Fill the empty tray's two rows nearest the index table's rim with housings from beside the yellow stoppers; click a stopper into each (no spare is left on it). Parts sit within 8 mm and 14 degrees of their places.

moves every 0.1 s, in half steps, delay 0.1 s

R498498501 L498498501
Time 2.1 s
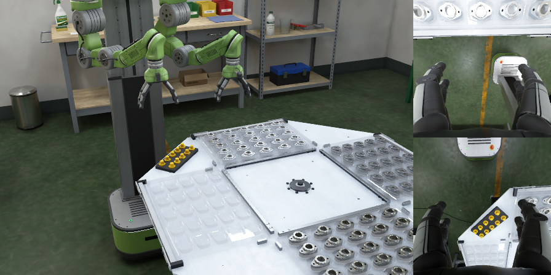C526 R450661664500600500596500530126t518426647i518574647m482574647r482426647e397627713 L530674712500600500404500470126t518574647i518426647m482426647r482574647e474639759

B502499502
B508495508
R496500501 B516490516
B524485524
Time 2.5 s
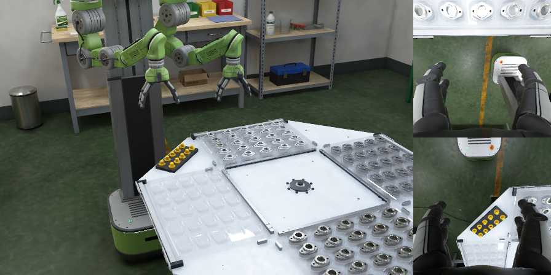C526 R451661662500600500595500531126t518426647i518574647m482574647r482426647e398626711 L531674712500600500405500469126t518574647i518426647m482426647r482574647e474639758

B531481530
B538478537
B545475543
B550472548
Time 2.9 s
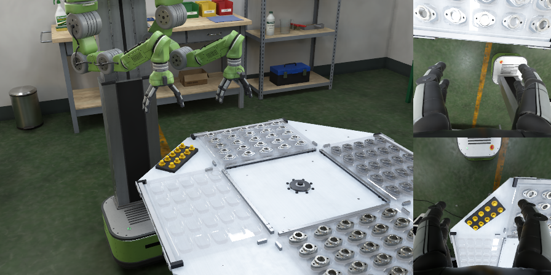C526 R458661650500600500591500540126t518426647i518574647m482574647r482426647e399627695 L532674707500600500409500459126t518574647i518426647m482426647r482574647e472639749

B553470552
B556469555
B558468557
B559467558
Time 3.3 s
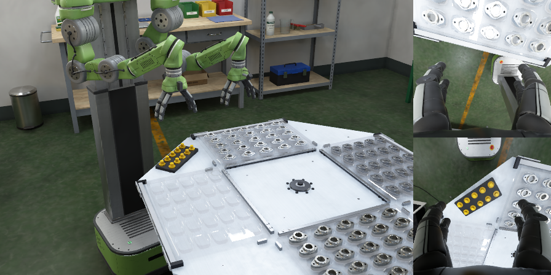C526 R472661632500600500584500555126t518426647i518574647m482574647r482426647e407626668 L536674701500600500416500445126t518574647i518426647m482426647r482574647e470639732

L498500501 B559467557
B558467555
B555469553
B551471550
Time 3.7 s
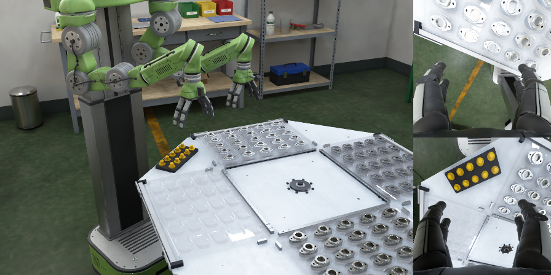C526 R490661615500600500573500568126t518426647i518574647m482574647r482426647e420626640 L541675694500600500427500432126t518574647i518426647m482426647r482574647e471639714

B546474545
B540477540
B533481533
B527484526
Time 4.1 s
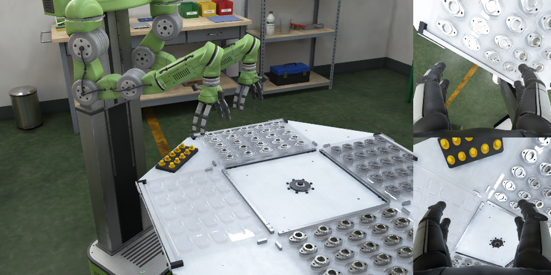C526 R505662606500600500564500577126t518426647i518574647m482574647r482426647e434626619 L546674690500600500436500423126t518574647i518426647m482426647r482574647e474639700

B519488519
B511493512
R497498503
hold
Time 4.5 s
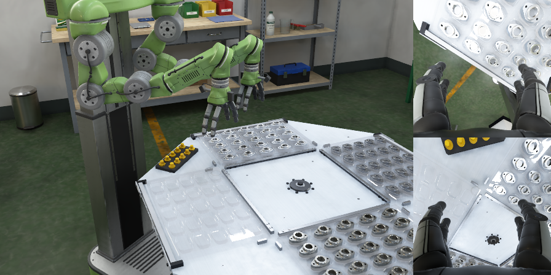C526 R513662602500600500559500581126t518426647i518574647m482574647r482426647e440626611 L548675688500600500441500419126t518574647i518426647m482426647r482574647e475639694

hold
hold
hold
hold
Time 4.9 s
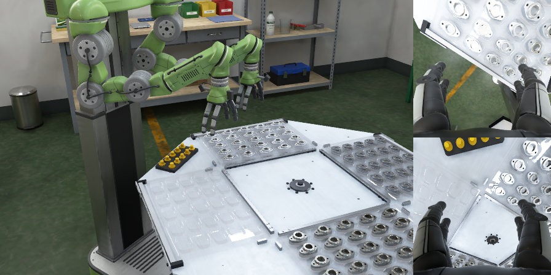C526 R512661603500600500559500580126t518426647i518574647m482574647r482426647e441626611 L548674690500600500441500420126t518574647i518426647m482426647r482574647e476639694

hold
hold
hold
R496498501
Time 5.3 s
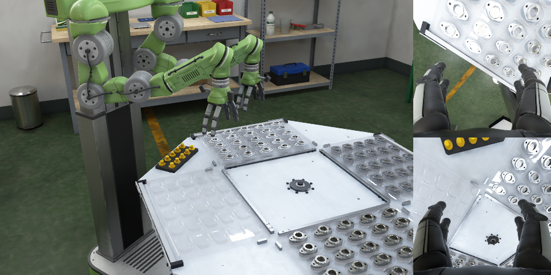C526 R513662602500600500559500580126t518426647i518574647m482574647r482426647e441626611 L548675689500600500441500420126t518574647i518426647m482426647r482574647e476639694

hold
hold
hold
hold
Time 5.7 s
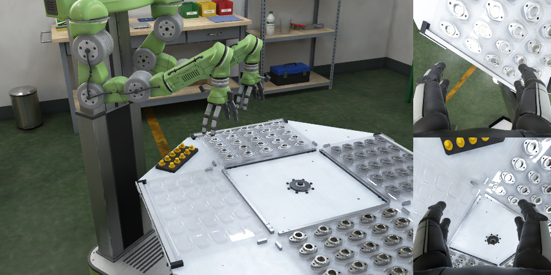C526 R513661602500600500559500580126t518426647i518574647m482574647r482426647e441626611 L548675689500600500441500420126t518574647i518426647m482426647r482574647e476639694

hold
hold
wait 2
R502500506500492500500t500504500i500496500m500496500r500504500 L512498504500494500500
R506502511500482500500t500509500i500491500m500491500r500509500 L531498510500488500500
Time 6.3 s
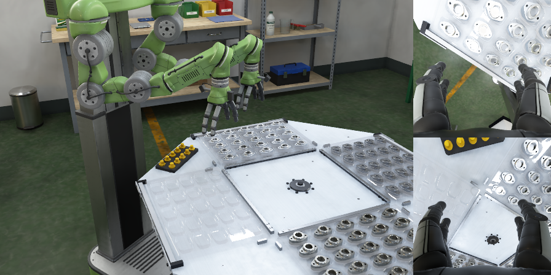C526 R513661602500600500559500581126t518426647i518574647m482574647r482426647e441626611 L548675689500600500441500419126t518574647i518426647m482426647r482574647e476639694

R514504521500472500500t500512500i500489500m500489500r500511500 L552498522500484500500
R519506529500466500500t500510500i500489500m500489500r500511500 L569500535500480500500
R521508535500464500500t500507500i500489500m500489500r500511500 L580498553499478498500
R520508540499464498500t500505500i500489500m500489500r500511500 L579496568501476497500
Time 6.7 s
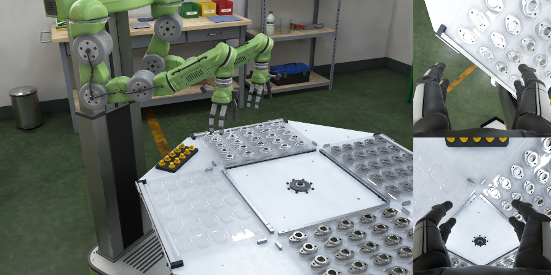C526 R516663608499600500540500592105t518440647i518560647m482560647r482440647e443626612 L561675695499600500452499412126t518574647i518426647m482426647r482574647e487638694

R515508543501464497500t500505500i500489500m500489500r500511500 L563496584501476497500e562486525
R511508545502464499500t500506500i500489500m500489500r500511500e506506506 L542496595501478496500e539478533
R509506544500464500500t500507499i500489495m500489495r500511495e512500515 L511496604501478496500e513490519
R507508544500464500500t500508500i500489491m500489491r500511491e512502515 L486496606501478497500
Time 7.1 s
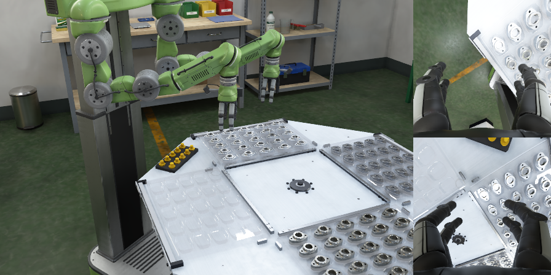C526 R520665617500600500513500599084t518447647i518547647m482547647r482453647e446627615 L573675715499600500468499405126t518574647i518426647m482426647r482574647e500633700

R503510545500464500500t500509499i500488485m500488485r500512485e510504516 L472498607501476497500
R501508546501464497500t500509496i500489488m500489488r500511488e506502517 L465498606501476497500
R499510545502464499500t500509492i500489493m500489493r500511493 L460498603502478499500
R497510546500464500500t500509488i500490497m500490497r500510497 L455496601502478499500
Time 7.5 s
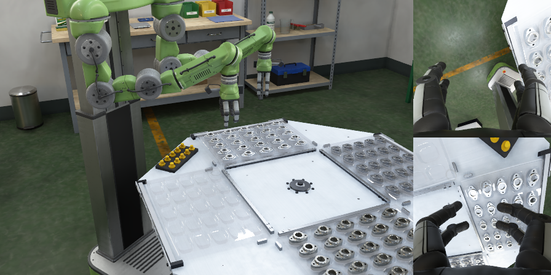C526 R521667628500600500485500599057t518458644i518531632m482531632r482469632e448627619 L567675738500600499486499401126t518574647i518426647m482426647r482574647e499634709

R495508546500464500500t500511488i500490499m500490499r500510499 L449496596502478499500
R494508544501464497500t500510492i500494500m500494500r500506500 L445498591502478499500
R492508545501464497500t500508496i500495500m500495500r500505500 L444498583503478501500
R491508546500464500500t500506499i500497500m500497500r500503500 L447498572501478502500
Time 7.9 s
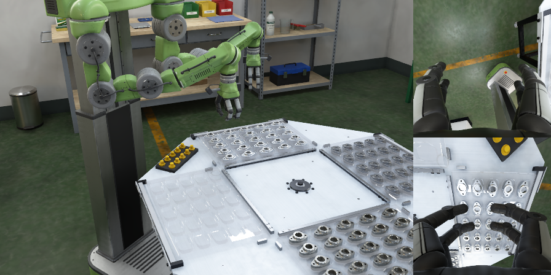C526 R521669636500600500462500592035t518470632i518521631m482521631r482479631e448628623 L557675756501600500500500400126t518574647i518426647m482426647r482574647e495633716

R492508545500464500500t500505500 L457498553500482500500
R492510545502464499500t500507500 L471498533502486499500
R491510546502464499500t500506500r500501500 L484498516503492501500
R488510544500466500500t500501499i500497499m500497499r500503499
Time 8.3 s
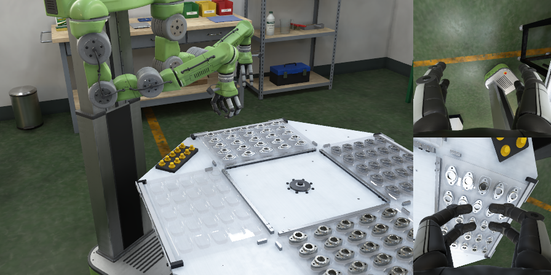C526 R519672648500600500435500576024t518479631i518519631m482519631r482481631e447628627 L548675769500600500515500401126t518574647i518426647m482426647r482574647e491632720

R488510544500466500500t500504497i500491496m500491496r500509496
R486510545502464499500t500501500i500499500m500499500r500501500
R485514543502464499500i500502501m500502501r500497501
R484520539500464500500i500505502r500495502
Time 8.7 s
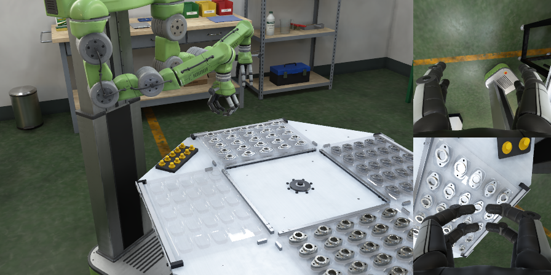C526 R517675658500600500417500556016t518482629i518514629m482514629r482486629e446629631 L547675769500600500515500401126t518574647i518426647m482426647r482574647e491632720

R485524537500464500500
R485526537502464499500
R485528535501464497500
R484530533500464500500
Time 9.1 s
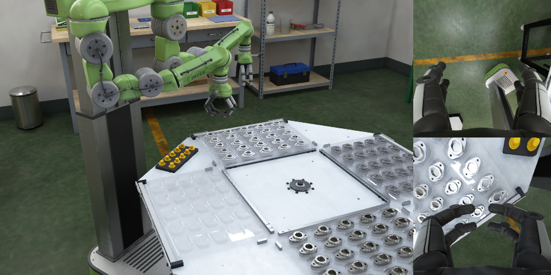C526 R514680666500600500405500531020t518482630i518518630m482517630r482482630e445631634 L547675769500600500515500401126t518574647i518426647m482426647r482574647e491632720

R485532531500464500500
R485534531502464499500e493506511 Le503502501
R487536528502464499500
R486534526502464499500
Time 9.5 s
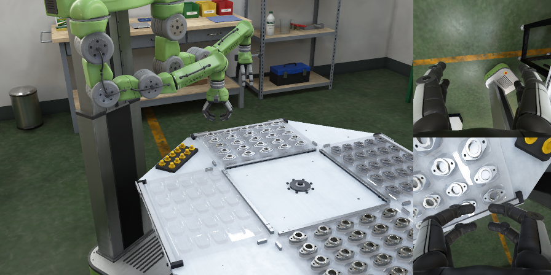C526 R511688673499600500400499503021t518482630i518518630m482517630r482482630e444633636 L547675769500600500515500401126t518574647i518426647m482426647r482574647e491632720

R486532522501466497500
R488530519499466498500
R490522514500470500500
R493512509502478499500
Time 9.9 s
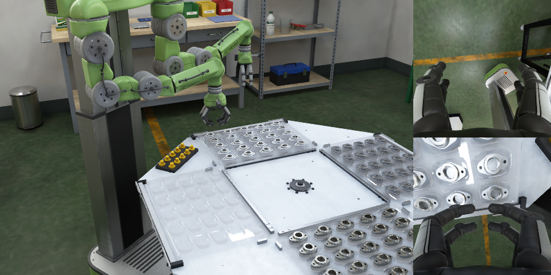C526 R509695677500600499402500480021t518482630i518518630m482517630r482482630e443635638 L547675769500600500515500401126t518574647i518426647m482426647r482574647e491633720

R495506504502488499500
R496502501
hold
hold
hold
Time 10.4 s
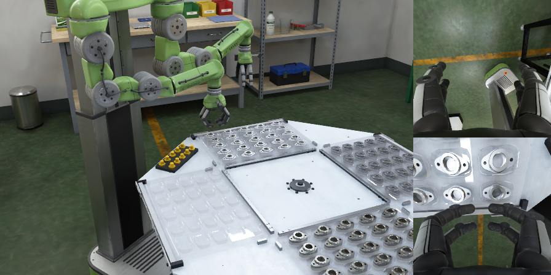C526 R508696679500600500405500470021t518482630i518518630m482517630r482482630e442636638 L547675769500600500515500401126t518574647i518426647m482426647r482574647e491633720

hold
R496498499 L496496499
R495498498
hold
R497498499
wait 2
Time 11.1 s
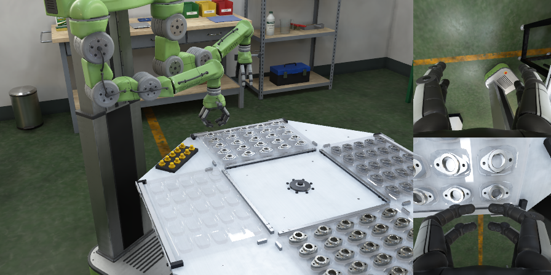C526 R508696679500600500405500470021t518482630i518518630m482517630r482482630e442636638 L547674769500600500515500401126t518574647i518426647m482426647r482574647e491632720

R488486485500502500500
R476474468
R472480461499502498500
R475492464500504500500
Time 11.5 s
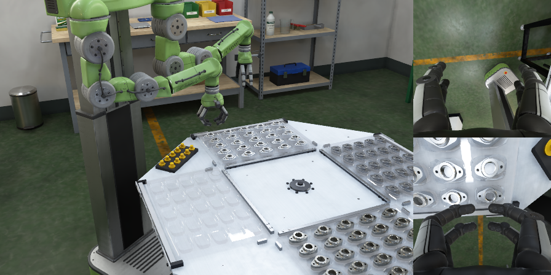C526 R505693675500600501404500471021t518482630i518518630m482517630r482482630e439636636 L547674769499600500515500401126t518574647i518426647m482426647r482574647e491632720

R484500478
hold
R500500500498500501500
hold
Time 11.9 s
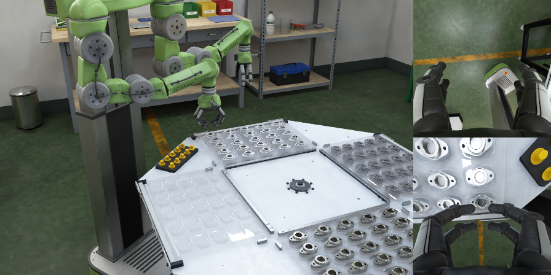C526 R503693671500600501404500472021t518482630i518518630m482517630r482482630e436636633 L547674769500600500515500401126t518574647i518426647m482426647r482574647e491632720

R497500499
R497508492
R498516488
R498526488
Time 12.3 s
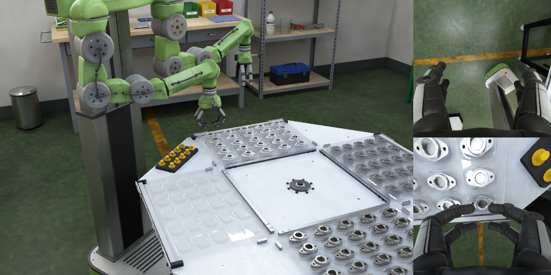C526 R503694670500600500404500472021t518482630i518518630m482517630r482482630e436637633 L547674769500600500515500401126t518574647i518426647m482426647r482574647e491632720

R499534492
R499532496
R497528499t500504500i500497500m500498500r500503500
R498522501t500506500i500495500m500495500r500505500
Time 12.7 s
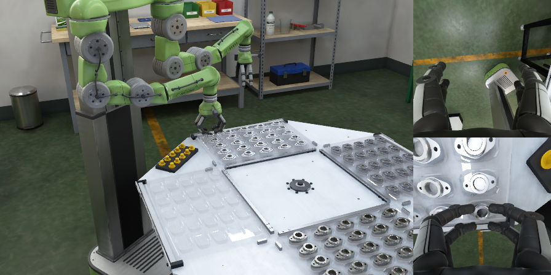C526 R503701669500600500404500472020t518482630i518518630m482517630r482482630e435640632 L547674769500600500515500401126t518574647i518426647m482426647r482574647e491632720

R498514501
Rt500504500i500495500m500495500r500505500
R497500499t500503500i500495500m500495500r500505500
R497500499t500498500i500495500m500501500r500505500
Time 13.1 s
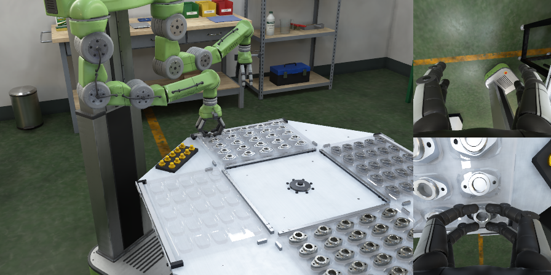C526 R503704669500600500404500472010t518487631i518513630m482513630r482487630e435641632 L547674769500600500515500401126t518574647i518426647m482426647r482574647e491632720

Rt500500499i500497498m500497498r500503498
Rt500503497i500493495m500492495r500507495
Rt500507495i500489492m500488493r500512492 L497498499
R497498499t500507496i500488493m500488493
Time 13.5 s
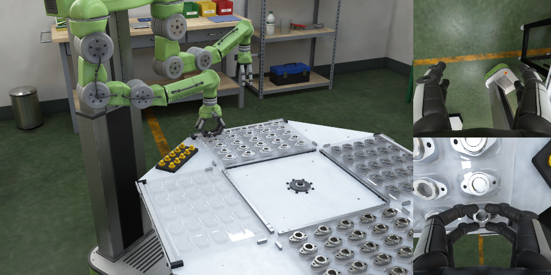C526 R503704669500600500404500472009t518487630i518512631m482512630r482487631e435641632 L547674769500600500515500401126t518574647i518426647m482426647r482574647e491632720

R497490499
R497480499
R497468499
R497460497
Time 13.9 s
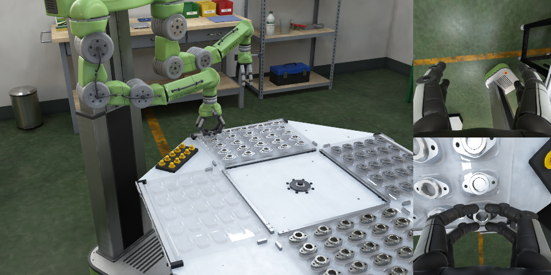C526 R503701668500600500404500472008t519488630i518512631m482512630r482487631e435641632 L547674769500600500515500401126t518574647i518426647m482426647r482574647e491632720

R497460484500506500500
R495466468500514500500
R493474443500520500500
R491480420498524501500
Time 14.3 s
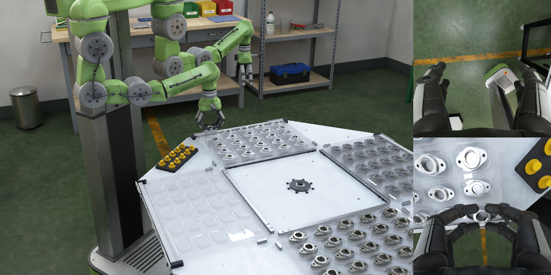C526 R503693663500600500402500479008t519488630i518512631m482512630r482487631e434638630 L547674769500600500515500401126t518574647i518426647m482426647r482574647e491632720

R490488404498526501500e480516467
R490496393500526500500e477522466
R489498391500526500500
R489498391498526501500
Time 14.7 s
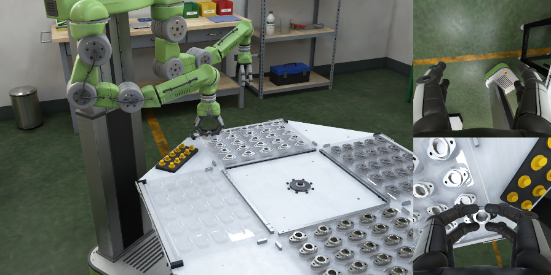C526 R502691642501600501400501498008t519488630i518512631m482512630r482487631e428641622 L547674769500600500515500401126t518574647i518426647m482426647r482574647e491633720

R489500389499526503500
R489500389498526501500
R489500389498528501500
R489500391498526501500
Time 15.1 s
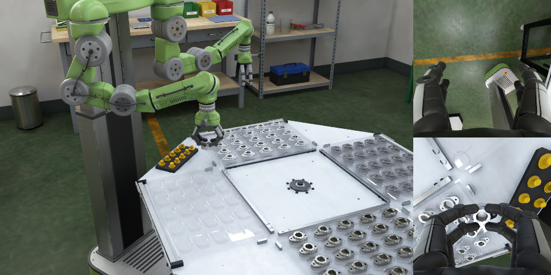C526 R501691618500600501402500518008t519488630i518512631m482512630r482487631e424641616 L547674769500600500515500401126t518574647i518426647m482426647r482574647e492633720

R491498391498526501500
R489500389498526501500
R489500389498526501500
R489500389498526501500
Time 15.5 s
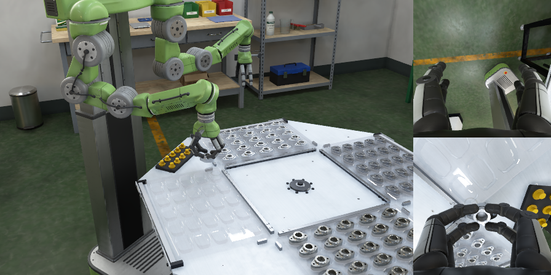C526 R499691594500600501407500537008t519488630i518512631m482512630r482487631e425641611 L547674769500600500515500401126t518574647i518426647m482426647r482574647e492633720

R489498389498526501500
R489498391497528499500
R489498391497528499500
R489500389498526501500
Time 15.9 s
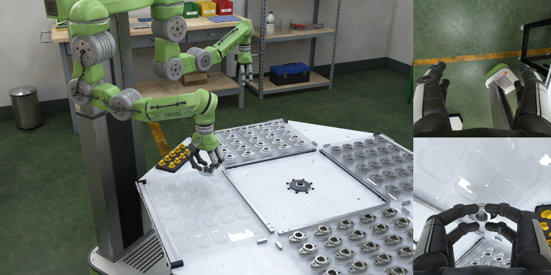C526 R498691573500600501415499553008t519488630i518512631m482512630r482487631e429640604 L547674769500600500515500401126t518574647i518426647m482426647r482574647e492633720

R489498389498526501500
R489498391497526499500
R489498391497526499500
R489498391497526499500
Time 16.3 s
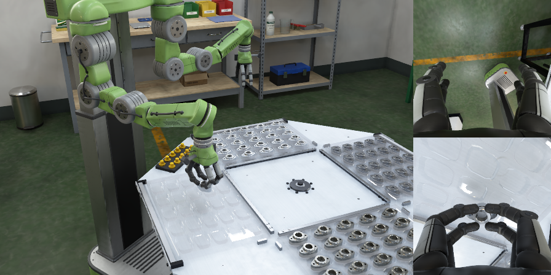C526 R497692546500600501429499571008t519488630i518512631m482512630r482487631e435639593 L547674769500600500515500401126t518574647i518426647m482426647r482574647e492633720

R489498389497526499500
R489500389497526499500
R491502391497526499500
R492506393497526499500
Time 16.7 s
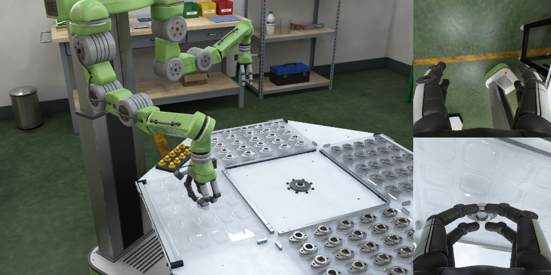C526 R495692522500600501445499583008t519488630i518512631m482512630r482487631e441635579 L547674769500600500515500401126t518574647i518426647m482426647r482574647e492633720

R490510400497526499500
R490512412497526499500
R494514434497522499500
R496514457497516499500
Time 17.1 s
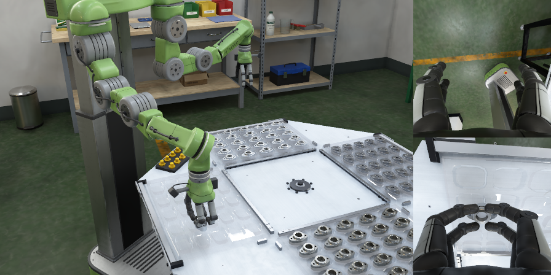C526 R494695502499600501462499592008t519488630i518512631m482512630r482487631e446629563 L547674769500600500515500401126t518574647i518426647m482426647r482574647e492633720

R497510480497510499500
R498502494
hold
hold
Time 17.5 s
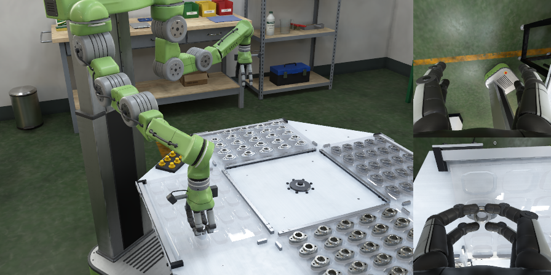C526 R494697497500600501468499595008t519488630i518512631m482512630r482487631e447627558 L547674769500600500515500401126t518574647i518426647m482426647r482574647e492633720

hold
hold
R501500502
hold
hold
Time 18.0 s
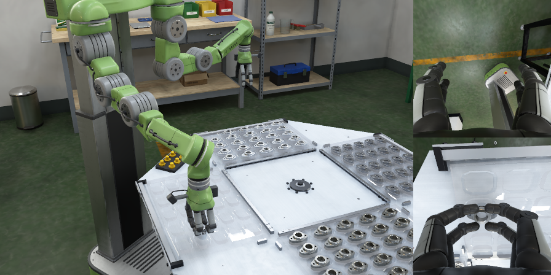C526 R494697498500600500467500595008t519488630i518512631m482512630r482487631e447627558 L547674769500600500515500401126t518574647i518426647m482426647r482574647e492633720

hold
R497508499
R499516496
R499522496
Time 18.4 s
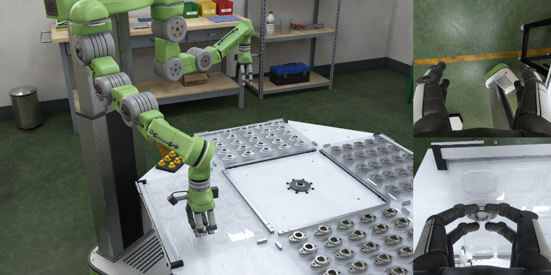C526 R494698497500600500467499595008t519488630i518512631m482512630r482487631e448627558 L547674769500600500515500401126t518574647i518426647m482426647r482574647e492633720

R499522496
R497520499
R498516501t500505497i500491495m500491495r500510495
Rt500502499i500497498m500497498r500503498
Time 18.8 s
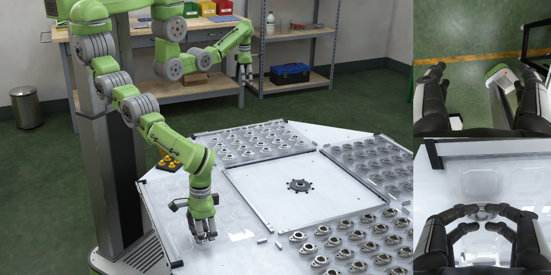C526 R495703497500600501467499595008t519488630i518512631m482512630r482487631e448627557 L547674769500600500515500401126t518574647i518426647m482426647r482574647e492633720

R498500501t500499500i500501500m500501500r500499500
Rt500498500
Rt500497500i500502500m500503500r500498500
Rt500497500i500503500m500503500r500497500
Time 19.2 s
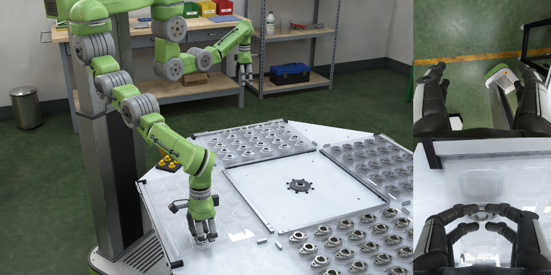C526 R495704497500600500467500595010t519487630i518513631m482513630r482487631e448628557 L547674769500600500515500401126t518574647i518426647m482426647r482574647e492633720

Rt500496500i500505500m500504500r500495500
hold
Rr500498500
Rm500501500
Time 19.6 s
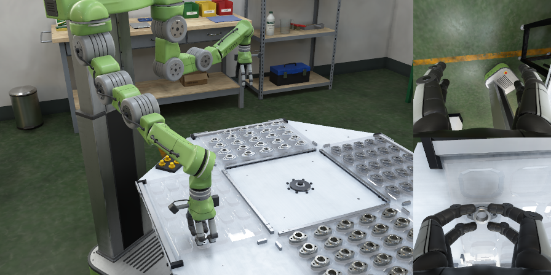C526 R495704497500600500467500595019t519482630i518517631m482517630r482482631e448628557 L547674769500600500515500401126t518574647i518426647m482426647r482574647e492633720

Rt500500501
hold
Rm500501500
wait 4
R496498501
hold
R496498501
hold
hold
R499486503
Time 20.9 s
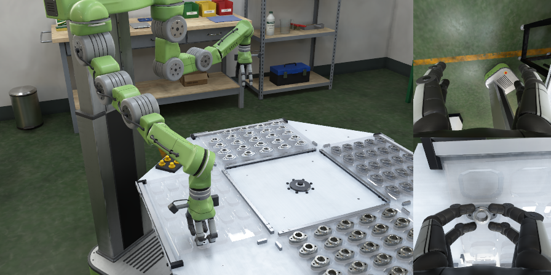C526 R495704497500600500467500595020t519482631i518518631m482518630r482482631e448628557 L547674769500600500515500401126t518574647i518426647m482426647r482574647e492633720

R498472505500498500500
R498458518500492500500
R500450536500486500500
R504456560500478500500
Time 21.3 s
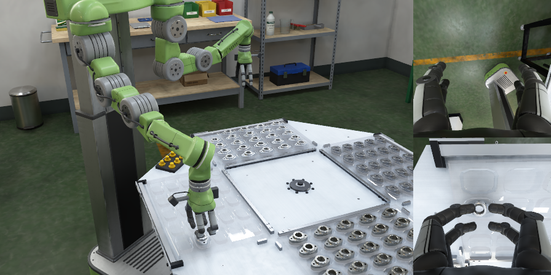C526 R495697499500600500464500593020t519482631i518518631m482518630r482482631e447628559 L547674769500600500515500401126t518574647i518426647m482426647r482574647e492633720

R505470581500472500500
R509484599503468501500
R511492609503468501500
R509498611503470501500
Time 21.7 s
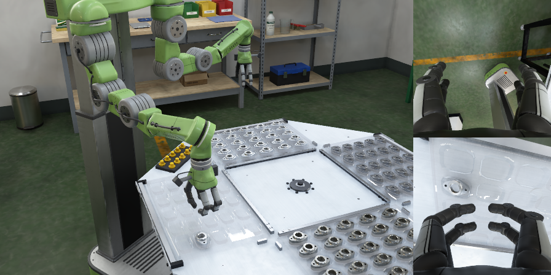C526 R496691515500600499447501585020t519482631i518518631m482518630r482482631e443633572 L547674769500600500515500401126t518574647i518426647m482426647r482574647e492633720

R509500611503470501500
R509502611503470501500
R509502611503468501500
R509500611503468501500e477506557
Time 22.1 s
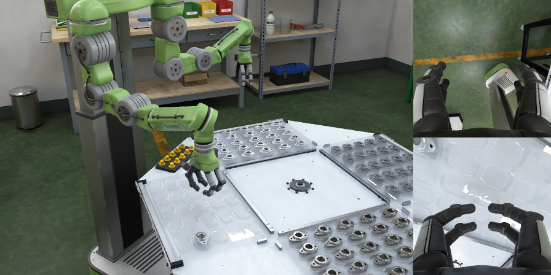C526 R498691542500600499428501569020t519482631i518518631m482518630r482482631e438639587 L547674769500600500515500401126t518574647i518426647m482426647r482574647e492633720

R509500611503470501500e479504554
R509502611503470501500e479502550 Le500500500
R507502612503470501500
R509500609502470499500
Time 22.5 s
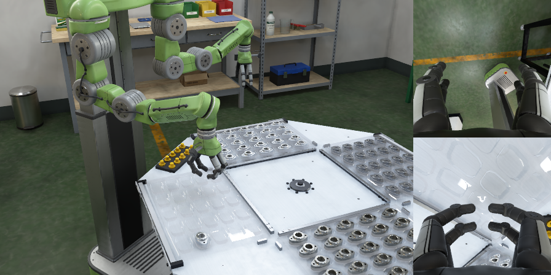C526 R500691566500600499414500551020t519482631i518518631m482518630r482482631e432640600 L547674769500600500515500401126t518574647i518426647m482426647r482574647e492633720

R509500609502468499500
R509500611503468501500
R509500611503470501500
R509500611502470499500
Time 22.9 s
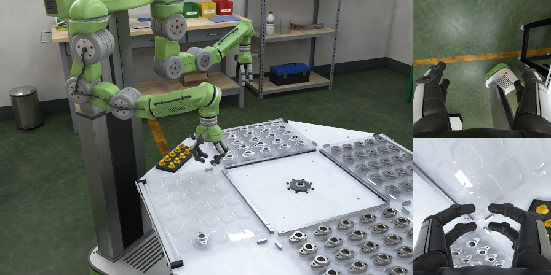C526 R502691587500600499405500532020t519482631i518518631m482518630r482482631e428641608 L547674769500600500515500401126t518574647i518426647m482426647r482574647e492633720

R509500609502470499500
R509500609502470499500
R509500609502470499500
R509500609502470499500
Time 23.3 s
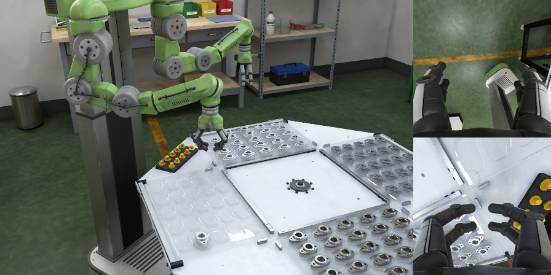C526 R504691615500600499400500507020t519482631i518518631m482518630r482482631e427642614 L547674769500600500515500401126t518574647i518426647m482426647r482574647e492633720

R509500609503470501500
R509500609503470501500
R509502609502470499500
R508502601502470499500
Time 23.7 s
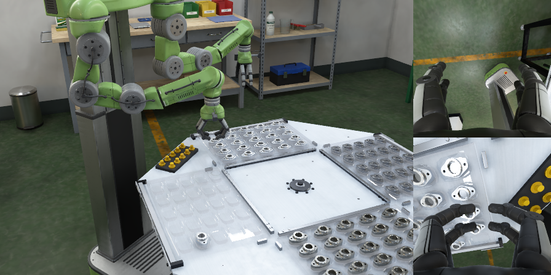C526 R506692639499600499401499484020t519482631i518518631m482518630r482482631e431641621 L547674769500600500515500401126t518574647i518426647m482426647r482574647e491633720

R507502587502470499500
R504504566504474499500
R503504544504482499500
R501502521501490497500
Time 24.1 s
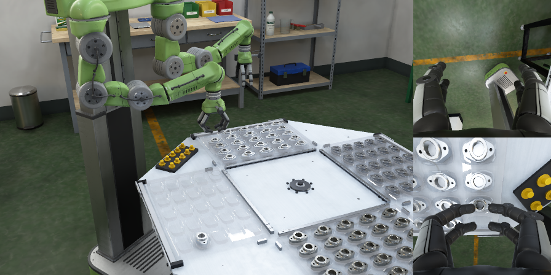C526 R507693657499600500407499464020t519482631i518518631m482518630r482482631e436641628 L547674769500600500515500401126t518574647i518426647m482426647r482574647e491633720

hold
hold
hold
hold
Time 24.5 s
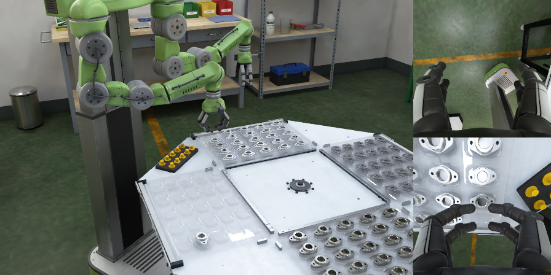C526 R507693658500600500408500461020t519482631i518518631m482518630r482482631e436641629 L547674769500600500515500401126t518574647i518426647m482426647r482574647e491633720

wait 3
R497498497
hold
hold
R498500501
R499504498
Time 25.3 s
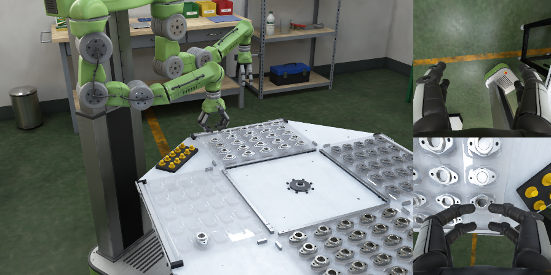C526 R507693658500600500408500461020t519482631i518518631m482518630r482482631e436641628 L547674769500600500515500401126t518574647i518426647m482426647r482574647e491633720

R501512491
R502522489
R501532491
R500534494
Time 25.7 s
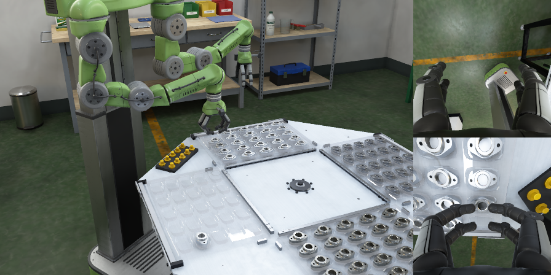C526 R508696657500600500408500461020t519482631i518518631m482518630r482482631e436642628 L547674769500600500515500401126t518574647i518426647m482426647r482574647e491633720

R497530497
R497524499t500505500i500495500m500495500r500505500
R498518501
R497510499i500495500r500505500
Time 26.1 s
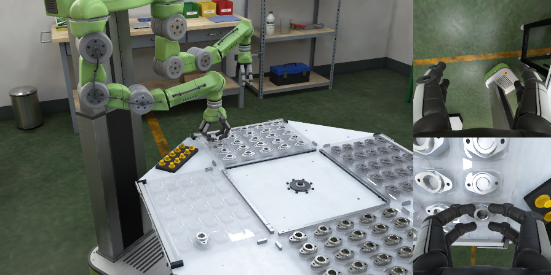C526 R508703656500600500408500461018t519483631i518517631m482517630r482483631e436645628 L547674769500600500515500401126t518574647i518426647m482426647r482574647e491633720

R497502499t500503500i500495500m500495500r500505500
Rt500503500i500495500m500495500r500505500
Rt500503500i500499500m500501500r500500499
Rt500500498i500496497m500497498r500504497
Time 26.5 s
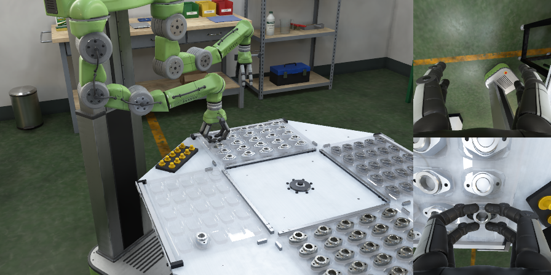C526 R508704656500600500408500461008t519488632i518512632m482513631r482487632e436646628 L547674769500600500515500401126t518574647i518426647m482426647r482574647e491633720

Rt500503496i500492494m500492495r500509494
Rt500504496i500490494m500491495r500510495
R498494501i500491495
R497486499m500491495
R497474499r500511494
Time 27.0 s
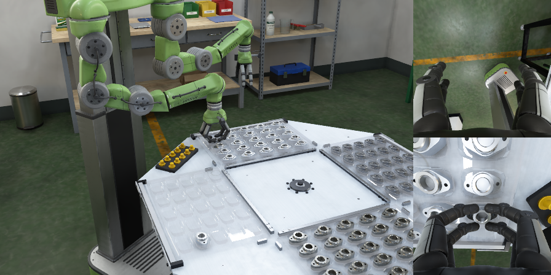C526 R508704656500600500408500461008t519488630i518512630m482512630r482487631e436646628 L547674769500600500515500401126t518574647i518426647m482426647r482574647e491633720

R498462501i500490495
R495458493500504500500m500490495
R494462477501512502500t499505497i500489494m500489494r500513493
R489470457501520502500t499506497i500488493m500488493r500514492
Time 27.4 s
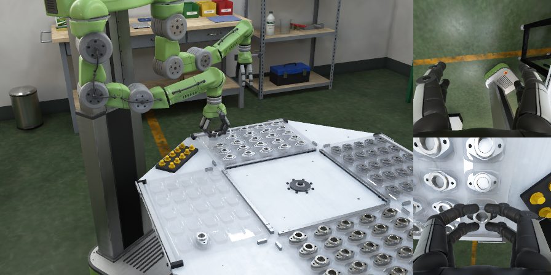C526 R508697655501600500407501462008t519488630i518512630m482512630r482487631e436643627 L547674769500600500515500401126t518574647i518426647m482426647r482574647e491633720

R488476434500528500500
R484486417500532500500
R481492403498532501500
R479496397498532501500
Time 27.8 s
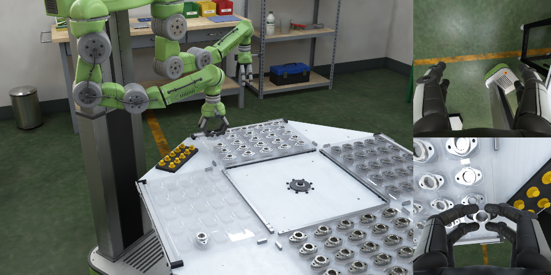C526 R506692642500600501402501481008t518488630i518512631m482512630r482487631e432642622 L547674769499600500515500401126t518574647i518426647m482426647r482574647e491633720

R481500397498532501500
R481500397499532503500
R480500395499534503500
R481500397498534501500
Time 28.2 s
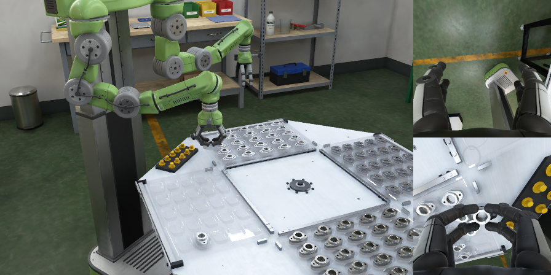C526 R503691622500600501400500502008t518488630i518511631m482512630r482487631e427643616 L547674769500600500515500401126t518574647i518426647m482426647r482574647e492633720

R481500397498532501500
R480500395498532501500
R480498395498532501500
R481498397498532501500
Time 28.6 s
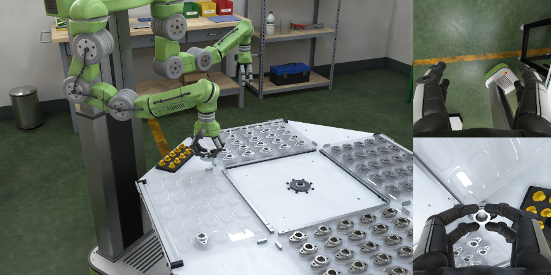C526 R500692596500600501405500530008t518488630i518512631m482512630r482487631e425644611 L547674769500600500515500401126t518574647i518426647m482426647r482574647e492633720

R481500397497532499500
R481500397497532499500
R481498397500532500500
R481498397500532500500
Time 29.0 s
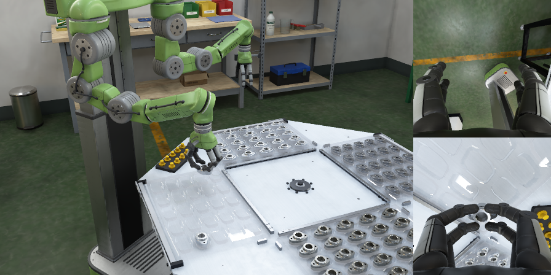C526 R496692573500600500415500552008t518488631i518512631m482512630r482487631e427644604 L547674769500600500515500401126t518574647i518426647m482426647r482574647e492633720

R481498397498532501500
R481498397498532501500
R481498397497532499500
R479502397497532499500
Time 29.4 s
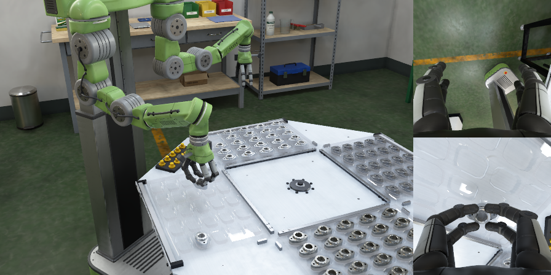C526 R493692550500600501430499572008t518487631i518511631m482512630r482487631e432642594 L547674769500600500515500401126t518574647i518426647m482426647r482574647e492633720

R479506397498532501500e519484445 Le500502500
R482508400498532501500e518486443
R483510410497534499500
R485514427497530499500
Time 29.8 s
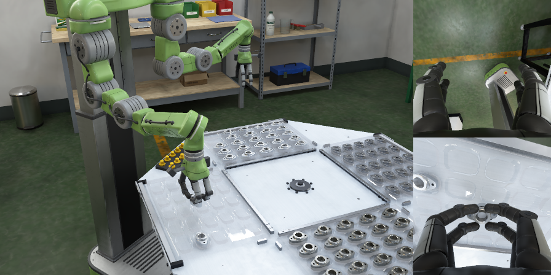C526 R490693528499600501450499586008t518487631i518512631m482512630r482487631e436639582 L547674769500600500515500401126t518574647i518426647m482426647r482574647e492633720

R490516448497524499500
R494520470497516499500
R497522491
R497522499
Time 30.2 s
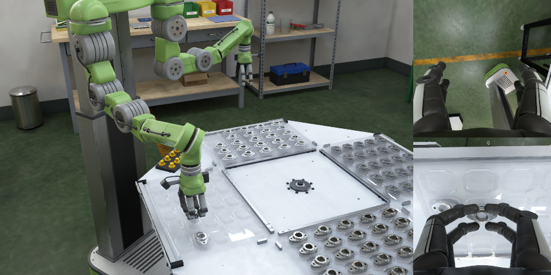C526 R488697516500600501467499594008t518487631i518512631m482512630r482487631e438639574 L547674769500600500515500401126t518574647i518426647m482426647r482574647e492633720

R498524501
R500524500
R498520501
R498512501t500503498i500494497m500493497r500508496
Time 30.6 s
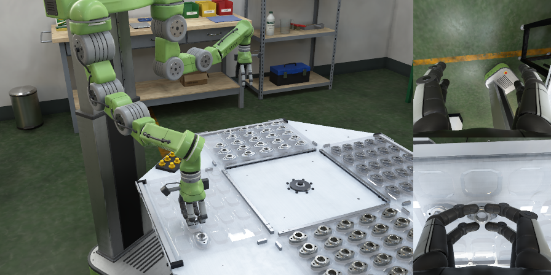C526 R488702515500600500467500594008t518487631i518512631m482512630r482487631e438642574 L547674769500600500515500401126t518574647i518426647m482426647r482574647e492633720

Rt500500499i500499500m500499500r500501500
Rt500499500i500501500m500501500r500499500
Rt500498500i500502500m500502500r500498500
Rt500497500i500503500m500503500r500497500
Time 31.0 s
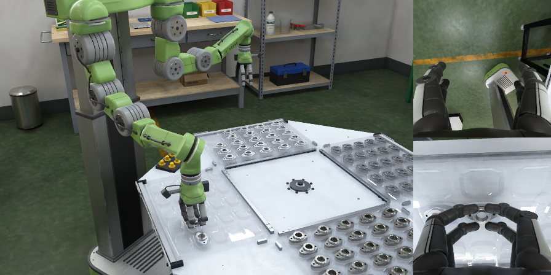C526 R488704515500600500467500594009t518487630i518512631m482512631r482487631e438642574 L547674769500600500515500401126t518574647i518426647m482426647r482574647e492633720

Rt500496500i500504500m500504500r500496500
Rt500496500i500504500m500504500r500496500
Ri500504500
Rt500499500
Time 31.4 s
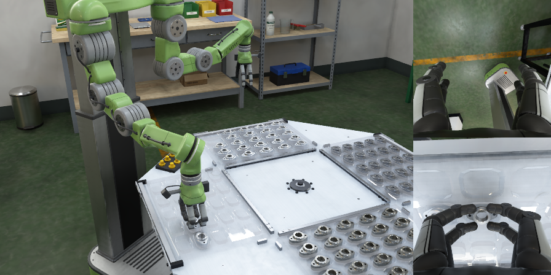C526 R488704515500600500467500594016t518483630i518515631m482516631r482484631e438642574 L547674769500600500515500401126t518574647i518426647m482426647r482574647e492633720

hold
hold
hold
R498486501
R497472503500498500500
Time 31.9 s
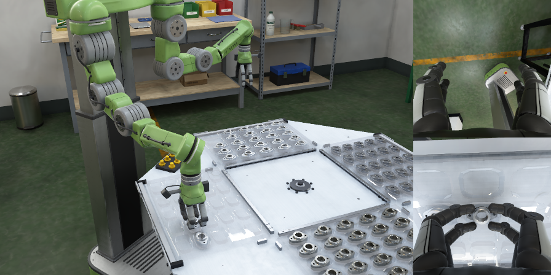C526 R488704516500600500467500594021t518482630i518518631m482518631r482482631e438642574 L547674769500600500515500401126t518574647i518426647m482426647r482574647e492633720

R501458515500490500500
R505452532500482500500
R509456556500474500500
R514468576501468502500
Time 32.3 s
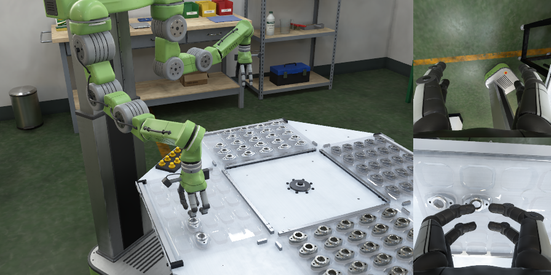C526 R489695520501600500458501591021t518482630i518518631m482518631r482482631e437640577 L547674769500600500515500401126t518574647i518426647m482426647r482574647e492633720

R517482591501464502500
R519492602503464501500
R520498605503464501500
R520502605502464499500
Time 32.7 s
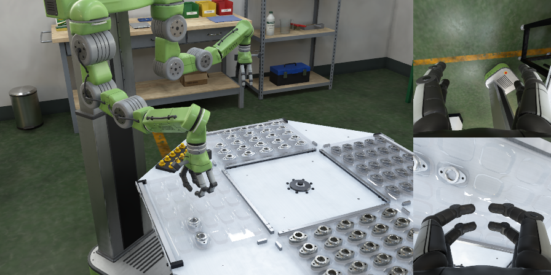C526 R493691541500600499436501577021t518482630i518518631m482518631r482482631e435641588 L547674769500600500515500401126t518574647i518426647m482426647r482574647e492633720

R519502603502464499500
R519500603503464501500
R520500605503464501500
R520500605502464499500
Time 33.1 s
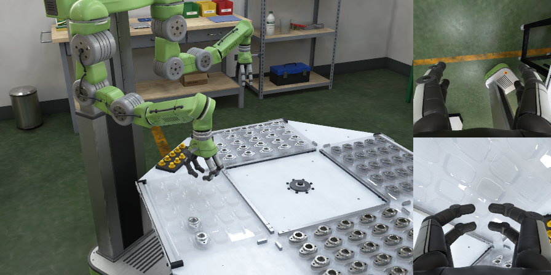C526 R497691564500600499418500557021t518482630i518518631m482518631r482482631e431643599 L547674769500600500515500401126t518574647i518426647m482426647r482574647e492633720

R519502603502464499500
R519500603502464499500
R517500604503464501500e497494529
R519498603503464501500e501494527
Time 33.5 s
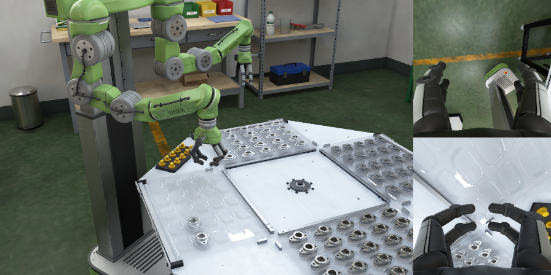C526 R501691587500600499405500532021t518482630i518518631m482518631r482482631e428644607 L547674769499600500515500401126t518574647i518426647m482426647r482574647e492633720

R519500603502464499500e505498526
R519500603502466499500e509500525
R519500603502466499500e513498525
R519500602502464499500e517498526
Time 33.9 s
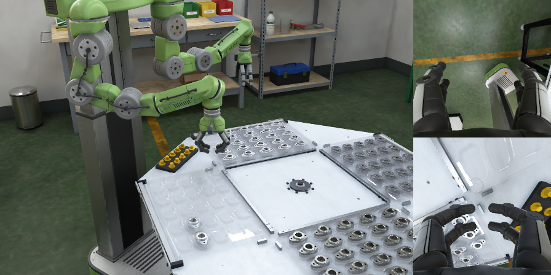C526 R505691607500600499400500509021t518482630i518518631m482518631r482482631e429643613 L547674769499600500515500401126t518574647i518426647m482426647r482574647e492633720

R519500602502464499500e522496526
R519500602502464499500e525496529
R519502595502464499500e525496529
R515504584502466499500e524494527
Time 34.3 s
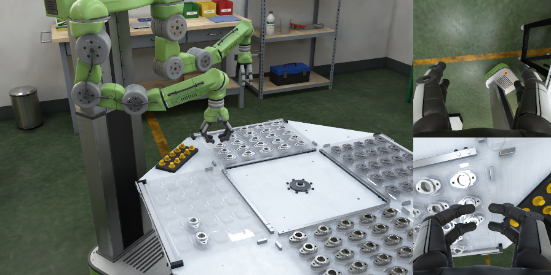C526 R509692633499600499402499478021t518482630i518518631m482518631r482482631e434642619 L547674769500600500515500401126t518574647i518426647m482426647r482574647e492633720

R511504562502472499500
R506504540502478499500
R502502518501488497500
hold
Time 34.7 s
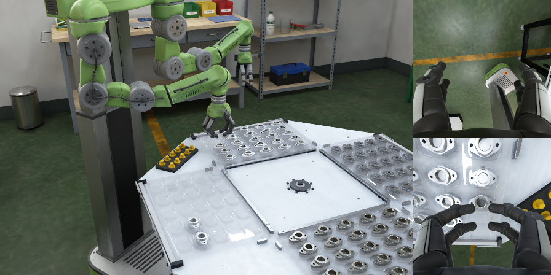C526 R512693645499600499409499459021t518482630i518518631m482518631r482482631e438641624 L547674769500600500515500401126t518574647i518426647m482426647r482574647e492633720

R497498499502500499500
hold
R497500499
R500508494
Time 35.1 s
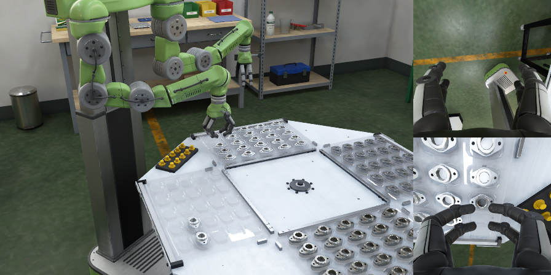C526 R512693645500600500409500459021t518482630i518518631m482518631r482482631e438641625 L547674769500600500515500401126t518574647i518426647m482426647r482574647e492633720

R502518489
R502526489
R499530492
R499530496
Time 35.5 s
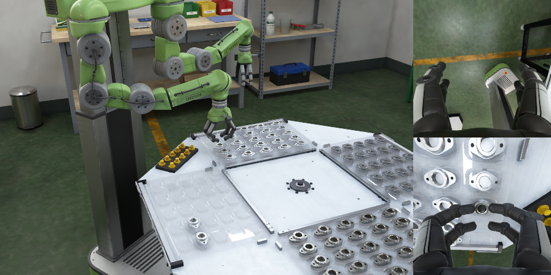C526 R513698643499600500409499459021t518482630i518518631m482518631r482482631e438643624 L547674769500600500515500401126t518574647i518426647m482426647r482574647e492633720

R497526499t500504501i500497500m500497500r500503500
R497520499t500506501i500494500m500495500r500506500
R498514501t500505500m500495500
Rt500504500i500494500m500495500r500506500
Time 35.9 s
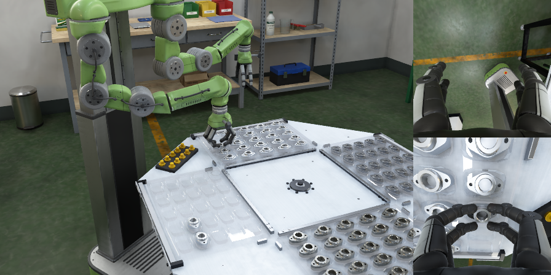C526 R513703643499600500409499459013t518486631i518515631m482515631r482485631e438645624 L547674769500600500515500401126t518574647i518426647m482426647r482574647e492633720

Rt500503500i500494500m500495500r500506500
Rt500500499i500499500m500500499r500503500
Rt500501497i500495496m500495496r500505496
Rt500504496i500490493m500490494r500510493
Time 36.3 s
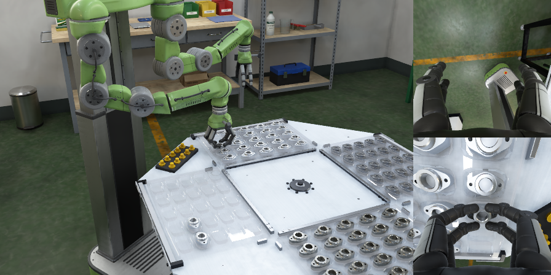C526 R513704643500600500409500459009t518488631i518512632m482513631r482488632e438646624 L547674769500600500515500401126t518574647i518426647m482426647r482574647e492633720

R497500499t500506495i500487491m500487492r500513491
R497498499t500506496i500487492m500487493
R497490499
R497480499t500506497
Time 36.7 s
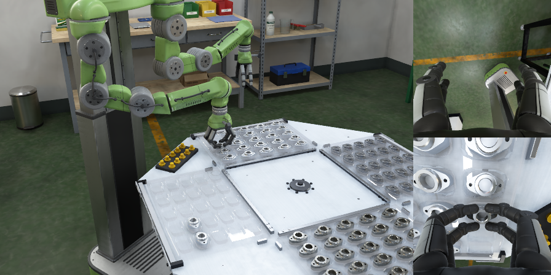C526 R513704643500600500409500459008t519488630i518512631m482512630r482487631e438646624 L547674769500600500515500401126t518574647i518426647m482426647r482574647e492633720

R498468501
R497460499
R493460487500508500500
R488466472500518500500
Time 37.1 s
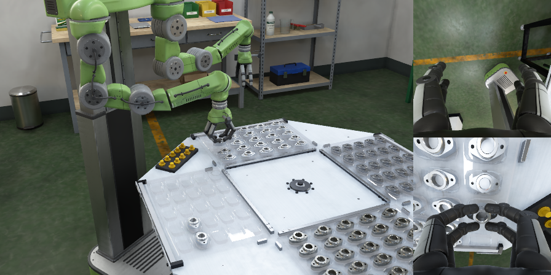C526 R513697643500600500408500460008t519488630i518512631m482512630r482487631e438643624 L547674769500600500515500401126t518574647i518426647m482426647r482574647e492633720

R482474453500526500500
R478480438500532500500
R474488425500536500500
R471494417498536501500
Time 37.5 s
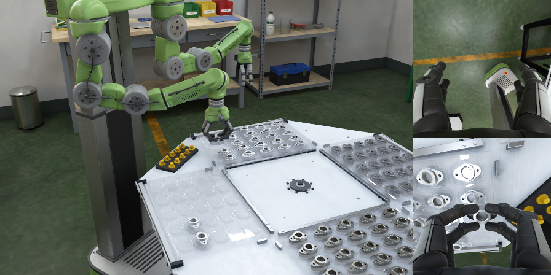C526 R509692631501600501402501480008t519488630i518512631m482512630r482487631e434642620 L547674769499600500515500401126t518574647i518426647m482426647r482574647e492633720

R471498413499536503500
R471500413499536503500
R470500413498536501500
R470500413500536500500
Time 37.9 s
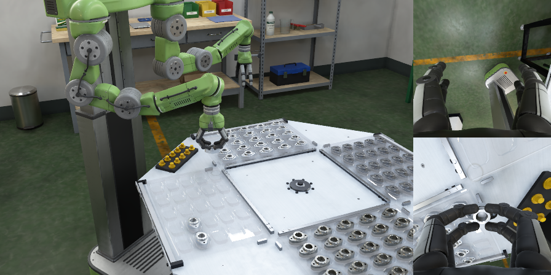C526 R504691612500600500400500507008t519488630i518512631m482512630r482487631e429644615 L547674769500600500515500401126t518574647i518426647m482426647r482574647e492633720

R470498413500536500500
R470498413498536501500r500514490
R470500413498534501500
R471500413498534501500
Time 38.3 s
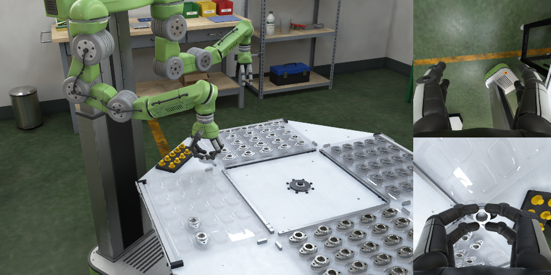C526 R498691593500600501406500534008t519488630i518512631m482512630r482487631e425645611 L547674769500600500515500401126t518574647i518426647m482426647r482574647e492633720

R471498413498536501500
R470498413498536501500e501494478
R470500413498536501500e503494478
R470500413498536501500e506498475
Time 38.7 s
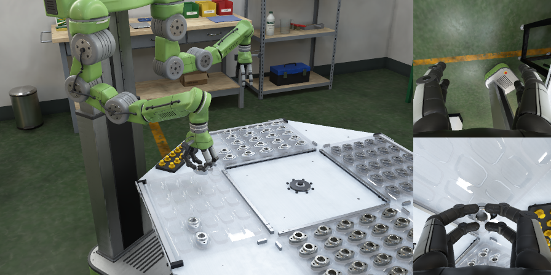C526 R493691573500600501419500558008t519488630i518512631m482512630r482487631e424645606 L547674769500600500515500401126t518574647i518426647m482426647r482574647e492633720

R470498413498534501500e509498471
R470498413498534501500
R471502413498536501500
R470508415500536500500
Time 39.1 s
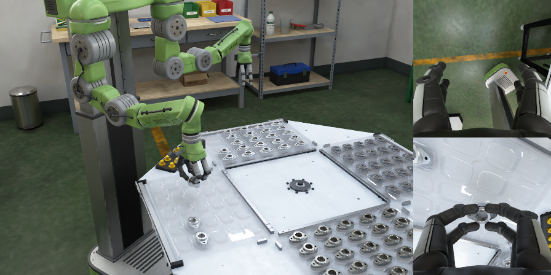C526 R487692554500600500437499578008t519488630i518512631m482512630r482487631e426644600 L547674769500600500515500401126t518574647i518426647m482426647r482574647e492633720

R472512421500536500500
R476514430497534499500t500505498m500488494r500515490
R482516449497528499500
R486518467498522501500
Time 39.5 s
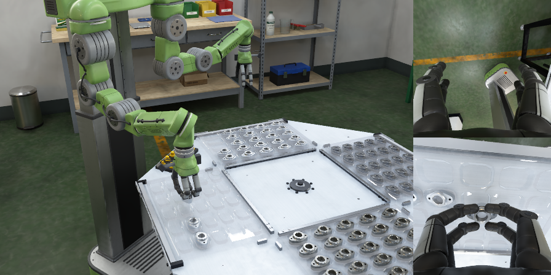C526 R482695537500600501460499592008t519488630i518512631m482512630r482487631e428645591 L547674769500600500515500401126t518574647i518426647m482426647r482574647e492633720

R492520484498512501500
R497522497
R498524501
R498524501
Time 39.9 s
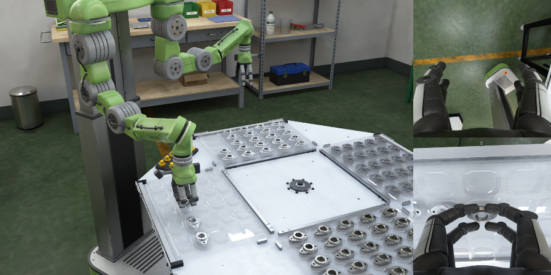C526 R481700534499600500467500594008t519488630i518512631m482512630r482487631e429647589 L547674769500600500515500401126t518574647i518426647m482426647r482574647e492633720

R498520501
R498516501t500504499i500490494m500491496r500512493
R497508499t500501500i500496498m500497499r500504498
Rt500499500i500501500m500501500r500499500
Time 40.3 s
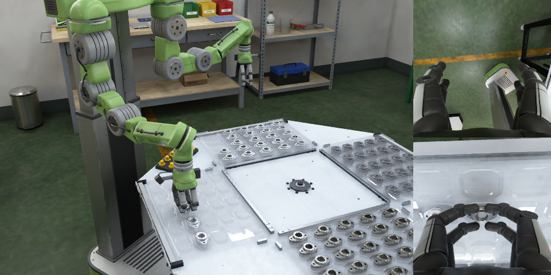C526 R481704534500600500467500594008t519488630i518512631m482512630r482487631e428649590 L547674769500600500515500401126t518574647i518426647m482426647r482574647e492633720

Rt500498500
Rt500497500i500503500m500503500r500497500
Rt500497500i500503500m500503500r500497500
Rt500496500i500506500m500505500r500494500
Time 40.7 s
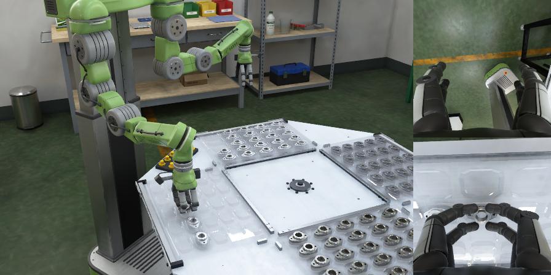C526 R481704534500600500467500594012t519486630i518514631m482514630r482486631e428649590 L547674769500600500515500401126t518574647i518426647m482426647r482574647e492633720

Ri500504500r500496500
Rr500498499
hold
hold
hold
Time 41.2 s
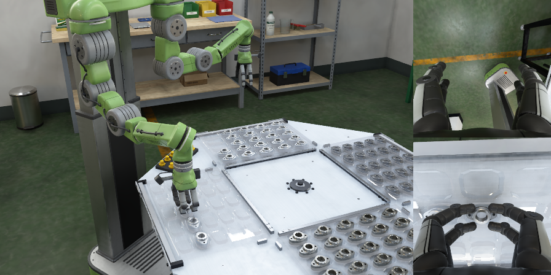C526 R481704534500600500467500594020t519482630i518518631m482518630r482482630e428649590 L547674769500600500515500401126t518574647i518426647m482426647r482574647e492633720

hold
R498486501
R499472503
R502458512500492500500
R507452525500480500500
R516458545500470500500
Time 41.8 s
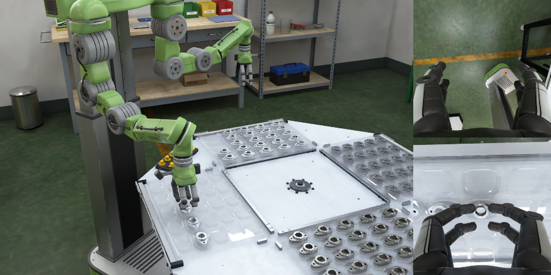C526 R482699535500600500465500594020t519482630i518518631m482518630r482482630e428647590 L547674769500600500515500401126t518574647i518426647m482426647r482574647e492633720

R522468562502466499500
R526482575502464499500
R529492583500462500500
R530498585501462502500
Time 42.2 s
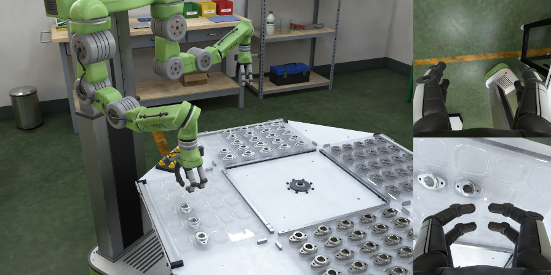C526 R486692548500600500443501582020t519482630i518518631m482518630r482482630e427645596 L547674769500600500515500401126t518574647i518426647m482426647r482574647e492633720

R532500584503462501500
R532500584502464499500
R530500585502464499500
R530500585502462499500e502492523 Le500502500
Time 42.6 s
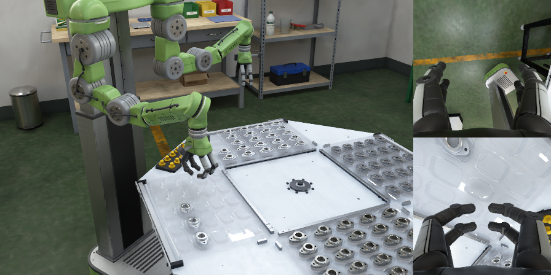C526 R493691567500600499422500562020t519482630i518518631m482518630r482482630e427645603 L547674769500600500515500401126t518574647i518426647m482426647r482574647e492633720

R530498585502462499500
R530500585502464499500
R530500585502464499500
R530498585502462499500
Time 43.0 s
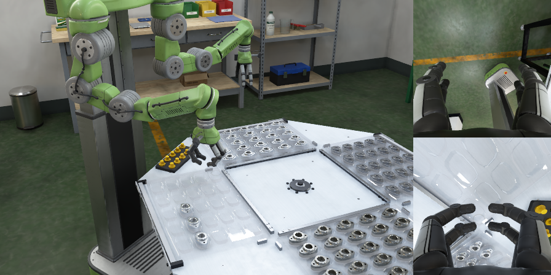C526 R500692587499600499407500538020t519482630i518518631m482518630r482482630e427644608 L547674769500600500515500401126t518574647i518426647m482426647r482574647e492633720

R530498585502462499500
R532498584501464497500
R532500584501464497500
R530500585502462499500
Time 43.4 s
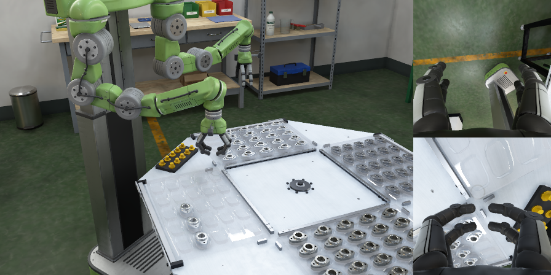C526 R507691606500600499400500510020t519482630i518518631m482518630r482482630e431643613 L547674769500600500515500401126t518574647i518426647m482426647r482574647e492633720

R529500583502462499500
R527502577502462499500
R524502568502464499500
R517504549501470497500
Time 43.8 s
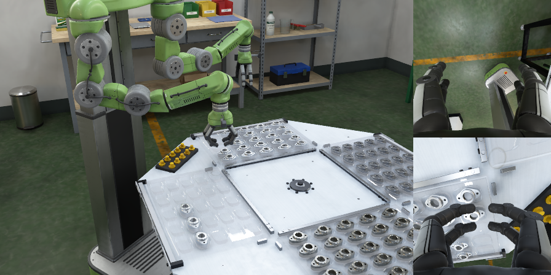C526 R513692624499600499402499481020t519482630i518518631m482518630r482482630e438642618 L547674769500600500515500401126t518574647i518426647m482426647r482574647e492633720

R509504533501478497500
R503502516502488499500
R499500504502496499500
hold
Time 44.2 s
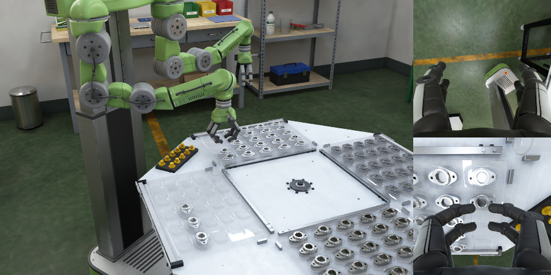C526 R516693632499600500407499464020t519482630i518518631m482518630r482482630e441641621 L547674769500600500515500401126t518574647i518426647m482426647r482574647e492633720

hold
R498508494
R500518487
R500526487
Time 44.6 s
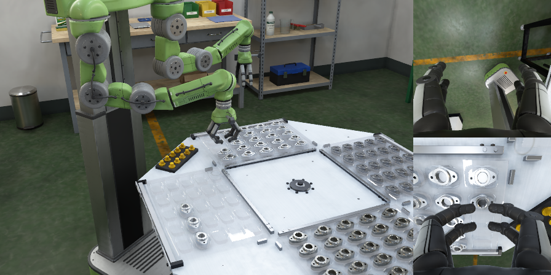C526 R516694632500600500407500464020t519482630i518518631m482518630r482482630e441641620 L547674769500600500515500401126t518574647i518426647m482426647r482574647e492633720

R499530492
R499530496
R497528499t499503500i500496499m500497500r500502500
R497520499t499505500i500494499m500495500r500505500
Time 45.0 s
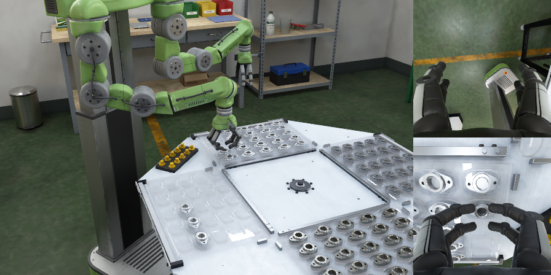C526 R517700630499600500407500464020t519482630i518518631m482518630r482482630e441644620 L547674769500600500515500401126t518574647i518426647m482426647r482574647e492633720

R497514499
Rt500503500i500495500m500495500r500505500
Rt500503500i500495500m500495500r500505500
Rt500498500i500495500m500499500r500499500
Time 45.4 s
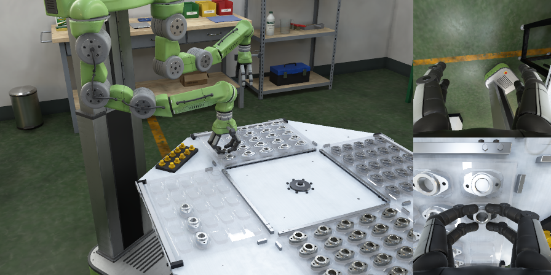C526 R517704630500600500407500464009t518487630i518512630m482513631r482486630e440646620 L547674769500600500515500401126t518574647i518426647m482426647r482574647e492633720

Rt500500499i500497498m500497498r500503498
Rt500504497i500493495m500492495r500508495
Rt500506497i500493495m500492495r500510495
Rr500510495
R496490499
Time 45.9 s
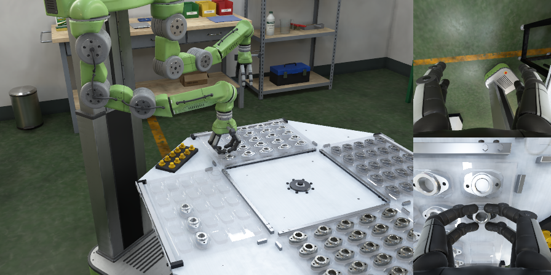C526 R517704630500600500407500464008t518487630i518511631m482512630r482486631e440646620 L547674769500600500515500401126t518574647i518426647m482426647r482574647e492633720

R496480499i500492495m500491495
R498468501
R497460499500502500500
R492460490500510500500t500506496i500491494m500490495r500511494
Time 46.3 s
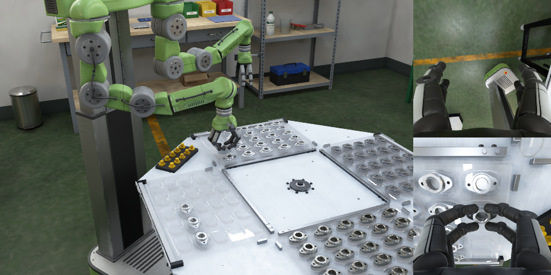C526 R517699630500600500407500464008t518487630i518511631m482512630r482486631e440644620 L547674769500600500515500401126t518574647i518426647m482426647r482574647e492633720

R486466479500518500500i500489493m500489494r500512493
R477472464500528500500t500507495m500488493r500513492
R468480452500534500500
R462490441500538500500
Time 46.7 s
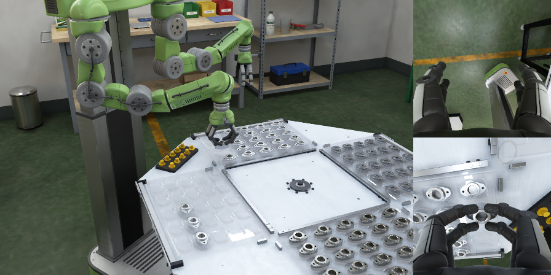C526 R514692624501600500402501480008t518487630i518511631m482512630r482486631e438642618 L547674769499600500515500401126t518574647i518426647m482426647r482574647e492633720

R460496434499538503500t500507496
R459498432499538503500
R460498434500538500500
R458500434500538500500
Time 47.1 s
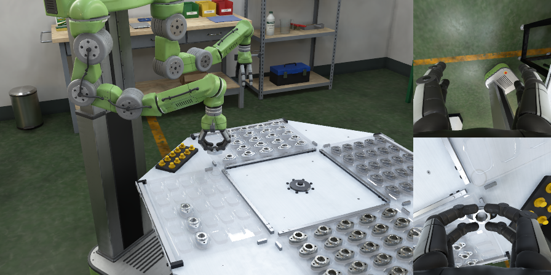C526 R506691610500600500400500509008t518487630i518511631m482512630r482486631e431644614 L547674769500600500515500401126t518574647i518426647m482426647r482574647e492633720

R457500432499536503500
R459500432499536503500
R459498432498538501500
R457500432498538501500
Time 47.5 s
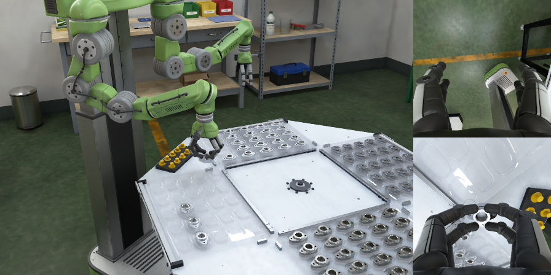C526 R498691597500600501406500533008t518487630i518511631m482512630r482486631e424645611 L547674769500600500515500401126t518574647i518426647m482426647r482574647e492633720

R457500432500538500500
R460498434500538500500
R460498434499536503500
R459500432499536503500
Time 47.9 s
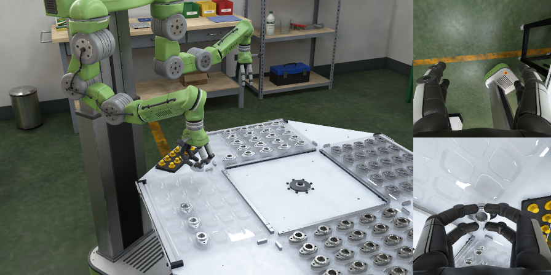C526 R489691580501600501421500562008t518487630i518511631m482512630r482486631e420647609 L547674769500600500515500401126t518574647i518426647m482426647r482574647e492633720

R459502432498538501500
R458504434498538501500
R458506434498536501500i500488492m500489494
R462510439500536500500
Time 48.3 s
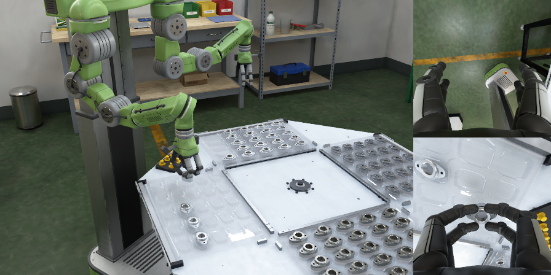C526 R481692565500600500442500581008t518487630i518511631m482512630r482486631e418647606 L547674769500600500515500401126t518574647i518426647m482426647r482574647e492633720

R466514446500536500500
R475518460498530501500
R482520472498524501500
R489520487
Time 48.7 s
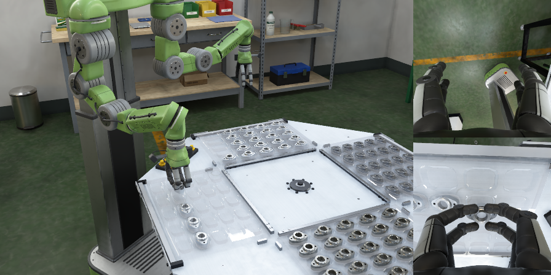C526 R475696554500600501464500593008t518487630i518511631m482512630r482486631e418650603 L547674769500600500515500401126t518574647i518426647m482426647r482574647e492633720

R495522498498504501500
R498524501
R498524501
R497520499
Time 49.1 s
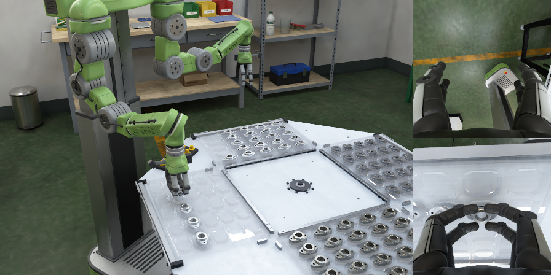C526 R474701553499600500467500595008t518487630i518511631m482512630r482486631e418652603 L547674769500600500515500401126t518574647i518426647m482426647r482574647e492633720

R497516499t500505497i500491494m500491496r500510494
Rt500502499i500497498m500497499r500504498
Rt500499500i500501500m500501500r500499500
Rt500498500
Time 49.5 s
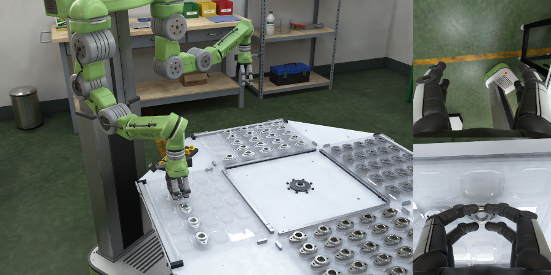C526 R475704553500600500467500595008t518487630i518511631m482512631r482486631e417654603 L547674769500600500515500401126t518574647i518426647m482426647r482574647e492633720

Rt500497500i500502500m500503500r500498500
Rt500497500i500503500m500503500r500497500
Rt500497500i500504500m500504500r500496500
Ri500505500m500504500
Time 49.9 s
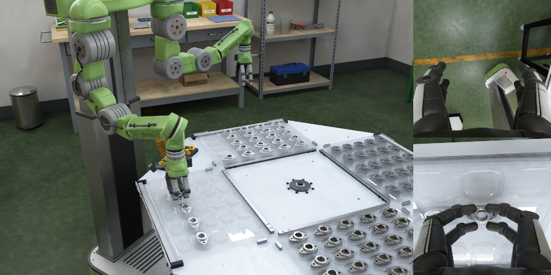C526 R474704553500600500467500594014t518484630i518513631m482515631r482484631e417654603 L547674769500600500515500401126t518574647i518426647m482426647r482574647e492633720

Rr500499500
hold
hold
hold
R498488501
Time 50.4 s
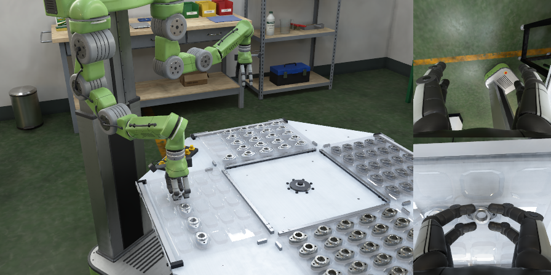C526 R474704553500600500467500594019t518482630i518518631m482518631r482482631e417654603 L547674769500600500515500401126t518574647i518426647m482426647r482574647e492633720

R498474501502498499500
R503460508500490500500
R510452518500482500500
R519458531500472500500
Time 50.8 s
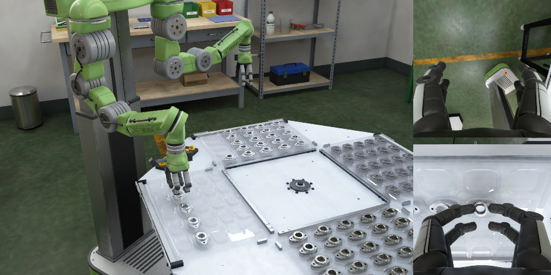C526 R475697554500600500462500593020t518482630i518518631m482518631r482482631e418652603 L547674769500600500515500401126t518574647i518426647m482426647r482574647e492633720

R527470541500464500500
R534482549502462499500
R538492554502462499500
R541496558500462500500
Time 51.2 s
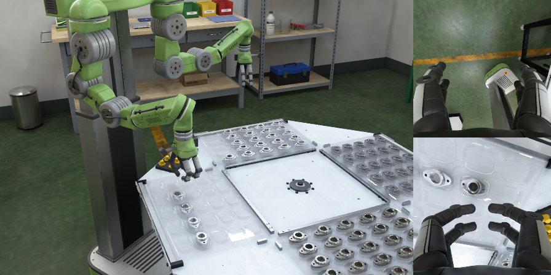C526 R482692564500600500440500580020t518482630i518518631m482518631r482482631e419648605 L547674769500600500515500401126t518574647i518426647m482426647r482574647e492633720

R539498558500462500500
R539500556502462499500
R539500556502462499500
R539498556502462499500
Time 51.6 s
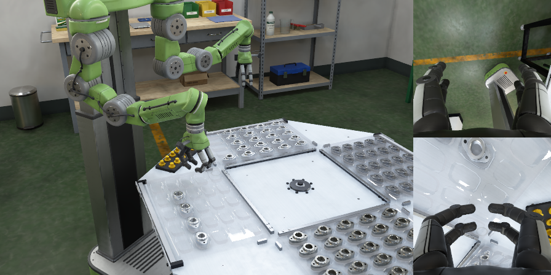C526 R490692575499600499421500562020t518482630i518518631m482518631r482482631e422647607 L547674769500600500515500401126t518574647i518426647m482426647r482574647e492633720

R539498556501462497500
R539500556501462497500
R539500558502462499500
R541498558502462499500
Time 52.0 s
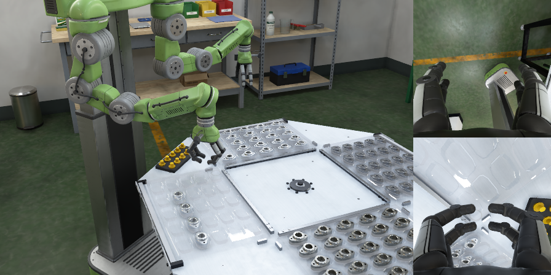C526 R500692590499600500406499533020t518482630i518518631m482518631r482482631e427646609 L547674769500600500515500401126t518574647i518426647m482426647r482574647e492633720

R541498556501462497500
R539498556501462497500
R538498559501462497500
R539500556499462498500
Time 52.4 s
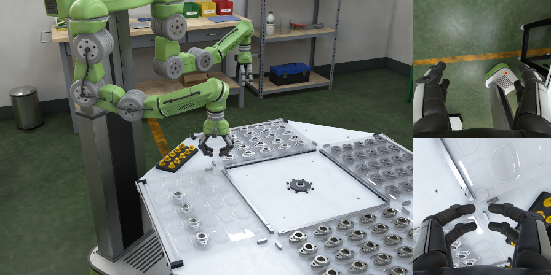C526 R509692603499600500400499504020t518482630i518518631m482518631r482482631e433644611 L547674769500600500515500401126t518574647i518426647m482426647r482574647e492633720

R539502556500464500500
R536502553502464499500
R531502546501464497500
R522502533501468497500
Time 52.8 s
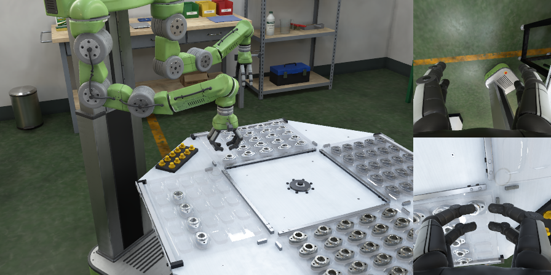C526 R518692615499600500403499476020t518482630i518518631m482518631r482482631e441642615 L547674769500600500515500401126t518574647i518426647m482426647r482574647e492633720

R514502521501476497500
R504502511502488499500
hold
R497500499499500498500
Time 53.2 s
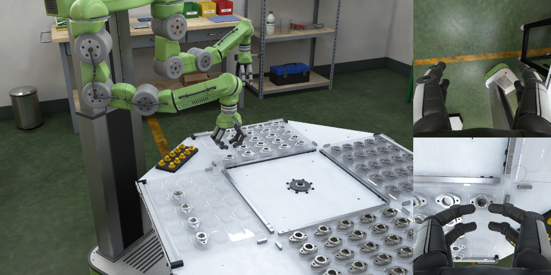C526 R521693620499600500408499462020t518482630i518518631m482518631r482482631e444641616 L547674769500600500515500401126t518574647i518426647m482426647r482574647e492633720

R497500499499500498500
hold
R497500499
R500508494
R500516489
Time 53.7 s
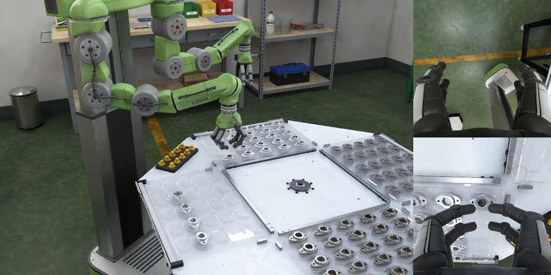C526 R521693619500600500408500462020t518482630i518518631m482518631r482482631e444642616 L547674769500600500515500401126t518574647i518426647m482426647r482574647e492633720

R500524489
R499530492
R499530496
R498526501t500504500i500497500m500497500r500503500
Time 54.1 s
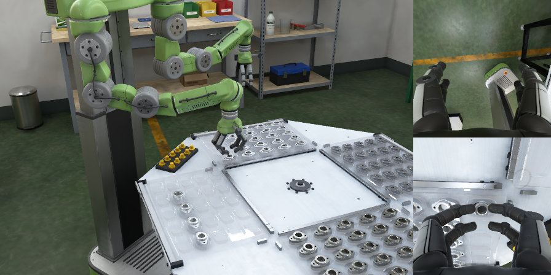C526 R521699617500600500408500462020t518482630i518518631m482518631r482482631e444644616 L547674769500600500515500401126t518574647i518426647m482426647r482574647e492633720

R496520501t500506500i500495500m500495500r500505500
R496514499i500495500m500495500r500505500
R497506499t500504500i500495500m500495500r500505500
Ri500495500m500495500r500505500
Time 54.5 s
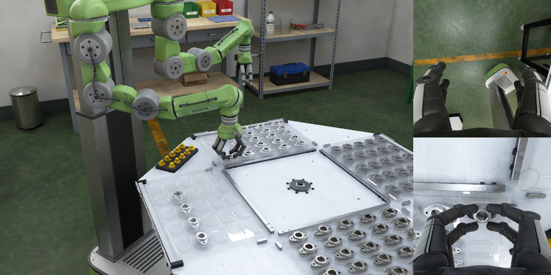C526 R521704617500600500408500462011t518487630i518514631m482514631r482486631e444646616 L547674769500600500515500401126t518574647i518426647m482426647r482574647e492633720

Rt500497500i500495500m500499500r500500499
Rt500500499i500497498m500496498r500504498
Rt500504497i500493495m500492495r500509495
Rt500507495i500489492m500488492r500514492
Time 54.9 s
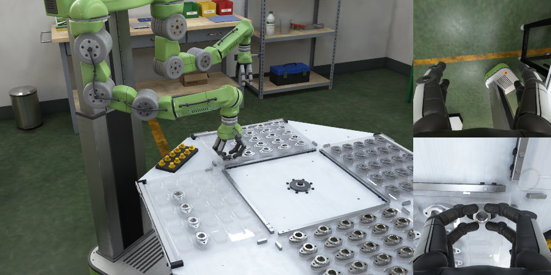C526 R521704617500600500408500462008t518487630i518511631m482513631r482486631e444646616 L547674769500600500515500401126t518574647i518426647m482426647r482574647e492633720

Rt500507496i500488492
R497490499
R497480499
R498468501i500488493
R496460501500502500500m500488493
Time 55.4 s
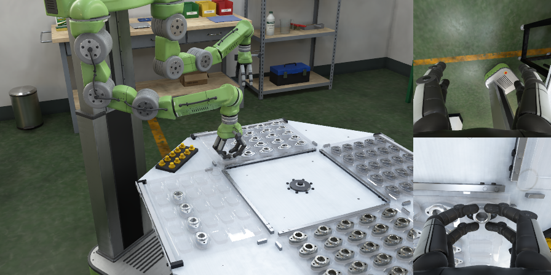C526 R521702617500600500408500462007t518488630i518511631m482512631r482487631e444645616 L547674769500600500515500401126t518574647i518426647m482426647r482574647e492633720

R490458495500510500500
R483464487500518500500
R471474478500528500500
R462482471501534502500
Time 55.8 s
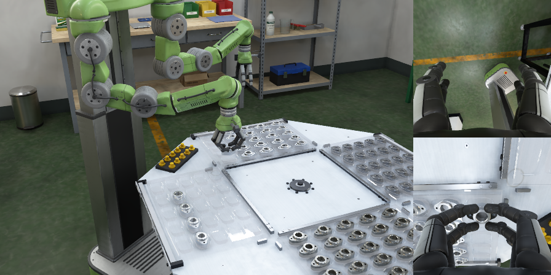C526 R520694616500600500405500468007t518488630i518511631m482512631r482487631e443643615 L547674769499600500515500401126t518574647i518426647m482426647r482574647e492633720

R456490465501538502500
R451494462500538500500
R448498461500538500500
R448498461499538503500
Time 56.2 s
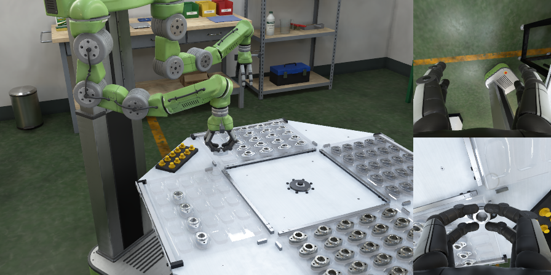C526 R513691610501600500400501492007t518488630i518511631m482512631r482487631e435644613 L547674769499600500515500401126t518574647i518426647m482426647r482574647e492633720

R450500460499538503500
R451500462501538502500
R450500460501538502500
R450500460500538500500
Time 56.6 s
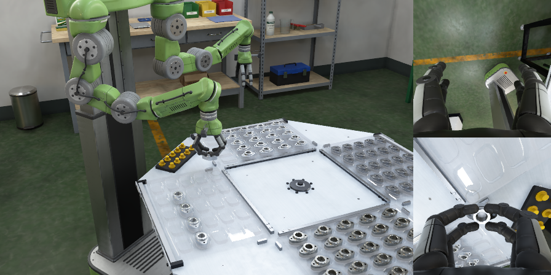C526 R501691600500600500403500524007t518488630i518511631m482512631r482487631e426647611 L547674769500600500515500401126t518574647i518426647m482426647r482574647e492633720

R450500460498538501500
R448500461499538503500
R448500461501538502500
R451500462500538500500
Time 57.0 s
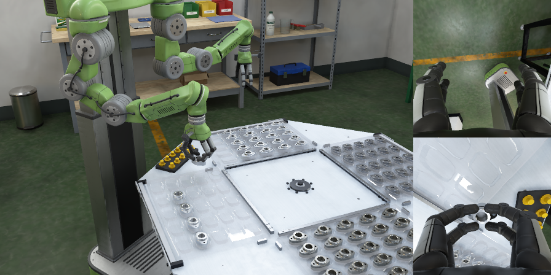C526 R490691591500600500414500551007t518488630i518511631m482512631r482487631e418648611 L547674769500600500515500401126t518574647i518426647m482426647r482574647e492633720

R451500462498538501500
R450500460499538503500
R450504460501538502500
R451508462500538500500
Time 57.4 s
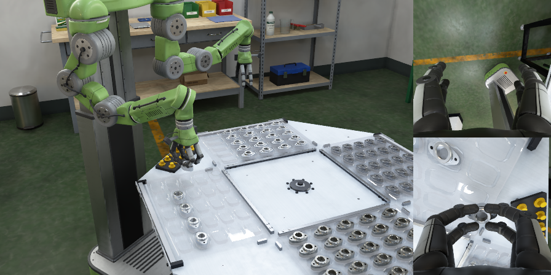C526 R480691582500600500433500574007t518488630i518511631m482512631r482487631e412650612 L547674769500600500515500401126t518574647i518426647m482426647r482574647e492633720

R454512465500538500500
R460514470499536503500
R469518477499530503500
R478520485500524500500
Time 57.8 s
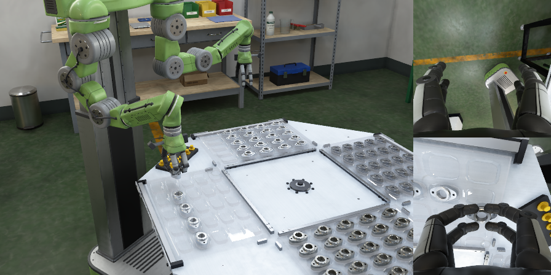C526 R471694574500600500457500590007t518488630i518511631m482512631r482487631e407652613 L547674769500600500515500401126t518574647i518426647m482426647r482574647e492633720

R488520491
R494522496498504501500
R497524499
R498526501
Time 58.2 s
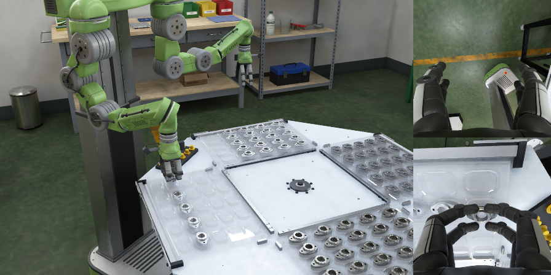C526 R468699572500600500467500594007t518488630i518511631m482512631r482487631e406655614 L547674769500600500515500401126t518574647i518426647m482426647r482574647e492633720

R498522501
R497516499t500505497i500491495m500491495r500511494
Rt500502499i500497498m500497498r500504498
Rt500499500i500501500m500501500r500499500
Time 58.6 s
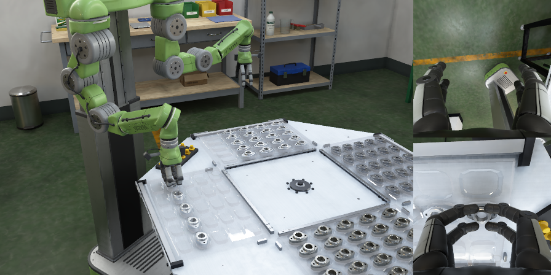C526 R468704572500600500467500594007t519488630i518511631m482512631r482487631e405657614 L547674769500600500515500401126t518574647i518426647m482426647r482574647e492633720

Rt500498500
Rt500497500i500502500m500502500r500497500
Rt500497500i500503500m500503500r500497500
Rt500496500i500505500m500505500r500496500
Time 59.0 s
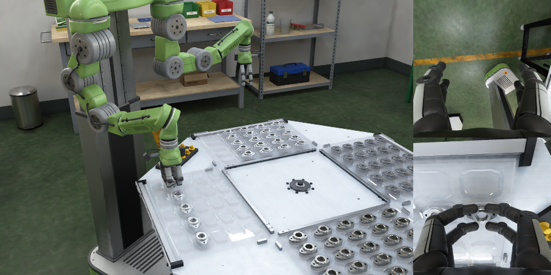C526 R468704572500600499467500594009t519487630i518512631m482513631r482486631e405657614 L547674769500600500515500401126t518574647i518426647m482426647r482574647e492633720

Ri500505500
hold
hold
hold
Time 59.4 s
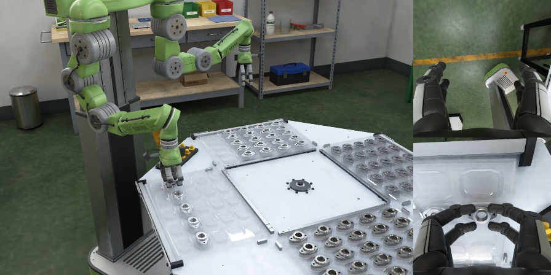C526 R468704572500600500467500594019t519482630i518517631m482518631r482482631e405657614 L547674769500600500515500401126t518574647i518426647m482426647r482574647e492633720

hold
R498488501t500500501
R499474503502498499500
R504460511500490500500
R514454527500482500500
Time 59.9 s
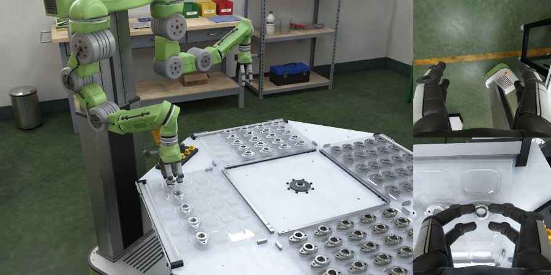C526 R468700573500600500466500594020t519482631i518518631m482518631r482482631e405656614 L547674769500600500515500401126t518574647i518426647m482426647r482574647e492633720

R525458548500472500500
R533470565501466502500
R540482579502464499500
R546492588502462499500
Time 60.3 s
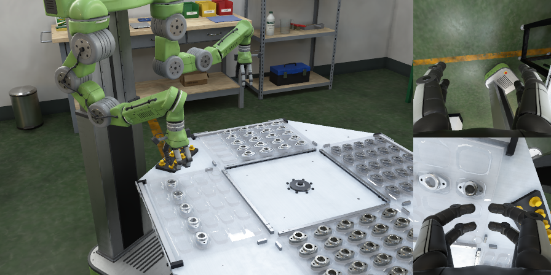C526 R474692585500600499446500584020t519482631i518518631m482518631r482482631e406652614 L547674769500600500515500401126t518574647i518426647m482426647r482574647e492633720

R548498589502462499500
R549500591502462499500
R547500592502462499500
R547500592502464499500
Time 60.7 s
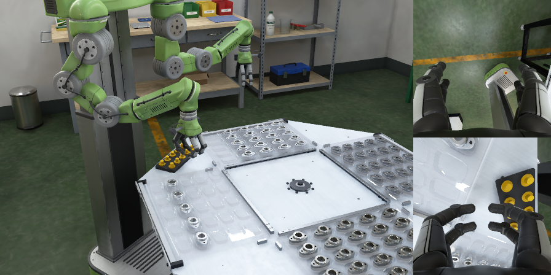C526 R485692605499600499424500565020t519482631i518518631m482518631r482482631e411651614 L547674769500600500515500401126t518574647i518426647m482426647r482574647e492633720

R549500591502464499500
R549498591504462499500
R549498591503462497500
R549500591501462497500
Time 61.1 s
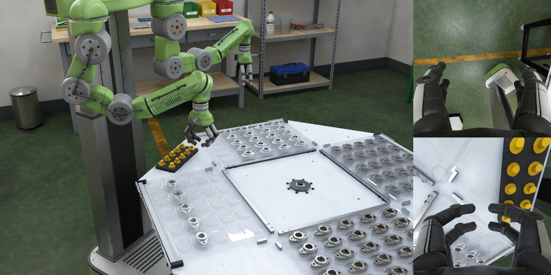C526 R495692625499600499409499541020t519482631i518518631m482518631r482482631e421650617 L547674769500600500515500401126t518574647i518426647m482426647r482574647e492633720

R549500591502464499500
R549498591504464499500
R549498591503462497500
R549498591501462497500
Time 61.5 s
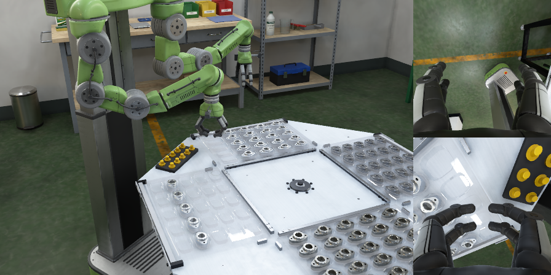C526 R506692646499600499401499514020t519482631i518518631m482518631r482482631e433648623 L547674769500600500515500401126t518574647i518426647m482426647r482574647e492633720

R549500591501464497500
R548500589503464497500
R544500584503462497500
R538502573503464497500
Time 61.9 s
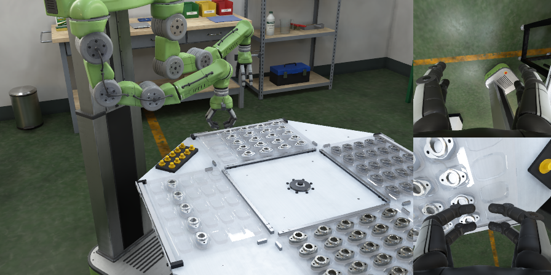C526 R516692666499600499401499486020t519482631i518518631m482518631r482482631e446644634 L547674769500600500515500401126t518574647i518426647m482426647r482574647e492633720

R529504553503470497500
R519502536501476497500
R508500516501488497500
R501500504
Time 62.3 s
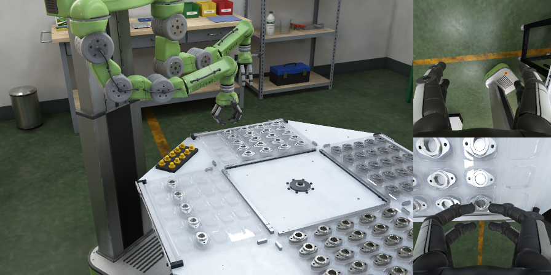C526 R522693677499600499406499466020t519482631i518518631m482518631r482482631e454639641 L547674769500600500515500401126t518574647i518426647m482426647r482574647e491633720

hold
hold
R500506494
R500518489
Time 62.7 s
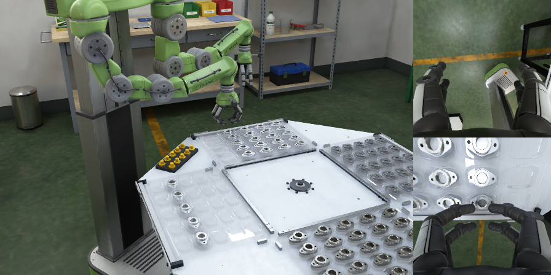C526 R522693677500600500406500466020t519482631i518518631m482518631r482482631e454639641 L547674769500600500515500401126t518574647i518426647m482426647r482574647e491633720

R500526489500498500500
R499530492
R498530494
R497526497t500503500i500497500m500497500r500503500
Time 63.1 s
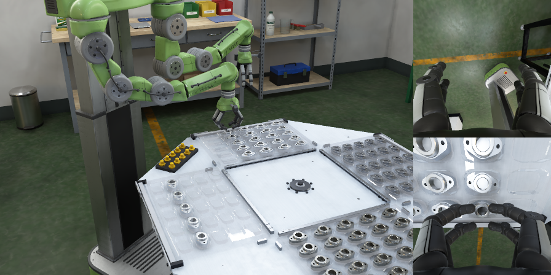C526 R523700675500600500406500465020t519482631i518518631m482518631r482482631e454641640 L547674769500600500515500401126t518574647i518426647m482426647r482574647e491633720

R497518499t500505500i500495500m500495500r500506500
R498512501i500495500m500495500
R498506501t500504500i500495500m500495500r500506500
Rt500503500i500495500m500495500r500506500
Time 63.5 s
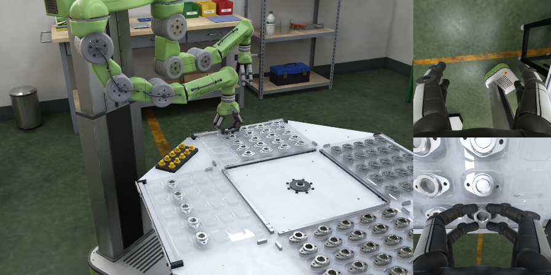C526 R523704675500600500406500465011t519487631i518514631m482514631r482487631e454643640 L547674769500600500515500401126t518574647i518426647m482426647r482574647e491633720

Rt500503500i500498500m500498500r500506500
Rt500500498i500497498m500497498r500503497
Rt500503496i500492495m500492495r500508494
Rt500506495i500488492m500488492r500512491
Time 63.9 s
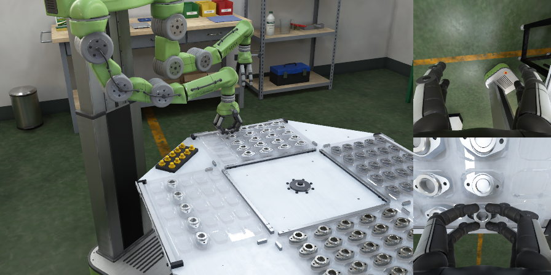C526 R523704675500600500406500465009t519488631i518513631m482513631r482488632e454643640 L547674769500600500515500401126t518574647i518426647m482426647r482574647e491633720

R497498499i500487493m500487493r500514492
R497490499r500514491
R497480499
R498466501m500488493
R497458499500502500500
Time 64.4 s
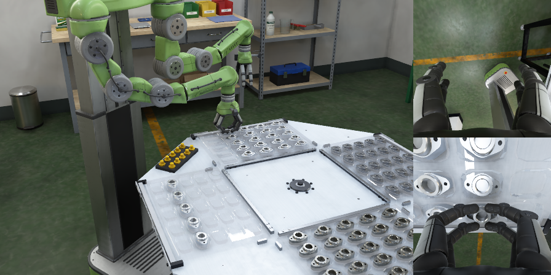C526 R523702675500600500406500465008t519488630i518512631m482512631r482487631e453643640 L547674769500600500515500401126t518574647i518426647m482426647r482574647e492633720

R494458483500506500500
R488466466500512500500
R482474443500520500500
R479480421500524500500
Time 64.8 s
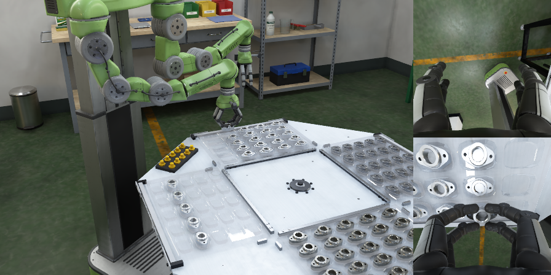C526 R522694671500600500405500469008t519488630i518512631m482512631r482487631e452641638 L547674769499600500515500401126t518574647i518426647m482426647r482574647e491633720

R474488403501526502500
R471496394499526503500
R470500392499526503500e463506456 Le503502501
R470500392498526501500
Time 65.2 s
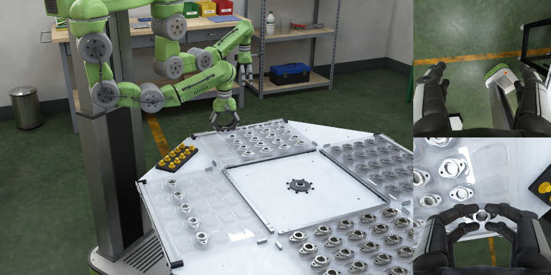C526 R517691652500600501401501488008t519488630i518512631m482512631r482487631e445645628 L547674769499600500515500401126t518574647i518426647m482426647r482574647e492633720

R470500392498526501500
R470500390499526503500
R470500390499526503500
R470500390498526501500
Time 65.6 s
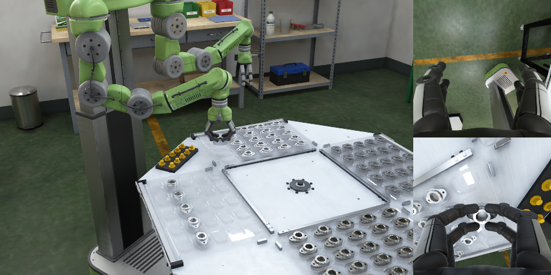C526 R512691628500600501400500507008t519488630i518512631m482512631r482487631e437646619 L547674769500600500515500401126t518574647i518426647m482426647r482574647e492633720

R470500390498526501500
R470500390498526501500
R470500390498526501500
R470500390498526501500
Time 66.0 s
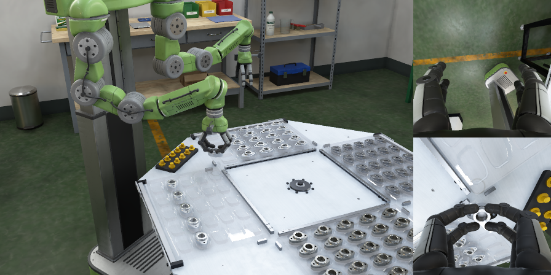C526 R507691604501600501404500527008t519488630i518512631m482512631r482487631e432647612 L547674769500600500515500401126t518574647i518426647m482426647r482574647e492633720

R472498391498526501500
R472498391498526501500
R470500390498526501500
R468500390498526501500
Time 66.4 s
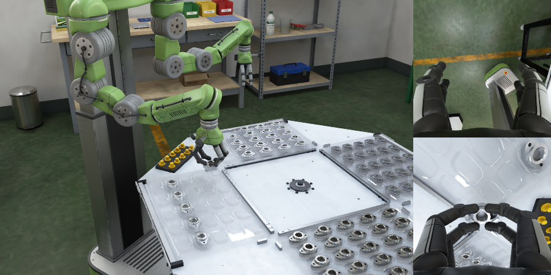C526 R502691580500600501411500545008t519488630i518512631m482512631r482487631e431647605 L547674769500600500515500401126t518574647i518426647m482426647r482574647e492633720

R470498392498526501500
R470498392498524501500
R470500392498524501500
R470500392498526501500
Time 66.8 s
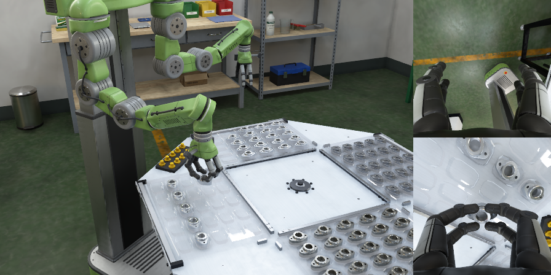C526 R497691559500600501420500560008t519488630i518512631m482512631r482487631e433646596 L547674769500600500515500401126t518574647i518426647m482426647r482574647e492633720

R470498392497526499500t500506497i500487492m500488492
R470498392497526499500
R470498392498526501500
R472498391500526500500
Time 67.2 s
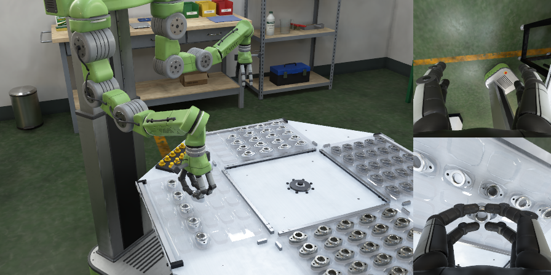C526 R491691532500600501435499576008t519488630i518512631m482512630r482487631e436643584 L547674769500600500515500401126t518574647i518426647m482426647r482574647e492633720

R472502391497526499500
R471506394497526499500
R472510402497526499500
R476514413497524499500
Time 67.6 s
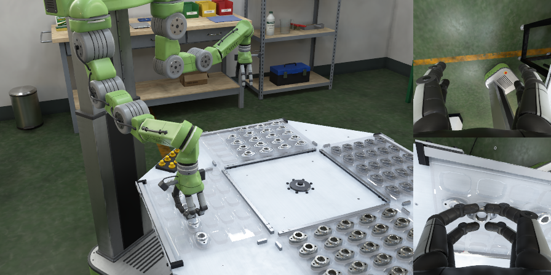C526 R485692508499600501451498587008t519488630i518512631m482512630r482487631e439637568 L547674769500600500515500401126t518574647i518426647m482426647r482574647e492633720

R484516436497522499500
R489516457497516499500
R495520480497508499500
R498522494
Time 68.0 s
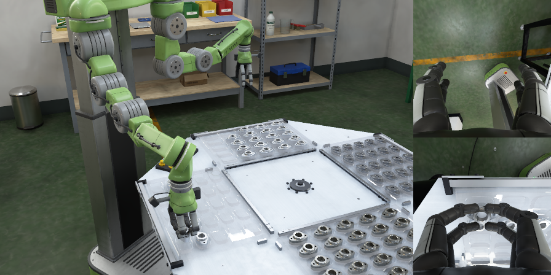C526 R482696493499600501465498594008t519488630i518512631m482512630r482487631e441631557 L547674769500600500515500401126t518574647i518426647m482426647r482574647e492633720

R498524501
R499524503497500499500
R499522503t499505497m500488493r500515490
R498516501t499504498i500490494m500491495r500512493
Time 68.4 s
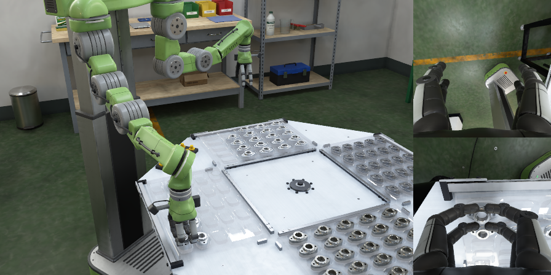C526 R482702492500600501466499594008t519488630i518512631m482512630r482487631e441633557 L547674769500600500515500401126t518574647i518426647m482426647r482574647e492633720

R498508501t500501499i500496498m500497498r500504498
Rt501500500i500501500m500501500r500499500
Rt500499500r500498500
Rt500498500i500503500m500502500r500497500
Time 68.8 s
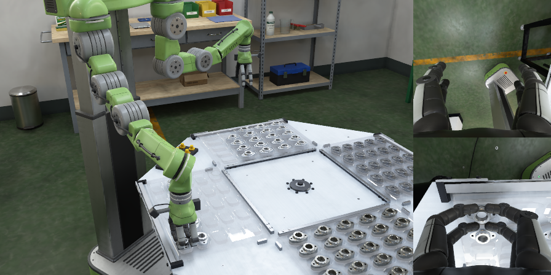C526 R482704492500600500466500594008t519488631i518512631m482512630r482487631e441633557 L547674769500600500515500401126t518574647i518426647m482426647r482574647e492633720

Rt500497500i500503500m500503500r500497500
Rt500495500i500505500m500505500r500495500
Rr500497500
Rm500503500
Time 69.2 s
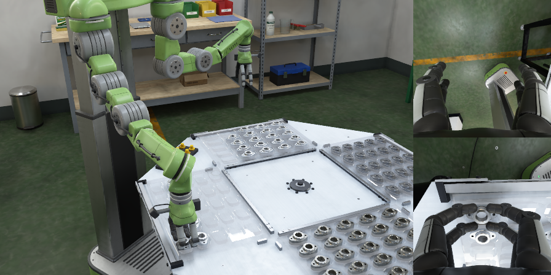C526 R482704492500600500466500594013t519485631i518515631m482514630r482484631e441633557 L547674769500600500515500401126t518574647i518426647m482426647r482574647e492634720

Rr500500499
hold
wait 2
R498486501e500510500
R499472503e501506502 Le502506499
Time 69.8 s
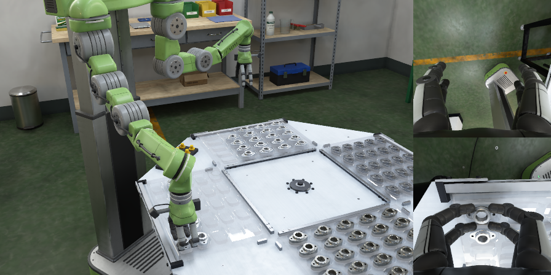C526 R482704492500600500466500594020t519482631i518518631m482518630r482482630e441633557 L547674769500600500515500401126t518574647i518426647m482426647r482574647e492633720

R502458516500494500500
R507450533500488500500
R514458557501482502500
R518468576501478502500
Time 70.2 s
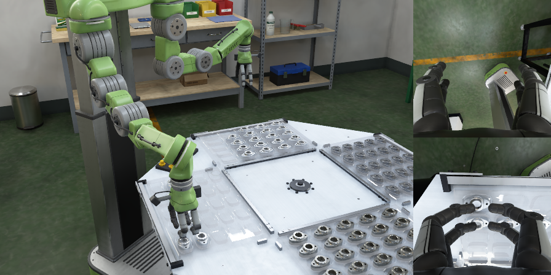C526 R483695497500600499461501592020t519482631i518518631m482518630r482482630e440636560 L547674769500600500515500401126t518574647i518426647m482426647r482574647e492634720

R524482591503476501500
R526494599502474499500
R528500603502474499500
R528502605503476501500
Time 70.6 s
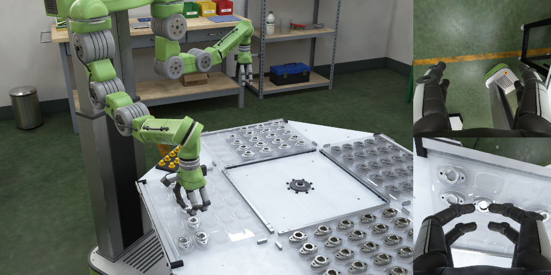C526 R488691517501600499445501583020t519482631i518518631m482518630r482482630e439642573 L547674769500600500515500401126t518574647i518426647m482426647r482574647e492634720

R528500603503476501500
R528500603503476501500
R528502605503476501500
R526502603503474501500
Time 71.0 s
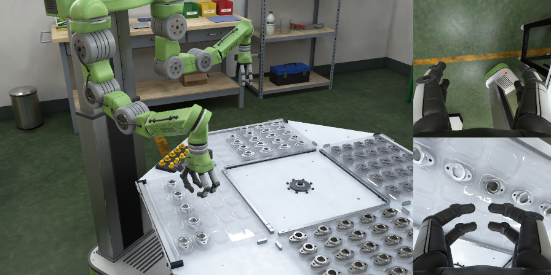C526 R494691539500600499431501572020t519482631i518518631m482518630r482482630e437646586 L547674769500600500515500401126t518574647i518426647m482426647r482574647e492634720

R526502603503474501500
R528500603503476501500
R528500603502476499500
R527500601502476499500
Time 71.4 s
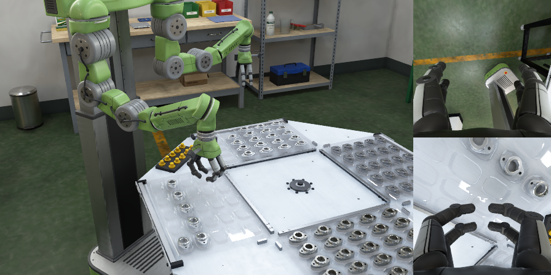C526 R500691562500600499418500558020t519482631i518518631m482518630r482482630e435648597 L547674769500600500515500401126t518574647i518426647m482426647r482574647e492634720

R525500601502476499500
R527500601502476499500
R525500601502476499500
R527500601502476499500
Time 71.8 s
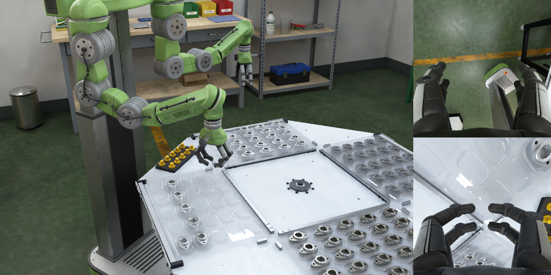C526 R505691582500600499410500544020t519482631i518518631m482518630r482482630e434649605 L547674769500600500515500401126t518574647i518426647m482426647r482574647e492634720

R527500601502476499500
R527498601502476499500
R525498601502476499500
R527498601502476499500
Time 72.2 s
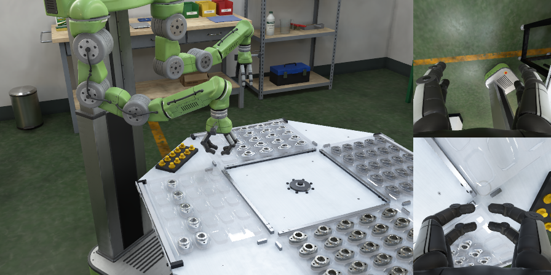C526 R512691608500600499403500524020t519482631i518518631m482518630r482482630e437649612 L547674769500600500515500401126t518574647i518426647m482426647r482574647e492634720

R527500601502476499500
R527498601502474499500
R525498601502476499500
R527498601502476499500
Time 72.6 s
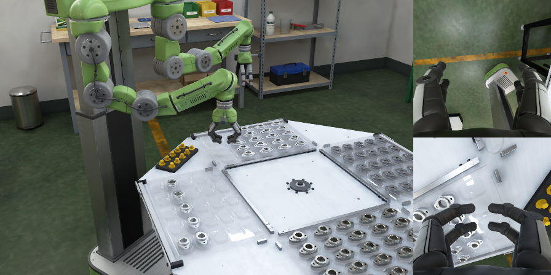C526 R518691630499600500400499505020t519482631i518518631m482518630r482482630e443648619 L547674769500600500515500401126t518574647i518426647m482426647r482574647e492634720

R527500601501476497500
R526502599501476497500
R524502591502476499500
R520502580502476499500
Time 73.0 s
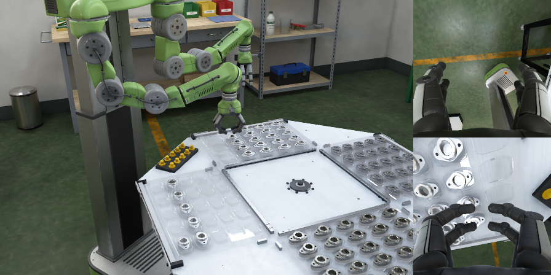C526 R523692652499600499401499487020t519482631i518518631m482518630r482482630e450645629 L547674769500600500515500401126t518574647i518426647m482426647r482574647e492634720

R515502560501480497500
R509502539501486497500
R504502518501492497500
R499500503
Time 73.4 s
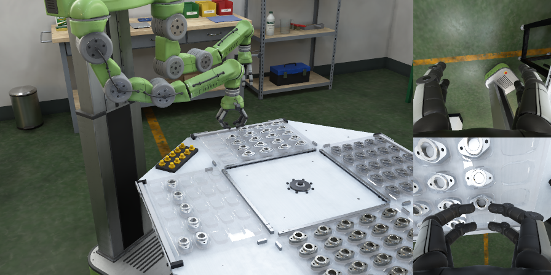C526 R526693665499600499403499474020t519482631i518518631m482518630r482482630e456642636 L547674769500600500515500401126t518574647i518426647m482426647r482574647e492634720

hold
hold
R498508494
R500518487
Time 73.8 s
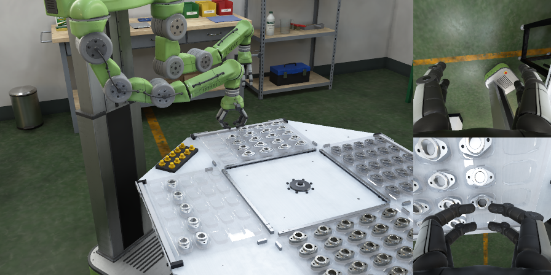C526 R527693665500600500404500474020t519482631i518518631m482518630r482482630e456642636 L547674769500600500515500401126t518574647i518426647m482426647r482574647e492634720

R500526487
R497532492
R496532495
R497528497t499503500i500497500m500497500r500503500
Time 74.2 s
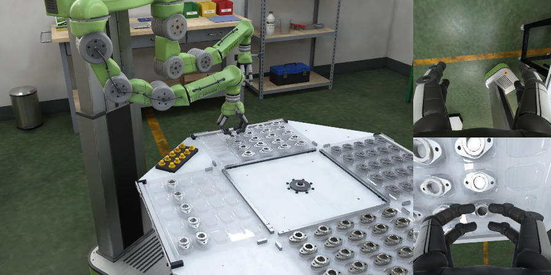C526 R527700662500600500404500474020t519482631i518518631m482518630r482482630e455644635 L547674769500600500515500401126t518574647i518426647m482426647r482574647e492634720

R498520501t499506500i500495500m500495500r500505500
R498512501i500495500
Rt500504500i500495500m500495500r500505500
R496500499t500503500i500495500m500495500r500505500
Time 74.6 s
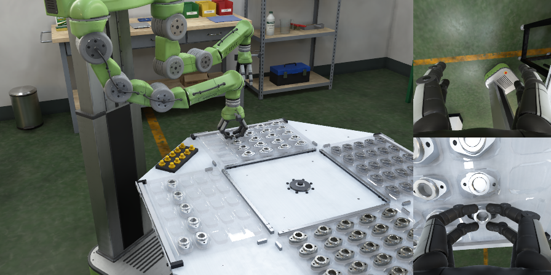C526 R527704662500600500404500474010t518487631i518513631m482514631r482487630e455646635 L547674769500600500515500401126t518574647i518426647m482426647r482574647e492634720

R496500499t500498500i500495500m500500499r500499500
Rt500500498i500497498m500497498r500503498
Rt500504496i500493495m500492495r500508495
Rt500507496i500490493m500490494r500512493
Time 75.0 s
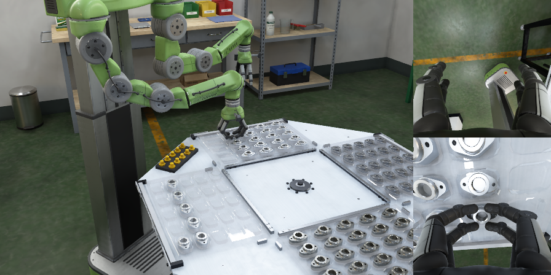C526 R527704662500600500404500474009t518487630i518511631m482512630r482487631e455646635 L547674769500600500515500401126t518574647i518426647m482426647r482574647e492634720

R497498499
R497490499m500489495
R497480499i500489493m500489494r500513493
R498468501
R497458499500502500500m500488494
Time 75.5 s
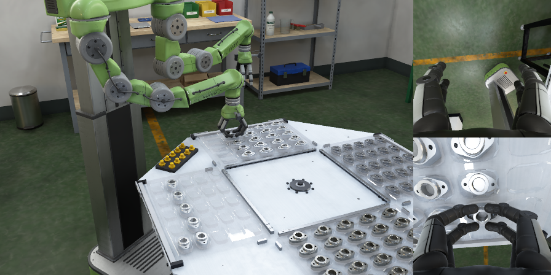C526 R527702662500600500404500474008t518487630i518511631m482512630r482487631e455646635 L547674769500600500515500401126t518574647i518426647m482426647r482574647e492634720

R491460486500508500500t500507496i500488492m500488493
R484466467500514500500r500514492
R478474444500520500500
R471480423500524500500
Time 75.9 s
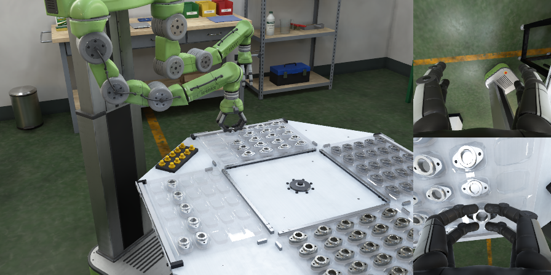C526 R525693658500600500402500481008t518487630i518512631m482512630r482487631e453644633 L547674769499600500515500401126t518574647i518426647m482426647r482574647e492634720

R464488409501528502500
R460494399499528503500
R459498396498528501500
R459500396498528501500
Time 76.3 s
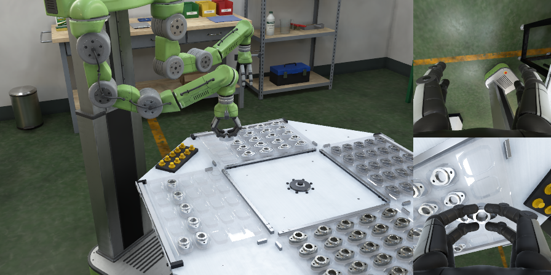C526 R518691637501600500400500501008t518487630i518512631m482512630r482487631e445647624 L547674769499600500515500401126t518574647i518426647m482426647r482574647e492634720

R460500398499528503500
R459500396499528503500
R459500396498528501500
R459500396498528501500
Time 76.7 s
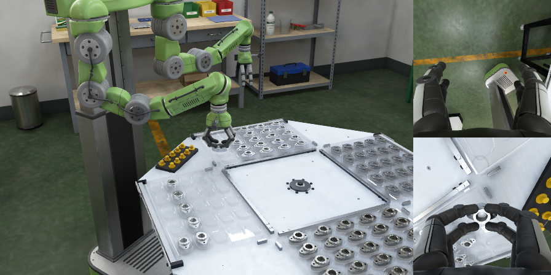C526 R510691615500600501403500522008t518487630i518512631m482512630r482487631e437650616 L547674769499600500515500401126t518574647i518426647m482426647r482574647e492634720

R459498396499528503500
R461498395499528503500
R460500393498528501500
R458500394498528501500
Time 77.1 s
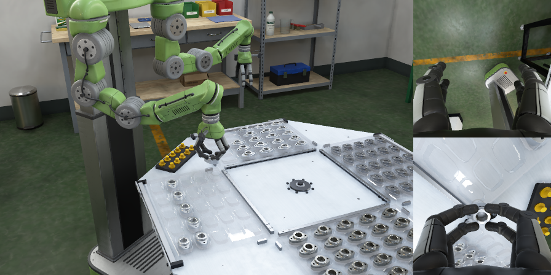C526 R503691592500600501409500542008t518487630i518512631m482512630r482487631e431651609 L547674769500600500515500401126t518574647i518426647m482426647r482574647e492634720

R457500396498528501500
R459500396498528501500
R459500396498528501500
R460500398500528500500
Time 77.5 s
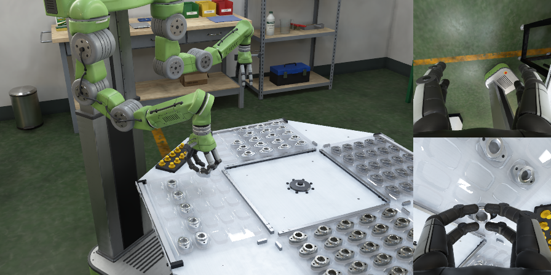C526 R495691569500600500421500561008t518487630i518512631m482512630r482487631e429651603 L547674769500600500515500401126t518574647i518426647m482426647r482574647e492634720

R460498398500528500500
R460498398498528501500
R459498396498528501500
R459500396498528501500
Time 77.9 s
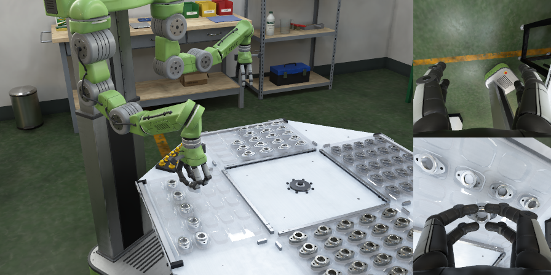C526 R487691546500600501435499576008t518487630i518512631m482512630r482487631e430650594 L547674769500600500515500401126t518574647i518426647m482426647r482574647e492634720

R460502398497528499500
R460506399497528499500
R463510407498528501500t500506497r500514491
R466514416498526501500
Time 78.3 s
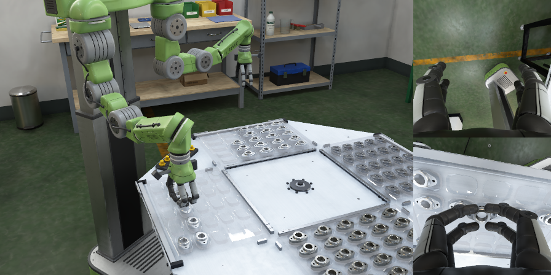C526 R479693523500600501453499588008t518487630i518512631m482512630r482487631e431648582 L547674769500600500515500401126t518574647i518426647m482426647r482574647e492634720

R476516436497522499500
R484518459497518499500
R491520482
R496522495
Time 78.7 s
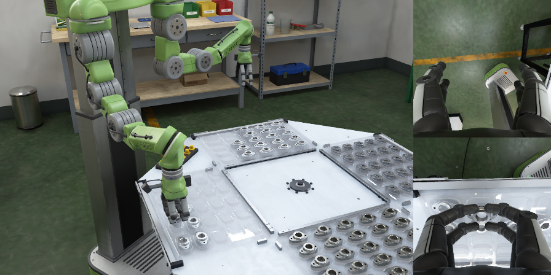C526 R475697511500600501467499594008t518487630i518512631m482512630r482487631e432647574 L547674769500600500515500401126t518574647i518426647m482426647r482574647e492634720

R498524501
R499524503
R498520501
R498516501t500504498i500490494m500491496r500511494
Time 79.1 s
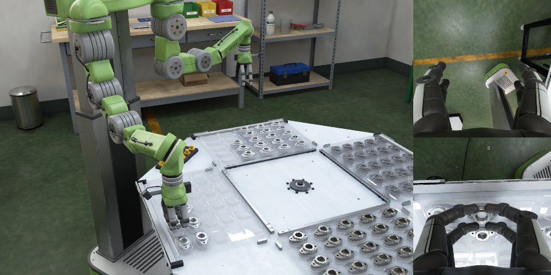C526 R475702511500600501467499594008t518487630i518512631m482512630r482487631e432649574 L547674769500600500515500401126t518574647i518426647m482426647r482574647e492634720

R498508501t500502499i500497498m500497498r500504498
Rt500499500i500501500m500501500r500499500
Rt500498500
Rt500497500i500502500m500502500r500497500
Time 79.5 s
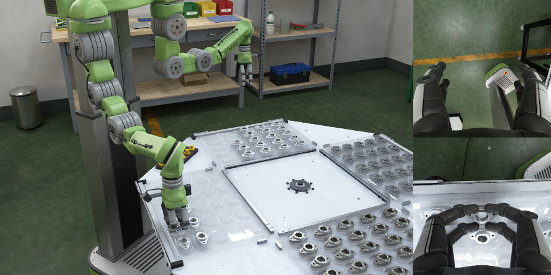C526 R475704511500600500467500594009t518487630i518512631m482512630r482487631e432650574 L547674769500600500515500401126t518574647i518426647m482426647r482574647e492634720

Rt500497500i500503500m500503500r500497500
Rt500496500i500505500m500505500r500495500
Ri500505500r500497500
hold
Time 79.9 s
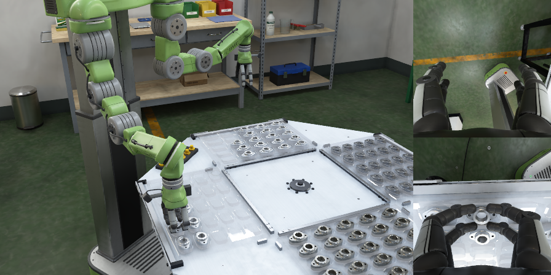C526 R475704511500600500467500594017t518483630i518516631m482516630r482483631e432650574 L547674769500600500515500401126t518574647i518426647m482426647r482574647e492634720

hold
hold
hold
R497486499
R499472503
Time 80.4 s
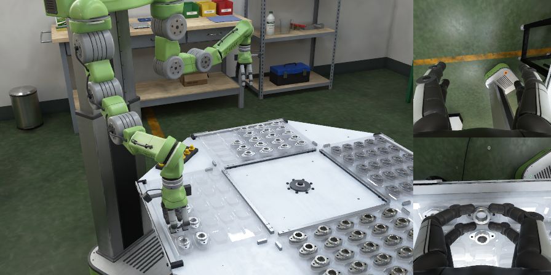C526 R475704511500600500467500594021t518482630i518518631m482518630r482482631e432650574 L547674769500600500515500401126t518574647i518426647m482426647r482574647e492634720

R503458516500494500500
R511450532500486500500
R521456554500478500500
R531468576501472502500
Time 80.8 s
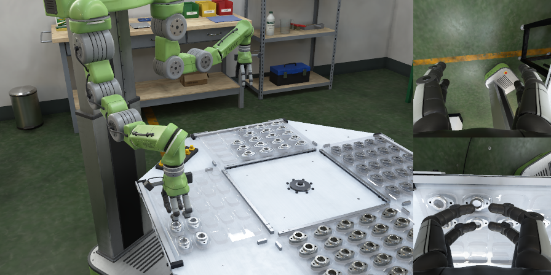C526 R477694516501600500460501592021t518482630i518518631m482518630r482482631e432648576 L547674769500600500515500401126t518574647i518426647m482426647r482574647e492634720

R536482591501470502500
R541492600502470499500
R543498604502470499500
R541502604503470501500
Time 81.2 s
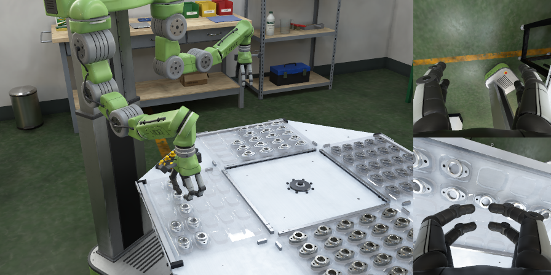C526 R485691536501600499441501581021t518482630i518518631m482518630r482482631e432649587 L547674769500600500515500401126t518574647i518426647m482426647r482574647e492634720

R541502604503470501500
R543500604502470499500
R543500604502470499500
R541500604502472499500
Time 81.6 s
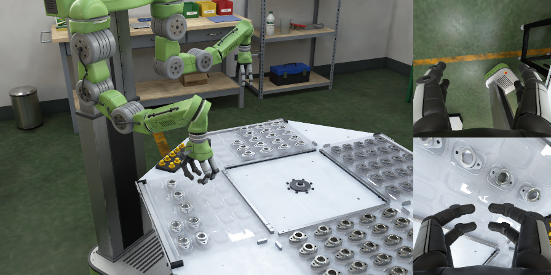C526 R494691559500600499424501565021t518482630i518518631m482518630r482482631e431650597 L547674769500600500515500401126t518574647i518426647m482426647r482574647e492634720

R540500602502472499500
R542500602502470499500
R542500602502470499500
R540500602502470499500
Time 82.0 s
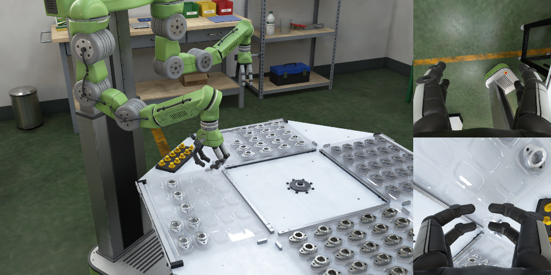C526 R503691582500600499412500547021t518482630i518518631m482518630r482482631e433651605 L547674769500600500515500401126t518574647i518426647m482426647r482574647e492634720

R540500602502472499500
R542498602502472499500
R542498602502470499500
R540500602502470499500
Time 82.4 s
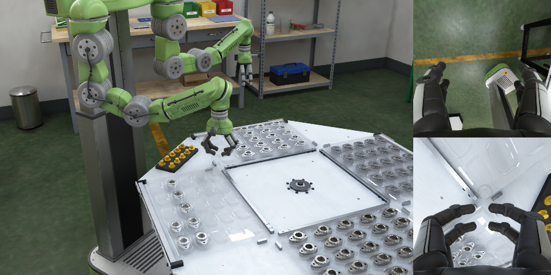C526 R513691605500600499404500527021t518482630i518518631m482518630r482482631e438650611 L547674769500600500515500401126t518574647i518426647m482426647r482574647e492634720

R540498602502472499500
R542498602502472499500
R542500602501470497500
R541500600501470497500
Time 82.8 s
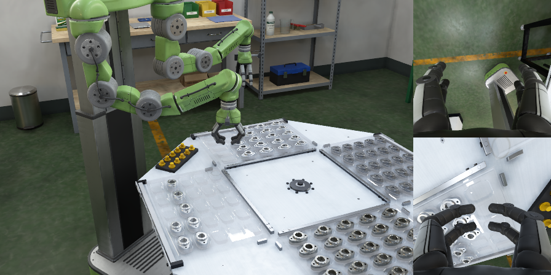C526 R522692628499600499400499504021t518482630i518518631m482518630r482482631e446648619 L547674769500600500515500401126t518574647i518426647m482426647r482574647e492634720

R537500593501472497500
R533502582501472497500
R524504562503476497500
R516502539503482497500
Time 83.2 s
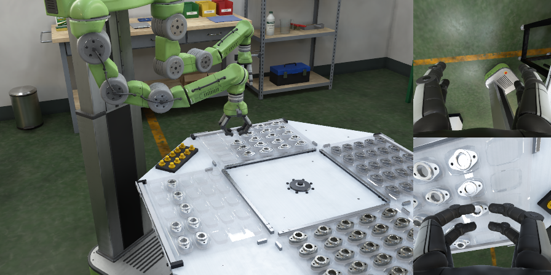C526 R529692648499600499402499483021t518482630i518518631m482518630r482482631e455644628 L547674769500600500515500401126t518574647i518426647m482426647r482574647e492634720

R506502517502490499500
hold
R497498499
hold
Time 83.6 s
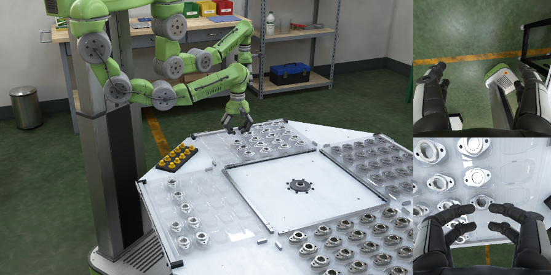C526 R531693651499600500403499476021t518482630i518518631m482518630r482482631e458642630 L547674769500600500515500401126t518574647i518426647m482426647r482574647e492634720

R497500499
R498508494
R500516489
R500526489
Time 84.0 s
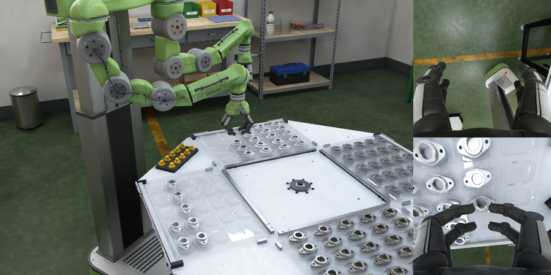C526 R531694651499600500403499477021t518482630i518518631m482518630r482482631e457643630 L547674769500600500515500401126t518574647i518426647m482426647r482574647e492634720

R499532492
R497530497
R497526499t500504501i500497500m500498501r500503500
R496520501t500506501i500495500m500495501r500505500
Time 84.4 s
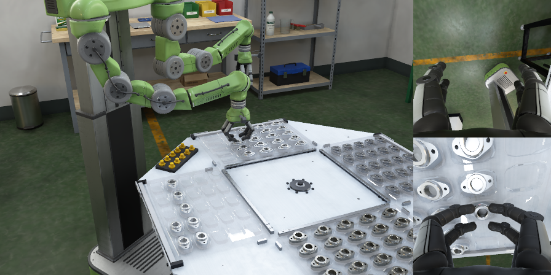C526 R531701649499600500403499477021t518482630i518518631m482518630r482482631e457645629 L547674769500600500515500401126t518574647i518426647m482426647r482574647e492634720

R497514499i500495500m500495500r500505500
R497506499t500504500i500495500m500494500r500505500
Rt500503500i500495500m500494500r500505500
Rt500500499i500495500m500500499r500505500
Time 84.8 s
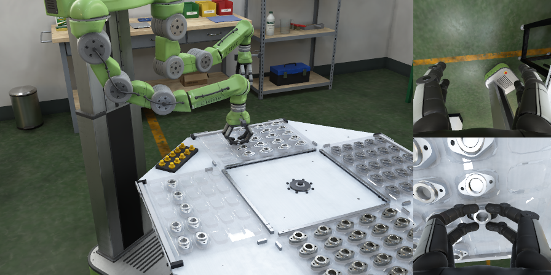C526 R531704649499600500403499477009t518488631i518513631m482513631r482487631e457646629 L547674769500600500515500401126t518574647i518426647m482426647r482574647e492634720

Ri500497498m500497498r500503498
Rt500503497i500493495m500492495r500507495
Rt500507496i500488492m500488493r500512492
Rt500507496i500487492m500487493r500513492
R497490499
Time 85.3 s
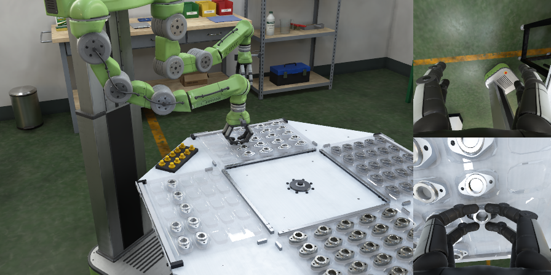C526 R531704649499600500403499477008t519488630i518512631m482512631r482487631e457646629 L547674769500600500515500401126t518574647i518426647m482426647r482574647e492634720

R496480499
R498468501
R496460499
R489458487500508500500
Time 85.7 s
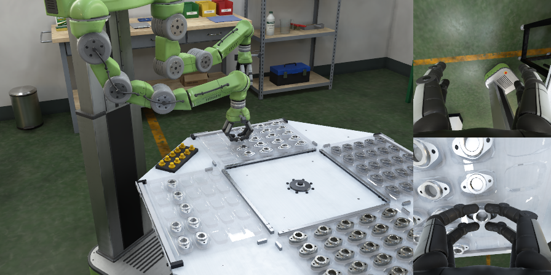C526 R531699649500600500403500477008t519488630i518512631m482512631r482487631e457645629 L547674769500600500515500401126t518574647i518426647m482426647r482574647e492634720

R481464471500516500500
R469474449500524500500
R458482430500530500500
R451488413500532500500
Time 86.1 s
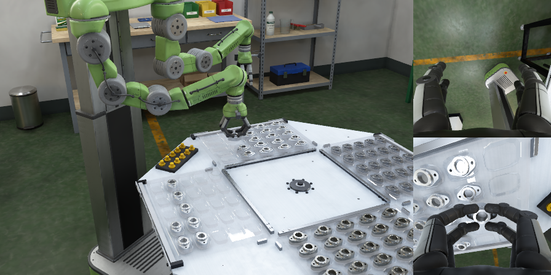C526 R528693643500600500401500487008t519488630i518512631m482512631r482487631e453645626 L547674769499600500515500401126t518574647i518426647m482426647r482574647e492634720

R446494407499532503500
R445498405499532503500
R445500405499532503500r500514491
R445500403499532503500
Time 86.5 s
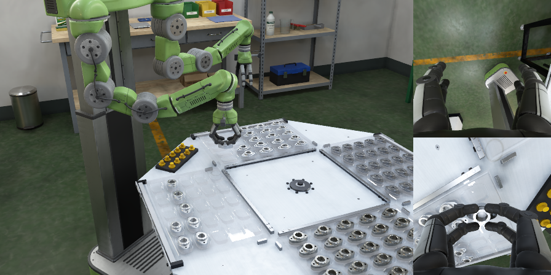C526 R516691621501600500401501514008t519488630i518512631m482512631r482487631e443649618 L547674769500600500515500401126t518574647i518426647m482426647r482574647e492634720

R445500403499532503500
R443500403498532501500
R443500403498532501500
R445500403501532502500
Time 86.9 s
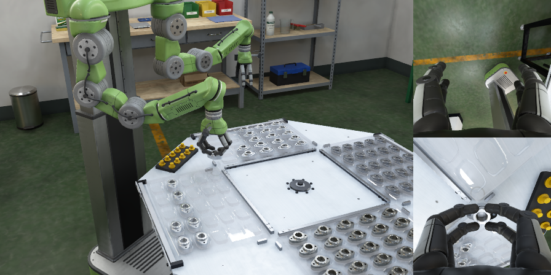C526 R505691600501600500407501538008t519488630i518512631m482512631r482487631e433652611 L547674769499600500515500401126t518574647i518426647m482426647r482574647e492634720

R445500403499532503500
R445500403499532503500
R445502403498532501500
R445500403498532501500
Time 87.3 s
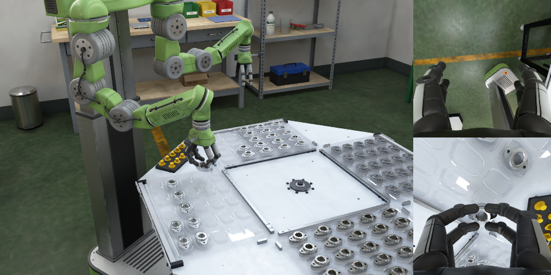C526 R494691578500600501419500559008t519488630i518512631m482512631r482487631e427652606 L547674769500600500515500401126t518574647i518426647m482426647r482574647e492634720

R443500403498532501500
R443500403498532501500
R443500403499532503500
R445504403499532503500
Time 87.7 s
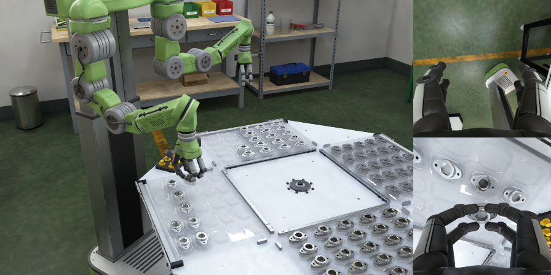C526 R483691557500600501435500576008t519488630i518512631m482512631r482487631e424652601 L547674769500600500515500401126t518574647i518426647m482426647r482574647e492634720

R445508405498532501500
R448512412498532501500
R454514423498532501500t500506497i500487491m500488494r500514490
R465516442498526501500
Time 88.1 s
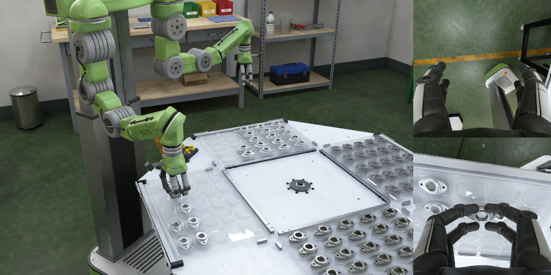C526 R472694537500600501456499590008t519488630i518512631m482512631r482487631e424653593 L547674769500600500515500401126t518574647i518426647m482426647r482574647e492634720

R476518462498520501500
R487522481
R495522493
R498524501
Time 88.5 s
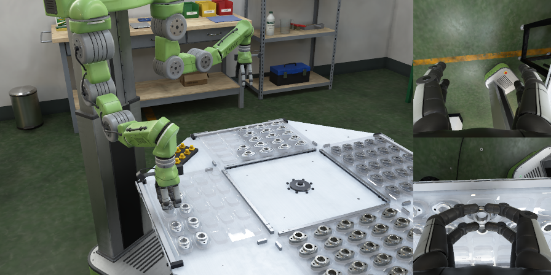C526 R469698530499600501467499594008t519488630i518512631m482512631r482487631e424654589 L547674769500600500515500401126t518574647i518426647m482426647r482574647e492634720

R499524503499500498500
R498520501
R497516499t500504498i500490493m500491496r500511493
Rt500501499i500496498m500497499r500504498
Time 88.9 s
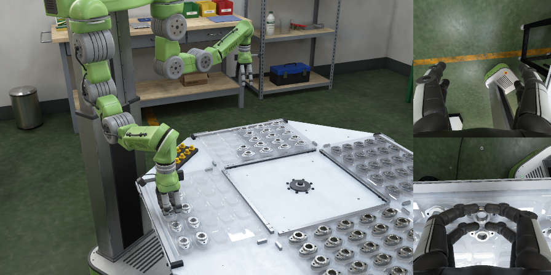C526 R469703530500600500467500594008t519488630i518512631m482512631r482487631e423657590 L547674769500600500515500401126t518574647i518426647m482426647r482574647e492634720

Rt500499500i500501500m500501500r500499500
Rt500498500i500502500
Rt500498500i500503500m500503500r500498500
Rt500497500i500503500m500503500r500497500
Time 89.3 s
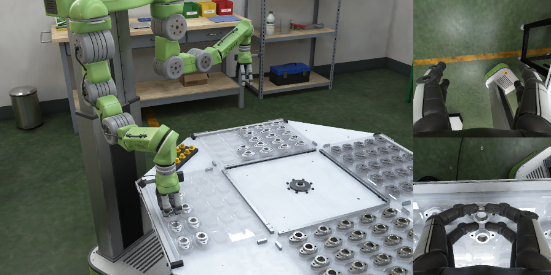C526 R469704530500600500467500594010t519487630i518513631m482512631r482486631e423657590 L547674769500600500515500401126t518574647i518426647m482426647r482574647e492634720

Rt500496500i500505500m500505500r500495500
Rr500497500
Rm500503500
Rr500500499
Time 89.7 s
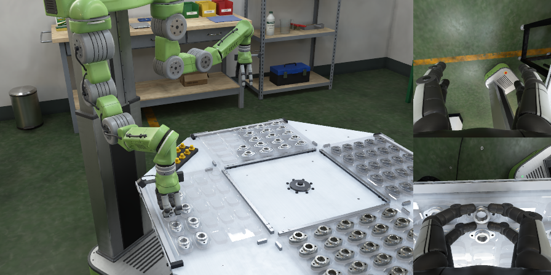C526 R469704530500600500467500594019t519483630i518517631m482517631r482482631e423657590 L547674769500600500515500401126t518574647i518426647m482426647r482574647e492634720

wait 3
R498488501
R499474503
R507460513500492500500
R516452526500482500500
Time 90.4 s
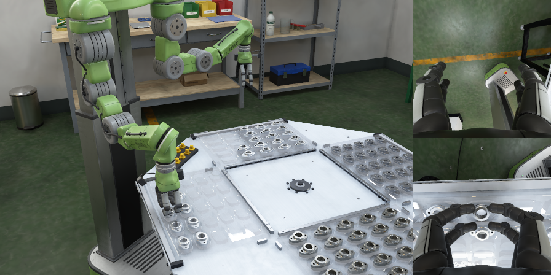C526 R469701530500600500467500594020t519482630i518518631m482518631r482482630e423656590 L547674769500600500515500401126t518574647i518426647m482426647r482574647e492634720

R527458546500472500500
R539470563500466500500
R547482575501466502500
R550492582503466501500
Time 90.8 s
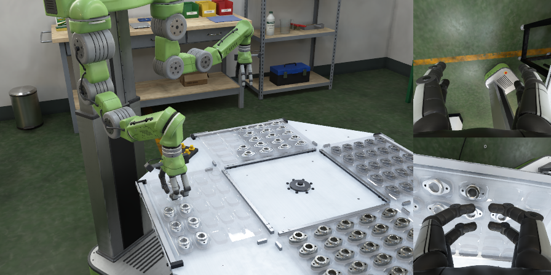C526 R474693538500600500452501588020t519482630i518518631m482518631r482482630e424653594 L547674769500600500515500401126t518574647i518426647m482426647r482574647e492634720

R553498585502464499500
R553500585502464499500
R553498585502464499500e509488526 Le500502500
R553500585502464499500
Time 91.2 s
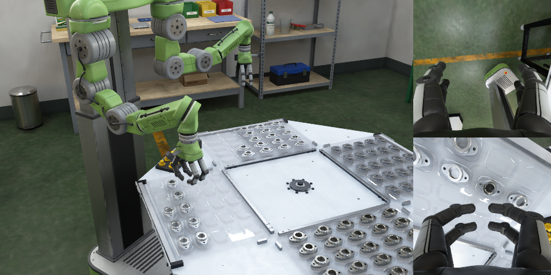C526 R486691559499600499428500570020t519482630i518518631m482518631r482482630e426652600 L547674769500600500515500401126t518574647i518426647m482426647r482574647e492634720

R553500585501464497500
R553500585501464497500
R553498585502464499500
R553500585502464499500
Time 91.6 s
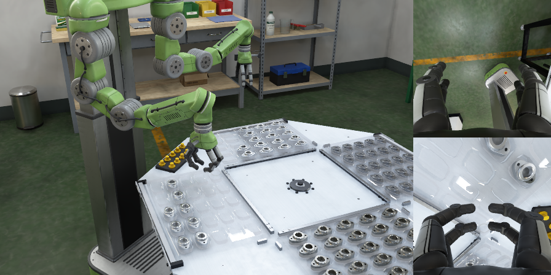C526 R498692578500600499412500547020t519482630i518518631m482518631r482482630e429650605 L547674769500600500515500401126t518574647i518426647m482426647r482574647e492634720

R553498585501464497500
R553498583501464497500
R553498585502466499500
R553498585502466499500
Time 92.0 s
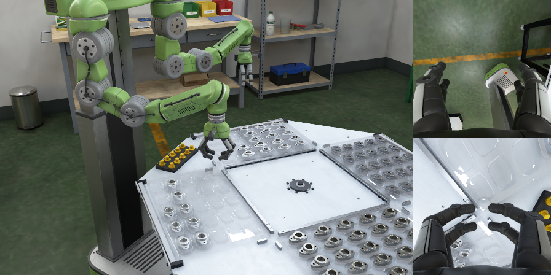C526 R510692597499600499402500521020t519482630i518518631m482518631r482482630e437649610 L547674769500600500515500401126t518574647i518426647m482426647r482574647e492634720

R553498585501464497500
R553498585501464497500
R553500585501464497500
R553500583501464497500
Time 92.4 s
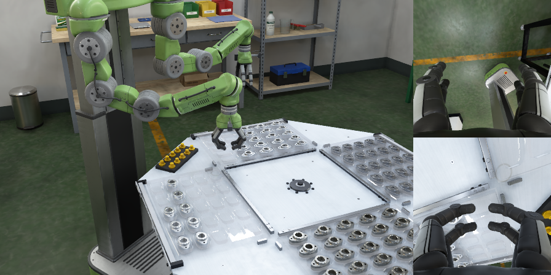C526 R522692617499600499400499494020t519482630i518518631m482518631r482482630e447646616 L547674769500600500515500401126t518574647i518426647m482426647r482574647e492634720

R548502576501464497500
R543502568501466497500
R532502550501472497500
R520502533501478497500
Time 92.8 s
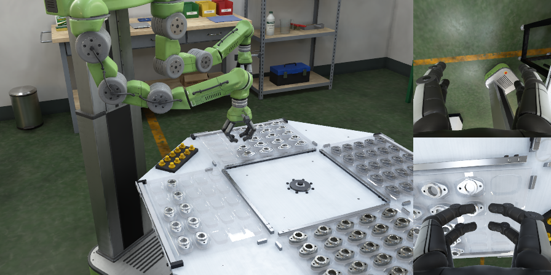C526 R532693634499600499405499468020t519482630i518518631m482518631r482482630e457641623 L547674769500600500515500401126t518574647i518426647m482426647r482574647e492634720

R509502514501488497500
hold
hold
hold
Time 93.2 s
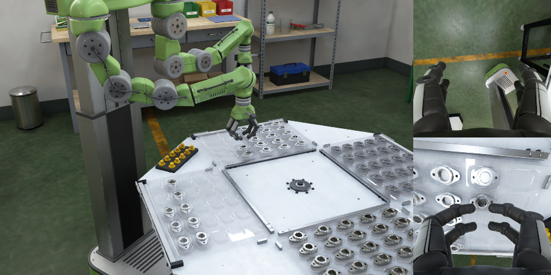C526 R536693639500600499409499458020t519482630i518518631m482518631r482482630e460640625 L547674769500600500515500401126t518574647i518426647m482426647r482574647e492634720

hold
R498508494e506514498
R500518489e507516495
R500526489500498500500e503510497
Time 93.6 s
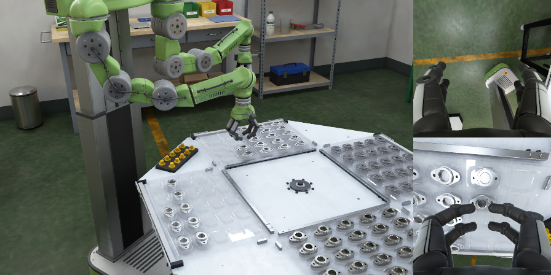C526 R536694638500600500409500458020t519482630i518518631m482518631r482482630e460641625 L547674769500600500515500401126t518574647i518426647m482426647r482574647e492635720

R502528493
R499530496
R497526499t500503500i500497499m500497500r500503500
R496520499t500505500i500494499m500495500r500505500
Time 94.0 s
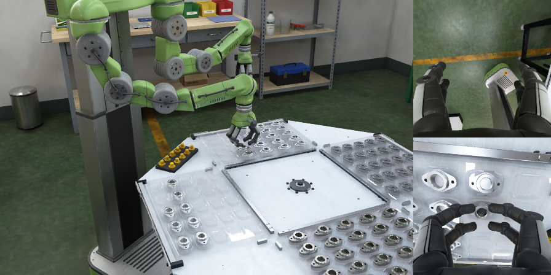C526 R536700637500600499410499457020t519482630i518518631m482518631r482482630e460643624 L547674769500600500515500401126t518574647i518426647m482426647r482574647e492635720

R496514499m500495500
R497506499t500504500i500495500m500495500r500505500
Ri500495500m500495500r500505500
Rt500503500i500500501m500495500r500499500
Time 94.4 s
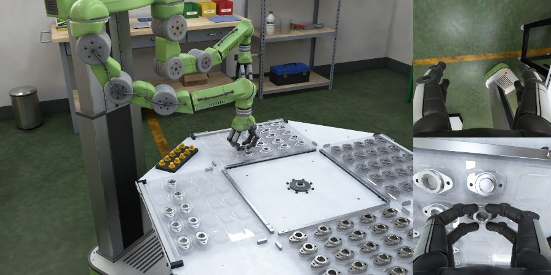C526 R536704637500600499410500457010t519487630i518513630m482514631r482487630e460644624 L547674769500600500515500401126t518574647i518426647m482426647r482574647e492635720

Rt499499500i500499499m500498499r500501499
Rt499502498i500495497m500494496r500506496
Rt500505496i500490494m500490493r500511494
Rt500508495i500488493m500487492r500514493
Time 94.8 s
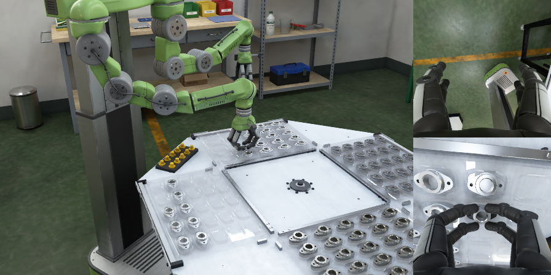C526 R536704637500600500410500457009t518487631i518512631m482512631r482487631e460644624 L547674769500600500515500401126t518574647i518426647m482426647r482574647e492635720

R496492499
R496480499
R498466501
R497458499500502500500
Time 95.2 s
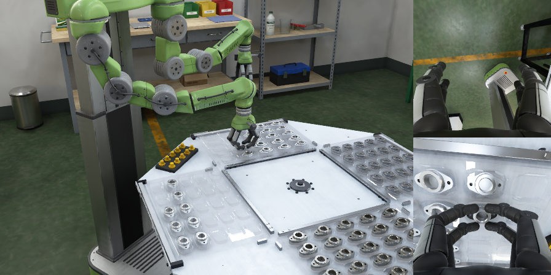C526 R536703637500600500410500457008t519488631i518512630m482512631r482487631e460644624 L547674769500600500515500401126t518574647i518426647m482426647r482574647e492635720

R488460491500510500500
R479464478500518500500
R465472461500526500500
R452480449500532500500
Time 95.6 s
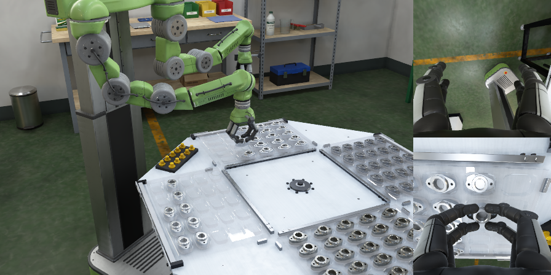C526 R534694634500600500407500464008t519488631i518512630m482512631r482487631e458643623 L547674769499600500515500401126t518574647i518426647m482426647r482574647e492635720

R442490438501536502500
R438494433501536502500
R436498431501536502500
R435500430499536503500
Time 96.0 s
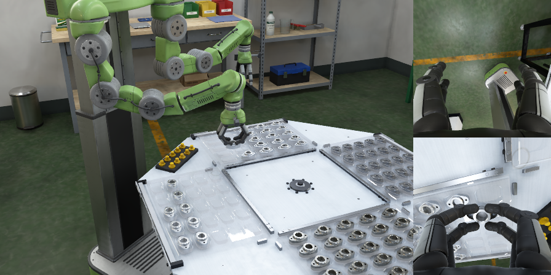C526 R523691621501600500401501489008t519488631i518512630m482512631r482487631e448647617 L547674769499600500515500401126t518574647i518426647m482426647r482574647e492635720

R435500430499536503500
R435500430499538503500
R435500430499538503500
R435500430499536503500
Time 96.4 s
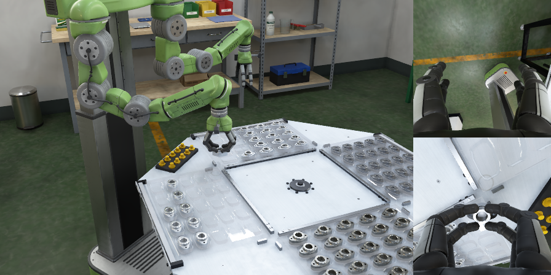C526 R510691606501600500401501516008t519488631i518512630m482512631r482487631e436651612 L547674769499600500515500401126t518574647i518426647m482426647r482574647e492635720

R435500430499536503500
R435500430500536500500
R437500429500536500500
R435502430499536503500
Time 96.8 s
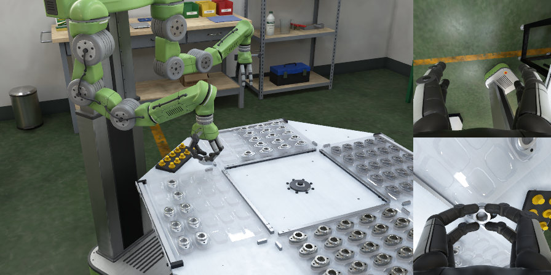C526 R497691590501600501409501543008t519488631i518512630m482512631r482487631e425653609 L547674769500600500515500401126t518574647i518426647m482426647r482574647e492635720

R435500430499536503500
R435500430499536503500
R435500430499538503500
R435502430498538501500
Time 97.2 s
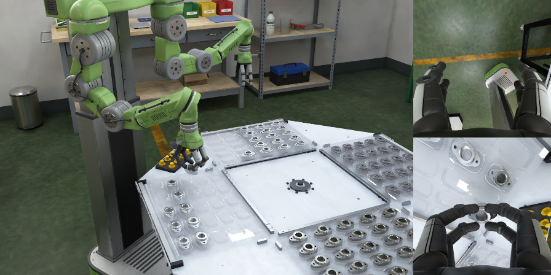C526 R484691575500600501424500565008t519488631i518512630m482512631r482487631e418653608 L547674769500600500515500401126t518574647i518426647m482426647r482574647e492635720

R435504430498536501500
R438508431498536501500
R441512436501536502500
R447516445501534502500
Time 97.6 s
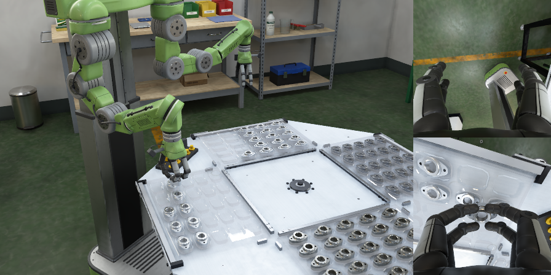C526 R471692559501600500446500584008t519488631i518512630m482512631r482487631e414654606 L547674769500600500515500401126t518574647i518426647m482426647r482574647e492635720

R459518457498530501500
R473520471498522501500
R486520486498512501500
R494522496
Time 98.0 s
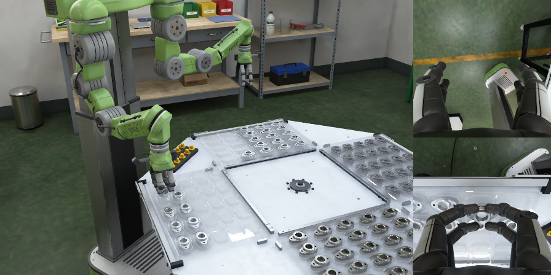C526 R463696550500600501464500593008t519488631i518512630m482512631r482487631e413657604 L547674769500600500515500401126t518574647i518426647m482426647r482574647e492635720

R498524501
R498524501
R496522499
R496516499t500506496i500491496m500490494r500510494
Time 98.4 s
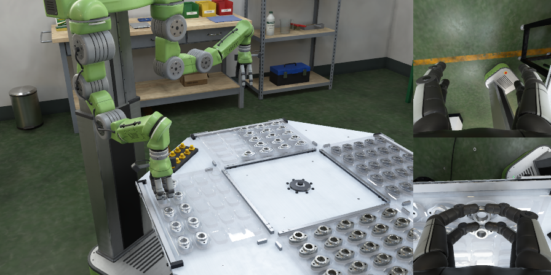C526 R462702549500600500467500594008t519488631i518512630m482512631r482487631e413660604 L547674769500600500515500401126t518574647i518426647m482426647r482574647e492635720

R498508501t500502499i500497499m500496498r500504498
Rt500499500i500501500m500501500r500499500e497472503
Rt500498500
Rt500497500i500502500m500503500r500498500
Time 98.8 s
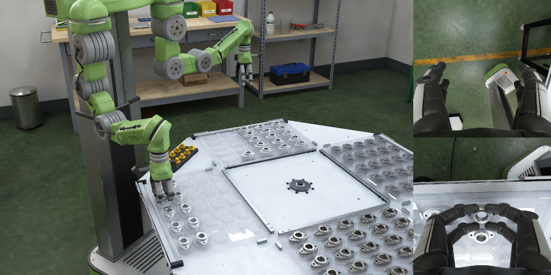C526 R462704549500600500467500594009t519487631i518512631m482512631r482487631e413661605 L547674769500600500515500401126t518574647i518426647m482426647r482574647e492635720

Rt500497500i500503500m500503500r500497500
Rt500496500i500505500m500506500r500495500
hold
Rm500503500r500498500
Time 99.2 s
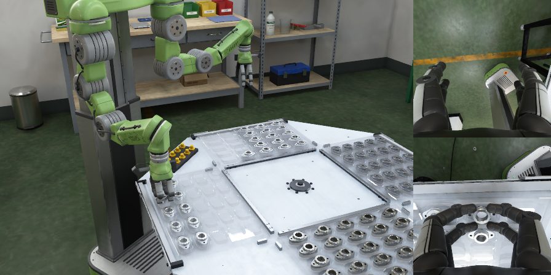C526 R462704549500600500467500594017t519483631i518516631m482517631r482483631e413661605 L547674769500600500515500401126t518574647i518426647m482426647r482574647e492635720

Rm500501499
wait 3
R497486499
R498472501500498500500
R508460510500490500500
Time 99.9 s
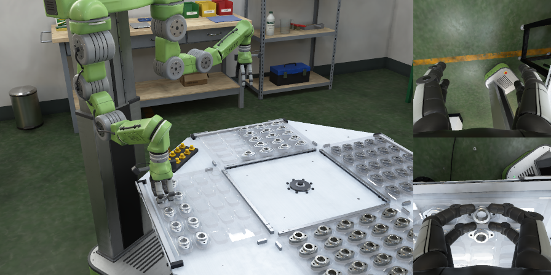C526 R462704549500600500467500594020t519482631i518518631m482518630r482482631e413661605 L547674769500600500515500401126t518574647i518426647m482426647r482574647e492635720

R520454521500482500500
R533458535500472500500
R549468549502466499500
R560482557502462499500
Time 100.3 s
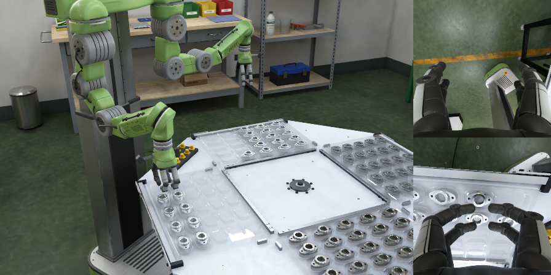C526 R466694553500600499455501589020t519482631i518518631m482518630r482482631e414656605 L547674769500600500515500401126t518574647i518426647m482426647r482574647e492635720

R564492562500462500500
R567498563500462500500
R567500565502462499500
R567500565502462499500
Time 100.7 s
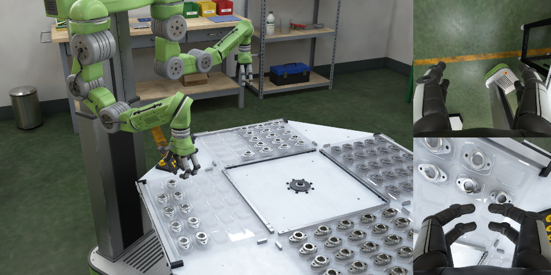C526 R479691565499600499434500575020t519482631i518518631m482518630r482482631e419653606 L547674769500600500515500401126t518574647i518426647m482426647r482574647e492635720

R567498565501462497500
R567498565501462497500
R567498565501462497500
R569500565501462497500
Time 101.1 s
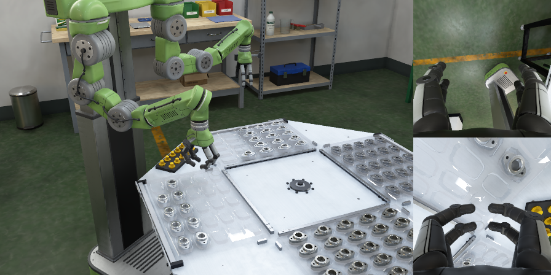C526 R495691582499600499413500550020t519482631i518518631m482518630r482482631e427652607 L547674769500600500515500401126t518574647i518426647m482426647r482574647e492635720

R569500565501462497500
R567498565501462497500
R568498567502462499500
R567498565501464497500
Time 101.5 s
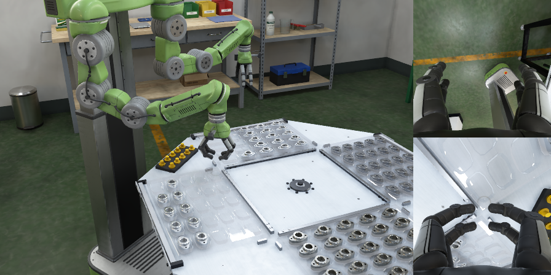C526 R509692595499600499404499526020t519482631i518518631m482518630r482482631e438650609 L547674769500600500515500401126t518574647i518426647m482426647r482574647e492635720

R569498565501464497500
R569500565501462497500
R567500563501462497500
R561502559501462497500
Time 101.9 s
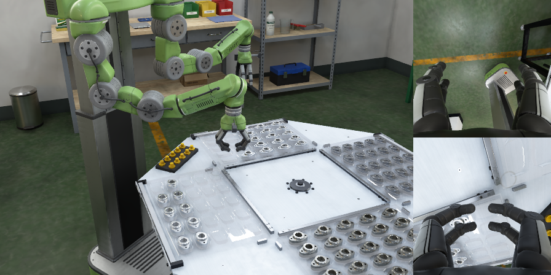C526 R526692612499600499400499494020t519482631i518518631m482518630r482482631e451646614 L547674769500600500515500401126t518574647i518426647m482426647r482574647e492635720

R554502551501464497500
R541502539503470497500e535468515 Le503502501
R528502524502476495500
R512502511501486496500
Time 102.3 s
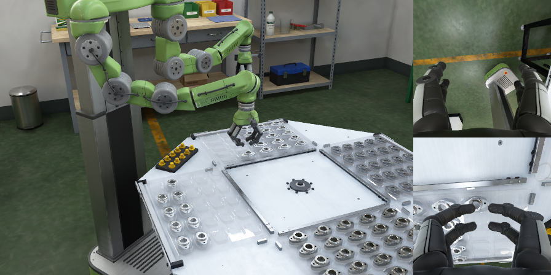C526 R538693624498600500405498468020t519482631i518518631m482518630r482482631e462639619 L547674769500600500515500401126t518574647i518426647m482426647r482574647e492635720

hold
hold
hold
R500508494
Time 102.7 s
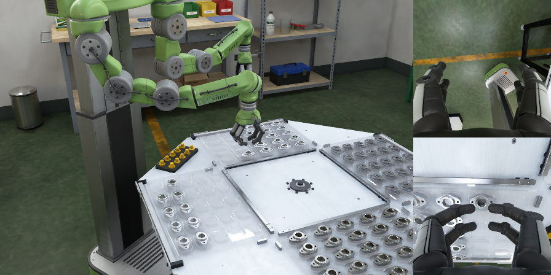C526 R539693626500600500407500462020t519482631i518518631m482518630r482482631e463638620 L547674769500600500515500401126t518574647i518426647m482426647r482574647e492635720

R502518489500502500500
R502526489
R499530492
R498530494
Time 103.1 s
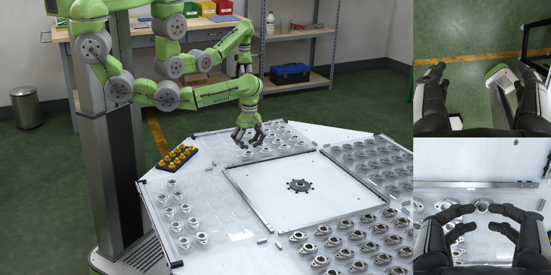C526 R540697624500600500407500463020t519482631i518518631m482518630r482482631e463639619 L547674769500600500515500401126t518574647i518426647m482426647r482574647e492635720

R497526497t500503500i500497500m500498500r500503500
R497520499t500505500i500495500m500495500r500505500
R496514501t500505500i500495500r500505500
R498506501t500504500i500495500m500495500r500506500
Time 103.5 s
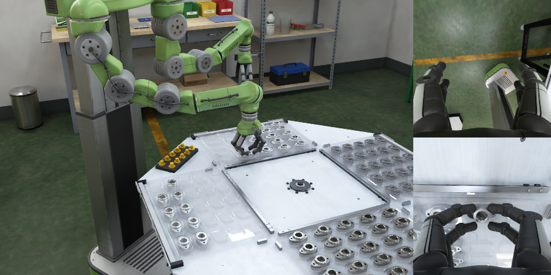C526 R540703624500600500407500463015t519485631i518516631m482517630r482484631e463641619 L547674769500600500515500401126t518574647i518426647m482426647r482574647e492635720

Rt500503500i500495500m500495500r500506500
Rt500503500i500498500m500500501r500501499
Rt500503500i500500499m500501500r500500499
R496500499t500500499i500496498m500496498r500505497
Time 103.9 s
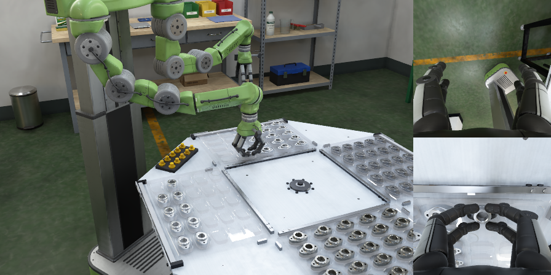C526 R541704624500600500407500463008t519489631i518512631m482513631r482487632e463641619 L547674769500600500515500401126t518574647i518426647m482426647r482574647e492635720

Rt500503497i500491495m500491495r500510495
Rt500504496i500489494m500489494r500511494
R497490499i500490495
R497480499
R498468501r500512494
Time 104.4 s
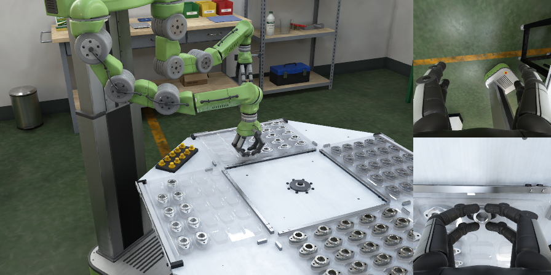C526 R540704624500600500407500463007t519489630i518512631m482513631r482487631e463642619 L547674769500600500515500401126t518574647i518426647m482426647r482574647e492635720

R496458499
R487458492500508500500i500489494m500489494r500513494
R473464484500520500500t499506496i500488493m500488493r500514493
R457472475500528500500i500487493m500487492r500515492
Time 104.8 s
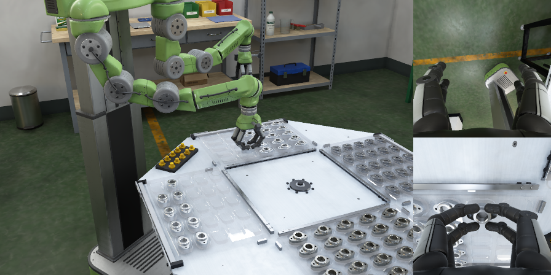C526 R539696623500600500406500465007t519489630i518512631m482513631r482487631e462640618 L547674769499600500515500401126t518574647i518426647m482426647r482574647e492635720

R441480465501536502500
R430490457501538502500t500507495
R424496452501538502500
R420498452499538503500
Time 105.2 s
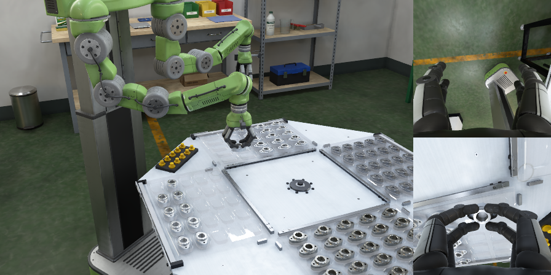C526 R528691616501600500401501489007t518488631i518511631m482513631r482487632e452644615 L547674769499600500515500401126t518574647i518426647m482426647r482574647e492635720

R420500454499538503500
R422500453501538502500
R421500451501538502500
R421500449499540503500
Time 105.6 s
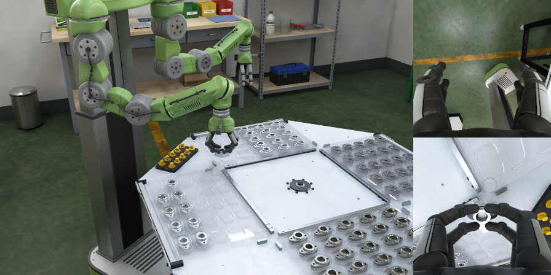C526 R512691605501600501402501518007t519488630i518511631m482513631r482487632e437650612 L547674769499600500515500401126t518574647i518426647m482426647r482574647e492635720

R419500450499540503500
R420500452499538503500
R421502451499538503500
R421502451501538502500
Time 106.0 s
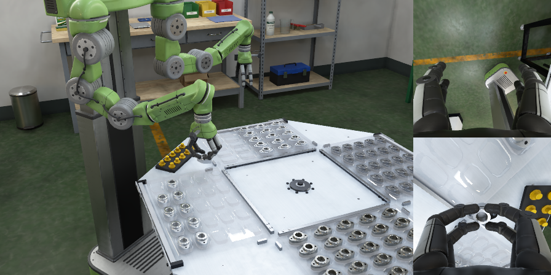C526 R495691594501600500411501546007t519488630i518511631m482513631r482487632e423652610 L547674769499600500515500401126t518574647i518426647m482426647r482574647e492635720

R420500452501538502500
R419500450499538503500
R421502451499538503500
R421506451499538503500
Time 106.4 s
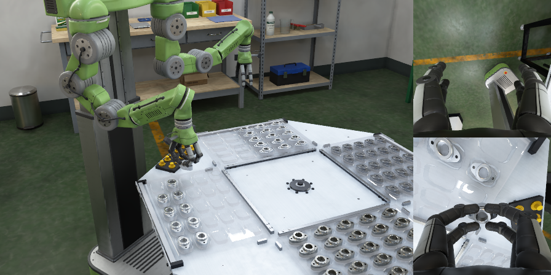C526 R478691583501600500428500569007t519488630i518511631m482513631r482487632e411653612 L547674769500600500515500401126t518574647i518426647m482426647r482574647e492635721

R421510451501540502500
R425514454501540502500
R433516460499538503500
R451520470499530503500
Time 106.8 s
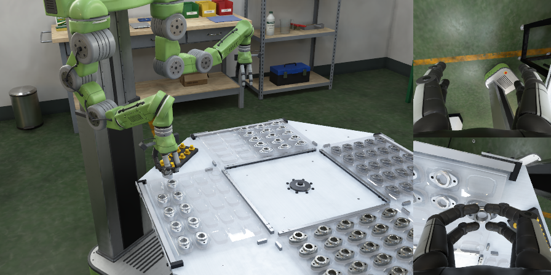C526 R463693572501600501451500587007t519488630i518511631m482513631r482487632e403655615 L547674769500600500515500401126t518574647i518426647m482426647r482574647e492635721

R467522480499524503500
R481522488
R492522496498504501500
R497526499
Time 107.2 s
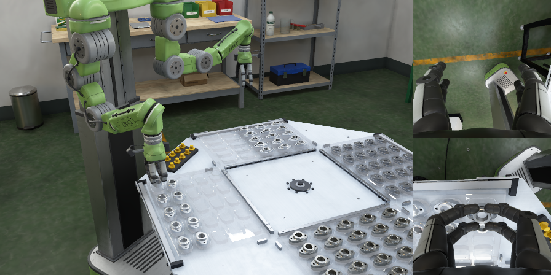C526 R455697567500600500467500594007t519488630i518511631m482513631r482487632e401658617 L547674769500600500515500401126t518574647i518426647m482426647r482574647e492635721

R498526501
R497520499
R497516499t500505497i500490495m500490494r500512493
Rt500502499i500497498m500496498r500504498
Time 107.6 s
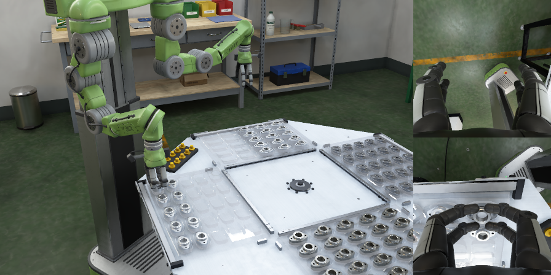C526 R455702567500600500467500595007t519488630i518511631m482513631r482487632e401661618 L547674769500600500515500401126t518574647i518426647m482426647r482574647e492635721

R497502499t500499500i500501500m500501500r500499500
Rt500498500
Rt500497500i500502500m500502500r500497500
Rt500497500i500503500m500503500r500497500
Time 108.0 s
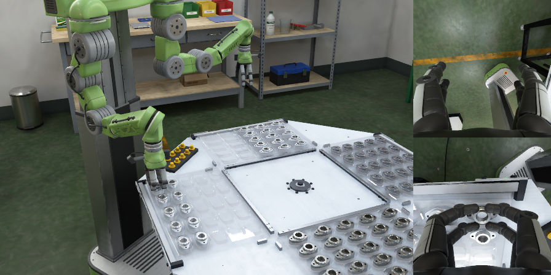C526 R455704567500600500467500595009t519488630i518512631m482513631r482487632e401661618 L547674769500600500515500401126t518574647i518426647m482426647r482574647e492635721

Rt500495500i500506500m500505500r500494500
Rr500496500
Rm500502500r500498499
Ri500501500
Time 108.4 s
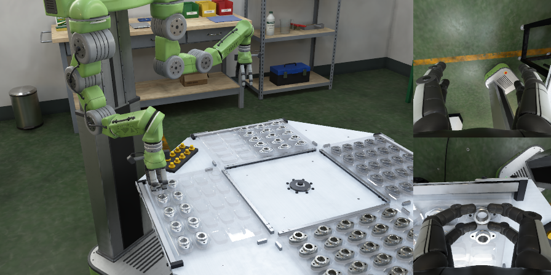C526 R455704567500600500467500595018t519483630i518517631m482518631r482482632e401661618 L547674769500600500515500401126t518574647i518426647m482426647r482574647e492635721

hold
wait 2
R498488501
R499472503
R505460513502498499500
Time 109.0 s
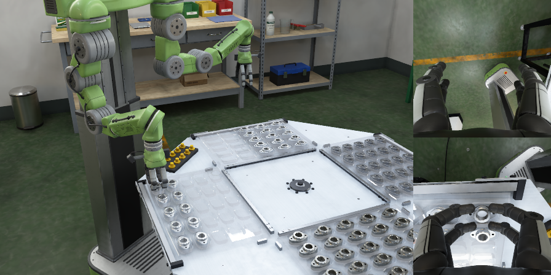C526 R455702567500600500467500595021t519482630i518518631m482518631r482482631e401661618 L547674769500600500515500401126t518574647i518426647m482426647r482574647e492635721

R510454528502494499500
R521458548500492500500
R529468566500492500500
R535482581502490499500
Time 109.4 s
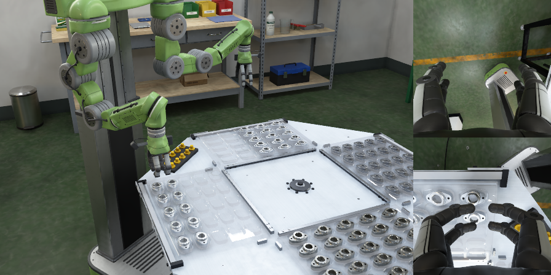C526 R459693576500600499463501593021t519482630i518518631m482518631r482482631e400656618 L547674769500600500515500401126t518574647i518426647m482426647r482574647e492635721

R540494590502490499500
R541500592502490499500
R541500594502490499500
R543500593502492499500
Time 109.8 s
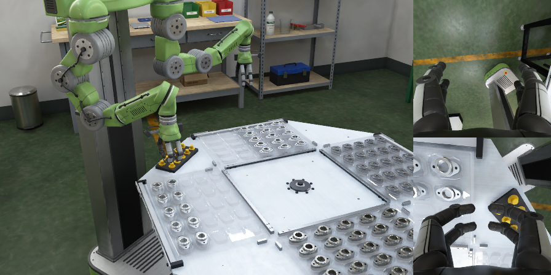C526 R467691596500600499456501590021t519482630i518518631m482518631r482482631e398656617 L547674769500600500515500401126t518574647i518426647m482426647r482574647e492635720

R543500593502492499500
R541500594502490499500
R541502594504490499500
R541506594504490499500
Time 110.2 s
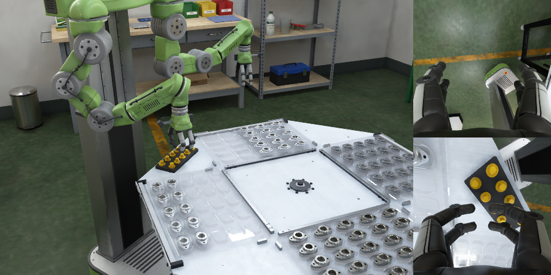C526 R476691616500600499450501587021t519482630i518518631m482518631r482482631e403656615 L547674769500600500515500401126t518574647i518426647m482426647r482574647e492635720

R541508592502490499500
R538510584502490499500
R535514575504492499500
R526516557504494499500
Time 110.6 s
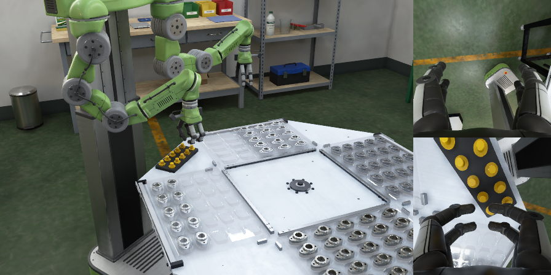C526 R485694636499600499444501583021t519482630i518518631m482518631r482482631e414658617 L547674769500600500515500401126t518574647i518426647m482426647r482574647e492635720

R517516536502494499500
R506510517
R499504504
R497500499501500497500
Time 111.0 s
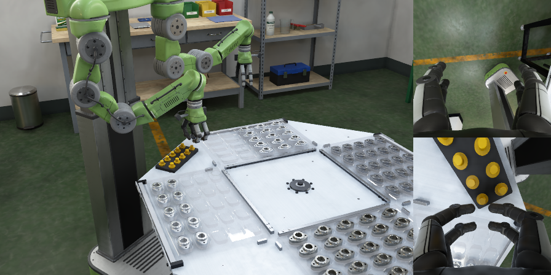C526 R488697643499600499441500581021t519482630i518518631m482518631r482482631e420661620 L547674769500600500515500401126t518574647i518426647m482426647r482574647e492635720

hold
hold
R498508501
R496518501500498500500
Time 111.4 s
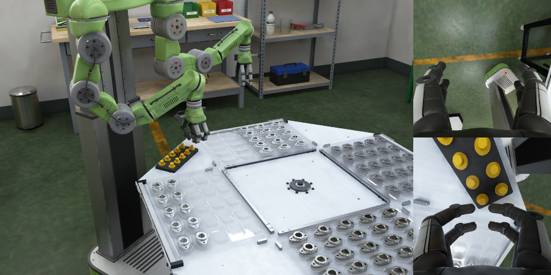C526 R488697643500600500441500581021t519482630i518518631m482518631r482482631e419661620 L547674769500600500515500401126t518574647i518426647m482426647r482574647e492635720

R496526499e493508498
R496526499t500503501i500497500m500497500r500503500e490504497
R496524499t500505501i500495500m500494500r500505500
R497518499t500505500i500495500r500505500
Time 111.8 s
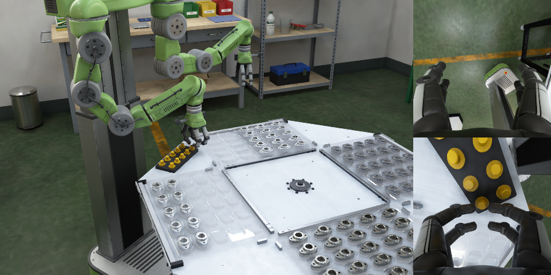C526 R488702643500600500441500580019t519482630i518518631m482518631r482482631e418663620 L547674769500600500515500401126t518574647i518426647m482426647r482574647e492635720

R500508500t500504500i500495500m500495500r500505500
R498502501t500501500i500499500r500504500
Rt500501498i500494497m500495497r500504497
Rt500505496i500489494m500491494r500508495
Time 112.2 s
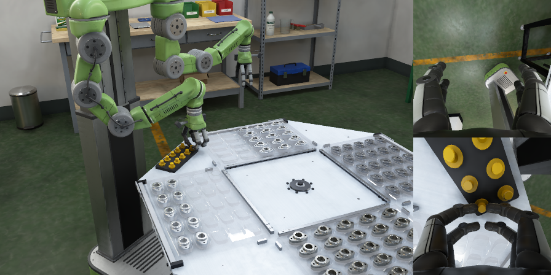C526 R488704643500600500441500580011t519487631i518514631m482511631r482488631e418664620 L547674769500600500515500401126t518574647i518426647m482426647r482574647e492635720

Rt500508494i500486491m500488491r500511492
Rm500491494
Rt500510495i500486492m500491496r500509496
Rm500492497
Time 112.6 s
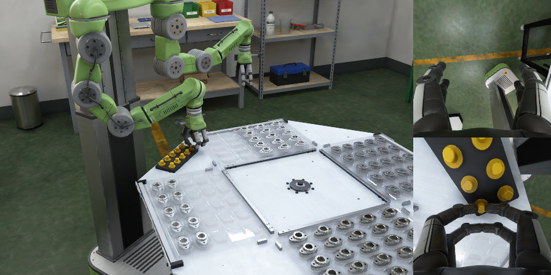C526 R487704643500600500441500580009t519487629i518512630m482505626r482494626e417664620 L547674769500600500515500401126t518574647i518426647m482426647r482574647e492635720

R497498499t499509496i500486493r500508497
R497490499t499508496i500487493m500494497r500507497
R497480499t500506497i500489495m500496498r500505498
R498470501t500505498i500491496m500498499r500503499
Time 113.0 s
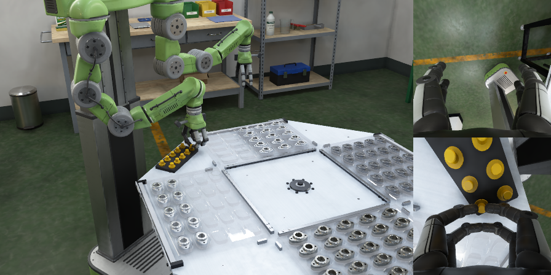C526 R487703643500600500441500580009t518487630i518512630m482505628r482494628e417664620 L547674769500600500515500401126t518574647i518426647m482426647r482574647e492635720

R499462496t500504498i500493496m500499499r500501499
R497460484t500503499i500494497m500499500r500500499
R496464465m500500501r500499500
R496472440t500502498i500495497
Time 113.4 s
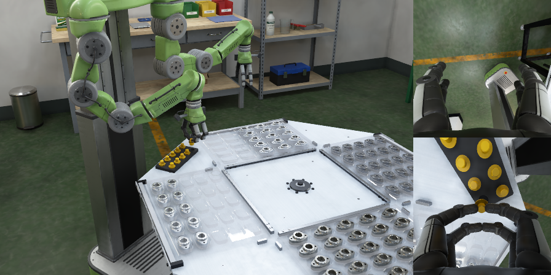C526 R487696642500600500441500580009t518487631i518512631m482506628r482493628e418660620 L547674769500600500515500401126t518574647i518426647m482426647r482574647e492635720

R495482419500502500500t500503498
R495490402500504500500
R495494394m500499499
R495498389498502501500t500504498i500494497r500502499
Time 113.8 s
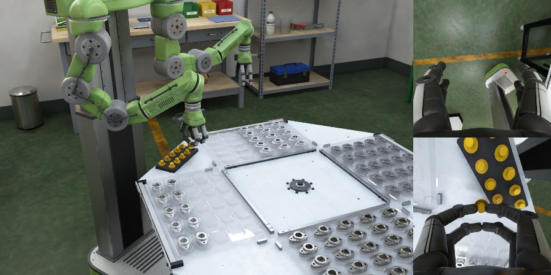C526 R487691622500600501442499581010t518486631i518512631m482507629r482492629e415656616 L547674769500600500515500401126t518574647i518426647m482426647r482574647e492635720

R495500389498502501500
R493500390498504501500m500498499
R494500387
R495500389497502499500
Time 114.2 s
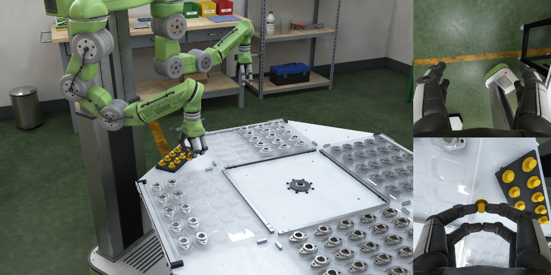C526 R487691598500600501444499583010t518487631i518512630m482506629r482492628e415654613 L547674769500600500515500401126t518574647i518426647m482426647r482574647e492635720

R494498387497502499500
R494498387497502499500
R494500387497504499500
R493500390
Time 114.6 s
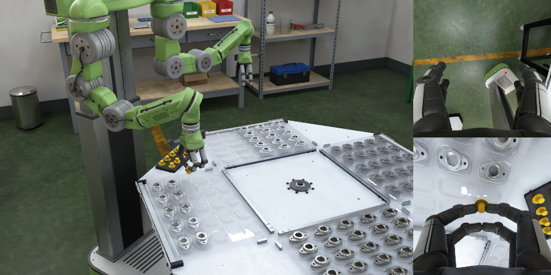C526 R487691574500600501445499584010t518487631i518512630m482506629r482492628e420653607 L547674769500600500515500401126t518574647i518426647m482426647r482574647e492635720

R493498390498502501500
R495498389498502501500
R494500387497504499500
R494498387
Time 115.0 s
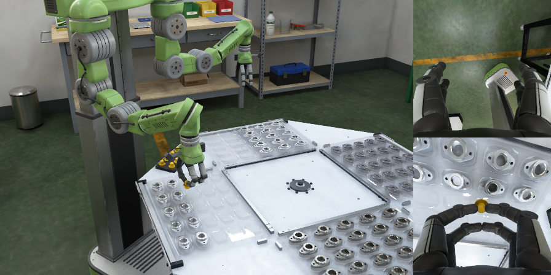C526 R486691549499600501447499585010t518487631i518512630m482506629r482492628e428650597 L547674769500600500515500401126t518574647i518426647m482426647r482574647e492635721

R494498387497502499500
R495498389497502499500
R495500389497504499500
R494500387
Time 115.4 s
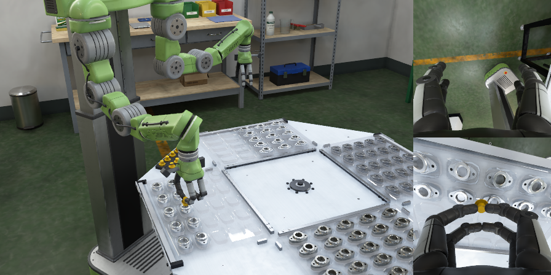C526 R486692525500600502448498586010t518487631i518512630m482506629r482492628e435646582 L547674769500600500515500401126t518574647i518426647m482426647r482574647e492635721

R495502389496502499500
R496504398496502499500
R496504410497504499500
R498506433
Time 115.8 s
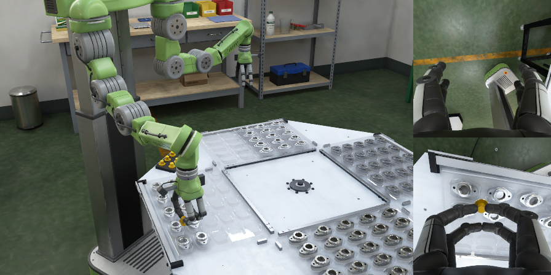C526 R486693502499600501450498587010t518487631i518512630m482506629r482492628e440638566 L547674769500600500515500401126t518574647i518426647m482426647r482574647e492635721

R499506456497502497500
R499508479
R500510494
R500510500
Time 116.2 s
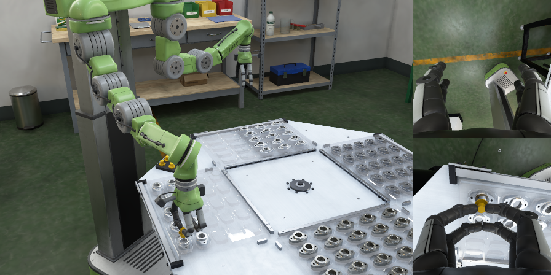C526 R486695494500600501451499587010t518487631i518512630m482506629r482492628e443632557 L547674769500600500515500401126t518574647i518426647m482426647r482574647e492635721

hold
R499502503
hold
hold
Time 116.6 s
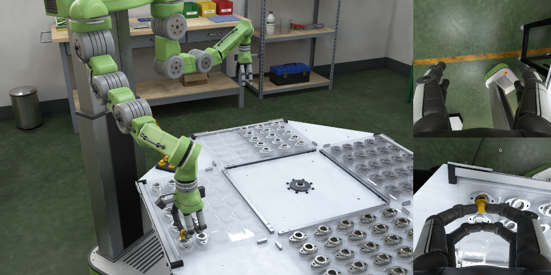C526 R486696494500600500451500587010t518487631i518512630m482506629r482492628e443632558 L547674769500600500515500401126t518574647i518426647m482426647r482574647e492635721

R498498501
hold
R496502501
R496506501i499494497m500499499
R496510501i499494497
R496510501i499494497
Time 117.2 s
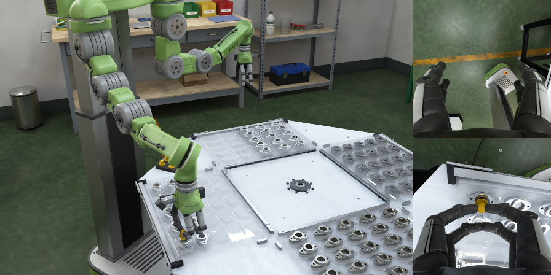C526 R486697494500600500451500587010t518487631i518512630m482506629r482492628e442633558 L547674769500600500515500401126t518574647i518426647m482426647r482574647e492635721

R496512501i499494497
R498514501i499494497
R498522501i499494497
R498526501i499494497
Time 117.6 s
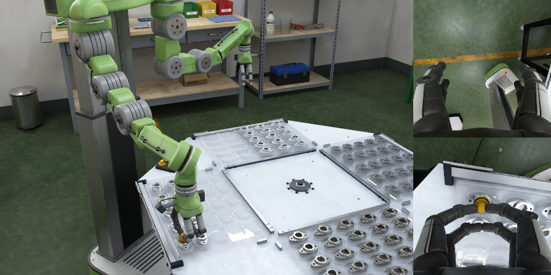C526 R486700494500600500451500587010t518487631i518512630m482506628r482493628e442633558 L547674769500600500515500401126t518574647i518426647m482426647r482574647e492635721

R498522501i499494497
R496522501t500504498i499492497m500497498r500503498
R496524501t500506498i499489496m500495497r500505497
R497526503t500507498i499487496m500493496r500507496
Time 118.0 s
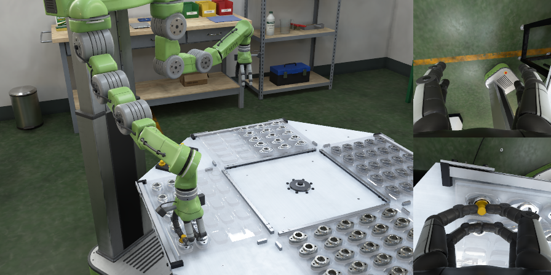C526 R486702494500600499451501587009t518487629i518513629m482506628r482493628e443633557 L547674769500600500515500401126t518574647i518426647m482426647r482574647e492635721

Rt500508497i500485494m500492495r500508495
Rm500491495r500509495
hold
hold
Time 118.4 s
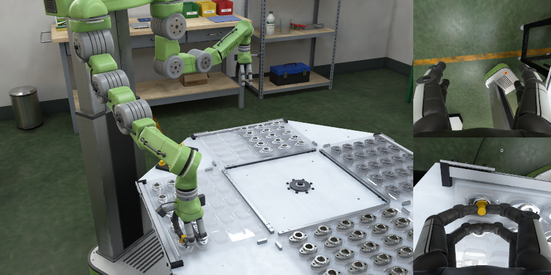C526 R486703494500600499452501587009t518488628i518513628m482505628r482493628e443633557 L547674769500600500515500401126t518574647i518426647m482426647r482574647e492635720

R497506499502500499500t500504499i500492498m500496498r500504498
R496508501t500501500i500499500m500500499r500501500
R497506503t500499500i500501500m500501500r500499500
R497502503t500498500i500502500m500502500r500498500
Rt500497500i500502500m500502499r500497499
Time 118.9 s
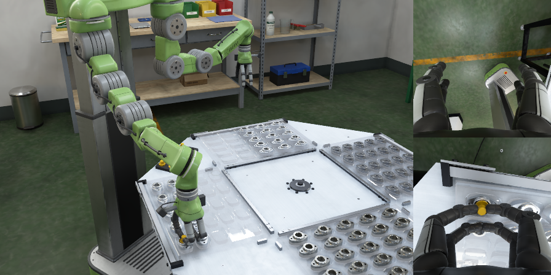C526 R486703493499600499452501587010t518487628i518513628m482507628r482493628e443634558 L547674769499600500515500401126t518574647i518426647m482426647r482574647e492635721

R497498503t500497501i500503501m500503500r500497500
R497486503t500494502i500506502m500509501r500492501
R497474503t500494502m500509502r500492502
R497462516502496499500t500497502i500502502m500508502
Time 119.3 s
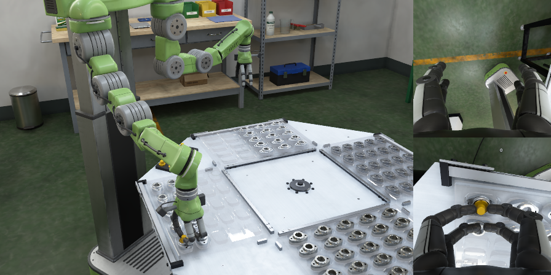C526 R486702494500600500451500587017t518483629i518516629m482510628r482489628e443634558 L547674769500600500515500401126t518574647i518426647m482426647r482574647e492635721

R495458534502494499500t500501501i500500501r500496502
R495462557500492500500r500498501
R496474578500492500500
R496486597501492502500
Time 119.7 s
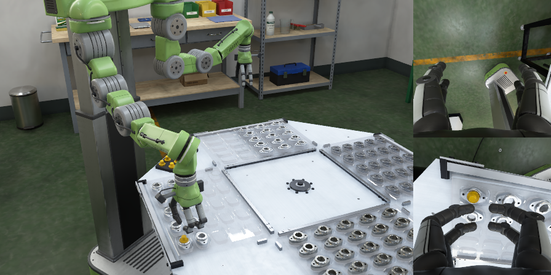C526 R485694501500600499448501585021t518481631i518519630m482518630r482482630e440638564 L547674769500600500515500401126t518574647i518426647m482426647r482574647e492635721

R495494606503490501500
R495498608503490501500
R495500606503490501500
R495502608503490501500
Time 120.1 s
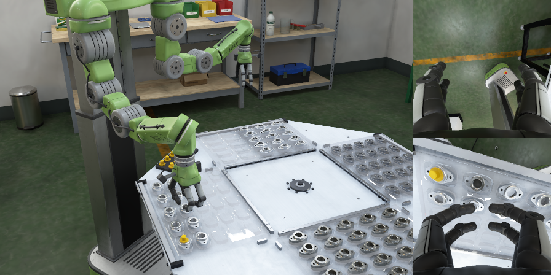C526 R484691523501600499443501582021t518482631i518518630m482518630r482482630e434646580 L547674769500600500515500401126t518574647i518426647m482426647r482574647e492635721

R495502608503490501500
R493500608503490501500
R493500608503490501500
R493502608503490501500
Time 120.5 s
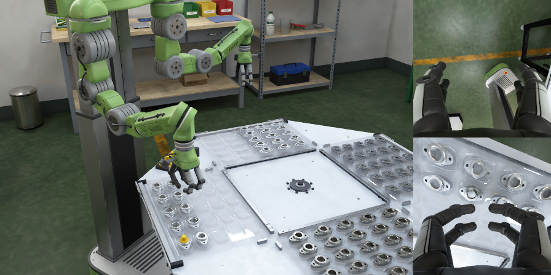C526 R483691546501600498437502577021t518482631i518518630m482518630r482482630e426651595 L547674769500600500515500401126t518574647i518426647m482426647r482574647e492635721

R495502608504490501500
R495500606503490501500
R493500606503490501500
R493502608503490501500
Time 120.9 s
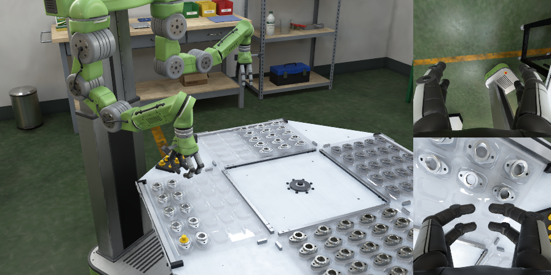C526 R481691569500600499431501572021t518482631i518518630m482518630r482482630e418653607 L547674769500600500515500401126t518574647i518426647m482426647r482574647e492635720

R493502608503490501500
R495500606503490501500
R495500606502490499500
R495500608502490499500
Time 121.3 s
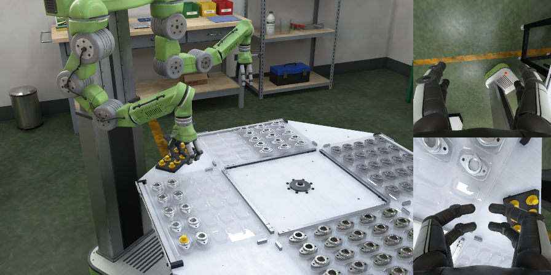C526 R480692593500600499426501567021t518482631i518518630m482518630r482482630e410654613 L547674769500600500515500401126t518574647i518426647m482426647r482574647e492635720

R493502608504490501500
R493502608503490501500
R493502608502490499500
R495504608502490499500
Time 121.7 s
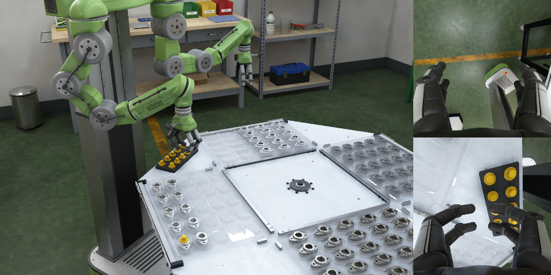C526 R478692616500600499421501561021t518482631i518518630m482518630r482482630e406655615 L547674769500600500515500401126t518574647i518426647m482426647r482574647e492635720

R494508604503490501500
R494512598504490501500
R494516587504490499500
R495518565502492499500
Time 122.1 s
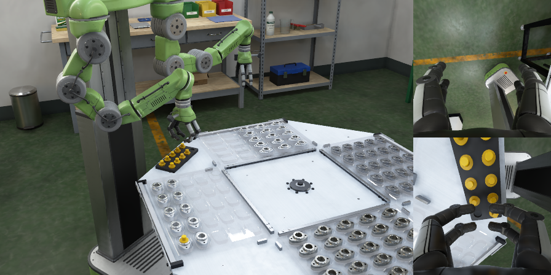C526 R477693639500600499417500555021t518482631i518518630m482518630r482482630e408657616 L547674769500600500515500401126t518574647i518426647m482426647r482574647e492635720

R496518544502494499500
R497510522
R498502507502498499500
hold
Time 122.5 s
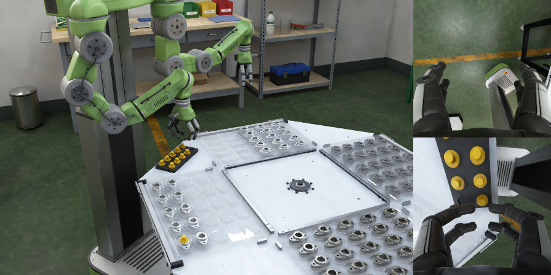C526 R476697649500600499414500552021t518482631i518518630m482518630r482482630e410660618 L547674769500600500515500401126t518574647i518426647m482426647r482574647e492635720

hold
R497508499
R497520499
R496526499e495508498
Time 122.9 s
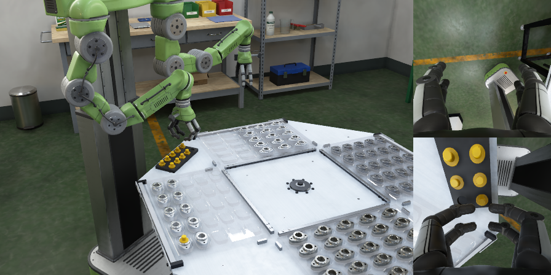C526 R476698649500600500414500551021t518482631i518518630m482518630r482482630e410661618 L547674769500600500515500401126t518574647i518426647m482426647r482574647e492635720

R497526497t500503500i500498500m500498500r500502500e495504498
R497522497t500505500i500495500m500496500r500505500
R497518499t500505500m500496500
Rt500504500i500495500m500496500r500505500
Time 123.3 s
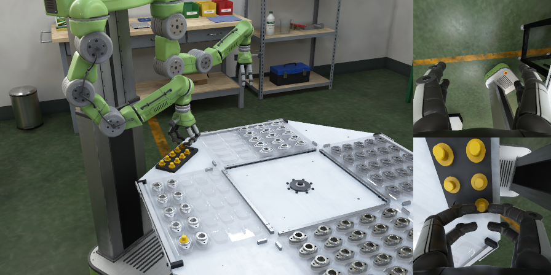C526 R476704649500600500414500551014t518485631i518516630m482516630r482485630e409663617 L547674769500600500515500401126t518574647i518426647m482426647r482574647e492635720

R498502501t500503500i500496500m500496500r500504500
Rt500500499i500497499m500498499r500502499
Rt500503497i500492495m500493496r500507496
Rt500507495i500487492m500489493r500511493
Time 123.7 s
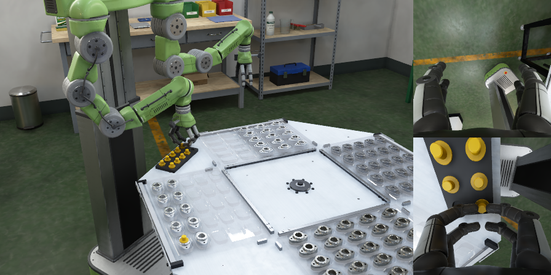C526 R476704649500600500414500551011t518487631i518513631m482512630r482489630e409663617 L547674769500600500515500401126t518574647i518426647m482426647r482574647e492635720

Rt500508495
Rt500509495i500486493m500492496r500508496
Rm500492497
R497498499
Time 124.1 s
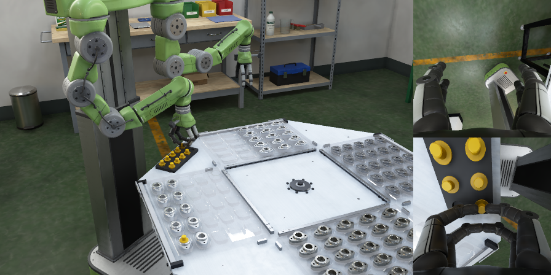C526 R476704649500600500414500551009t518488630i518512630m482507627r482494627e409663617 L547674769500600500515500401126t518574647i518426647m482426647r482574647e492635720

R497490499t500509496m500493497
R497482499t500508496i500488494m500495497r500506497
R497470499t500507497i500490495m500496498r500505498
R499462496t500505497i500491495m500498499r500503498
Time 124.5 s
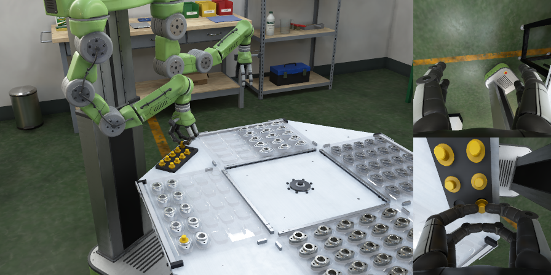C526 R476702649500600500414500551009t518488630i518512630m482506627r482494628e409662617 L547674769500600500515500401126t518574647i518426647m482426647r482574647e492635720

R498460484501502502500i500492496m500499499r500502499
R499464466501506502500t500504498i500493497m500499500r500501500
R498474441500508500500i500494497m500500501
R497480420500510500500t500503498r500501500
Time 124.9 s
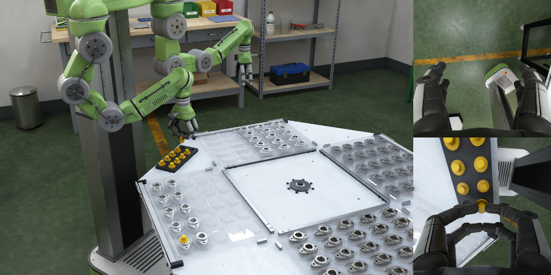C526 R476693644500600501416500554009t518488630i518512631m482507628r482494628e409658617 L547674769500600500515500401126t518574647i518426647m482426647r482574647e492635720

R498488403498512501500r500500499
R498496392498512501500m500500499r500499500
R497500389498512501500t500503499i500495498
R497498389497510499500t500504498i500495497r500501500
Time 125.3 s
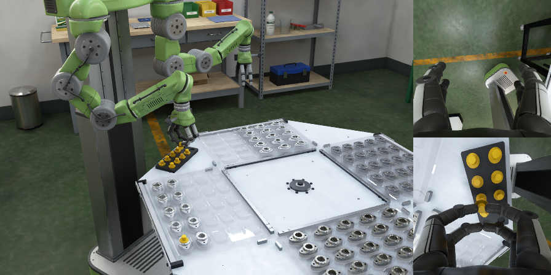C526 R477691622500600501421499561009t518487630i518512631m482507628r482493628e405655615 L547674769500600500515500401126t518574647i518426647m482426647r482574647e492635720

R498500391497510499500i500493497m500499499r500502499
R500500390497512499500t500505497i500493496m500498499
R499500388498512501500r500502499
R497500389498512501500
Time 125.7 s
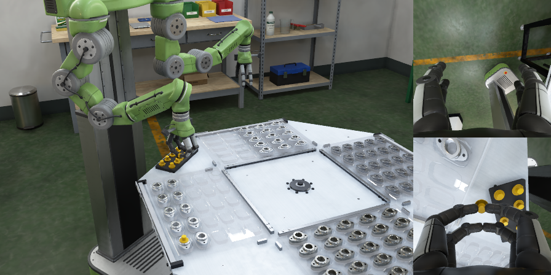C526 R477691598500600501426499567009t518487630i518512630m482507628r482493628e405654615 L547674769500600500515500401126t518574647i518426647m482426647r482574647e492635720

R497500389496512499500
R499500388496510499500
R499500388498510501500
R498498386498512501500
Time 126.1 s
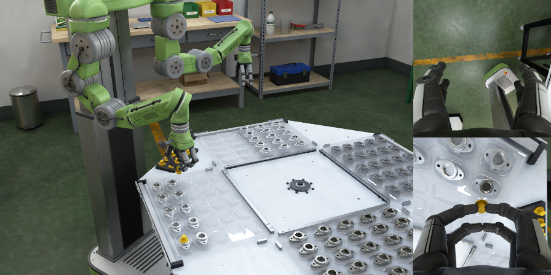C526 R478692574500600501432499573009t518487630i518512630m482507628r482494628e412652611 L547674769500600500515500401126t518574647i518426647m482426647r482574647e492635720

R498498386497512499500
R497500389497512499500
R497500389497512499500
R499500388497512499500
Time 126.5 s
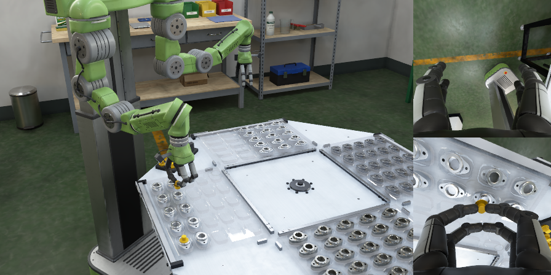C526 R478692550500600501439499579009t518487630i518512630m482507628r482494628e422650600 L547674769500600500515500401126t518574647i518426647m482426647r482574647e492635720

R499500388497512499500
R498502391497510499500
R498504399496510499500
R498506410496512499500
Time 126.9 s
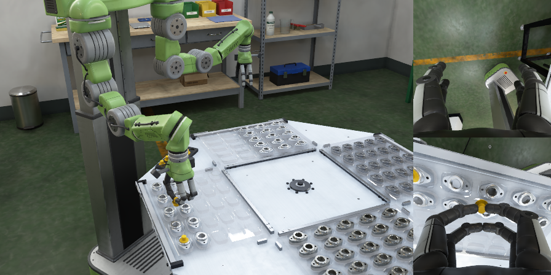C526 R479692526500600501446499584009t518487630i518512630m482507628r482494628e430647585 L547674769500600500515500401126t518574647i518426647m482426647r482574647e492635721

R498506433497510499500
R499508456497508499500
R500510477
R497510492
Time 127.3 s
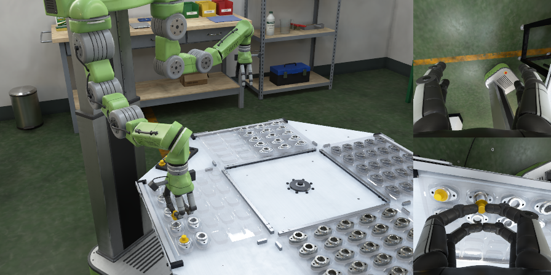C526 R479694513499600501451499587009t518487630i518512630m482507628r482494628e434644574 L547674769500600500515500401126t518574647i518426647m482426647r482574647e492635721

R498508501
R498504501
R498502501
hold
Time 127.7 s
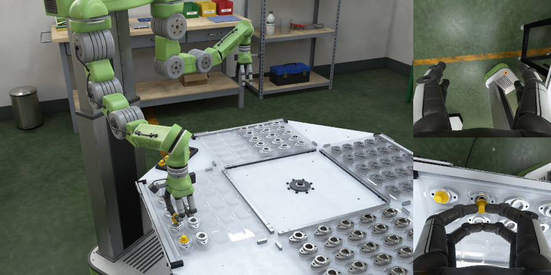C526 R479696513500600500452500587009t518487630i518512630m482507628r482494628e434645574 L547674769500600500515500401126t518574647i518426647m482426647r482574647e492635721

hold
hold
R498502501
R496504501
R496508501
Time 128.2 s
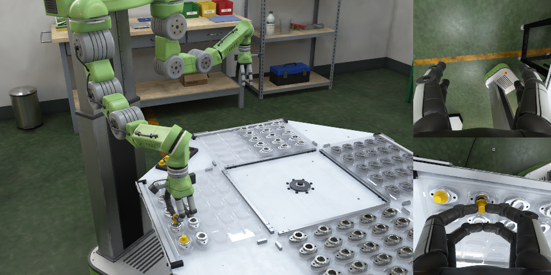C526 R479697513500600500451500587009t518487630i518512630m482507628r482494628e434645574 L547674769500600500515500401126t518574647i518426647m482426647r482574647e492635721

R498510501
R498512501
R498512501
R498518501
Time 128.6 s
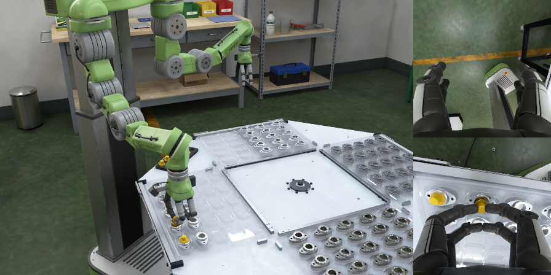C526 R479699513500600500452500587009t518487630i518512630m482507628r482494628e434646574 L547674769500600500515500401126t518574647i518426647m482426647r482574647e492635721

R497524499
R497524499t500504498
R496524501t500504499i500491496m500498499r500502499
R496522501t500505499i500489496m500496498r500504498
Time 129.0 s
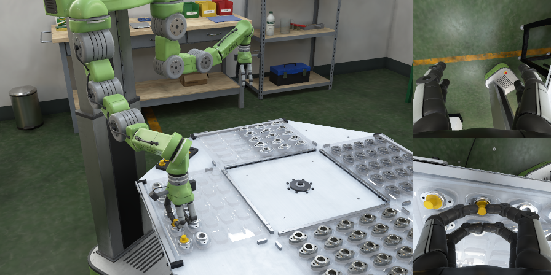C526 R479702513500600499452500587009t518488629i518513629m482507628r482494628e434647574 L547674769500600500515500401126t518574647i518426647m482426647r482574647e492635721

R496524501t500507498i500487495m500494496r500506496
Rt500508497i500486494m500492496r500508495
hold
hold
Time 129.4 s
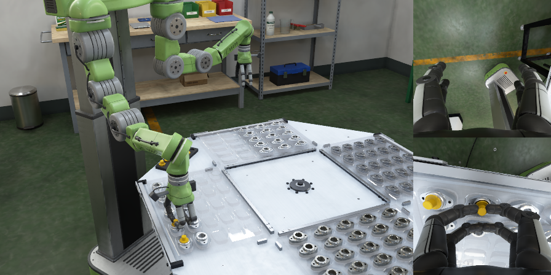C526 R479703512500600499452501588009t518488628i518513628m482506627r482494628e434648574 L547674769500600500515500401126t518574647i518426647m482426647r482574647e492635720

hold
R497504499502500499500t500504499i500492498m500496498r500504498
R496506501t500500501i500499500m500499500r500501500
R497506503t500499500i500501500m500501500r500499500
R497502503t500498500i500501500m500502500r500498500
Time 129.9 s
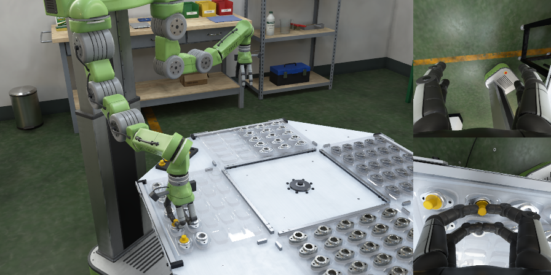C526 R479703512499600499452501588009t518488628i518513628m482507628r482494628e434648575 L547674769500600500515500401126t518574647i518426647m482426647r482574647e492635720

R497500503t500497500i500502500m500503499r500498499
R496496501t500497500i500503500r500497499
R498486501502500499500t500494501i500507501m500508501r500491501
R499474503t500496502i500505502m500508503r500491503
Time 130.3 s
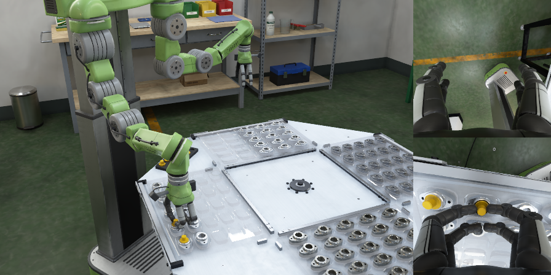C526 R479702513500600499452500588015t518485628i518516628m482510627r482491627e433648575 L547674769500600500515500401126t518574647i518426647m482426647r482574647e492635721

R497462516t500498502i500502502m500507503
R499458534500498500500m500504502r500496502
R502464559500496500500
R503472580
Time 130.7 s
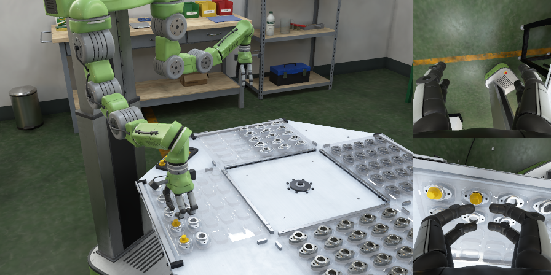C526 R479695516500600500451500587022t518481630i518519630m482517630r482483630e433646577 L547674769500600500515500401126t518574647i518426647m482426647r482574647e492635721

R503484594502496499500m500501500
R505494604
R504500609503496501500
R504500607
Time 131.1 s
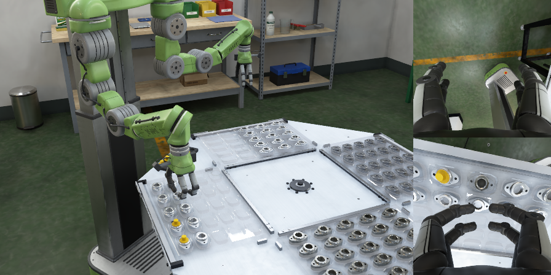C526 R480691539501600499449501586021t518482630i518519630m482518630r482482631e428650590 L547674769500600500515500401126t518574647i518426647m482426647r482574647e492635721

R504500607503496501500
R504502609e468500554 Le500502500
R504502609503496501500e467496550 Le500504500
R504500609
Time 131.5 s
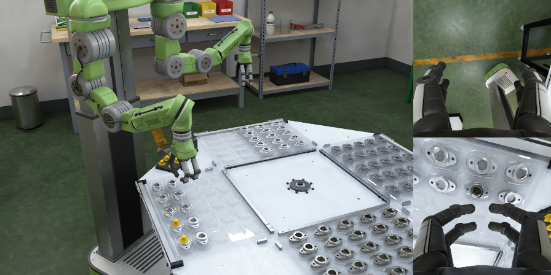C526 R480691562500600499447501585021t518482630i518519630m482518630r482482631e420652603 L547674769500600500515500401126t518574647i518426647m482426647r482574647e492635721

R504502609502496499500
R504502609
R504500607503496501500
R504500609
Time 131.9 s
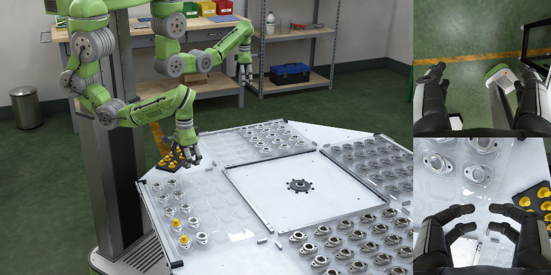C526 R481691586500600499444501583021t518482630i518519630m482518630r482482631e413653611 L547674769500600500515500401126t518574647i518426647m482426647r482574647e492636721

R504502609502496499500
R502504609
R504504609502496499500
R504508607504496501500
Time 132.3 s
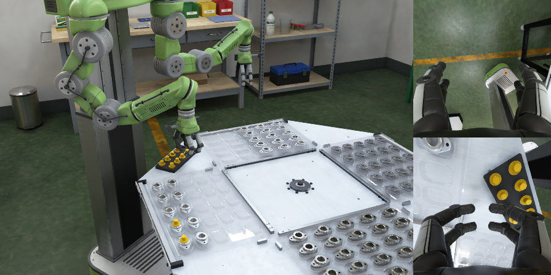C526 R482692607500600499442501582021t518482630i518519630m482518630r482482631e409654614 L547674769500600500515500401126t518574647i518426647m482426647r482574647e492636721

R503512599504496501500
R503516588
R502518567502498499500
R501518544502498499500
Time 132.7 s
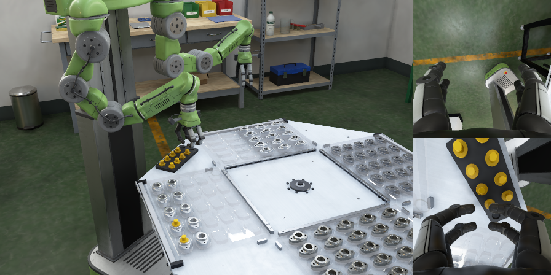C526 R483694628500600499440500580021t518482630i518519630m482518630r482482631e411657616 L547674769500600500515500401126t518574647i518426647m482426647r482574647e492636721

R499510522502498499500
R498502507
hold
hold
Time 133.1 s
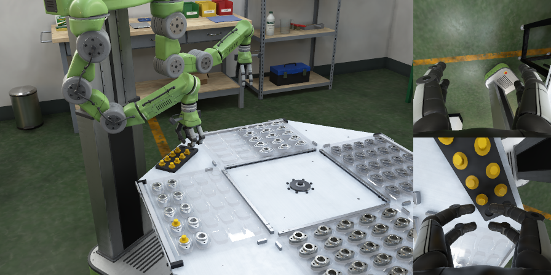C526 R483697634500600500439500580021t518482630i518519630m482518630r482482631e412659617 L547674769500600500515500401126t518574647i518426647m482426647r482574647e492636720

R497510499
R497520499
R497524499
R497526499t500503500i500497500m500497500r500503500
R497524499t500505500i500495500m500495500r500505500
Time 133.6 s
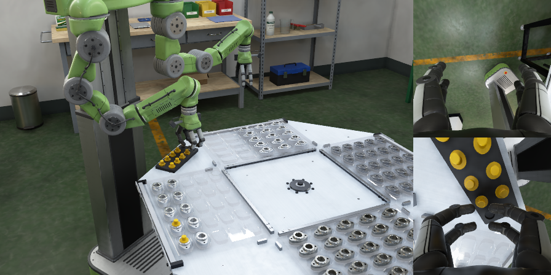C526 R483700634500600500439500580021t518482630i518519630m482518630r482482631e411661617 L547674769500600500515500401126t518574647i518426647m482426647r482574647e492636721

R497518499r500505500
Rt500504500i500495500m500495500r500505500
R497502499t500503500i500496500m500496500
Rt500499499i500498499m500498499r500502499
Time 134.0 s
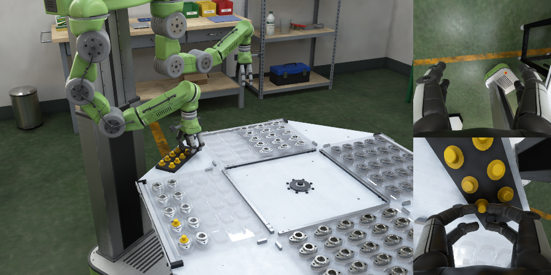C526 R483704634500600500439500580012t518486631i518514631m482513630r482487631e411663617 L547674769500600500515500401126t518574647i518426647m482426647r482574647e492636720

Rt500503497i500493496m500494496r500507496
Rt500506495i500488492m500489493r500511492
Rt500508495i500487492m500489493r500511493
Rt500509496i500487494m500491496r500509496
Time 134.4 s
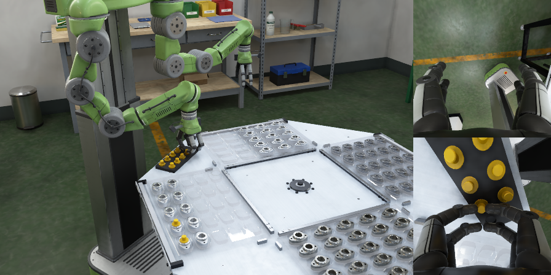C526 R483704634500600500439500580009t518487629i518512629m482507627r482494627e411663617 L547674769500600500515500401126t518574647i518426647m482426647r482574647e492636721

hold
R498498501t500509496i500486493r500509496e504510501
R498490501t500508496i500487493m500492496r500508496
R498480501t500506497i500489494m500494497r500506497
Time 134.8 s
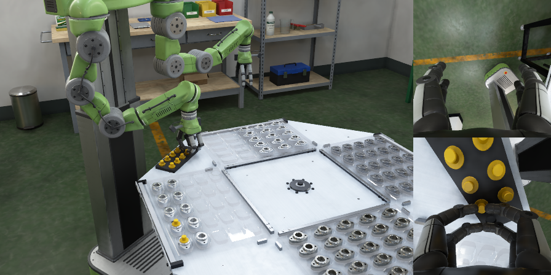C526 R483704634500600500439500580009t518487630i518512630m482507628r482494628e411664617 L547674769500600500515500401126t518574647i518426647m482426647r482574647e492636721

R497470499t500505498i500491496m500496498r500504498
R497462497t500504498i500493497m500498499r500502499
R497460484i500494497m500499499r500501499
R493464468500502500500t500503498
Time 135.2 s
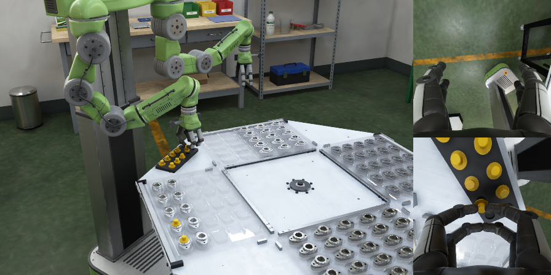C526 R483698634500600500439500580009t518487630i518512630m482507628r482494628e412661617 L547674769500600500515500401126t518574647i518426647m482426647r482574647e492636721

R492474446t500503499i500495498m500499500r500500499
R489482427500504500500
R487488414i500495497
R485494403498504501500t500504498i500494497m500499499
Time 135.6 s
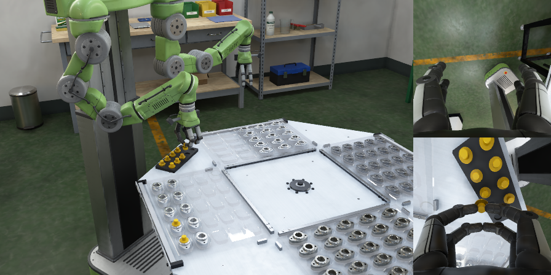C526 R482692623500600501441500581010t518487631i518512631m482507629r482493628e409657616 L547674769500600500515500401126t518574647i518426647m482426647r482574647e492636721

R486500399498504501500
R486500399498504501500
R486500399498504501500
R486500399498504501500r500502500
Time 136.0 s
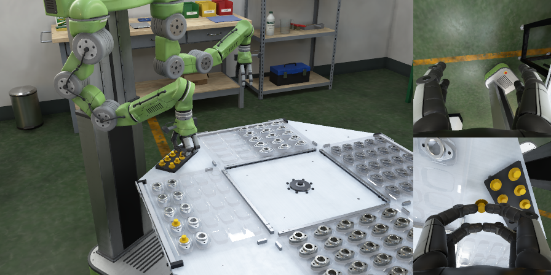C526 R479691601500600501443499582009t518487631i518512630m482507628r482493628e408655614 L547674769500600500515500401126t518574647i518426647m482426647r482574647e492636721

R486500399498504501500m500498499
R486500399r500502499
R486500399497504499500
R486500399497504499500
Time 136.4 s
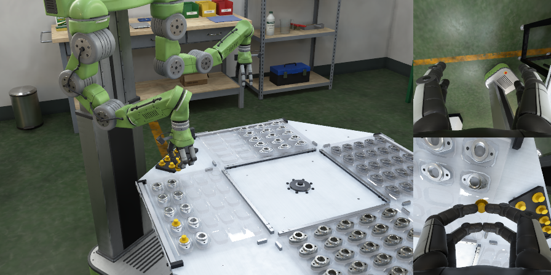C526 R477691579500600501445499584009t518487631i518512630m482507628r482494628e412653611 L547674769500600500515500401126t518574647i518426647m482426647r482574647e492636721

R486500399498504501500
R486500399498504501500
R487500396
R488502398497504499500
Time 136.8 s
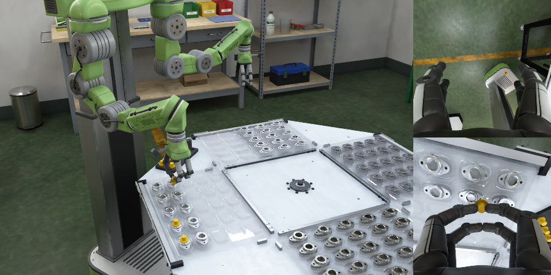C526 R475692557500600501448499585009t518487631i518512630m482507628r482494628e418652603 L547674769500600500515500401126t518574647i518426647m482426647r482574647e492636721

R487506407497504499500
R487506420497504499500
R491508439
R494508458497502499500m500499500r500501500
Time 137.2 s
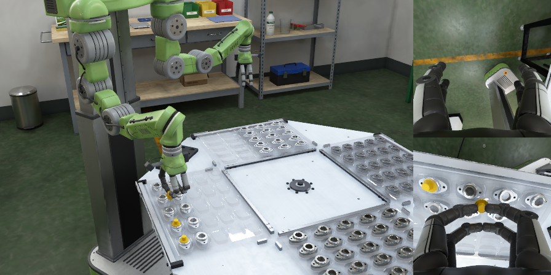C526 R473693537500600501450499587009t518487631i518512630m482507628r482494628e424650592 L547674769500600500515500401126t518574647i518426647m482426647r482574647e492636721

R495510479
R498510494
R498510501498500501500
Ri500495497
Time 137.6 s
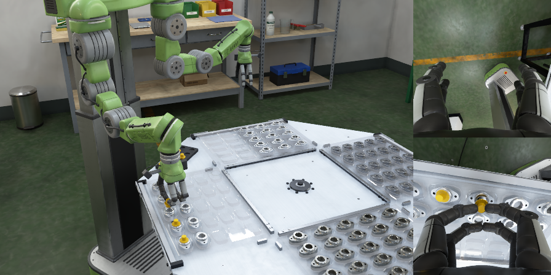C526 R472695532500600501451499587009t518487631i518512630m482507629r482493628e425651589 L547674769500600500515500401126t518574647i518426647m482426647r482574647e492636721

R498502501
Rt500503498i500495498
hold
hold
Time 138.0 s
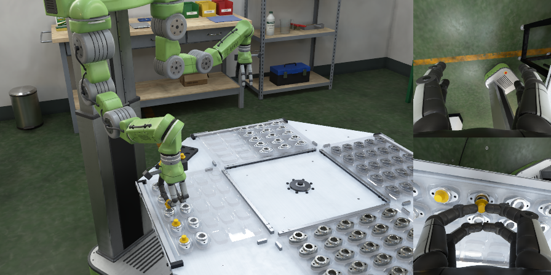C526 R473696532500600500451500587010t518487631i518512630m482507629r482493629e425651589 L547674769500600500515500401126t518574647i518426647m482426647r482574647e492636721

R497502499
R497504499
R497508499
R498510501
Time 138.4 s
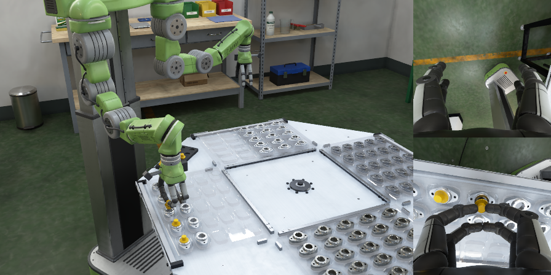C526 R473696532500600500451500587010t518487630i518512631m482507629r482493629e425652589 L547674769500600500515500401126t518574647i518426647m482426647r482574647e492636721

R498512501
R498514501
R497518499
R497524499
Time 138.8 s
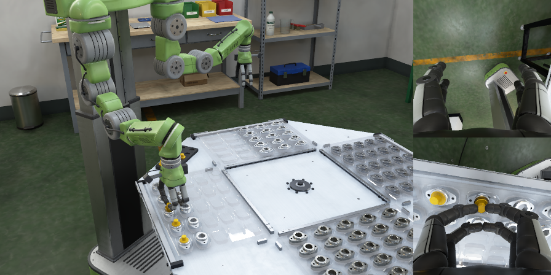C526 R473699532500600500451500587010t518487630i518512631m482507629r482493629e425653590 L547674769500600500515500401126t518574647i518426647m482426647r482574647e492636721

R497524499
R496522501t500504499i500494497m500498499r500502499
R497522503t500504499i500492497m500496498r500504498
R496522501t500506498i500489496m500494496r500506496
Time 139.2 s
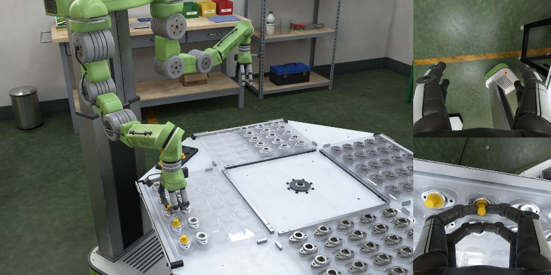C526 R473702531500600499451501587009t518487629i518512629m482507629r482493628e425654590 L547674769500600500515500401126t518574647i518426647m482426647r482574647e492636721

R496524501t500507497i500487495m500493495r500508495
Rt500508497m500492495
Rr500508495
Ri500486494
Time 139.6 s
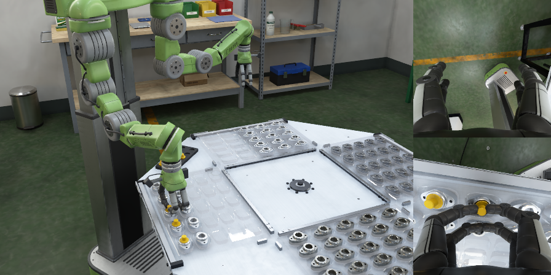C526 R473703531500600499451501587009t518488628i518513628m482506628r482494628e425654590 L547674769500600500515500401126t518574647i518426647m482426647r482574647e492636721

hold
R499502498502500499500t500504499i500492498m500496498r500504498
R498504501t500500501i500499500m500499500r500501500
R497504503t500499500i500501500m500501500r500499500
R495500504t500498500i500502500m500502500r500498500
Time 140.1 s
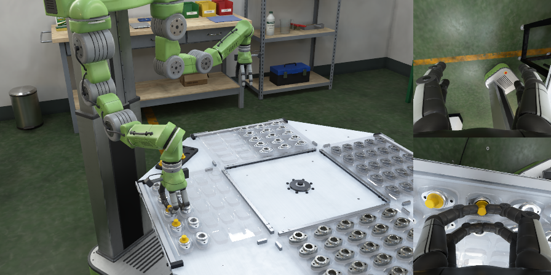C526 R473703531499600499451501587009t518487629i518513628m482507628r482494628e425654590 L547674769500600500515500401126t518574647i518426647m482426647r482574647e492636721

R495498504t500497500i500503500m500502500r500498500
R496498501502500499500t500497500i500503500m500503500r500497500
R498490501t500495501i500505501m500508501r500491501
R497478499t500497501i500503501m500508501r500491501
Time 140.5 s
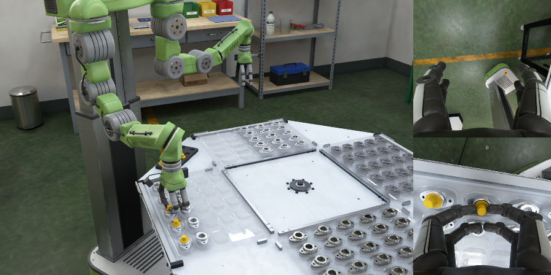C526 R473702532499600500451500587016t518484629i518516629m482510628r482491628e425654590 L547674769500600500515500401126t518574647i518426647m482426647r482574647e492636721

R496468508i500502502m500507502r500492502
R497460522499496498500t500500501
R499460545500490500500
R499468568500488500500m500501500
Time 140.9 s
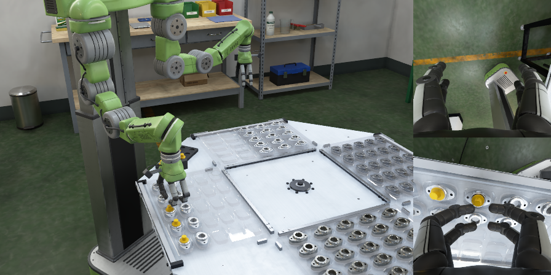C526 R473695535500600499449501586021t518481630i518519630m482517630r482482630e424652591 L547674769500600500515500401126t518574647i518426647m482426647r482574647e492636721

R501480587502486499500m500501500
R501490599503486501500
R501496606503486501500e463492558 Le500502500
R499500606503486501500
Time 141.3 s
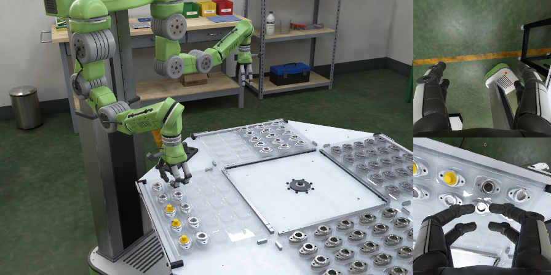C526 R473691552500600499442501581021t518482630i518519631m482518630r482482630e418651602 L547674769500600500515500401126t518574647i518426647m482426647r482574647e492636721

R499502606503486501500
R499504606502486499500
R500502608502486499500
R500502608503486501500
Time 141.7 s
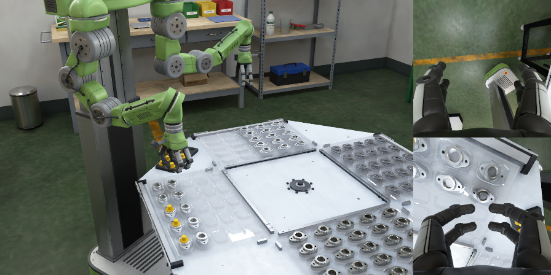C526 R472691575500600499434501575021t518482630i518519631m482518630r482482630e409651612 L547674769500600500515500401126t518574647i518426647m482426647r482574647e492636721

R499502606503486501500
R499502606502488499500
R500502608504488499500
R500500608504486501500
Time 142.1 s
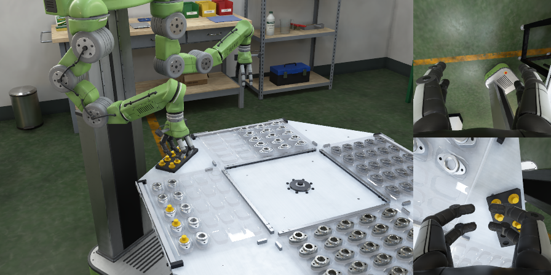C526 R472691601500600499426501567021t518482630i518519631m482518630r482482630e401652616 L547674769500600500515500401126t518574647i518426647m482426647r482574647e492636721

R499504606503486501500
R499508606502486499500
R500510602502486499500
R501514593503486501500
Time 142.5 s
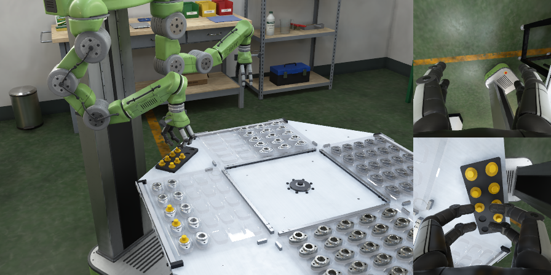C526 R472692624500600499419501559021t518482630i518519631m482518630r482482630e399654614 L547674769500600500515500401126t518574647i518426647m482426647r482574647e492636721

R499518577503488501500
R500520555504490499500
R499516532504494499500
R498506513
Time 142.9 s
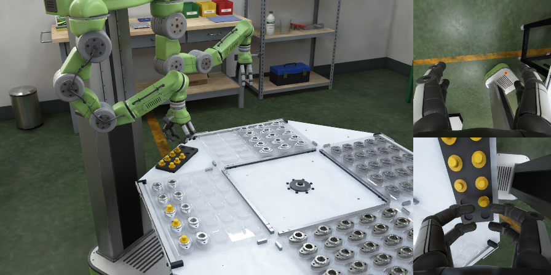C526 R472696639500600499415501552021t518482630i518519631m482518630r482482630e403657615 L547674769500600500515500401126t518574647i518426647m482426647r482574647e492636721

hold
hold
hold
R497510499500498500500
R497522499
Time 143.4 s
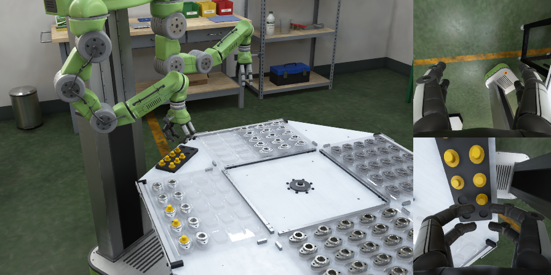C526 R472696640500600500414500552021t518482630i518519631m482518630r482482630e403658615 L547674769500600500515500401126t518574647i518426647m482426647r482574647e492636721

R497528499
R497528499t500503500i500497500m500497500r500503500
R497524499t500505500i500495500m500495500r500505500
R497518499i500495500
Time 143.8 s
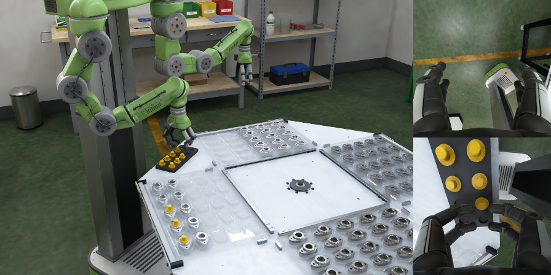C526 R472703640500600500414500551018t518483630i518517631m482517630r482483630e402661614 L547674769500600500515500401126t518574647i518426647m482426647r482574647e492636721

R499510498t500504500i500495500m500495500r500505500
R498502501i500496500m500496500r500504500
Rt500499500i500497499m500498499r500502499
R497500499t500503497i500492495m500494496r500506496
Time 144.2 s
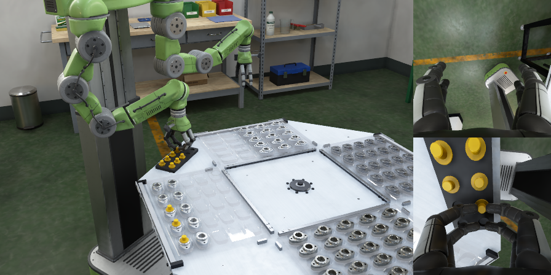C526 R472704640500600500414500551011t518487631i518513631m482512630r482489630e402662614 L547674769500600500515500401126t518574647i518426647m482426647r482574647e492636721

Rt500507495i500487492m500490493r500511493
Rm500489493r500511493
Rt500510496i500486493m500491496r500509496
hold
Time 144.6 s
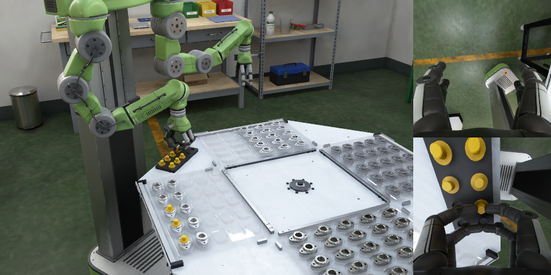C526 R472704640500600500414500551009t518487629i518512630m482507627r482494627e402662614 L547674769500600500515500401126t518574647i518426647m482426647r482574647e492636721

R497498499m500491496e503510501
R497490499t500508495m500493496r500507496
R498482501t500506496i500489494m500495497r500505497
R498470501t500505497i500491495m500497498r500503498
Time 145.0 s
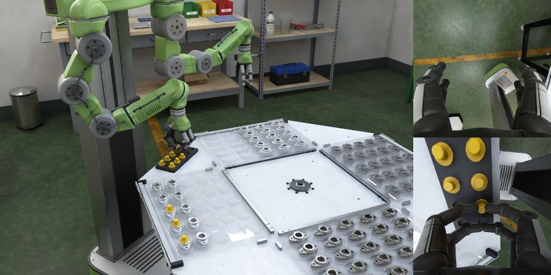C526 R472703640500600500414500551008t518488630i518512631m482506628r482494628e402663614 L547674769500600500515500401126t518574647i518426647m482426647r482574647e492636721

R497462497t500504498i500492497m500498500r500502500
R498460482500504500500t500503498i500493497m500499500r500501500
R496464465500508500500i500494497
R492474441500512500500t500503499m500500499r500500499
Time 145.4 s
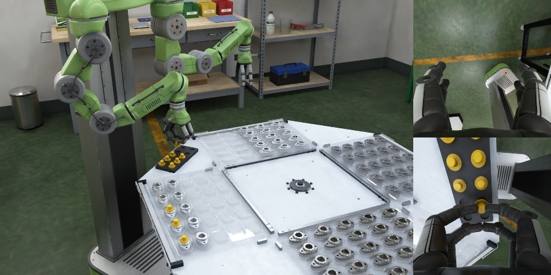C526 R472695638500600500415500553009t518487630i518512631m482507628r482494629e403659615 L547674769500600500515500401126t518574647i518426647m482426647r482574647e492636721

R491482419500516500500t500503499i500495498m500501500r500499500
R489488402498516501500
R488494392498516501500t500503498i500495497r500501500
R488500388498518501500t500504498i500494497m500498500
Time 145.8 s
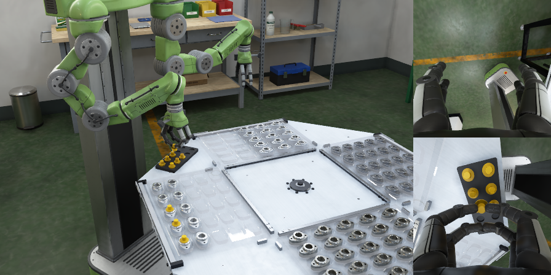C526 R470691619500600501421500562010t518487631i518512631m482508628r482493629e398655614 L547674769500600500515500401126t518574647i518426647m482426647r482574647e492636721

R488500388498518501500r500502499
R488500388498516501500m500498499
R488500388498516501500
R488502388498518501500
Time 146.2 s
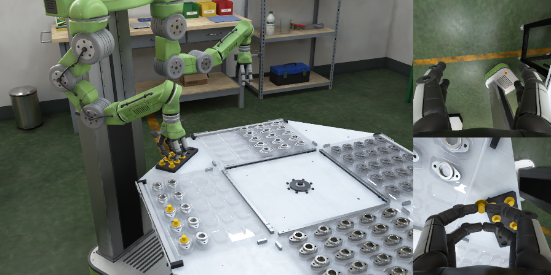C526 R469691595500600501430499572009t518487631i518512631m482507629r482493628e399654616 L547674769500600500515500401126t518574647i518426647m482426647r482574647e492636721

R489502385496518499500t500503498m500500499r500501500
R487502386496516499500i500495497m500500501
R488504388498516501500m500499500
R489506396498516501500t500504498i500494497
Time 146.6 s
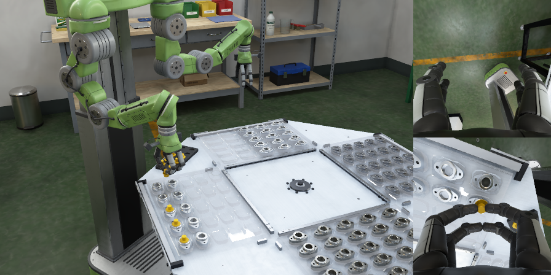C526 R467692570500600501440499580009t518487631i518512631m482507629r482493629e406653613 L547674769500600500515500401126t518574647i518426647m482426647r482574647e492636721

R491506408496516501500
R493508431496514499500
R494510453497512499500
R496510476
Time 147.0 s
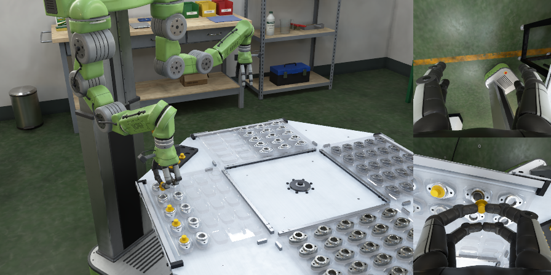C526 R466694552500600501449499586009t518487630i518512631m482507629r482493629e414653605 L547674769500600500515500401126t518574647i518426647m482426647r482574647e492636721

R497510492
R497508499
R498506501
hold
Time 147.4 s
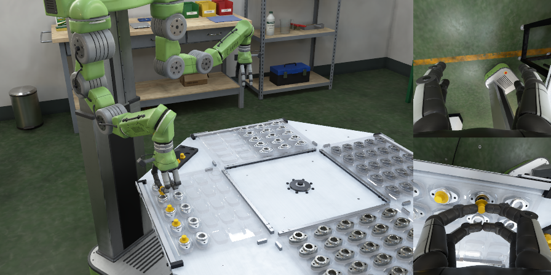C526 R466696551500600500451500587009t518487630i518512631m482507629r482493629e415654604 L547674769500600500515500401126t518574647i518426647m482426647r482574647e492636721

hold
Rt500503499i500495498m500500499r500500499
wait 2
R496504501
R494508502t500504498i500494497m500498500r500502500
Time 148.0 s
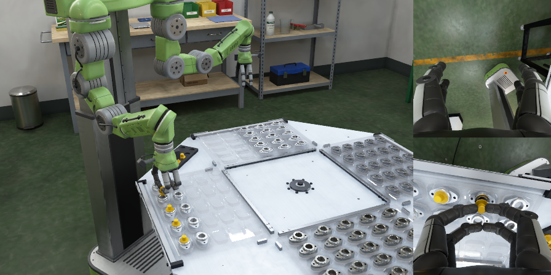C526 R466696551500600500451500587010t518487631i518512631m482507628r482493628e414655604 L547674769500600500515500401126t518574647i518426647m482426647r482574647e492636721

R496508501t500505497
R497510499i500492496m500497499r500503499
R497512499i500492497
R496516501t500504498i500493497m500498499r500502499
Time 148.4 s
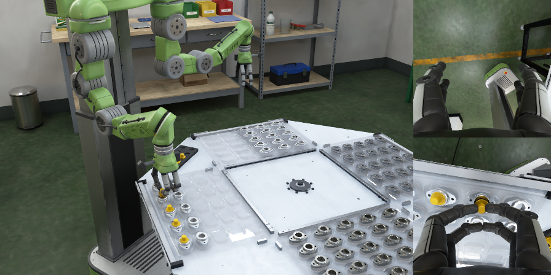C526 R466699551500600500451500587009t518487630i518512631m482507629r482493629e414656604 L547674769500600500515500401126t518574647i518426647m482426647r482574647e492636721

R497522499m500499500r500501500
R497526499i500494497
R498522501t500503499i500495498m500500501r500500501
R496520501i500494499m500499500r500501500
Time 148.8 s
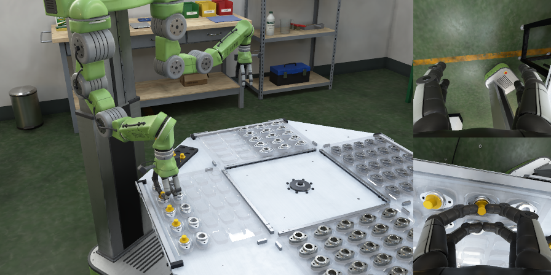C526 R466702551500600500451500587009t518488629i518512630m482507629r482493629e414658605 L547674769500600500515500401126t518574647i518426647m482426647r482574647e492636721

R496522501t500504499i500492498m500497498r500503498
R496522501t500506499i500489497m500495497r500505497
Rt500507498i500489496m500494496r500506496
R496520501i500488496m500494496r500506496
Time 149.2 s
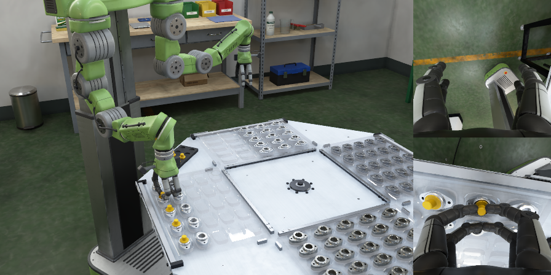C526 R466703551500600499451501587009t518487629i518512629m482506628r482494628e414658605 L547674769500600500515500401126t518574647i518426647m482426647r482574647e492636721

Rm500494496r500506496
Ri500487496
R499502498500500500500t500506498i500490497m500495497r500505497
R497504499502500499500t500502499i500496499m500498499r500502499
R496506501t500500499i500500499m500501500r500499500
R495504504t500498499i500501499
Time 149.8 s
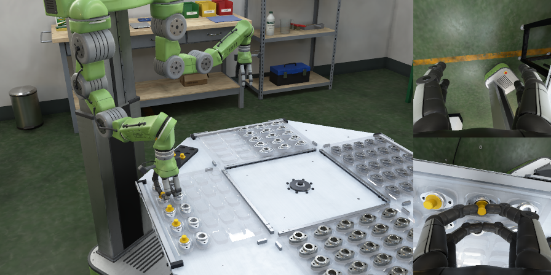C526 R466703550499600499451501587009t518487629i518512629m482506629r482494628e414658605 L547674769500600500515500401126t518574647i518426647m482426647r482574647e492636721

R496500501502500499500t500498500i500502500m500502500r500498500
R496498501t500497501i500503501m500503500r500497500
R496494501t500495501i500506501m500507500r500493500
R498484501t500494502i500505501m500509501r500491501
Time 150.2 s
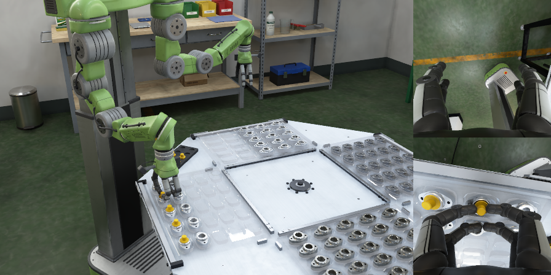C526 R465702551499600500451500587014t518484629i518514629m482509629r482491629e414658605 L547674769500600500515500401126t518574647i518426647m482426647r482574647e493636721

R499474503t500497501i500503501
R501464515500498500500t500500501m500505502r500495502
R503458533i500500501
R509464556500496500500
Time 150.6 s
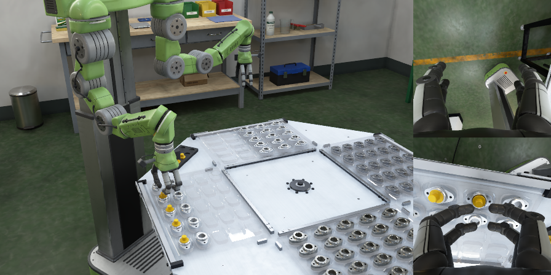C526 R466696553500600500450500587022t518480630i518518630m482517630r482483630e414656605 L547674769500600500515500401126t518574647i518426647m482426647r482574647e493636721

R512474576502494499500t500501500m500501500r500499500
R516486594502494499500
R519494603502496499500
R518498606502496499500
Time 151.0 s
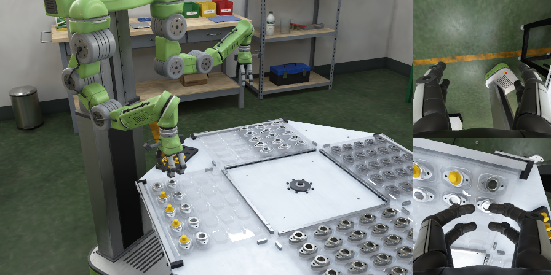C526 R469691571500600499447501585021t518482630i518518631m482518631r482482631e409653611 L547674769500600500515500401126t518574647i518426647m482426647r482574647e492636721

R518500606502494499500
R519502608503494501500
R519504608503496501500
R519506608502496499500
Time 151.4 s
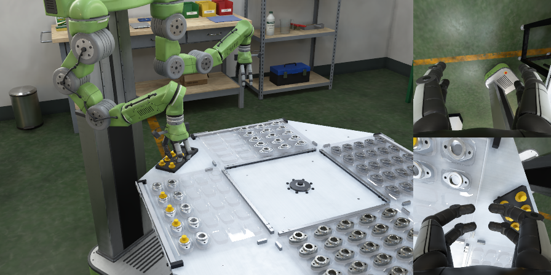C526 R473691595500600499444501583021t518482630i518518631m482518631r482482630e404654615 L547674769500600500515500401126t518574647i518426647m482426647r482574647e492636721

R520510605502494499500
R518512600504494499500
R516516588504496499500
R512518566502496499500
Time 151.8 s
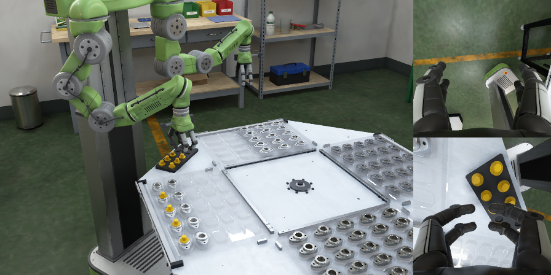C526 R477693617500600499441501581021t518482630i518518631m482518631r482482630e404657615 L547674769500600500515500401126t518574647i518426647m482426647r482574647e492636721

R506518542
R501512521
hold
Re489456500
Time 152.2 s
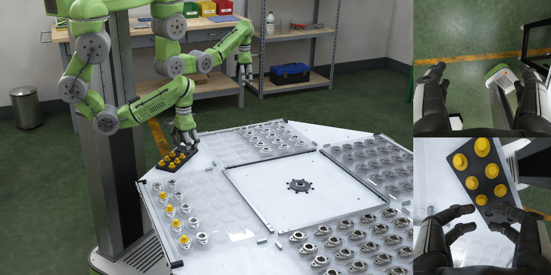C526 R478696625500600499440501580021t518482630i518518631m482518631r482482630e406660615 L547674769500600500515500401126t518574647i518426647m482426647r482574647e492636721

R497500499502498499500
Re489454498
R500498500
hold
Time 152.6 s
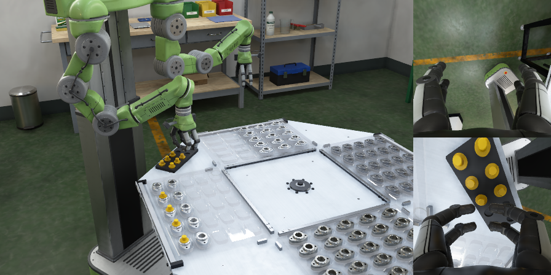C526 R478696625500600500439500579021t518482630i518518631m482518631r482482630e406660615 L547674769500600500515500401126t518574647i518426647m482426647r482574647e492636721

R497502499
R497510499
R499518498500502500500
R499524498e497508499
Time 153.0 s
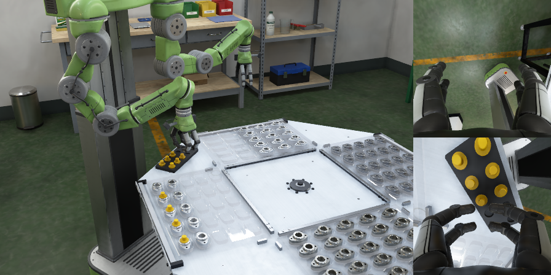C526 R478698625500600500439500579021t518482630i518518631m482518631r482482630e406661615 L547674769500600500515500401126t518574647i518426647m482426647r482574647e492636721

R499528498t500503500i500497500m500497500r500503500e493504498
R497526499t500505500i500495500m500495500r500505500
R497518499i500495500
R498508501t500504500i500495500m500495500r500505500
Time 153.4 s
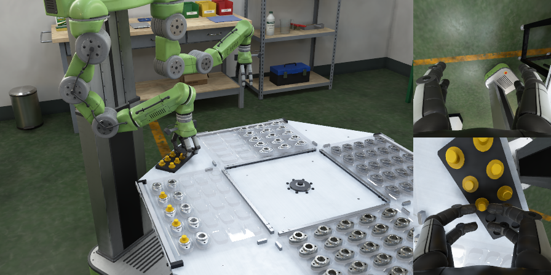C526 R478704625499600500440500580014t518485630i518515631m482515631r482485631e405663615 L547674769500600500515500401126t518574647i518426647m482426647r482574647e492636721

Ri500499500m500496500r500504500
Rt500501499i500495498m500496498r500504498
Rt500504496i500490494m500492495r500508495
Rt500507494i500486491m500489492r500511492
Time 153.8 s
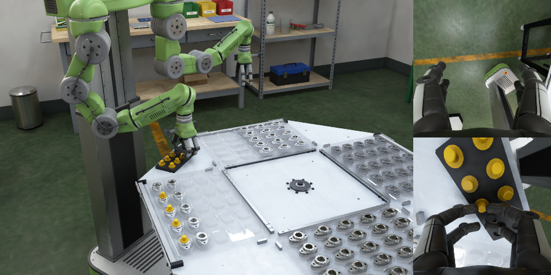C526 R478704625500600500440500580011t518487630i518513631m482510630r482490630e405663615 L547674769500600500515500401126t518574647i518426647m482426647r482574647e492636721

Rt500507495i500488492m500491494r500509494
Rt500509496i500486493m500492496r500508496
hold
hold
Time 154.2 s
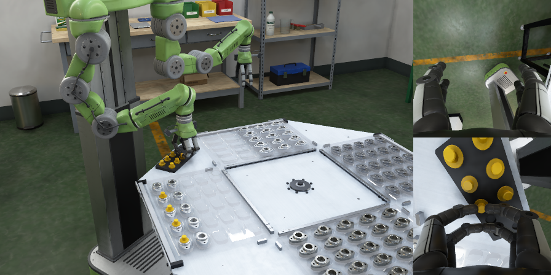C526 R478704625500600500440500580009t518487629i518512630m482506627r482494627e405663615 L547674769500600500515500401126t518574647i518426647m482426647r482574647e492636721

R497492499
R497482499t500507496i500488493m500494497r500506497
R499470498t500506497i500489495m500495498r500505498
R497460497i500490495m500496498r500504498
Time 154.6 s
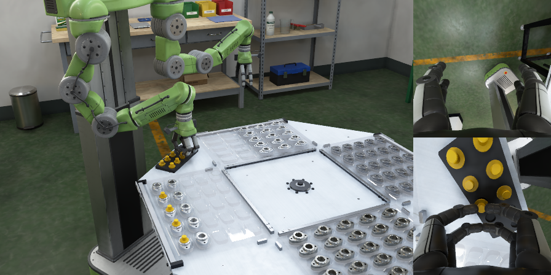C526 R478702625500600500440500580009t518487630i518512630m482506627r482494627e405662615 L547674769500600500515500401126t518574647i518426647m482426647r482574647e492636721

R493460486t500505498i500491496m500497499r500503499
R488466470500502500500i500492496m500498499r500502499
R478472450500506500500t500504498
R472480431500506500500i500493497r500501500
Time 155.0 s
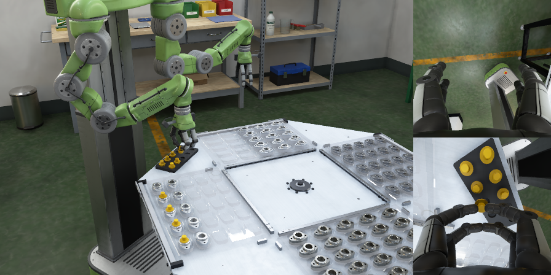C526 R477693621500600500441500581009t518487630i518512630m482506628r482494628e405658615 L547674769500600500515500401126t518574647i518426647m482426647r482574647e492636721

R466490416500506500500m500499500
R463496407498506501500i500494497
R462498403498506501500t500504498
R462500405498506501500m500499500r500501500
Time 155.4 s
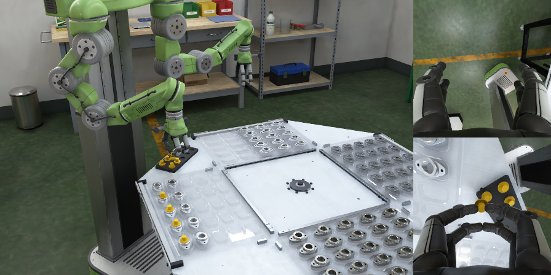C526 R471691604500600501444500583009t518487630i518512631m482507628r482493628e399655616 L547674769500600500515500401126t518574647i518426647m482426647r482574647e492636721

R462504405498506501500t500503498m500500499r500500499
R462504405498506501500
R464506411498506501500i500495497
R468508422498506501500t500504498i500494497m500499500r500501500
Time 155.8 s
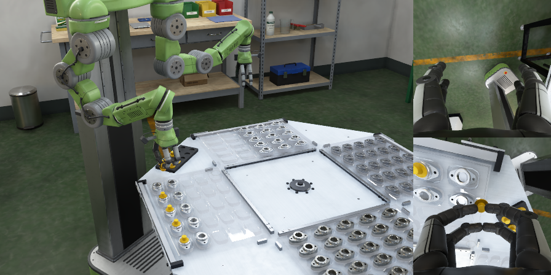C526 R463692581501600501449499586010t518486630i518512631m482507628r482493628e399653618 L547674769500600500515500401126t518574647i518426647m482426647r482574647e492636721

R477510440496504501500t500506498i500492496m500497499r500503499
R484510461496504501500t500506497i500491495m500496498r500504498
R491512480498502501500
R495512493i500492496m500498499r500502499
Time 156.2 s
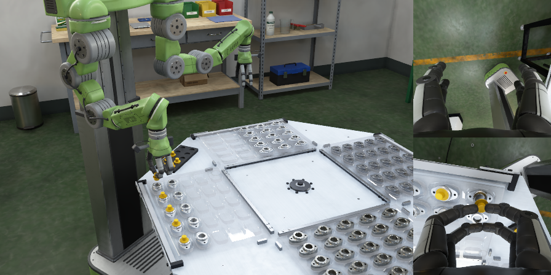C526 R459694570500600500452500588009t518487630i518512631m482506628r482494628e402654617 L547674769500600500515500401126t518574647i518426647m482426647r482574647e492636721

R497510499t500504497
Rt500504498
R499502498i500493496m500499499r500501499
hold
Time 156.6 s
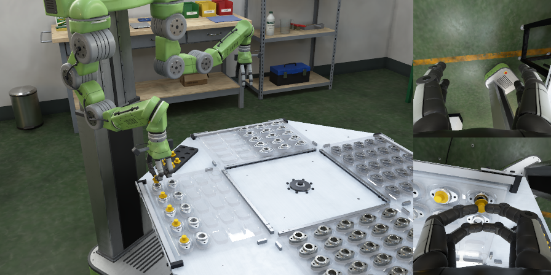C526 R459696570500600500451500587009t518487630i518512631m482507628r482494628e402655617 L547674769500600500515500401126t518574647i518426647m482426647r482574647e492636721

Ri500493497r500501500
hold
hold
R497504499
R497508499
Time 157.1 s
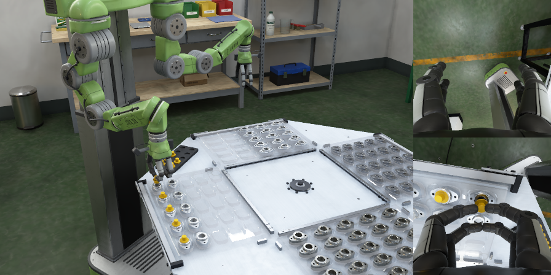C526 R459696570500600500451500587009t518487630i518512631m482507628r482493628e402655616 L547674769500600500515500401126t518574647i518426647m482426647r482574647e492636721

R497510499
R496510499
R496512499
R497516499
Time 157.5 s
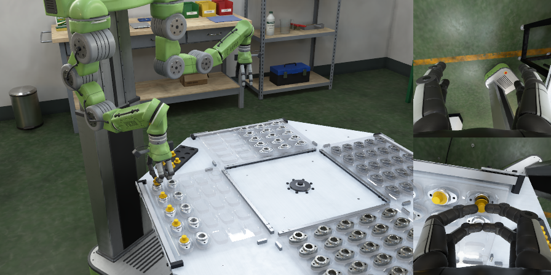C526 R459698570500600500451500587009t518487630i518512631m482507628r482493628e402656617 L547674769500600500515500401126t518574647i518426647m482426647r482574647e492636721

R497522499
R497526499
R497522499
R498520501i499492496m500498499r500503498
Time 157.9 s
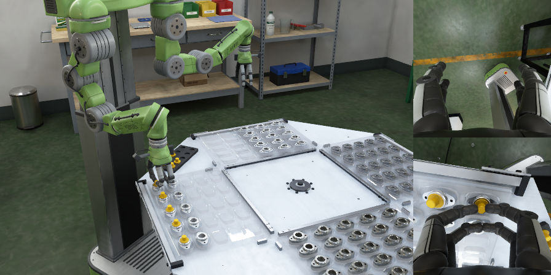C526 R459702569500600500452500588009t518487630i518512630m482507628r482493628e401658617 L547674769500600500515500401126t518574647i518426647m482426647r482574647e492636721

Rt501506498i499489496m500495498r500505497
R498520501t500507497i500487494m500493496r500507495
Rt500509497i500486494m500492495r500508495
Rm500492495
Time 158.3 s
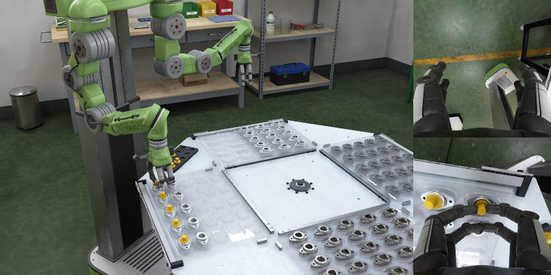C526 R459703569500600499452501587009t518487628i518512628m482506628r482494628e402659617 L547674769500600500515500401126t518574647i518426647m482426647r482574647e492636721

Ri500485494
hold
R499502498500500500500t500506498i500489496m500494497r500506497
R497502499502500499500t500502499i500496499m500498499r500502499
R498504501t500500499i500500499m500501500r500499500
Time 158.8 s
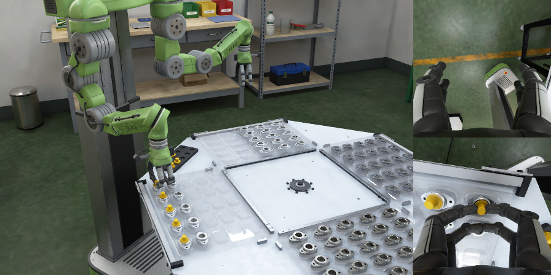C526 R459703569499600498452501588009t518487629i518512629m482506628r482494628e402659617 L547674769500600500515500401126t518574647i518426647m482426647r482574647e492636721

R496500501t500498499i500501499
R496496501t500498500i500502500m500502500r500498500
R498494501t500497500i500503500m500503500r500497500
R498494501t500496500i500505500m500504500r500496500
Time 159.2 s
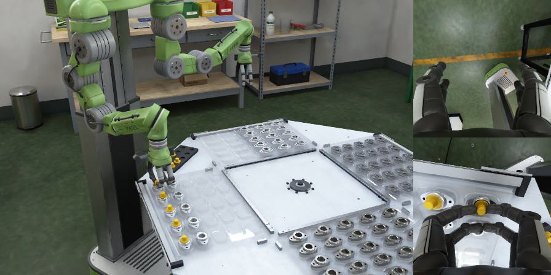C526 R459702569500600500452500588013t518485628i518514628m482508628r482492628e401658617 L547674769500600500515500401126t518574647i518426647m482426647r482574647e492636721

R497486499i500503500m500505500r500495500
R498474501t500499501i500502501m500507501r500493501
R501464515502494499500t500500502i500501502m500506502r500493502
R502458531502488499500m500505502r500495502
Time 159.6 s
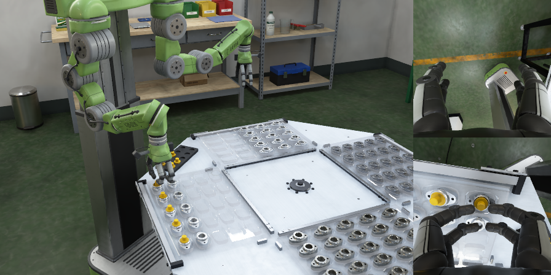C526 R459698570500600500451500587020t518482629i518518629m482514628r482486628e402657617 L547674769500600500515500401126t518574647i518426647m482426647r482574647e493636721

R505464556500484500500m500503502
R510474577500480500500
R513486591501478502500
R514494601503476501500
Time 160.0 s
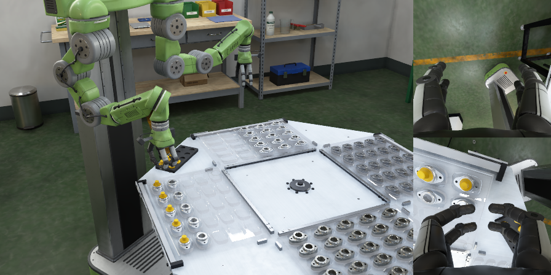C526 R461691584500600499440501580021t518482630i518518630m482518630r482482630e397653619 L547674769500600500515500401126t518574647i518426647m482426647r482574647e492636721

R514500605502476499500
R516502605502478499500
R516506605502478499500
R516510605502478499500
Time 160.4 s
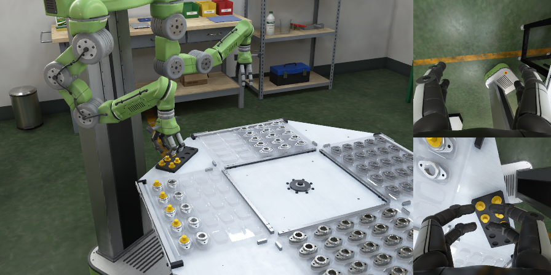C526 R464691607500600498427501568021t518482630i518518630m482518631r482482630e392653617 L547674769500600500515500401126t518574647i518426647m482426647r482574647e492636721

R513512597504478501500e513506483
R511516587504478501500e517504488
R510518564504482499500
R504518543504486499500
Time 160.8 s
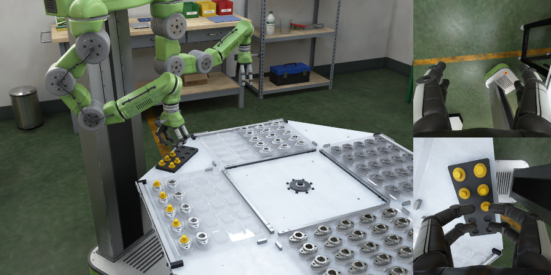C526 R467694627499600499417500555021t518482630i518518630m482518631r482482630e394654613 L547674769500600500515500401126t518574647i518426647m482426647r482574647e492636721

R501512521502492499500
R500504506
R500500500
hold
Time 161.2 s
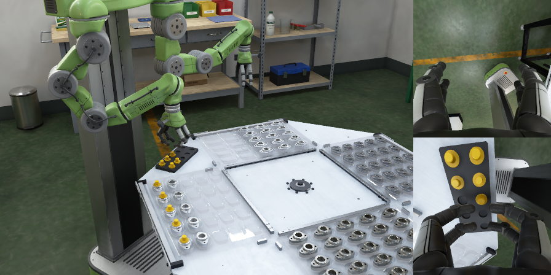C526 R467696631500600500414500551021t518482630i518518630m482518631r482482630e396656613 L547674769500600500515500401126t518574647i518426647m482426647r482574647e492636721

R497502499
R499510498
R499520498
R497528499
R497530499t500503500i500498500m500497500r500502500
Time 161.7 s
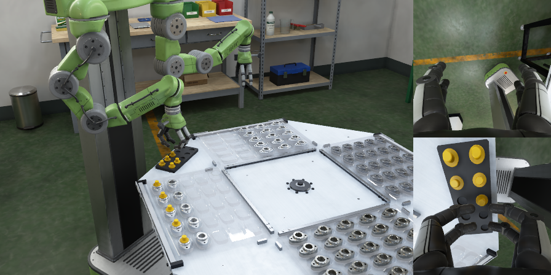C526 R467698631500600500414500551021t518482630i518518630m482518631r482482630e396657613 L547674769500600500515500401126t518574647i518426647m482426647r482574647e492636721

R497528499t500506500i500495500m500495500r500504500
R499520498
R497510499t500504500i500495500m500495500r500504500
Rt500498500i500499500m500499500r500502500
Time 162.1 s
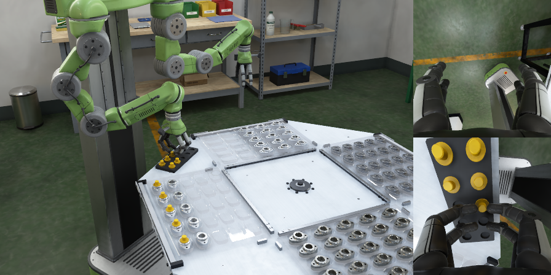C526 R467704631500600500414500551012t518487630i518515630m482514631r482485630e395660613 L547674769500600500515500401126t518574647i518426647m482426647r482574647e492636721

Rt500501498i500495497m500495497r500504498
Rt500505496i500490494m500491494r500508495
Rt500509495i500487492m500488492r500512493
Rt500508496i500489494m500491495r500509495
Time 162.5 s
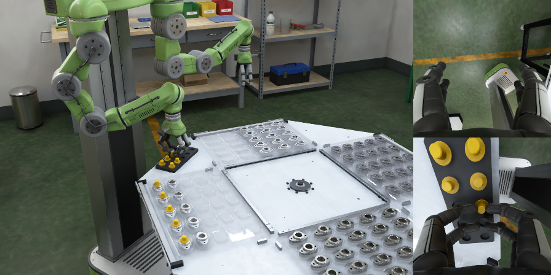C526 R467704631500600500414500551010t518487629i518512629m482509628r482490628e395661613 L547674769500600500515500401126t518574647i518426647m482426647r482574647e492636721

Rt500509496i500487494m500493497r500508497
Rt500509496
Rt500510496i500486493m500492497
R499492498t500508496m500493497r500507497
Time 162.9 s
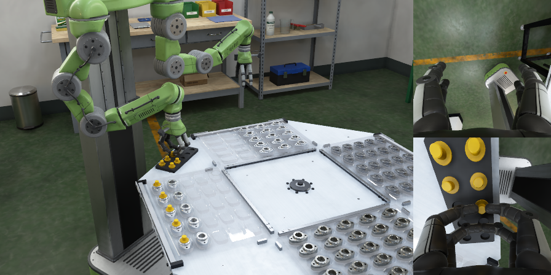C526 R467704631500600500414500551009t518488630i518512630m482505626r482494627e395661613 L547674769500600500515500401126t518574647i518426647m482426647r482574647e492636721

R500482500t500507496i500488494m500495498r500505498
R498470501t500506497i500490495m500497499r500503499
R497460497t500504497i500492496m500499499r500501499
R500460483500502500500t501503498i500493497m500500501r500500499
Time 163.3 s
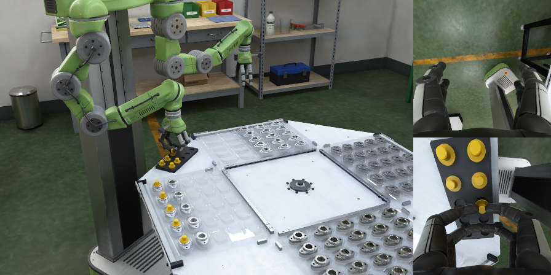C526 R467701631500600500414500551009t518488630i518513630m482505627r482493628e395659613 L547674769500600500515500401126t518574647i518426647m482426647r482574647e492636721

R505466466500504500500i500494497m500501500r500499500
R510474444500508500500t500503499i500495498
R515480421500510500500t500504498i500494497r500501500
R517488405500512500500i500493497m500498500
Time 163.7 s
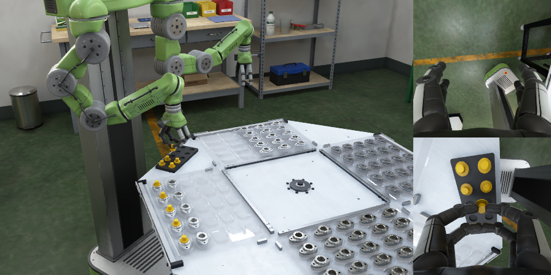C526 R469693624500600500416500554009t519488630i518513631m482507628r482492628e396655614 L547674769500600500515500401126t518574647i518426647m482426647r482574647e492636721

R521496395498512501500t500505497m500498499r500502499
R521498391498512501500r500502499
R521500391497512499500t500504498
R521500391497510499500
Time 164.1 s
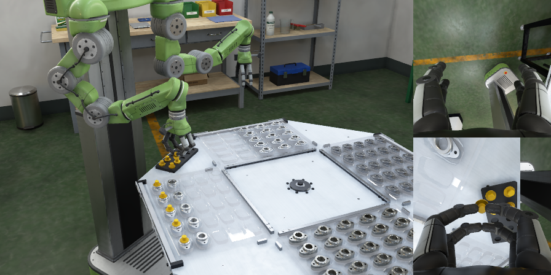C526 R474692602499600501421499562009t519488630i518512631m482506628r482492628e402652615 L547674769500600500515500401126t518574647i518426647m482426647r482574647e492636721

R521500391497510499500
R521498391497512499500
R521500391498512501500
R521500391497512499500e552482454 Le500502500
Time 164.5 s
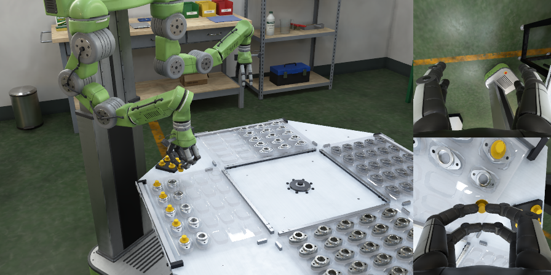C526 R480692579500600501427499568009t519488630i518512631m482506628r482492628e413651610 L547674769500600500515500401126t518574647i518426647m482426647r482574647e492636721

R521498391497512499500
R522498393497512499500i500494497r500501500
R522500393497510499500m500499500
R521498391497510499500
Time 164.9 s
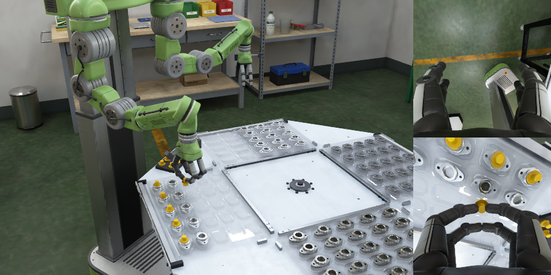C526 R485692555499600501433498574009t519488630i518512631m482506628r482492628e425647599 L547674769500600500515500401126t518574647i518426647m482426647r482574647e492636721

R521498391497512499500
R522498393497512497500
R522498393495512498500
R521500391497512499500t500503499m500500499
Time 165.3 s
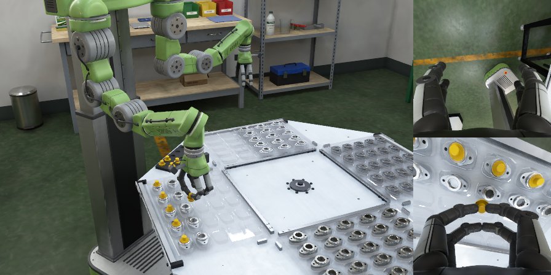C526 R491692532499600502439498580009t519488630i518512631m482506628r482492629e436643583 L547674769500600500515500401126t518574647i518426647m482426647r482574647e492636721

R522502393497512499500r500500499
R520504400497512497500m500501500
R518504413497510497500t500504498i501495497m500499500
R514506436497508497500i501494497r500501500
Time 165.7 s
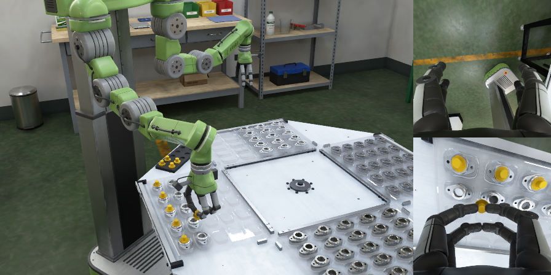C526 R496693509499600502447498585009t519487631i518512631m482507628r482492628e446633566 L547674769500600500515500401126t518574647i518426647m482426647r482574647e492636721

R508508457495508498500t500505497m500498499r500502499
R503510480i501493496
R502508495
R501508502i501493497r500501500
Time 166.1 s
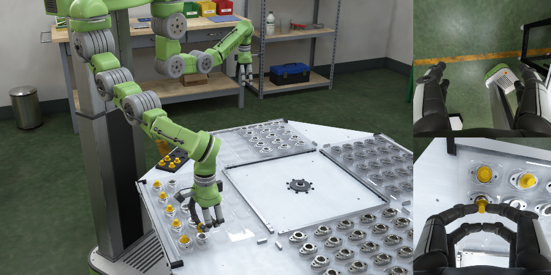C526 R498695498499600501451499587009t519488631i518512631m482506628r482492628e450626558 L547674769500600500515500401126t518574647i518426647m482426647r482574647e492636721

R500504500
R498502501
R498500501
hold
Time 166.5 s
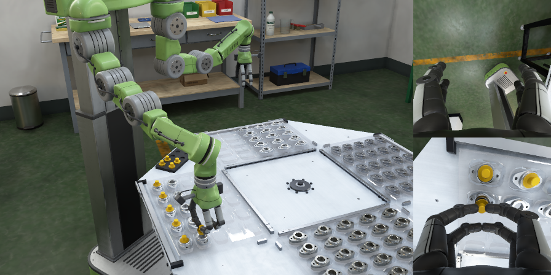C526 R499696498500600500451500587009t519488630i518512631m482506628r482492628e450626558 L547674769500600500515500401126t518574647i518426647m482426647r482574647e492636721

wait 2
Rt500504498i501494497m500499500
R496498501i501494497
R497498503i501494497
Ri501494497
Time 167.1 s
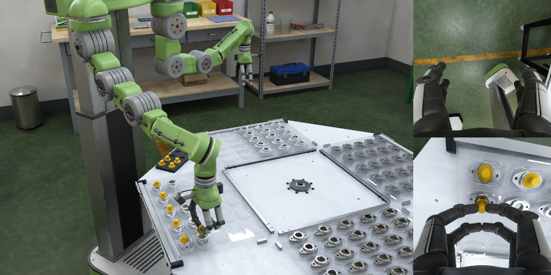C526 R498696498500600500451500587009t519488630i518512631m482506628r482492628e450627558 L547674769500600500515500401126t518574647i518426647m482426647r482574647e492636721

R496498501i501494497
Ri501494497
Rt500503498i501494497
R498502501i501494497
R500504500i501495497m500499500
R500508500t500504498i502494497
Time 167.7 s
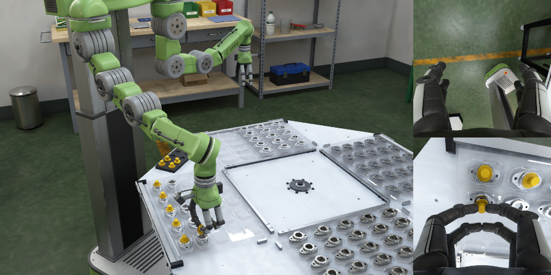C526 R498696499500600500451500587009t519487631i518512631m482506628r482492628e450627559 L547674769500600500515500401126t518574647i518426647m482426647r482574647e492636721

R498508501i502494497
R496510501i502494497m500499499
R496514501i502494497
R496518501i502494497
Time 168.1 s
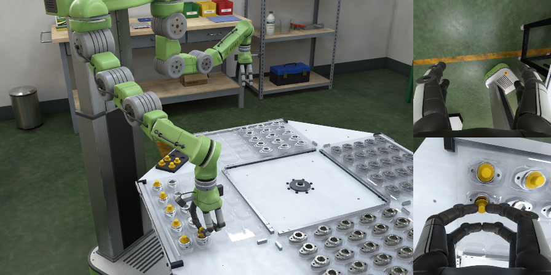C526 R499698498500600500451500587009t519487630i518512630m482506629r482492628e450627558 L547674769500600500515500401126t518574647i518426647m482426647r482574647e492636721

R497524499i502494498
R498526501i502494498
R496522501i502494497
R497524503502500499500t500505498i502492497m500497498r500503498
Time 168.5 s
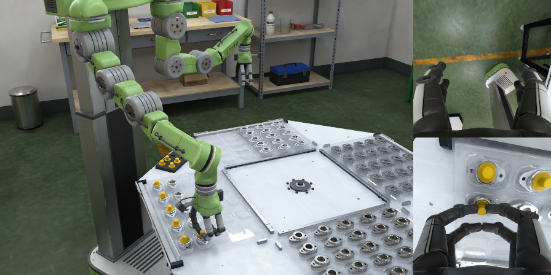C526 R499702498500600499451501587009t519488629i518513630m482506628r482492628e451627557 L547674769500600500515500401126t518574647i518426647m482426647r482574647e492636721

R497526503t500506498i502490496m500495497r500505497
R495526504t500507497i500487495m500494496r500507496
R495526504t500508497i500485494m500493495r500508495
Rm500492495
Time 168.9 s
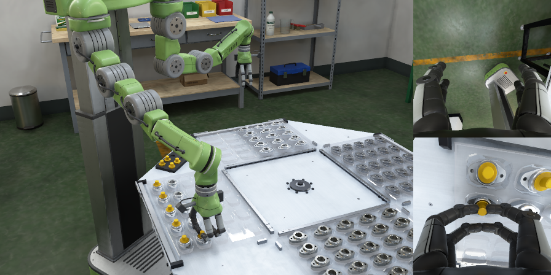C526 R499703498500600499451501587009t519488628i518514628m482506627r482493628e451626557 L547674769500600500515500401126t518574647i518426647m482426647r482574647e492637721

hold
Ri500484494
R497504499502500499500t500504499i500492498m500496498r500504498
R496508501t500499500i500499500m500499500r500501500
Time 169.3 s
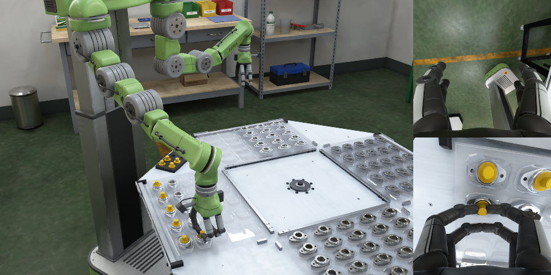C526 R499703498500600499451501587009t519488628i518513628m482505627r482494627e451625557 L547674769500600500515500401126t518574647i518426647m482426647r482574647e492637721

R495510504i500501499m500501500r500499500
R494506506t500498500i500502500m500502500r500498500
R496502506t500497501i500503501m500502500
R495500504502500499500t500497501i500504501m500503500r500497500
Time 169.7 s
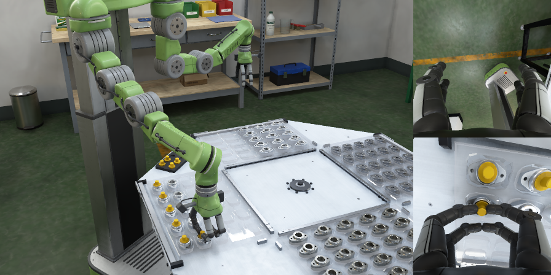C526 R499703498500600499451501587011t519487627i518514627m482507627r482492628e451627558 L547674769500600500515500401126t518574647i518426647m482426647r482574647e492637721

R495492504t500494502i500507502m500509501r500492501
R496482501t500494503i500507502m500509502r500492502
R496468508t500497502i500503502m500508502r500493502
R493458524502498499500i500499501m500504502
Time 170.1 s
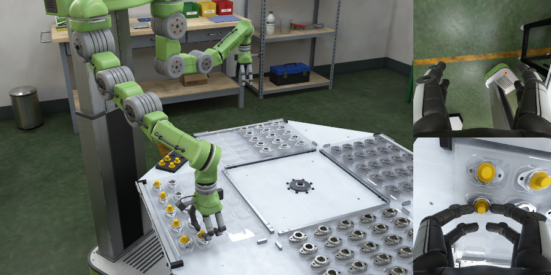C526 R499700498500600500451500587024t519481630i518521629m482515629r482485629e450627558 L547674769500600500515500401126t518574647i518426647m482426647r482574647e492636721

R489458546t500501500r500498501
R484468569500498500500m500501501
R482480587500496500500
R479490598
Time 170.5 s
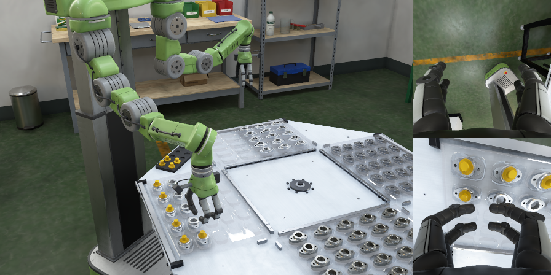C526 R496693510501600499450501587022t519481630i518519630m482518630r482482630e446634566 L547674769500600500515500401126t518574647i518426647m482426647r482574647e492636721

R479496603503496501500m500501500
R478500607r500499500
R478502605503496503500
R478502605
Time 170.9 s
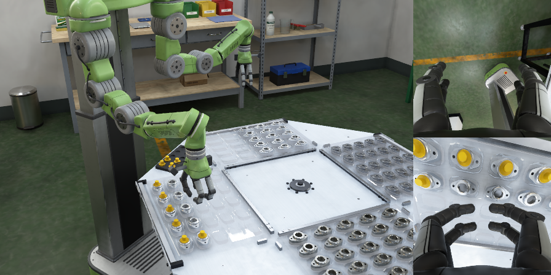C526 R491692532501600499448502585022t519481630i518519630m482518630r482482630e437644583 L547674769500600500515500401126t518574647i518426647m482426647r482574647e492636721

R479500605503496501500
R479500605
R478502605503498501500
R478502605503496501500
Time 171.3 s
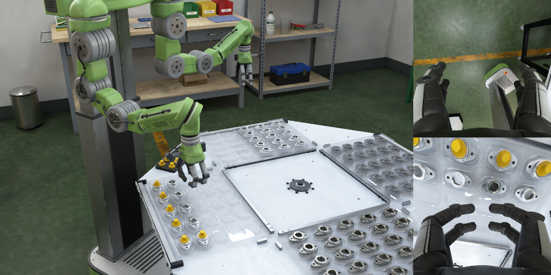C526 R487691555501600499446501584022t519481630i518519630m482519630r482481630e427649598 L547674769500600500515500401126t518574647i518426647m482426647r482574647e492636721

R478502605503496501500
R479500605503496501500
R479502605
R478502605503496501500e451494534 Le500502500
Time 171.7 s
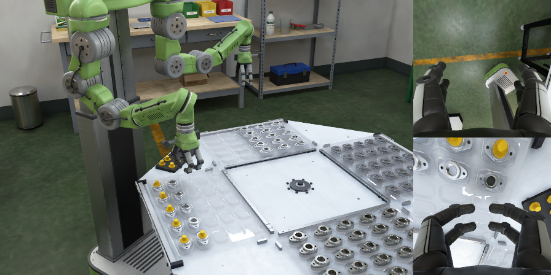C526 R482691578501600499444501583022t519481630i518519630m482519630r482481630e416652609 L547674769500600500515500401126t518574647i518426647m482426647r482574647e492636721

R478504605e450494528
R478506605503496501500e455504518
R478512601e462510511
R481514591503498501500
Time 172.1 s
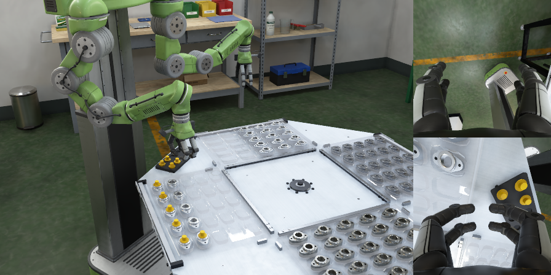C526 R477693601500600499441501581022t519481630i518519630m482519630r482481630e405652615 L547674769500600500515500401126t518574647i518426647m482426647r482574647e493637721

R484518576503496501500
R488520555
R492516532
R496508512
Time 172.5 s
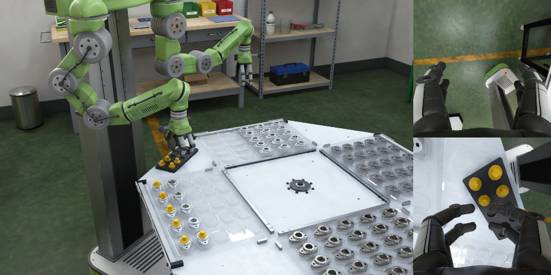C526 R474696616500600499440500580022t519481630i518519630m482519630r482481630e400654615 L547674769500600500515500401126t518574647i518426647m482426647r482574647e493637721

hold
hold
hold
hold
R499500498
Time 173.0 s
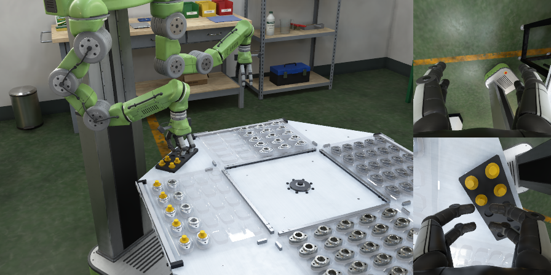C526 R474697616499600500440500580022t519481630i518519630m482519630r482481630e400655615 L547674769500600500515500401126t518574647i518426647m482426647r482574647e493637721

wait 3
R497510499
R497520499e498520501
R497524499499498498500
R497524499t500503500i500498500m500497500r500502500
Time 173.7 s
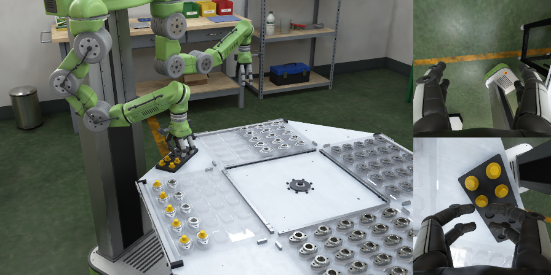C526 R474699616500600500440500580022t519481630i518519630m482519630r482481630e400657615 L547674769500600500515500401126t518574647i518426647m482426647r482574647e493637721

R500522500t500505500i500496500m500495500r500505500
R498518501i500496500
Rt500503500i500496500m500495500r500505500
R497502499t500503500i500496500m500496500r500505500
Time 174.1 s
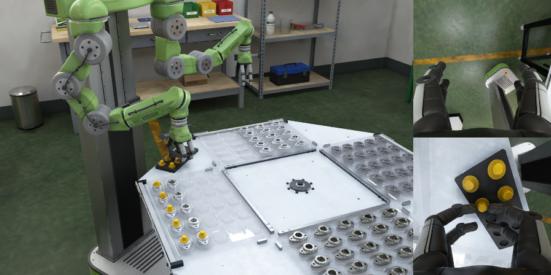C526 R474704616500600500439500579014t519486630i518516630m482515630r482485630e399660615 L547674769500600500515500401126t518574647i518426647m482426647r482574647e493637721

Ri500496500
Rt500500499i500498499m500498499r500502499
Rt500503497i500492496m500493496r500506496
Rt500507495i500487492m500489493r500511493
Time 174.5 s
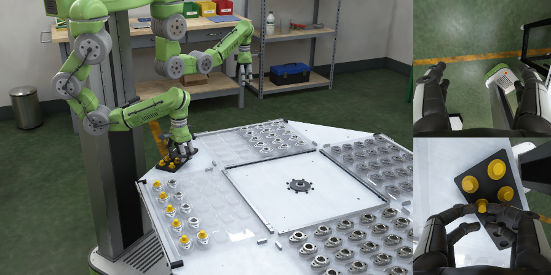C526 R474704616500600500439500579011t519487631i518514631m482511630r482489630e399660615 L547674769500600500515500401126t518574647i518426647m482426647r482574647e493637721

Rm500489493r500510493
Rt500509495i500486493m500491495r500509495
R497498499t500509496r500509496
R497490499
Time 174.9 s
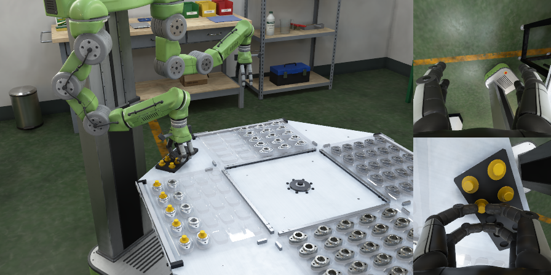C526 R474705616500600500439500579009t519487629i518512629m482506627r482494627e399660615 L547674769500600500515500401126t518574647i518426647m482426647r482574647e493637721

R497480499i500487493m500492496r500508496
R497470499t499507497i500488494m500493497r500506497
R499462496t499506497i500490495m500495498r500504498
R501460485500502500500t500505498i500492496m500496498r500503498
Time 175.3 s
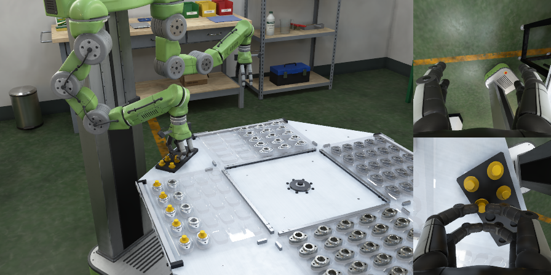C526 R474701616500600500439500579009t519488630i518512630m482506628r482494628e399658615 L547674769500600500515500401126t518574647i518426647m482426647r482574647e493637721

R503466467t500504498i500493497m500498499r500502499
R509474442501502502500t500503498i500494497m500499499r500501499
R512480419501504502500m500499500
R512488402500506500500t500503499i500495498r500500501
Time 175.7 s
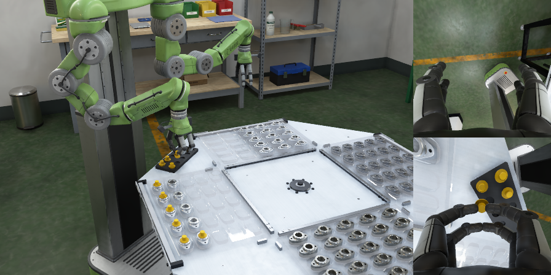C526 R475693609500600500440500580009t518487630i518512631m482506628r482494628e402654615 L547674769500600500515500401126t518574647i518426647m482426647r482574647e493637721

R514494394m500499500r500501500
R515498391497504499500
R517500390497504499500r500501499
R517500390497504499500t500503498i500496497m500500499r500500499
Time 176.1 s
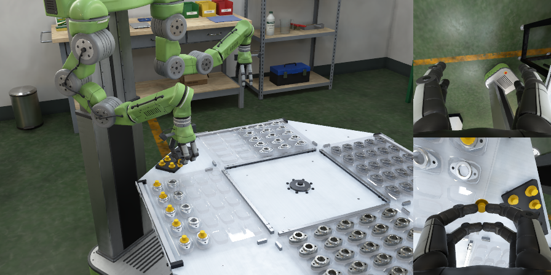C526 R479691587500600501443499582010t518487631i518513631m482507629r482493629e410651612 L547674769500600500515500401126t518574647i518426647m482426647r482574647e493637721

R516498388497504499500i500496498
R514498389497504499500
R515500391497504499500i500494497m500498499r500501499
R517500390497504499500t500504498i500493496m500497499r500503499
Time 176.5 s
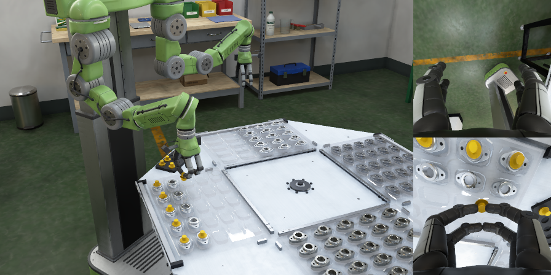C526 R484692563500600501445499584010t518487631i518513631m482507628r482493628e422649603 L547674769500600500515500401126t518574647i518426647m482426647r482574647e493637721

R517498390497504499500
R517500390497504499500t500506497i500492496m500496499r500504499
R515502391497504499500m500497499
R514504400497504499500
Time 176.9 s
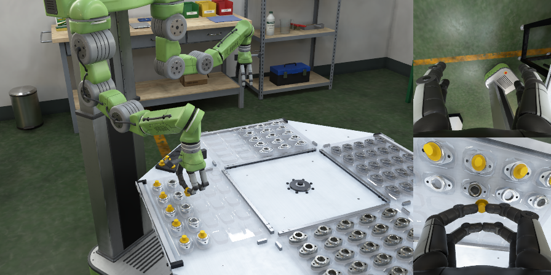C526 R488692539499600501448498585009t518487631i518513630m482506628r482493628e433646589 L547674769500600500515500401126t518574647i518426647m482426647r482574647e493637721

R514506412497504499500t500504498i500493497m500498499r500502499
R511508435497504497500i500494498r500501500e521480457
R506508456497504497500t500503499m500499500
R502510480i499495498r500501500
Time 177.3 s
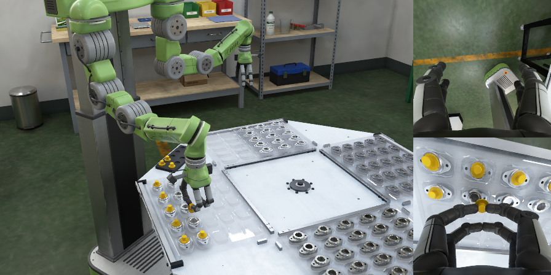C526 R491694520499600501450498587009t518488631i518513631m482506629r482493629e440640576 L547674769500600500515500401126t518574647i518426647m482426647r482574647e493637721

R501510496m500501500r500500499
R500508500t500502499i499496498r500499500
R498504501m500501500
R498502501
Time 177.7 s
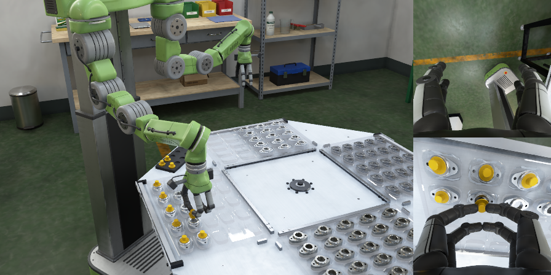C526 R492696517500600501451499587010t518487631i518513631m482507629r482493629e441640574 L547674769500600500515500401126t518574647i518426647m482426647r482574647e493637721

Rt500503498i499496498m500499500r500501500
R497500499i499495498
hold
Ri499495497m500499499
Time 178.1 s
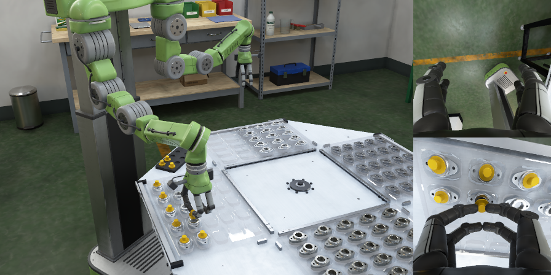C526 R492696517500600500451500587010t518487631i518513631m482507629r482492629e441641574 L547674769500600500515500401126t518574647i518426647m482426647r482574647e493637721

Ri499495497
Ri499495497
R496498501
Rt500504498i499495498r500501499
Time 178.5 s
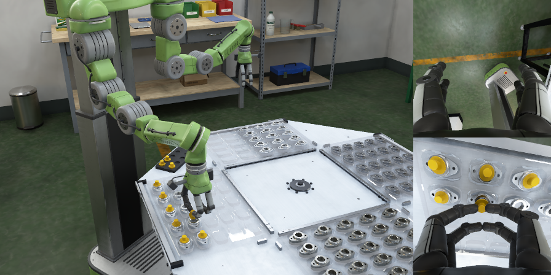C526 R492696517500600500451500587010t518487631i518513630m482507629r482493629e441641574 L547674769500600500515500401126t518574647i518426647m482426647r482574647e493637721

Ri499495498m500498499r500502499
Ri499495498
R498500501i499494497
R498502501i499494498m500499500
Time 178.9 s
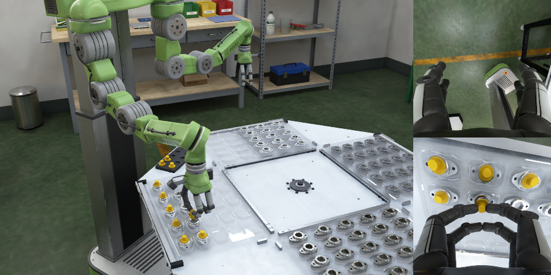C526 R492696517500600500451500587010t518487631i518513631m482507629r482493629e440641574 L547674769500600500515500401126t518574647i518426647m482426647r482574647e493637721

R500506500i499495498r500501500
R500508500
R501508502i499495498
R500510500t500503499i499495498r500500499
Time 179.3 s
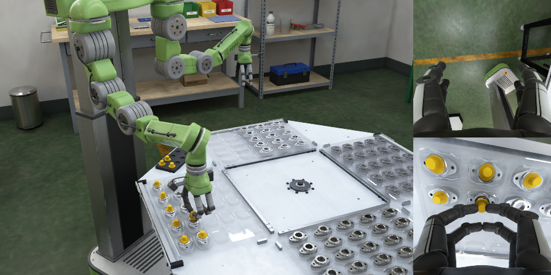C526 R492697517500600500451500587010t518487631i518513631m482507629r482493629e441641574 L547674769500600500515500401126t518574647i518426647m482426647r482574647e493637721

R498512501i499496498m500500499
R496518501i499496498m500501500r500499500
R498526501i499496498
R497526499i499496498m500499500r500501500
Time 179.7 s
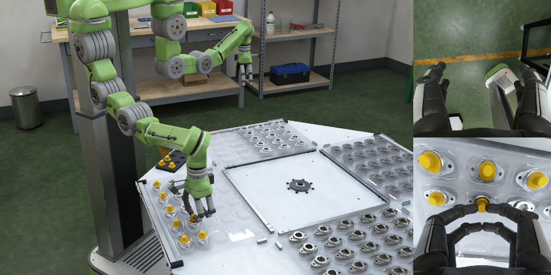C526 R492701518500600500451500587010t518487631i518513631m482507629r482492629e441642574 L547674769500600500515500401126t518574647i518426647m482426647r482574647e493637721

R496522501i499494498
R496524501t500504499i499491497m500496498r500504498
R496526501t500505498i499489496m500494496r500506496
R496526501t500506498m500493496r500507496
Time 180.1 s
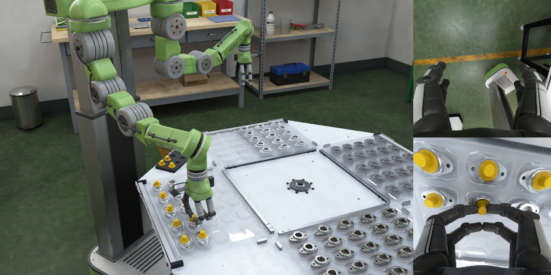C526 R493702517500600499451501587009t518488629i518513629m482507629r482493629e441643574 L547674770500600500515500401126t518574647i518426647m482426647r482574647e493637721

R496526501i500488496
Rt500507498i500487496m500493496r500507496
Ri500486496r500508496
hold
R499504498502500499500t500504499i500493498m500496498r500504498
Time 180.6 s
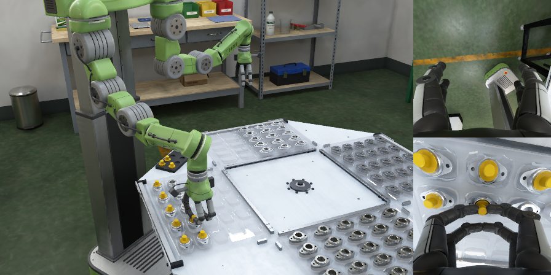C526 R493703517500600499452501588009t518489628i518514628m482506628r482494628e441643574 L547674769500600500515500401126t518574647i518426647m482426647r482574647e493637721

R496506501t500500499i500499500m500499500r500500499
Rt500499499i500501499m500501500r500499500
R495504504502498499500t500498500i500502500m500502500r500498500
R495500504t500497501i500503501m500503500r500498500
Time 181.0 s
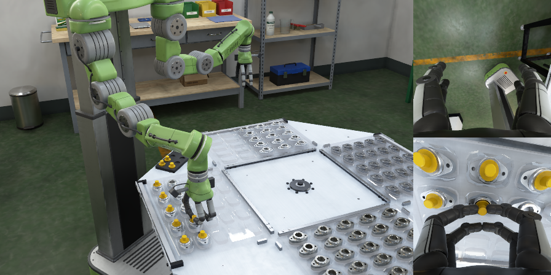C526 R493703517500600499452500587010t518488628i518514628m482507629r482492629e441643574 L547674769499600500515500401126t518574647i518426647m482426647r482574647e493637721

Rt500497501i500503501m500503500r500497500
R496492501t500494502i500506502m500509501r500492501
R496480501t500493502i500506502m500509501r500492501
R496466508t500496502i500504502r500493502
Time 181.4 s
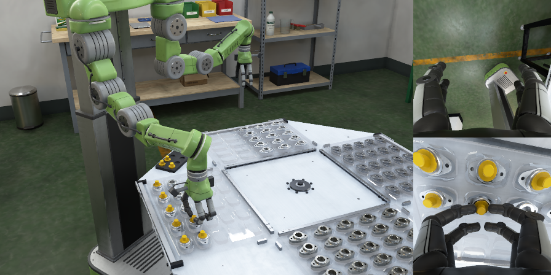C526 R493702517500600500451500587020t518483629i518518629m482513629r482487629e441643574 L547674769500600500515500401126t518574647i518426647m482426647r482574647e493637721

R493458522500496500500t500500501i500500501m500504501r500496501
R485460543500490500500i500498501
R481470566500488500500
R477480584503488501500i500498500
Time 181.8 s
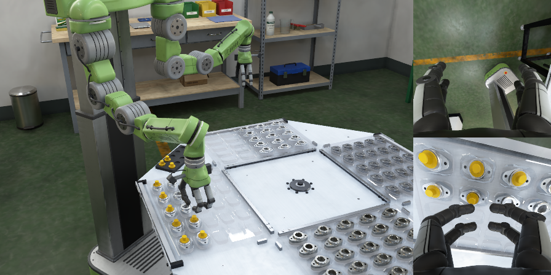C526 R491694522500600499448501585023t518481631i518520631m482518630r482482630e438642578 L547674769500600500515500401126t518574647i518426647m482426647r482574647e493637721

R472490597503486501500
R472498601503486501500
R471500604503486501500
R471500604503486501500
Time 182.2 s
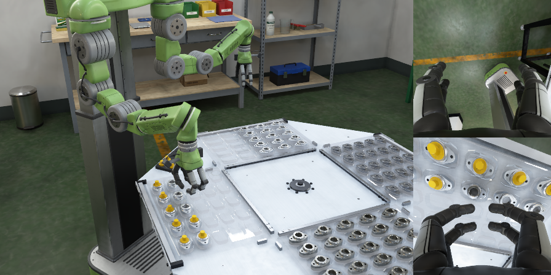C526 R485691545501600499439501579021t518481631i518518631m482518630r482482630e429647593 L547674769500600500515500401126t518574647i518426647m482426647r482574647e493637721

R471502604503486501500
R471502604503486501500
R471502605503486501500
R471502605503486501500
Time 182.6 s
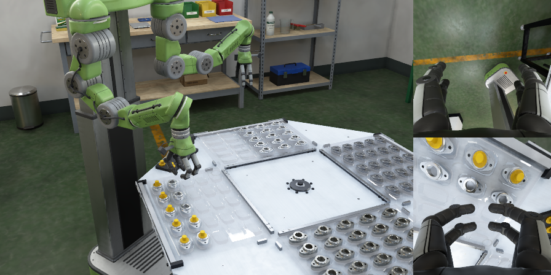C526 R478691568501600499431501572021t518481631i518518631m482518630r482482630e417649607 L547674769500600500515500401126t518574647i518426647m482426647r482574647e493637721

R471502604503486501500
R471502604503486501500
R471502604503486501500
R471504604503486501500
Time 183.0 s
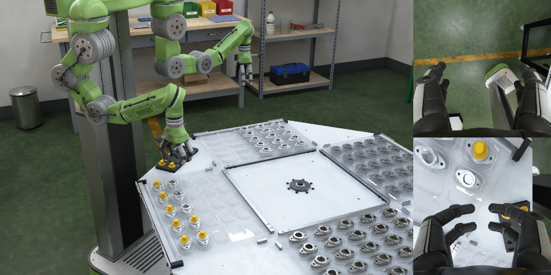C526 R472691590501600499424501565021t518481631i518518631m482518630r482482630e403650615 L547674769499600500515500401126t518574647i518426647m482426647r482574647e493637721

R471508604503486501500
R471512599503486501500
R475516591503486501500
R480518575503488501500
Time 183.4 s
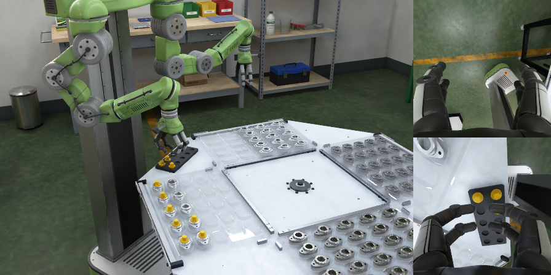C526 R466693612500600499417501556021t518481631i518518631m482518630r482482630e392652616 L547674769500600500515500401126t518574647i518426647m482426647r482574647e493637721

R484520552503490501500
R490518531
hold
R497502503502498499500
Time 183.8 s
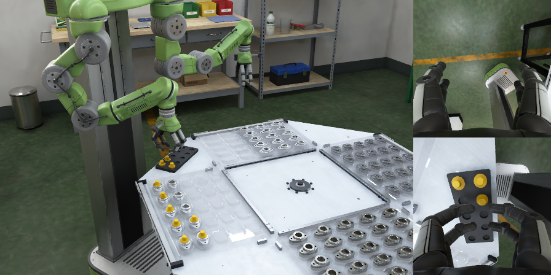C526 R463697622500600499414500551021t518481631i518518631m482518630r482482630e389654613 L547674769500600500515500401126t518574647i518426647m482426647r482574647e493637721

hold
R497500499
R499504496
R499514498
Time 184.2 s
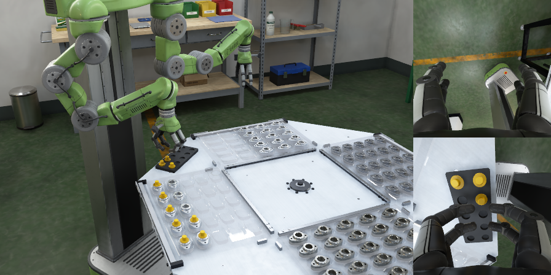C526 R463697622500600500414500551021t518481631i518518631m482518630r482482630e389654613 L547674769500600500515500401126t518574647i518426647m482426647r482574647e493637721

R497522499
R497528499
R497526499t500505500i500495500m500495500r500505500
R497522499
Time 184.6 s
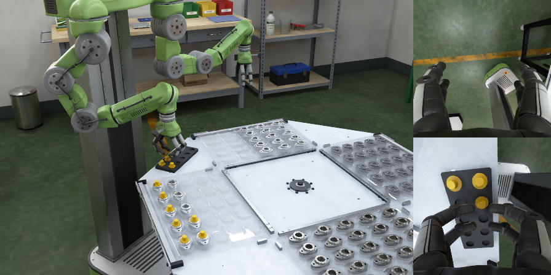C526 R463702622500600500414500551021t518482631i518518631m482518630r482482630e388656613 L547674769500600500515500401126t518574647i518426647m482426647r482574647e493637721

R497514499i500495500r500505500
Rt500503500i500495500m500495500r500504500
Rt500498500i500499500m500499500r500501500
Rt500502498i500494497m500495498r500505498
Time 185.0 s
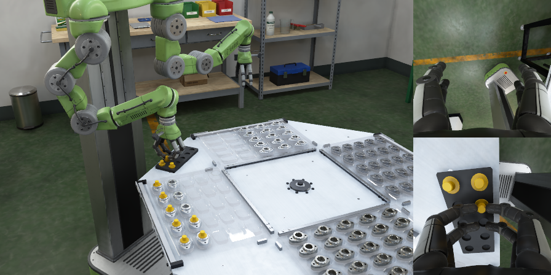C526 R463704622500600500414500551012t518486631i518513631m482513630r482487630e388658613 L547674769500600500515500401126t518574647i518426647m482426647r482574647e493637721

Rt500506495i500489493m500491494r500509494
Rt500509494i500487491m500488492r500512492
Rt500508495i500488493m500491494r500509494
Rt500510496i500486493m500492496r500509496
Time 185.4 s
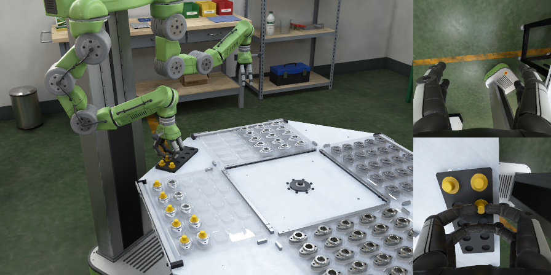C526 R463704622500600500414500551009t518486629i518511629m482506626r482494627e388658613 L547674769500600500515500401126t518574647i518426647m482426647r482574647e493637721

hold
hold
Rt500508496i500487493m500493497r500507497
R499500498t500506497i500489494m500495498r500505498
Rt500505497i500490495m500496498r500503498
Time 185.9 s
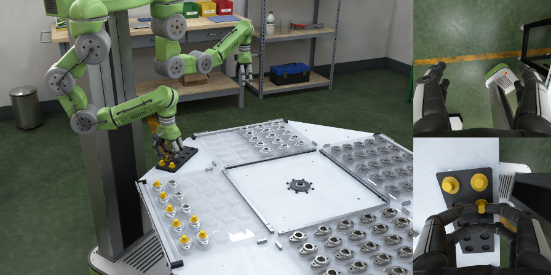C526 R463704622500600500414500551009t518487630i518512631m482507628r482494628e388658613 L547674769500600500515500401126t518574647i518426647m482426647r482574647e493637721

Rt500504498i500492496m500498499r500502499
Rt500503498i500493496m500499499r500501499
Ri500494497m500499500r500500499
Rm500500501r500499500
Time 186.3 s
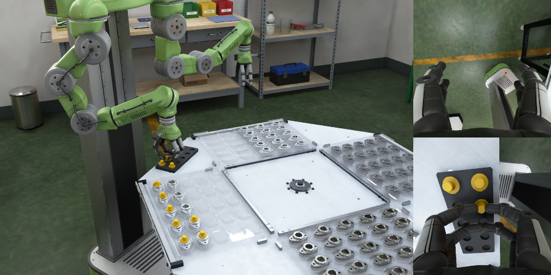C526 R463704622500600500414500551009t518487630i518512631m482507628r482494628e388658613 L547674769500600500515500401126t518574647i518426647m482426647r482574647e493637721

Rm500499500r500501500
Rt500504498i500493497m500498499r500502499
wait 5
R499492498
R499482498
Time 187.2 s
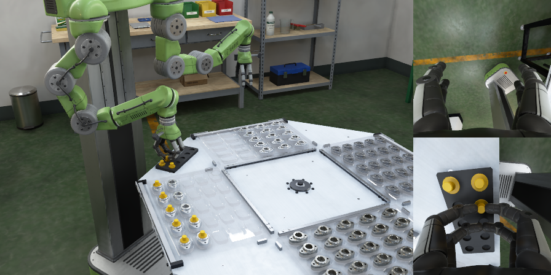C526 R463704622500600500414500551009t518487630i518512631m482507628r482493628e388658613 L547674769500600500515500401126t518574647i518426647m482426647r482574647e493637721

R497470499
R499460496500502500500
R503460484500504500500
R507466466500508500500
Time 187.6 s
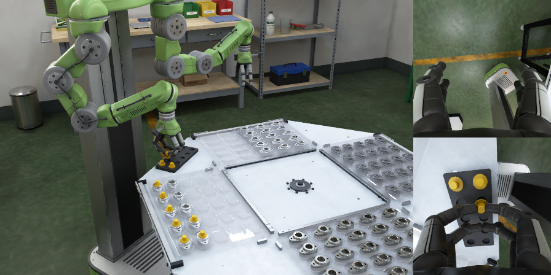C526 R463698622500600500414500551009t518487630i518512631m482507628r482493628e388655613 L547674769500600500515500401126t518574647i518426647m482426647r482574647e493637721

R512472443500512500500
R517480422500516500500
R520490406500518500500
R522496395498516501500
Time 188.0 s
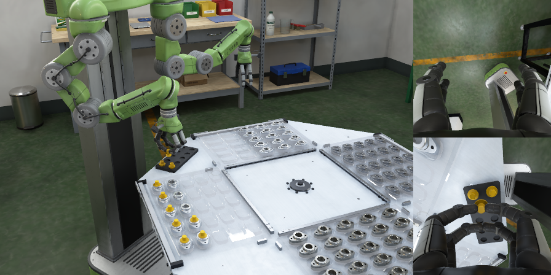C526 R466692610500600501419500559009t518487630i518512631m482507628r482493628e392652616 L547674769500600500515500401126t518574647i518426647m482426647r482574647e493637721

R525498390498516501500
R525498390497518499500
R525498390497518499500
R525498390497516499500
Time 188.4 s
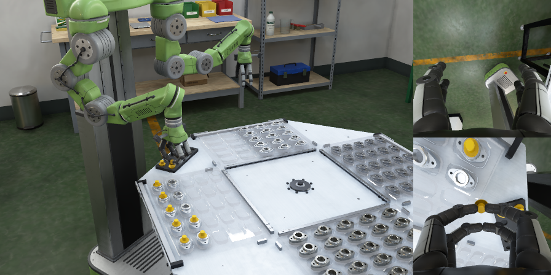C526 R472692587500600501427499569009t518487630i518512631m482507628r482493628e404651615 L547674769500600500515500401126t518574647i518426647m482426647r482574647e493637721

R525500390497516499500
R523500390497518499500
R523500390497518499500
R524502392496516499500
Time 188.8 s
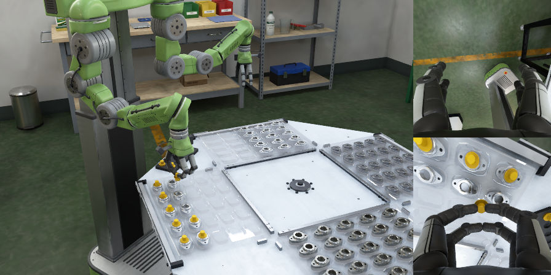C526 R477692566500600501435499576009t518487630i518512631m482507628r482493628e417650605 L547674769500600500515500401126t518574647i518426647m482426647r482574647e493637721

R522506401497516499500e547488441
R520506412497516499500
R515506433497514499500
R508508455497512499500
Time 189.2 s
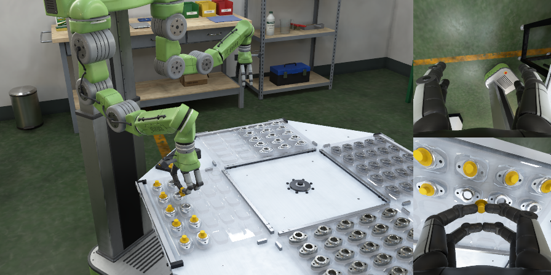C526 R484693542499600501447499585009t518487630i518512631m482507628r482493628e428647592 L547674769500600500515500401126t518574647i518426647m482426647r482574647e493637721

R503510478
R501512496
R498508501
R498504501
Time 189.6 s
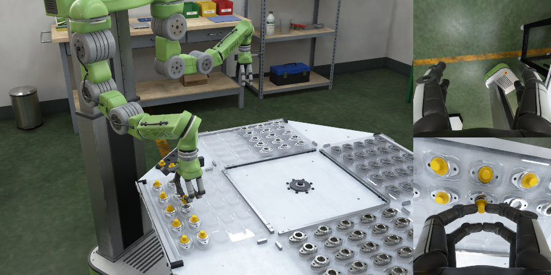C526 R485695536500600501451499587009t518487630i518512631m482507628r482493628e431647588 L547674769500600500515500401126t518574647i518426647m482426647r482574647e493637721

hold
hold
R497500499
hold
R498500501
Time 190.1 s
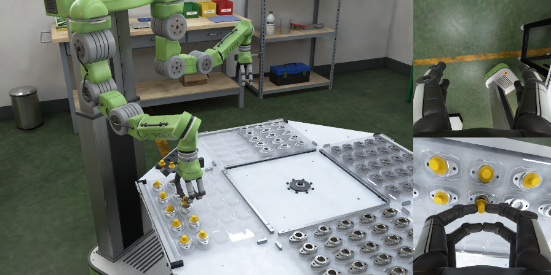C526 R485696536500600500451500587009t518487630i518512631m482507628r482493628e431648589 L547674769500600500515500401126t518574647i518426647m482426647r482574647e493637721

R498502501
R498506501
R498510501
R498510501
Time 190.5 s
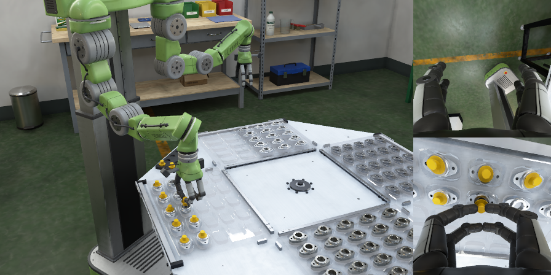C526 R485697536500600500451500587009t518487630i518512631m482507628r482493628e431648589 L547674769500600500515500401126t518574647i518426647m482426647r482574647e493637721

R497512499
R497516499
R498522501
R496526501
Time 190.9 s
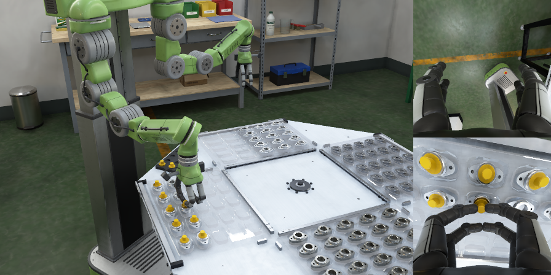C526 R486701536500600500451500587009t518487630i518512631m482507628r482493628e431649589 L547674769500600500515500401126t518574647i518426647m482426647r482574647e493637721

R496522499
R496522501500500500500t500505499i500491496m500497498r500503499
R496524501t500506498i500489495m500495496r500505497
R496524501t500508497i500487495m500493496r500507496
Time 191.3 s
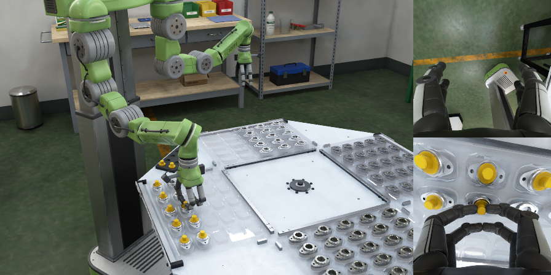C526 R486702536500600499451501587009t518487629i518512629m482507628r482494628e431651589 L547674769500600500515500401126t518574647i518426647m482426647r482574647e493637721

R496524501i500486494m500492495r500508495
Rt500508497i500485494
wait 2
R497504499502500499500t500504499i500492498m500496498r500504498
R496506501504500499500t500501500i500499500m500499500r500501500
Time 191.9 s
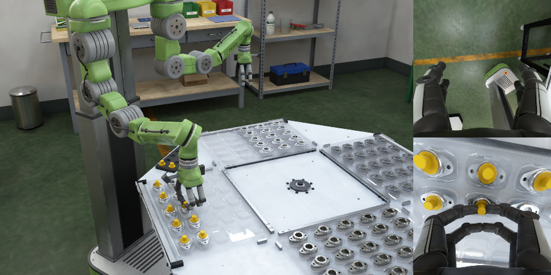C526 R486703536499600499451501587009t518487629i518512629m482506628r482494628e431651589 L547674769500600500515500401126t518574647i518426647m482426647r482574647e493637721

R496504501t500499499i500501499m500501500r500499500
R494500502t500498500i500502500m500502500r500498500
Rt500497500i500502500m500502500r500497500
R497496503t500497500i500503500m500503500r500497500
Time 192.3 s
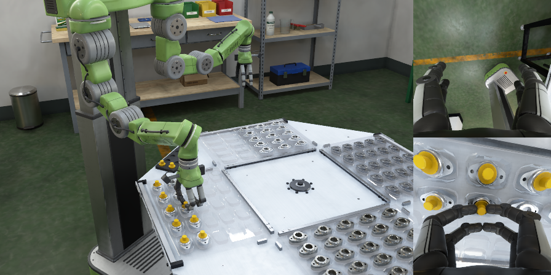C526 R485703536500600500451500587012t518485628i518514628m482508628r482492628e431651589 L547674769499600500515500401126t518574647i518426647m482426647r482574647e493637721

R498486501t500495501i500505501m500508501r500492501
R497474503t500496502i500503502m500508502r500492502
R495462515500498500500t500498502m500507502r500493502
R492458530t500501501i500501501
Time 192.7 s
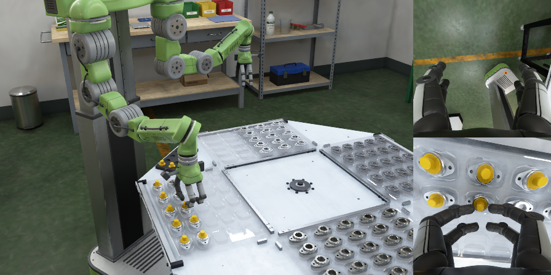C526 R485699537500600500451500587021t518481630i518518630m482515629r482485629e430650589 L547674769500600500515500401126t518574647i518426647m482426647r482574647e493637721

R485464554500496500500r500498501
R482474576500494500500t500501500
R479484592m500501500r500499500
R478492601503496501500r500499500
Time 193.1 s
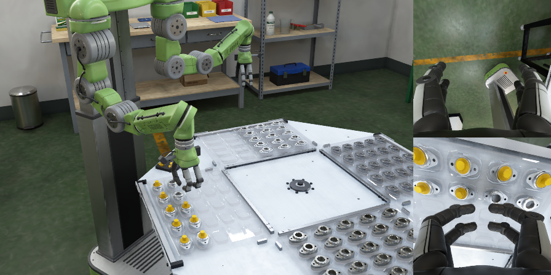C526 R482692550501600499448501586021t518482630i518518630m482517630r482482630e425649597 L547674769500600500515500401126t518574647i518426647m482426647r482574647e493637721

R477498603503494501500
R477502603503494501500
R477502603503494501500
R477502603503494501500
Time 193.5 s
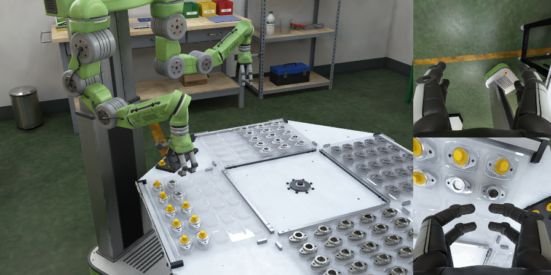C526 R477691573500600499445501584021t518482630i518518630m482518630r482482630e414651609 L547674769500600500515500401126t518574647i518426647m482426647r482574647e493637721

R478506605503496501500
R477510603503496501500
R479514596503494501500
R480516583503494501500
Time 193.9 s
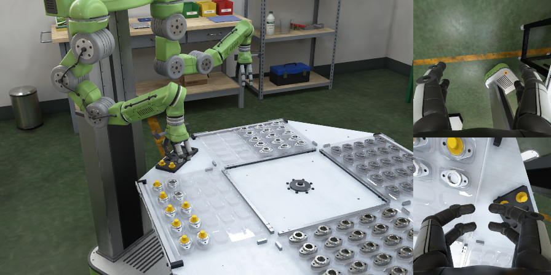C526 R472692595500600499442501582021t518482630i518518630m482518630r482482630e403652615 L547674769500600500515500401126t518574647i518426647m482426647r482574647e493637721

R484520563502496499500
R489520542502496499500
R495512521
hold
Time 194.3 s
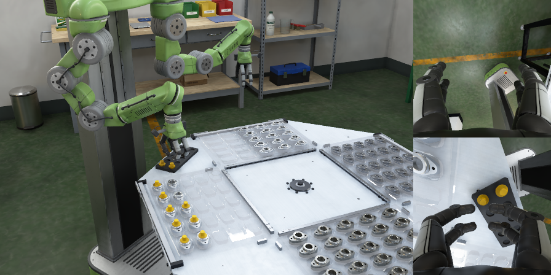C526 R469696607500600499439501579021t518482630i518518630m482518630r482482630e396655616 L547674769500600500515500401126t518574647i518426647m482426647r482574647e493637721

R498500501
hold
R497502499
R497510499
R497520499
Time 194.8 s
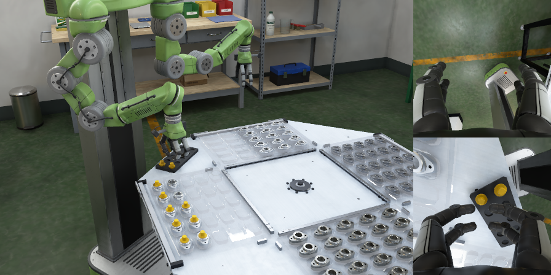C526 R469697607500600500439500579021t518482630i518518630m482518630r482482630e396656616 L547674769500600500515500401126t518574647i518426647m482426647r482574647e493637721

R499526498
R499528498t500503500i500498500m500498500r500503500
R497524499t500505500i500495500m500496500r500505500
R497518499m500496500
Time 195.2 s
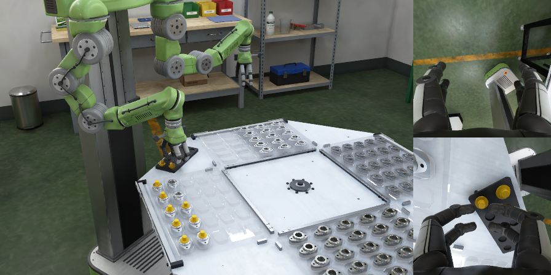C526 R469702607500600500439500579020t518482630i518518630m482518630r482482630e395658616 L547674769500600500515500401126t518574647i518426647m482426647r482574647e493637721

R497510499t500504500i500495500m500496500r500505500
Ri500496500m500496500r500504500
Rt500500499i500497499m500498499r500502499
Rt500503497i500492495m500494496r500506496
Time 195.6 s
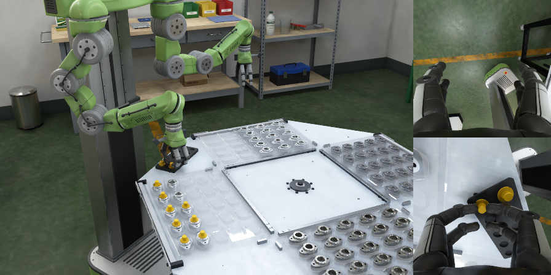C526 R469704607500600500439500579011t518487631i518514631m482513630r482488630e395659616 L547674769500600500515500401126t518574647i518426647m482426647r482574647e493637721

Rt500507495i500488492m500489493r500511493
Ri500488492
Rt500509496i500487494m500491497r500509496
Ri500486494
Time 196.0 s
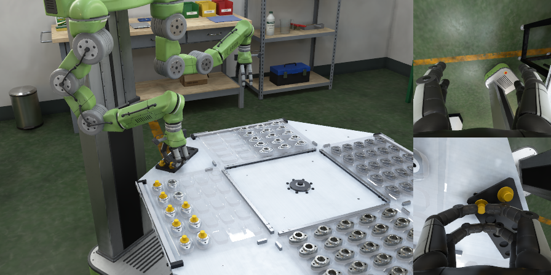C526 R469705607500600500439500579009t518487629i518512629m482507626r482494626e395659616 L547674769500600500515500401126t518574647i518426647m482426647r482574647e493637721

R498498501t500510495i500486493
R498490501t500509496i500486493
R497482499t500507496i500488494m500496498r500505497
R499470498t500506497i500490495m500498499r500503498
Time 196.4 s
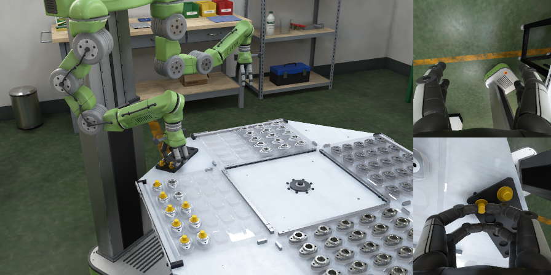C526 R469704607500600500439500580009t518488630i518512630m482506627r482494628e395659616 L547674769500600500515500401126t518574647i518426647m482426647r482574647e493637721

R499462496t500505497i500492496m500499500r500502499
R499460485500502500500t500504498i500493497m500500501r500501500
R501466472500504500500t500503498i500494497m500501500r500501500
R504474452501504502500m500501500r500500501
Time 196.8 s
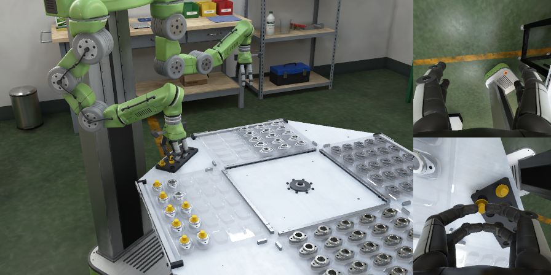C526 R470696606500600500440501580009t518487630i518512631m482507628r482494628e396656616 L547674769500600500515500401126t518574647i518426647m482426647r482574647e493637721

R508480433501506502500i500495497
R512488419500506500500
R513496411499506498500i500494497m500499500r500501499e536482487 Le500502500
R512498407497506499500t500504498
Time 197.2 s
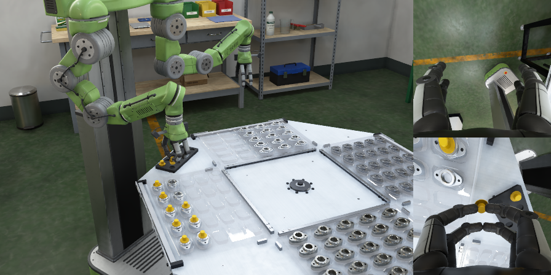C526 R472692593500600501443499582009t518487630i518512631m482508628r482493629e402652615 L547674769500600500515500401126t518574647i518426647m482426647r482574647e493637721

R512498407498506501500i500493497m500498499
R511502409498506501500
R511504409497506499500r500501499
R511506416497506499500
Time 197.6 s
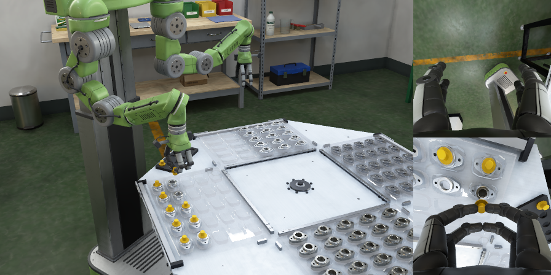C526 R475692573499600501447499585009t518487630i518512631m482507628r482494629e412649610 L547674769500600500515500401126t518574647i518426647m482426647r482574647e493637721

R510506426497506499500
R508508444497506499500
R505508465
R500510483497502499500
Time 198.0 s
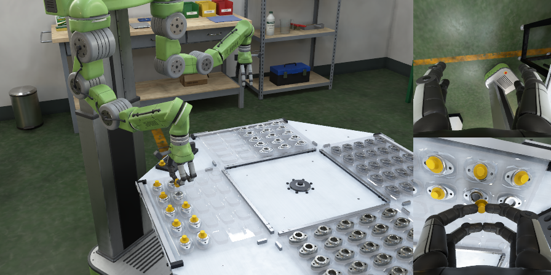C526 R478693557499600501451499587009t518487630i518512631m482507628r482494628e420649603 L547674769500600500515500401126t518574647i518426647m482426647r482574647e493637721

R498512494
R497510499
R498506501
hold
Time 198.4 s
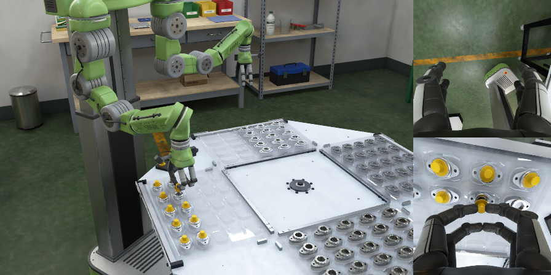C526 R479696554500600500452500588009t518487630i518512631m482507628r482494628e420650602 L547674769500600500515500401126t518574647i518426647m482426647r482574647e493637721

hold
hold
hold
R496502499
R496506499
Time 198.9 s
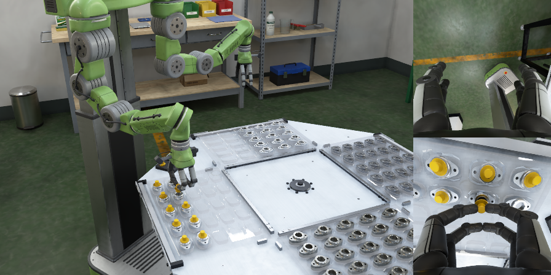C526 R479696554500600500452500588009t518487630i518512631m482507628r482494628e420651602 L547674769500600500515500401126t518574647i518426647m482426647r482574647e493637721

R496510499
R498512501
R498512501
R497514499
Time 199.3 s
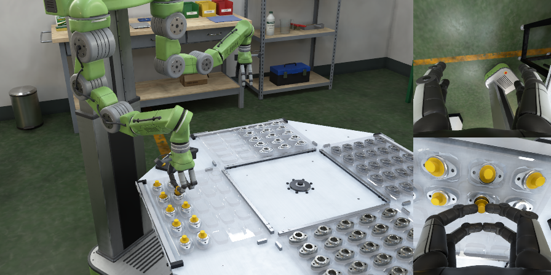C526 R479699555500600500452500588009t518487630i518512631m482507628r482494628e420652602 L547674769500600500515500401126t518574647i518426647m482426647r482574647e493637721

R497522499
R496526499
R496522501
R496520501t500505498i500491496m500497498r500503498
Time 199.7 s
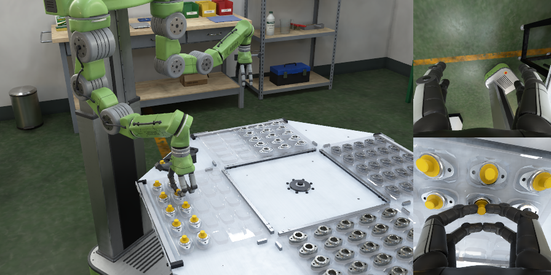C526 R479702554500600499452501588009t518487629i518512629m482507628r482494628e420653602 L547674769500600500515500401126t518574647i518426647m482426647r482574647e493637721

R496522501t500506498i500489495m500494497r500506496
R496524501t500508497i500486494m500492496r500508495
Rt500509497m500492496r500508495
Ri500485494
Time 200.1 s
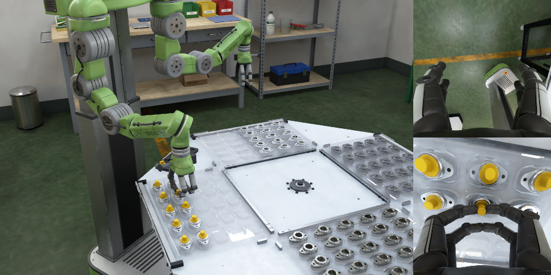C526 R479703554500600499452501588009t518488628i518513628m482506628r482494628e420654602 L547674769500600500515500401126t518574647i518426647m482426647r482574647e493637721

Rm500492495
hold
R499502498500500500500t500507498i500488496m500494497r500507497
R497504499502500499500t500502499i500496499m500498499r500502499
R496508501t500499499i500500499m500501500r500499500
R494504502504498499500t500498499i500501499
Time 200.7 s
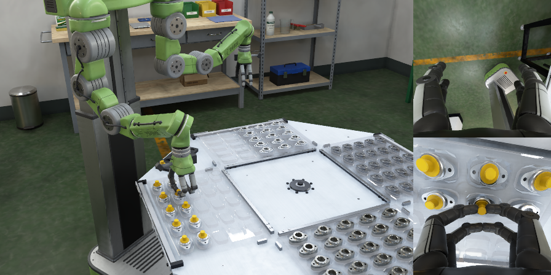C526 R479703554500600499452501588009t518488629i518513629m482506628r482494628e420654602 L547674769500600500515500401126t518574647i518426647m482426647r482574647e493637721

R496500501t500498500i500502500m500502500r500498500
R496498501t500497501i500503501m500503500r500497500
R496496501t500495501i500505501m500506500r500494500
R498484501t500494502i500505501m500508501r500491501
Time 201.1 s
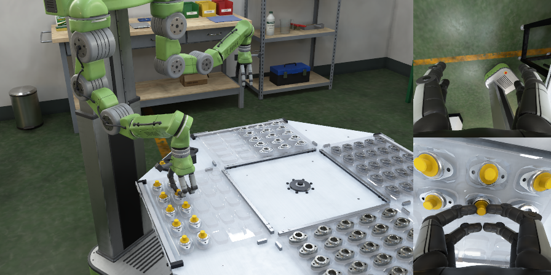C526 R479703554500600500451500587015t518484628i518515628m482509628r482491628e420654602 L547674769499600500515500401126t518574647i518426647m482426647r482574647e493637721

R497472503t500497502i500503502m500507502r500492502
R493464515500496500500t500500501m500505502
R487458530500490500500m500503502
R481464553500482500500t500501500m500502501
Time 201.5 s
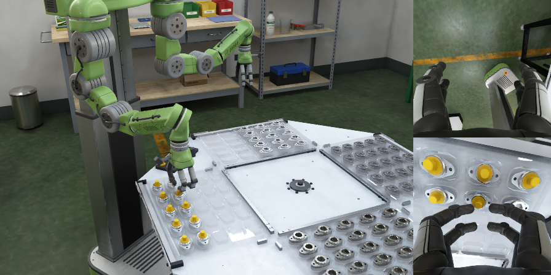C526 R478696557500600500449500586022t518481630i518519630m482517630r482483630e419652603 L547674769499600500515500401126t518574647i518426647m482426647r482574647e493637721

R475474573500478500500
R470486589500478500500
R467494599503478501500
R464500602503476501500
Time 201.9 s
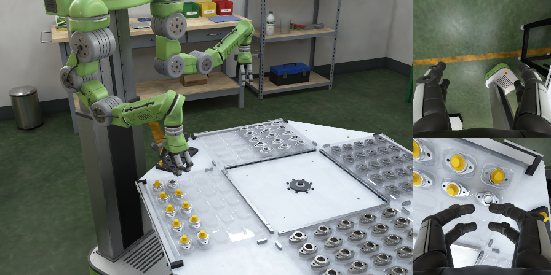C526 R472691574501600499437501577021t518481630i518519631m482518630r482482630e410650611 L547674769500600500515500401126t518574647i518426647m482426647r482574647e493637721

R464502602503476501500
R464506604503478501500
R466510601503478501500
R469514593503476501500
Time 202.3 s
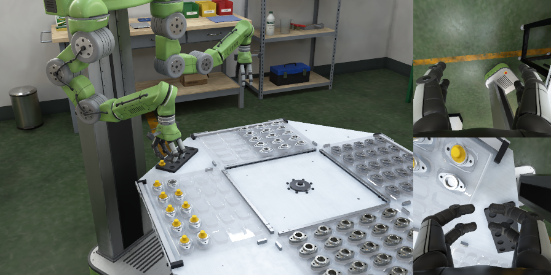C526 R464692596500600499424501565021t518481630i518519631m482518630r482482630e395649618 L547674769500600500515500401126t518574647i518426647m482426647r482574647e493637721

R472518582503478501500
R477520561503482501500
R485520541502486499500
R493514522502492499500
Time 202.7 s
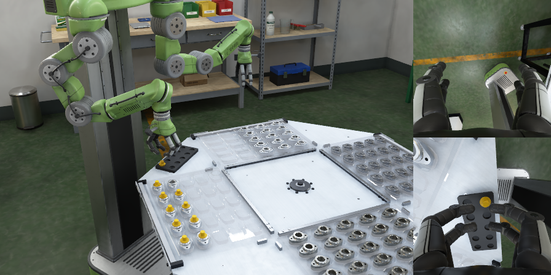C526 R459695611500600499415501553021t518481630i518519631m482518630r482482630e385651616 L547674769500600500515500401126t518574647i518426647m482426647r482574647e493637721

hold
hold
hold
R497510499e503514501
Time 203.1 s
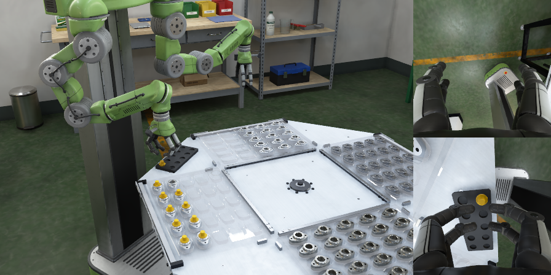C526 R458696613500600499414500551021t518481630i518519631m482518630r482482630e383652616 L547674769500600500515500401126t518574647i518426647m482426647r482574647e493637721

R497520499
R499526498
R499528498t500503500i500497500m500497500r500502500
R497526499t500505500i500495500m500495500r500504500
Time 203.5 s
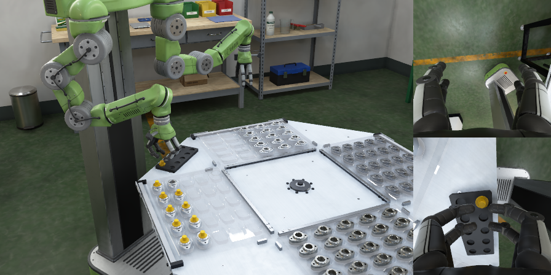C526 R458701613500600500414500551021t518481630i518519631m482518630r482482630e383655616 L547674769500600500515500401126t518574647i518426647m482426647r482574647e493638721

R497518499t500505500i500495500
R497510499t500504500i500495500m500495500r500504500
Rt500503500i500496500m500496500r500504500
Rt500500499i500497498m500498498r500502499
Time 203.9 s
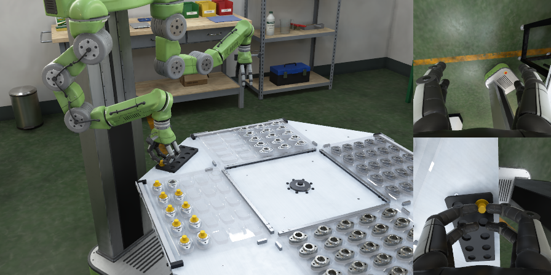C526 R458704613500600500414500551011t518487630i518514631m482513630r482487630e383656616 L547674769500600500515500401126t518574647i518426647m482426647r482574647e493638721

Rt500503497i500492495m500494496r500506496
Rt500506495i500487492m500489493r500510493
Rt500508495r500510494
Rt500509496i500486493m500491496r500509496
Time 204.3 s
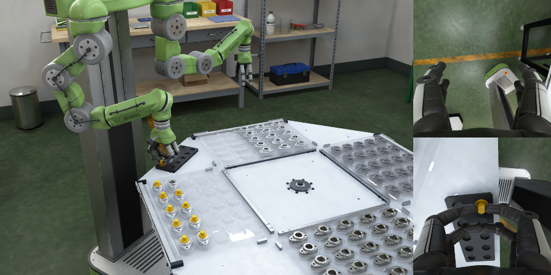C526 R458704613500600500414500551009t518487629i518512629m482506626r482493626e382656616 L547674769500600500515500401126t518574647i518426647m482426647r482574647e493638721

Rr500508497
Rt500509496
R498492501m500493497r500507497
R498480501t500507496i500488494m500495497r500505498
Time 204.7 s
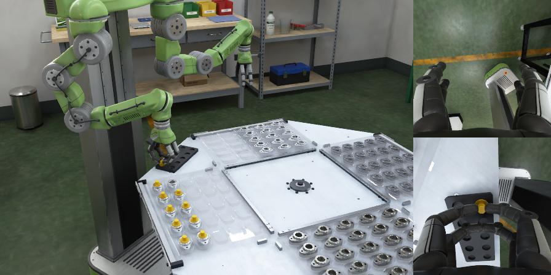C526 R458704613500600500414500551009t518487630i518512630m482505627r482494627e382656616 L547674769500600500515500401126t518574647i518426647m482426647r482574647e493638721

R499468498t500506497i500490495m500496498r500503499
R499462496t500505498i500491496m500498499r500502500
R502462487500506500500t500504498i500492496m500499499r500501500
R505466473501514502500i500493497m500499500
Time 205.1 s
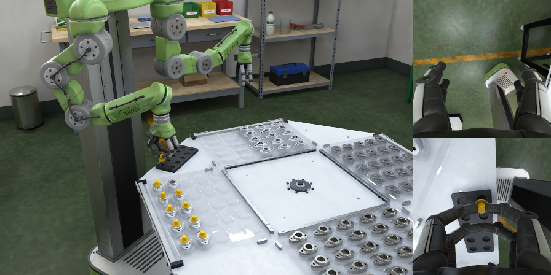C526 R458697613500600500414500552009t518487630i518512631m482506628r482494628e383654616 L547674769500600500515500401126t518574647i518426647m482426647r482574647e493638721

R513472453501520502500t500503498i500494497m500499500r500500499
R519480438500524500500m500499500r500499500
R522490424500526500500m500500499
R526496417500526500500
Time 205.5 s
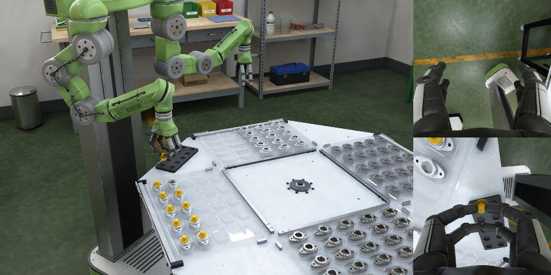C526 R462692602500600501424499565009t518487630i518512631m482506629r482492628e389651618 L547674769500600500515500401126t518574647i518426647m482426647r482574647e493638721

R527500414497526499500t500504498m500499499r500502499
R526502417497528499500t500505498i500493496m500498499r500503499
R522504422498528501500i500492496m500497499
R520506431498526501500
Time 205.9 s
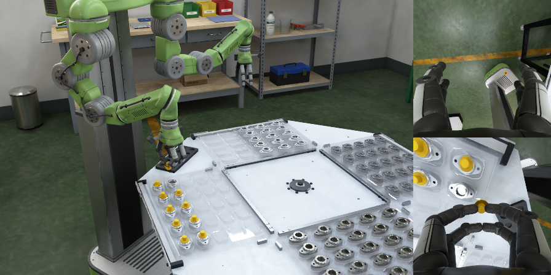C526 R469692584500600501439499579009t518487630i518512631m482507628r482493628e401651616 L547674769500600500515500401126t518574647i518426647m482426647r482574647e493638721

R516510448497522499500
R509512465497516499500t500504498m500498499
R503512484497510499500i500493497r500501500
R499512496m500499500
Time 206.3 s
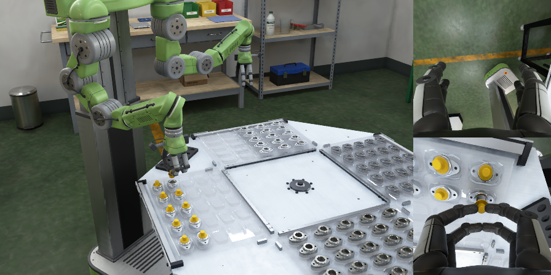C526 R472694574499600501450499587009t518487630i518512631m482506628r482493628e409653612 L547674769500600500515500401126t518574647i518426647m482426647r482574647e493638721

R498508501i500494497
R498504501
R497502499t500503498m500500499r500500499
Ri500495497
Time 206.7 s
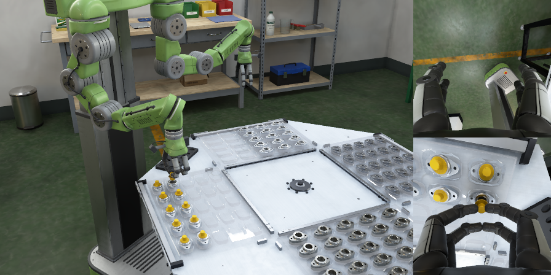C526 R472696574500600500452500587009t518487630i518512631m482506629r482493629e409654612 L547674769500600500515500401126t518574647i518426647m482426647r482574647e493638721

hold
Rt500504498i500494497m500499500r500501500
Rt500505498i500492496m500497499r500503499
R496504501t500505497i500491495
R496508501t500506497i500490495m500496498r500504498
R496510501i500491496m500497499r500503499
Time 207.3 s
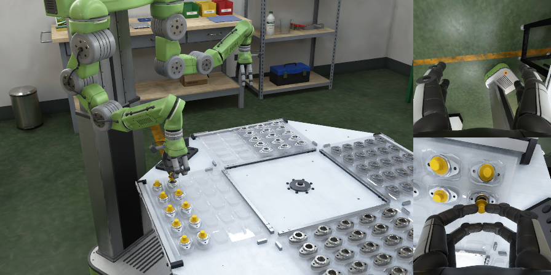C526 R472696574500600500452500587009t518487630i518512631m482506628r482493628e409655612 L547674769500600500515500401126t518574647i518426647m482426647r482574647e493638721

R498510501
R497512499t500505498i500492496m500498499
R497514499m500498499r500502499
R497520499t500504499i500493497m500499500r500501500
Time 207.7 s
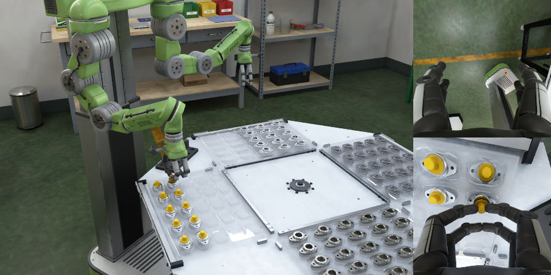C526 R472699574500600500451500587009t518487630i518512631m482506628r482493628e408656612 L547674769500600500515500401126t518574647i518426647m482426647r482574647e493638721

R498524501i500494497
R498522501i500494498m500499500r500500501
R496520501t500503499m500500499
R496520501t500504499i500492498m500498499r500502499
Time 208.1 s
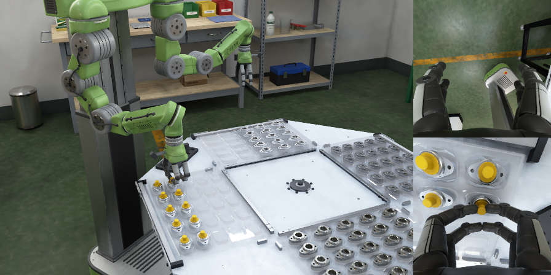C526 R472702574500600499452501587009t518488630i518512630m482506629r482493629e408658613 L547674769500600500515500401126t518574647i518426647m482426647r482574647e493638721

R496522501t500505499i500490497m500496498r500504497
Rt500507498i500489496m500494497r500506496
Ri500487496m500494496r500506496
Rt500508497m500494496r500507496
hold
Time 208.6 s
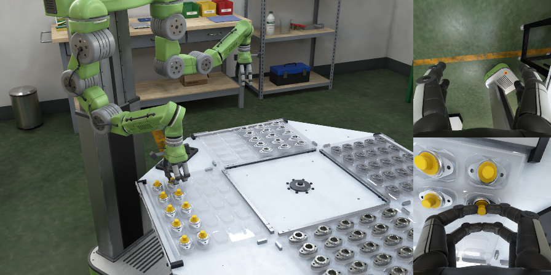C526 R472703574500600498452501587009t518487629i518512629m482505628r482493628e408658613 L547674769500600500515500401126t518574647i518426647m482426647r482574647e493638721

R499502498500500500500t500506498i500490497m500495497r500505497
R497502499502500499500t500502499i500496499m500498499r500502499
R497504499504500499500t500500499i500500499m500501500r500499500
R496500501t500498499i500501499
R496496501t500498500i500502500m500502500r500498500
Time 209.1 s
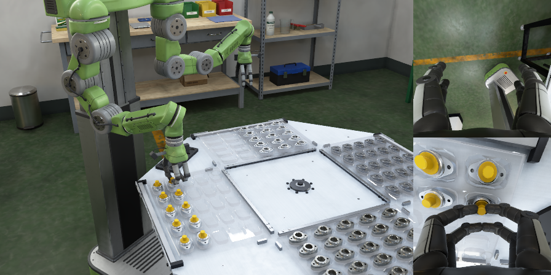C526 R472703574500600499452500587009t518487629i518512629m482506628r482493629e408658612 L547674769500600500515500401126t518574647i518426647m482426647r482574647e493638721

Rt500497500i500503500m500503500r500497500
R497494499t500494500i500506500m500508500r500492500
R497484499t500489501i500512501m500516501r500485501
R496470501t500485502i500516502m500520502r500481502
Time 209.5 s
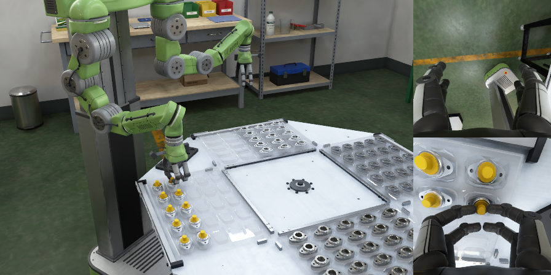C526 R472702574500600500451500587017t518483629i518516629m482510628r482489629e408657613 L547674769500600500515500401126t518574647i518426647m482426647r482574647e493638721

R496446506t500485506i500519509m500521507r500480507
R496426512t500489509i500515510m500517509r500484509
R493424522t500493507i500508506r500490507
R491434529
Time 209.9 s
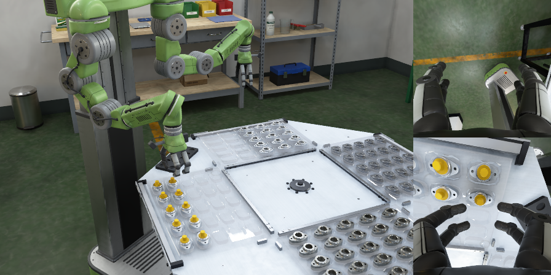C526 R472691575500600500451500587055t518465635i518536637m482533635r482467635e408652612 L547674769499600500515500401126t518574647i518426647m482426647r482574647e493638721

R490446531
R489460529
R492474524
R495484517
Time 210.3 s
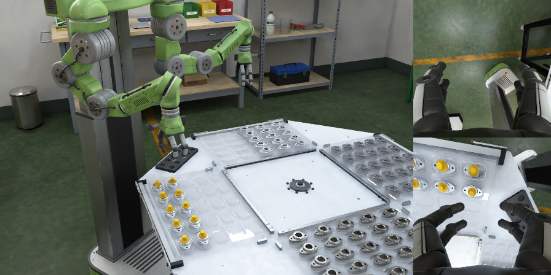C526 R470679582500600499451501587060t518462639i518538639m482538638r482462639e405643614 L547674769500600500515500401126t518574647i518426647m482426647r482574647e493638721

hold
R498498501
hold
hold
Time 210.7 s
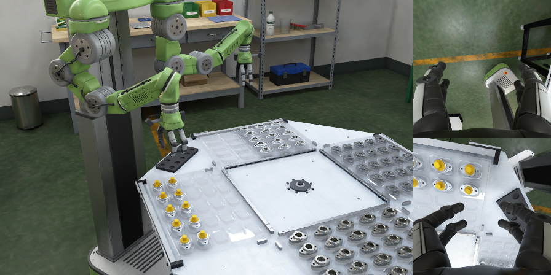C526 R469676584500600500451500587060t518462639i518538639m482538638r482462639e404641615 L547674769500600500515500401126t518574647i518426647m482426647r482574647e493638721

hold
hold
hold
hold
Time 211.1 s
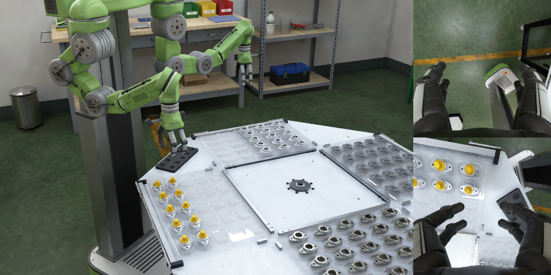C526 R469676584500600500452500587060t518462639i518538639m482538638r482462639e404641615 L547674769500600500515500401126t518574647i518426647m482426647r482574647e493638721

hold
hold
hold
hold
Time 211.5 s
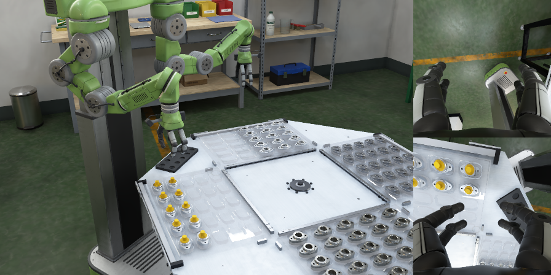C526 R469676584500600500452500587060t518462639i518538639m482538638r482462639e404641615 L547674769500600500515500401126t518574647i518426647m482426647r482574647e493638721

done
